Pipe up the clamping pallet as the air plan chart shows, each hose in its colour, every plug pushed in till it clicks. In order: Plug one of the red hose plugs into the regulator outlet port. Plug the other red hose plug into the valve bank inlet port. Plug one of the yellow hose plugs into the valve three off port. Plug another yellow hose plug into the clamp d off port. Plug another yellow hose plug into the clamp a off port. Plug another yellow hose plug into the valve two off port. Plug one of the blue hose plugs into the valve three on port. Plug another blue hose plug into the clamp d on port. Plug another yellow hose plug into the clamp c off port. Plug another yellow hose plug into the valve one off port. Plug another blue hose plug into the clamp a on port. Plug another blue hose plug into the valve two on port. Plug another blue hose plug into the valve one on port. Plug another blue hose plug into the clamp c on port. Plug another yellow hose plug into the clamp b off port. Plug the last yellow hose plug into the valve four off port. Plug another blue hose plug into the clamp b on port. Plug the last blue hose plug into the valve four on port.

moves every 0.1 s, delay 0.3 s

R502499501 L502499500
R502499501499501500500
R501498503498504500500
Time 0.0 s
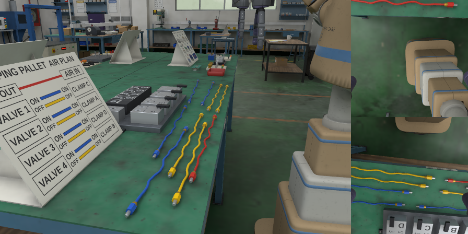C519 R565523554500600500483500401126t500426646i500574647e610453586 L561525475500600500517500599126t500575646i500426647e588453429

R499497506495509500500
R497495511491515500500
R496493516487521499500
R495491521484527498500
R494490527481533497500
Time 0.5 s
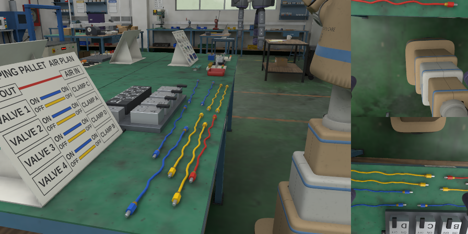C519 R565522555500600495475495403126t500426646i500574647e610454588 L561525475500600500517500599126t500575646i500426647e588453428

R493489533479536496500
R493488540477539494500e518523557
R495489545476542492500e524526556
R497491550476543491500
R499492554476543490500 L501499500
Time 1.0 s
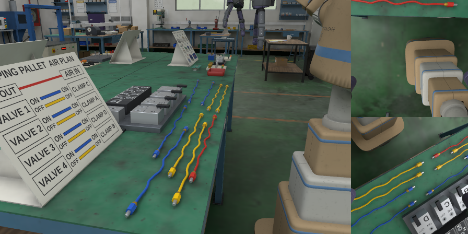C519 R561517568494594465428472437126t500426646i500574647e613461612 L561525475500600500516500599126t500575646i500426647e588453428

R502493557476542490500
R506495556477539490500
R509497552480535490500
R511498547482531491500
R511498539485525493500
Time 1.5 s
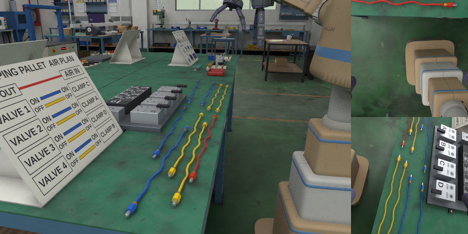C519 R559513595471575441404476516126t500426646i500574647e629476639 L561525476500600500516500599126t500575646i500426647e588453429

R510499529489519495500
R507499518493512497500
R504499508497506498500
hold
hold
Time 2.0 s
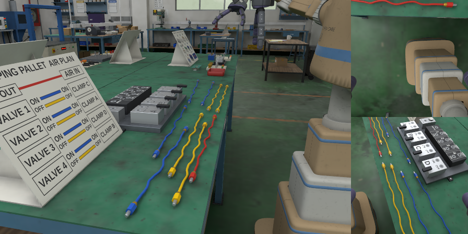C519 R564513616451563440422499562126t500426646i500574647e648489650 L561525476500600500516500599126t500575646i500426647e588453428

hold
hold
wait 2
R502497497
R503497497
hold
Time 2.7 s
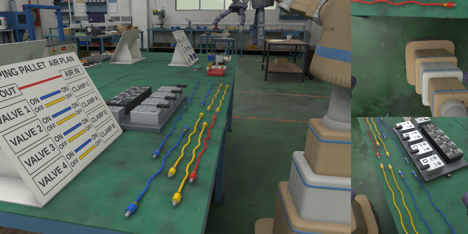C519 R564513617451563440423500564126t500426646i500574647e648489650 L561525476500600500517500599126t500575646i500426647e588453429

hold
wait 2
L501499498500499500500
R501498498 L501499499501496500500
L500498499502492500500
L500498499503488500500
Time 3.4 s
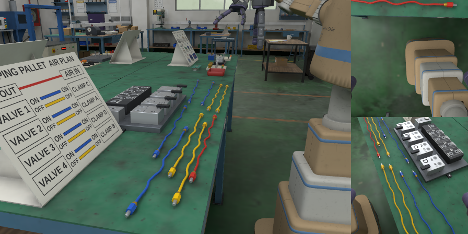C519 R564512617451563440423500563126t500426646i500574647e649489651 L561525476500600500516500599126t500575646i500426647e588453429

L499498499504484499500
L498497499504480498500
L497497498505476498500
L497497498506472497500
L496496498506469496500e500505489
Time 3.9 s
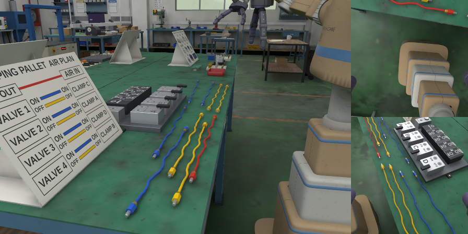C519 R564512617451563440423500563126t500426646i500574647e648489651 L561524476501600505496495600126t500575646i500426647e587455426

L495495497507465495500e500505489
L495495497507462494500e499507487
L494495496508458492500e498510485
L493494495508456490500e499511485
L492494494509454488500e499512484
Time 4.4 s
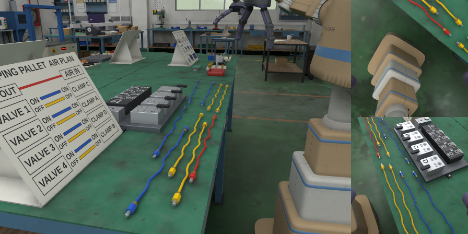C519 R564512617451563440423500563126t500426646i500574647e649489651 L558523476502599514450489586126t500575646i500426647e587457421

L491494492509452486500e500512483
L491494491509451485500e501512483
L491494490509449483500e501514483
L490494489509448481500e502514482
L490493487510449479500e503513483
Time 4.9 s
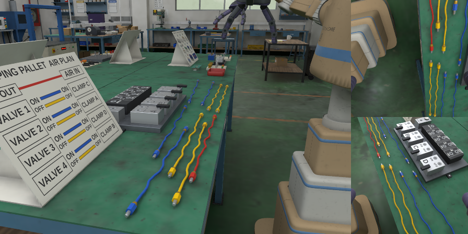C519 R564512617451563440423500563126t500426646i500574647e649489651 L553520474503595533401498514126t500575646i500426647e587464410

L490494485511448477500e504514482
L490494484511449475500e504515483
L490494483511450474500e505514484
L489494482511451473500e506514484
L490495481512453473500e507514484
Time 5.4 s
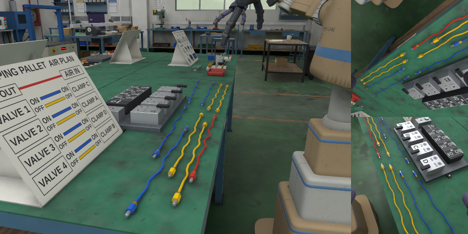C519 R564512617451563440423500563126t500426646i500574647e649489651 L547517468499587549435536434126t500575646i500426647e589471400

L491495480512453472500e508514484
L492496479512456472500e508513486
L492496479512458472500e508513487
L493497479513461473500e508512488
L493497479513462473500e508511489
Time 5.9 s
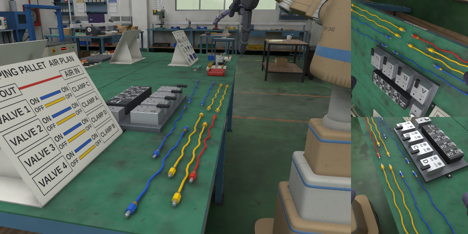C519 R564512617451563440423500563126t500426646i500574647e649489651 L541515460491578562527562426126t500575646i500426647e594478391

L494497480512465475500e509509490
L495497481512468476500
L497498482512472478500
L497498483511475480500
L498498485510477482500
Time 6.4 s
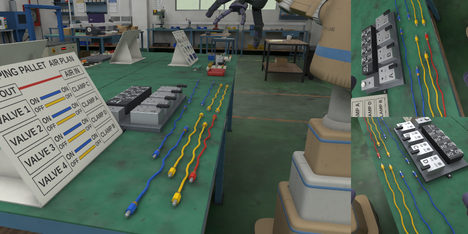C519 R564512616451563440423500563126t500426646i500574647e649489651 L537513450483571569584547473126t500575646i500426647e598483386

L498498487508481484500
L499498489507484487500
L499499491506487490500
L500499493505490492500
L501498495503494495500
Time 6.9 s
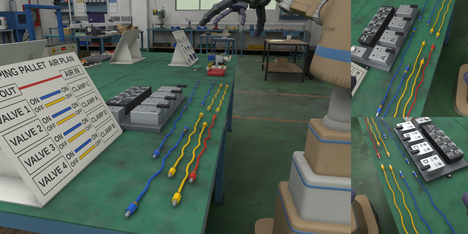C519 R564512616451563440423500563126t500426646i500574647e648489650 L534513441476565572597512522126t500575646i500426647e602488382

hold
L501499499
L501499500500500500500
hold
hold
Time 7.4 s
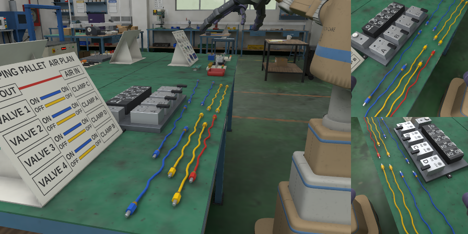C519 R564512616451563440423500563126t500426646i500574647e648489650 L534513439473563573594500535126t500575646i500426647e603489381

hold
hold
L503498500
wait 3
L501498500
R501494500e496499500 L501494500e496497502
R501486500e492495499 L502486500e493493503
R501478499e491487499 L502478500e493486504
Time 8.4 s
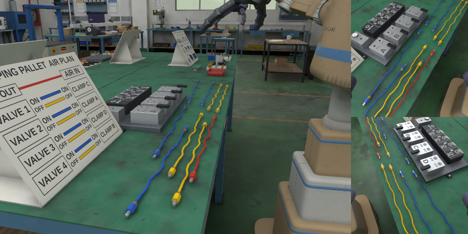C519 R564512616451563440423500563126t500426646i500574647e648489650 L534512439473563573594500535126t500575646i500426647e603489381

R502473499e493480498 L502473500e494479504
R502475499500500500500e496479498 L501475500e497478503
R501480500e497481499 L501479500e498480502
R501483500e498482500 L501483500e498482501
R501486500e500483501 L501486500e500484499
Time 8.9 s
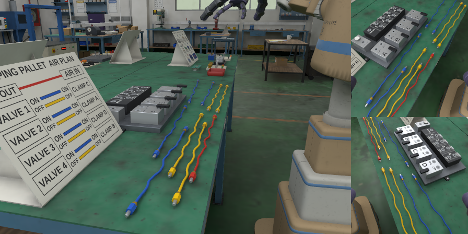C519 R564505616451563440423500564126t500426646i500574647e646484650 L534505439473563573594500535126t500575646i500426647e601484382

hold
L502498500
hold
hold
hold
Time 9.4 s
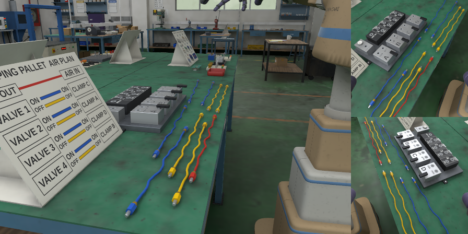C519 R564497616451563440423500564126t500426646i500574647e647476650 L534497439473563573594500535126t500575646i500426647e602475381

B501503499
B507512493
B514525486
B519534480
B519534480
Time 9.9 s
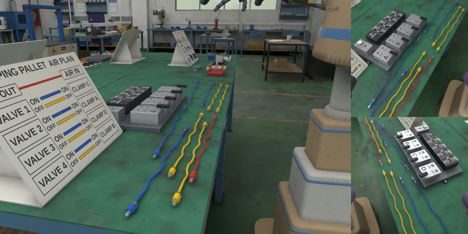C519 R564497616450563440423500564126t500426646i500574647e646476649 L534497439473563573594500535126t500575646i500426647e599475380

B515526485
B507513493
hold
hold
hold
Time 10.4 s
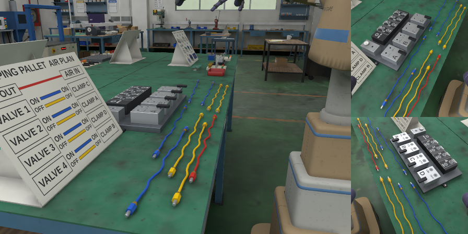C519 R558497607447564444427500568126t500426646i500574647e644476637 L518498431478563575596499529126t500575646i500426647e583475371

hold
hold
hold
hold
hold
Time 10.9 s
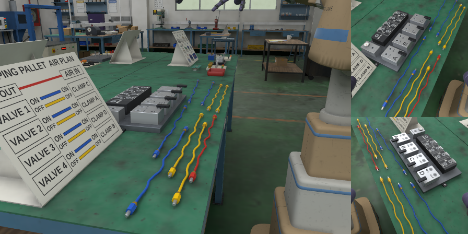C519 R559497609447563443427500568126t500426646i500574647e644476637 L519497433478563574596500529126t500575646i500426647e582475372

hold
hold
hold
hold
hold
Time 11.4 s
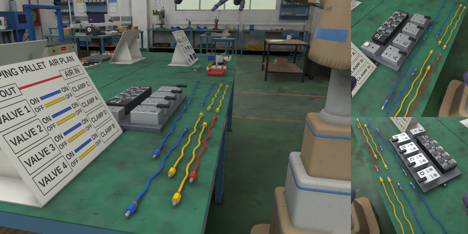C519 R560497609447563443427500568126t500426646i500574647e644476637 L519497433477563574596500529126t500575646i500426647e583475371

hold
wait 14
B500504500
B500516500
B501530500
B501544499
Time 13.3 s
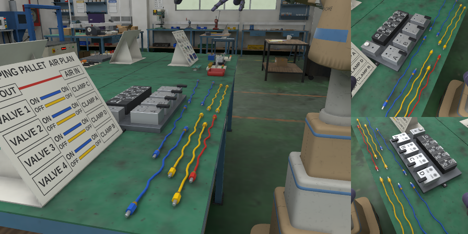C519 R560497608447563443427500568126t500426646i500574647e644476637 L519497433478563574596500529126t500575646i500426647e583475371

B501554499
B501561499
B501561500
B501556500
B501550499
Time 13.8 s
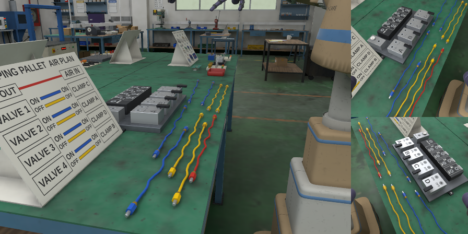C519 R555497589447563443427500568126t500426646i500574647e638476614 L514497413478563574596500529126t500575646i500426647e577475349

B500538499
B500523500
hold
hold
hold
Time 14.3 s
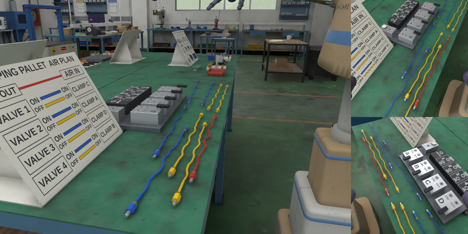C519 R549497566447563444427500569126t500426646i500574647e634476595 L508498390478563575596500529126t500575646i500426647e571475330

hold
hold
hold
hold
hold
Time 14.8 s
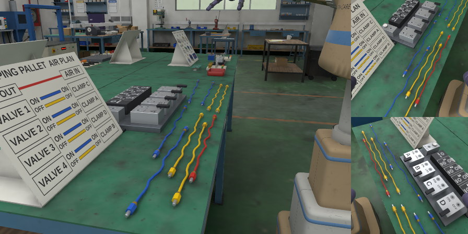C519 R549497565447563443427500569126t500426646i500574647e633476593 L508497389478563574596500529126t500575646i500426647e571475327

R499518488504497498500t500504500i500496500e498501500 L504518507495503500500t500496500i500505500e499500501
R497537474509495496500t500512500i500488500e496501499 L505539512490506500500t500488500i500512500e498500502
R496547467511493494500e490503498 L506550514487507500500t500488500i500512500e495500504
R496546468511493494500t500510500i500489500 L506548513487507500500t500490500i500511500e491501507
R496547469511493494500t500507500i500490500 L506549513486508500500t500493500i500511500e487503509
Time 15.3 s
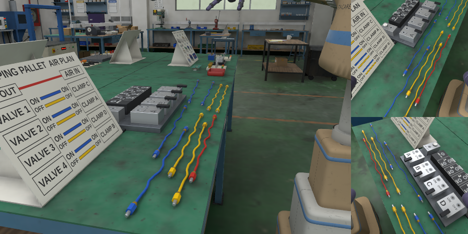C519 R548502561450566445425499567126t500428646i500571647e633476593 L508503391480567572597501526126t500572646i500429647e571476327

R496547469511493494500t500506500i500489500 L506549513486508500500t500495500i500511500
R496548469512493494500t500505500i500489500 L505550513485508500500t500495500i500511500
R496547470513493494500t500506500i500489500 L504550511485508500500t500494500i500511499
R496548471513492494500t500507500i500489496 L503550510485508500500t500493500i500511495
R495548470513492494500t500508500i500489492 L503550510485508500500t500492499i500512490
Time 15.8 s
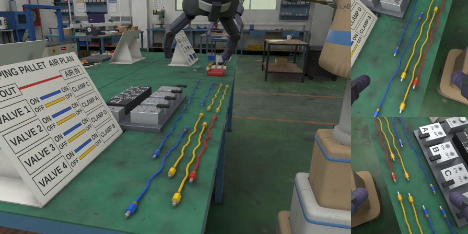C519 R546528545465582454417496556094t500443646i500554647e621479590 L511529397489582556599505511094t500557646i500447647e565477332

R494549470514492493500t500508500i500488486 L502549509484509500500t500492500i500513485e475506530
R494548471514492493500t500508497i500489487 L502548508483509500500t500492497i500511488
R493547471514491493500t500508494i500490491 L500546508483509500500t500492494i500511493
R493548472515491493500t500508491i500490496e454512450 L500545508484509500500t500492491i500510498
R492548473515491493500t500510488i500490499e457513443 L499543507485508501500t500489487i500506499
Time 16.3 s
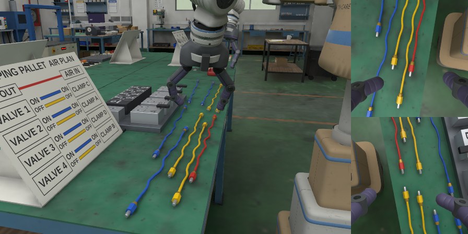C519 R542554531481594471410495542065t500453646i500535637e599484577 L512556402497595532600505494064t500547646i500466635e553481346

R492545475514492494500t500510489i500494499e464516440 L499541505486507501500t500489489i500506499
R494545478512493495500t500509493i500496500e472521442 L499541505488506501500t500491493
R495541485509495497500t500506497e482521451 L500537504491505500500t500494497
R498526492505497498500t500505499e492515469 L501523502t500495499i500501500
R500509498502499500500t500505500 L501507501498501501500t500495500
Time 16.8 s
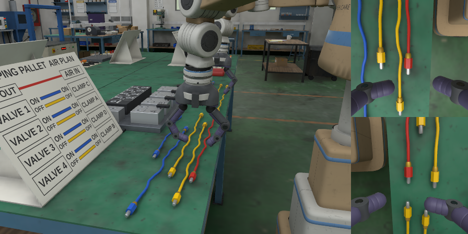C519 R538579517497600493404499527037t500469632i500522631e579492550 L511580404500600506598501479037t500531631i500477630e544489365

Rt500505500 Lt500495500i500501500
Rt500505499i500496498 Lt500494499i500505498
Rt500502500i500499500 Lt500501500i500502500
Rt500500499i500497499 Lt500498499i500505498
Rt500500501i500502500 Lt500501501i500497501
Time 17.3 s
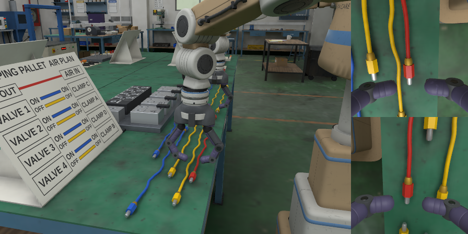C519 R537589515500600500403500523029t500476630i500521631e577496543 L510588405500600500597500475028t500524630i500479630e543493370

R502499502t500501500i500501500 Li500497501
Rt500501500 Lt500500501
hold
hold
R503506499 L501506502
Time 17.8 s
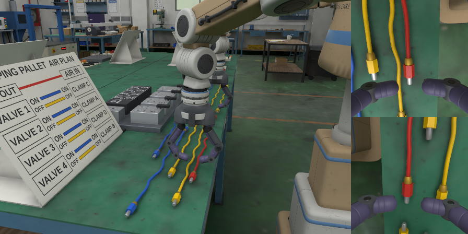C519 R537589515500600500403500523025t500479630i500520630e577496543 L510588405500600500597500475026t500522630i500480630e543493370

R504514499 L501515503
R504518499 L501519503
R502517500 L501516502500500500500
R502510500 L502510500
R502504500 L502504500
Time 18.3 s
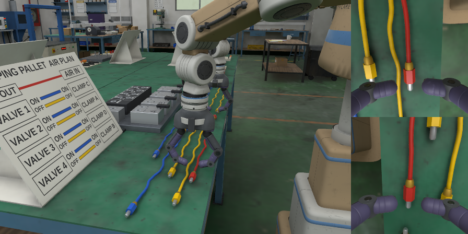C519 R538594514500600500403500523025t500479630i500520630e577499542 L510594406500600500597500476026t500522630i500479630e543496372

hold
hold
hold
hold
hold
L502498500
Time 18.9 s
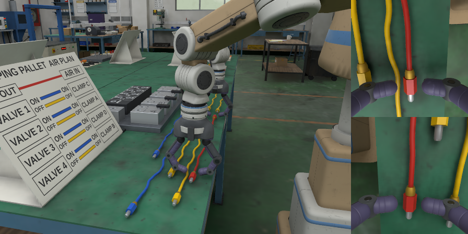C519 R538597514500600500403500523025t500479630i500520630e577502541 L510597406500600500597500476026t500522630i500479630e543498373

hold
L502498500
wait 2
R502500501 L502499500
R502501501 L502501500
R502503501 L502503500
R502503500 L502503500
R502504500 L501503500
R502504500 L501503501
R502504500 L502503501
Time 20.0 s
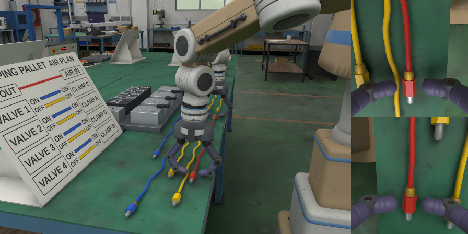C519 R538598515500600500403500523025t500479630i500520630e577502540 L510598406500600500597500476026t500522630i500479630e543499374

R502503500 L502504501
R502497500 L502498500
Rt500499501i500501501
R501497501 Li500499503
Li500500501
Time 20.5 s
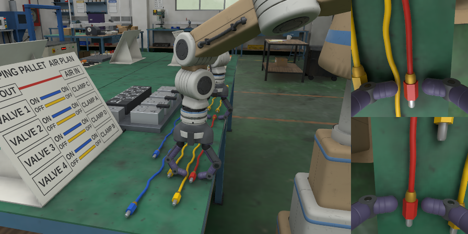C519 R538600514500600500403500523025t500479630i500520630e578504540 L510599406500600500597500476025t500522630i500480629e543500374

hold
hold
R502498501500501500500 L503498499
R502497502
R502497502501501500500 L502498499
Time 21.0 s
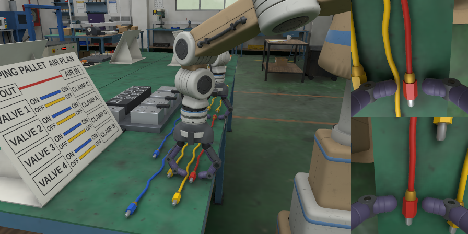C519 R538600515500600500403500523026t500478630i500521631e578503540 L510599406500600500597500476026t500522630i500479631e543500374

hold
hold
hold
hold
hold
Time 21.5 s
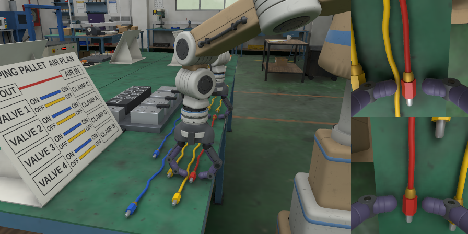C519 R538599515500600501403500524026t500478630i500521631e577503540 L510599405500600500597500476026t500522630i500479631e543500373

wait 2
Rt500506500i500495500 Lt500495500i500505500
hold
Ri500495500 Li500506500
Rt500503500i500495500 Lt500497500i500506500
Rt500502500i500495500 Li500506500
Rt500502500i500495500 Lt500497500i500506499
Rt500503500i500499500 Lt500502500i500506499
Rt500502498i500495497 Li500507499
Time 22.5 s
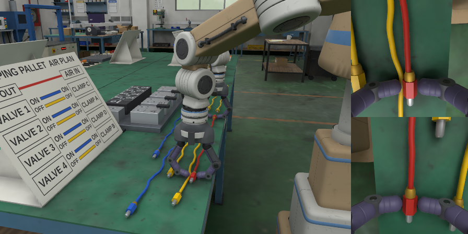C519 R538599515500600501403500524015t500484630i500516631e577503540 L510599405500600500597500476016t500517630i500484631e543500373

Lt500498498i500505497
Rt500503498i500493497 Lt500494498i500506496
Li500506496
Ri500496499 Lt500495498
Rt500503499i500495498
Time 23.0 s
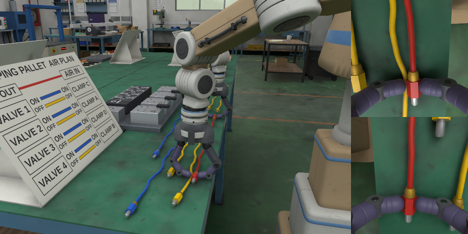C519 R538599515500600501403500524010t500486629i500512630e577503540 L510599405500600500597500476012t500518630i500489632e543500373

Rt500504498i500494497
Ri500493497
hold
R502497501t500505497i500491496 L502497500
R502495501 L502494500
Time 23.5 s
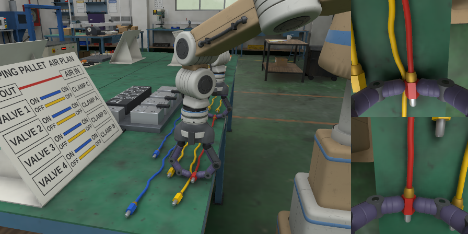C519 R538599515500600501403500524008t500486630i500511630e577503540 L510599405500600500597500476011t500515630i500488632e543500373

R502489500498500501500t500507496i500489494 L501489500501499500500
R502482500496500501500 L502482501503499499500
R502476500493500502500t500508496i500488493 L502476501506499498500
R501473499490500502500 L502472502510499498500
R501472498486500503500t500509495i500486492 L502471502514498497500
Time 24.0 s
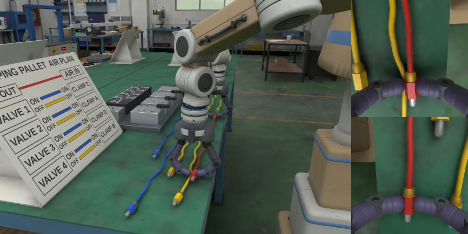C519 R538597515500600499403500524008t500487630i500511631e578501543 L510597405500600501597500476011t500515629i500488632e543498371

R501471497483501504500 L502471503517497497500
R501472497482503505500t500510494i500484490 L503472504518496496500
R501473496482504505500 L503473506518495496500t500496499
R501475496482505505500 L504474508518494497500i500507496
R501476496482506505500t500511493i500482489 L505476510518493498500t500495498i500508495
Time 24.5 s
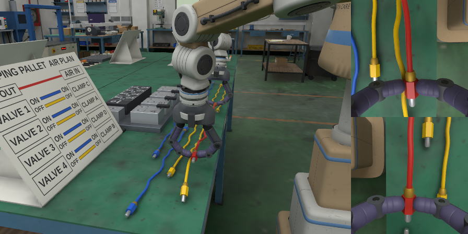C519 R537583513494597478403499525008t500487630i500511631e585497560 L511583407504597523598500480009t500515629i500489631e547493357

R502479497483507505500e523504525 L507479514518493498500i500509495
R502480499483509506500t500512492i500481487 L507481518518492499500t500494497i500510494
R503483500484509506500 L509483522517491499500e514506482
R503485501485510507500t500513492i500480486 L510484525516490500500t500493496i500511493e513509484
R503486500485511507500 L512485528516489500500e514512485
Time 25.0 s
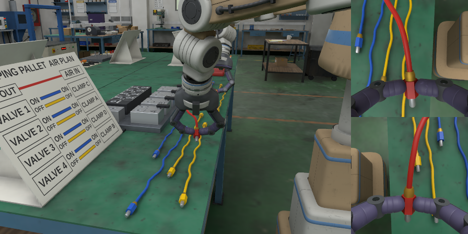C519 R537572511482587453406499535008t500487630i500511631e595498572 L512572412504587550600501490009t500514630i500489631e553494347

R503488500486512507500t500514491i500479485 L513488530516488501500t500492495i500513492
R503491498487512507500 L513491532515488502500
R503494497488512508500 L513494534514487502500t500491495i500514491
R503496496489514508500 L514496537514486503500
R502497496489514508500 L514496538514486503500t500490494i500516490
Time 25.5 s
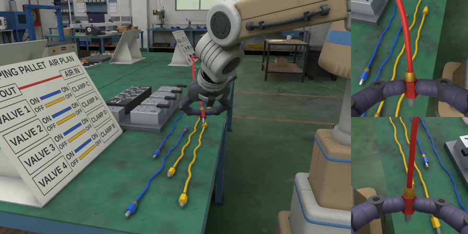C519 R537564510460568438416500554007t500487630i500511631e613506584 L517564427492568573599501511008t500514630i500489631e561501337

R502497496492511507500 L512497530511488502500
R502498498496506504500 L507498516t500489494i500517489
hold
Lt500488493i500519488
hold
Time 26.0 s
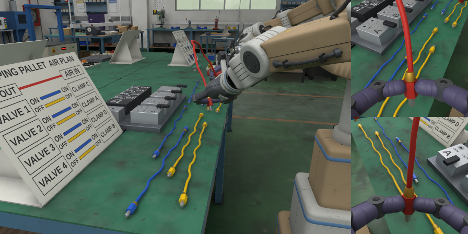C519 R537562508440551439429500570007t500487630i500511631e622512586 L523562444473551582595499532008t500514630i500489631e564510337

L502499500500500501500t500488492i500520487
Lt500487492i500521486
R501499499 L501499500
Lt500486491i500522485
hold
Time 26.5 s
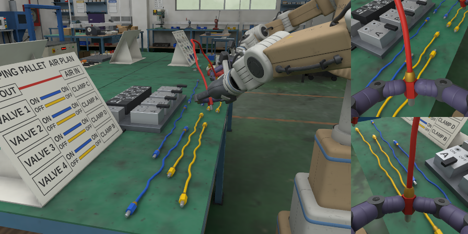C519 R537562508439551439429500571008t500487630i500511631e622512586 L523562444472550582595500532008t500514630i500489631e564510337

hold
hold
B502500500
B508499500
B515497500
B524496500
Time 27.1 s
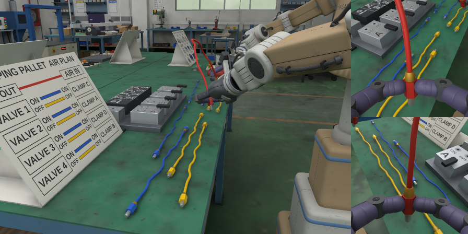C519 R537562508439551439429500571008t500487630i500511631e622513586 L523562445472550582595500533008t500513630i500489631e564511337

B531495500
B537494500
B542493500
B544493500
B545492500
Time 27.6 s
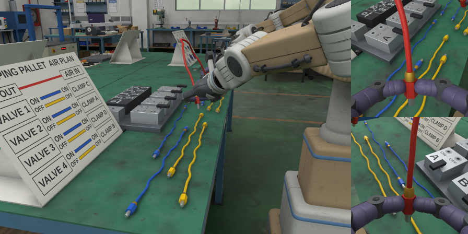C519 R525562513439551439429500571008t500487630i500511631e610513591 L510562450472550582595500533008t500513630i500489631e552511343

B545492500
B542493500
B538494499
B530495499
B523496500
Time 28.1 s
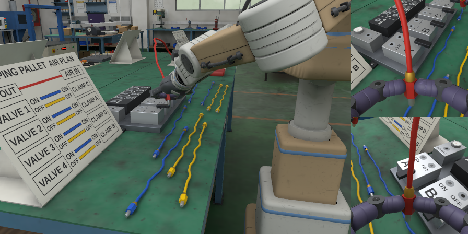C519 R506562521439551439429500571008t500487630i500511631e593513598 L491562458472550582595500533008t500513630i500489631e535511350

B516498500
hold
hold
hold
hold
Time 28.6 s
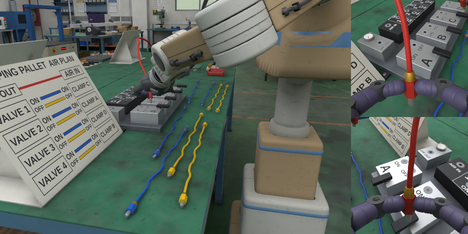C519 R494562526439551439429500571008t500487630i500511631e580512604 L480562463472550582595500532008t500513630i500489631e522510355

hold
L500499500
hold
hold
R482499498500506500500 L501499499
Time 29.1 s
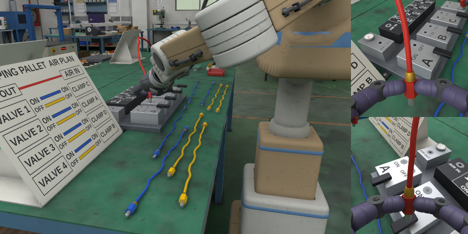C519 R494562526439551439429500571008t500487630i500511631e579513604 L480562463472550582595500532008t500513630i500489631e521511355

R462500496500512500500 L500499498
R450500495500515500500 L499499496
R449500496500515501500 L499499496
R450500496500515501500e467509473 L501499497
R450500496500516501500e467511468 L501499497
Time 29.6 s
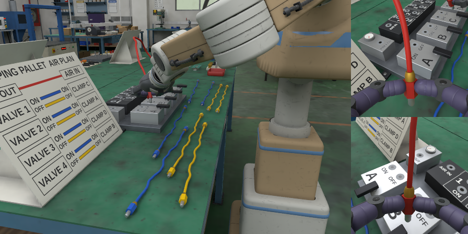C519 R481563525432551447439501579008t500487630i500511631e571516598 L479562462472550582595500532008t500513630i500489631e521510355

R452500496501516501500e472518463 L501499497
R452502496501515501500e475524457 L500499497
R458508496500512500500e478520457 L500499497
R462514495500510500500 L500499498
R467518494500507500500t500513492i500478484 L500499498
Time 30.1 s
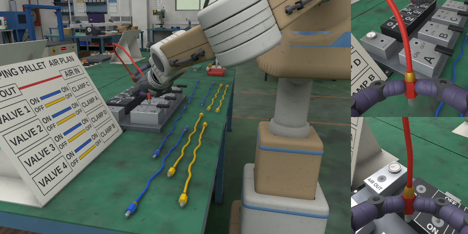C519 R455564524420550466461500592008t500487630i500511631e557524582 L479562460472550582595500532008t500513630i500489631e522510354

R473521494500504501500 L501499498
R479522495 L501498497
R485521496 L501498498
R492512497
R498504500501501500500
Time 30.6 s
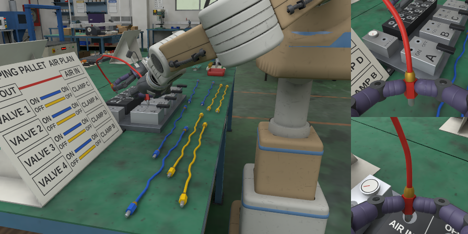C519 R438574521418550474470501595008t500487630i500511631e547527564 L478562459472550582595500532008t500513630i500489631e523509353

hold
R502498501
hold
hold
L501499501
R502497501
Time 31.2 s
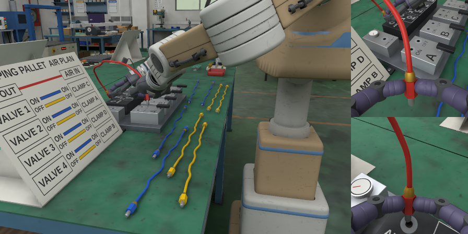C519 R436578521417550475471500596008t500487630i500511631e545527559 L478562458472550582595500532008t500513630i500489631e523509353

L501499501
L501499501
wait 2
R503501502
R504503503
R504506503
R503507502
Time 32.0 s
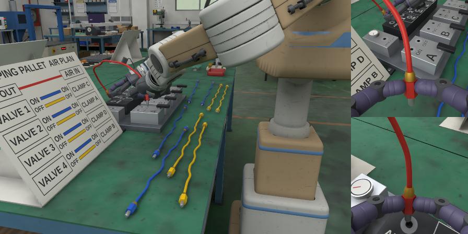C519 R436577521417550475471500596008t500487630i500511631e545527559 L478562458472550582595500532008t500513630i500489631e523510353

R506505502
R510503503
R512504504
R513505505
R512507504
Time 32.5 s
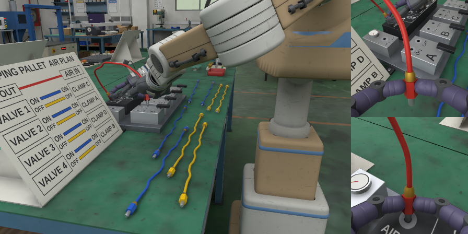C519 R437580522417549475471500596008t500487630i500511631e547529559 L478562458472550582595500532008t500513630i500489631e523510353

R510508503
R508508503 Lt500486490i500521486
R508509503
R509510503
R509511503
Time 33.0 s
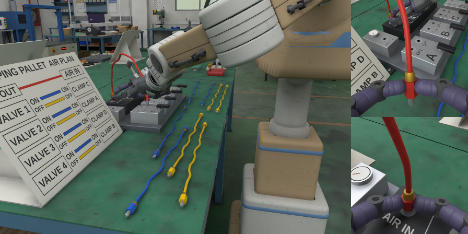C519 R439581522417549475471500596009t500486631i500512632e549531562 L478562458472550582595500532008t500513630i500489631e523510353

R507511502t500515489i500478484
R505510502
R505507501
R505502502
hold
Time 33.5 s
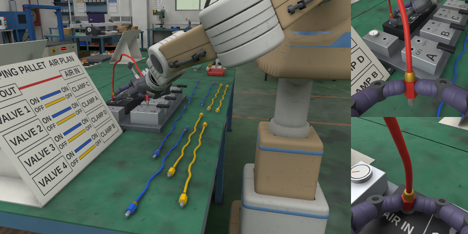C519 R440582523416549474471500596009t500486632i500512632e549531561 L478562458472550582595500532008t500513630i500489631e522510354

R505501502
hold
hold
R505500501t500508495i500488493
R504500501t500499500i500499500
Rt500498500i500502500
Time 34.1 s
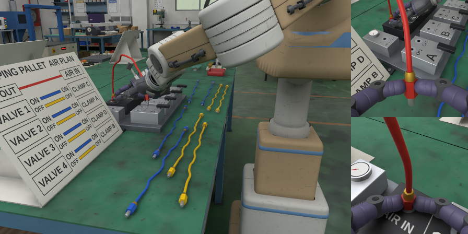C519 R440582523417550475471500596009t500486632i500512632e549531561 L478562458472550582595500532008t500513630i500489631e523510353

R503499501t500495500i500504500
R500497500t500493499i500508499
R501496501t500496499i500506499
R510491504t500499499e504498514
R521484507t500502499i500501499e512499528 L499498504500498500500
R528476509 L490498518500492500500
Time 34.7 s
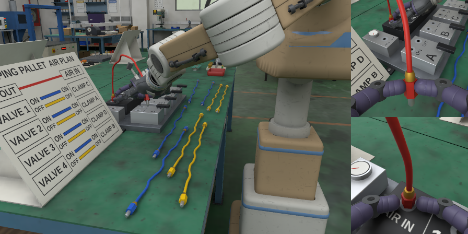C519 R440582523417550475471500596020t500480631i500516631e549531561 L478562458472550582595500532008t500513630i500489631e523509353

R530472510499499500500 L480498532500485500500
R533470512499497500500 L474499540500481500500
R536472514500494500500 L473499540500480501500
R542477517500490500500e527486540 L474499540500479501500
R546483520500487500500e531483540 L475498539500479501500e487525553
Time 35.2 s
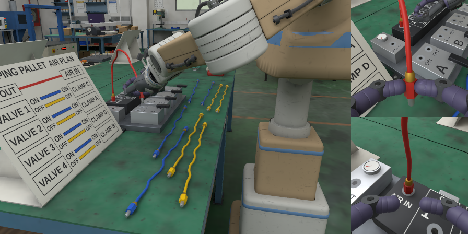C519 R453571527418550474470500595020t500481630i500518630e558530578 L470562469459550576588499548008t500513630i500489631e517515363

R548488522499485500500e535482538 L475498538500479501500e494529557
R550492523499483500500e538480535 L475501537500480500500e501531560
R550494523499483500500e537478531 L476505532500483500500e505526558
R551494523500482500500 L476511529500486500500e508521555
R550495522500483500500 L477517523500490501500e510516548
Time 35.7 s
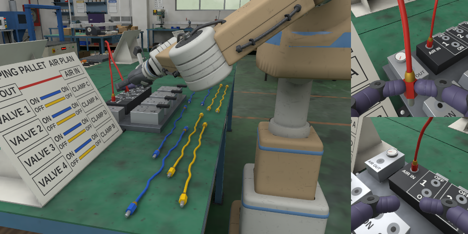C519 R473564535424550459453500588020t500482630i500518630e572524594 L457563486437550560569500573008t500513630i500489631e512525383

R546494521500484500500 L478522518500494501500e509509542
R530496513499489500500 L481524513500497501500e505502533
R513497505 L485524509
L491515504
hold
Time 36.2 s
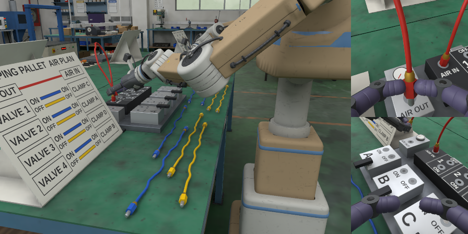C519 R499562547438550439430500571020t500482630i500518630e593510608 L444572500427550547554500584008t500513630i500489631e516534411

R501498498
hold
hold
hold
R500499498 L501499498
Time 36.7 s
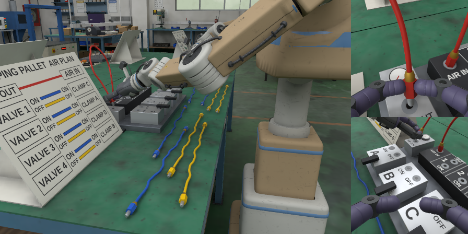C519 R499562547439549438429501570020t500482630i500518630e593510608 L441576501427550547554500584008t500513630i500489631e517534415

L500499497
R500499498
hold
L501498499
hold
L501500499
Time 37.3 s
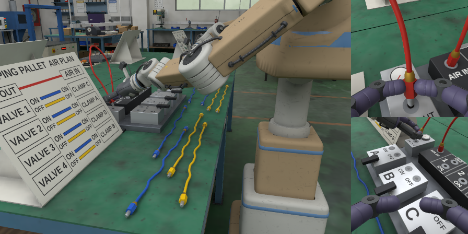C519 R499562547439549438429501570020t500482630i500518630e593511608 L441577501427550547554500584008t500513630i500489631e517535415

L500504499
L500507499
L501508499
L504507498
L507504495
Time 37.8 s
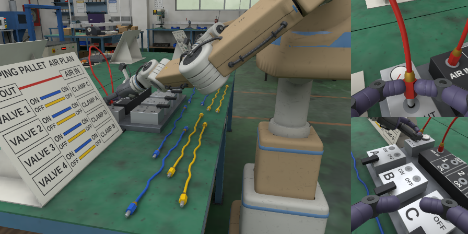C519 R499562547439549438429501570020t500482630i500518630e593511608 L441579501427550547554500584008t500513630i500489631e517535416

L510504493
L512505492
L511506492
L509508493
L507508495
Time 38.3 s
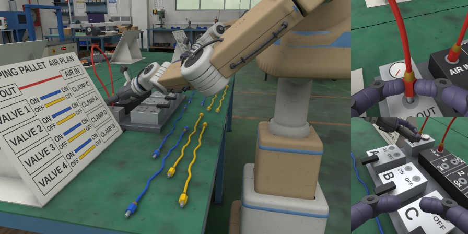C519 R498562547439549438429501570020t500482630i500518630e593511608 L442579501427549547554500584008t500513630i500488632e518536415

L506509496i500523483
L506510495
L507512495
L507512495t500487491i500524481
L502506498
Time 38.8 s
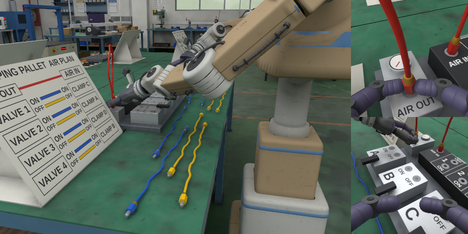C519 R499562547439549438429501570020t500482630i500518630e593511608 L444581499426548548554499584009t500513630i500487633e519538413

L499502499i500522483
L499499499
L499497499
hold
hold
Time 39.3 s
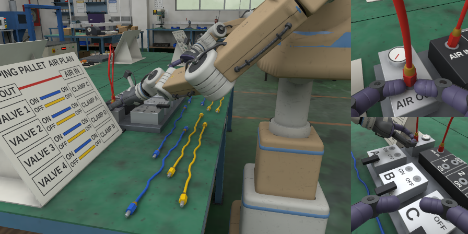C519 R499562547439549438429501570020t500482630i500518630e593511608 L445583499427549547554500584008t500513629i500489632e520538413

hold
hold
Lt500493496i500512493
L499497500t500500499i500501500
L499496500t500502500i500498500
L498496500t500505500i500496500
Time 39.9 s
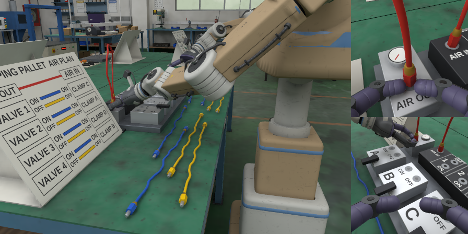C519 R499562547439549438429501570020t500482630i500518630e593511608 L445583499427550547554500584008t500513629i500489632e520538413

L499496501t500507501i500491499
L499496500t500504501i500492499e496495502
L500493499i500493498
L499490498
L500489499i500499499
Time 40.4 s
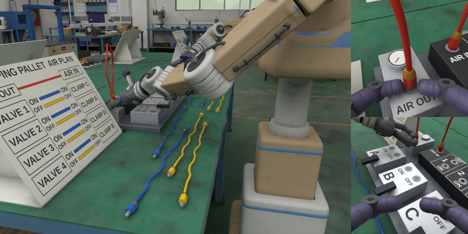C519 R498562547439549438429501570020t500482630i500518630e593511608 L444582500427550547554500584018t500519630i500484632e519537414

L500488499500501499500i500502500
L500491499
hold
L501498499
hold
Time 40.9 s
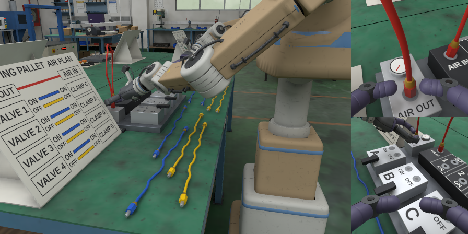C519 R499562547439549438429501570020t500482630i500518630e593511608 L443578499428550547554500584023t500519630i500480630e517536412

hold
L501499498500500501500
L501500498
hold
hold
hold
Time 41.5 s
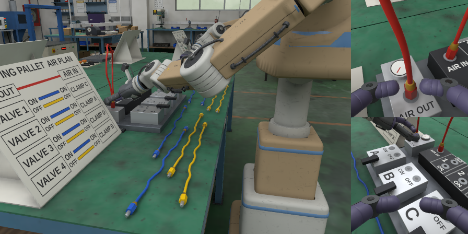C519 R499562547439549438429501570020t500482630i500518630e593511608 L443578499427550547555500584021t500519630i500481630e518536412

Lt500496500i500504501
hold
Lt500496500i500505500
Lt500497500i500505500
Lt500497500i500505500
Lt500497500i500505500
Lt500502500i500505500
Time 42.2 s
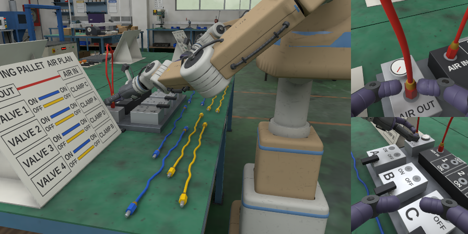C519 R499562547439549438429501570020t500482630i500518630e593511608 L443578499427550547555500584014t500515630i500485631e518536412

Lt500499499i500504498
Lt500493495i500512492
Lt500487492i500518487
Lt500486491i500520485
Lt500486492i500520487
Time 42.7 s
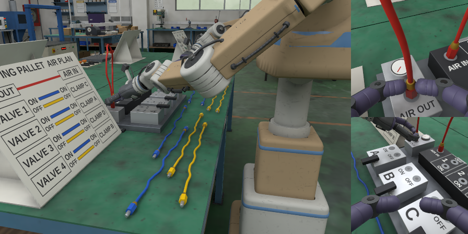C519 R499562547439549438429501570020t500482630i500518630e593511608 L443578499427550547555500584008t500514630i500489631e518536412

L501500499t500490494i500514491
L501502499t500493496i500511493
L501503499t500492496i500512493
L501505499t500491495i500514491
L501507498t500489494i500517490
L501508498t500488493i500518488
L501508498t500487492i500520486
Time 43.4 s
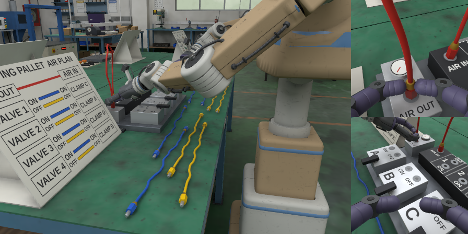C519 R499562547439549438429501570020t500482630i500518630e593511608 L443578500427549547555500584008t500514630i500489631e518536413

L501508498t500486491i500522485
L501508498
hold
L502507498
L502504498
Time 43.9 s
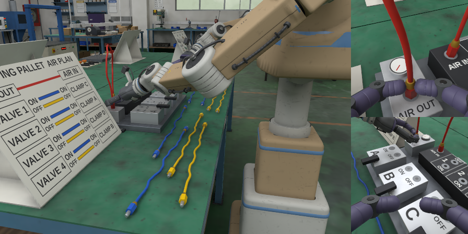C519 R499562547439549438429501570020t500482630i500518630e593511608 L443579500427549548555500584008t500513630i500489631e518536413

L501503498
hold
hold
R503500496503499499500t500497500i500503500 L501502499t500492496i500512493
R504502494506497497500 Lt500500499i500501500
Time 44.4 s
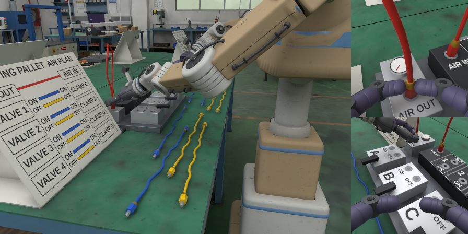C519 R499562547439549438429501570020t500482630i500518630e592511608 L443579500427550547555500584008t500513630i500489631e518536413

R503503494507496496500 L500501499t500502500i500498500
R503503495506496496500 Lt500505500i500496500
R504503495506496496500 L500500500t500507501i500492500
R505502495507496497500 L501497499t500506501i500492500
R505501495507496497500 L509490493t500502500i500496500
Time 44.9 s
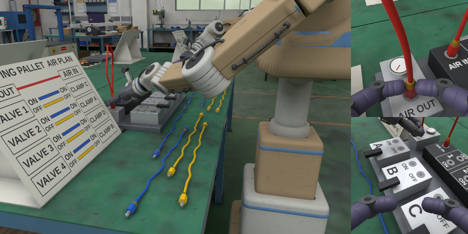C519 R500563545444556439426499567026t500479630i500521630e590510608 L443580500427550547555500584010t500515629i500488631e518536413

R505501495507496496500 L518483487t500499500e499502479
R505501495507496496500 L524476483e498501472
R505502496507496496500 L525471482i500501500e499499471
R505502497506496496500 L526470479499503500500t500499500
R504501497506496496500 L525472475499506499500
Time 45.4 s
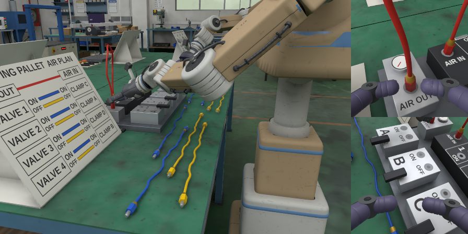C519 R502565543452567443421496561026t500479630i500521630e585509607 L449574496427550547555500584022t500519630i500481631e518537406

R504501497507496496500 L523480469498510498500
R505501497507496497500 L521487464498513498500e506494455
R505501498507496497500 L521493459497516498500e505486451
R505500498507496496500 L522497454497518497500e505479447
R504499499506496496500 L522498452496519496500
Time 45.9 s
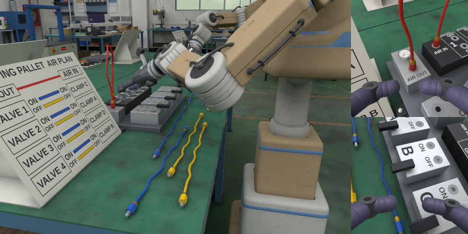C519 R504567542461576448417494555026t500479630i500521630e579508605 L461563483435552555565501576020t500519630i500482631e520536386

R504500499506496496500 L522499452496520496500
R505500500507496496500 L523498453496519496500
R505499500507496496500 L523499456495519496500
R505499501507496497500 L521500463493518496500
R505499501507496497500 L517502474491516497500
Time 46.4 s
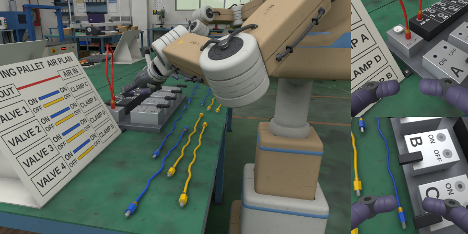C519 R506568542470584454412494548026t500479630i500521630e573506603 L472562460457559569585502552020t500518630i500482631e525524360

R505499502506496496500 L514504484488514497500
R505498502506496496500 L512505491486513497500
R505498502507495496500 L510505495485512497500
R505497502507495496500e485488493 L510504495484512498500
R505497502507496496500e485486493 L509503494483512498500
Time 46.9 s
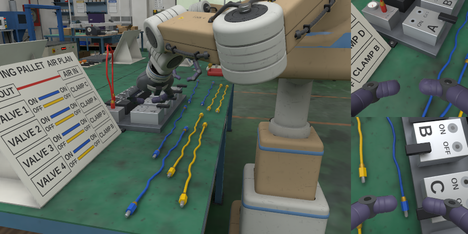C519 R509568543478590462409495541026t500479630i500521630e567503601 L481565447478572566596504527020t500518630i500482631e524515354

R504496503507496497500e486486493 L508502492483512498500
R504497503506496497500e487489493 L507500491484512498500e477483522
R505496504506496496500e487488492 L506499490484512498500e477478522
R505496504507496496500e487488491 L505497489483512498500e477474523
R504495503507496497500e487488491 L504496488484511498500e480474523
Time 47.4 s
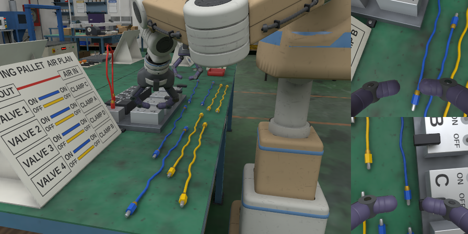C519 R510568545486595471406496534026t500479630i500521630e561499598 L485567444492587549600506507020t500518630i500482631e516511362

R504495503506496497500e487488491 L503494487484511499500e482469522
R504495503506496496500e488488491 L502494487484511499500e485467522
R504497503 L501495491490507499500e489477517
R502498501502499499500
hold
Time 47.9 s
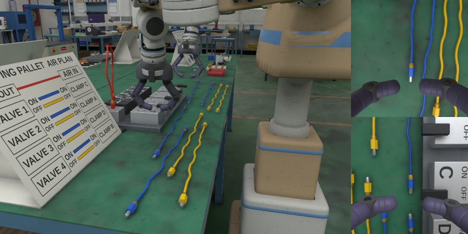C519 R512566547494598482404499526026t500479630i500521630e555491594 L487566437502598521599502483020t500518630i500482631e505495374

hold
hold
hold
hold
R502498500 L502499501
hold
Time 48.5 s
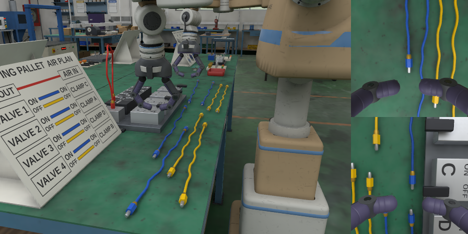C519 R513566547496599483403500525026t500479630i500521630e554490594 L487566436503598518598500481020t500518630i500482631e504492375

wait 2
R501499500 B500498500
B499492500
L502498500 B497484500
L503497502499500500500 B494476501
B492468501
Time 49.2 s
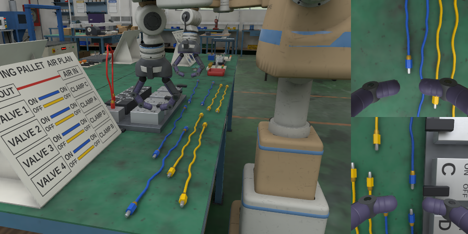C519 R513566548496599483403500525026t500479630i500521630e554490594 L487566436503598518598500481020t500518630i500482631e504492376

B491459501
B490453501
B488446501
L501499501 B486441501
B486438502
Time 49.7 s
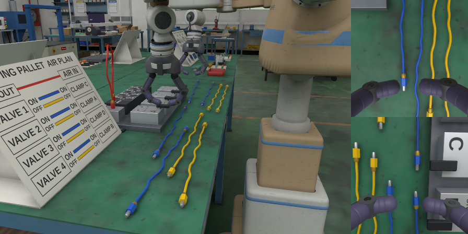C519 R520566562496599484403500525026t500479630i500521630e562490611 L494566450503598517598500481020t500518630i500482631e512492393

B485433502
B485432501
B485433501
B484432502
B485435502
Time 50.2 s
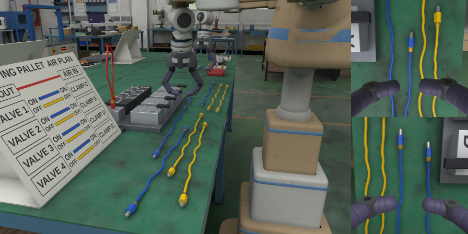C519 R532566588496599484403500525026t500479630i500521630e573490634 L507566476503598517598500482020t500518630i500482631e524492416

B486438501
B487442501
B488448501
B490454501
B491460501
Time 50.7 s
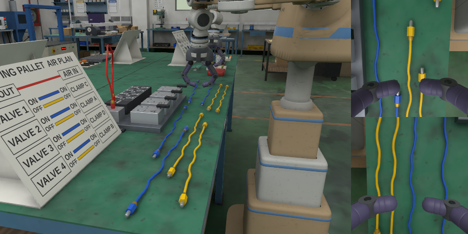C519 R547566619496598483403500524026t500479630i500521630e588490666 L522566507503598517598500482020t500518630i500482631e539492447

B493469501
L501499498 B495477501
B497486500
hold
hold
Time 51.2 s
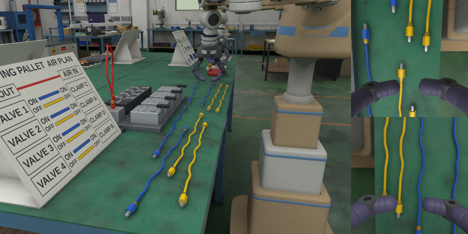C519 R556566640496598483403500524026t500479630i500521630e597490686 L532566528503599517598500483020t500518630i500482631e550492467

hold
hold
hold
L504513514496502501500t500503500i500497500e491498522
L505529526492504502500e484496544
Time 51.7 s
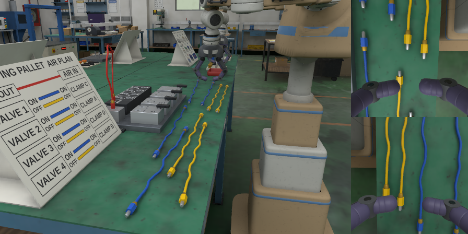C519 R557566642496599483403500524026t500479630i500521630e598490690 L534566530503598517598500483020t500518630i500482631e551492471

L505537532490504502500e483495557
L504536528491504502500e489498554
L504535522493503503500e494507547
L504533515495502502500e499516535
L503521507e500513520
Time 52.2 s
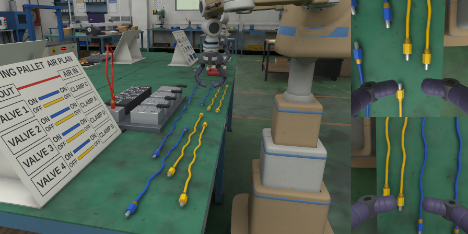C519 R557566643496599483403500524026t500479630i500521630e598491689 L535576539502600508598499479025t500521630i500479631e547491485

L502507502499501501500
hold
hold
hold
hold
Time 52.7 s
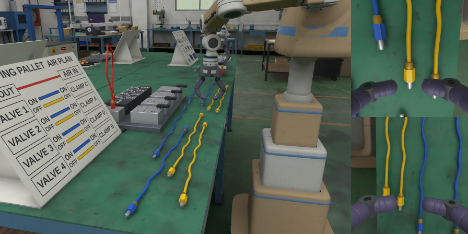C519 R557566643496599483403500524026t500479630i500521630e598490690 L536589546500600499597500475026t500521630i500479631e546495500

L505503513501501500500t500497499i500503499
L508509526t500495498i500506497
L507517522501501500500t500497499i500502499
L504521509t500497499i500504498
L502518500t500503501i500499501
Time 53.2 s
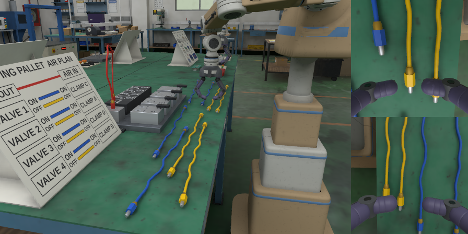C519 R557566643496599483403500524026t500479630i500521630e598490689 L537591551500600500597500474021t500519629i500481630e546496504

L501511498t500501500i500502500
L501505498t500501501i500499501
L501501499i500499501
hold
hold
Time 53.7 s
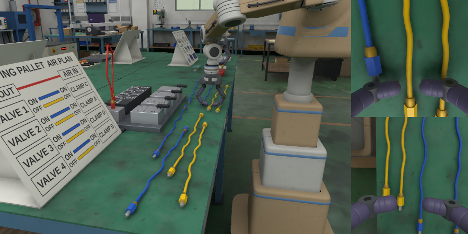C519 R557566643496599483403500524026t500479630i500521630e598490690 L538599553500600500596500474019t500519629i500484629e547502507

Li500499501
Lt500495500i500504500
hold
Li500505500
Lt500497500i500505500
Lt500497500i500505500
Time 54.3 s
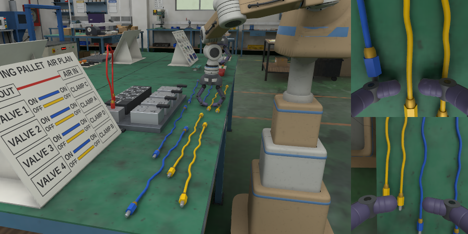C519 R557566643496598483403500524026t500479630i500521630e598490689 L538599553500600501596500474014t500515630i500485630e547502507

Li500505500
Lt500497500i500505500
Lt500497500i500505500
Lt500496500i500505500
Lt500496500i500505500
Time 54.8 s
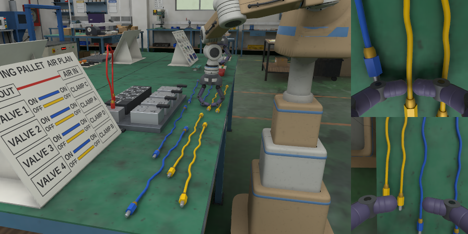C519 R558566643496598483403500524026t500479630i500521630e598490689 L538599553500600501596500474003t500511630i500491630e547502507

Lt500495500i500506500
Lt500499499i500502499
Lt500493495i500511493
Lt500487490i500519486
Lt500484488i500524482
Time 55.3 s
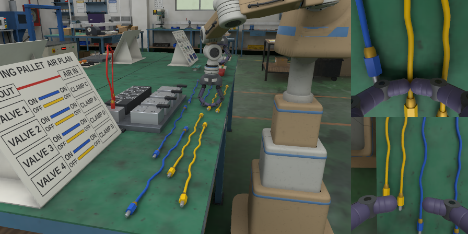C519 R558566643496598483403500524026t500479630i500521630e598490689 L538599553500600501596500474000t500509632i500493633e547502507

hold
hold
hold
L500496496i500523482
L499492491
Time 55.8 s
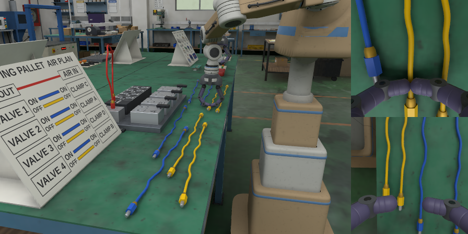C519 R557566643496598483403500524026t500479630i500521630e598490689 L538599553500600501596500474000t500509632i500494632e547502507

L498490485
L497492479
L496497476
L496501476
L497503481
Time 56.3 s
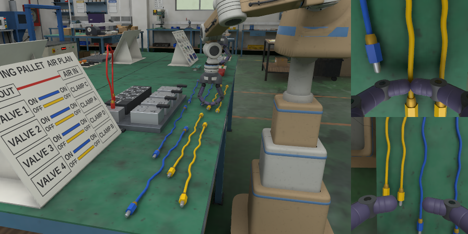C519 R557566643496598483403500524026t500479630i500521630e598490689 L537596549500600501596500474000t500509632i500494632e547501504

hold
hold
hold
Lt500486489i500520484
Lt500496494i500507492
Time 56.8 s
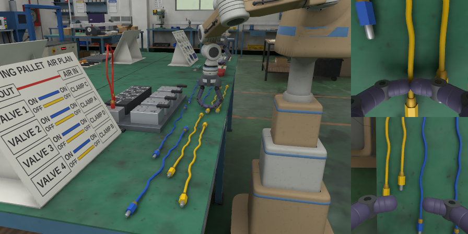C519 R557566643496599483403500524026t500479630i500521630e598490690 L535597541500600501596500474000t500509632i500494632e546500496

L501498499t500508499i500491497
Lt500512499i500485499
Lt500514500i500483500
Lt500508500i500489501
Lt500502500i500496501
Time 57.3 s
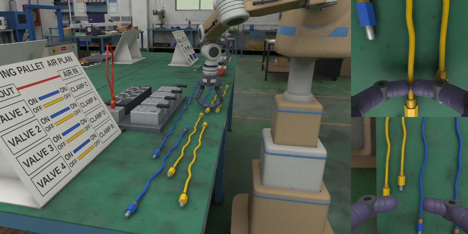C519 R557566643496599483403500524026t500479630i500521630e598490690 L535597541500600501596500474009t500515630i500489629e546500496

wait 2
Li500501500
hold
L501498499
L501494499e499494502
L501488497
L500484494
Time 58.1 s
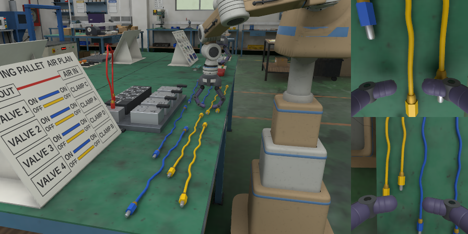C519 R557566643496599483403500524026t500479630i500521630e598490690 L535597541500600501596500474026t500522630i500479631e546500496

L498485489
L497487484
L496489479
L497492482
L498495489
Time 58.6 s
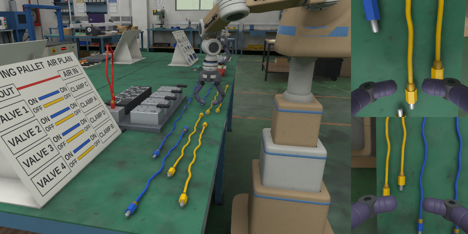C519 R558566643496598483403500524026t500479630i500521630e598490689 L534591538500600501596500474026t500522630i500479631e546495491

hold
hold
hold
R505515498504500499500e493501493 L502499500
R508531497509501498500e487503486
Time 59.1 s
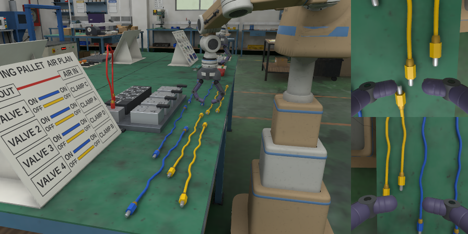C519 R557566643496599483403500524026t500479630i500521630e598490689 L533589532500600501596500474026t500522630i500479631e547494487

R509539497510501498500e482501481
R508536498509501498500e484504481 L501499500499501500500
R507535499507501499500e487510483 L502499501
R506532499505501500500
R504520500
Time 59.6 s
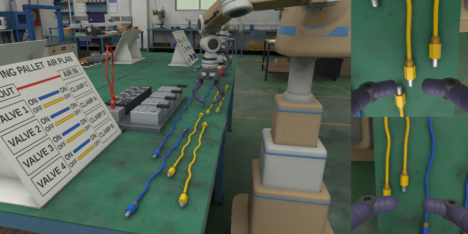C519 R560578642499600494403500525026t500479630i500521630e593491683 L533589532500600500596500474026t500522630i500479631e546494487

hold
L501499500
R502498499
R501500499 L501500500
R502507498500499499500 L501506499
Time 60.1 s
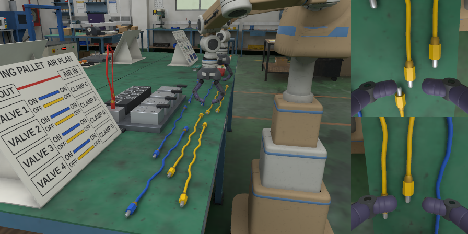C519 R561589642500600500403500526026t500479630i500521630e591496680 L533589533500600500596500473026t500522630i500479631e546494488

R503514498 L501514498
R502518498 L501518498
R501518499 L502518499
R501513500 L502513500
R502509500 L501509500
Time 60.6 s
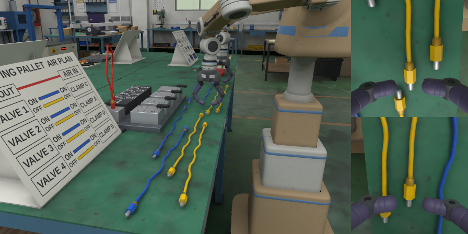C519 R562593642501600500403501525026t500479630i500521630e590499679 L533593532500600500596499473026t500522630i500479631e547497489

R502504500 L501504500
hold
hold
hold
Rt500506500i500495500 Lt500495500i500505500
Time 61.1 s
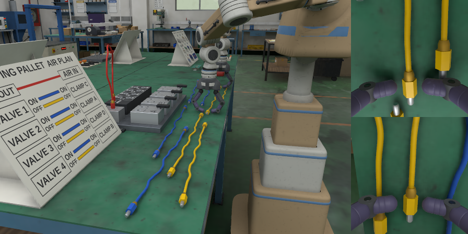C519 R562599642501600500403501525026t500479630i500521630e590502678 L533599532500600499596500473026t500522630i500479631e547500490

hold
Li500505500
Rt500503500i500495500 Lt500497500i500505500
Ri500495500 Li500505500
Rt500497500 Lt500497500i500505500
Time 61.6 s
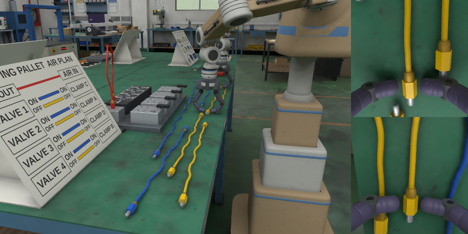C519 R562599642500600500403500525019t500483630i500519630e590502678 L533599532500600500596500473020t500518630i500482631e547500490

Ri500495500 Lt500497500i500505500
Ri500495500 Lt500501499i500501499
Ri500495500 Lt500498498i500505497
Ri500495500
Rt500504499i500496498 Lt500496498i500506497
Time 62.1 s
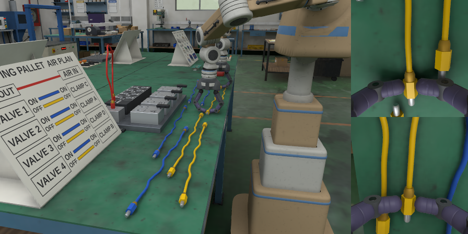C519 R562599642500600500403500525013t500482630i500512630e590502678 L533599532500600500596500473011t500515631i500487631e547500490

Rt500506499i500495497 Lt500497499i500504499
Lt500496499i500505498
Li500506497
R500497500t500505498 L501497499t500495498i500507497
R500495500 L501495499i500508496
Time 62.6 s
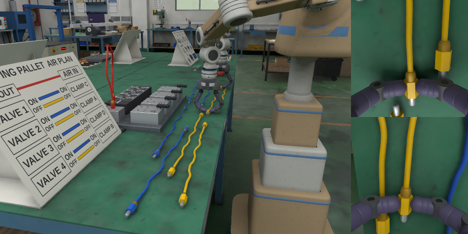C519 R562599642500600500403500525009t500483630i500509630e590502678 L533599532500600500596500473009t500515629i500489630e547500490

R501490499499499500500i500494497 L501489500502499500500t500494497i500509496
R502483499497499501500 L502483500504499499500i500510495
R500476499493499502500t500506498i500492496 L502476500507498498500e501487483
R498473499489499503500 L501473501510497498500e503485477
R496472499486500503500t500507497i500490495 L500472502513496497500t500492496i500512494
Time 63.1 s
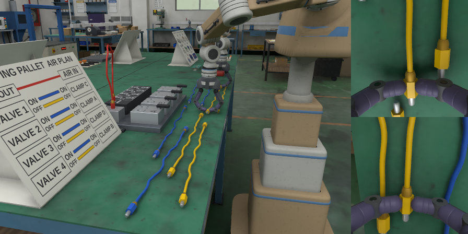C519 R562597642500600499403501524009t500484630i500509631e591500680 L533596532500600501596500474008t500514630i500489631e547498487

R494471498484501504500t500507496i500489493 L499472504516495496500t500491495i500513492
R491472497483502504500t500508496i500488493e522490522 L497473504518495496500i500514492
R488473497482504505500t500508495i500487492 L496473505519494497500t500490494i500516490
R488475496482505505500 L496475507519494497500
R488477496482506505500t500509495i500485491 L496476508518494497500t500489493i500517489
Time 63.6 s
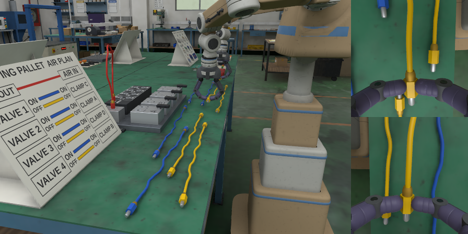C519 R560585641495598480403500524008t500485630i500510631e599496689 L533585534504598519598500479008t500514630i500489631e550493475

R489478494482508506500 L496478510518493498500i500518489
R489480492483509506500t500510494i500484489 L497480511518492499500t500488493i500518488
R491482490484509507500 L497482512517491500500t500488492i500519487
R491484488485510507500t500511493i500482488 L497484514517490500500
R492486487486511507500 L497487515516489500500e511508488
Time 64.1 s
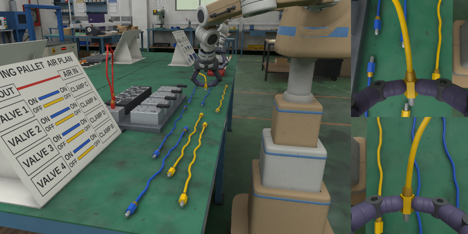C519 R553572638483586453406500533008t500485630i500509631e610495698 L530572539505587550600500490008t500514630i500489631e557494460

R491488486486512507500t500512493i500481487 L498489517516488501500t500486491i500521485
R490491484487512508500 L498491518515487502500i500522485
R490494482488513508500t500513492i500480485 L498493520514486502500
R489495480489514508500 L498495522514486503500
R489496480489515508500i500478484 L499496523513486503500
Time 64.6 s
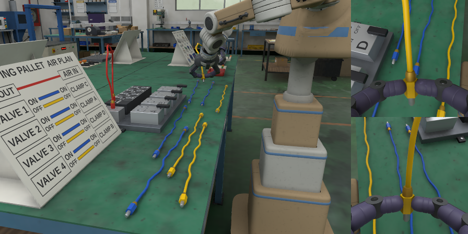C519 R547564631463569438414499550008t500485630i500509631e619499702 L528565547493569572600501508008t500514630i500489631e563498452

R493497484492512507500t500514491 L500498517510489502500
R497498492 L501499509506494501500
L501499503502498501500t500487492i500520486
Lt500491495i500515491
Lt500493496i500511493
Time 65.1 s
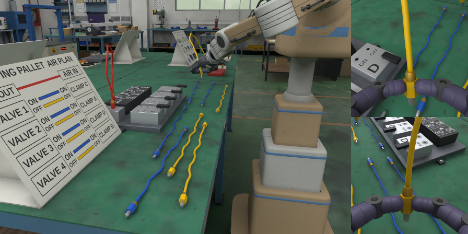C519 R541562622441552438427500569007t500485630i500509631e623508701 L526562557474552581595500531007t500513630i500489631e567507452

hold
hold
R502499499 L502498499
Ri500477483
R502499500
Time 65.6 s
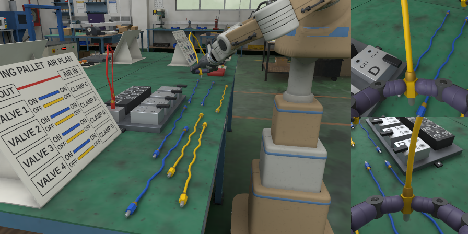C519 R540562622439550438429500570007t500486630i500509631e623509701 L526562558472550582594500533008t500514630i500489631e567508452

hold
hold
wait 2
R507499513503495497500 L504499499495506499500
R512500527507490494500e504479508 L507500498491512498500
R515501535509487493500e504475508 L507501498488514498500i500513492
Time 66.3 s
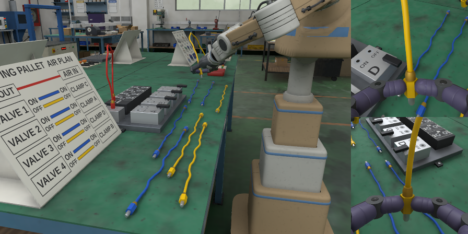C519 R541562622439550438429500570007t500486630i500509631e623509701 L526562558472550582594500533008t500514630i500489631e567508451

R515502534509487493500 L507502498487514498500t500491495i500515491
R514503532510487493500 L508504498486513498500t500489494i500517489
R514505531511488493500 L509507498485512498500t500488493i500518488
R513507528512489493500 L508509500484512499500t500487492i500520486
R513509526513489493500 L508511501484511500500t500486491i500522484
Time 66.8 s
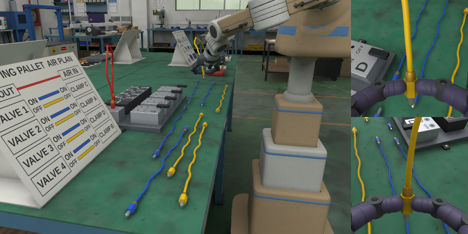C519 R548564637458565436416499554007t500486630i500509631e626499704 L530564557491566574599501511008t500514630i500489631e561501457

R513511524514490493500 L508513500483510500500
R513512522514491493500 L509515499483509500500t500487492i500520486
R513514518515491494500 L509517497482509501500t500486491i500521485
R511515514515491494500 L509520496482508502500i500522484e486491535
R511517511516493494500 L509522494481507503500
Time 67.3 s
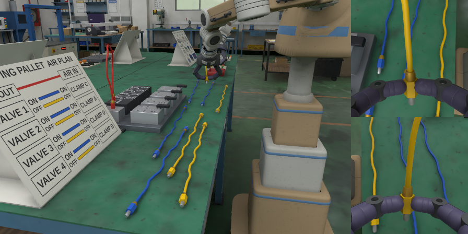C519 R554569650475580445408499540007t500486630i500509631e623495704 L533570556503583556600501493008t500513630i500489631e553497467

R511519507517494495500e477496489 L509523493481505503500
R510519504517495496500 L507524493481504503500
R509521502517495496500 L506526494482503503500
R508523501517496495500 L505528495484502503500
R507525501517497495500 L503528496486501503500
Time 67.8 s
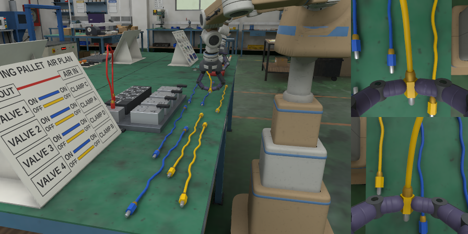C519 R560580657491595469404500527007t500486630i500509631e613493700 L538584553504597523598500480008t500513631i500489631e546494489

R505526501517498496500 L502525497489501503500
R503525500515499497500 L502520498493500502500
R502516499510500499500 L501511499
L501503499499500501500t500487491i500520486
Lt500491494i500515490
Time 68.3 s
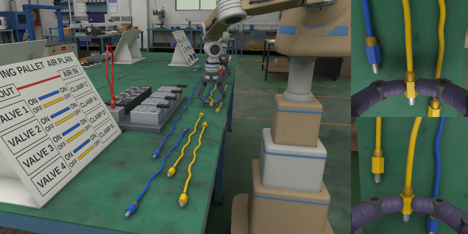C519 R563594659500600496402501522007t500486630i500509631e600498690 L539598551501600501598499478008t500513631i500489631e547500505

R501498499 Lt500493496i500512493
hold
hold
L500499499
R500498498
hold
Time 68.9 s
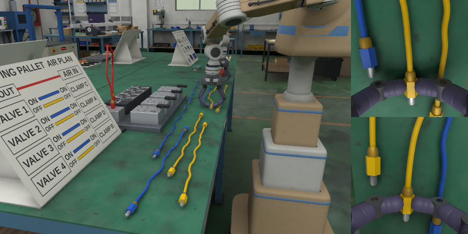C519 R563596659500600500403500522007t500486630i500509631e599499689 L539599551500600500598500478008t500514631i500489631e547501506

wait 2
Lt500496498i500506497
Lt500499500i500501500
Lt500502500i500498500
Lt500505500i500496500
Lt500510499i500489499
Lt500509500i500489499
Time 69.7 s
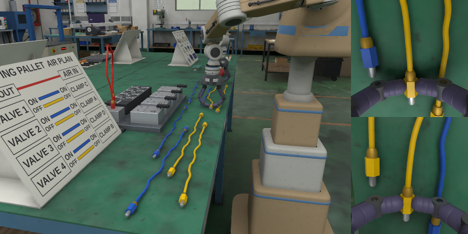C519 R563596659500600500403500522007t500485630i500509632e599499689 L538599551500600500598500478009t500514631i500489632e547501506

Lt500504499i500493499
Lt500499500
hold
hold
L501494498
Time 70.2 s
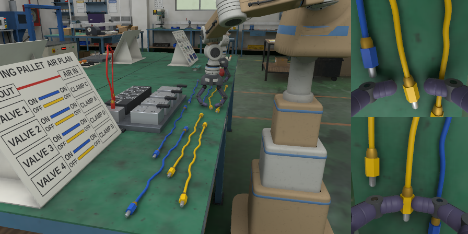C519 R563596659500600500403500522007t500485631i500509632e599499689 L538599551500600500598500478027t500522630i500478630e547501506

L501485498
L501477499
L501475499
L501480499
L501490499
hold
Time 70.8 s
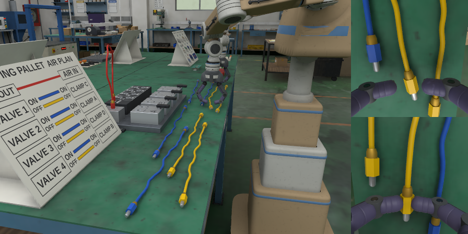C519 R563596659500600500403500522007t500485631i500509632e599499689 L538593551500600500598500478026t500521630i500479630e546497504

L501499499
hold
L501501498500498500500
L501505496500493500500e500502500
L502508495500489500500
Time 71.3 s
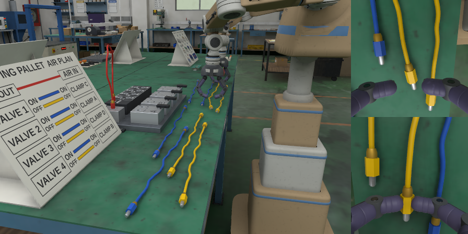C519 R563596659500600500403500522007t500485631i500509632e599499689 L538589551500600500598500478026t500521630i500479630e546495504

L502508495500488500500
L501511496500491500500
Rt500514491i500477481 L501515498
L501515499
L501511499
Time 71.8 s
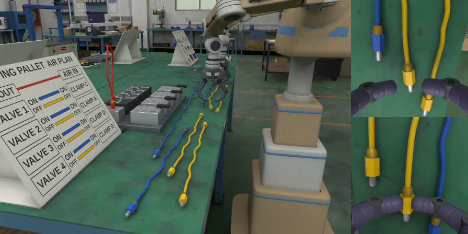C519 R563596659500600500403500522007t500485631i500509632e599499689 L538594549500600500600500494026t500521630i500479630e546498503

L501506499
L501502499
hold
hold
hold
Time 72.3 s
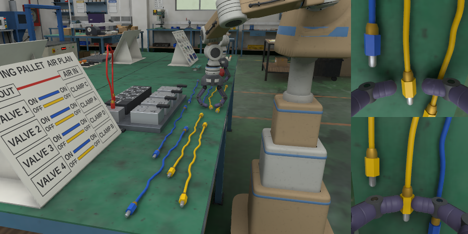C519 R563596659500600500403500522007t500485631i500509632e599499689 L538599549500600500600500494026t500521630i500479630e547502504

Lt500495499i500505500
hold
Lt500495500
Lt500497500i500505500
Li500505500
Lt500503500i500505500
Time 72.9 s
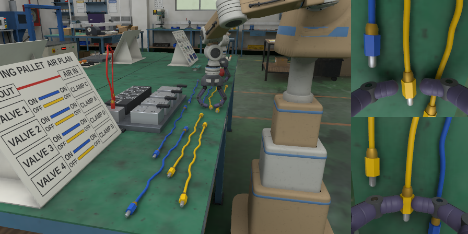C519 R563596659500600500403500522007t500485631i500509632e599499689 L538599549500600500600500494019t500517630i500482630e547502504

Li500505500
Lt500503500i500505500
Li500505500
Li500505500
Li500505500
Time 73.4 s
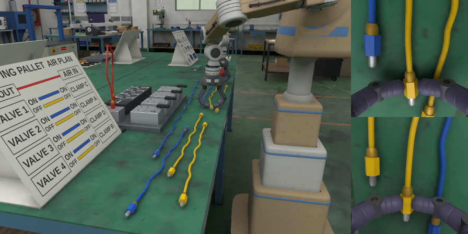C519 R563596659500600500403500522007t500485631i500509632e599499689 L538599549500600500600500494013t500518630i500488630e547502504

Lt500494498i500505497
Li500505497
R501498499 Lt500493498
R501496499 L501497499
R501494499 L501495499t500494498i500507496
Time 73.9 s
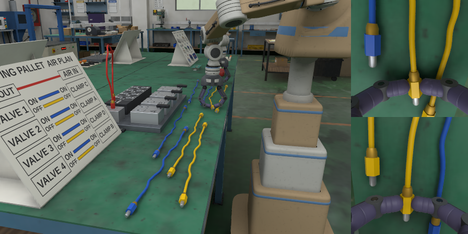C519 R563596659500600500403500522007t500485631i500509632e599499689 L538599549500600500600500494009t500518630i500493631e547502504

R501490499499500500500 L501490499502500500500t500494497i500508495
R501485499497500500500e502489504 L501484499503502500500
R500481498493500501500 L501478499506505499500t500493496i500510494
R499479498489501502500 L501476500509508499500
R498479497486502503500 L500475501512508498500t500492496i500511493
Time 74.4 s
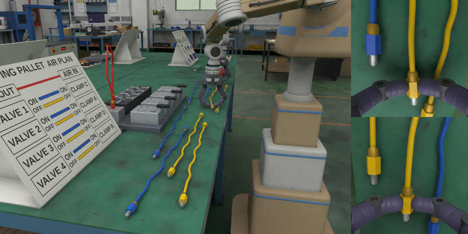C519 R563594659500600499403500522007t500485631i500509632e599498689 L538597549500600500600500494008t500516630i500492631e547501503

R497478497484502504500 L499475502514507498500e502490468
R495477496482503505500 L497475504516504498500t500491496i500513492e504492467
R492475496482504505500 L495474505518500497500e506494466
R491476494482506505500 L494474505519497497500t500490495i500514491
R490477491483507505500 L492474505519495497500t500490494i500515490
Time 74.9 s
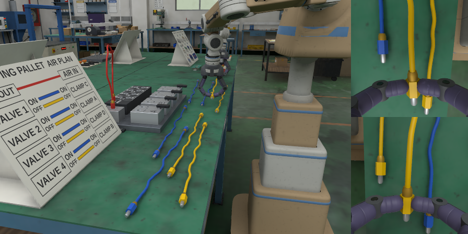C519 R561583657494597477403500525007t500485631i500509632e610493698 L538584551503598520598500482008t500516630i500492631e547494487

R490479487484507506500 L492477504519493498500
R490479482484508506500 L493479503519491498500t500489494i500517489
R490482478484509507500 L493481500518490499500
R489484474484510507500 L494482499518490500500t500488493i500518488
R488486472485511507500 L494485499517489500500i500519487
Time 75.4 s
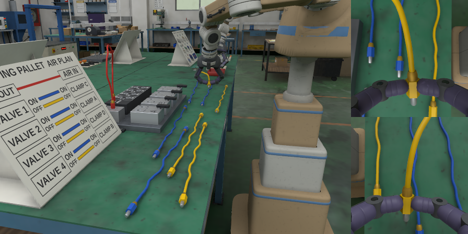C519 R555571652481585451406500535007t500485631i500509632e620494703 L534572555504586550599501490008t500516630i500491631e552495469

R487488469486512507500 L494487500517488501500t500487492i500520486
R487491467488513508500 L494490501516487502500
R486493465488513508500 L494493502515486502500t500486491i500521485
R486495464489514508500e496519494 L494495504514486502500
R486497463489515508500e493523491 L494497505513486503500i500522484
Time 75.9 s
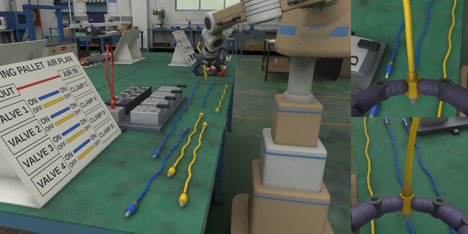C519 R548564638461567437415500553007t500485631i500509632e625500704 L530564556492568573600501510007t500516630i500491631e561501456

R489498470492512507500e493521491 L496498504511488503500
R496499485496506504500e496511495
R500499495 L500498501
L501498501
hold
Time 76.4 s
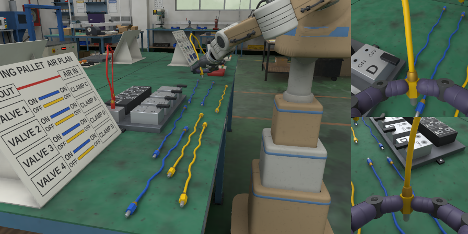C519 R540562622440551438428501570007t500485631i500509631e623509701 L526562558472551582595500532007t500516630i500492631e567508451

hold
hold
R502499500 L502499500
hold
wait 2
B502500500
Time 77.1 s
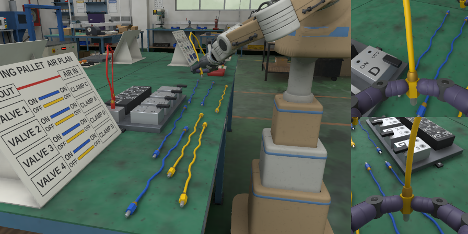C519 R540562622439550438429500570007t500485631i500509631e623509701 L526562558472550582595500532008t500516630i500491631e567509451

R501498500 B510499499
B521499498
B530500497
B535500497
B536500497
B534500498
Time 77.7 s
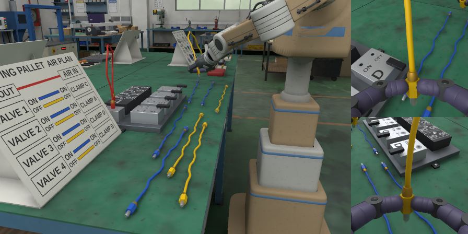C519 R536562624439550438429500570007t500485631i500509631e619509702 L521562560472550582595500532008t500516630i500491631e563509453

B528500498
B519499498
L503498500
hold
hold
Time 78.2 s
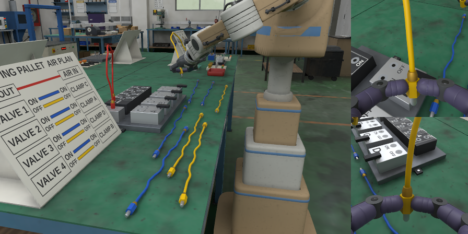C519 R519562628439550439430501571007t500485631i500509631e603509707 L504562565473550582595500531008t500516630i500491631e544508457

hold
hold
hold
hold
hold
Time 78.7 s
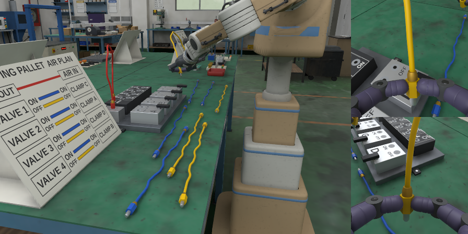C519 R519562629439550439430500571007t500485631i500509631e602509707 L504562565473550582595500531008t500516630i500491631e543509458

hold
hold
R500499498 L481499499500494500500
R500499495 L461500499500488500500
R499499494 L451500499500485500500
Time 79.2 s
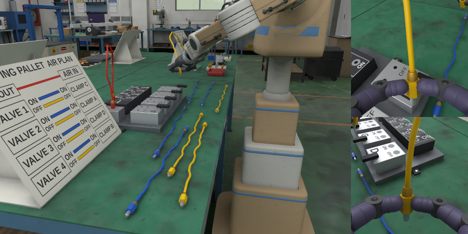C519 R519562629439550439430500571007t500485631i500509631e602509707 L504562565473550582595500531008t500516630i500491631e543509458

R499498494 L450500498500484500500
R499498494 L451500497500484500500e486502520
R500498494 L452500497500484501500
R500499494 L452501498499484501500
R499499494500499500500 L453503499499484501500e492517527
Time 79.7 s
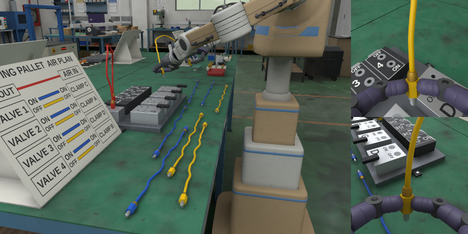C519 R518562626439550439430500571007t500485631i500509631e600510706 L480563564455550574585499553008t500516630i500491631e538511465

R499499494 L457506502500487501500e495524530
R499498495 L464513504500490500500e497525533
R500498494 L471518508500493500500e497523537
R500498494 L477522511e499521538
R500499494 L483524512500497501500e499518537
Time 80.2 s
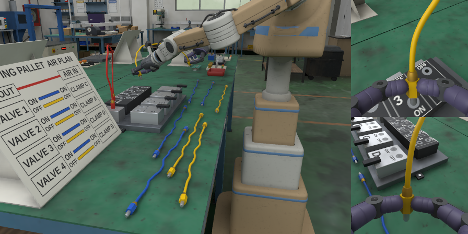C519 R517562623439550438429501571007t500485631i500509631e599510705 L458566565440550562572500570008t500516630i500491631e535516476

R500499494 L488522511e499512533
L494512506e499505521
L499504502e499502511
R501498499 L502499499499500500500
hold
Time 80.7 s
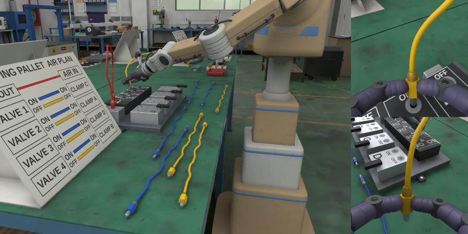C519 R516562621439550438429500571007t500485631i500509631e597511703 L447577570436550559568500574008t500516630i500491631e534526494

L501498499
hold
hold
hold
L501498499
L501498498
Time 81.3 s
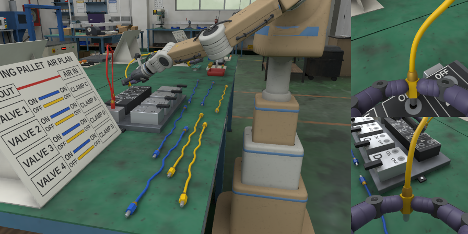C519 R516562621439550438429501570007t500485631i500509631e596511703 L447577570436550558568500573008t500516630i500491631e534526495

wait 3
L502500499
L502503499
L502506500
L502507499
L505505497
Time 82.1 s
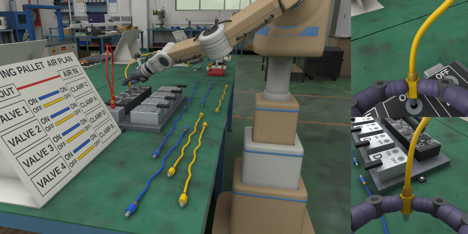C519 R516562621439550438429501570007t500485631i500509631e596511703 L447578570436550558568500573008t500516630i500491631e534526495

L508504494
L509505492
L511505490
L510507490
L508509492
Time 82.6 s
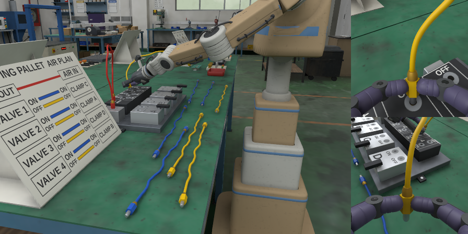C519 R516562621439550438429501571007t500485631i500509631e596511703 L448579570436549559568500574008t500516630i500491632e535527494

L505509494
L506510494
L506511494
L506512494i500523481
L505512495
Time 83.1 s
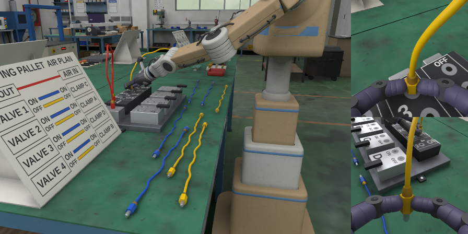C519 R516562621439550438429501570007t500485631i500509631e596511703 L450581568436549559568500573009t500516631i500490633e537529492

L504508496
L504505496
L504502496
hold
hold
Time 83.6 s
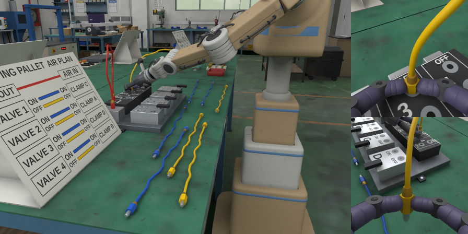C519 R516562621439550438429500570007t500485631i500509631e596511703 L450582568436549559568500573009t500516631i500490633e537529492

hold
L503502497t500492496i500513492
L503501497t500500499i500501500
L502501497t500502500i500498500
L502500498t500504500i500496500
L500497500t500508501i500488499
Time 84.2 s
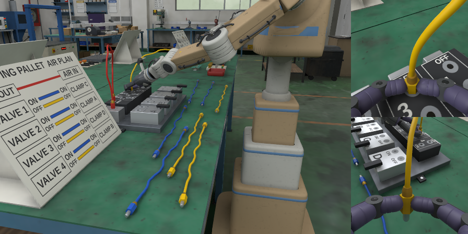C519 R516562621439550438429500570007t500485631i500509631e596511703 L450582568436549559568500574009t500516631i500490633e537529492

L501496500t500505499i500491498
L507491494t500499499i500495498
R500499496500501500500 L515486487
R491499480501507500500 L520479482
R480500463501514501500 L521474482e506491468
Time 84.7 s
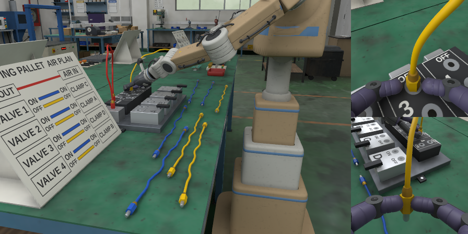C519 R516562621439550438429501570007t500485631i500509631e596511703 L450582567436550558568500573025t500523631i500482632e537529490

R474500453501518501500 L523471481501502500500t500499500e507487466
R474501452500519500500 L526473482501505500500e509486466
R475500453500519500500e472538442 L532476483501508500500e511486466
R476502456500519501500e483544436 L536482484500511500500
R477507463500516501500e491538437 L539487486500514500500
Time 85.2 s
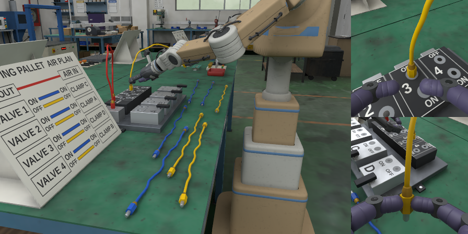C519 R507563607429550451443500582007t500485631i500509631e583520689 L460570559437550559569500573021t500519630i500482631e542524472

R476512469501513500500e493526442 L542491487500517499500
R476518477501509500500 L544494487500518499500
R477523484500506501500 L546495486500519499500
R480524491 L547494485501519500500
R484522495 L545494485501518500500
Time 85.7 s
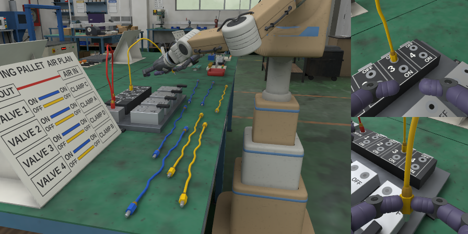C519 R493567587419551472467500594007t500485631i500509631e576536660 L480563551451550572583500556020t500518630i500482631e549516456

R491513498 L529495490501512500500
R498504500 L512497497
hold
hold
hold
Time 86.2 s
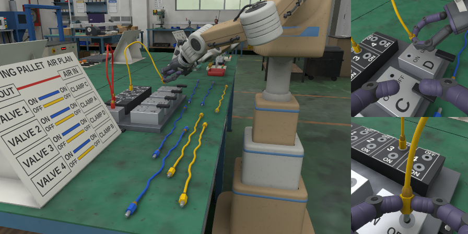C519 R485577583417550475470499596007t500485631i500509631e575537652 L499562544471550582594500533020t500518630i500482631e556510448

hold
L501499501
hold
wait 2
R500501501
R499504501
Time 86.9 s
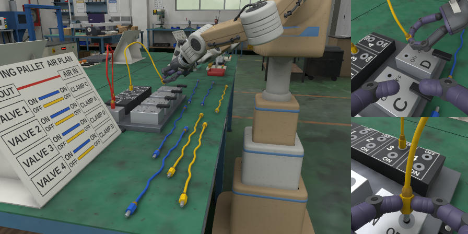C519 R485577583417550475470499595007t500485631i500509631e575537652 L499562544472550582594500533020t500518630i500482631e556510448

R500507501
R502508501
R506506502
R509505503
R511505504
R513506505e502501506
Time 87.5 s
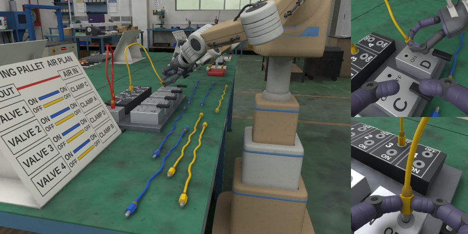C519 R484580583417549474470500596007t500485631i500509631e576538651 L499562544472549582594500533020t500518630i500482631e556510448

R512508504
R510509504
R508509503
R508510502
R508511502
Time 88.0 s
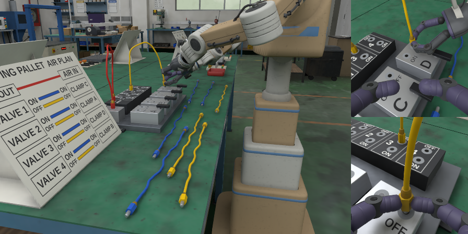C519 R487581584417549474471500596009t500484632i500509631e577538653 L499562544472550582594500533020t500518630i500482631e556510448

R508510502
R507508502t500517488i500478484
R505508501
R505505501
R504502501
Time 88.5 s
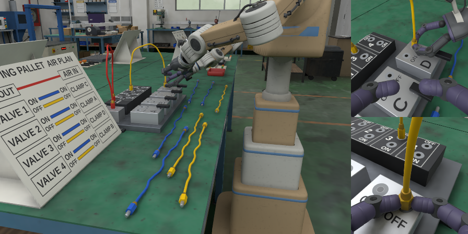C519 R488582585416548474471500596009t500483632i500509631e577539653 L499562544472550582594500533020t500518630i500482631e556510448

hold
hold
hold
R504501501t500509495i500488493 L503500502497502500500t500503500i500497500
Rt500499500i500499500 L505502504494503499500
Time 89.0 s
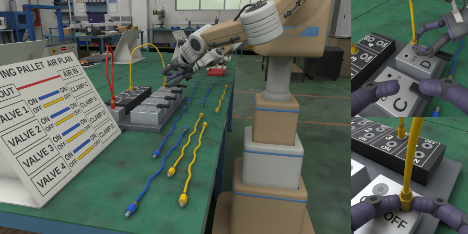C519 R487582584417549474471500596009t500484632i500509631e577539652 L499562544472549582594500533020t500518630i500482631e556510448

R503501501t500498500i500502500 L506503504492504499500i500498500
R502500501t500495500i500504500 L507502504492504500500
R500498500t500493499i500510499 L506502502492504500500
R501496500 L506502502492504499500
R511490504t500501498i500505499 L506502502493504499500
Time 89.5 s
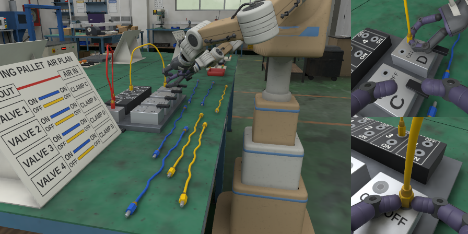C519 R488583585417550474470499595012t500482632i500511631e577539652 L501563546476557579596502528025t500521630i500479631e553510450

R521483508t500504499 L506502503493504499500
R528476510e504498524 L506502502492504500500
R530470512500499499500e504495527 L506501502492504500500
R529470518501498499500e508494531 L506501501492504499500
R527471525501496499500e514495536 L505501501492504499500
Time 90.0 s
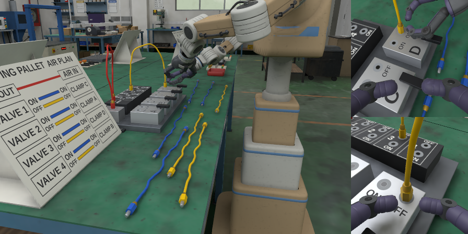C519 R495577587417550474470499595021t500480630i500518630e579539659 L503565546482567572598504521025t500521630i500479631e549509453

R525479535501493498500e520493543 L505501501493504499500
R522485544501490498500e524488549 L505501500493504499500
R520490550501488497500e525478552 L505500500492504500500
R520494554502487496500e525469551 L505500499492504500500
R520495556502487495500e526463549 L505500499492504499500
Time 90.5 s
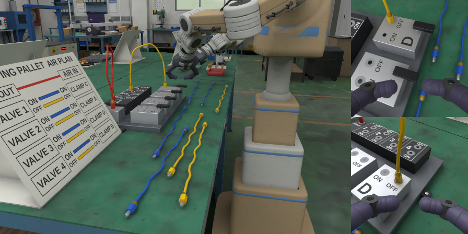C519 R508565601421552468461499592020t500481630i500518630e587535679 L506567546488576564599505513025t500521630i500479631e545508456

R521495556502487495500e529462544 L505500498492504499500
R521495554502487495500e529463537 L505499498493504499500
R520495550503487495500 L505499498493505500500
R518498540505487495500 L504499497492505500500
R516500530507487494500 L504498497492504499500
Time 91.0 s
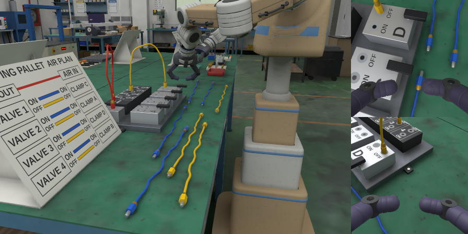C519 R517563625432558455444499583020t500481630i500518630e599522699 L507568545492583555600506506025t500521630i500479631e541506460

R513503518509488492500 L504498496492504499500
R512504509511488491500 L503498496493504499500
R511504502513488491500 L503498496493504500500e490489511
R511504501514488491500 L504497496492504499500e490487511
R510503501515488491500 L503496495492504499500e490488512
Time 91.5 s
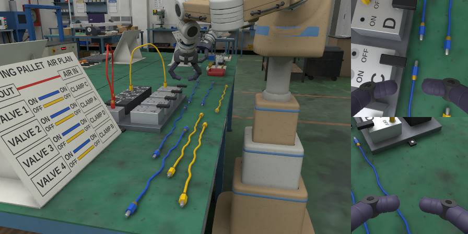C519 R526564641451571450426497567020t500481630i500518630e605508708 L509568543497590543600505497025t500521630i500479631e535503466

R510502503515488492500 L503497495493504499500e491489512
R510501505514488492500 L503496495493504500500e492489511
R510499506514488491500e470482487 L503495496492504500500e492488513
R510498508515488491500e470475486 L503496496492504499500e491488514
R509496509515488491500e471470485 L503496495492504499500e491487515
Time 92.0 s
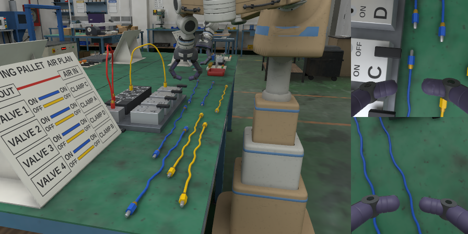C519 R532567643473588461413494548020t500481630i500518630e592503704 L510567540501595531599503489025t500521630i500479631e531497471

R509495511514488491500e473469484 L502495494493504500500e493487512
R508494511513489492500e476471483 L502495495493504500500e493489513
R505494508509493495500e483480488 L502496496
R502497503504497498500
R502499500
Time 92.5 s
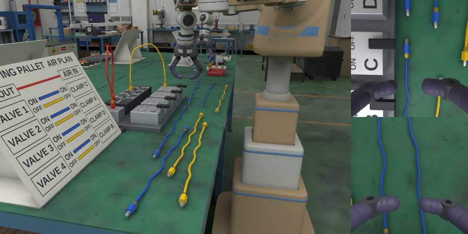C519 R536566648493598480404499528020t500481630i500518630e580489697 L511565538503598518598500482025t500521630i500479631e528491477

hold
hold
B499504500
B498510500
L501499499500500500500 B497517500
L501499497 B496524500
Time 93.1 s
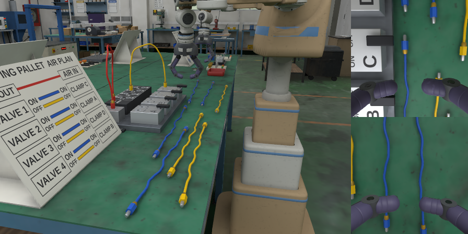C519 R537565649495599483403500526020t500481630i500518630e578487695 L511565537503599517598500481025t500521630i500479631e527490477

B494531499
B493538499
B491545499
B490550499
B489556499
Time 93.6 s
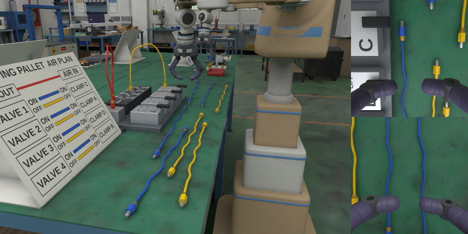C519 R536565640495598483403500526020t500481630i500518630e578487686 L510565528503599516598500481025t500521630i500479631e527490467

B489558500
B488562500
B487566499
B487568499
B487570499
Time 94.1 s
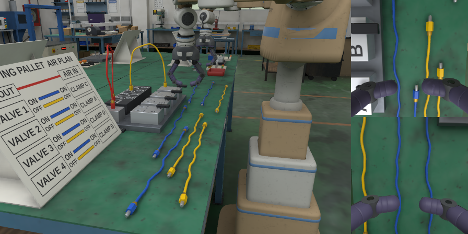C519 R535565610495598483403500526020t500481630i500518630e577487653 L509565498503599516598500481025t500521630i500479631e525490434

B487570499
B486572499
B486571499
B487568499
B487565499
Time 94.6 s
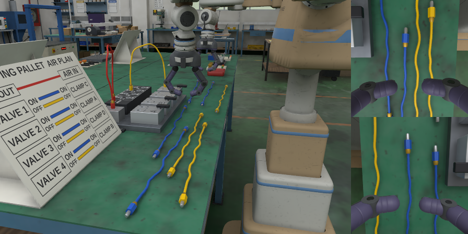C519 R534565574495598483404500526020t500481630i500518630e576487616 L507565462504599516598500480025t500521630i500479631e523490398

B488562499
B488560499
B489555499
B490550500
B492545500
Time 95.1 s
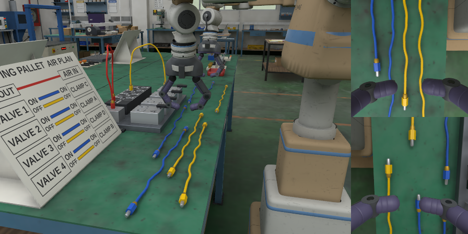C519 R533565539495599483404500527020t500481630i500518630e574487582 L506565427504599517598500480025t500521630i500479631e521490365

B493538499
B494531499
B495524500
B497517500
B498510500
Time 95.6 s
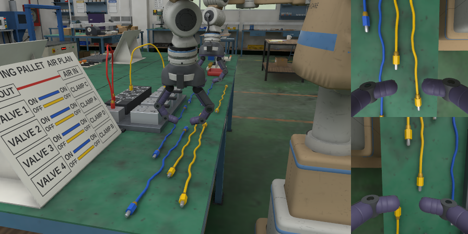C519 R532565515495599484404500527020t500481630i500518630e574487561 L504565404504599517598500480025t500521630i500479631e520490343

hold
hold
hold
hold
hold
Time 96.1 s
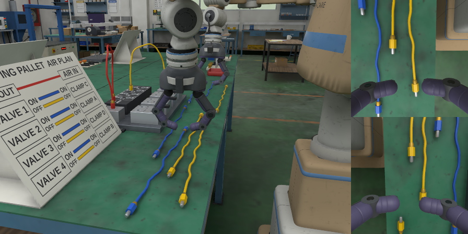C519 R531565509495599484404500527020t500481630i500518630e573487556 L504565398504599517598500480025t500521630i500479631e520490338

R498514484504498499500t500497499i500503500e482499482 L501514486496500501500e501498498
R495529469508496498500e466498464 L500530473492501502500e501495498
R492537462510495498500t500498500e460504452 L498538466491501502500e501496498
R492535466509495499500 L498537468492500502500e500504500
R495536473507496499500 L500536475493500502500
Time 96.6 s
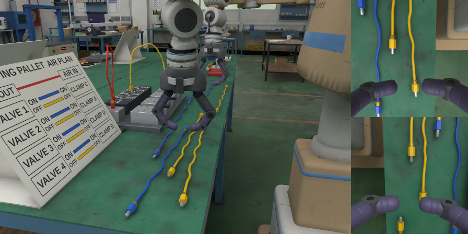C519 R531570506497599487403500525023t500480630i500519630e566487549 L504569394503599513598500480025t500521630i500479631e520490337

R498535480505497500500 L501534483495500502500
R500522489 L502522491497500501500
R501507497501499501500
hold
hold
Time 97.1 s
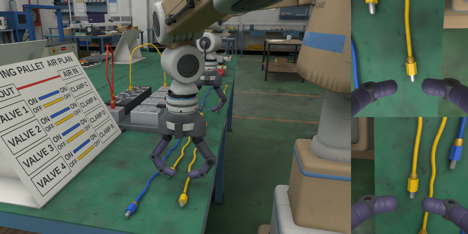C519 R527588492500600500402501518026t500479630i500521630e555495530 L503588381500600501598500479026t500521630i500479631e520495337

R500507504500502500500 L502506504500498501500
R498515506499504500500 L504514506499496501500
R499519506 L504518505499496501500
R500518504 L502517503
R501514501 L501513501
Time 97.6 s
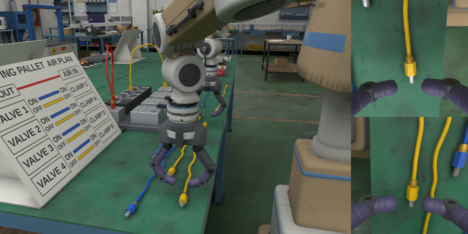C519 R527591492500600500402500519026t500479630i500521630e555498530 L503591381500600500598500481026t500521630i500479631e520497338

R501509500 L502509500
L502504500
R502500500500500500500
hold
R501499500 L501498500
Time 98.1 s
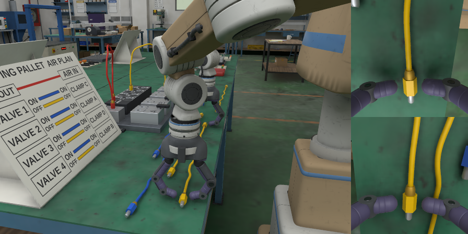C519 R526599493500600499402500521026t500479630i500521630e556502529 L504599382500600499599500483026t500521630i500479631e520501340

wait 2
Rt500506500i500495500 Lt500494500i500505500
hold
Li500505500
Rt500503500i500495500 Lt500497500i500506500
Rt500502500i500495500 Lt500498500i500505500
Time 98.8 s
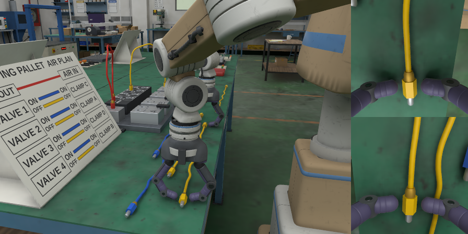C519 R526599493500600500402500521019t500483630i500518631e556502529 L504599382499600499599501483019t500517630i500482631e520501340

Rt500502500i500495500 Lt500498500i500505500
Rt500503500i500498500 Lt500497500
Rt500502498i500496498 Lt500499498i500505497
Ri500495497 Lt500498498
Rt500503498i500493497 Lt500497498i500507496
R502498500i500495498 L501498501
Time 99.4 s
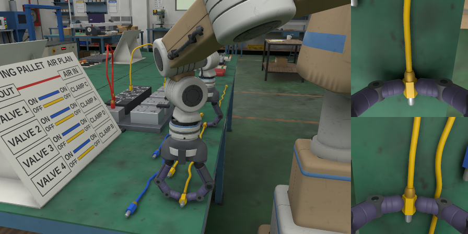C519 R526599493500600500402500521011t500486631i500513631e556502529 L504599382499600499599501483010t500514631i500487632e520501340

R502496500i500495498 L501496501t500496498i500507497
R501493500t500504498i500494497 L501492500501500500500t500495498
R501486500498500501500i500493497 L502485500502501499500t500495497i500508496
R501479500495500501500t500505497i500492496 L501479501505502499500t500494497i500509496
R501474500491501502500e509485523 L501474502509502499500i500510495
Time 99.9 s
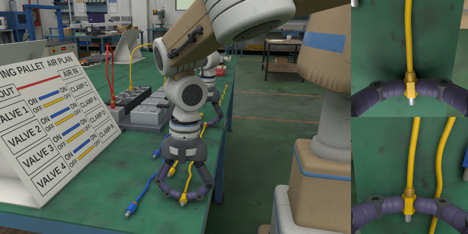C519 R526598493500600500402500521009t500487630i500512630e556502529 L504598382499600500599501483009t500514630i500489630e520501340

R500472500488502503500t500506497i500490495 L500472502512502498500t500493496i500511494e508485478
R498470499484503503500 L498471504515501497500
R496471498483503504500t500507496i500489494 L495472505517500497500t500491495i500513493
R494472497482504504500t500508496i500488493 L493472507518497497500
R493474496482505505500 L492473508518496497500i500514492
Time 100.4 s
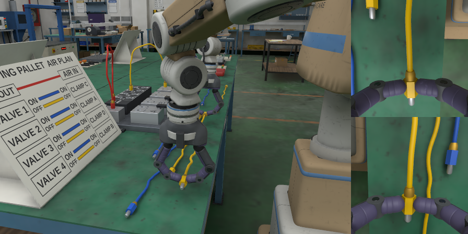C519 R525586492495598483403500523008t500487630i500512631e561495541 L503586384502599516598501480008t500514630i500489631e524494329

R493476497482506505500t500509495i500486492 L492475511518494497500
R493478498482507506500 L493477513519493498500t500490494i500516490
R493480499483507506500t500510494i500485491 L495479517518492499500
R494482499484508506500i500484490 L497481520517492499500t500489493i500517489
R494483499484510506500 L498483524517490500500
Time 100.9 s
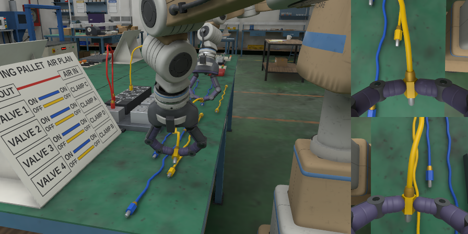C519 R521573490484588455406499533008t500487630i500512631e573496555 L499573389504588547599501489008t500514630i500489631e531493318

R494485500485511507500t500511493i500482489 L499485526517489500500t500488492i500518488
R494487499486511507500 L500487528516489501500
R494490498487511508500t500512492i500481487 L501489530515488501500t500487492i500520487
R493492496487513508500 L501492533515487502500
R493494495488514508500t500513491i500480486e516514504 L502494534514486503500t500486491i500521486e501515503
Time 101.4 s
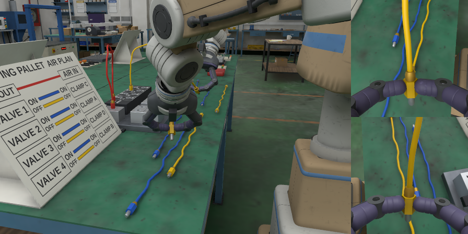C519 R517565489467573440412499547008t500487630i500511631e583500562 L497565400496573568600501504008t500514630i500489631e536496314

R492496494489514508500 L502496536513485503500
R493497494490514508500t500514491i500479485 L502497535512486503500
R496498497494509505500 L502499523508491502500
hold
hold
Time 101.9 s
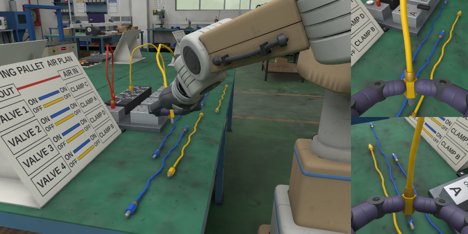C519 R512562486444554437425500566008t500487630i500511631e593507565 L497561418476555580596501528007t500513630i500489631e537503314

Li500522485
R501499499
hold
hold
L501499499
hold
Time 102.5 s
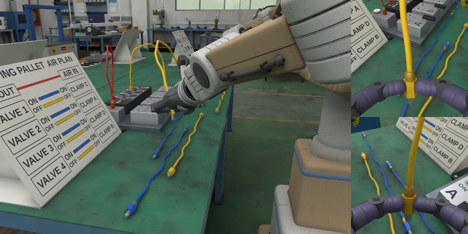C519 R511562486439550438429500570008t500487630i500512631e595510565 L497561422471551581594500533007t500513630i500489631e537507316

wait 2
B502497500
B509489501
B519477503
B528466504
B535457504
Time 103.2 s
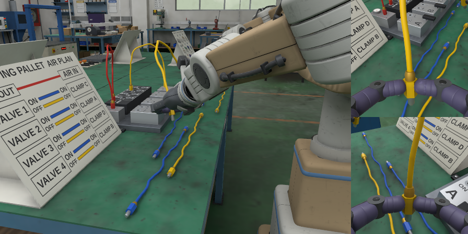C519 R511561486439550438429500570008t500487630i500512631e594510565 L497562422471551581594500533008t500513630i500489631e537507316

B537454504
B536455505
B531461504
B525470503
B515483501
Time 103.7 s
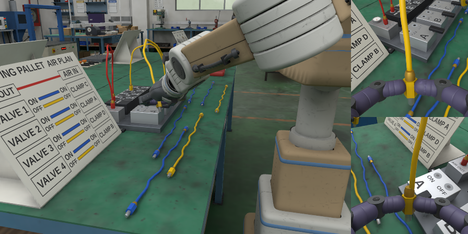C519 R499562509440550437428500569008t500487630i500512631e580510590 L485562444470551581594500534008t500513630i500489631e527507340

hold
hold
hold
hold
hold
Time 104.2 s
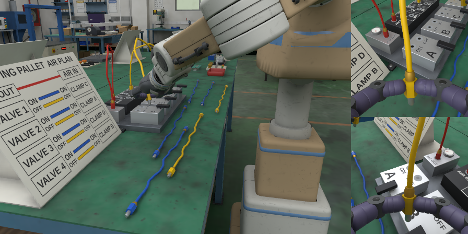C519 R493562519441550437427500568008t500487630i500512631e575510600 L480562455470551581594500535008t500513630i500489631e523507349

hold
hold
hold
hold
hold
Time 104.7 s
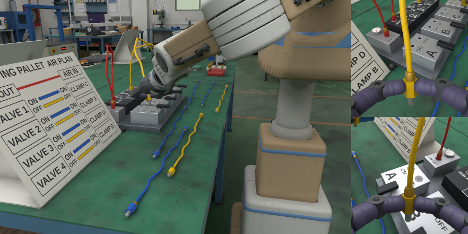C519 R493562519441550437427500568008t500487630i500512631e575510600 L480562455470551581594500535008t500513630i500489631e523507349

R490499506500508500500 L501499504
R479499512500515500500 L502499507
R473500516500519500500 L503499509
R473500516500519500500 L503498509
R474500516500519500500 L503498509
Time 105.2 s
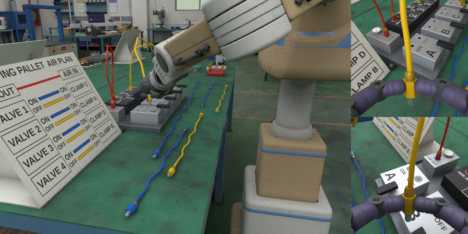C519 R490562521437550441432500573008t500487630i500512631e574511599 L480562456470551581594500535008t500513630i500489631e522508350

R476499516500519501500 L502498508
R477499517501520501500 L503499509500501500500
R476499517501520500500 L502499509
R477500517500520500500e489515485 L502499509
R478499517500519501500e492521483 L502498508
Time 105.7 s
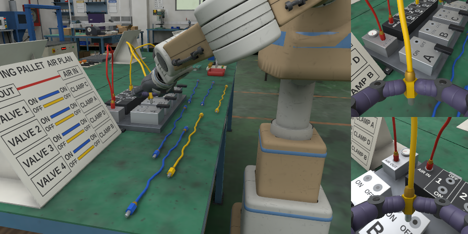C519 R476562530421550464459500591008t500487630i500512631e570515595 L481562460470551581594500535008t500513630i500489631e520509353

R480500518501520500500e491522480 L503498508
R480500518501520500500e489520478 L503498509
R480500518500519500500e489519477 L503499509501501500500
R481502517500518501500e489517476 L502499509
R480506515500516501500e489517474 L503499509
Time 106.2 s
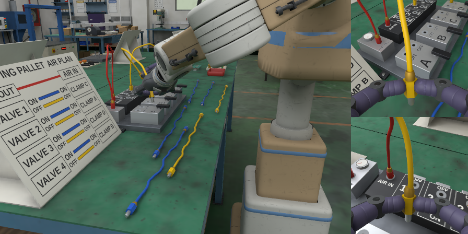C519 R463563540414550494493500600008t500487630i500512631e565524586 L481562465470551581594500534008t500513630i500489631e518510356

R479511513501512500500e489517471 L502498509
R478517511501508500500e489516470 L503499508
R479522508501505501500e490513470 L502498509
R481524506e489508474 L503499509
R484522504500501501500 L503499508
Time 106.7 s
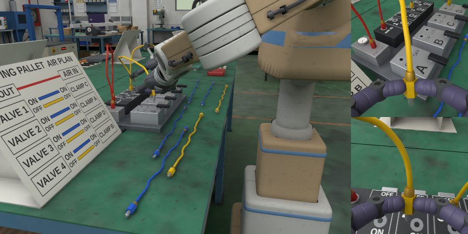C519 R452567549415551516519500598008t500487630i500512631e560532573 L482562469471550582594500533008t500513630i500489631e516512360

R491513503 L503499505
hold
R501499500
R501498500
hold
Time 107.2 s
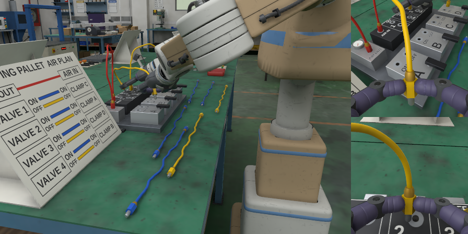C519 R444577551416550519522500598008t500487630i500512631e556535565 L483562473471550581594500534008t500513630i500489631e515513362

hold
hold
L501498501
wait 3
R501498506
R501498510
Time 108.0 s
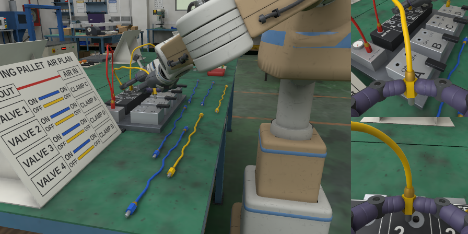C519 R444577551415550519522500598008t500487630i500512631e556535565 L483562473471550581594500534008t500513630i500489631e515513362

R501499509
R501499503499500499500
hold
hold
hold
R501502500
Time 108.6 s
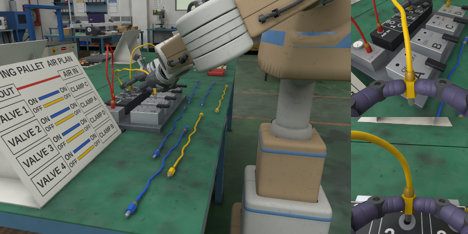C519 R444577554416550519522500598008t500487630i500512631e556534566 L483562473471550581594500534008t500513630i500489631e515513362

R501505500
R501508500
R502508500
R505505500
R509504499
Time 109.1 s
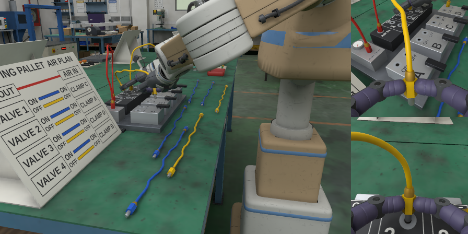C519 R444579554416551519522500598008t500487630i500512631e556535565 L483562473471550581594500534008t500513630i500489631e515513362

R512505498
R514506498501500499500
R512508499t500513492i500478483
R509509499
R508508499
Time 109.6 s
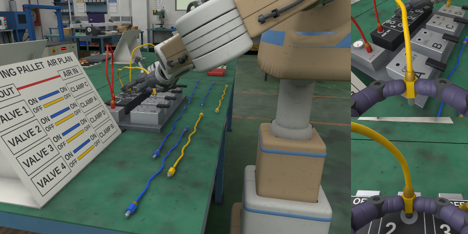C519 R446580553415550519522501598009t500487631i500512631e558536566 L482562473471550581594500534008t500513630i500489631e515513362

R508509499
R508511499
R509512499t500515489i500478484
R507512499
R502505500
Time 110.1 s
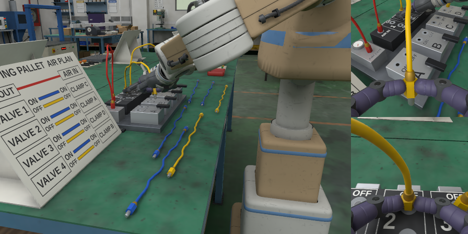C519 R447582553415549519522501597009t500486631i500512631e559537566 L483562473471550582594500534008t500513630i500489631e515513362

R501502501
R501500501e496497501 L500499501
R501499501
hold
hold
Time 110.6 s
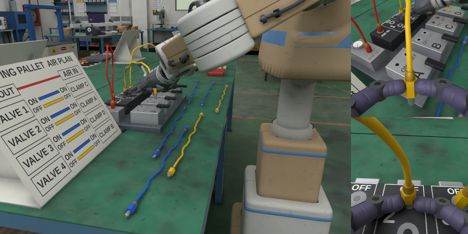C519 R448583553416550519522500597009t500486631i500512631e559537565 L483562473471550582594500534008t500513630i500489631e515513362

hold
Rt500512492i500483489
R500498501t500504498i500494497
Rt500499500i500501500
R499498501t500496500i500503500
R499497501t500494500i500506500
R499496500t500494500i500506500
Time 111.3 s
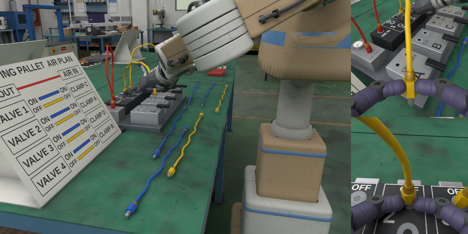C519 R447583553416551519522500598010t500486631i500512631e559537566 L483562473471550581594500534008t500513630i500489631e515513362

R500492500t500497499
R501489500t500500499
R501487500500501501500
R500488500
R500492500t500501500
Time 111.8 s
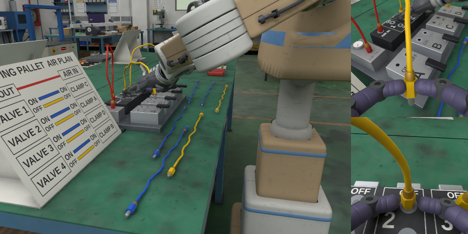C519 R446581553416550519522500598022t500480631i500518631e558536566 L483562473471550581594500534008t500513630i500489631e515513362

hold
R502498500
hold
hold
Rt500505500i500494500
hold
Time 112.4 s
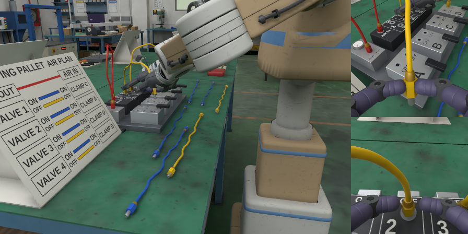C519 R446578553416550520523500597020t500481630i500518631e558536567 L483562473471550581594500534008t500513630i500489631e515513362

hold
Rt500503499i500494499
Rt500498499i500494499
Ri500497500
Rt500504497i500492495
Rt500510495i500486490
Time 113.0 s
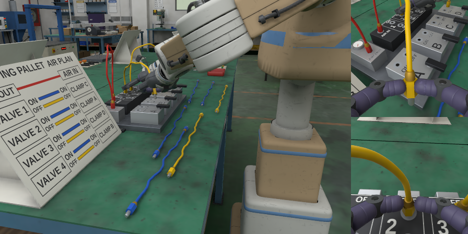C519 R446578553416550520523500597010t500486631i500512631e558536567 L483562473471550581594500534008t500513630i500489631e515513362

Rt500509496i500488491
Rt500507497i500489494
hold
R501500500
R501502500
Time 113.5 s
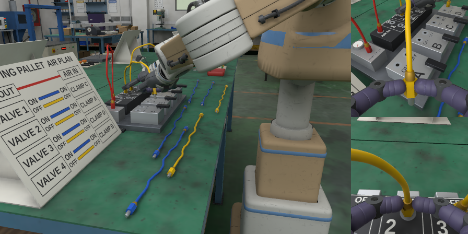C519 R446578553416550520523500597008t500486630i500511631e558536567 L483562473471550581594500534008t500513630i500489631e515513362

R502504500t500507496i500488493
R502506500t500509495i500486491
R502508500t500510494i500484490
R502509500t500511493i500482488
R502508500t500513492i500480487
R503509500t500514491i500478485
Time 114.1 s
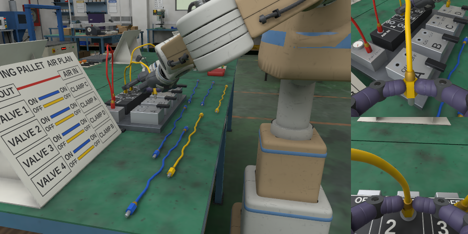C519 R446578553415549520523500597008t500486630i500511631e558536566 L483562473471550581594500534008t500513630i500489631e515513362

Ri500479486
Ri500478485
R503507500
R503504500
hold
hold
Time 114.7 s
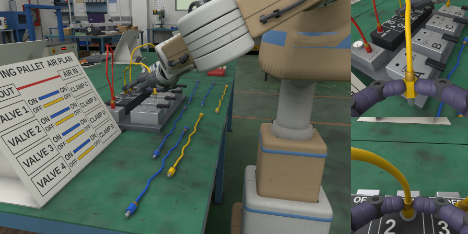C519 R446579553415549520523501597008t500486629i500511631e558536566 L483562473471550582594500534008t500513630i500489631e515513362

hold
R502503500t500507496i500488493
Rt500500499i500499500
R501502500t500498500i500502500
Rt500495500i500504500
R500501500t500493501i500508500
R502498500t500494501i500508500
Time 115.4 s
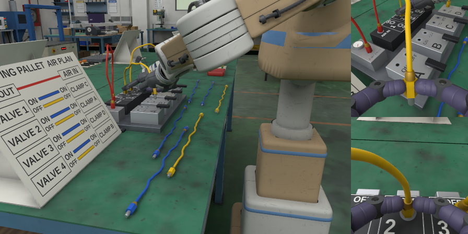C519 R446579554415549520523500597008t500486629i500511631e558536566 L483562473471550581594500534008t500513630i500489631e515513362

R511490498t500499501e504498509
R522483496t500501500i500502500 L501498502500499500500
R528475495t500502500i500499500 L498499514500493500500
R529471495500499500500 L494500528500486500500
R528471495500497500500 L491500536500482501500
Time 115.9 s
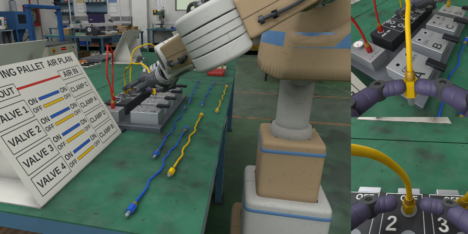C519 R450577552416550520523500597023t500480630i500520631e560536569 L482562473471550581594500534008t500513630i500489631e515513362

R525474494500494500500e516496519 L491500536500481501500
R523479494500490500500 L491501535500481501500e500529548
R520486494500486500500 L491502533500482501500e508534548
R518492494500483500500 L490508531500485500500e513534546
R517496494500481500500 L488513527500488500500e515528542
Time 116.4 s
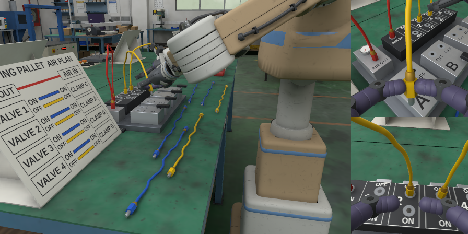C519 R462565549415550515517500599020t500481630i500518630e568536578 L478562488451550572583500556007t500513630i500489631e511520377

R519498494500480500500 L486519523500492500500e514521537
R521498495500479500500 L485522519500495501500
R523498494500479500500 L486523515
R525498495500479500500 L488521512
R527498495500479500500 L494513506
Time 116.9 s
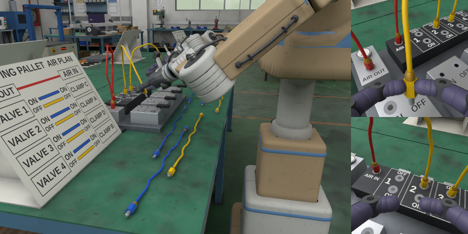C519 R472562546414550485483499599020t500481630i500518630e580530590 L470571503438551560569500572007t500513630i500489631e518536401

R529498496500480500500
R531498497499480499500
R533498499499479499500 L500499498
R535497501500479500500
R533497501500481500500
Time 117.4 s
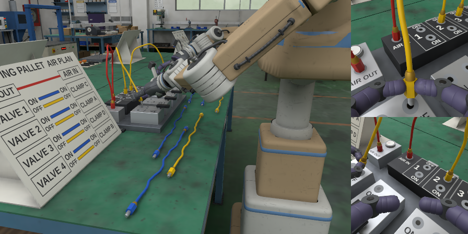C519 R486562543425550457450499587020t500481630i500518630e589522598 L467577506437550559569500573007t500513630i500489631e519537406

R522498500500488500500 L501498499
R510499499499494500500
hold
hold
hold
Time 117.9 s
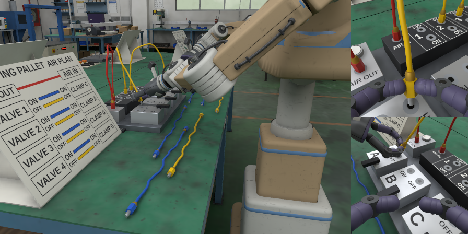C519 R499562543438550439430500571020t500481630i500518630e595516603 L467577506437550559569500573007t500513630i500489631e519537406

hold
hold
R500498498501500500500 L501498498
hold
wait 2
R501498499 L501503499
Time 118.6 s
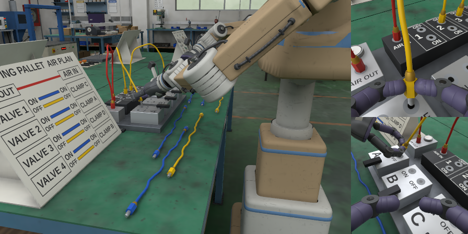C519 R499562543438550439430500571020t500481630i500518630e594516603 L467577506437550559569500573007t500513630i500489631e519537405

L501507499
L501509499
L501509499
L504505496
L507505493
L509506491
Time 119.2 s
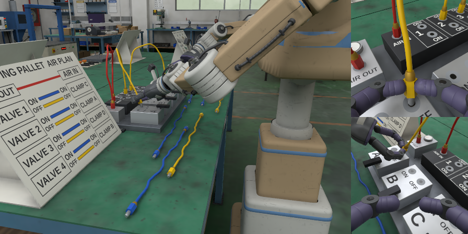C519 R499562543438550439430500571020t500481630i500518630e594516603 L466579506437550559569500573007t500513630i500489631e520538406

L511507490e500502493
L509508491
L507508493
L506508494
L506510494
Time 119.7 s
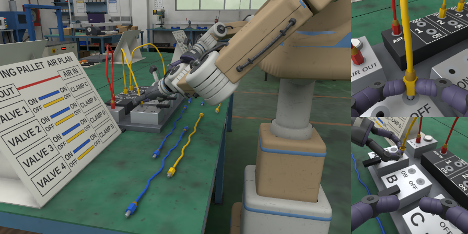C519 R499562543438550439430500571020t500481630i500518630e594516603 L468580505437549560569500573008t500514631i500489632e520538404

L506511494
L507511494
L505510495498500499500
L504507496
L503505497
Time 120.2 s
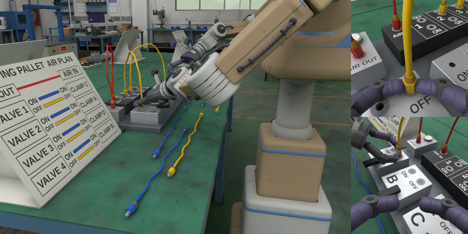C519 R499562543438550439430500571020t500481630i500518630e594516603 L469582504436548560568500573009t500514631i500488632e521539403

L503502497
hold
hold
hold
R503500496502498499500t500497500i500503500 L503501497t500489492i500518488
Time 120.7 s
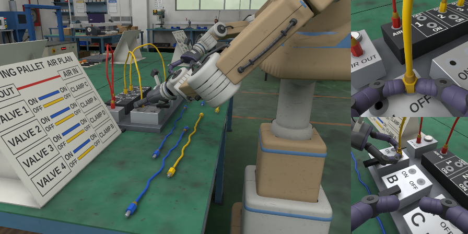C519 R499562543438550439430500571020t500481630i500518630e594516603 L469582504436549559568500573009t500514631i500488632e521539404

R504502494505497497500 Lt500496498i500507497
R504503494507496496500 L502500498t500501500i500499500
R504503494507496496500 Lt500503500i500497500
R504503495507495496500 L501499499t500506500i500494500
R505502496507495496500 L501497499t500507499i500492499
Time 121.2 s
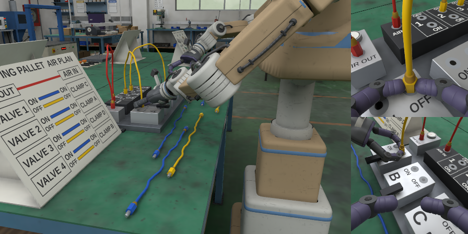C519 R500563542441554440428499569025t500479630i500520631e593516603 L469582504436549559568500573009t500514632i500488633e521539404

R505502496507496496500 L508490492t500503499i500495499
R505502495507496496500 L517482484t500500499e497497481
R505502495507496496500 L522474478t500498499i500500499e496495474
R505501496507496496500 L521469476500501500500e496494472
R505501497507495496500 L518470471499503499500e498493466
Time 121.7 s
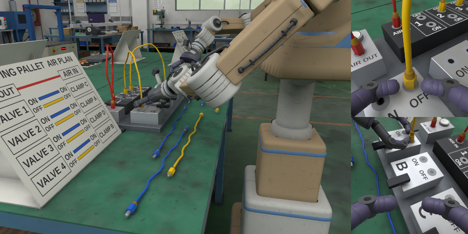C519 R502566540451566443422496562026t500478630i500521631e586515602 L472579501437550559568500573022t500520631i500481632e521539400

R505501498507495496500 L514472464499505499500e499489458
R504501498507496496500 L508478455498509499500e499482448
R505501497507496496500 L503485448497512498500e500473443
R505501498507496496500 L498491442496515497500e501464441
R505500499507495496500 L496493440496516496500e505459444
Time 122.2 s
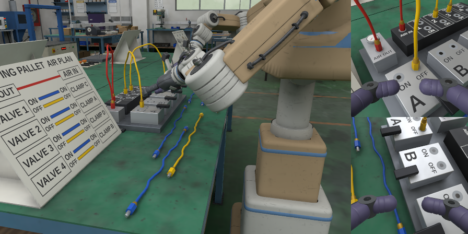C519 R504567539460575448417494555026t500478630i500521631e580513600 L480566485442552563573501568020t500519630i500482631e519534380

R505500500507495496500 L497495439495516496500e510459449
R505499500507496496500 L498495443495515496500e512461458
R506499500507496496500 L499496451493515496500e509467470
R505498501507496496500 L502499461491514496500
R505498502507496496500e482489494 L505501474489514497500
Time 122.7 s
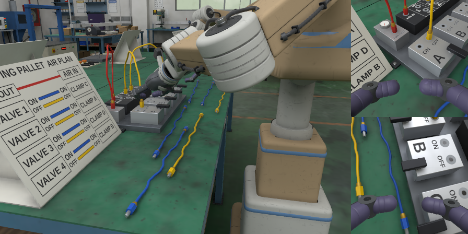C519 R507568539469583454412494548026t500478630i500521631e574511598 L479563456461559571588501547020t500519630i500482631e523515353

R505499502508496496500e483487495 L507504484486513497500
R505498502507495496500e483487494 L509505492484513497500
R505497503507495496500e485489494 L509505495483513498500
R505497503507496496500e484488493 L509503494483513498500
R505497503507496496500e485489493 L509502493483512498500
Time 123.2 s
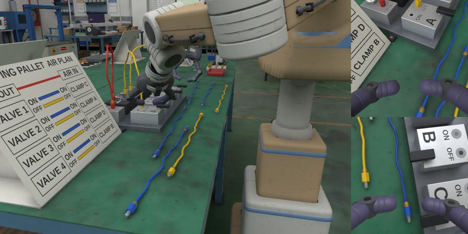C519 R509568540478590463409495540026t500478630i500521631e566506596 L482565443481574564597504525020t500519630i500482631e521506350

R505496503507496496500e486489493 L508501491483512498500
R505496503507495496500e485488492 L506500490482512498500
R505496503507496496500e486485492 L505497489483512498500e478478527
R505496503506496496500e486482492 L504496488483512498500e480472526
R505495504506496496500e487481492 L503494486483512498500e482469526
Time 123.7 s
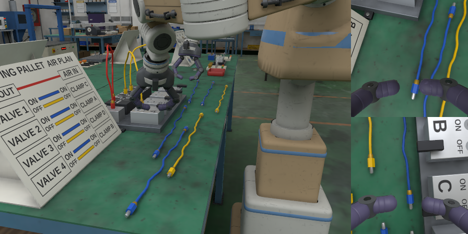C519 R511567541486595472406496534026t500478630i500521631e561502594 L485567439494589545600505504020t500519630i500482631e513502358

R505494504507496496500e487481492 L503494486484512498500e485470528
R503496503e491488493 L502495491489508499500e491480518
R502497501502499499500
hold
hold
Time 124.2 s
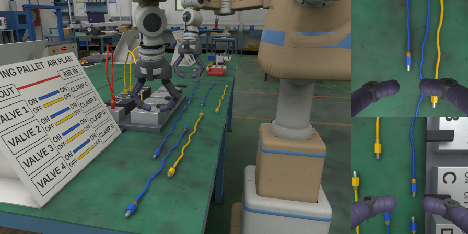C519 R513565544495598483404500527026t500478630i500521631e555492591 L487565432503598518598500481020t500519630i500482631e504487372

hold
hold
R501500500
L502499501
R502499500
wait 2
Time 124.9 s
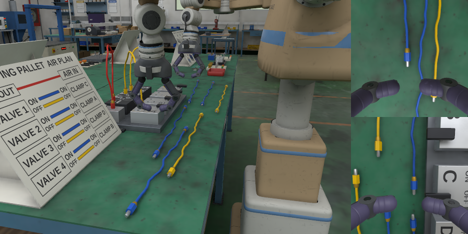C519 R513566544495598483403500526026t500478630i500521631e554492590 L487566432503599517598500481020t500519630i500482631e504487372

L501499499
B500498500
B499494500
B499487500
B498479500
B497471500
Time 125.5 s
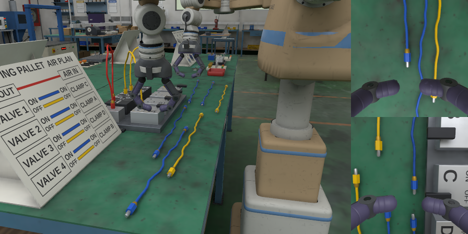C519 R513566544495598483403500526026t500478630i500521631e555492591 L487566432503598517598500481020t500519630i500482631e504487373

B496465500
B495459500
B495453500
B494446501
R501499501 B494440501
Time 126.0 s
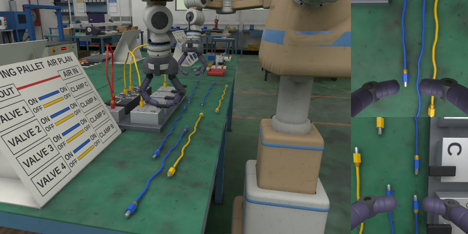C519 R518566560495598483404500526026t500478630i500521631e560492606 L492566448503598517598500481020t500519630i500482631e509487388

B493438500
B493434500
B492430500
B492427500
B492427500
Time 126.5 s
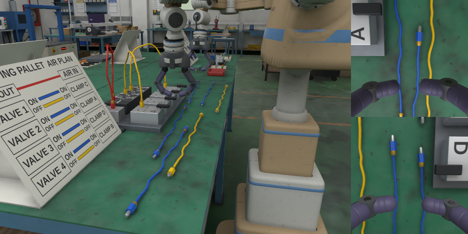C519 R528566589495598483403500526026t500478630i500521631e570492635 L502566477503598517598500481020t500519630i500482631e519487417

B492425500
B492426500
B492426501
B492427501
B493430500
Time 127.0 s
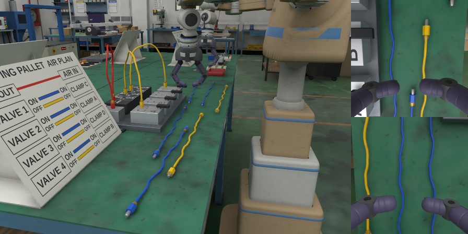C519 R540566625495598483403500526026t500478630i500521631e582492671 L515566513503599517598500481020t500519630i500482631e532487453

B493434500
B493436500
B494442500
B494447500
B494452500
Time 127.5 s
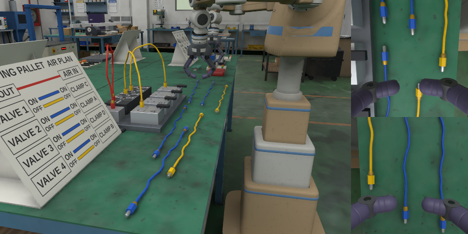C519 R552566659495598483403500526026t500478630i500521631e593492705 L526566547503599517598500481020t500519630i500482631e544487487

B495458500
B497465500
B497472501
B498479501
B499487500
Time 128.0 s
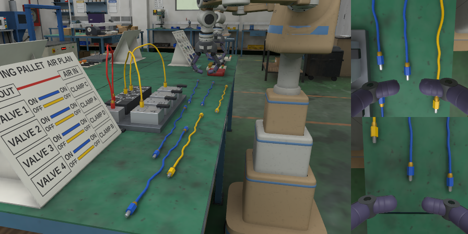C519 R559566680495598483403500526026t500478630i500521631e600492724 L534565568503599517598500481020t500519630i500482631e550487506

B499494500
hold
hold
hold
hold
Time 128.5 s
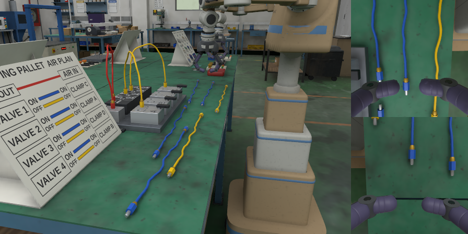C519 R561566687495598483403500526026t500478630i500521631e603492733 L536566575503599517598500481020t500519630i500482631e553487515

R485510498503498499500e484496484
R469520495506497499500e470489469
R459525493508496499500e464487457
R460525494508496499500e465490451
R462524496507496500500e469500450
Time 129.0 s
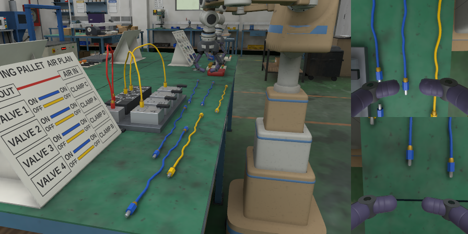C519 R556570686497599486403501524026t500478630i500521631e597490728 L536565575503599517598500481020t500519630i500482631e553487515

R466526497507496501500e474510449
R474529497506497501500e480519452
R480526497504498501500e487522457
R490517499
R498507500501499501500
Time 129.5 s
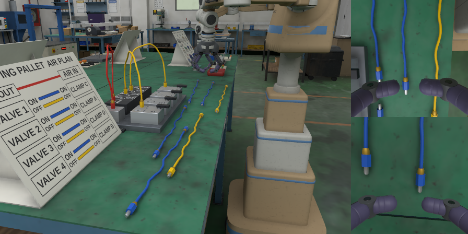C519 R538583684501600497402501517026t500478630i500521631e584490708 L536566574503598517598500481020t500519630i500482631e553487515

hold
R502499500
hold
R502500500
R504506500
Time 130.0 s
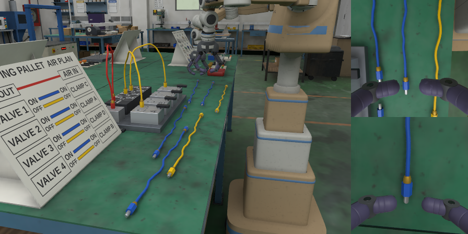C519 R534589684500600500401500516026t500478630i500521631e581495697 L536566574503598517598500481020t500519630i500482631e553487515

R506514500
R505518500
R504518500
R502513500
R502509500
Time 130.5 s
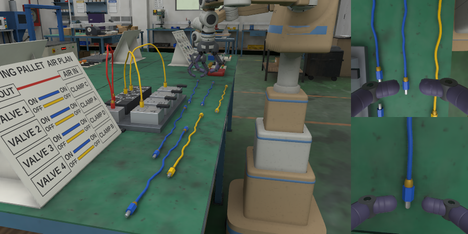C519 R535594684500600500401500516026t500478630i500521631e581499696 L536566574503598517598500481020t500519630i500482631e553487515

hold
R503500501
hold
hold
hold
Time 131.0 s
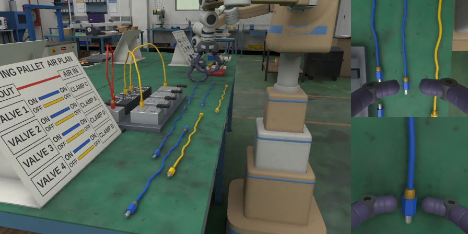C519 R535599683500600500401500516026t500478630i500521631e582502694 L536566574503598517598500481020t500519630i500482631e553487515

hold
hold
R504498501
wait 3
Rt500507500i500495500 Lt500503500i500497500
hold
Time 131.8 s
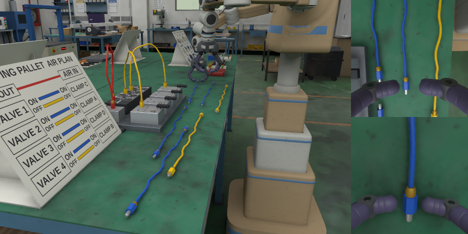C519 R535599684500600500401500516026t500478630i500521631e582502695 L536566574503598517598500481020t500519630i500482631e553487515

Ri500495500
Rt500503500i500495500
Rt500502500i500495500
Rt500502500i500495500
Rt500503500i500495500
Rt500501498i500496498
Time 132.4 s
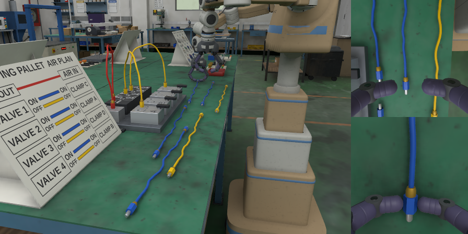C519 R535599684500600500401500516013t500485630i500515631e582502695 L536566574503598517598500481026t500522630i500479631e553487515

Rt500502498i500495497
Rt500503497i500493496
hold
Rt500504498
R502497501t500505498i500493497
R502494501
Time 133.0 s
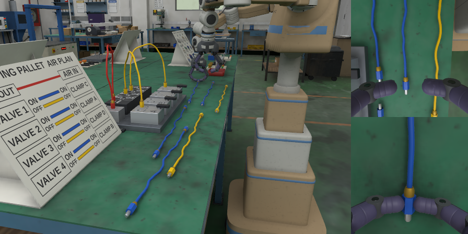C519 R535599684500600500401500516009t500486630i500512630e582502695 L536566574503598517598500481026t500522630i500479631e553487515

R503491503i500491496 L497504507498501500500e495499514
R504489506t500506497i500490495 L489515520496503501500e487493534
R506490514 L482523530493504502500e485493554
R506491522t500508496i500489494 L478524533493504503500
R509495529i500488493 L479525531493504503500
R510496533t500509495i500487492 L482526528493504503500
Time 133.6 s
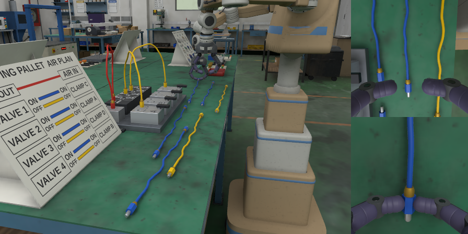C519 R536596685500600500401500516008t500487630i500512631e582499699 L533570579504599513598499479026t500522630i500479631e550485527

R510497536 L486527523494504503500
R510498538t500510494i500485491 L489529519496503502500
R509499529 L493523512498502502500
R506498514i500484490
Rt500511493i500483489
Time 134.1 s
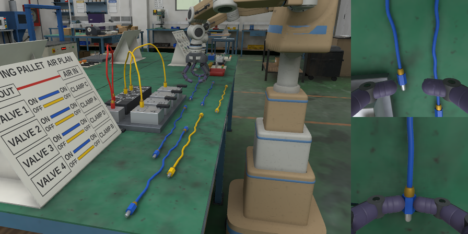C519 R539594702500600500401500516008t500487630i500512631e587498712 L523584593501600501596499472026t500522630i500479631e549492553

L501499498
Rt500512492i500481488
hold
Rt500513492i500480487
hold
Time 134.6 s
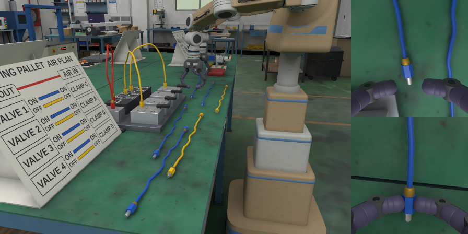C519 R541594707500600500401500516008t500487630i500512631e588497714 L521589596500600500596500471026t500522630i500479631e550495556

R501498498t500514491i500479486 L502498498
hold
hold
Ri500478485 L502499498
hold
L501500499500499500500
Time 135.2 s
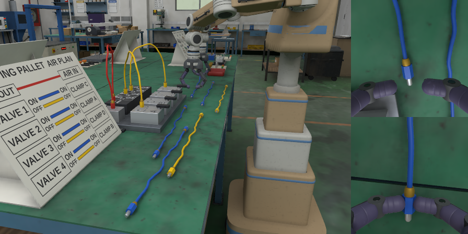C519 R540594707500600500401500516008t500487630i500512631e588497714 L521589595500600500596500471026t500522630i500479631e550495556

L500507500500495500500
L500514501500491499500
L501518500500493499500
L501517500500497500500
L502514499
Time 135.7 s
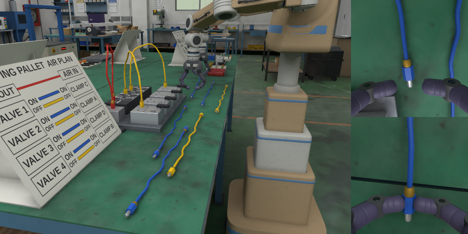C519 R540594707500600500401500516008t500487631i500512631e588497714 L521592596500600500597500477026t500522630i500479631e551497558

R502498498 L502509499
L502504498
hold
hold
hold
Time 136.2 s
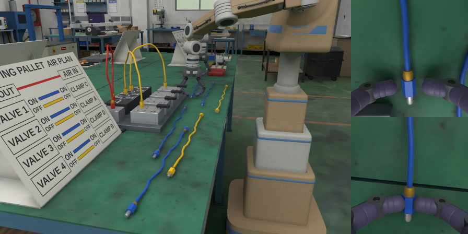C519 R540594707500600500401500516008t500487631i500512631e588497714 L521599596501600500598499480026t500522630i500479631e552502561

Lt500494500i500505499
hold
Lt500494500i500505500
Li500505500
Lt500498500i500505500
Lt500503500i500505500
Li500505500
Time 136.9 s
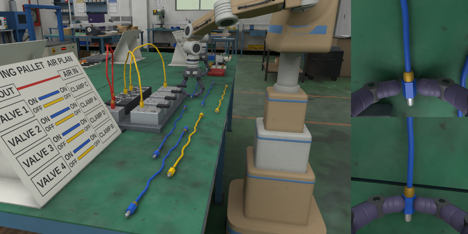C519 R540594707500600500401500516008t500487631i500512631e588497714 L521599596501600500598499480015t500515630i500484631e552502561

Li500505500
Li500505500
Li500505500
Lt500496499i500503498
Lt500494498i500504497
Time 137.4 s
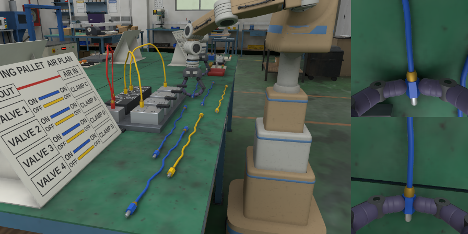C519 R540594707500600500401500516008t500487631i500512631e588497714 L521599596501600500598499480011t500518630i500490631e552502561

Lt500493498i500505497
Lt500495498
R502496499 L502497499t500495498i500507496
R502494499 L502495499i500508496
R502490499499501500500 L502489499501500500500t500494497i500509495
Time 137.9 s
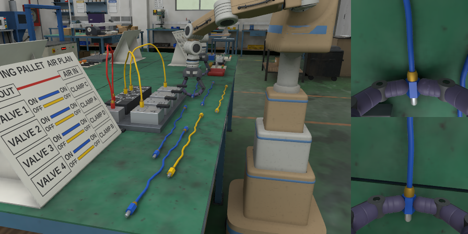C519 R540594707500600500401500516008t500487631i500512631e588497714 L521599596501600500598499480008t500516630i500491631e552502561

R502486499497502501500 L502482499503500500500
R502482498493502502500 L502476499507500499500t500493497i500510494
R502481498489503502500 L502473499511500498500t500493496i500511493e492485471
R501480497486505502500 L502472500515500497500e493486465
R501479496484506503500 L503471502517499496500t500492495i500513492
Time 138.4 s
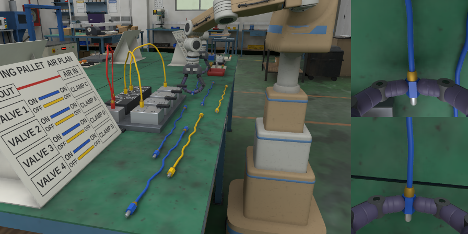C519 R540590707499600497402500517008t500487631i500512631e589496716 L521594596500600502598500480008t500516630i500491631e551500558

R501477495482506504500 L503471503518497496500
R502476494481505505500e516496522 L503472504519496497500t500491495i500514491
R502476491482505505500 L503475503519495497500
R502477488483506505500 L503477502518494497500t500490495i500516490
R503478484483507506500 L504479501518493498500
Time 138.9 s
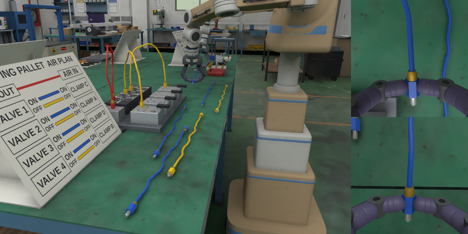C519 R540579704491594468404500527008t500487631i500511631e598492729 L522579599505594532599501483008t500516630i500491631e549494534

R504480480483508506500 L506481499518492499500t500489494i500517489
R505482476484510506500 L507482498517491499500i500518488
R506484471484510507500 L507484497517490499500t500488493i500519487
R506486468485511507500 L507487497516489500500
R506488466486512507500 L507489497516489501500t500487492i500520486
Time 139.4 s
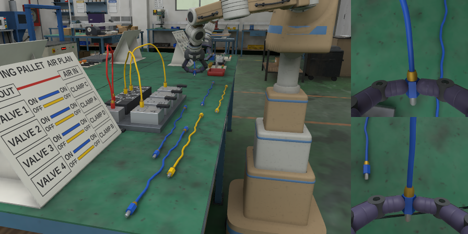C519 R540568695476580445408499540008t500487631i500511631e611495739 L523568600501580560600501497008t500515630i500491631e555498514

R506490463487513508500 L508491498515488502500e521513473
R506493461488513508500 L509493500514487502500t500486492i500521485e520513478
R506495459488513508500 L509495501513486502500t500486491i500522484e520515481
R506497458489514508500 L509497501513486503500e520517484
R505498468491512507500 L508498501510489503500
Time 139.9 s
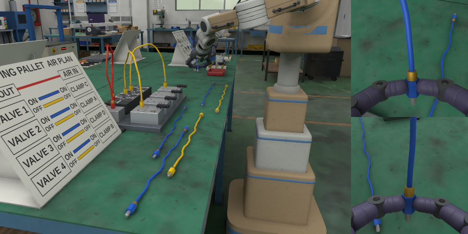C519 R542563677454562437419499559008t500487631i500511631e624504745 L526563600485562577598501518008t500515630i500491631e565505499

R504498483 L505498500506494501500
R502499495
hold
hold
hold
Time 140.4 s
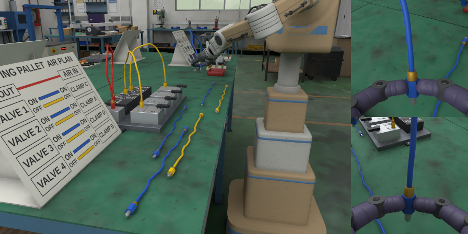C519 R543561665439550438429500570008t500487631i500511631e627512743 L529562600472550582594499533008t500515630i500491631e571510494

L502499500
L501499501
hold
hold
hold
hold
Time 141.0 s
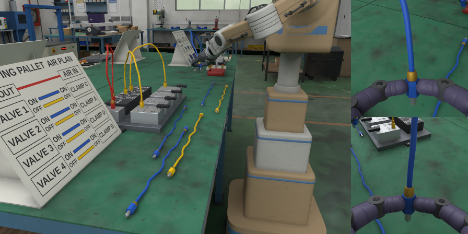C519 R543562665439550438429500570008t500487631i500511631e627512743 L528562600472550582594499533008t500515630i500491631e571510494

B501505500
B503515500
B506526499
B508537499
B510547499
B512555499
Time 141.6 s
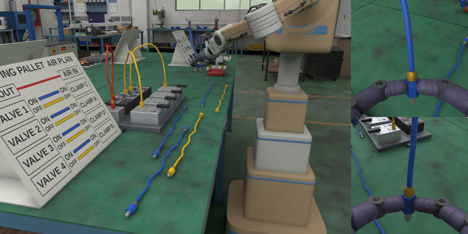C519 R542562662439550438429500570008t500487631i500511631e626512741 L527562598472550582594500533008t500515630i500491631e570510492

B513560499
B514566499
B514568499
B514568499
B514568499
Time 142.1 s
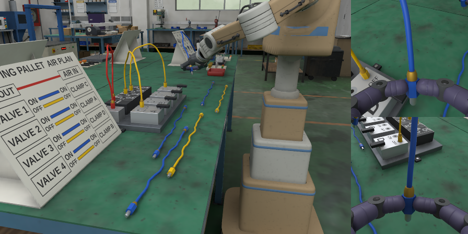C519 R529562634439550438429500571008t500487631i500511631e613512712 L514562570472550582595499532008t500515630i500491631e556510463

B514564499
B513559499
B511551499
B509542500
B506532500
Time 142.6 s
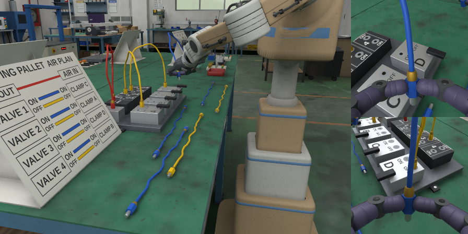C519 R514562602439550439429500571008t500487631i500511631e600512681 L499562538473550582595499532008t500515630i500491631e541510432

B504521500
B502510500
L502498502
hold
hold
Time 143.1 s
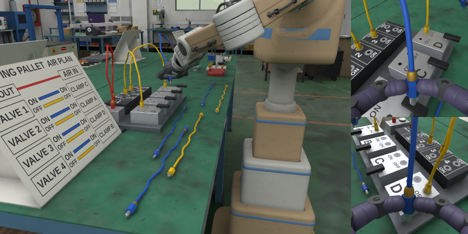C519 R508562589439550439429500571008t500487631i500511631e594512667 L493562525473550582595499532008t500515630i500491631e535510419

hold
hold
hold
hold
R496499482500508500500 L499499491500499501500
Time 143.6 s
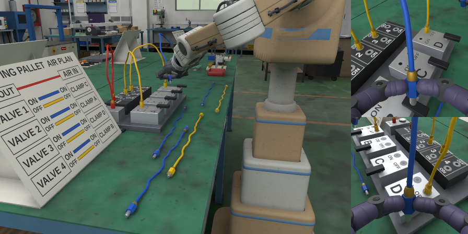C519 R508562589439550439429500571008t500487631i500511631e593512667 L493562525473550582595499532008t500515630i500491631e535510418

R492499464500516500500 L498499483
R491499455500519500500 L498499485
R491498455500520500500
R491499455500521501500e469536454
R492499457500521501500e470534447
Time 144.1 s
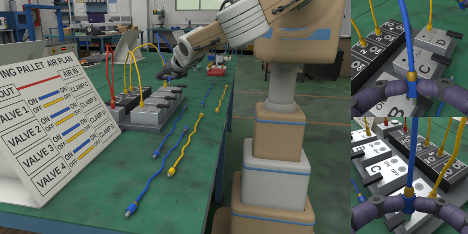C519 R505562578429550450442500582008t500487631i500511631e587519661 L492562521472550582594500533008t500515630i500491631e537509416

R493499459500520500500e469527441
R493500462500519499500e463513438
R487501473501517500500e466501446
R479500485501513500500e477499459
R469499499500509501500
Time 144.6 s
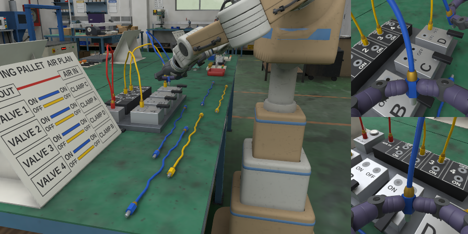C519 R500562559417550474470501595007t500487631i500511631e574533641 L492562520472550582594500533008t500515630i500491631e537509416

R462499512500505501500
R456501522
R455503525e506508494
R456508522500500500500e497500492
R458512518e492496488
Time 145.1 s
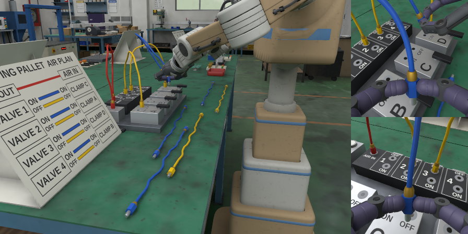C519 R484563557414550489487500599008t500487631i500511631e566535623 L492562520472550582594500533008t500515630i500491631e537509416

R464518510e490495483
R471521505e489494480
R476523501
R482522500
R491514500
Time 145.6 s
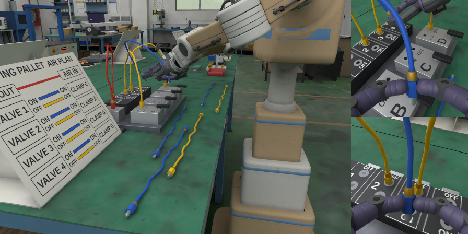C519 R461571566414550489487500599007t500487631i500511631e564536616 L492562520471550582594500533008t500515630i500491631e537509416

hold
hold
hold
hold
hold
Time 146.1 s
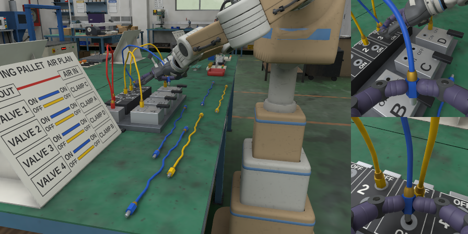C519 R456577565414550489487500599008t500487631i500511631e562535610 L492562520472550582594500533008t500515630i500491631e537509416

hold
R500499501 L501499500
hold
R501498501
L501498501
hold
R502500501
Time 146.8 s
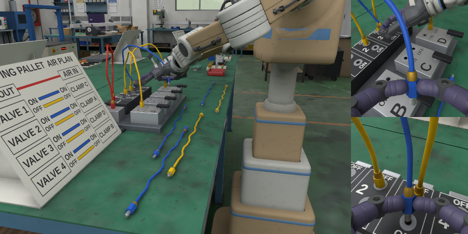C519 R456578565414550489487500599008t500487631i500511631e562534609 L492562520472550582594500533008t500515630i500491631e537509416

R502502502
R502505502
R502507501
R504506501
R508504502
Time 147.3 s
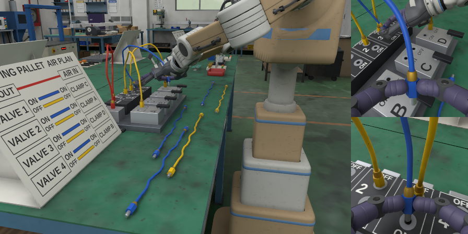C519 R456579566414550489487500599008t500487631i500511631e562535609 L492562520472550582594500533008t500515630i500491631e537509416

R511505502
R513505503
R513506503
R511508502
R508508502
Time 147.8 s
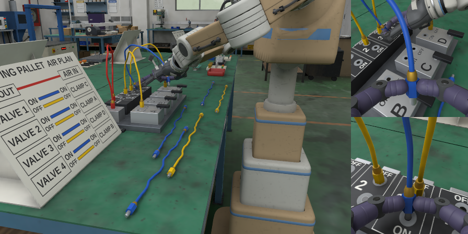C519 R457580566414549489487500599008t500487631i500512631e564536610 L492562520472550582594500533008t500515630i500491631e537509416

R508509502
R508509502
R509511502
R508511502
R506511502
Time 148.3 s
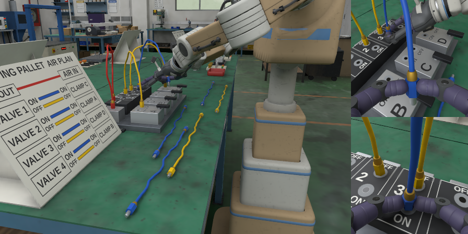C519 R459582566413548489487500599009t500487631i500512632e565538611 L492562520472550582594500533008t500515630i500491631e537509416

R502503501
R502501501
R502499501e497497501
hold
hold
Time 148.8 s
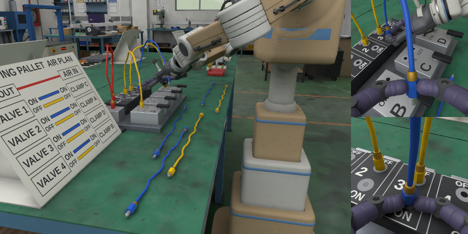C519 R460583566414549489487500599009t500486631i500512632e565538610 L492562520472550582594500533008t500515630i500491631e537509416

hold
R501499501t500508495i500487493
R501498501t500500499i500499500
R500498501t500498500i500502500
Rt500496500i500505500
R500497501t500493500i500508499
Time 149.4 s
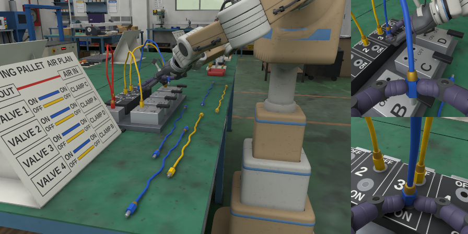C519 R460583566414550489487500599009t500486632i500512632e565537611 L492562520471550582594500533008t500515630i500491631e537509416

R500496500t500493500i500506499
R500492500t500498499i500503499
R500489500t500501499i500500499
R500486501
R500487501499501500500
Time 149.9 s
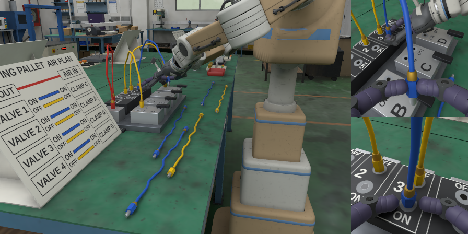C519 R459582566414550489487500599023t500479631i500519631e564537611 L492562520472550582594500533008t500515630i500491631e537509416

R501491501t500501500
hold
hold
hold
Rt500505500i500495500
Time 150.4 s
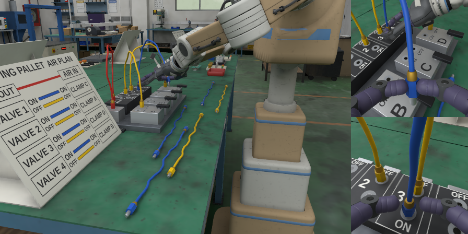C519 R459578566414550489488501599021t500481630i500518631e564536612 L492562520472550582594500533008t500515630i500491631e537509416

hold
Ri500495500
Rt500503500i500495500
Rt500503500i500495500
Rt500498500i500495500
Rt500501498i500496497
Rt500507495i500488492
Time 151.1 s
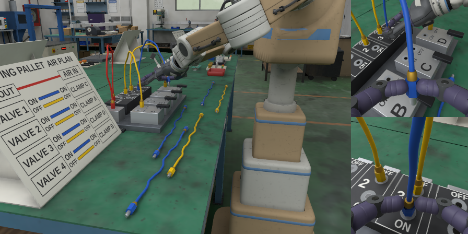C519 R459578566414550489488501599009t500486631i500513631e564536612 L492562520472550582594500533008t500515630i500491631e537509416

Rt500513492i500482487
Rt500514491i500480485
Rt500513492i500480487
Rt500511494i500483490
R502499501t500512493i500481488
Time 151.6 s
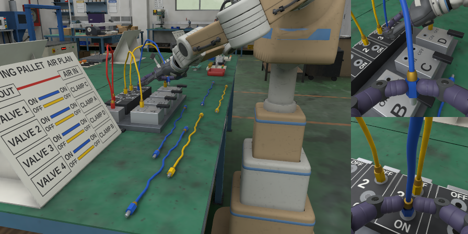C519 R458578566414550489488501599008t500486630i500511631e564536612 L492562520472550582594500533008t500515630i500491631e537509416

R502501501t500511493i500482488
R502503501t500509494i500485490
R502505501t500510494i500483489
R502507501t500512492i500481487
R502509501t500513492i500479486
R502510501t500513491i500478484
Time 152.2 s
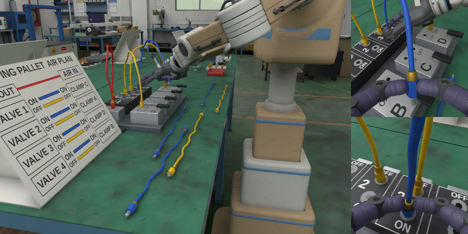C519 R458578566414549489488501599007t500487630i500511631e564536611 L492562520472550582594500533008t500515630i500491631e537509416

R503509501
R504509501i500478485
hold
R504507501
R504505501
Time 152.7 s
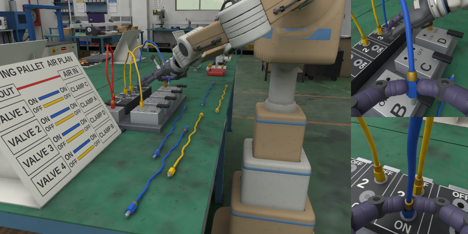C519 R458579566413549489488501599007t500487630i500511631e564536610 L492562520472550582594500533008t500515630i500491631e537509416

R504503501
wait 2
R503503501t500510493i500483489
R502502501t500504498i500494497
Rt500499500i500501500
R501501501t500497500i500503500
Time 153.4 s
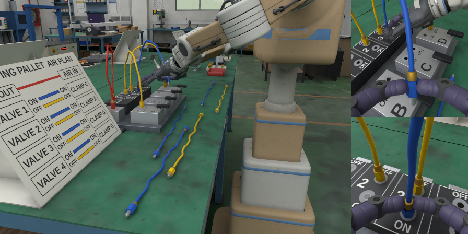C519 R458579566414550489488501599007t500487630i500511631e564537611 L492562520471550582594500533008t500515630i500491631e537509416

Rt500494500i500505500
R502499500t500493501i500508500
R511492499t500494501e501500508
R521484497t500499500i500503500
R529477496
R532473494i500499500
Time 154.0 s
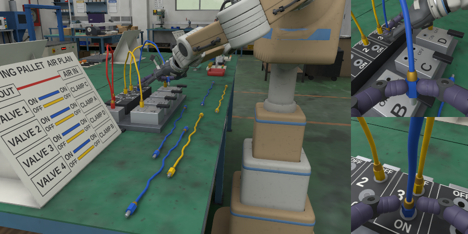C519 R459579566414550489488501599021t500480631i500518631e564537612 L492562520472550582594500533008t500515630i500491631e537509416

R535472495t500501500
R539474497e508501519 L501499504500499500500
R542481504500498500500e511500525 L500499521500496500500
R541487512500496500500e516501530 L499500541500492500500
R538493522500493500500e525503536 L499500552500490500500
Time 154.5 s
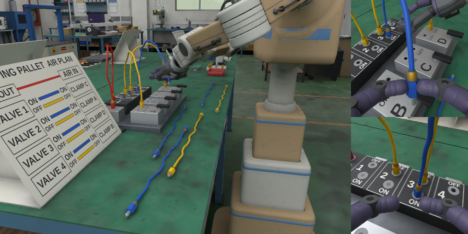C519 R474568563414550489487501599021t500481630i500518631e569539620 L492562520471550582594500533008t500515630i500491631e537509416

R533495530500490500500e532501542 L500499554499490500500
R527497537500485501500e536493548 L500499553499490501500
R522497542500482501500e534481552 L499499552500490501500
R522498546500480500500e532469554 L499501551500490500500
R523498549500480499500 L498503549500491500500e500529554
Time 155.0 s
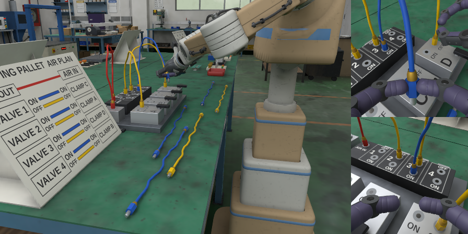C519 R492563572416550479476500597020t500481630i500518631e579539637 L491562542461550577589500545008t500515630i500491631e529517430

R525498550500479499500 L496507544500492501500e510535550
R526497550500479499500 L494513538500493500500e515532546
R527497548500480499500 L491518530e511519538
R526497546500482500500 L488522524500498500500e507510533
R517497530500488500500 L488523518500499501500e504505526
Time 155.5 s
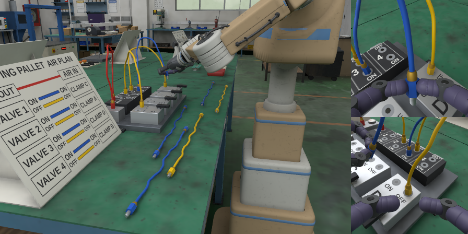C519 R505563597429550450442500582020t500481630i500518631e600521665 L488566568449550570581500559008t500515630i500491631e528532460

R507497512 L491521512e503503521
L494513505
hold
L501499499
hold
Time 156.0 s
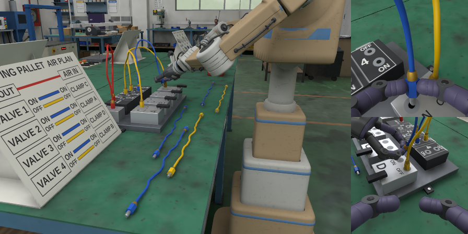C519 R513562610439550439429500571020t500481630i500518631e607512671 L483577577448550569580500560008t500515630i500491631e531535471

hold
hold
R500498498
R500498497 L500499498
hold
hold
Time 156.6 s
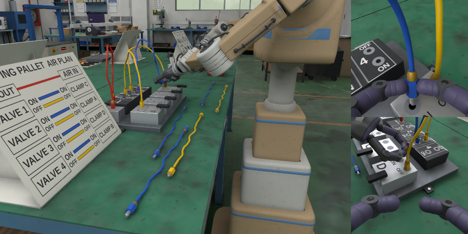C519 R513562610439550439429500571020t500481630i500518631e607512671 L483577577448550569580500560008t500515630i500491631e531535472

hold
L502501498
L502505498
L501508498
L502507498
L504505495
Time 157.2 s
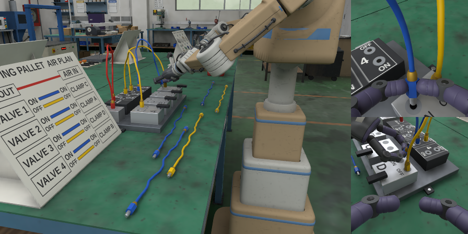C519 R512562610439550439429500571020t500481630i500518631e607512671 L483578577448550569580500560008t500515630i500491631e531536471

L506504492
L508505490
L508506489
L507507490
L506508492
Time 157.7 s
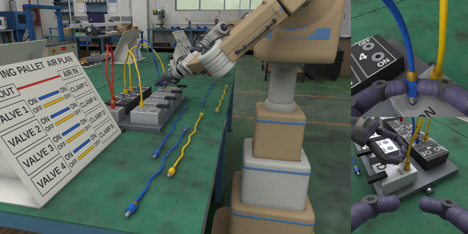C519 R512562610439550439429500571020t500481630i500518631e607512671 L484579576447549569580500561008t500515630i500491631e532537471

L505508494
L505510494
L506511493
L506512493
L505512494
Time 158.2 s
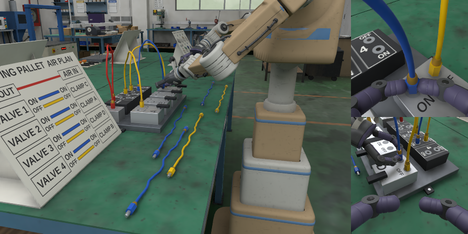C519 R512562610439550439429500571020t500481630i500518631e607512671 L485581574447549570580500561009t500516631i500490632e533538468

L503508496
L501500499
L501498499
hold
hold
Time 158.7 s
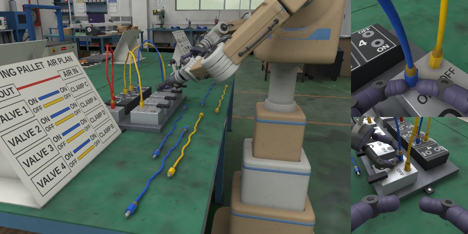C519 R512562609439550439429500571020t500481630i500518631e607513670 L486583573447549569580500560008t500515631i500491632e534539468

L501498499
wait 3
L501497500
hold
hold
Lt500493496i500512493
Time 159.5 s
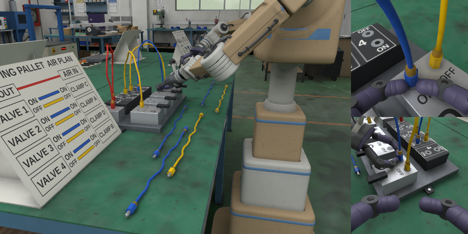C519 R512562610439550439429500571020t500481630i500518631e607512671 L486583573448550569580501560008t500515631i500491632e534539468

L500496500t500500499i500501500
L500496501t500502500i500498500
L500496501t500505500i500495500
L500497501t500508501i500489499
L500497500t500504500i500490499
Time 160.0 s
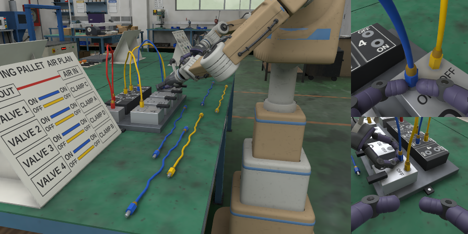C519 R512562610439550439429500571020t500481630i500518631e607512671 L486583573448550569580500560008t500516630i500491632e534538469

L500494500t500500499i500494499e496496501
L500490500t500497499i500499499e495495501
L501487500i500501500e495495501
L502488500
L501492500
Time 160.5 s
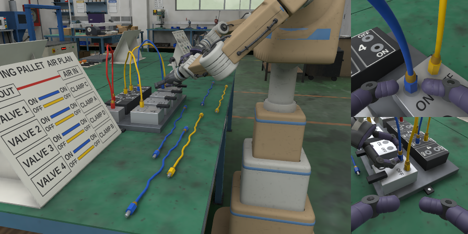C519 R512562610439550439429500571020t500481630i500518631e607513671 L485580574448550569580500560023t500520630i500481631e532537469

L501496500
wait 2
Lt500496500i500505500
hold
Li500505500
Lt500497500i500505500
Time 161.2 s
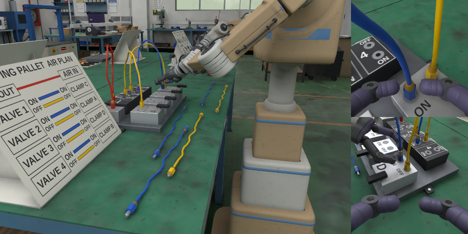C519 R512562610439550439429500571020t500481630i500518631e607513671 L485577575448550569580500560020t500519630i500482631e532536469

Lt500497500i500505500
Lt500497500i500505500
Lt500496500i500501500
Lt500499499i500504498
Lt500498498i500506496
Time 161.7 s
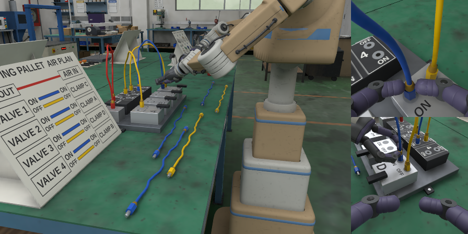C519 R512562610439550439429500571020t500481630i500518631e607513671 L485578575448550569580500560008t500513630i500489631e532536469

Lt500498498i500508496
Li500507497
Lt500497498
L501499499t500496498i500507496
L501501499i500508496
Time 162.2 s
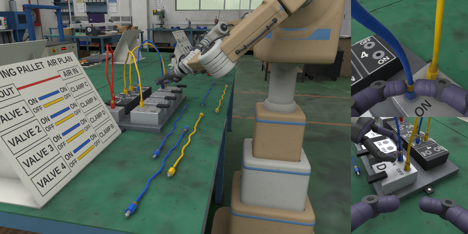C519 R512562610439550439429500571020t500481630i500518631e607513671 L485578575448550569580500560006t500512630i500490631e532536469

L501503499t500495497i500509495
L501505499
L501506499500500499500t500494497i500511494
L501508498
L501509498t500493496i500512494
L502509498
L502510498499500500500t500492496i500513493
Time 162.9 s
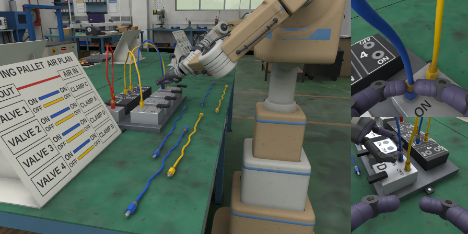C519 R513562610439550439429500571020t500481630i500518631e607513670 L485578575448550569580500560006t500512630i500490630e532537469

R500499499 Lt500491495i500515492
L502508498
L502505498i500516491
L502504498t500490494i500517490
hold
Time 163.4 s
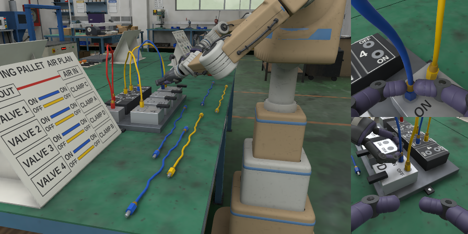C519 R513562609439550439429500571020t500481630i500518631e607513670 L485578575447549570580499561006t500512629i500490630e532537469

Lt500489494i500518489
hold
Lt500488493i500520488
R502500498501499499500t500497500i500503500 Lt500494497i500511495
R503501496504497498500 L501503499t500501500i500501500
R503502494506496497500 Lt500502500i500498500
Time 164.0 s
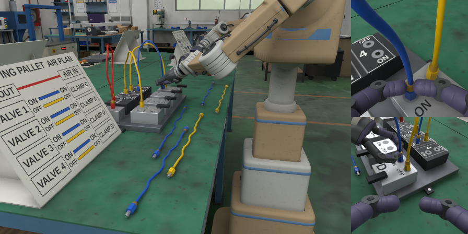C519 R512562610439550439429500571020t500481630i500518631e607513670 L485578575448550569580500561006t500512629i500490630e532537469

R504502494506496496500 L500502500t500505500i500496500
R504503494506496496500 Lt500507501i500492500
R505503495507496496500 L500501500t500508502i500491501
R505502495507496496500 L504497495t500503501i500490502
R505501495507496496500 L510489487i500494502
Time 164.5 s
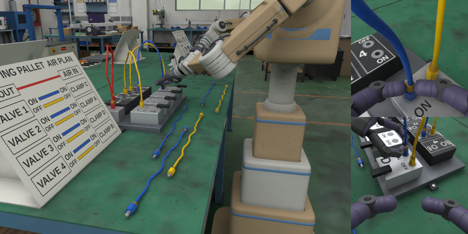C519 R514564608445558440425498566026t500478630i500521631e603512670 L485579575448550569580500560011t500516629i500488629e532537470

R505501495506496496500 L515480478i500499501e497496476
R505502496507496497500 L517473475t500499500i500502500e496493472
R504502497507495497500 L517471472e497492470
R505502497507495496500 L517472467e499493466
R504501498506496496500 L515476460500501500500e501490460
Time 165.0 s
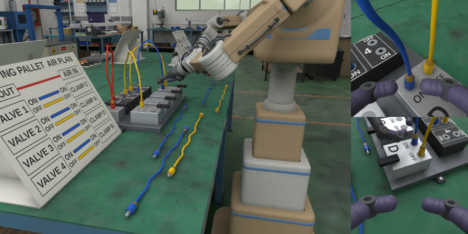C519 R516566606453567443421496561026t500478630i500521631e599511669 L489574570448550569580500560023t500519630i500480631e532537464

R505500497506496496500 L511483454e504487456
R505500498507496496500 L507489450499503499500
R505501498507496496500 L503494446497506498500
R504500498507496497500 L498496445496508498500
R504499499507496497500 L494498445495510497500
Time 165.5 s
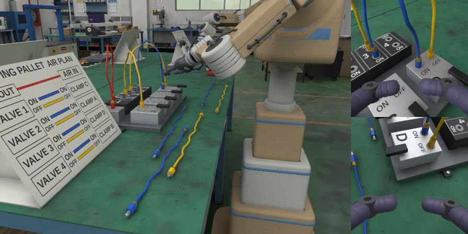C519 R518567606462577448416495554026t500478630i500521631e592509668 L496562548449551570581500559020t500519630i500482630e533530440

R505500500506496496500 L493498447495511496500
R505500501506496496500 L493499449494512496500
R505499501506496496500 L496501457492512497500
R505498501507496496500 L499502467490512497500
R505498501507496496500 L503503477488512497500
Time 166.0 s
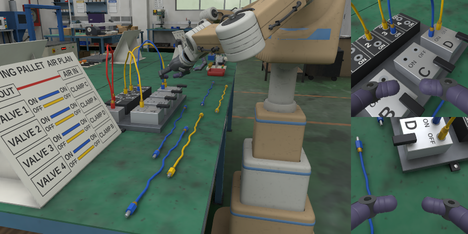C519 R520568606471584455412495547026t500478630i500521631e586508666 L494562521464559572590501544020t500519630i500482630e538514418

R505499502507496496500 L506504487486512497500e484485509
R505498502506496496500e486488495 L508505494485512498500
R505497503506496497500e486487495 L508504496484512498500
R505497503507496497500e486488494 L509504495483512498500
R505497503507496496500e486489493 L508502493483511498500
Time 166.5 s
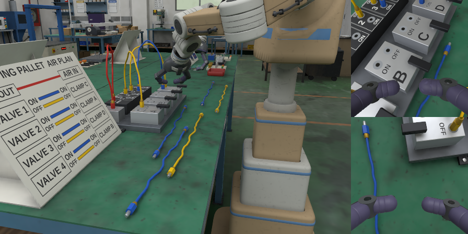C519 R523568607480591463408496540026t500478630i500521631e580504663 L496564510481574564597504524020t500519630i500482630e535506417

R504496503507496496500e485487492 L507501492484511498500
R504496503506496496500e486488492 L506499491484511498500
R505496503506496496500e487489492 L506498490484512498500
R505496503506496497500e488489492 L505497488484512498500e482480524
R505495504507496497500e487487491 L504496487483512498500e482475526
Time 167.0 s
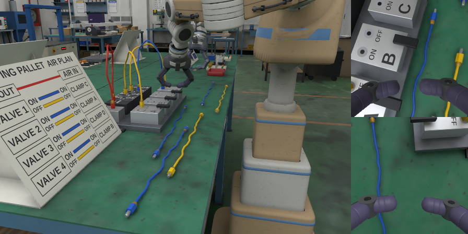C519 R525567609488595473406498533026t500478630i500521631e574498661 L499567506494590544600505503020t500519630i500482630e525501427

R504495504507496496500e487488490 L502494486483512499500e484474527
R504496503505497497500e489490492 L502494489487509499500e487480523
Le494488512
R502498500501499500500
hold
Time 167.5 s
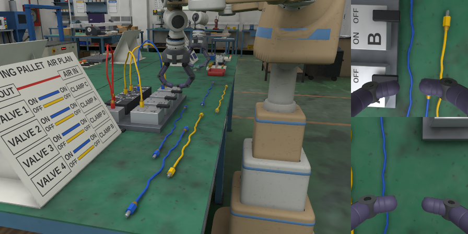C519 R526566611496598482404500526026t500478630i500521631e569492657 L501565499503598519598501482020t500519630i500482630e518490438

hold
hold
hold
R502499500
L502499500
hold
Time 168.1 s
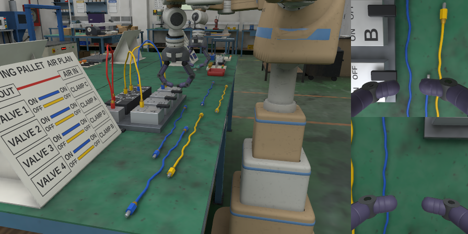C519 R527566611496598483403500526026t500478630i500521631e568492657 L501565499503598517598500482020t500519630i500482630e518489439

R501499500 L501499500
hold
B500501500
B499506500
B496514500
L502499498500500500500 B492525500
L502499496 B490535501
B487545501
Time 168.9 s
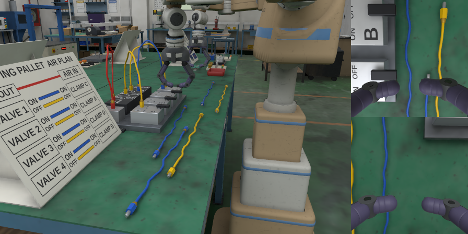C519 R527566609496598482403500526026t500478630i500521631e568492654 L501565497503598517598500481020t500519630i500482630e518489436

B485551501
B483558501
B483560501
B482562501
B482562501
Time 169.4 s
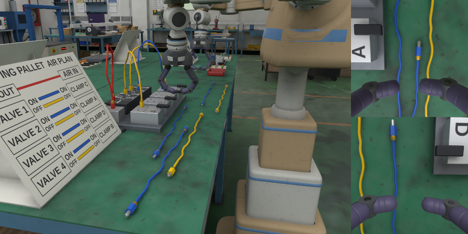C519 R528566584496598483403500525026t500478630i500521631e569492630 L503565472503598517598500482020t500519630i500482630e520489411

B483560501
L501499500 B484555501
B486548501
B488541501
B491531500
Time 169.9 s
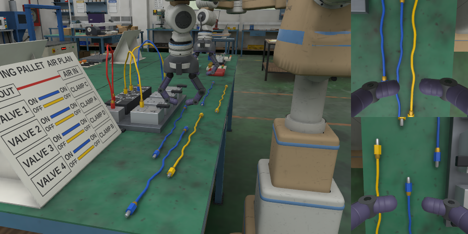C519 R529565551496598483403500525026t500478630i500521631e571492599 L504565439503598518598500482020t500519630i500482630e522489380

B495520500
hold
hold
hold
hold
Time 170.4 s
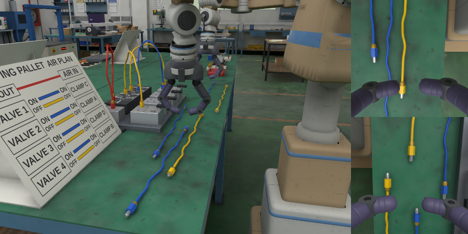C519 R530565537496598483403500525026t500478630i500521631e572492584 L505565425503598518598500482020t500519630i500482630e522489366

hold
hold
hold
hold
R497514485504500499500e483498483 L497514489496502501500t500503500i500497500e498497504
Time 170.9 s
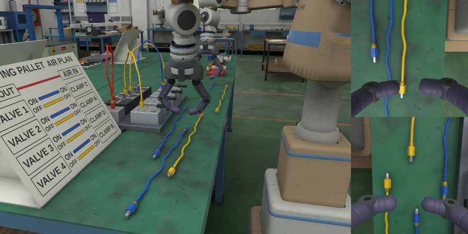C519 R530566537496598483403500525026t500478630i500521631e571492584 L505565425503598517598500482020t500519630i500482630e522489365

R494529470508501498500e467496465 L492529478492504502500e498494507
R491535464510501498500e463497454 L489537473490504502500e496496511
R492536467509501499500e468506453 L489537474491504502500i500499500e496503511
R495536474507501499500 L492536480493503502500e497511510
R497535481506501500500 L496534486495502502500
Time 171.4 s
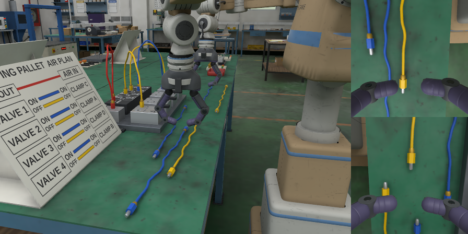C519 R527576528499600492403501526026t500478630i500521631e561491572 L502576418502600508598499478025t500521630i500479631e522488367

R499521490503500500500 L499521493497501502500
R501507496
R502500500
hold
hold
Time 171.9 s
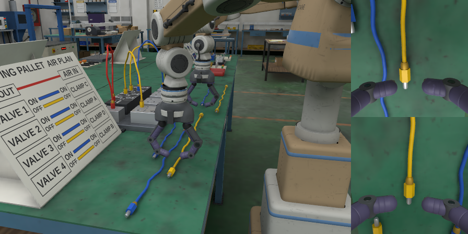C519 R525589520500600500404500526026t500478630i500521631e554497559 L499589411500600500597500475026t500522630i500479631e521493370

hold
hold
L501498501
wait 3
R502506502500499500500 L498506499500502500500
R502514503 L495515498499503500500
R502519502500499500500 L497519498
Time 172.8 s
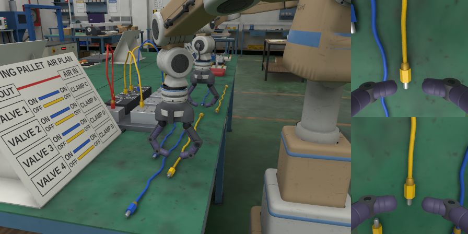C519 R525589520500600500404500526026t500478630i500521631e554497559 L499589412500600500597500475026t500522630i500479631e521493370

R501518500 L500517499
R502514500 L501513500
R501509500 L501509501
hold
R501500501 L502500500
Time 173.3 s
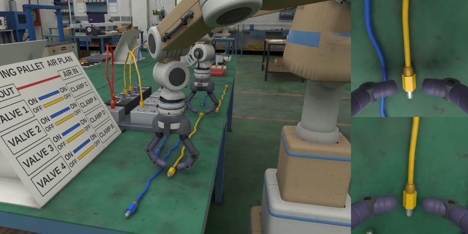C519 R525598521500600500403500525026t500478630i500521631e555502557 L497597411500600499596499472026t500522630i500479631e521498373

hold
hold
Rt500507500i500495500 Lt500494500i500505500
hold
Ri500495500 Li500505500
Rt500503500i500495500 Lt500497500i500505500
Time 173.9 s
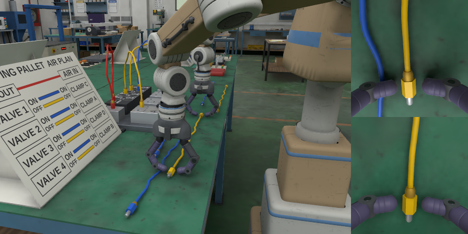C519 R525599521500600500403500525026t500478630i500521631e555503557 L497599411500600499596500472026t500522630i500479631e521499373

Rt500502500i500495500 Lt500498500i500505500
Rt500502500i500495500 Lt500498500i500505500
Rt500503500i500495500 Lt500497500i500505500
Rt500501498i500495497 Lt500501500i500501500
Rt500502498 Lt500498498i500505497
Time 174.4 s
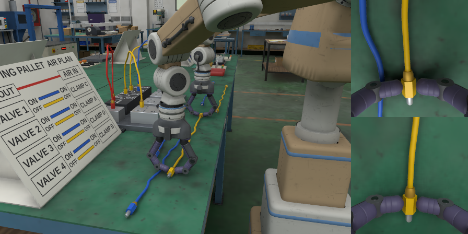C519 R525599521500600500403500525011t500486630i500514631e555503557 L497599411500600499596500472012t500515630i500486631e521499373

Rt500504497i500493496
Lt500496498i500506497
Lt500496498
R502498500t500505498i500493497 L501498501t500495498i500506497
R501496500i500492496 L501495501i500507497
R501493500 L501492501t500495497i500508496
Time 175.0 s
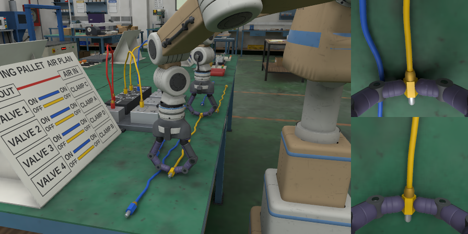C519 R525599521500600500403500525009t500486630i500512630e555503557 L497599411500600499596500472009t500514630i500489630e521499373

R501486500498500501500t500506497i500490495 L501486500502499500500t500494497i500509495
R502479500495499502500 L502480500505499499500i500510494
R501475500491499502500t500507496i500488494 L502475501509498498500t500493496i500511494
R500472499488499503500t500508495i500487493 L502472502512496497500
R499472498485500503500e516489530 L502471503515495496500t500492496i500513493
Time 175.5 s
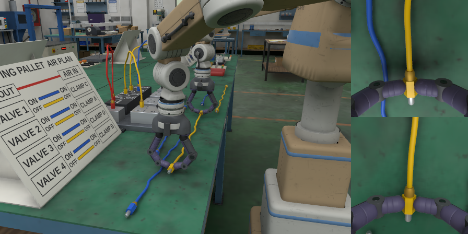C519 R525594520499600497403500525008t500487630i500512631e556501561 L497594411500600503596500473009t500514630i500488631e521496370

R497472497483502504500t500509495i500486492e519491531 L501472504517495496500
R495472497482503505500 L501473505518495496500t500491495i500514492
R494474497482504505500t500510494i500485491 L502474506518494497500i500515491
R494475498482506505500t500511493i500484490 L502475509519494497500t500490494i500516490e515498478
R494478498482507505500 L501477512518493498500
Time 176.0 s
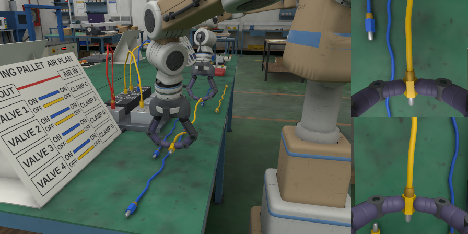C519 R523580519491596472404499526008t500487630i500512631e564496576 L498580413505596528598500481008t500513630i500489631e527492356

R494480499483508506500i500482489 L501479517518492499500t500489493i500517489
R495482500483509506500 L501481521518491499500
R495483502485509507500t500512492i500481487 L501483525517491499500t500488492i500518488
R494485502485510507500 L501484528516490500500
R494488501486511507500t500513491i500480486 L501487531516489501500t500487492i500520487
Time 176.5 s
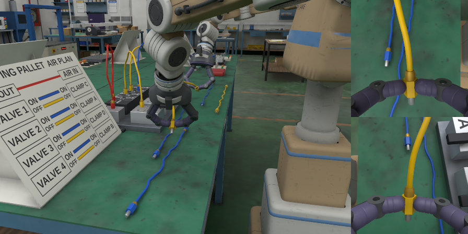C519 R519569517477582447408499539008t500487630i500511631e577499588 L498569421502582557600501495008t500513630i500489631e535493345

R494490500486512507500 L501489533515487501500
R494492499488513508500t500514491i500479485 L501493535514487502500t500486491i500521485
R494494498489513508500 L501495537514486503500
R493496497489514508500 L502496539514486503500e498520508
R493497497490514508500 L503497536512486503500
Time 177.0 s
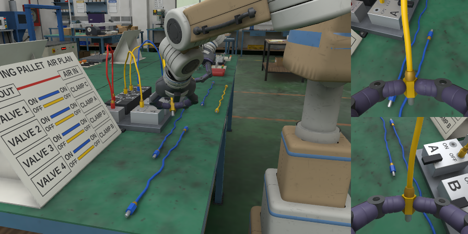C519 R515563517456563437418499557008t500487630i500511631e590505594 L497563438488564576599501515008t500513630i500489631e539500343

R496498499493509505500 L502498524508491502500
hold
L501499501501499501500
hold
hold
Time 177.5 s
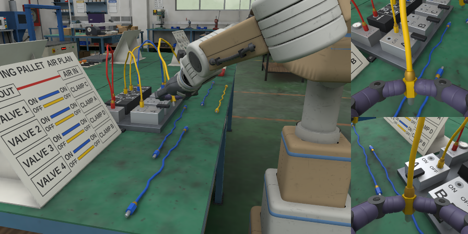C519 R511562516439550438429500570008t500487630i500512631e596511595 L497561452472551582595500532007t500513630i500489631e538507346

hold
hold
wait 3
B501498500
B503489500
B506477500
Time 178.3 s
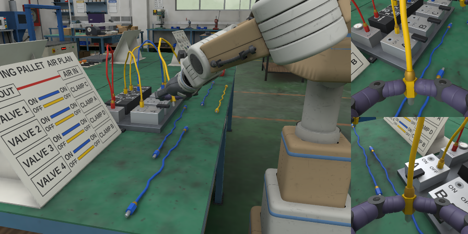C519 R511562516439550438429500570008t500487630i500512631e596511595 L497562452472550582595500533008t500513630i500489631e538508346

B510464500
B514454499
B516446499
B517439499
B518437499
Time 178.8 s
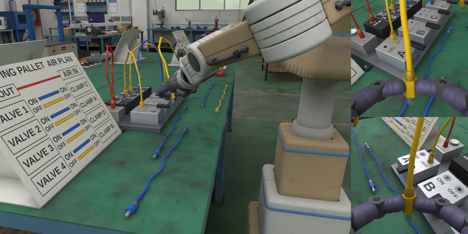C519 R511562527439550438429500570008t500487630i500512631e596511603 L497562463472550582595500532008t500513630i500489631e537508355

B519434499
B519435499
B517440499
B515449499
B512457499
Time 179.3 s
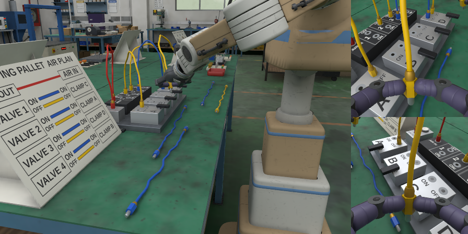C519 R509562560439550438429500570008t500487630i500512631e594511635 L495562496472550582595500532008t500513630i500489631e535508386

B509469499
B505481499
R501498497501501500500 L501499498
R501498497
hold
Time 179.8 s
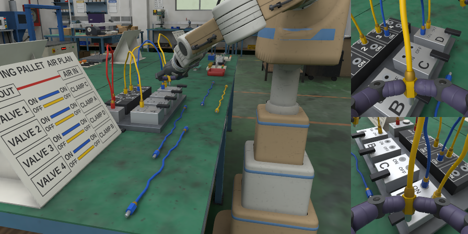C519 R508562584439550438429501571008t500487630i500512631e593511661 L493562520472551582595500532008t500513630i500489631e534508412

hold
hold
hold
hold
hold
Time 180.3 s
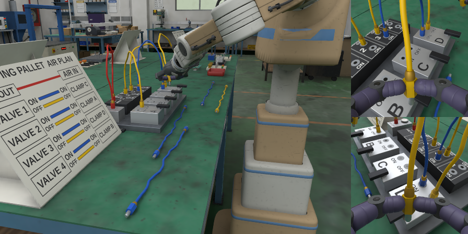C519 R508562585438550439430500571008t500487630i500512631e593511662 L493562521473550582595500532008t500513630i500489631e533508414

R501499500 L490499506500492500500
R501499501 L478499513500485500500
R501499503 L472499517500481500500
L472500516500480501500
R502498502 L473500516500480501500
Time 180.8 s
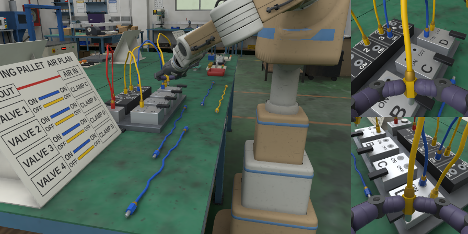C519 R508562585438550439430500571008t500487630i500512631e593511662 L490562522467550580592500538008t500513630i500489631e533508415

R502498501 L474499515500480501500
R502498501500499500500 L474499514500480500500e491518532
R502499502 L474499513500480500500e494522534
L475500512500480501500e497523535
R501499501 L476499512500480501500e498522538
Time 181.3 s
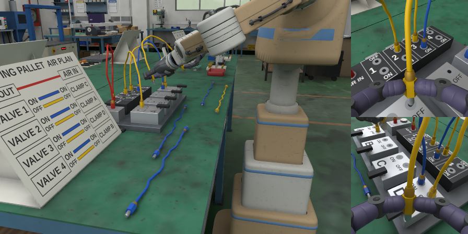C519 R508562586439550439430500571008t500487630i500512631e594510663 L474562531441550563573500569008t500513630i500489631e526517430

R501498501 L477499511500479501500e500521541
L478500510500480500500e501518542
R502498501 L478501509500480500500e501514544
R502499501 L478503508500481500500e501509543
R502499501 L477507504500485501500e503508539
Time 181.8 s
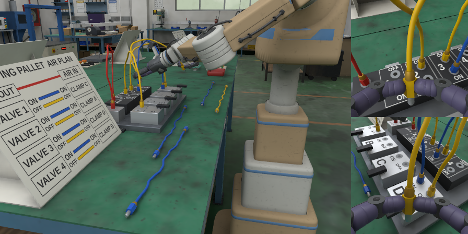C519 R508562587439550439429500571008t500487630i500512631e594510663 L461563537423550540546500589008t500513630i500489631e526527449

R501499501500499501500 L476511500500488501500e506508533
R501498500 L476517495500492501500e508509528
R501498500 L476522493e509509524
R501498501 L479523493e508507521
L483521494500499500500
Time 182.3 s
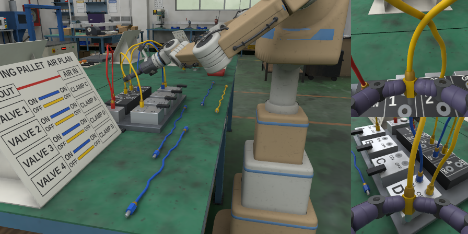C519 R509562588439550438429500570008t500487630i500512631e595510663 L449567539416550521524500597008t500513630i500489631e528531464

L490513496
hold
hold
hold
hold
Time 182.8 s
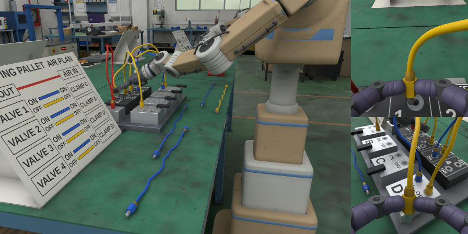C519 R509562589439550438429500570008t500487630i500512631e595509664 L440577537416550519522500598008t500513630i500489631e531534473

L501499499
hold
hold
hold
hold
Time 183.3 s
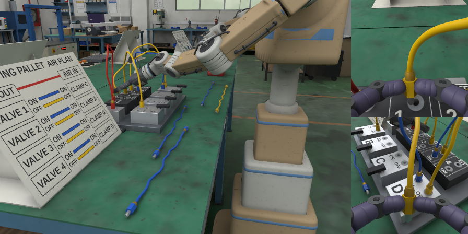C519 R509562589439550438429500570008t500487630i500512631e595509664 L440577537416550519522500598008t500513630i500489631e531534473

hold
Li500522484
L500499500
L500499503
L500500504
L500502501
L500506499
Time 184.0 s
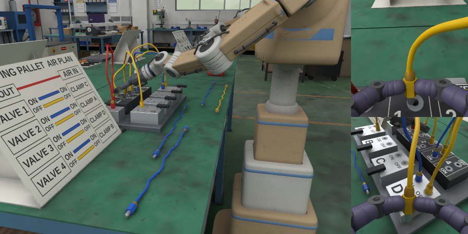C519 R509562589439550438429500570008t500487630i500512631e595509664 L440577537415550519522500598008t500513630i500489631e531534473

L501508498
L504506498
L507504497
R501499499 L510505496
L513505495
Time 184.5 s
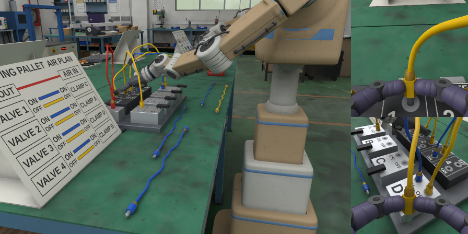C519 R509562589439550438429500570008t500487630i500512631e595509664 L440579539415550519522500598008t500513630i500489631e532534476

L512506495
L508506496
L507507497
L507507497
L508509497
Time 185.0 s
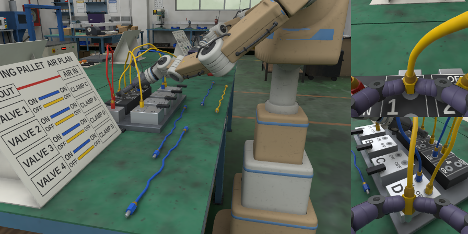C519 R509562589439550438429500570008t500487630i500512631e595509664 L443581538415549519522499598009t500514631i500488632e533536474

L509510497
L508511497
L506511497
L501503498
L501500498
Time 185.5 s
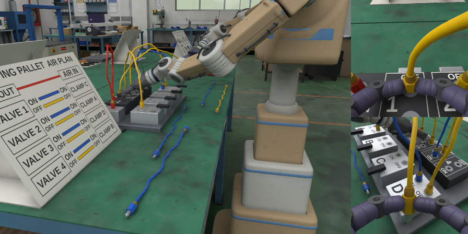C519 R509562589439550438429500570008t500487630i500512631e595509664 L444583538415549519522499598009t500514631i500488632e534537474

L501499498
hold
hold
hold
L500498498t500488492i500518488
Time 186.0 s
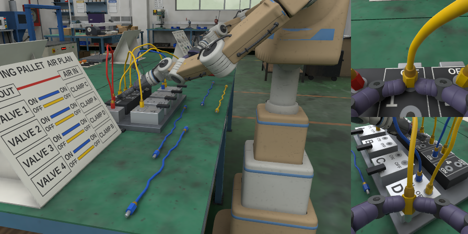C519 R509562589439550438429500570008t500487630i500512631e595509664 L444583538416550519522500598009t500514631i500488632e534537474

Lt500496498i500507497
L499497499t500501500i500499500
Lt500503500i500497500
L498497499t500506500i500494500
L499496499t500507500i500493500
L500492499t500504499i500495499
L501489499t500500499i500498499
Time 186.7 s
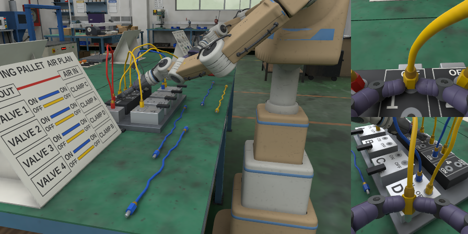C519 R509562589439550438429500570008t500487630i500512631e595509664 L443583537416550519522500598014t500517631i500486632e533536475

L500487499t500498499
L500487499500501501500e495495497
L500491499e495495498
hold
hold
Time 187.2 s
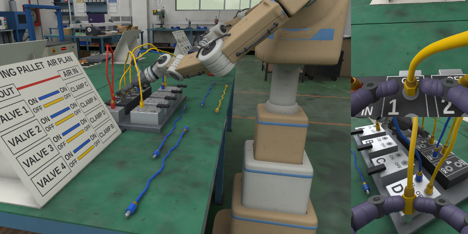C519 R509562589439550438429500570008t500487630i500512631e595509664 L443579538415550519522500598021t500519630i500482631e532535473

hold
Lt500495500i500505500
hold
Li500505500
Lt500497500i500506500
Lt500502500i500505500
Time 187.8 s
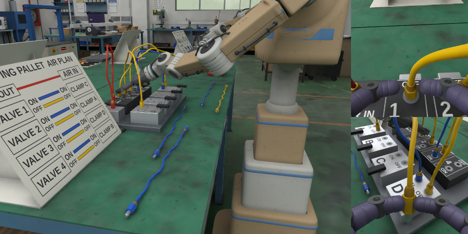C519 R509562589439550438429500570008t500487630i500512631e595509664 L443578538415550519523500597014t500516630i500485631e532535473

Li500505500
Lt500498498i500504497
Lt500496498i500505497
Lt500495498i500505497
Lt500495498i500506497
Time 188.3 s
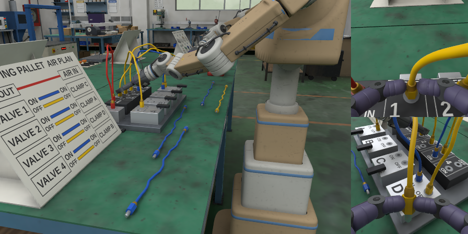C519 R509562589439550438429500570008t500487630i500512631e595509664 L443578538415550519523500597009t500516630i500490631e532535472

hold
L501500499t500495498i500508496
L501502499t500494497i500509495
L501504499
L501506498t500493496i500510494
L501508498
L501509498t500492496i500512493
L502510498
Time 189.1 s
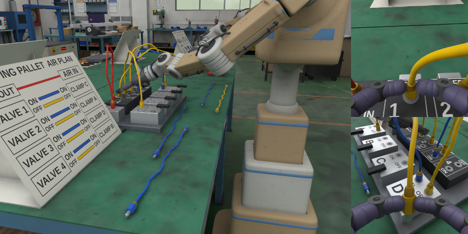C519 R509562589439550438429500570008t500487630i500512631e595509664 L443578538415549520523500597009t500515630i500489630e532535473

L502509498t500492496i500514493
L502509498
L502508498499500499500t500490495i500515492
L502506498
L502503498i500517491
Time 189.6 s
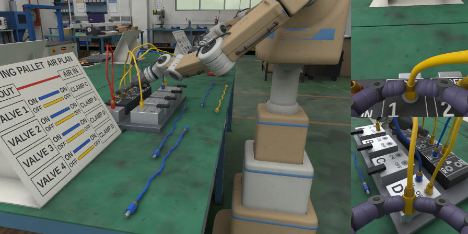C519 R509562589439550438429500570008t500487630i500512631e595509663 L442579538415549520523500597009t500514629i500489630e532535474

Lt500489494i500517490
hold
Lt500488493i500519488
hold
L502503498t500490495i500515491
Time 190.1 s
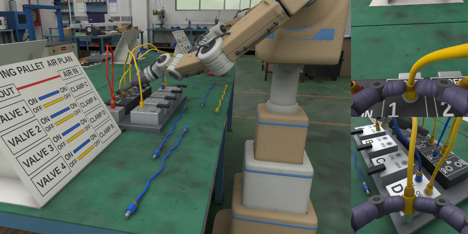C519 R509562589439550438429500570008t500487630i500512631e595509663 L442579538415550520523500597009t500514630i500489630e532535474

L502502498t500497498i500506497
L501502498t500501500i500499500
L500502498t500504500i500497500
L500501498t500506500i500495500
hold
L501496499
L511489497t500499500i500497500
R500498497500501500500 L522482494
R494499487500508500500 L528475492
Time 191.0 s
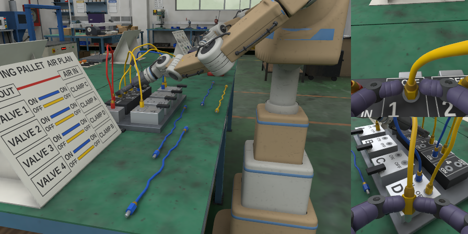C519 R509562589439550438429500570008t500487630i500512631e595509664 L442580538416550519523500597019t500520629i500484630e532535474

R487500476500516500500 L531471492e497500476
R483500470500520500500 L536472491e495496477
R483500469500521500500 L540474490e494493477
R484499470500521501500 L540482489500502500500
R485499470500521501500 L537489488500505500500
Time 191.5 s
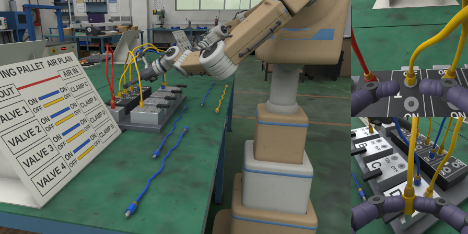C519 R505562583431550447439500579008t500487630i500512631e589515659 L454569535416550520523500597020t500518630i500482630e532536461

R486499471500521500500 L529495486500509500500
R486500471500521500500e476532451 L520497485500513500500
R488501471500521500500e471522447 L511497485500516500500e524513460
R489503472500521500500e462506445 L507497484500519501500e525508459
R486506477501518500500e463495449 L506498483500520501500e519498460
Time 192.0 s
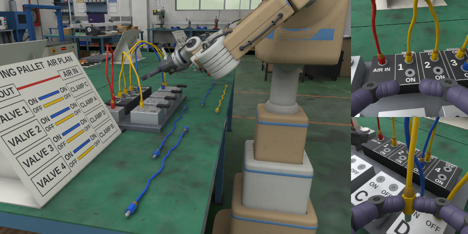C519 R496563569417550475471500596008t500487630i500511631e576530641 L471563529418550528532500595020t500518630i500482630e533535446

R482510482501515501500 L508499481500521500500
R480516488501511501500 L510499480500521499500
R479521493500506501500 L513499480500521499500
R480525498500503500500 L514498478500521499500
R483524501e511517482 L515498477500521499500
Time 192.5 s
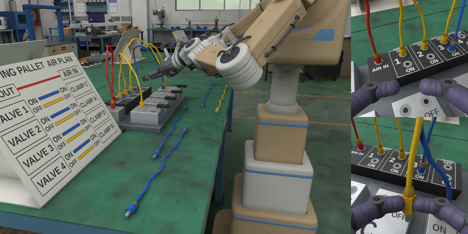C519 R487567558413550501501500600008t500487631i500511631e562531617 L475562521431549552561501579020t500518630i500482630e541533426

R490515501e509512489 L516497475500521499500
R497506501 L518497472500521500500
L519497470501521500500
L518498472501520499500
L513498481500514499500
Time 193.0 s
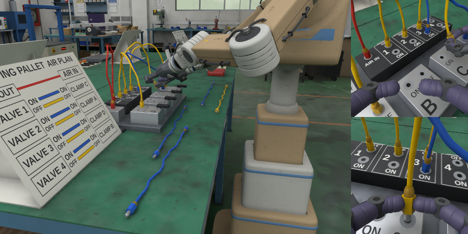C519 R478577557414550505505500600008t500487631i500511631e565537609 L483562510454550573585501553020t500518630i500482630e546520410

hold
hold
hold
hold
hold
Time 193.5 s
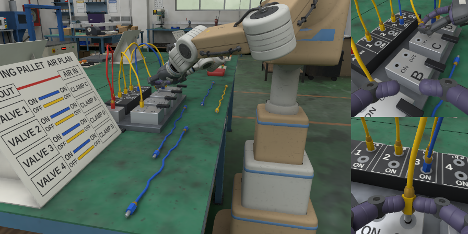C519 R479577557414550505505500600008t500487631i500511631e565537610 L489562500471550582594500533020t500518630i500482630e548514404

R501498501 L501498501
R501497502 L501498502
hold
hold
hold
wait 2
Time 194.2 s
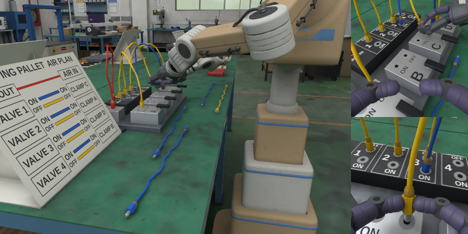C519 R478577558414550504505500600008t500487631i500511631e565537610 L489562501472550582595500533020t500518630i500482630e548514405

R501502500
R501505500
R502508500
R502508500
R505505500
R510505501
R513506500
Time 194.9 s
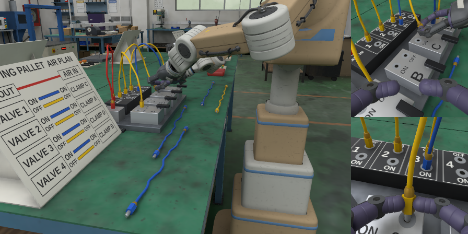C519 R478580557413550504505500600008t500487630i500512631e566538609 L489562501472550582595500533020t500518630i500482630e548514405

R514506500
R512507500
R509507501
R508507501
R508509500
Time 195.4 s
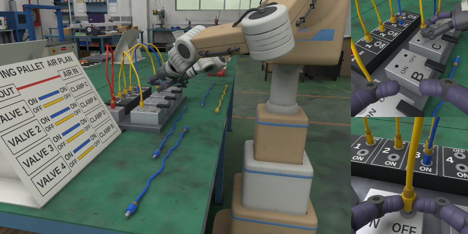C519 R481581557413549504505500600009t500486632i500512631e567539609 L489562501472550582595500533020t500518630i500482630e548514405

R509509500
R509509500
R508508500
R504505501
R503503501
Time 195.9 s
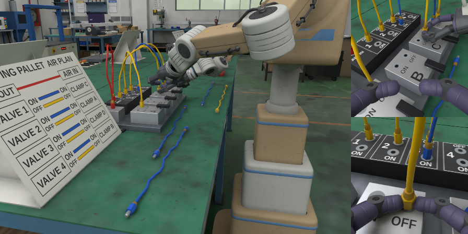C519 R482583557413549504505500600009t500486632i500512632e567539609 L489562501472550582595500533020t500518630i500482630e548514405

R503500501
hold
hold
hold
R503499501t500512492i500483489 L504500502497501500500t500503500i500497500
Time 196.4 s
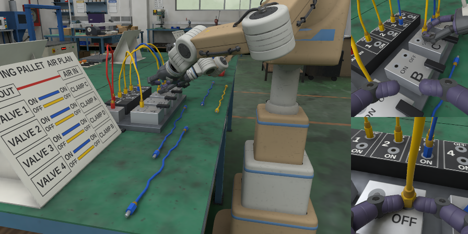C519 R482583557413550504505500600009t500486632i500512631e568539609 L489562501472550582595500533020t500518630i500482630e548514405

R502499501t500504498i500493497 L505502503495503500500
Rt500499500i500501500 L506502504494504500500
R501498501t500497500i500503500 L506502503493504500500
R500498501t500494500i500506500 L506501503493504499500
R501496500t500493499i500507499 L506502503493504499500
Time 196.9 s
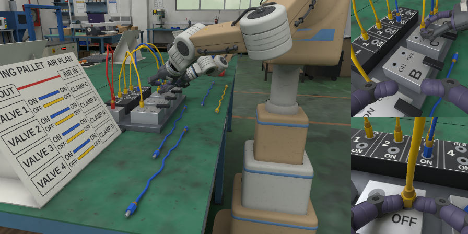C519 R482583557413550504505500600009t500486632i500512632e568539609 L490563502475554580596502529025t500521629i500479630e546514406

R511490500t500497498i500504499e496495506 L506502503493504499500
R522483499t500500498e493491511 L506502502492504500500
R528475500t500502499e489485512 L505501502492504500500
R529471501500499500500e484478510 L505501502493504499500
R528470505500497499500 L505501501493503499500
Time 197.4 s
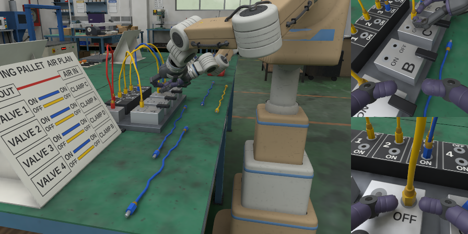C519 R486580557413550504505500600022t500480630i500518631e566537612 L493565502480564574597504522026t500521629i500479630e542513409

R525474511501495499500 L506501501493503499500
R521479519501491498500 L506501501493504500500
R516485524501487497500 L505500500493504500500
R511490526500486498500e563535550 L505500501493504500500
R508492528501485499500e565529541 L505500501494503499500
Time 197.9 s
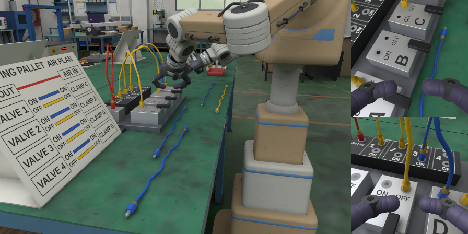C519 R498567560414552497496500600020t500481630i500518631e561527623 L495567502486573567599505515026t500521629i500479630e538512412

R507495529501485499500e552513534 L504500499495503499500
R510497534501482498500e538493537 L503499499494503500500
R513497538501481497500e526474542 L504499499493504500500
R516498540501480496500e521463543 L504499499493504499500
R518497540501480495500 L505499499493504499500
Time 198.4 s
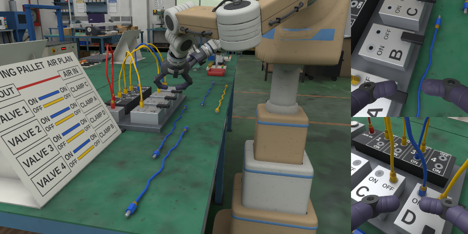C519 R502563574420554476471498596020t500481630i500518631e588536643 L497567502490580560599506509026t500521629i500479630e534511415

R519497540502480495500 L505499498493503499500
R519496536503480495500 L504499497493503500500
R517498528505482494500 L504499497493504500500e489490510
R515500520507484493500 L503498497493504499500e488488511
R513503511509486492500 L503498496493504499500
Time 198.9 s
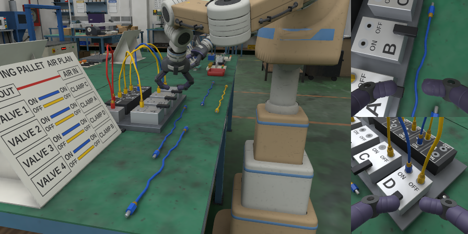C519 R510563591434560455443498582020t500481630i500518631e597521659 L498568501494586551600506502026t500521629i500479630e530509419

R512505504511487491500 L504498496493504499500e490490511
R511505501513487491500 L504497496492504500500e490488511
R510504501514488491500 L503496496493504500500e490487511
R510503502515488491500 L503497495493504500500e491489511
R510501503515488491500 L503496496493504499500e491489512
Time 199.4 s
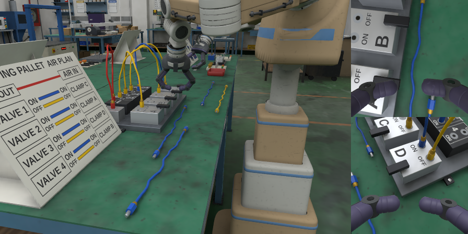C519 R518565598457576451422496563020t500481630i500518631e594511662 L500567499498592539600505494026t500521629i500479630e524503424

R510499505514488492500e470481490 L503496496493504499500e491489513
R510499507514488492500e471474490 L502496496493503500500e492488512
R509497509514488491500e471471489 L503496495493503500500e493487512
R509496510514488491500e472470486 L503495495493504499500e493487511
R509495511514489491500e474470485 L503495495493504499500e493488513
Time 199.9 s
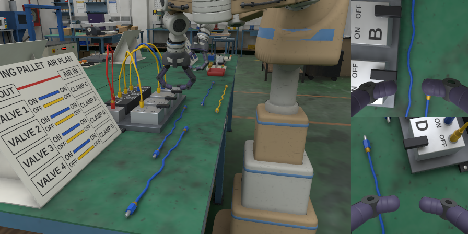C519 R524567601478591465410495543020t500481630i500518631e580503658 L501566497501596528599503487026t500521629i500479630e521497429

R507494510513490493500e478473485 L502495495494503500500e494488511
R504495506508494496500e485484489 L502497497496502500500
Re492494494 L501498499
hold
hold
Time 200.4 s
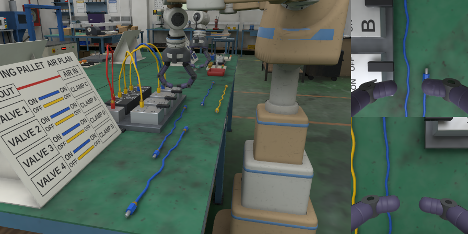C519 R527565606495598483403500526020t500481630i500518631e569490653 L501565494503598517598500481026t500521629i500479630e518491434

hold
hold
R502499499
R502500498
hold
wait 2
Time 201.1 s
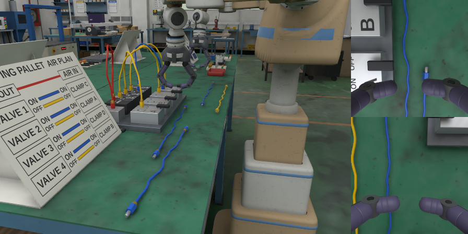C519 R527565606496599483403500526020t500481630i500518631e569490652 L501565494503598517598500481026t500521629i500479630e518491434

B500501500
B498506500
B495516500
B491526500
B488536500
B486544500
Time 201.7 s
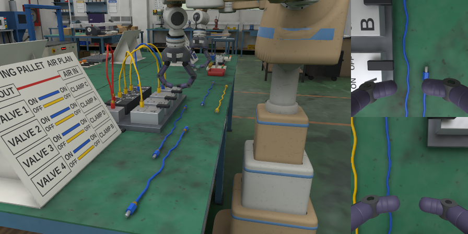C519 R527566605496598483403500526020t500481630i500518631e569490651 L501565494503599517598500481026t500521629i500479630e518491433

B484552499
L501499499 B482557499
B480561500
B479562500
B480560500
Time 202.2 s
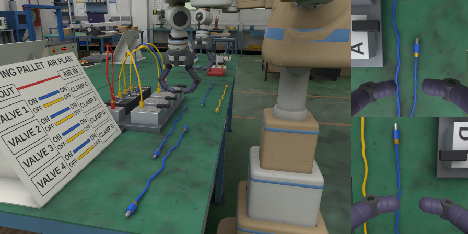C519 R529566582496598483403500526020t500481630i500518631e571490625 L503565470503599517598500481026t500521629i500479630e520491407

B481559500
B483555500
B485548500
B487542499
B490531500
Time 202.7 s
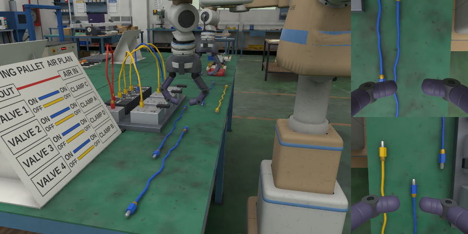C519 R532565552495599483404500526020t500481630i500518631e574490599 L506565441503598517598500481026t500521629i500479630e522491381

B493522500
B496511500
hold
hold
hold
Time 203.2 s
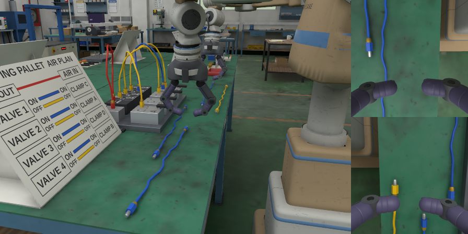C519 R534565531495599484404500526020t500481630i500518631e576490578 L507565420503598517598500481026t500521629i500479630e524491360

hold
hold
hold
hold
L490510510497501501500e491495522
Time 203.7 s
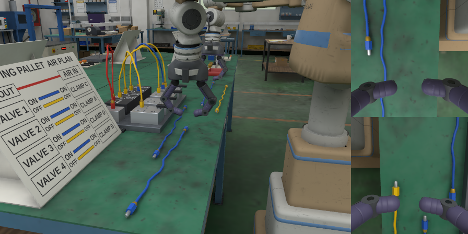C519 R534566532496598483404500526020t500481630i500518631e575490578 L507565420503598517598500481026t500521629i500479630e524491360

L477521520494502501500e486491542
L470526525493502502500e485488554
L470526525493502502500e490491558
L472525522493502503500e495500558
L475528519494502503500e499512556
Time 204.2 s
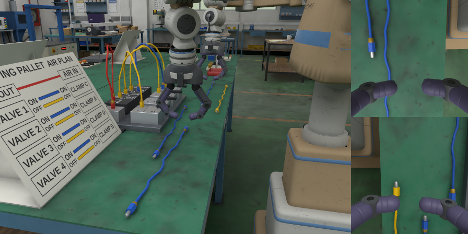C519 R534566531495599483404500526020t500481630i500518631e575490578 L501571425503599512598499479026t500521629i500479630e520488373

L480529516496502502500
L486528512497502502500
L492518506
hold
L501500499
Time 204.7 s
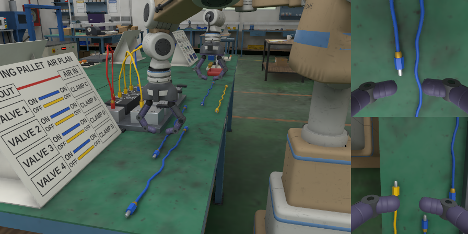C519 R534566532495599483404500526020t500481630i500518631e575490578 L488586435502600501597499475026t500521629i500479630e520493399

L502499499500500501500
L502501499
L501508499500498501500
L501515499500497500500
L501518499500497500500
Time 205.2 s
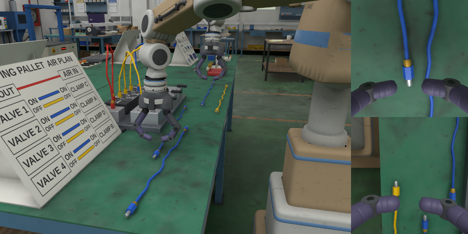C519 R534566532495598483404500526020t500481630i500518631e576490578 L487589436500600500597500475026t500521629i500479630e520494401

L502518499
L501514499500500501500
L501509499
L502504498
hold
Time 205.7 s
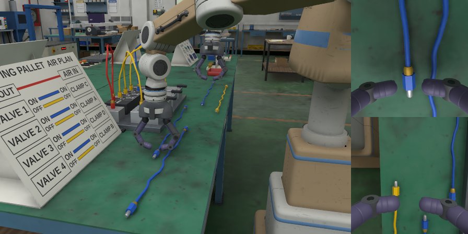C519 R534566532496598483404500526020t500481630i500518631e575490578 L487597436500600500598500478026t500521629i500479630e522501405

hold
Lt500500501
hold
L502498499
L502498498
L502498497
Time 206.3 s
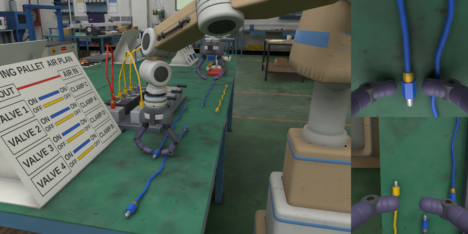C519 R534566532495598483404500526020t500481630i500518631e575490578 L486599436500600500597500478026t500521630i500479630e523502405

Lt500501500
L503499497
hold
hold
hold
Lt500495500i500505500
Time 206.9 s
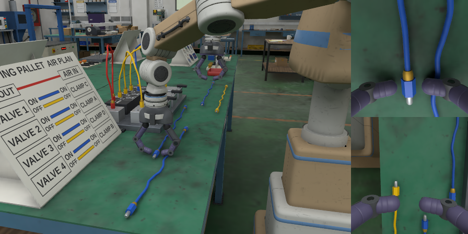C519 R534566532496598483404500526020t500481630i500518631e575490578 L487599436500600500597500478026t500522630i500479630e522502404

hold
Lt500495500
Lt500497500i500505500
Lt500497500i500505500
hold
Lt500497500i500505500
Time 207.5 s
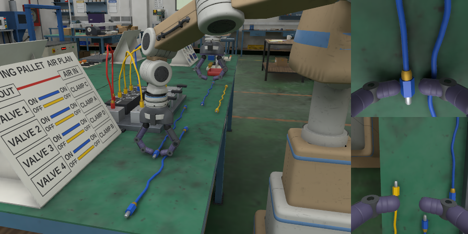C519 R534566532495598483404500526020t500481630i500518631e575490578 L487599436500600500597500478017t500517630i500483630e522502404

Lt500501500i500501500
Lt500497498i500505497
Li500506497
hold
L502498499
L502497499t500497499i500505498
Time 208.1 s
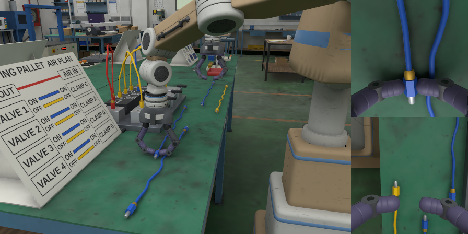C519 R534566532496598483404500526020t500481630i500518631e575490578 L487599436500600500597500478010t500515630i500488630e522502404

L502495499t500496498i500506497
L503493497t500495498i500507497
L507490494i500508496
L513489490t500494497i500509495
L521490485t500493497i500510495
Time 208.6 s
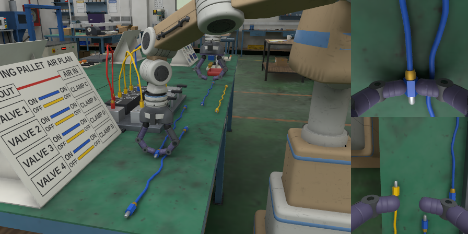C519 R534566532496598483404500526020t500481630i500518631e575490578 L487598436500600500597500478009t500514630i500489630e522501403

L528493480t500493496i500511494
L533496476
L536498475t500492495i500513492
L537499473
L537499473t500491495i500515491
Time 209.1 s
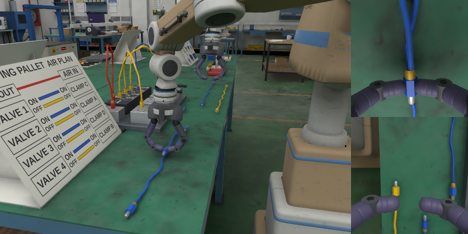C519 R534566532496598483404500526020t500481630i500518631e576490578 L496594429499600500597501478008t500514630i500489631e519498386

L538499474
L537499475t500490494i500516490e506500474
L537499474e507500475
L532499477t500489494i500518489e507501478
L520499487e504501488
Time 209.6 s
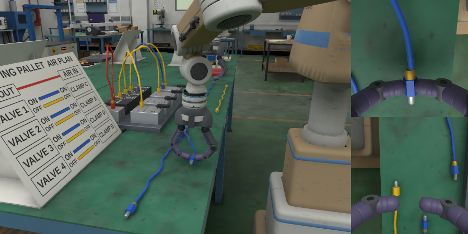C519 R534566532496598483404500526020t500481630i500518631e575490578 L514594416499600500598501478008t500514630i500489631e522499369

L508499495t500488493i500519488
Lt500488492i500520487
hold
Lt500487491i500521485
hold
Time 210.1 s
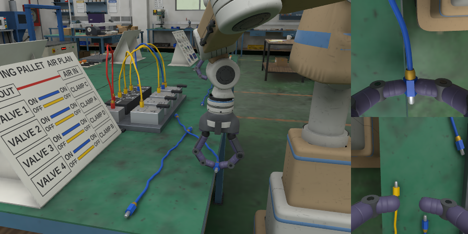C519 R534566532496599483404500526020t500481630i500518631e575490578 L524594409499600500598501478008t500513630i500489631e524499362

L500499500
hold
hold
L501499500
hold
hold
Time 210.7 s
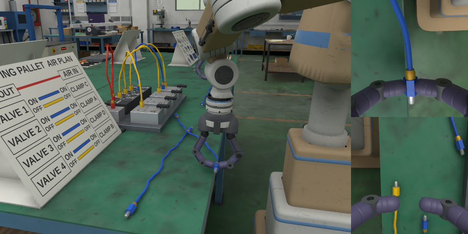C519 R534566532496599483404500526020t500481630i500518631e575490578 L524595409500600500598500478008t500513630i500489631e524499363

B500506501
B500519501
B500529502
B500531502
B500520502
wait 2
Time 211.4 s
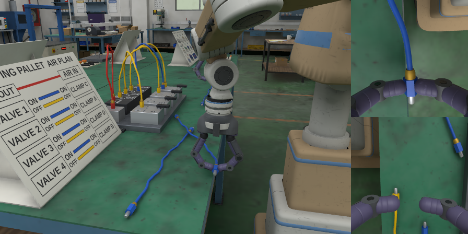C519 R532566526496598483403500526020t500481630i500518631e573490571 L523594403500600499598500478008t500513630i500489631e523499355

hold
hold
hold
hold
hold
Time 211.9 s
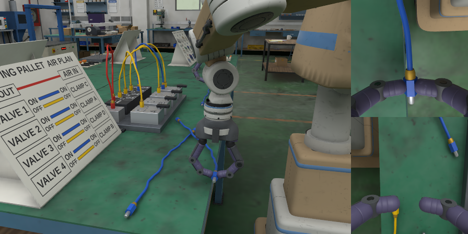C519 R531566521496598483403500526020t500481630i500518631e572490566 L522594398500600499598500478008t500513630i500489631e522499351

hold
R493507496502493500500t500497500i500503500e489496489
R484515491504486500500e476492477
R478518489506482500500e471489469 Lt500486491i500522484
R478517490506482501500e475490468
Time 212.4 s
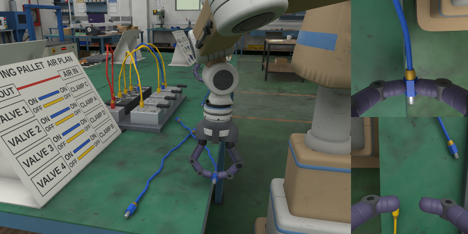C519 R531566520496599483403500525020t500481630i500518631e570489565 L522595397500600500598500478008t500513630i500489631e522499351

R479519490506482501500e476498466
R480518490506482502500e477502466
R481520490506483501500
R482521491505485501500
R486525493504487501500
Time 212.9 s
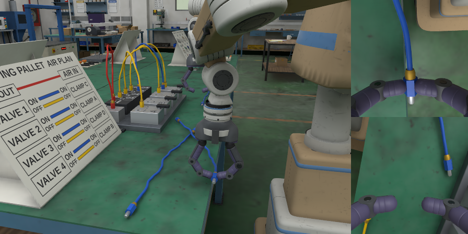C519 R519576515500600492400500494026t500478630i500521631e558487549 L522595397500600500598500478008t500513630i500489631e522499351

R490525495503490501500
R496517498502495501500
hold
hold
hold
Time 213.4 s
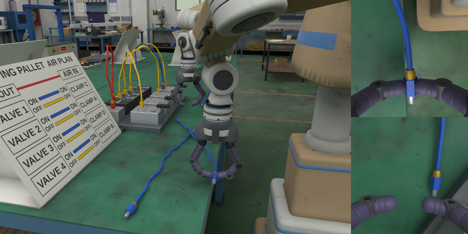C519 R511588511501600500404501471026t500478630i500521631e552493535 L522595397500600500598500478008t500513630i500489631e522499351

hold
hold
R502483500
R502467500
R502459500
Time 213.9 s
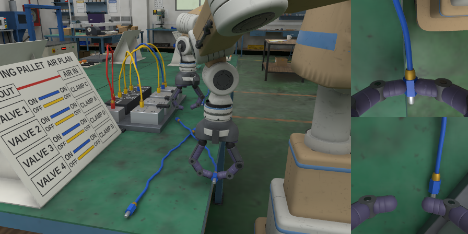C519 R511589511500600500404500471026t500478630i500521631e552493536 L522595397500600500598500478008t500513630i500489631e522499351

R502462500e501474501
R502475500e500480498
Re499493497
hold
hold
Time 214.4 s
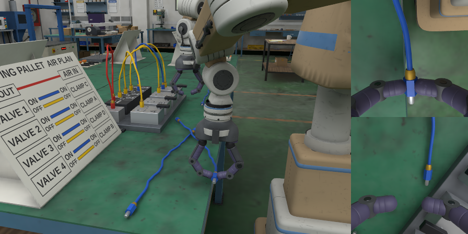C519 R511573511500600500404500471026t500478630i500521631e553482539 L522595397500600500598500478008t500513630i500489631e522499351

B500501500
B500510500
B500523500
B500532501
R500497495 B500530501
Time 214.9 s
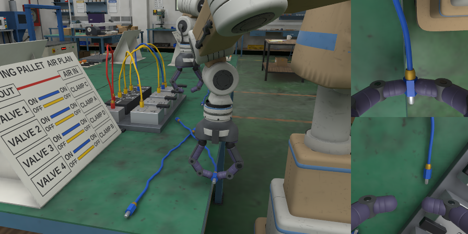C519 R511573511500600500404500471026t500478630i500521631e552482537 L522594396500600499598500478008t500513630i500489631e521499349

B500519500
hold
hold
hold
hold
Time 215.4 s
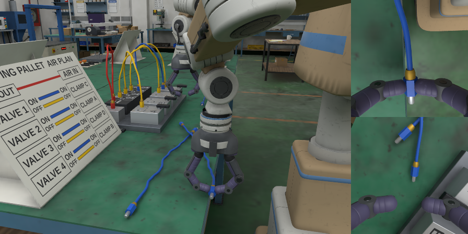C519 R508572497500600501404500470026t500478630i500521631e550482526 L519595383500600500598500479008t500513630i500489631e519499338

hold
hold
hold
hold
R500515498500499500500
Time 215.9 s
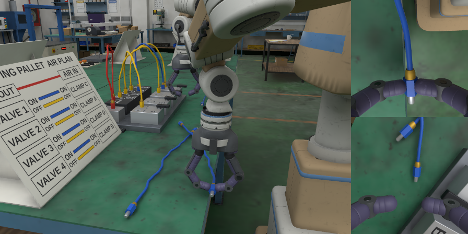C519 R508573498500600500404500471026t500478630i500521631e550482526 L519595384500600500598500479008t500513630i500489631e519499338

R498532494500498500500
R498540493
R499535495500499501500
R501521498
R502508499
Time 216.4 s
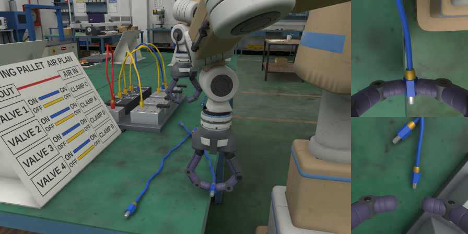C519 R507583497501600500405501469026t500478630i500521631e548489522 L519595384500600500598500479008t500513630i500489631e519499338

hold
hold
R501483501
R501467501
R502458501
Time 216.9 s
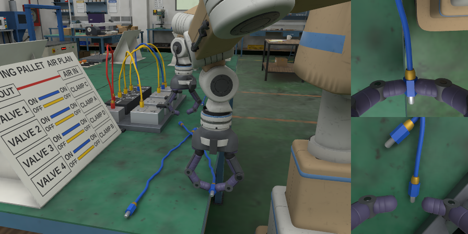C519 R507589496500600500405500468026t500478630i500521631e548493520 L519595384500600500598500479008t500513630i500489631e519499338

R503462501e501475503
R502475500
hold
hold
hold
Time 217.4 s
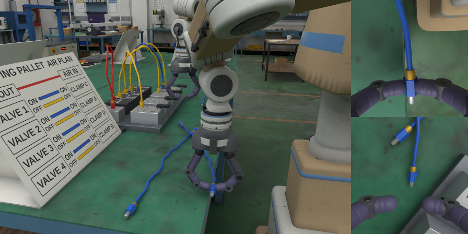C519 R507573496499600500405499468026t500478630i500521631e549482524 L519595384500600500598500479008t500513630i500489631e519499338

B500501500
B500510500
B500523501
B500533502
B500531502
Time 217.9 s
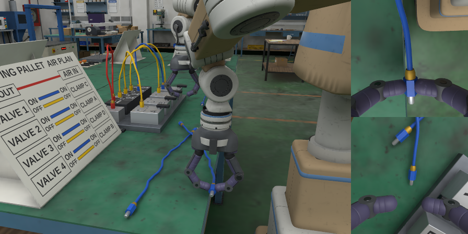C519 R507573496500600500405500468026t500478630i500521631e549482523 L519595384500600500598500479008t500513630i500489631e519499338

B500518501
hold
hold
hold
hold
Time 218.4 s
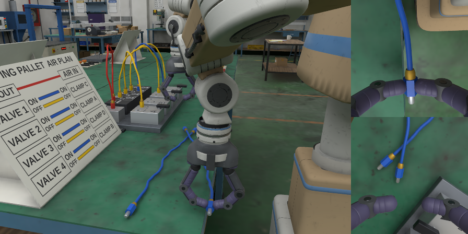C519 R503572482500600501405500468026t500478630i500521631e546482511 L516595370500600500598500479008t500513630i500489631e517499326

hold
hold
hold
hold
R508515502500502500500
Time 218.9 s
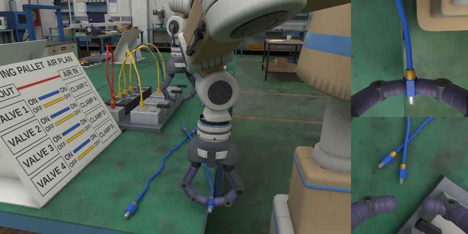C519 R504573483500600500405500468026t500478630i500521631e546482511 L516595371500600500598500479008t500513630i500489631e517499326

R514531503500504500500
R516540503500505500500
R512535503
R507521501499502500500
R503507501
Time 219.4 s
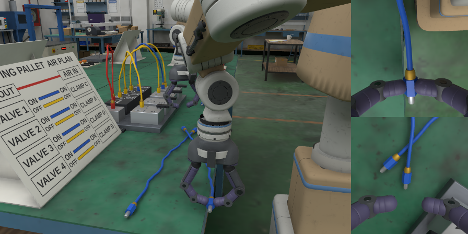C519 R507583484500600500404500472026t500478630i500521631e546489513 L516595372500600500598500479008t500513630i500489631e517499326

R502500500
hold
R501499500
R499506498501501501500
R498514496501502501500
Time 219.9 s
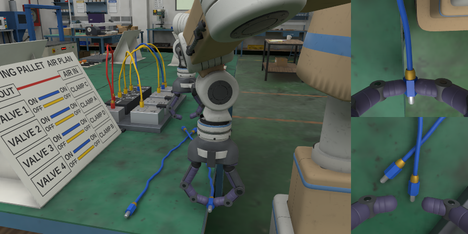C519 R509589484500600500403500474026t500478630i500521631e547493513 L516595372500600500598500479008t500513630i500489631e517499326

R499518497500502500500
R501517499
R501513500
R502509500
hold
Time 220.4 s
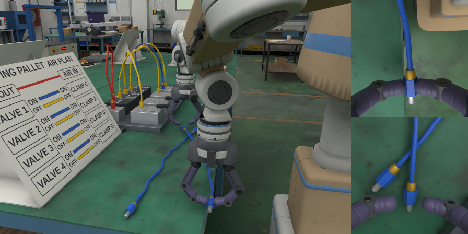C519 R508595483500600500403500476026t500478630i500521631e546496510 L516595372500600500598500479008t500513630i500489631e517499326

hold
R501499501
R501499501
hold
hold
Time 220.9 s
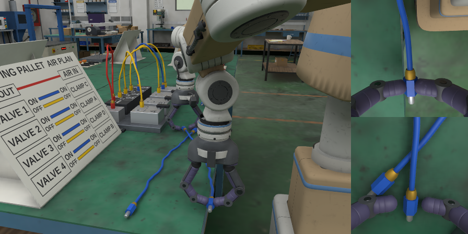C519 R508599483500600500403500476026t500478630i500521631e546500509 L516595372500600500598500479008t500513630i500489631e517499326

hold
Lt500487492i500522483
Rt500507500i500495500
hold
Ri500495500
Rt500503500i500495500
Rt500502500i500495500
Rt500502500i500495500
Rt500499499i500498499
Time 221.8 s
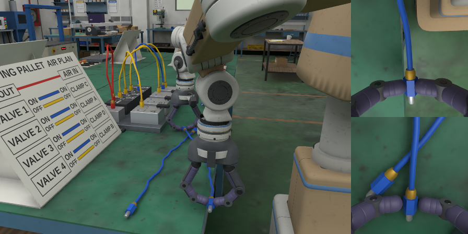C519 R508599483500600500403500476015t500485630i500517631e546500509 L516595372500600500598500479008t500513630i500489631e517499326

Rt500501498i500495497
Rt500503498i500494497
hold
R502497500i500496499 L501497500
R502495500 L501495500
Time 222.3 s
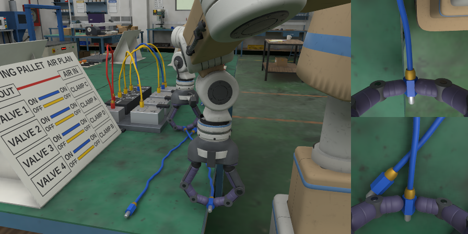C519 R508599483500600500403500476010t500485630i500512630e546500509 L516595372500600500598500479008t500513630i500489631e517499326

R501492500500501500500t500504498i500495498 L500492501
R501487500499503500500t500505498i500494497 L497488502502500500500
R501484500498506500500i500493496 L492484503504500499500
R502483501496510500500t500506497i500492496e501490509 L485483504507500498500
R501484500495514500500i500491496 L479483506510500498500
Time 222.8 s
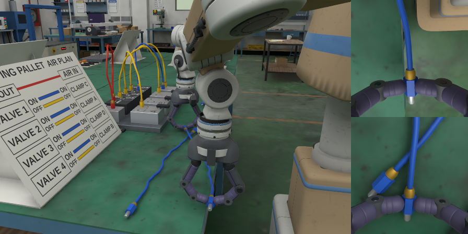C519 R508597483500600500403500477009t500486630i500512630e546498510 L516593372500600500598500479008t500513630i500489631e517498325

R501485500493516500500t500507496i500490495 L476482508513499497500
R501486500493517500500 L477482509515499497500
R502486500492517500500t500508495i500488493 L479481509515498497500
R502484498491516500500 L482480508515497498500
R501482498488514501500t500509495i500486492 L485478509516495498500
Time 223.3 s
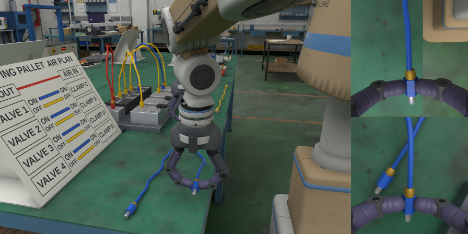C519 R508589483499600492400499499008t500487630i500512631e548495517 L506585375504599516598500480007t500513630i500489631e520494316

R501480497486512502500 L488479509516495498500
R501478496484509503500t500510494i500485491 L490481510515494499500
R501476496483507504500 L492482512514494499500
R501476496482506505500i500483490 L494483514514493499500
R501477496482507506500t500511493i500483489 L495484515514493499500
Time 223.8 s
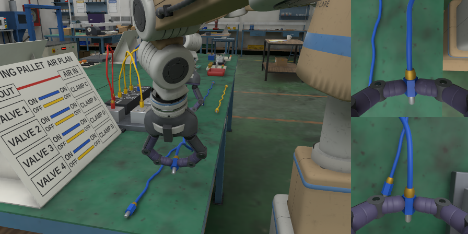C519 R507581481493596474403499524008t500487630i500512631e556495530 L498575380506590542599500486007t500514630i500489631e525493308

R501479496483508506500 L496485517514492500500
R501481497484509507500t500512492i500482488 L497487518514491501500
R501483498484510507500e527509521 L498489519514490501500e507507494
R502485498484511507500t500513492i500480487 L498490520513490501500
R502487497485511507500 L499491522513490501500
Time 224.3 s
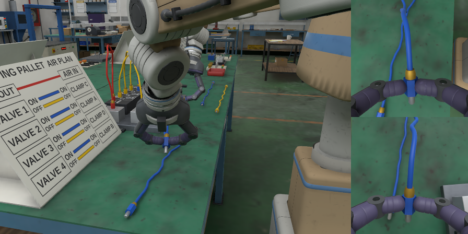C519 R507569478479583449407499537008t500487630i500512631e569498543 L494567389500578563600501499008t500514630i500489631e530496303

R501490496486512508500t500514491i500479486 L499493524512489502500
R500492494488513508500 L498495525512489502500
R501495493489514508500 L498497525511489503500
R500496491489514508500 L499497526511488503500
R501498493490513507500 L500497522509489502500
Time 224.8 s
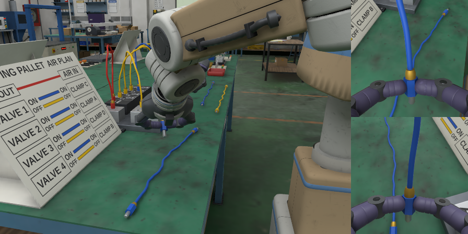C519 R506563476457565437417499555008t500487630i500512631e583504551 L492562400486562577598501518008t500514630i500489631e532502302

R501498496 L501498512505494501500
R501499499498503502500
L500499500
hold
hold
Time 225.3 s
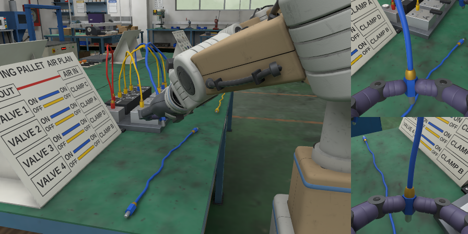C519 R505561474439551439429500570008t500488630i500512631e589510552 L491562410472551582594500533008t500514630i500489631e533508304

hold
B501498500
B506490500
B513478500
B520466499
B526456499
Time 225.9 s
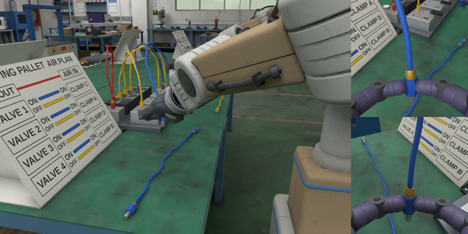C519 R505561474439550439429500570008t500488630i500512631e589511554 L491562410472550582594500533008t500514630i500489631e532508306

B531448498
B532447498
B530450499
B527454499
B521464499
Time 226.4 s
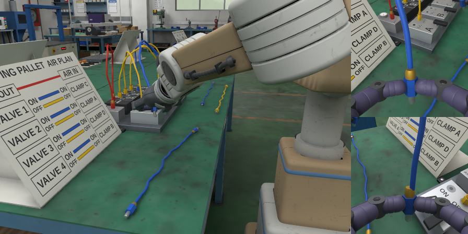C519 R497562498439550439429500571008t500488630i500512631e581511578 L483562434472551582595500532008t500514630i500489631e523508330

B514477499
hold
R501497496
hold
hold
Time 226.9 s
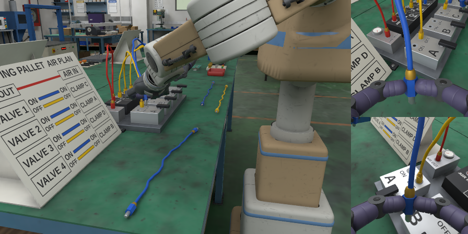C519 R492562518439550439429500571008t500488630i500512631e576511595 L477562455472551582595500532008t500514630i500489631e518508347

hold
hold
hold
hold
R492499503500508500500 L502499501
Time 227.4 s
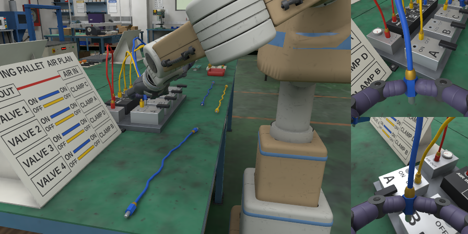C519 R491561518439550439430500571008t500488630i500512631e576510596 L477562454473550582595500532008t500514630i500489631e517508348

R483500508500515500500 L503499504
R478500510500519500500 L503499506
R479499511500520500500 L503498506
R480499511500520501500 L503498505
R480499511500520501500 L503498505
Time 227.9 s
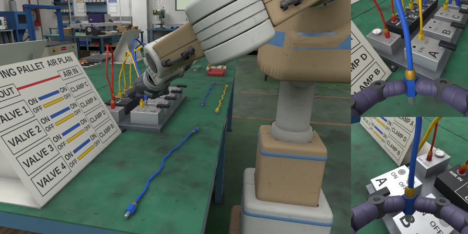C519 R486562520431550448440500580008t500488630i500512631e574513594 L477562455472550582595500532008t500514630i500489631e517509349

R481499511501520500500 L503499505
R482499512501520500500 L503499506
R483499512500520501500 L503499506
R484500512500520501500e489517483 L504498506
R485499512500520500500e490520480 L504498505
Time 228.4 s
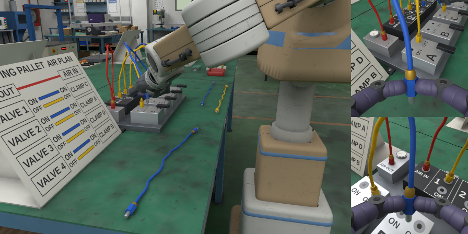C519 R475562527418550474470500595008t500488630i500512631e569518589 L478562458472550582595500532008t500514630i500489631e516510350

R485499513501520500500e490521478 L503498505
R486500513501520500500e489520477 L503499505500499500500
R487500513500520500500e487517476 L503499505
R488501513500519501500e485512476 L504499506
R488502514501518501500e483507477 L503498506
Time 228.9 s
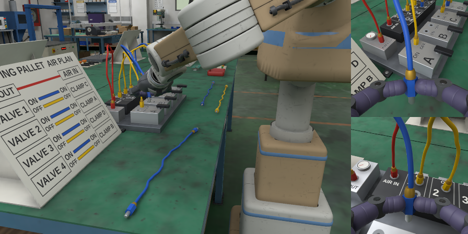C519 R467562533414550500500500600008t500488630i500512631e565525582 L479561461472550582595500532008t500514630i500489631e515510352

R488506516501516501500e485506479 L503499506500500501500
R487511518500512500500i500478485e491508481 L503499505
R486518520500508500500e498512481 L503499505
R485522521e500512483 L503498506
R486523518501502501500 L503498506
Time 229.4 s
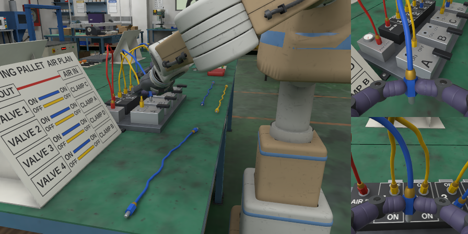C519 R460565542418550529533500594008t500488630i500512631e558532569 L480562464472550582594500533008t500514630i500489631e514512354

R488521514 L504499505
R493513508 L503499503
L502498501501500500500
L501498500
hold
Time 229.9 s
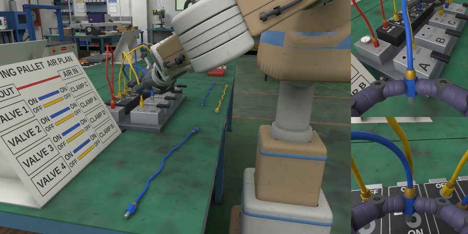C519 R452576551420550534539499592008t500488630i500512631e558536563 L481562467471550582594500533008t500514630i500489631e513512356

hold
R501499501
L501498501
L501498502
hold
hold
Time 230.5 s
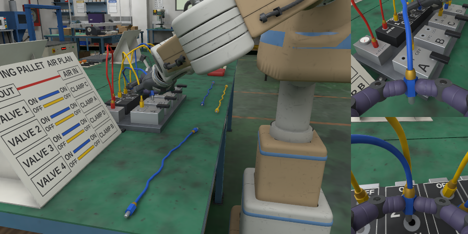C519 R452577551420550534539499592008t500488630i500512631e558536563 L481562467472550582594500533008t500514630i500489631e513513356

hold
R502502502
R503506504
R503508503e503507494
R502508501e503508492
R505505499
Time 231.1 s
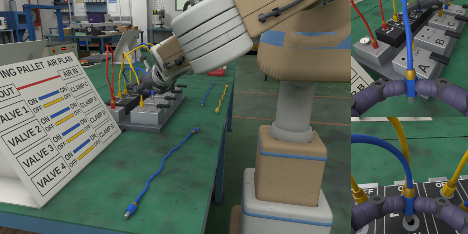C519 R452578552420550534539499592008t500488630i500512631e558537563 L481562467471550582594500533008t500514630i500489631e513513356

R509505497 L501499500
R511505496
R513506496
R511507497
R509508497i500477483
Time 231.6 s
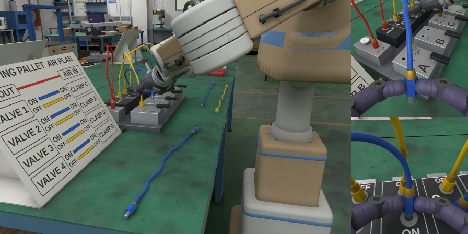C519 R454580552420549534539500592008t500488630i500512631e560539562 L481562467472550582594500533008t500514630i500489631e513513356

R507508498
R508509498
R508510497
R508511497
R507510498
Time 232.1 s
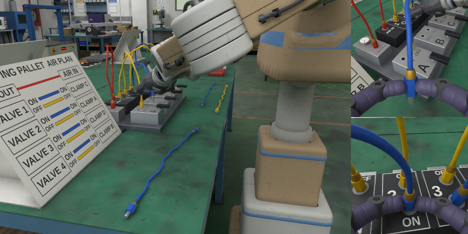C519 R455581551419549534539500592009t500487631i500513632e561540562 L481562467471550582594500533008t500514630i500489631e513513356

R505507498
R505505499
R505502499
hold
hold
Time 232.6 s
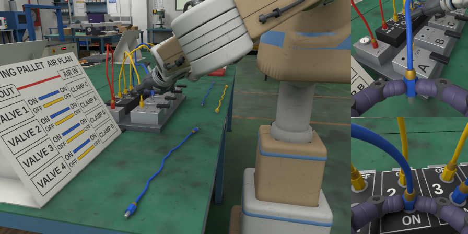C519 R455583551419549534539500592009t500487631i500513632e561540561 L481562467471550582594500533008t500514630i500489631e513513356

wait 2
R504501499t500508495i500487493
Rt500500499i500499500
R503500499t500498500i500502500
R502500500t500496500i500504500
Rt500493500i500508499
R501496499t500495499i500505499
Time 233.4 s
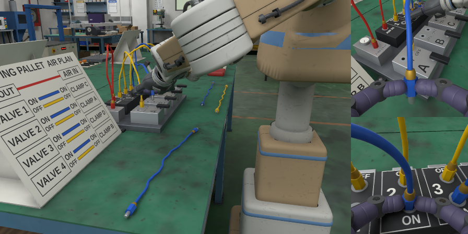C519 R456583551420550534539500592010t500486631i500513632e561540561 L481562467471550582594500533008t500514630i500489631e513513356

R509490493t500498499
R517483487i500500499 L500499503500498500500
R523476481e500494509 L495500516500493500500
R524471478t500501500e493488510 L488501531499487500500
R528469478 L484503539499484500500
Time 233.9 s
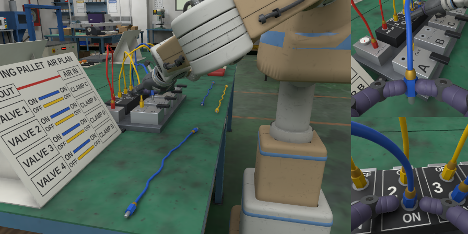C519 R458581549420550534538500592022t500480630i500519631e562540563 L481562467471550582594500533008t500514630i500489631e513513356

R533470476500500500500 L483505540500483501500
R535477480500497500500 L484509536500486501500e500528544
R532484484500495499500e471456509 L485514532500489500500e507532541
R524490491500492499500e495478514 L486519526500493500500e512530535
R516493494500488499500e526510521 L487522522e511523531
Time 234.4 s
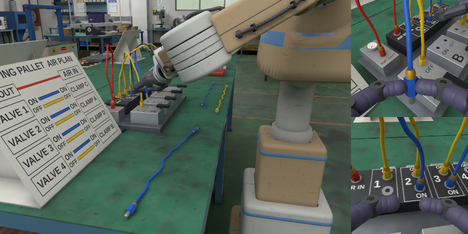C519 R470568539419549533538500593020t500481630i500518631e557532568 L474564481456550574586500551008t500514630i500489631e508520372

R508495496500485500500e555534526 L490521516500498501500
R502495499501484501500e562534523 L493518512t500486491i500521485
R502496501501482501500e557523521 L494513507
R504498501500480501500e542505521 L497506503
R506499500499479500500 L500501500
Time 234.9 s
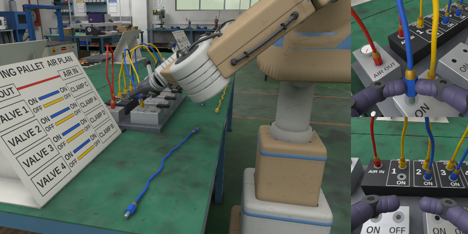C519 R479563534415550516519500598020t500482630i500518631e566530578 L466574495447550569580500561008t500514630i500489631e513533390

R507500500499478499500
R510500500500478499500
R512499500500478499500
R514498501499478499500
R516498502499479499500
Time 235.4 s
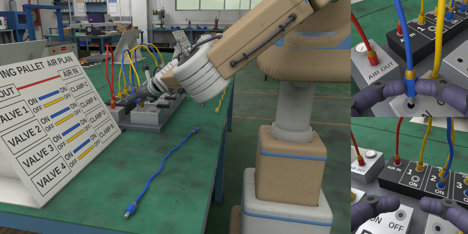C519 R480562534414550490488499599020t500482630i500518631e579528587 L465577497447550569579500561008t500514630i500489631e513533392

R519498504499479499500
R521498504500479500500
R522498505500479500500
R523498506500478500500
R519498505499483499500
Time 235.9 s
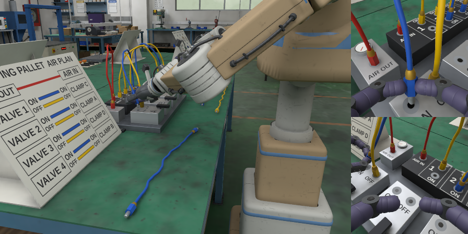C519 R488562534424550459453500588020t500482630i500518631e587518596 L465577497447550569579500561008t500514630i500489631e513533392

R511498503499491499500
hold
hold
hold
hold
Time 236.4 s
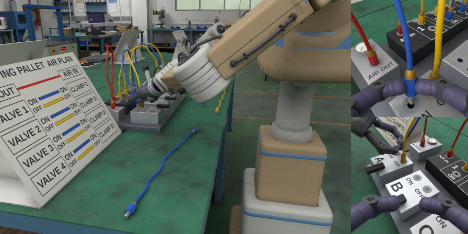C519 R497562537439550439429501571020t500482630i500518631e591511599 L465577497447550569579500561008t500514630i500489631e513533392

hold
R500498498 L501499498
hold
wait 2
L501501498
L500505498
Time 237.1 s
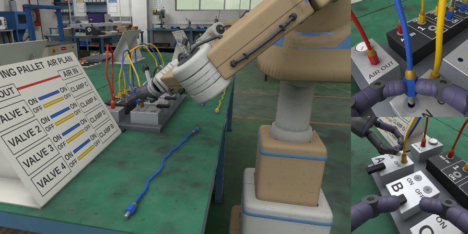C519 R497562536439550439429501571020t500482630i500518631e591511599 L465577497447550569579500561008t500514630i500489631e513533392

L500508499
L501508499
L504505496
L506504492
L507505491
L508505489
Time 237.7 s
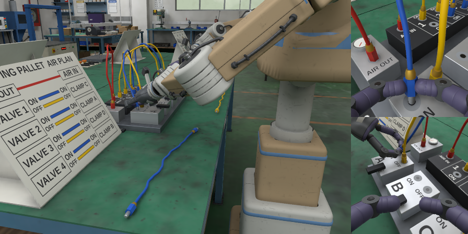C519 R497562536439550439429501571020t500482630i500518631e591511599 L465580497447549569579500561008t500514630i500489631e514535392

L508507490
L507509492
L506509494t500484488
L505510493
L506510493
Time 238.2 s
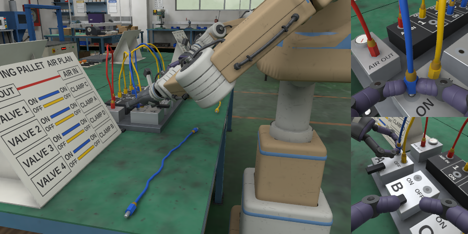C519 R497562536439550439429501571020t500482630i500518631e591511599 L466581494447549569579500561009t500515632i500489631e515536390

L506511493
L505511494
L504509496
L503505496
L503502496
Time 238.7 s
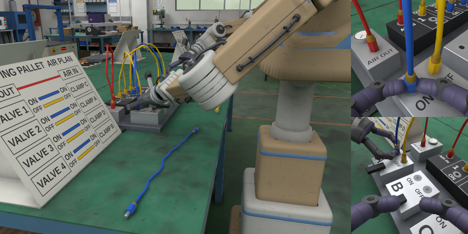C519 R497562537439550439429501571020t500482630i500518631e591511599 L467583494447548569579500561009t500515632i500489631e516537389

hold
hold
hold
R503500496503498499500t500497500i500503500 L503501496t500488492i500517489
R504502494506496497500 L503501497t500496498i500506497
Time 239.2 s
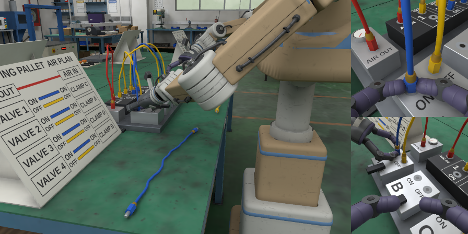C519 R497562536439550439429501571020t500482630i500518631e591511599 L467583494447549569579500561009t500515632i500489631e516536390

R504503493507495496500 L502500497t500501500i500499500
R504503494507495496500 L502500498t500503500i500497500
R505503495507496496500 Lt500506500i500495500
R505503496507496496500 L501497499t500506499i500493500
R505502496507496496500 L507490492t500505499
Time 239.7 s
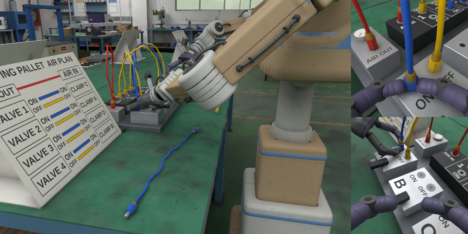C519 R498563535444557439426499567025t500479630i500521631e587511598 L467583494447550569579500561010t500515632i500489631e516536390

R504502496507495497500 L513483483t500500498i500497499e497493479
R505502495507495496500 L517476476t500498499
R505502496507496496500 L518471474500501500500
R505502497507496496500 L516469469499502499500
R505501497507496496500 L514471463498504499500t500499500
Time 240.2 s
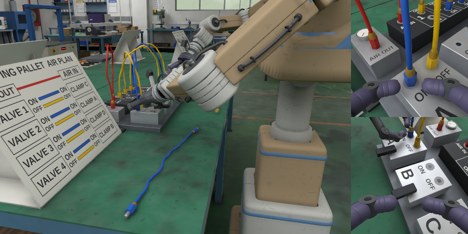C519 R500566533453567443421496561026t500479630i500521631e582510597 L470579489447550569579501561022t500521630i500482631e515534382

R505500497507495496500 L509477456498506499500e499473457
R505500498507495496500e484493496 L505483451497508498500
R505501499507496496500 L502489447496509497500
R505500499507496497500 L501491445495510496500
R505500500507496497500 L501493446495511496500
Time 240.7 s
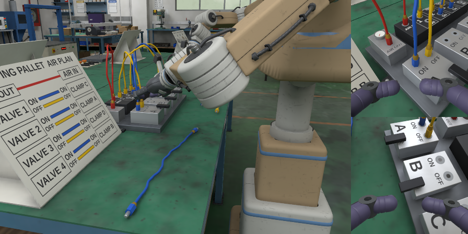C519 R502567532461576447416495554026t500479630i500521631e577509596 L476566474451552570582501557020t500519630i500482631e515527366

R505499500507496496500 L500494449494511497500
R505499500507496496500 L502497459492511497500
R505499501507495496500 L504499468490511497500
R505499502507495496500 L507502480488512497500
R505498502507496496500 L508504489486512497500
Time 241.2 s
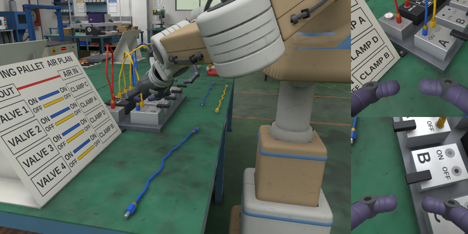C519 R505568532470584454412494548026t500479630i500521631e570506594 L477563447466560572591501542020t500519630i500482631e521511345

R505498502507496496500 L509504494484512498500
R505498502507496496500e485489493 L509504495484512498500
R505497503507495496500e484485493 L509503494483512498500
R505496503507495496500e486488493 L508502493483512498500
R505496503507496496500e486489492 L507500492484512498500
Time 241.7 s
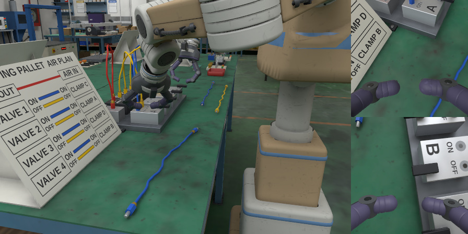C519 R507568533479591463408495540026t500479630i500521631e564503592 L480565437482576563597504523020t500519630i500482631e519504345

R505496503507496496500e487489492 L506499491484512498500
R505496503507496496500e486487491 L505497489483512498500e480480526
R504496504507495496500e486486491 L504496488483512498500e482474526
R504495504507496497500e487486491 L503494487483511498500e484471527
R504495504507496497500e489489491 L503494486484511498500e485471527
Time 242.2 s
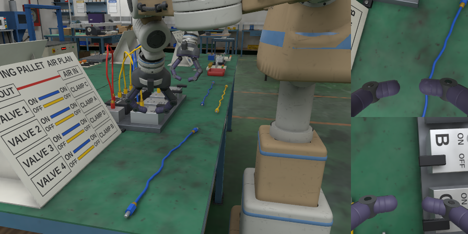C519 R510567535489596474405498531026t500479630i500521631e556495588 L484567432497592539600504498020t500519630i500482631e507496357

R503496503e491493493 L502495491490507499500e491481517
L501497496496503500500
hold
R502498499
hold
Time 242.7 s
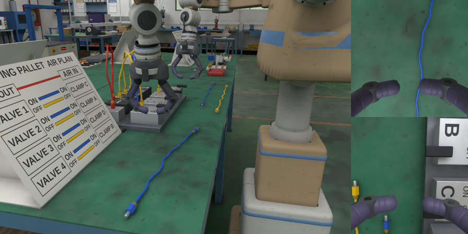C519 R511566538495598483403500525026t500479630i500521631e552491585 L485565426504598517598500481020t500519630i500482631e502486366

hold
R501499500
L502499501
R502499501 L502500501
hold
hold
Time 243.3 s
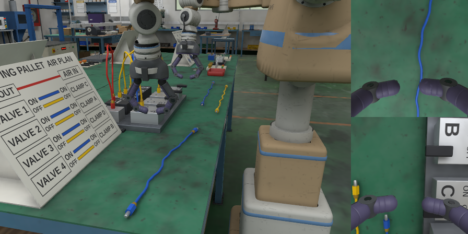C519 R511565537495598483403500525026t500479630i500521631e552491585 L485565426504599517598500481020t500519630i500482631e502486366

hold
B499503500
B495511500
B488523499
B482534499
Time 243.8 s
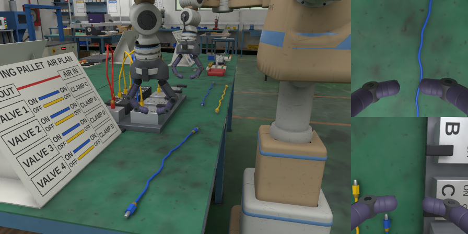C519 R511566538495598483403500525026t500479630i500521631e552491585 L485565426504599517598500481020t500519630i500482631e502486366

R502497494501499500500 B479542499
B476548498
B475549498
R501500502 B476547499
B480540499
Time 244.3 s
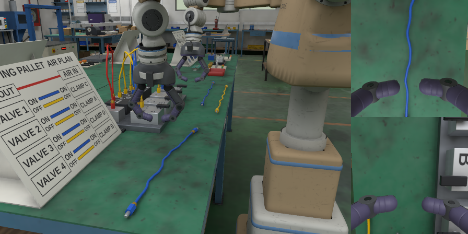C519 R516565518495598483403500525026t500479630i500521631e557491565 L490565406504599517598500481020t500519630i500482631e507486346

R501499502 B484532499
B490520500
hold
hold
hold
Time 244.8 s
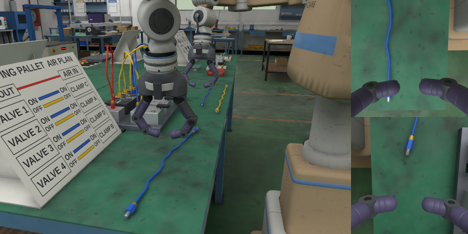C519 R521565499495599484403500525026t500479630i500521631e562491547 L495566387504598517598500480020t500519630i500482631e511486329

hold
hold
hold
hold
hold
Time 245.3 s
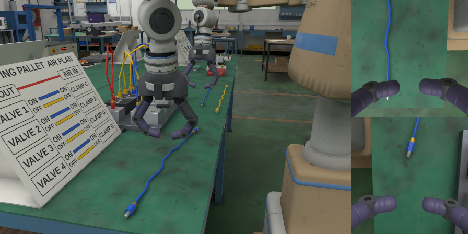C519 R521566498495598483403500525026t500479630i500521631e563491545 L495565386504599517598500480020t500519630i500482631e511486326

R497514484504505499500e482499482 L488513491496502501500t500503500i500497500e498497509
R493529469507511497500e466497464 L474528481492503502500e494496518
R490537462509513496500e461503452 L466537475491504503500e493501521
R489536466509512497500e469527451 L468537476492504503500
R494537472508510498500e480541457 L475538480493503503500
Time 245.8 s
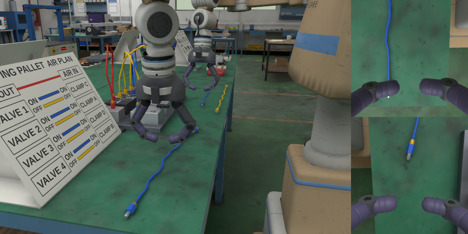C519 R520572493497599488405501532026t500479630i500521631e556490538 L490571383503599511598499478024t500521630i500480631e510485330

R498534479505507499500e489536466 L483535486494502503500
R500522489503504500500e494520479 L491522493496501502500
R501508496 L497507498
hold
hold
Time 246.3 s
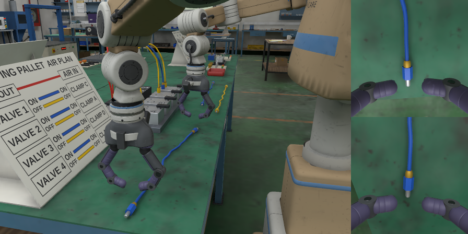C519 R516589480501600500411501546026t500479630i500521631e546503520 L477589374501600500596499473026t500522630i500479631e508492338

hold
hold
R501507500 L502507501500501500500
R501515499e499502495 L503514500
R501519499e499504494 L503519500
R500517500500501501500e500506495 L501517500500501501500
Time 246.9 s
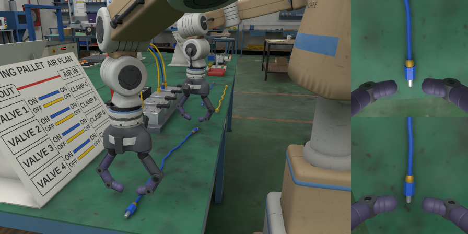C519 R516589480500600500411500546026t500479630i500521631e546504519 L477589374500600500596500474026t500522630i500479631e508492339

R502514500 L501514500
R502508500 L501508500
R502504500
L502500501
hold
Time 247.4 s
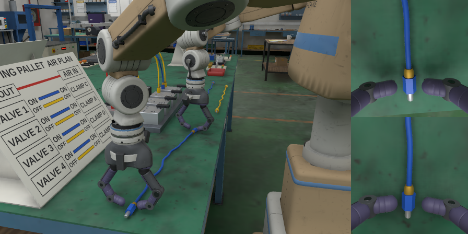C519 R516598480500600500412500547026t500479630i500521631e546507517 L477598374500600500596500472026t500522630i500479631e508498341

hold
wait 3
R502498500 L502497499
hold
hold
hold
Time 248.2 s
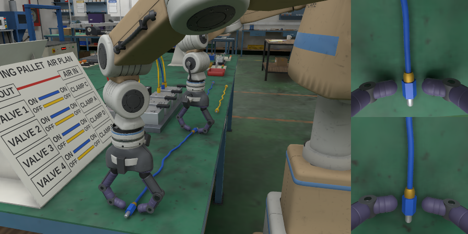C519 R516599480500600500412500547026t500479630i500521631e546507517 L478599374500600500596500472026t500522630i500479631e508498341

Rt500507500i500495500 Lt500493500i500505500
hold
Ri500495500 Li500505500
Rt500503500i500495500 Lt500497500i500505500
Rt500502500i500495500 Lt500498500i500505500
Rt500502500i500495500 Lt500498500i500505500
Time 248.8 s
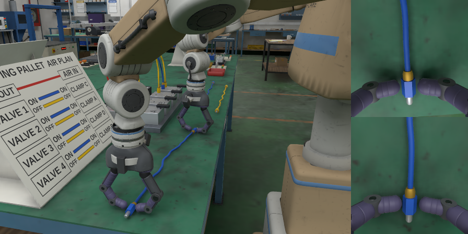C519 R516599480500600500412500547015t500485630i500517631e546507517 L478599374500600500596500472015t500515630i500483631e508498340

Rt500503500i500498500 Lt500497500i500505500
Rt500502498i500495497 Lt500501500i500501500
Lt500498498i500505497
Rt500503498i500493497
Lt500496498i500506497
Rt500504498 Li500507497
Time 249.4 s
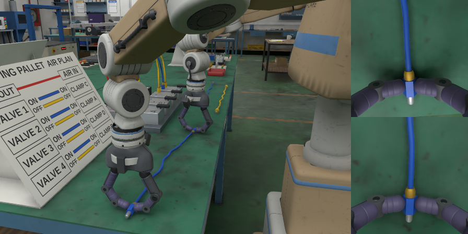C519 R516599480500600500412500547009t500487630i500513631e546507517 L478599374500600500596500472009t500514631i500488631e508498340

R501497500i500493497 L501497500t500495497
R501495500t500505497i500492496 L501494500i500508496
R501490500499499500500i500491495 L501489500501499500500t500494497i500509495
R502485500498497501500 L502484501502499500500
R502482500496494501500t500507496i500489494 L502479501505498499500t500493496i500511494
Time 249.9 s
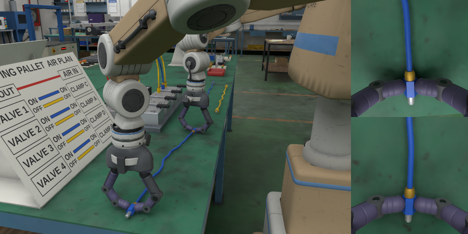C519 R516598479500600500412500547009t500487630i500512631e546507517 L478598373500600500596500472009t500514630i500488631e508497340

R502481500494491502500 L502476501509497498500
R501480500492489503500t500508496i500488493 L501474501512496497500t500492495i500513493
R500479500490488504500t500508495i500487492 L502474503514496496500
R499479499488490504500 L503474504516496496500t500491495i500514492
R497478498487493504500t500509494i500485491 L503474504517495497500
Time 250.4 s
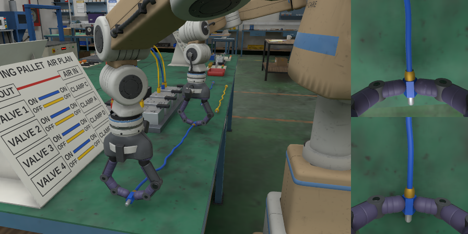C519 R516591479498600493408500538008t500487630i500512631e548503524 L478589374501600509597501475008t500513630i500488631e510493331

R495477497485498505500 L503475505517495497500t500490494i500515491
R494475497483502505500t500510494i500484490 L503477507517495497500i500516490
R494476498482504505500 L504478510516494498500e511500481
R494477499483506505500t500511493i500482489 L505480513516493498500t500489493i500517489e510501483
R494479501483507506500 L506481517516492499500
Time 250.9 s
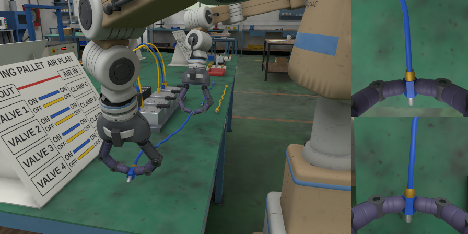C519 R514580477491595471404499527008t500487630i500512631e557501537 L479577377505593537599501484008t500513630i500488631e516491318

R494480502483508506500t500512493i500481488 L507484521516492499500t500488492i500519488
R495483503484509506500 L508485524515491500500
R495484504485510507500t500513492i500480487 L509486525515490500500t500487491i500520486
R495487504486511507500t500513491i500479486 L509488527514490501500
R495488503486512507500 L510491529514489501500t500486490i500521485
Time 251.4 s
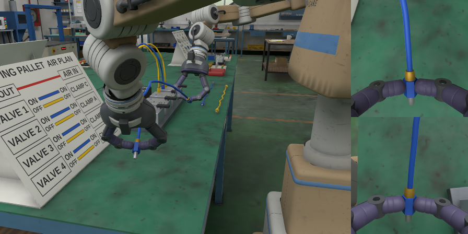C519 R510570476479583449407499537008t500487630i500512631e567503546 L480568385502581559600501496008t500513630i500489631e521493310

R494491502487512508500e523509510 L510493532514489502500
R494494501488513508500 L510495533513488502500
R494495500489514508500 L511496535512487503500
R494496499489514508500 L512497535512486503500e500518506
R495498500492512507500 L510497528510489502500e499516507
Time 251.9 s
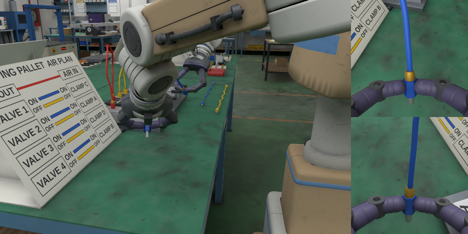C519 R506563478458565437416499555008t500488630i500512631e580507553 L484563399489565576599501514008t500513630i500489631e526499305

L506498514
R500498500
R501498499499500500500
hold
L501499500
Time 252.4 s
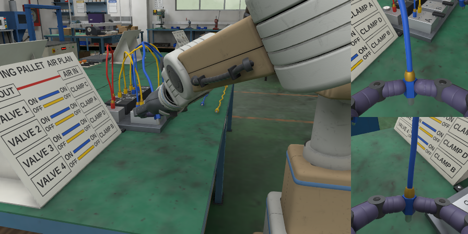C519 R502562478439550439429500571007t500488630i500512631e588513555 L488561414472551582595500532008t500513630i500489631e527507307

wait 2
L500499500
hold
L501499500
hold
Ri500478484
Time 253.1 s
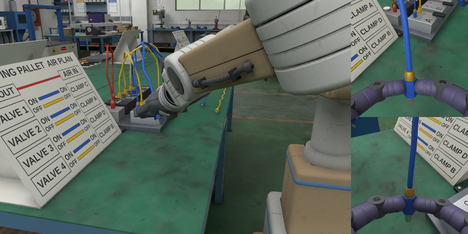C519 R502562478439550438429501571008t500488630i500512631e589513555 L488562414472551582595500532008t500513630i500489631e527507307

hold
B502494500
B505483500
B509470501
B513459501
R501500504 B516450500
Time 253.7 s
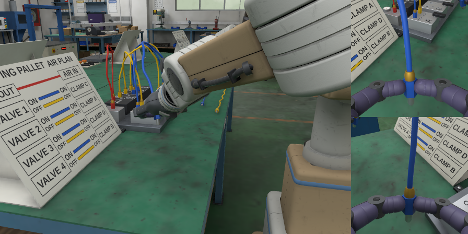C519 R502561479439550439429500571008t500487630i500512631e588513556 L488562415472550582595500532008t500513630i500489631e527508308

B518442500
B519437501
B520437501
B520437501
B518442500
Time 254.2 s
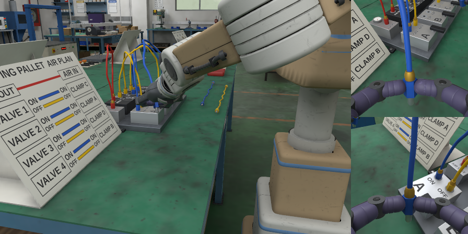C519 R500562508439550438429501570008t500487630i500512631e586513585 L486562444472551582595500532008t500513630i500489631e525508337

B515449500
B513458500
B510469500
B506482500
hold
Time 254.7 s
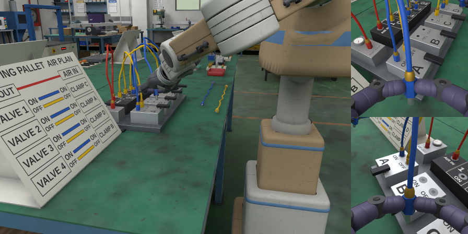C519 R498562538439550438429501570008t500487630i500512631e584513614 L484562474472551581594500533008t500513630i500489631e524507366

hold
hold
hold
hold
hold
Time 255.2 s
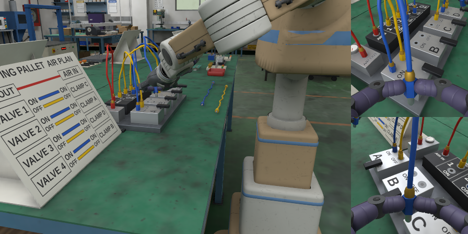C519 R498562541439550438429500570008t500487630i500512631e583513619 L483562477472550582594500533008t500513630i500489631e523507370

hold
hold
R495499495500508500500 L501499498
R489500490500516500500
R487500488500520500500 L500499498
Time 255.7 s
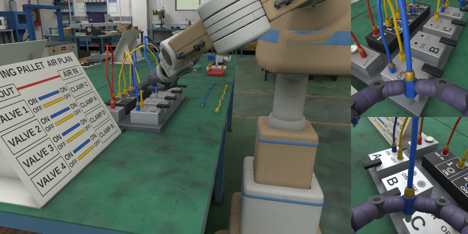C519 R498562542439550438429500570008t500487630i500512631e583513619 L483562478472551582595500533008t500513630i500489631e523508371

R487499488500521500500 L500499497t500486491i500522484
R487499488501521500500
R488500488501522501500 L501498498
R489500489500521501500e483524473 L501498498
R491500490500521500500e482523469 L501498497
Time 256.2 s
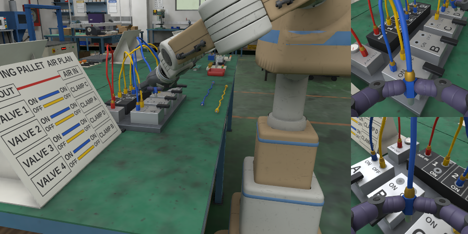C519 R490562537423550461455501589008t500487630i500512631e578522612 L483562477472551582594500533008t500513630i500489631e523507370

R491499490501522500500e478521465 L501499498
R493500490501522500500e469512461 L500499498
R494501490500521500500e454494458 L500499498
R493502492501521500500e445478455 L500498498
R488500495501519500500 L501499498
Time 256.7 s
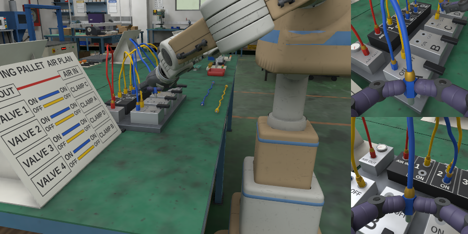C519 R484563532414550491489500599008t500487630i500512631e567533596 L483562475472551582595500533008t500513630i500489631e524507370

R481498497501516501500
R471498500501512501500 L501499499
R463499505501508500500 L501498499
R458504510 L501498499
R456509512500502500500 L501498499
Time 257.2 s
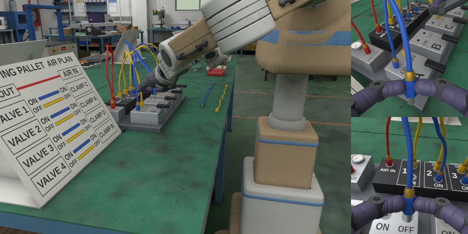C519 R477563530414550514517500599008t500487630i500512631e551526581 L483562474472550582595500533008t500513630i500489631e524507369

R461517511500500501500e505511479 L501499498
R466523509e499504480 L501499498
R474525507 L501499499501500500500
R481524505 L501498499
R491515503 L501498499
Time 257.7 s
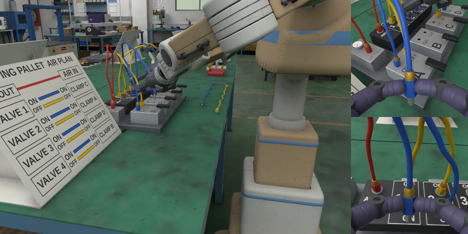C519 R454570535416550520523499597008t500487630i500512631e554537566 L482562473472551582594500533008t500513630i500489631e525506368

hold
hold
hold
hold
hold
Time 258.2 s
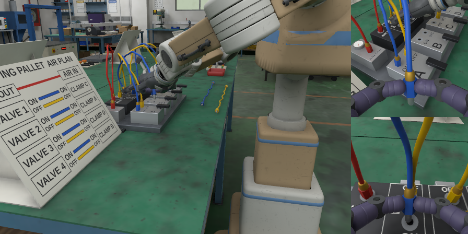C519 R449577536416550520522500597008t500487630i500512631e554537561 L482562472472550582594500533008t500513630i500489631e525506368

R501498501
R500498502 L501498502
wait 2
R502498501
L502499501
R502500501
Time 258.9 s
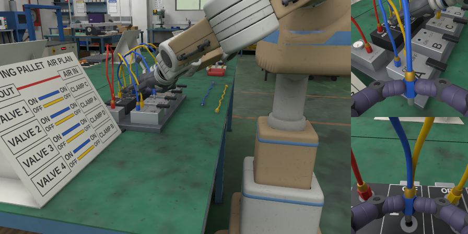C519 R448577536415550519522500598008t500487630i500512631e554537561 L482562473472550582594500533008t500513630i500489631e525507368

R503503502
R503506502
R503508502
R504507500
R508504499
R511505499500500499500
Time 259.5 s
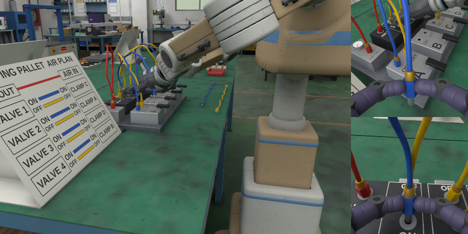C519 R449579537415550519522500598008t500487630i500512631e554538561 L482562473472550582594500533008t500513630i500489631e525507368

R514505498
R513506498
R511507499
R508507499
R508508499
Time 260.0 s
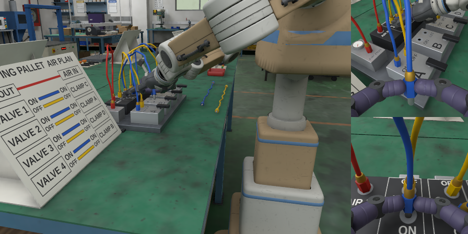C519 R451580536415549519522500597008t500487631i500512631e556539562 L482562473472550582594500533008t500513630i500489631e525507368

R509510499
R510511499
R509511499
R501504501t500516489i500480488
R500503501
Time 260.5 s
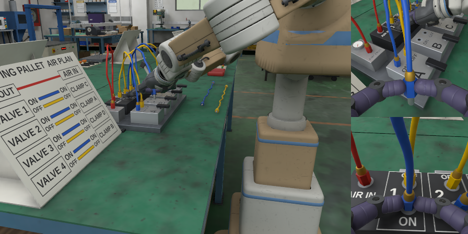C519 R452581536415548519522501597009t500486631i500512631e557540562 L482562473472550582594500533008t500513630i500489631e525507368

R500500501e496497500
R499499502
hold
R500498501
hold
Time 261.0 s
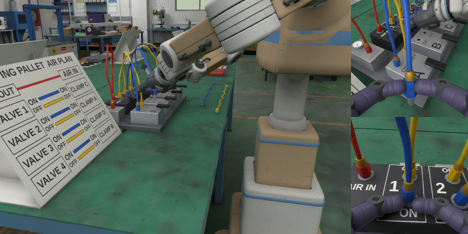C519 R453583536415550519522500598008t500486632i500511630e557540562 L482562473472550582594500533008t500513630i500489631e525507368

hold
R499495501
R498491502
R497487502t500517487i500480488
R497483502
R496481502t500516489i500479486
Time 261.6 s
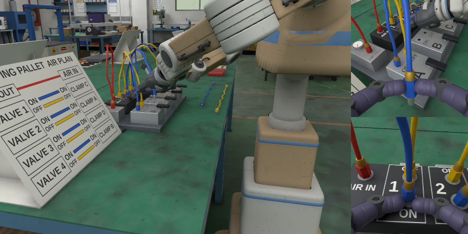C519 R453583536416551519522499598008t500486632i500511630e556540562 L482562473472550582594500533008t500513630i500489631e525507368

R496487502t500508497i500484490
R498492501
Rt500500504i500499503
Rt500501504i500499503
hold
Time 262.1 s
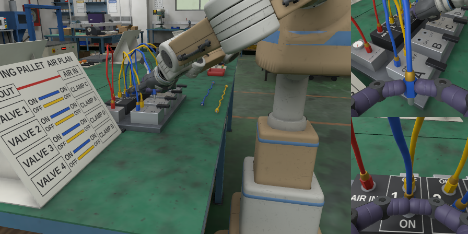C519 R452577536416550519522500598000t500494626i500505628e556539564 L482562473472550582594500533008t500513630i500489631e525507368

Rt500503498i500493496
Rt500508494i500485490
R501499501t500512491i500479485
Ri500480486
hold
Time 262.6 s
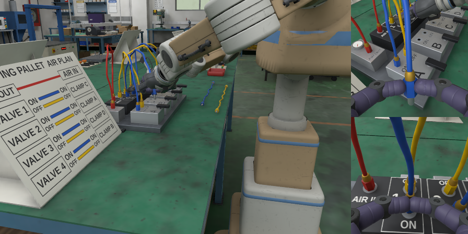C519 R452577536416550519522500598000t500494628i500506629e555539564 L482562473472550582594500533008t500513630i500489631e525507368

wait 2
Rt500511493i500481487
Rt500504496i500490493
Rt500493501i500504499
Rt500488501i500512501
Ri500513502
Ri500512503
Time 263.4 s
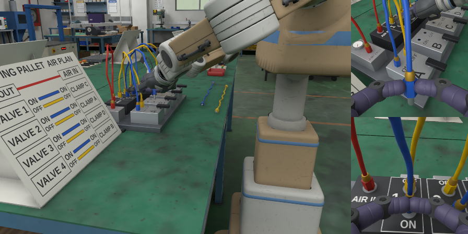C519 R452577536416550519522500598000t500494628i500505629e556539564 L482562473472550582594500533008t500513630i500489631e525507368

hold
Ri500502500
hold
hold
hold
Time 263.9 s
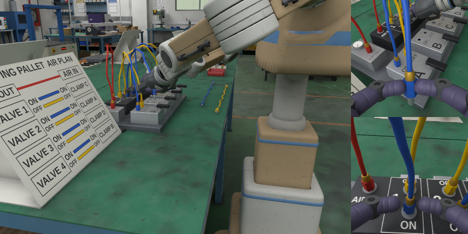C519 R452577536416550519522500598020t500482630i500519631e556539564 L482562473472550582594500533008t500513630i500489631e525507368

hold
hold
hold
R501499501
R499501502
R497502503
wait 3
Rt500503500i500498500
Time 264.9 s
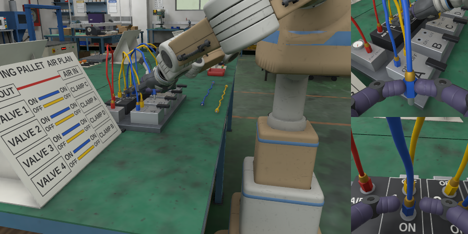C519 R451578536416550519522500597020t500482630i500518630e555539563 L482562473472550582594500533008t500513630i500489631e525507368

Rt500505500i500495500
hold
Rt500504500i500495500
Rt500498500i500495500
Ri500495500
Rt500501498i500495497
Rt500508495i500488492
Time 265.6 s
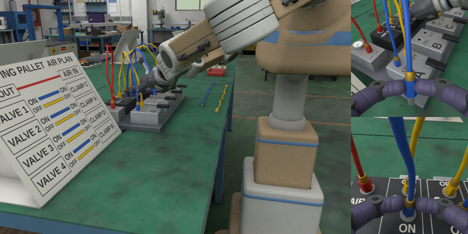C519 R451578536416550519522500598010t500487630i500514631e555539563 L482562473472550582594500533008t500513630i500489631e525507368

Rt500514493i500482487
Rt500513493i500481487
Rt500514493i500480487
R501500501t500512494i500482488
R501502501t500508496i500487492
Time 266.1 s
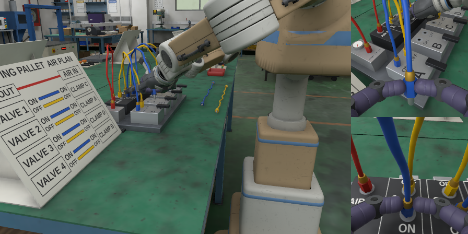C519 R451578536416550519522500598009t500486629i500511630e555539563 L482562473472550582594500533008t500513630i500489631e525507368

R501504501t500506497i500489493
R502505501t500507497i500487492
R502506502t500509495i500485490
R502507502t500510494i500483489
R502508502t500512493i500481487
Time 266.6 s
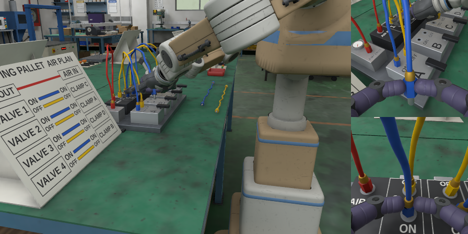C519 R451578536415550519522500597008t500487629i500512631e555539562 L482562473472550582594500533008t500513630i500489631e525507368

R502509501t500513493i500479486
R501507501
hold
R502504501
R502501501
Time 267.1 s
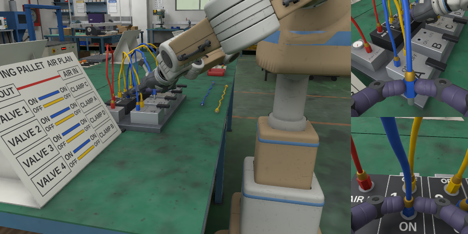C519 R451580536415550519522500597008t500487629i500512630e556539561 L482562473472550582594500533008t500513630i500489631e525507368

R502500501
hold
hold
R501500502t500509495i500485491
R500499502t500502499i500496498
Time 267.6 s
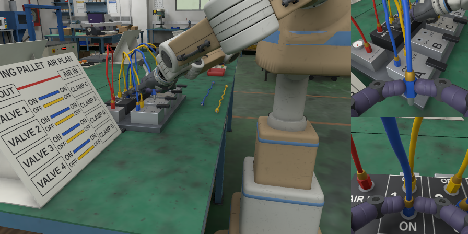C519 R451580536416550519522500598008t500487629i500512631e556539562 L482562473472550582594500533008t500513630i500489631e525507368

Rt500498500i500501500
R499499502t500496500i500504500
R499498502t500494501i500507500
R501496501t500494501i500507500
R511490498t500497501i500504500
R522483496t500499500i500501500
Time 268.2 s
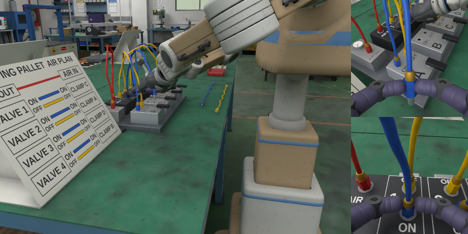C519 R451580536416550519522500598013t500484629i500513631e555539562 L482562473472550582594500533008t500513630i500489631e525507368

R530475494t500501500e504500520
R533470494e499495521
R536471493t500501500e494489519 Lt500487492i500522483
R539475492500500500500e488482517
R541482494500498500500
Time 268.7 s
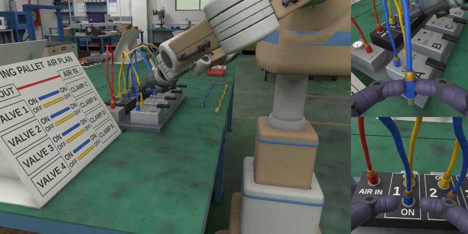C519 R459572534415550519522500598021t500481630i500518631e557540567 L482562473472550582594500533008t500513630i500489631e525507368

R538490498500495500500
R531496506500491500500
R521498511500488499500
R513497515500485500500e552528537
R508495518500483501500e561527536
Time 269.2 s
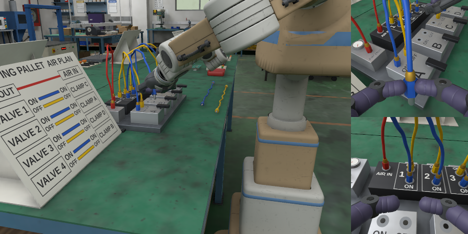C519 R478563531414550514516500599020t500481630i500518631e552530578 L482562473472550582594500533008t500513631i500489630e525507368

R508496521500481501500e558515537
R511498523500480501500e545498538
R514499524500479500500
R515500523499478500500
R517499524499478499500
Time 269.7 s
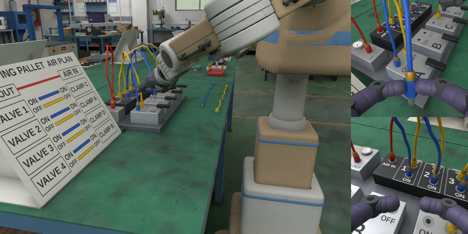C519 R483562540414549487485499599020t500481630i500518631e578538599 L482562473472550582594500533008t500513631i500489630e525507368

R519499525499479499500
R521498526500479499500
R523498526500479500500
R524498527499479500500
R525498528499479500500
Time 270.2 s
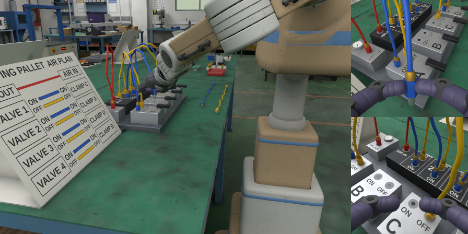C519 R493562552425550457451499587020t500481630i500518631e591523616 L482562473472550582594500533008t500513631i500489630e525507368

R518498520500486499500
R509498510
R502498501500498500500 Lt500486491i500521485
hold
hold
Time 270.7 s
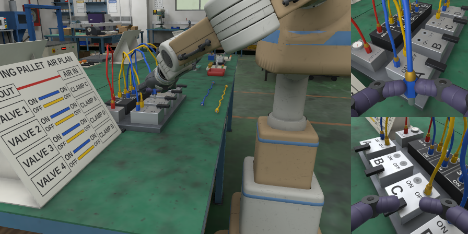C519 R502562562438550439430500571020t500481630i500518631e597514622 L482562473472550582594500533008t500513631i500489630e525507368

hold
R501499500
hold
R501499499
hold
R501499499
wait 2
B500497500
B500486501
B501471501
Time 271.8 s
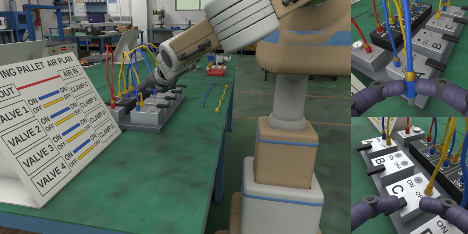C519 R502562562439550438429500570020t500481630i500518631e597513622 L482562473472550582594500533008t500513631i500489630e525507368

B501460501
B501459501
B501469501
B500485501
hold
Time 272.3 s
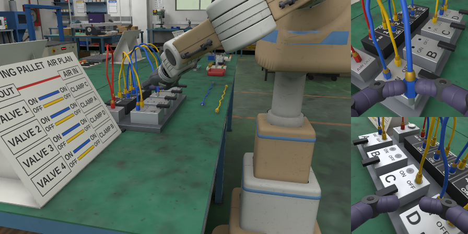C519 R505562574439550438429500570020t500481630i500518631e599513632 L485562485472550582594500533008t500513631i500489630e527507378

hold
hold
hold
hold
hold
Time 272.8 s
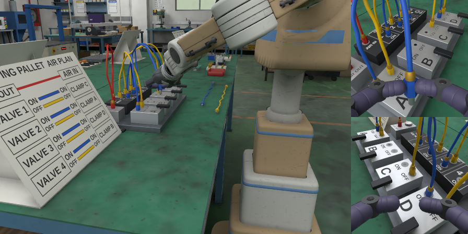C519 R506562578439550438428500570020t500481630i500518631e600513640 L486562490471550582594500533008t500513631i500489630e530507385

hold
L501499502
L500499521500496500500
L499500541500493500500
L499500553500491500500
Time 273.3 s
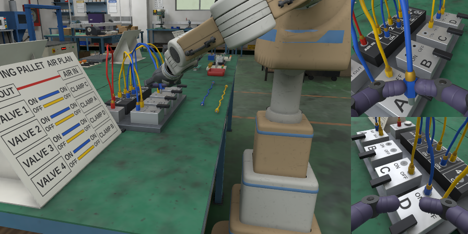C519 R506562579439550438429500570020t500481630i500518631e600513640 L486562491471550582594500533008t500513631i500489630e529507386

L499500554500490500500
L500499554500490500500e478517551
L499499552500490501500e482516553
L499500553500491501500e490524556
L498502551500491500500e502534556
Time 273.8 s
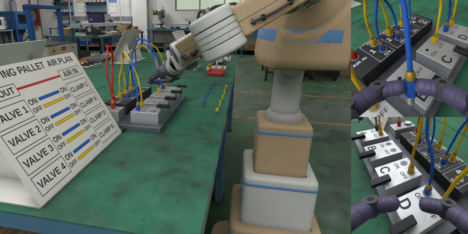C519 R506562579439550438429500570020t500481630i500518631e600513640 L485563515460550577588499547008t500513631i500489630e519516405

L496507546500492500500e510534552
L494512540500494501500e514530548
L491518533500496501500e514524542
L489522526500497500500
L488524519
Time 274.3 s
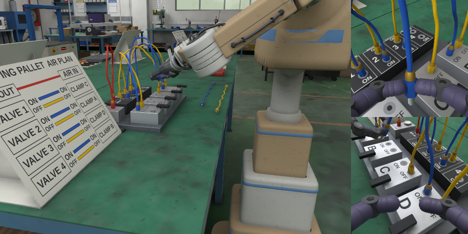C519 R506562579439550438429500570020t500481630i500518631e600513640 L482566540450550571581500558008t500513631i500489630e520530431

L491522514
L495514507
hold
hold
hold
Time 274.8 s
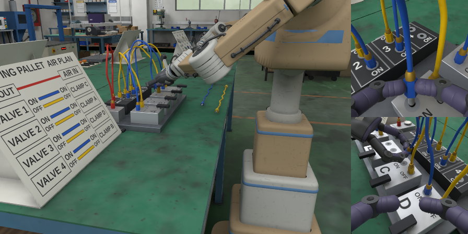C519 R506562579439550438429500570020t500481630i500518631e600513640 L477577550448550569580500560008t500513631i500489630e524535444

hold
hold
L500498498
hold
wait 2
L501502500
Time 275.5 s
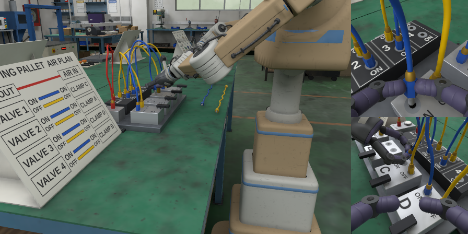C519 R506562579439550438429500570020t500481630i500518631e600513640 L477577550448550569580500560008t500513631i500489630e524535444

L501506500
L502509500
L502509498
L504506495t500486490i500521486
L505505492
L507505490
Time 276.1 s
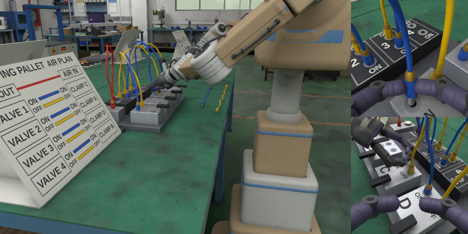C519 R506562579439550438429500570020t500481630i500518631e600513640 L477579550448550569580500560008t500513630i500489630e525536445

L508506489
L508508490
L506509492e500500498
L504508494
L504510493
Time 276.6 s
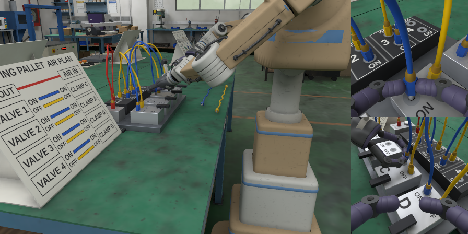C519 R506562579439550438429500570020t500481630i500518631e600514640 L479580548448549570580499560009t500514631i500488631e526538442

L505511493
L505512492
L504510494
L503508496
L500501499
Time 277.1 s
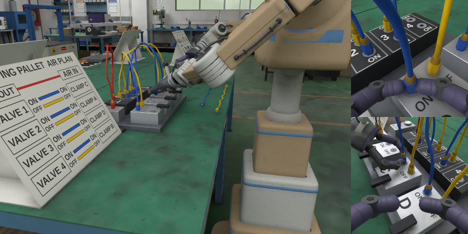C519 R506562579439550438429500570020t500481630i500518631e600513640 L479582548447548570580499560009t500514632i500488631e526538442

L500499499
L500498499
hold
hold
R502500497503498499500t500497500i500503500 Lt500489494i500517489
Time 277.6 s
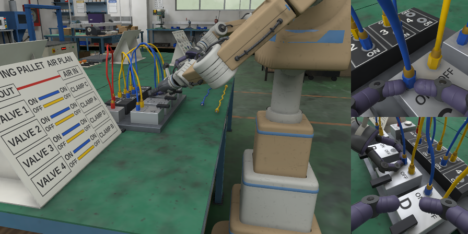C519 R506562579439550438429500570020t500481630i500518631e600513640 L480583547448550569580500560008t500513630i500489631e526538442

R504502495505497497500 L500498500t500496498i500506497
R504503493506496496500 L499497500t500501500i500499500
R504503494506496496500 L499497501t500503500i500497500
R504502495507496497500 Lt500506500i500494500
R505502495507496497500 L500496499t500507500i500492500
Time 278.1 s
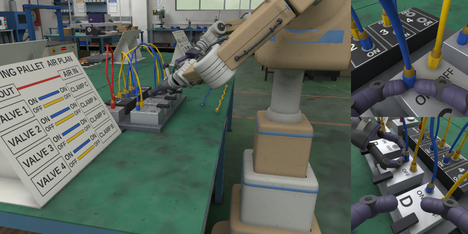C519 R507563578443555439426499567025t500479630i500521631e598513640 L480583547448550569580500560008t500513631i500489631e526538442

R505502495507496496500 L507490491
R504501495506496496500 L514483482t500501500i500498500
R504501495507496496500 L518476476t500498500e496496473
R505502496507496496500 L518471474
R505501497506496496500 L515470470499501500500
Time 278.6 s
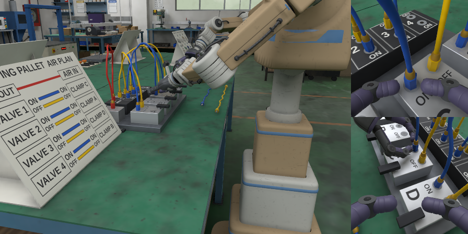C519 R508565576451565442421496562026t500478630i500521631e593512639 L482580544448550569580500560023t500521630i500481631e526538438

R504501498506496496500 L512473464498503499500
R504501497507496496500 L508478456498505499500e496482456
R504501497507496497500 L503485451498506498500e497477453
R505500497507496497500 L499490447497507498500e500473451
R505500498507496496500 L497493443496508498500e504470451
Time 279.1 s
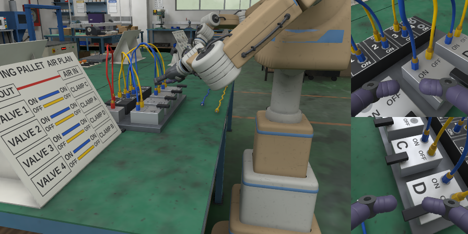C519 R510567575459573446417495556026t500478630i500521631e588511638 L488567530450551570581500558020t500518630i500482631e525534424

R505500499507496496500 L495495442496508498500e508468452
R505499499506496496500 L495496443496508497500
R505499500506496497500 L496495446496509497500
R505499500507496496500 L497495448495509497500
R504499501507496496500 L500498457493509497500
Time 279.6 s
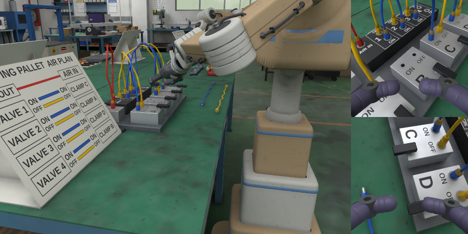C519 R513568575468582453413494549026t500478630i500521631e581509636 L487563500461557572588501547020t500518630i500482631e527518394

R504498501507496496500 L502500468490510498500
R505499501506496497500 L505503481488511498500
R505498502506496497500e487490495 L508505490486511497500
R505497503506496496500e486487495 L509505494484512497500
R505497503507496496500e485487494 L509504495484512498500
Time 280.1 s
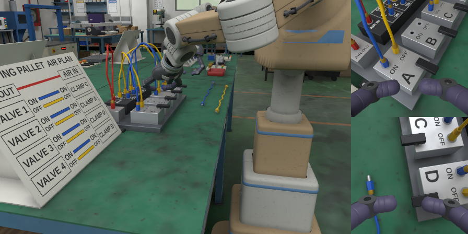C519 R515568575476589460410495542026t500478630i500521631e575508634 L487563481474566570594503533020t500518630i500482631e532508384

R504497502507496496500e485489493 L509503494484512498500
R504497502506496497500e486489493 L508502493483511498500
R505496502506496496500e487488493 L507500492483512498500
R505496503507496496500e488488493 L506499491483512498500
R505496503507496497500e487489492 L505497489484512498500e481479524
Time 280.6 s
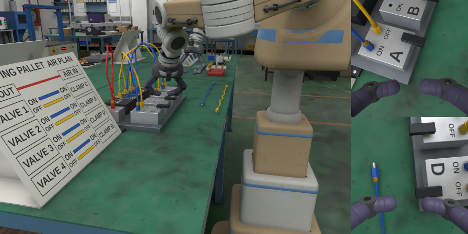C519 R517568577485594470406496534026t500478630i500521631e568501631 L491567476490585551599506510020t500518630i500482631e522503393

R504496503507496497500e487488492 L504496488484512498500e482473525
R504495503506496496500e487486491 L503495487484511499500e483469525
R504495503506497496500e488483492 L503494487484511499500e487471527
R503496503504498498500 L502495491489507499500e492481519
L502497496e495493510
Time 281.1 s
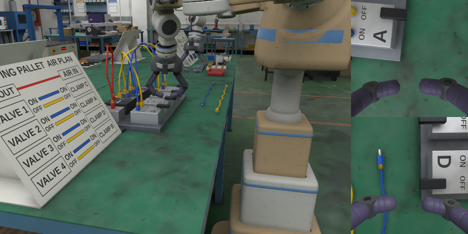C519 R519566579493598480404499527026t500478630i500521631e562495628 L493566470501596526599502487020t500518630i500482631e513492404

Le497500504
L501498500
hold
hold
hold
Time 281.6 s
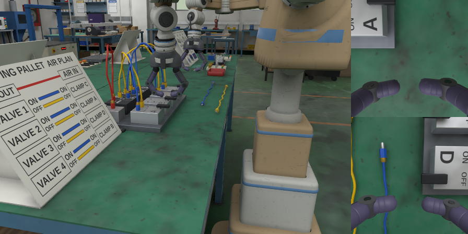C519 R519565580495598483403500526026t500478630i500521631e561491627 L494565467503599517598500481020t500518630i500482631e511487408

L502499501
hold
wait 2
B499498500
B495492500
B489483500
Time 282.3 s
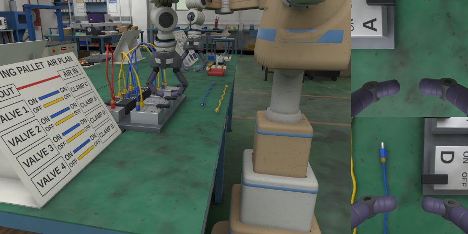C519 R519566580495598483403500526026t500478630i500521631e561492627 L494565468503599517598500481020t500518630i500482631e511487408

B483474500
B478466499
B474460499
B471454500
B468450500
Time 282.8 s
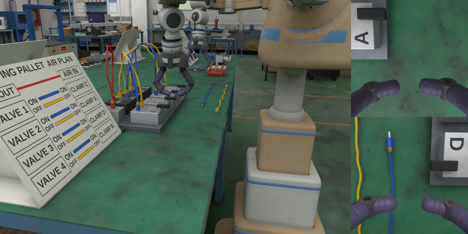C519 R528565588495598483403500526026t500478630i500521631e570492635 L502565476503598517598500481020t500518630i500482631e519487417

B466448499
B465447499
B467449499
B468451500
B472457500
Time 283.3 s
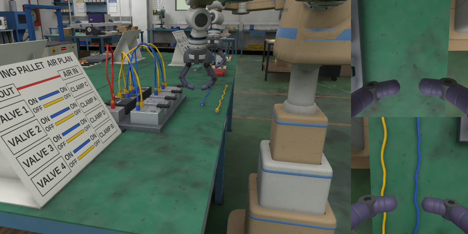C519 R550565609495598483403500526026t500478630i500521631e591492656 L524565497503599517598500481020t500518630i500482631e541487438

B475461500
B481470499
B486478499
B492488500
hold
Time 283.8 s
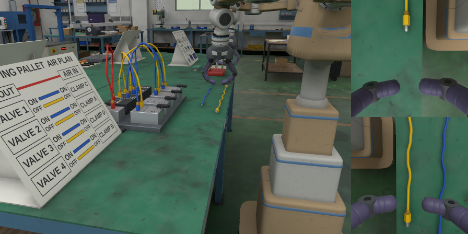C519 R568566627495598483403500526026t500478630i500521631e609492673 L542565516503599517598500481020t500518630i500482631e559487456

hold
hold
hold
hold
hold
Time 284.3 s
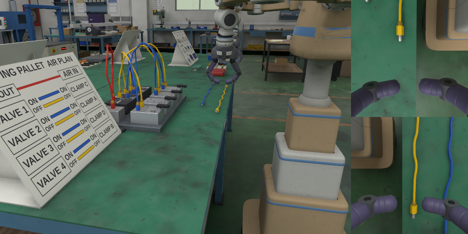C519 R570566629495598483403500526026t500478630i500521631e612492676 L544566517504598517598500481020t500518630i500482631e562487458

hold
R502514513504500499500e499498499 L502514515496501501500t500503500i500497500e490498525
R503529527508499498500e498494499 L503529531492502502500e485498551
R504537535510499498500e497494498 L502536539490503502500e486505563
R504536533509499498500e496502496 L502535535491502502500e491515559
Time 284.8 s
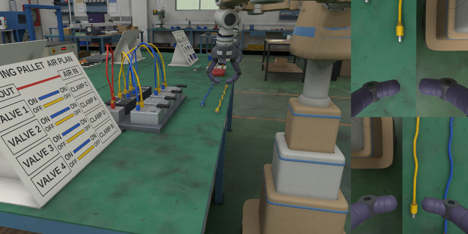C519 R571567631496599485403500526026t500478630i500521631e612491676 L545568519503599515598500480020t500519630i500482631e560487461

R504536526508499498500 L503537528493502502500e497521550
R503534517506499499500 L503535520495502503500e501521539
R502521508 L502522510
L502508503
R501499500
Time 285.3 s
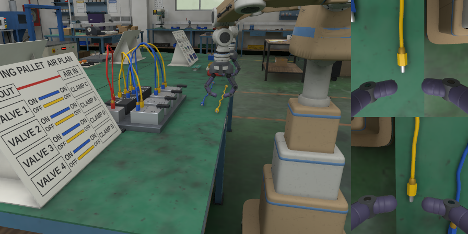C519 R572587646501600499403501524026t500478630i500521631e611494675 L545587535501600501597499476026t500521630i500479631e556493488

hold
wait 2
R501498498 L501499499
L501499498
hold
hold
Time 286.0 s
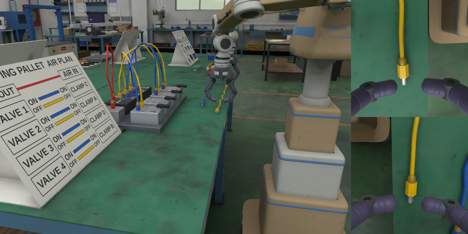C519 R572589647500600500403500524026t500478630i500521631e611495675 L545589536500600500597500476026t500521630i500479631e557495490

hold
R500506499500501500500 L497501502
R499514499 L494503504500500499500
R500519499 L495508503
R500517499 L498512500
R501513499 L501515499
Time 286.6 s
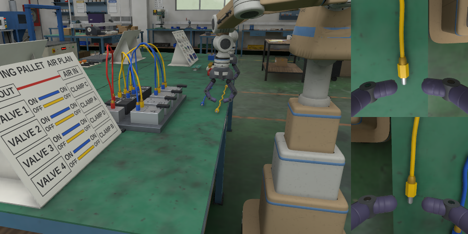C519 R572591647500600500403500525026t500478630i500521631e610497674 L544590537500600500597500476026t500521630i500479631e557495491

R502508499 L502516499
R501503499 L502514499
R501500499 L501509499
L501504499
hold
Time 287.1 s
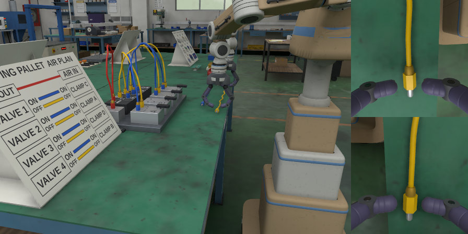C519 R571598647500600500403500525026t500478630i500521631e610500672 L543596537501600500597499476026t500521630i500479631e558499493

hold
hold
Rt500507500i500495500 Lt500493499i500506499
hold
Ri500495500 Lt500494500
Rt500503500i500495500 Li500505500
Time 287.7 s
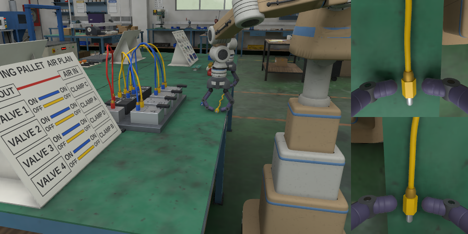C519 R571599647500600500403500525026t500478630i500521631e610501672 L543599537501600500597499476025t500521630i500479631e558501494

Rt500502500i500495500 Lt500498500i500505500
Rt500502500i500495500 Lt500498500i500505500
Rt500503500i500495500 Lt500497500i500501500
Rt500501499i500496498 Lt500498498i500505497
Rt500502498i500495497
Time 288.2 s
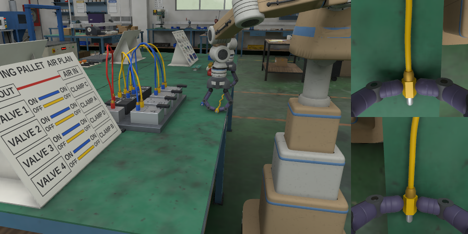C519 R571599647500600500403500525011t500486630i500514631e610501672 L543599537501600500597499476011t500514630i500487631e558501494

Rt500503497i500493496 Lt500498498i500507497
Rt500504498 Lt500497498
L501498499t500496498
R501497499t500505498i500493497 L501497499t500495498i500507497
R501494499t500505497i500492496 L501495499i500508496
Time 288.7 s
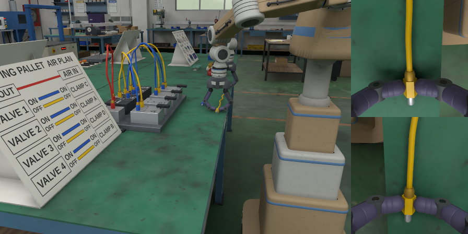C519 R571599647500600500403500525009t500486630i500512630e610501672 L543599537501600500597499476009t500514630i500488630e558501494

R501489499499500500500t500506497i500491496 L501489499501500500500t500494497i500509495
R501482499497500501500i500490495 L501482499503500499500
R501476498494499502500 L501477500506499499500t500493496i500511494
R500473498490499503500t500508496i500488494 L502474500510498498500
R500472497486500503500t500508495i500487493 L502472501514497497500t500492495i500512493e499488465
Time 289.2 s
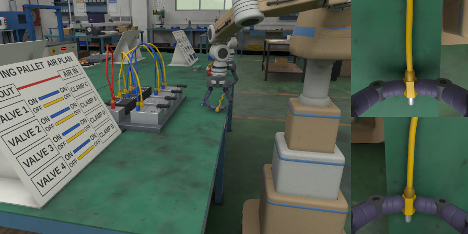C519 R571597647500600499403500525009t500487630i500512631e610500673 L543597537501600500597500476008t500513630i500489631e558500493

R499472496484501504500 L502472502517497496500
R499472495482502504500t500509494i500486491 L502473503518496496500t500491495i500514492
R497472495482504505500e522493515 L502473504519495496500
R496474493482505505500t500510494i500484490 L502474504519495497500t500490494i500515491
R495476490482506505500 L501476503519494498500
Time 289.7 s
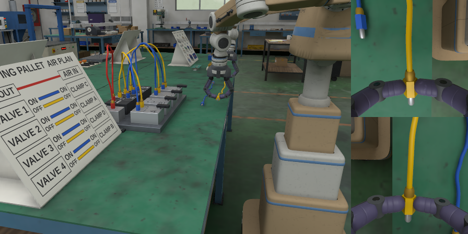C519 R571583645494597478403500525008t500487630i500512631e622494683 L544583539505597523598500480008t500513630i500488631e557494474

R494479486483507506500t500511493i500483489 L499479501518493498500t500489493i500517490
R492480482484509506500 L498481501517492498500
R491482477484509506500t500512493i500482488 L497483500517491499500t500488492i500518488
R489484474484510507500t500512492i500481487 L496484499517490500500
R489486471485511508500 L496486499516489500500t500487492i500519487
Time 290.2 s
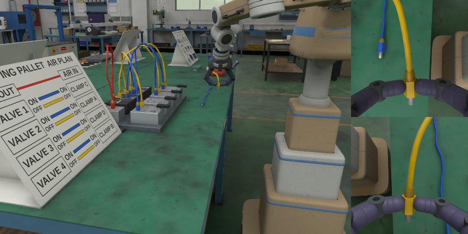C519 R567571640481585451406499535008t500487630i500512631e632494689 L543571542504585552600500491008t500513630i500489631e563497455

R488488470487512508500t500513491i500479486 L496488500515488501500i500520486
R487491468487513508500 L496491502515487502500
R486493466488513508500t500514491i500478485 L496494503514487502500t500486491i500521485
R486495463489514508500e496519494 L496496504514486502500
R485496462490514508500e492520492 L495497504513486503500
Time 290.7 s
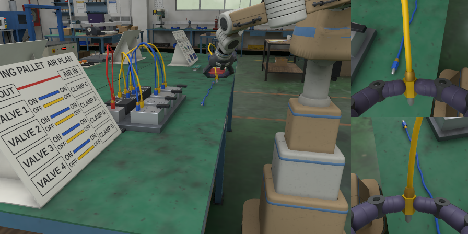C519 R560564626461568438415499553008t500487630i500512631e638500690 L541564543492568573599501511008t500513630i500489631e572503442

R489498470492512507500 L497497503510489503500
R495499485
L501498501502498501500
hold
R501499500499500500500
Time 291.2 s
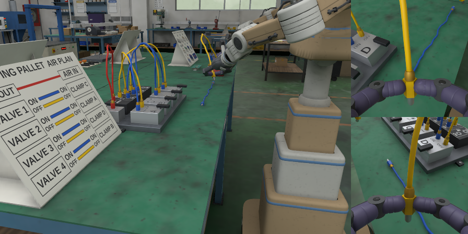C519 R552562609440551438428500570007t500487630i500511631e636509687 L538562545473551582595500532007t500513630i500489631e578509438

R501499499
hold
hold
hold
L502499500e497497502
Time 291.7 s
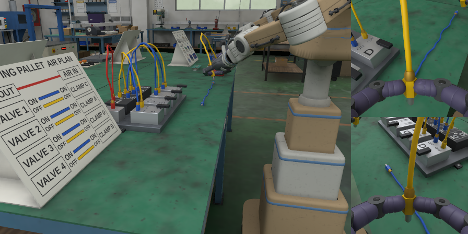C519 R552562609439550438429501570007t500487630i500512631e636509687 L538562545472550582595500533007t500512630i500488631e578510438

hold
hold
hold
B502502500
B508509500
B517519500
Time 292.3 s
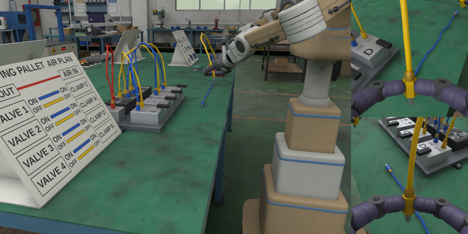C519 R552562609439550438429501570008t500487630i500512631e636509687 L538562545472550582595500533008t500513630i500488631e578509438

B527529499
R498499496501500500500 B534537499
B539543500
B542546500
B544547499
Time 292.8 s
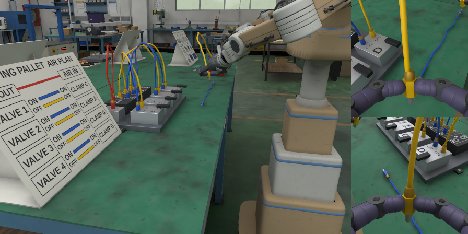C519 R543562602439550438429501570008t500487630i500512631e623509678 L528562539472550582595500533008t500513630i500488631e565509430

B541544499
B537541500
B531534500
B523524500
B514515500
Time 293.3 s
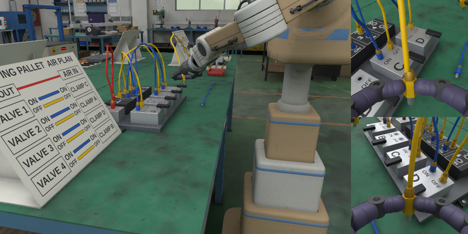C519 R519562586439550439429500571008t500487630i500512631e603509664 L504562523472550582595500532008t500513630i500488631e544509416

hold
hold
hold
hold
hold
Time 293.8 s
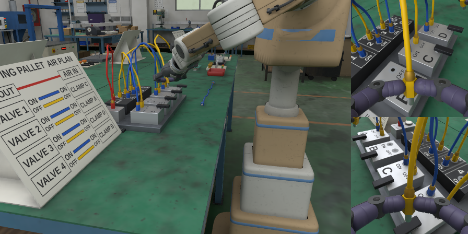C519 R507562578439550439429500571008t500487630i500512631e591509656 L492562514472550582595500532008t500513630i500488631e532509407

L500499500
L502498500
hold
R502499500
hold
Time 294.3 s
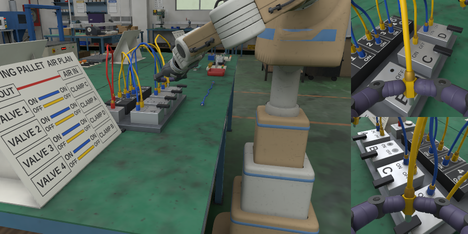C519 R507562578439550439429500571008t500487630i500512631e591509656 L492562514472550582595500532008t500513630i500488631e532509407

hold
R488500518500503500500 L500499498
R475501537500507500500 L500499497
R468501547500508500500 L499499496
R468501544500508500500 L499499496
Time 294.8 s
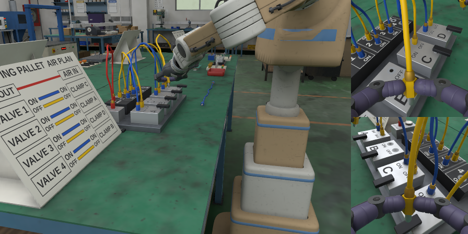C519 R506562580438550439430500571008t500487630i500512631e591509656 L493562514472550582595500532008t500513630i500488631e532509407

R466501536500507500500 L499499495
R465501524501507500500 L499499495
R461500508501505500500e471502485 L499499495
R460500492501503500500e464503479 L499499496
R457499478e460504472 L499499496
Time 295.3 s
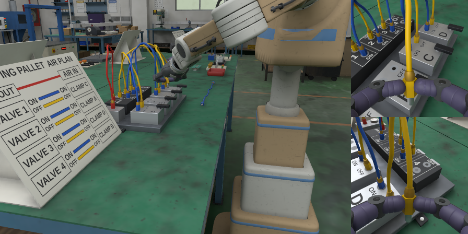C519 R490563599432550447439501579008t500487630i500512631e589509655 L492562512472550582595500532008t500513630i500488631e533508406

R457500470 L500498496
R458503468500501501500 L500498495
R462509470 L500499495
R467517474 L500499496500499500500
R473522479501501500500 L500499496
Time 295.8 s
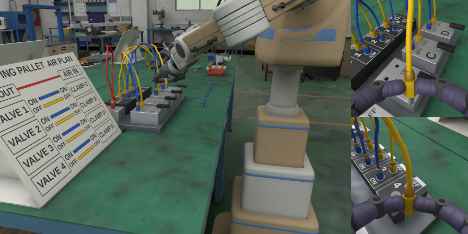C519 R466565591430550449441501581008t500487630i500512631e567511640 L491562510472550582595500532008t500513630i500488631e534508405

R479525483 L499499496
R485524487 L499499497
R493515492
L501498500
hold
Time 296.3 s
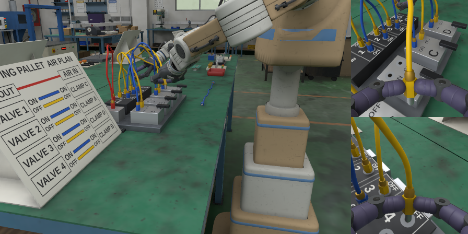C519 R451576581430550449441501581008t500487630i500512631e554517616 L490562508471550582594500533008t500513630i500488631e535507404

R503499501 L502498501
hold
hold
hold
hold
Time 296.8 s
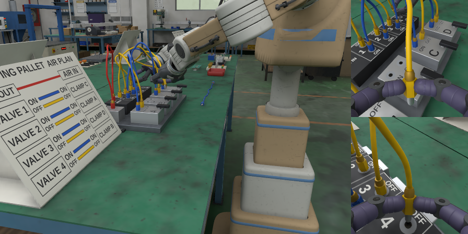C519 R450578580430550450442500581008t500487630i500512631e553517613 L490562508471550582594500533008t500513630i500488631e535507404

R504498501
hold
hold
hold
R504500501
R505503502
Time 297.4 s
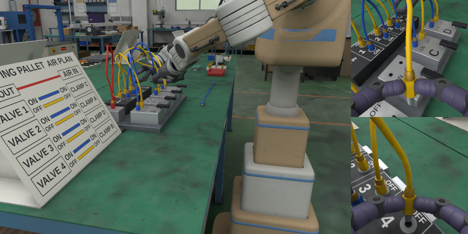C519 R451578580429550450442500582008t500487630i500512631e553517613 L489562508471550582594500533008t500513630i500488631e535507404

R504506502
R504507501
R506505502
R509504504
R511504506i500478484
R512505508
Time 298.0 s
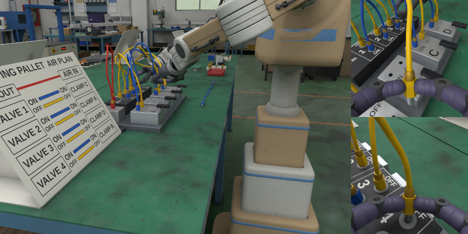C519 R451579581429550450442500581008t500487630i500512631e553518612 L490562508471550582594500533008t500513630i500488631e535507404

R510506507
R508508505
R508509505i500477482
R508509505
R508511505
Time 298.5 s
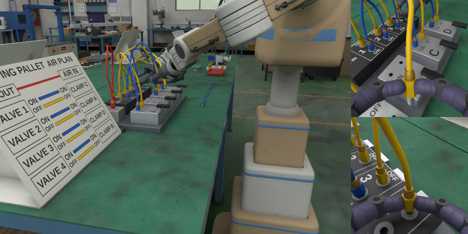C519 R453580582429550450442500581008t500487631i500512632e555519617 L489562508472550582594500533008t500513630i500488631e535507404

R508510505
R507510504i500477483
R505507502501501498500
R505503502
R505500502
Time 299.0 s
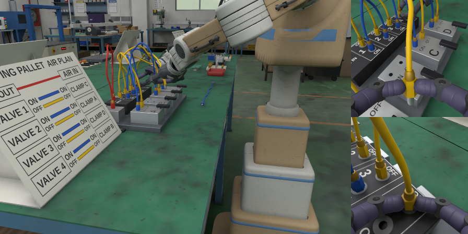C519 R454582583429549449442500581009t500487631i500512632e556521615 L489562508471550582594500533008t500513630i500488631e535507404

hold
hold
hold
R504499502t500508495i500487493
Rt500499500i500499500
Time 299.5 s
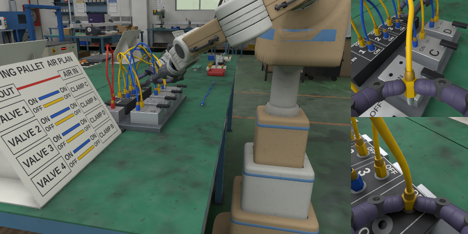C519 R454583583429550450442500582009t500487631i500512632e556521616 L489562508472550582594500533008t500513630i500488631e535507404

R503499501t500498500i500502500
R503498500t500496500i500504500
R501497499t500493499i500508499
R502495500t500496499
R510490505i500503499
R519483513 L501499502500499500500
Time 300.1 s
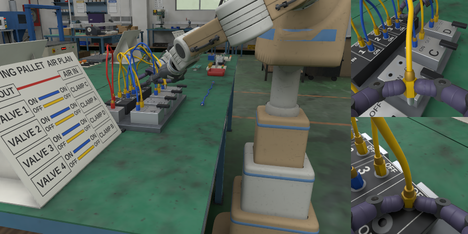C519 R454583583429551450442500582014t500484631i500514632e555520615 L490562508471550582594500533008t500513630i500488631e535507404

R526475518t500501500e524498543 L498499511500493501500
R528470519e525495541 L494499521500486501500
R531470521 L491499525500482501500
R535472524499499500500 L491500524500480500500
R540478527 L491500524501480500500
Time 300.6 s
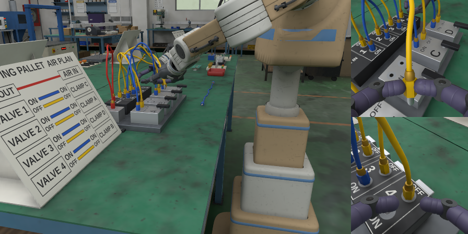C519 R461575588429551451443500582021t500481630i500519631e565519633 L488562510466550580592500539008t500513630i500488631e533509406

R544484528 L491502523501482501500
R546489525499497500500 L489507522500485501500
R549491520499496500500 L488512521500488500500
R550493510499494500500e537486521 L486517519500492500500
R552494502500492500500e535484518 L485522517500495501500e503525528
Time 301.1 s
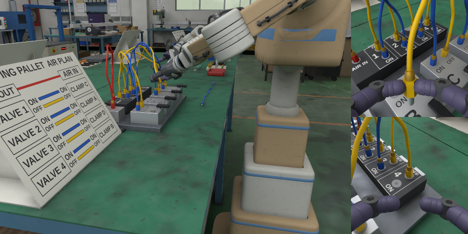C519 R480565601429551451443500582021t500481630i500519631e585514651 L482564522443550566576500565008t500513630i500488631e528520420

R553495495500489500500 L486524514e508526524
R551495490499489500500 L489522511500499500500e507520520
R534496492499492500500 L493513506
R514498496
hold
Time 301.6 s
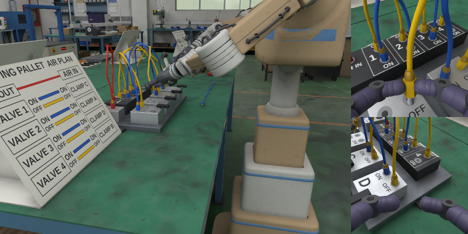C519 R506562603436550442433499574021t500481630i500519631e604507660 L475574532437550559569500573008t500513630i500488631e529531433

L500499498
hold
hold
R500499498 L500499498
hold
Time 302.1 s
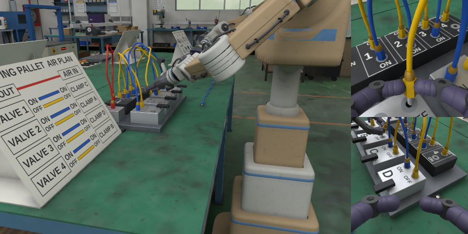C519 R512562602439550439429500571021t500481630i500519631e606506661 L474577533437550559568500573008t500513630i500488631e529532434

hold
L500498498
hold
hold
hold
L500503499
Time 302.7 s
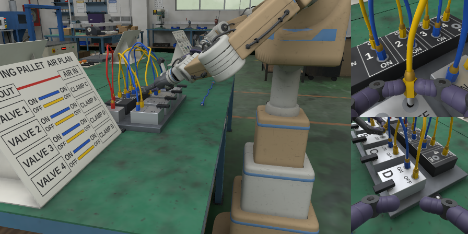C519 R512562602439550439429500571021t500481630i500519631e606506661 L473577533437550559568500573008t500513630i500488631e529531434

L500507500
L501510500
L501509499
L503506497
R500499498 L506505494
L508506492
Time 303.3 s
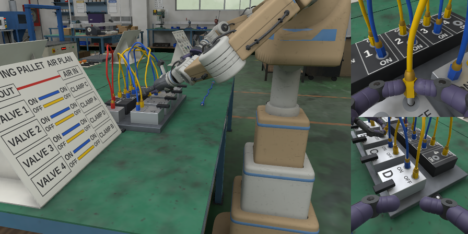C519 R512562602439550439429500571021t500481630i500519631e606506661 L473579533437550559568500573008t500513630i500488631e530533435

L510507491
L509509491
L507510493
R501498499 L506510494
L506511494
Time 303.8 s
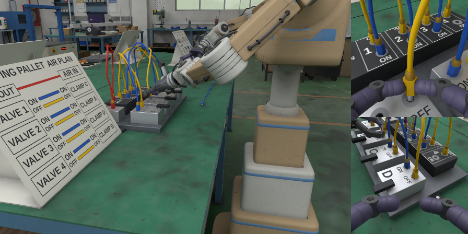C519 R511562602439550439429500571021t500481630i500519631e605506661 L474580532436549560568500573008t500513631i500488631e531534433

L506512494
L506512494
L505509495
L503507496e497499502
L503505497
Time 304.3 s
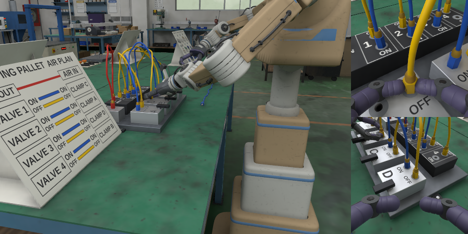C519 R511562602439550439429500571021t500481630i500519631e605506661 L475582531436548560568500573009t500513631i500488631e532535433

L503502497
hold
hold
L503502497
hold
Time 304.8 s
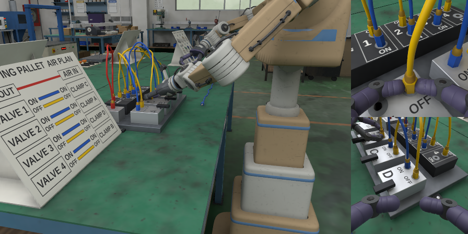C519 R511562601439550439429500571021t500481630i500519631e605506661 L475583531436549560568500573009t500513631i500488631e531534433

R501499498t500497500i500502500 Lt500489492i500518489
R502500496503498498500 Lt500496498i500507497
R503502493505497497500 L502501498t500501500i500499500
R504503492507496496500i500501499 Lt500503500i500497500
R504504493507495496500 L500500499t500506500i500495500
R504503494507495496500 L499498500t500507500i500493500
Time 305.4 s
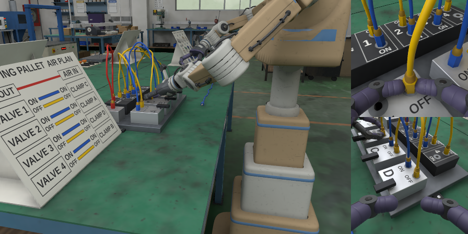C519 R512562600441553439428499569025t500479630i500520631e604506660 L475583531436549559568500573010t500514631i500488632e532534433

R504503494507496496500 L501496499t500505499i500496499
R505502494507496496500 L508490493
R505502494507495496500 L515484486t500499499
R505501494507495496500 L520477481t500498500
R504501494507496496500 L522472479t500498500e503486474
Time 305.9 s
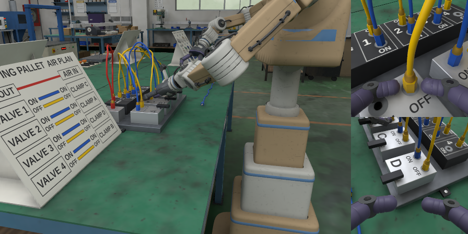C519 R514565598450564442423497563026t500478630i500521630e599505660 L476582530437550559568500573022t500521631i500482631e532534432

R505501495507496496500 L520471478499503500500
R504501496507496496500 L517472477499506499500
R504501497507495496500 L513477475498509498500
R505501497507495496500 L510482473497512498500
R505501497507496496500 L506488472496515497500
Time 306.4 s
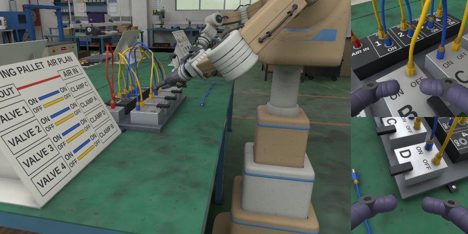C519 R516567596459574447418495557026t500478630i500521630e593504658 L486569520439550561571501571020t500519630i500482631e533526418

R505501498507496496500 L504491470495518496500
R505500498507496496500 L504494470494518496500
R505499499507496496500 L504495472493518496500
R505499499507496496500 L506498478491517496500
R504499500507495496500 L507501483489515496500
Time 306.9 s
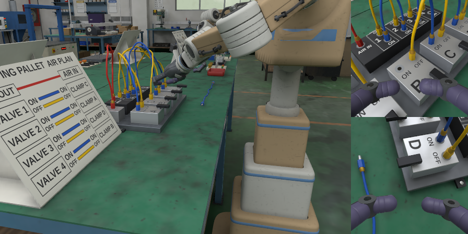C519 R518568595468582453413495549026t500478630i500521630e587502656 L489563506458558570587502550020t500519630i500482631e536510404

R504499501507495496500 L509503490487513496500
R505498501507496496500 L509504495485512497500
R505498501507496496500 L509504496484512498500
R505498501507496496500 L509504495484512498500
R505497501507496496500 L509503494484512498500e479487521
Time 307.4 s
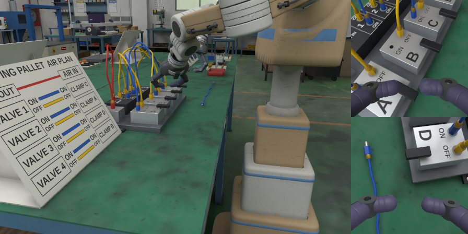C519 R520568595478589461409495542026t500478630i500521630e580500653 L493565498479573565596504526020t500519630i500482631e533503404

R505497501507496496500 L507502493484511498500
R504496501507495496500e484490490 L507500491484511498500
R504496502507495496500e484487490 L506499490484511498500
R505496502507495496500e485486490 L505497489484512498500
R505496502507496496500e486486490 L504496488484512498500e483480526
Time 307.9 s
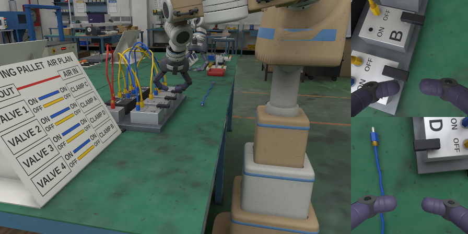C519 R522568596487595471406497534026t500478630i500521630e573496649 L497567494493589546600505505020t500519630i500482631e524497413

R504495503507496497500e486487489 L503494488484512498500e483477527
R504495503507496497500e488489490 L502494488485510499500e488477526
Re491493492 L502495492490507499500e491484518
R503498500502499499500
hold
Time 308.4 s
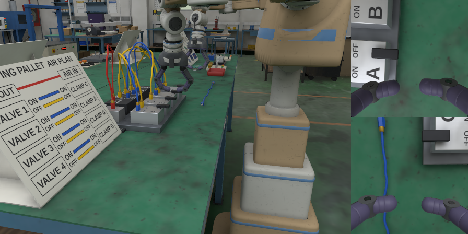C519 R524566598494598481404499527026t500478630i500521630e568490646 L498566488502597523599502485020t500519630i500482631e518490422

hold
hold
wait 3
R501499500
hold
hold
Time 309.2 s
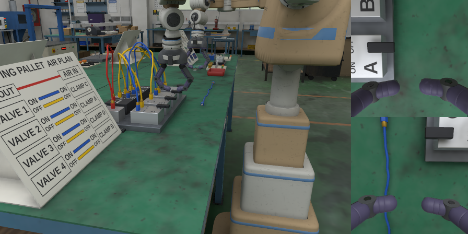C519 R524566598496599483403500526026t500478630i500521630e566488644 L499565486504598517598500481020t500519630i500482631e516486426

hold
B499494500
B496484500
L502498503 B493473501
B490462501
B488453500
B486445500
B485441501
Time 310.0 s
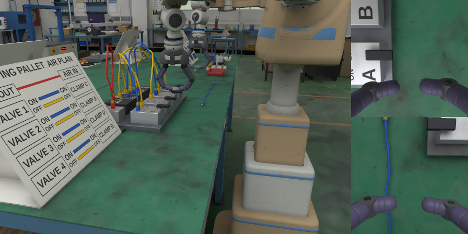C519 R527566603496599484403500526026t500478630i500521630e569488650 L501566491504598518598500481020t500519630i500482631e519486432

B485438501
B485440501
L501499499 B485442500
B486447500
B489455500
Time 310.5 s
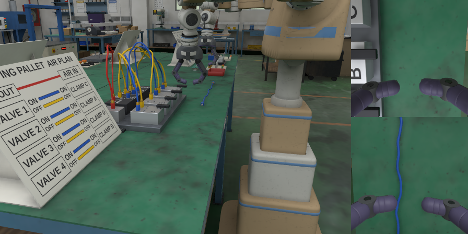C519 R542566631496599483403500525026t500478630i500521630e584488681 L516565520503598517598500481020t500519630i500482631e535486463

B492466501
L500500497500500500500 B494478500
L500500496 B497490500
hold
hold
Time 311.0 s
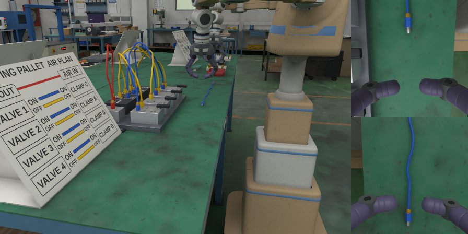C519 R552566653496598483403500525026t500478630i500521630e593488699 L527565541503598517598500481020t500519630i500482631e545486481

hold
hold
hold
hold
hold
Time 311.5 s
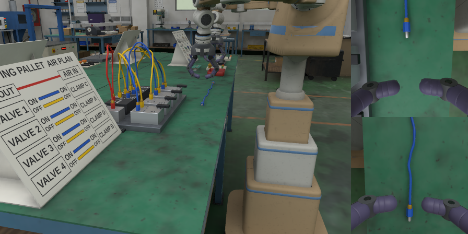C519 R553566653496599483403500525026t500478630i500521630e594488700 L528566542503598517598500481020t500519630i500482631e545486482

R503513514504499499500e500497500 L503514515496502501500t500503500i500497500e491499526
R506528529508499498500e500495500 L506529530492504502500e484505549
R506536537509499498500e500501500 L506536538490505502500e485512561
R506535534508499499500 L506535534491504502500
R506537527508498499500 L506537528493503503500
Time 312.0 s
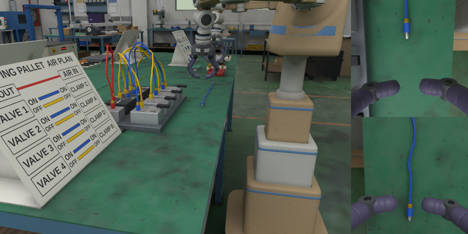C519 R554570657497599487403500524026t500478630i500521630e594487700 L528570545503599513598500479023t500520630i500481631e542486492

R505533519506499499500 L505534519495503503500
R503521509 L504522509
R502506502 L502507502
R501499499
hold
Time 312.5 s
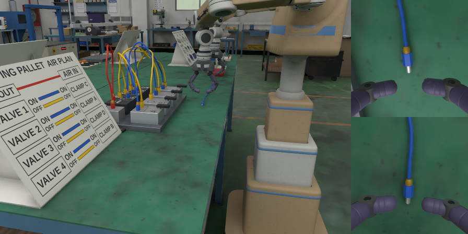C519 R556588672501600499403501523026t500478630i500521630e594494700 L530588560501600500596499473026t500522630i500479631e540496513

R501500499501500500500 L501499500500499500500
R502506499501499500500 L501501504500496500500
R503514500 L501503507501493500500
R503518500 L501507506501494500500
R502517500 L501511502500497500500
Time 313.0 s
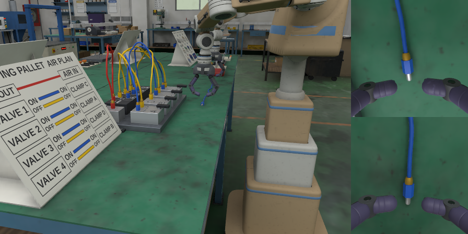C519 R556590672500600500403500523026t500478630i500521630e594495699 L531589560500600500597500474026t500522630i500479631e540496514

R501513499 L501515499
R501508499 L501516498
R501503499 L501514499
L501509499
L502504499
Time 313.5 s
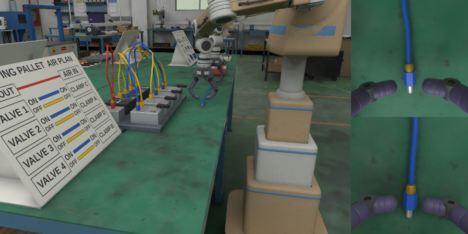C519 R557598672500600500402500522026t500478630i500521630e594500698 L530595562500600500598499481026t500522630i500479631e541501516

hold
L501499499
hold
hold
hold
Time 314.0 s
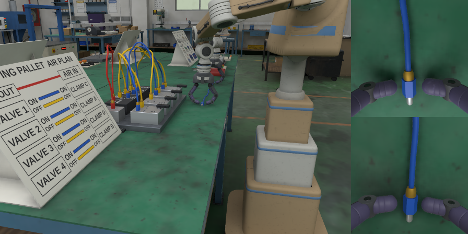C519 R557599672500600500402500522026t500478630i500521630e594500698 L531599562500600500598500481026t500522630i500479631e542503517

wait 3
Rt500506499i500495500 Lt500493500i500505500
hold
Rt500505500 Li500505500
Rt500503500i500495500 Lt500497500i500505500
Ri500495500 Li500505500
Rt500497500 Lt500498500i500505500
Ri500495500 Lt500497500i500505500
Ri500495500 Lt500499498i500503498
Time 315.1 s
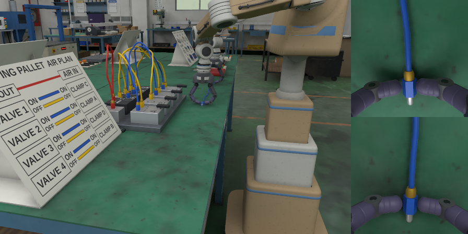C519 R557599672500600500402500522014t500485630i500515630e594500698 L530599562500600500598500481013t500515630i500485631e542503517

Ri500495500 Lt500498498i500505497
Ri500495500 Lt500497497i500507496
Rt500504499i500497498 Li500506498
Rt500506498i500496497 Lt500496498i500506497
Rt500507498i500496497 Lt500495498i500507497
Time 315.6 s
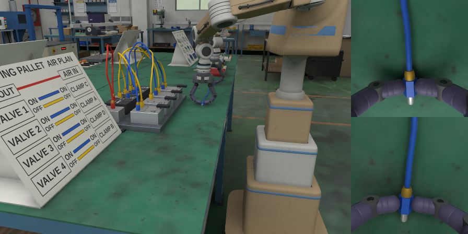C519 R557599672500600500402500522011t500481630i500509631e594500698 L530599562500600500598500481009t500514630i500488630e542503517

Ri500495497 Li500508496
R501497500i500493496 L501497499t500494497
R501495500t500505498i500492496 L501495499i500510495
R501489499499500501500i500491495 L501489499502500500500
R501482498497500501500t500506497 L501482499504501499500t500493496i500511494
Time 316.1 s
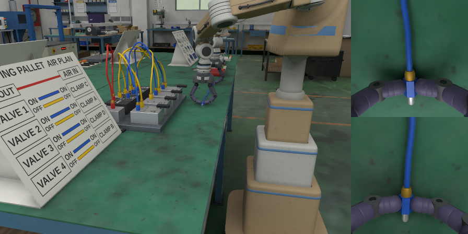C519 R557599672500600500402500522008t500484630i500509631e594500698 L531599562500600500598500481009t500514630i500488630e542503517

R501476498494500502500t500507497i500490494 L501477500507501499500t500492496i500512493
R500472498490501502500e514485515 L501474500510501498500e498486474
R499471498486502503500t500508496i500488493e519486517 L501472501514500497500t500491495i500514492e499487467
R498471496483502504500 L500471503517499497500
R497473495482503504500t500508495i500486491 L499473504518497497500t500490494i500515491
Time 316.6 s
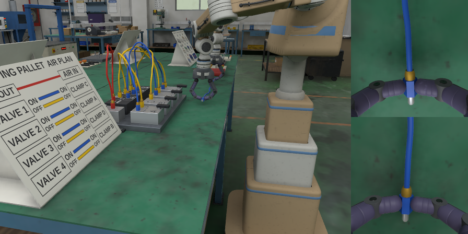C519 R557592672498600494402499522008t500484630i500509631e599495703 L531591563501600507598500480008t500513630i500488631e541498509

R495473495482505505500 L498473504518496496500i500516490
R494474493482506505500t500509494i500485490 L498475504518495497500
R493476490482506505500 L497477504519494497500t500489493i500517489
R492479486483507506500t500510494i500484489 L497479502518493498500
R490480481484508506500 L495480500518492499500t500488492i500519488
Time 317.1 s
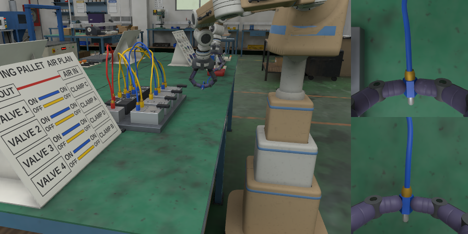C519 R554577670489593466404499529008t500484630i500509631e611492712 L530577566505593536599500484008t500513630i500488631e543496490

R490482476484509507500t500511493i500482488 L495482499517491499500
R489483472485510507500 L494484497517490499500t500487492i500520487
R488486470486511507500t500512493i500481487 L494487498516489500500
R487488467486512507500 L494489498516488501500t500486491i500521486
R486491466487512508500t500513492i500480485e503513499 L494491499515488502500
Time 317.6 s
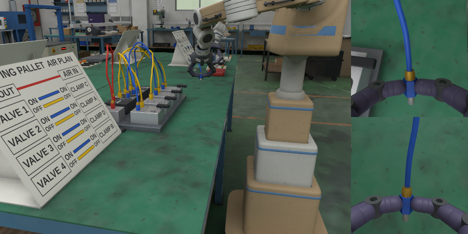C519 R549568662475580445408499540008t500484630i500509631e618494714 L527568567502580560600501496008t500513630i500489631e549499476

R485494463488513508500 L494493501514487502500e516511484
R485496461489514508500t500514491i500479484 L494496502513486503500e514512489
R485497460489515508500 L494497503513485503500
R489498468492512507500 L496498502510488502500
R495498483496507504500
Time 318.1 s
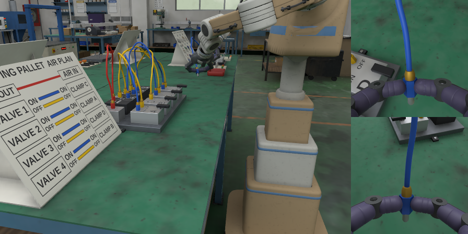C519 R541563645454562437419499558008t500484630i500509631e620501714 L523563568486561578598500517008t500513630i500489631e558505465

R500498495 L500498500502498501500
hold
hold
hold
L502499500
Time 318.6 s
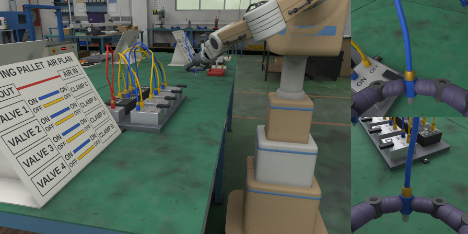C519 R535562633439551439429500571008t500485630i500509631e618508711 L521562568472550582594500533008t500513630i500489631e562509462

hold
R501500500 L503499501
hold
R501499500
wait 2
B501503500
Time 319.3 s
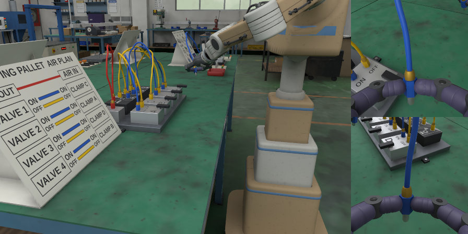C519 R535562633439551439429500571008t500484630i500509631e618508711 L521562569471550582594500533008t500513630i500489631e563509462

B505513500
B510526500
R499499496500500500500 B515539499
B518549499
B521556499
B522559500
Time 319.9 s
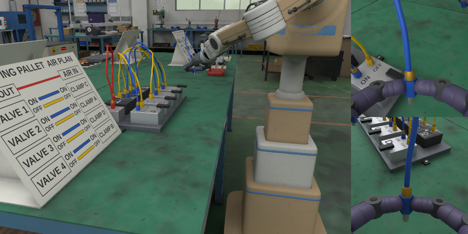C519 R532562627439550439429500571008t500484630i500509631e612508703 L517562563471550582594500533008t500513630i500489631e557509453

B521557500
B518550500
B515542500
B511529500
B505514500
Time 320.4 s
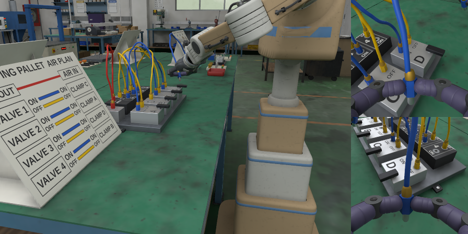C519 R515562601439551439429500571008t500484630i500509631e597508678 L500562537472550582594500533008t500513630i500489631e540509429

hold
hold
hold
hold
hold
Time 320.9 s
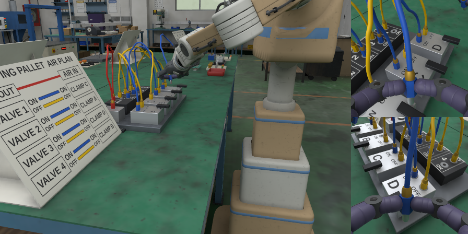C519 R509562593439551439429500571008t500484630i500509631e593508671 L495562529472550582595500533008t500513630i500489631e536509422

hold
hold
hold
L501499500
hold
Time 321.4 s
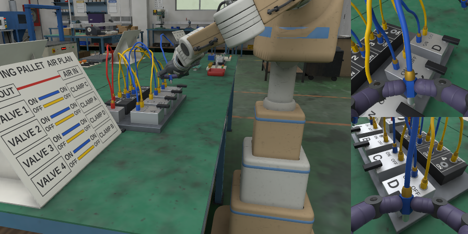C519 R509562593439550439429500571008t500484630i500509631e592508671 L495562529472550582594500533008t500513630i500489631e536509422

R491499504 L501498498
R472500513 L500498495
R456501519 L498499493
R449501522 L497499491
R449500518 L498499491
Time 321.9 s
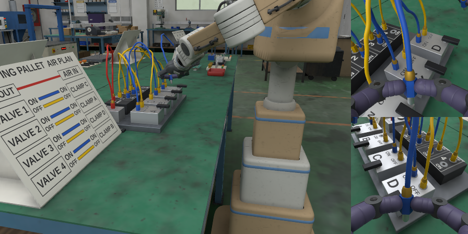C519 R507562594439550439429500571008t500484630i500509631e590509670 L495562528472550582594500533008t500513630i500489631e536509421

R452500509500500500500e463498476 L499499491
R455500496 L500499493
R457500483
R462503472
R469507465 L501498500
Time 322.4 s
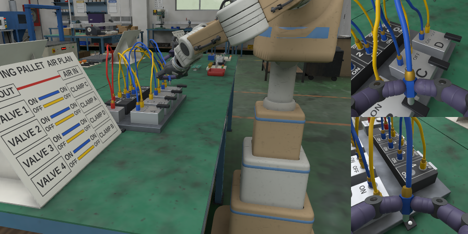C519 R481563602440550438429501570008t500485630i500509631e573509660 L493562524472550582594500533008t500513630i500489631e538508419

R477512464501501501500
R484519464
R489524469
R492525476
R496520484
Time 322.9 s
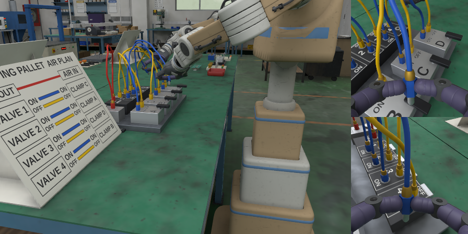C519 R463568587440550438428500570008t500485630i500509631e558513640 L493562524472550582594500533008t500513630i500489631e538508419

R500511492
R502502498
hold
hold
hold
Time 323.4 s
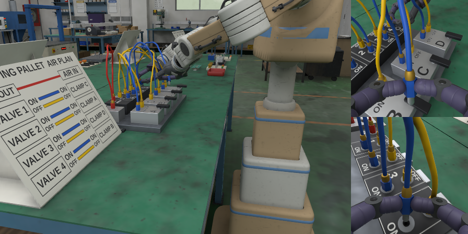C519 R460577578439550438429500570008t500485630i500509631e555517627 L493562523472550582594500533008t500513630i500489631e538508419

hold
L500499500
hold
L501498501
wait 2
R503500501
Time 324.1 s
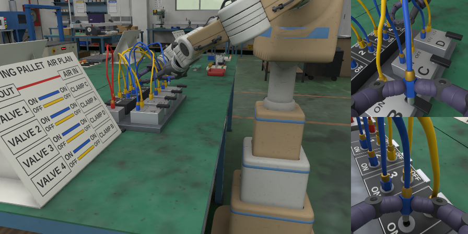C519 R460577578439550439429500570008t500485630i500509631e555517627 L493562523472550582594500533008t500513630i500489631e538508419

R503503502
R503507502
R503507502
R505504503
R508504505
R509504507
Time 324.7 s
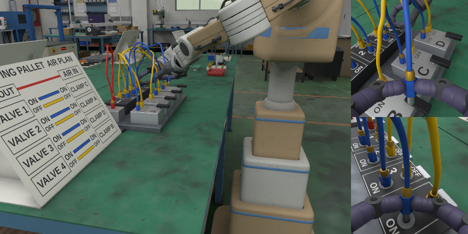C519 R460580579439549438429500570008t500485630i500509631e555518626 L493562523472550582594500533008t500513630i500489631e538508419

R511505509
R510507509
R509509508
R507510506
R507510505
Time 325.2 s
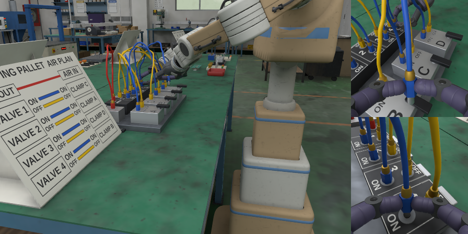C519 R462580580439549438429500570008t500484630i500510632e557519629 L493562523472550582594500533008t500513630i500489631e538508419

R507511506
R507510506
R506508505
R505506503
R504504503
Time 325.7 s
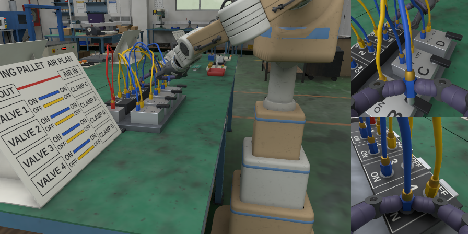C519 R462583581439549438429500570009t500484630i500510632e557521628 L493562523472550582594500533008t500513630i500489631e538508419

R504501503
hold
hold
hold
R504500502t500511493i500482488
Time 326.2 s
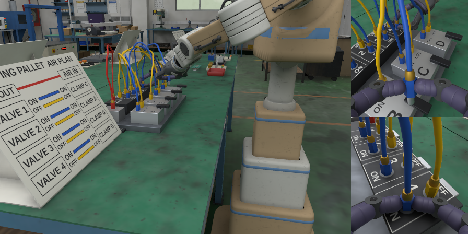C519 R462583581439549438429500570009t500484630i500510632e557520628 L493562524472550582594500533008t500513630i500489631e538508419

Rt500504498i500493497
R503500502t500499500i500501500
R503499501t500497500i500503500
R502499500t500495500i500505500
R501496501t500493500i500510499
R506490509t500499500i500508499
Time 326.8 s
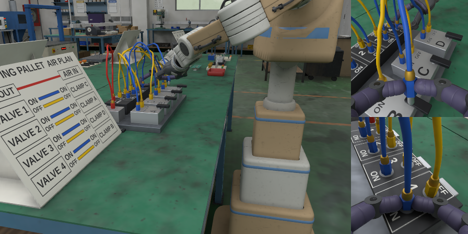C519 R462583581439550438429500570010t500484631i500510632e557520628 L493562524472550582594500533008t500513630i500489631e538508419

R512482520i500504499 L500499500500498500500
R516475528 L496499500500492500500
R517471530t500502500 L492499498500485500500
R520470533 L490500496499481500500
R524472534 L489500494499480501500
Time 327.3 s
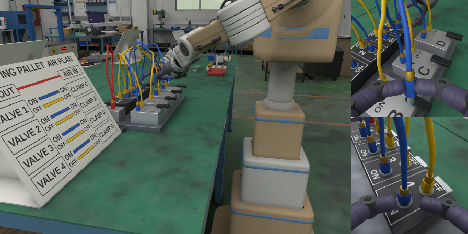C519 R465579586439550439429500571022t500480631i500519631e561518639 L492562523470550581594500535008t500513630i500489631e539508419

R532477537e527483540 L489499494500480501500
R538483538e532486538 L489500494500480500500
R543489533e537490534 L490500494500481500500
R546491527 L490502494500481501500
R552493518 L488507496500483501500
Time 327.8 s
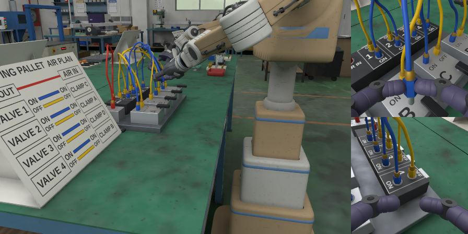C519 R477566603438550439429499571021t500481631i500519631e575510660 L485563520445550567577500563008t500513630i500489631e539513420

R555494509 L486512500500486501500e493516519
R557496502 L483517505500491500500
R554496498 L482522508500495500500
R537497496 L483525509
L486523508
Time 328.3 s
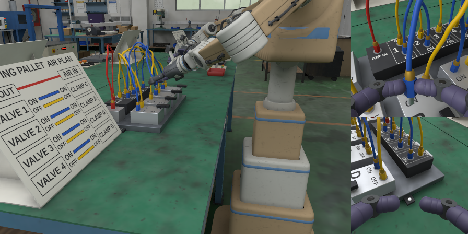C519 R499562613438550439430499571021t500481631i500519631e593507672 L479566518430550550558500581008t500513630i500489631e538519425

L491514505
hold
L501499499
hold
L501499499
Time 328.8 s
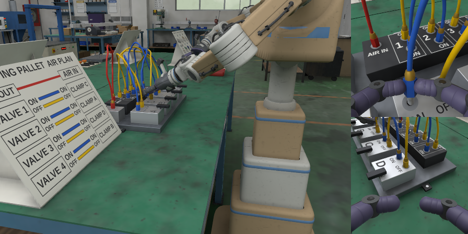C519 R514562613439550439429500571021t500481631i500519631e605504676 L471577523428550547555500584008t500513630i500489631e536525435

L500499499500499500500
R500499499
R500499499
R500499499
hold
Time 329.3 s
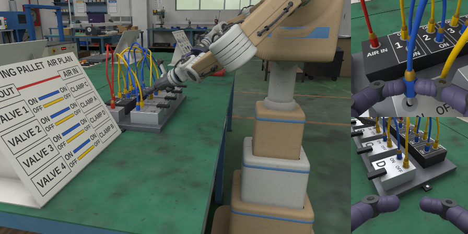C519 R514562613439550439429500570021t500481631i500519631e605504676 L471577523427550547554500584008t500513630i500489631e536526435

hold
L500503499
L499507499
L500509499
L501509499
L503506499
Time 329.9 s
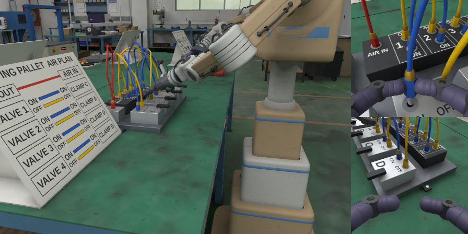C519 R513562612439550439429500570021t500481631i500519631e605505676 L470578522427550547554500584008t500513630i500489631e536526435

L507505496499500500500
L508505495i500522485
L510505494
L509507494
L508510494
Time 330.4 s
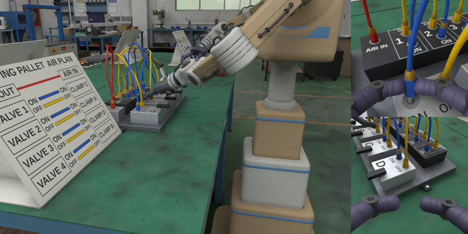C519 R513562613439550439429500570021t500481631i500519631e605505676 L471580522427549547554500584008t500513631i500488631e537527435

L507511494
L506510495
L507512495e500501501
L507511495
L505509496
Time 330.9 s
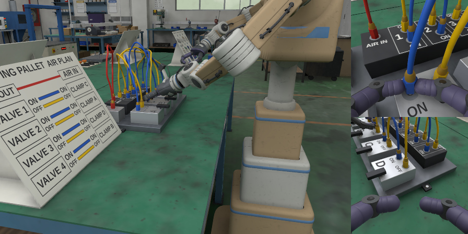C519 R513562613439550439429500570021t500481631i500519631e605505676 L473581521427549547554500584009t500513631i500488632e538528434

L503507497
L503504498
L503502498
L503501498
hold
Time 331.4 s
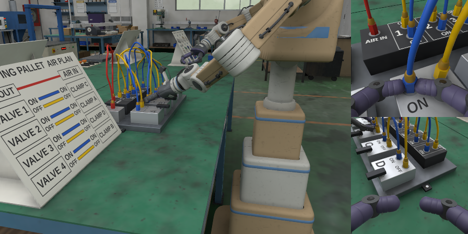C519 R514562613439550439429500570021t500481631i500519631e605505676 L473583521427549547554500584009t500513631i500488632e538528435

hold
Lt500489493i500518488
L502500498t500496498i500507497
Lt500501500i500499500
L501499499t500503500i500497500
Lt500505500i500494500
L500497499t500507500i500492499
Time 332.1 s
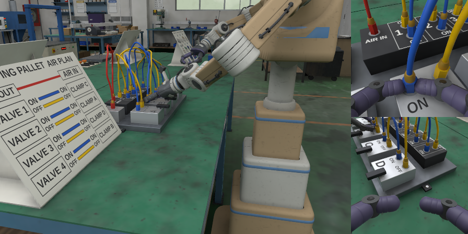C519 R513562613439550439429500570021t500481631i500519631e605505676 L473583521427550547554500584009t500514631i500488632e538528435

L508491495t500504499i500495499
L517484489t500501499i500498499
L523478485t500498499
L524473485500501500500
L522471486500503500500i500501500
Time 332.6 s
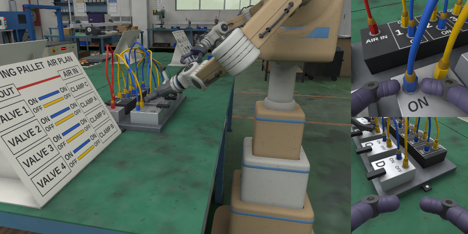C519 R513562613439550439429500570021t500481631i500519631e605505676 L475581520427550547554500584023t500520631i500481631e539527432

L518472488500505500500e505478478
L513478492500508500500e502476481
L508484495500512500500
L504489497501516500500
L502493498501518500500
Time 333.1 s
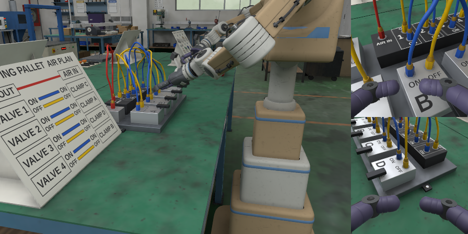C519 R513562612439550439429500570021t500481631i500519631e605505676 L485568513429550550558500582020t500519630i500482631e543517420

L501495498500519500500
L502495498500519500500
L503495496500519500500
L504495494500519500500
L505495493500519499500
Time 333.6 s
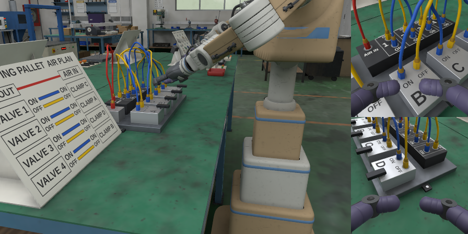C519 R513562612439550439429500570021t500481631i500519631e605505676 L487564512444550566576501564020t500518630i500482631e544509415

L505495492500518499500
L503496494500512500500
hold
hold
hold
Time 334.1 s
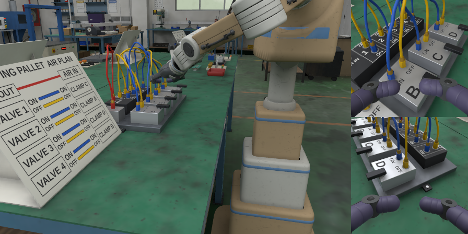C519 R513562612439550439429500570021t500481631i500519631e605505676 L489562509470550581594500534020t500518630i500482631e544503413

B499500500
B491500500
B477500500
R504497499500500500500 B461500501
B449500501
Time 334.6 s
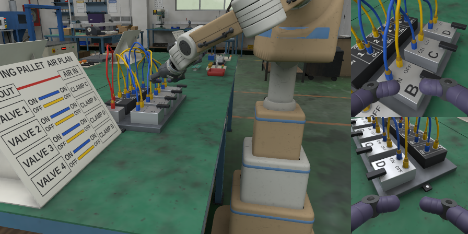C519 R514562612439550439429500570021t500481631i500519631e606505676 L490562509472550582595500532020t500518630i500482631e545503413

B444500501
B446500501
B454500501
R497501500 B467500500
B483499500
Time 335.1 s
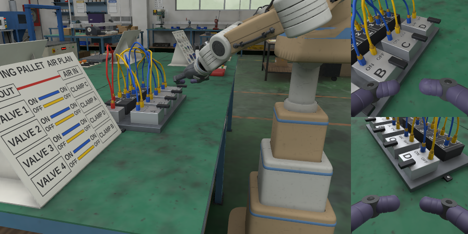C519 R539561606439550438429500570021t500481631i500519631e629505670 L516561503471550582595501532020t500518630i500482631e569503407

hold
hold
hold
hold
hold
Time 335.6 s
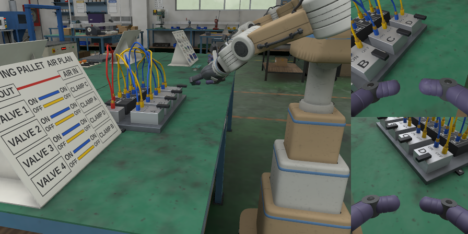C519 R546562605439550438429500570021t500481631i500519631e637505668 L523562502472550582595500533020t500518630i500482631e577504405

hold
hold
hold
hold
hold
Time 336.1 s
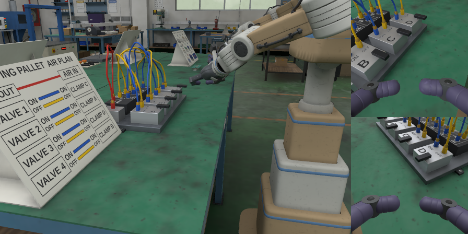C519 R547562604439550438429500570021t500481631i500519631e638505668 L523562501472550582595501533020t500518630i500482631e578503405

hold
hold
hold
hold
hold
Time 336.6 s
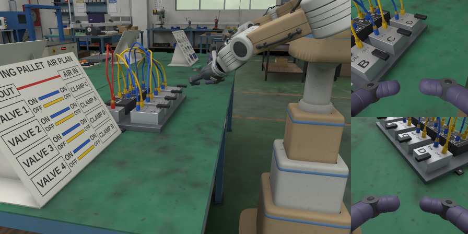C519 R546562604439550438429500570021t500481631i500519631e638505668 L523562501472550582595500533020t500518630i500482631e578503405

hold
hold
hold
hold
hold
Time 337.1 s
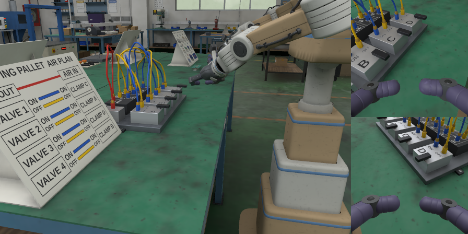C519 R546562604439550438429500570021t500481631i500519631e638505668 L523562501472550582595500533020t500518630i500482631e578503405

done
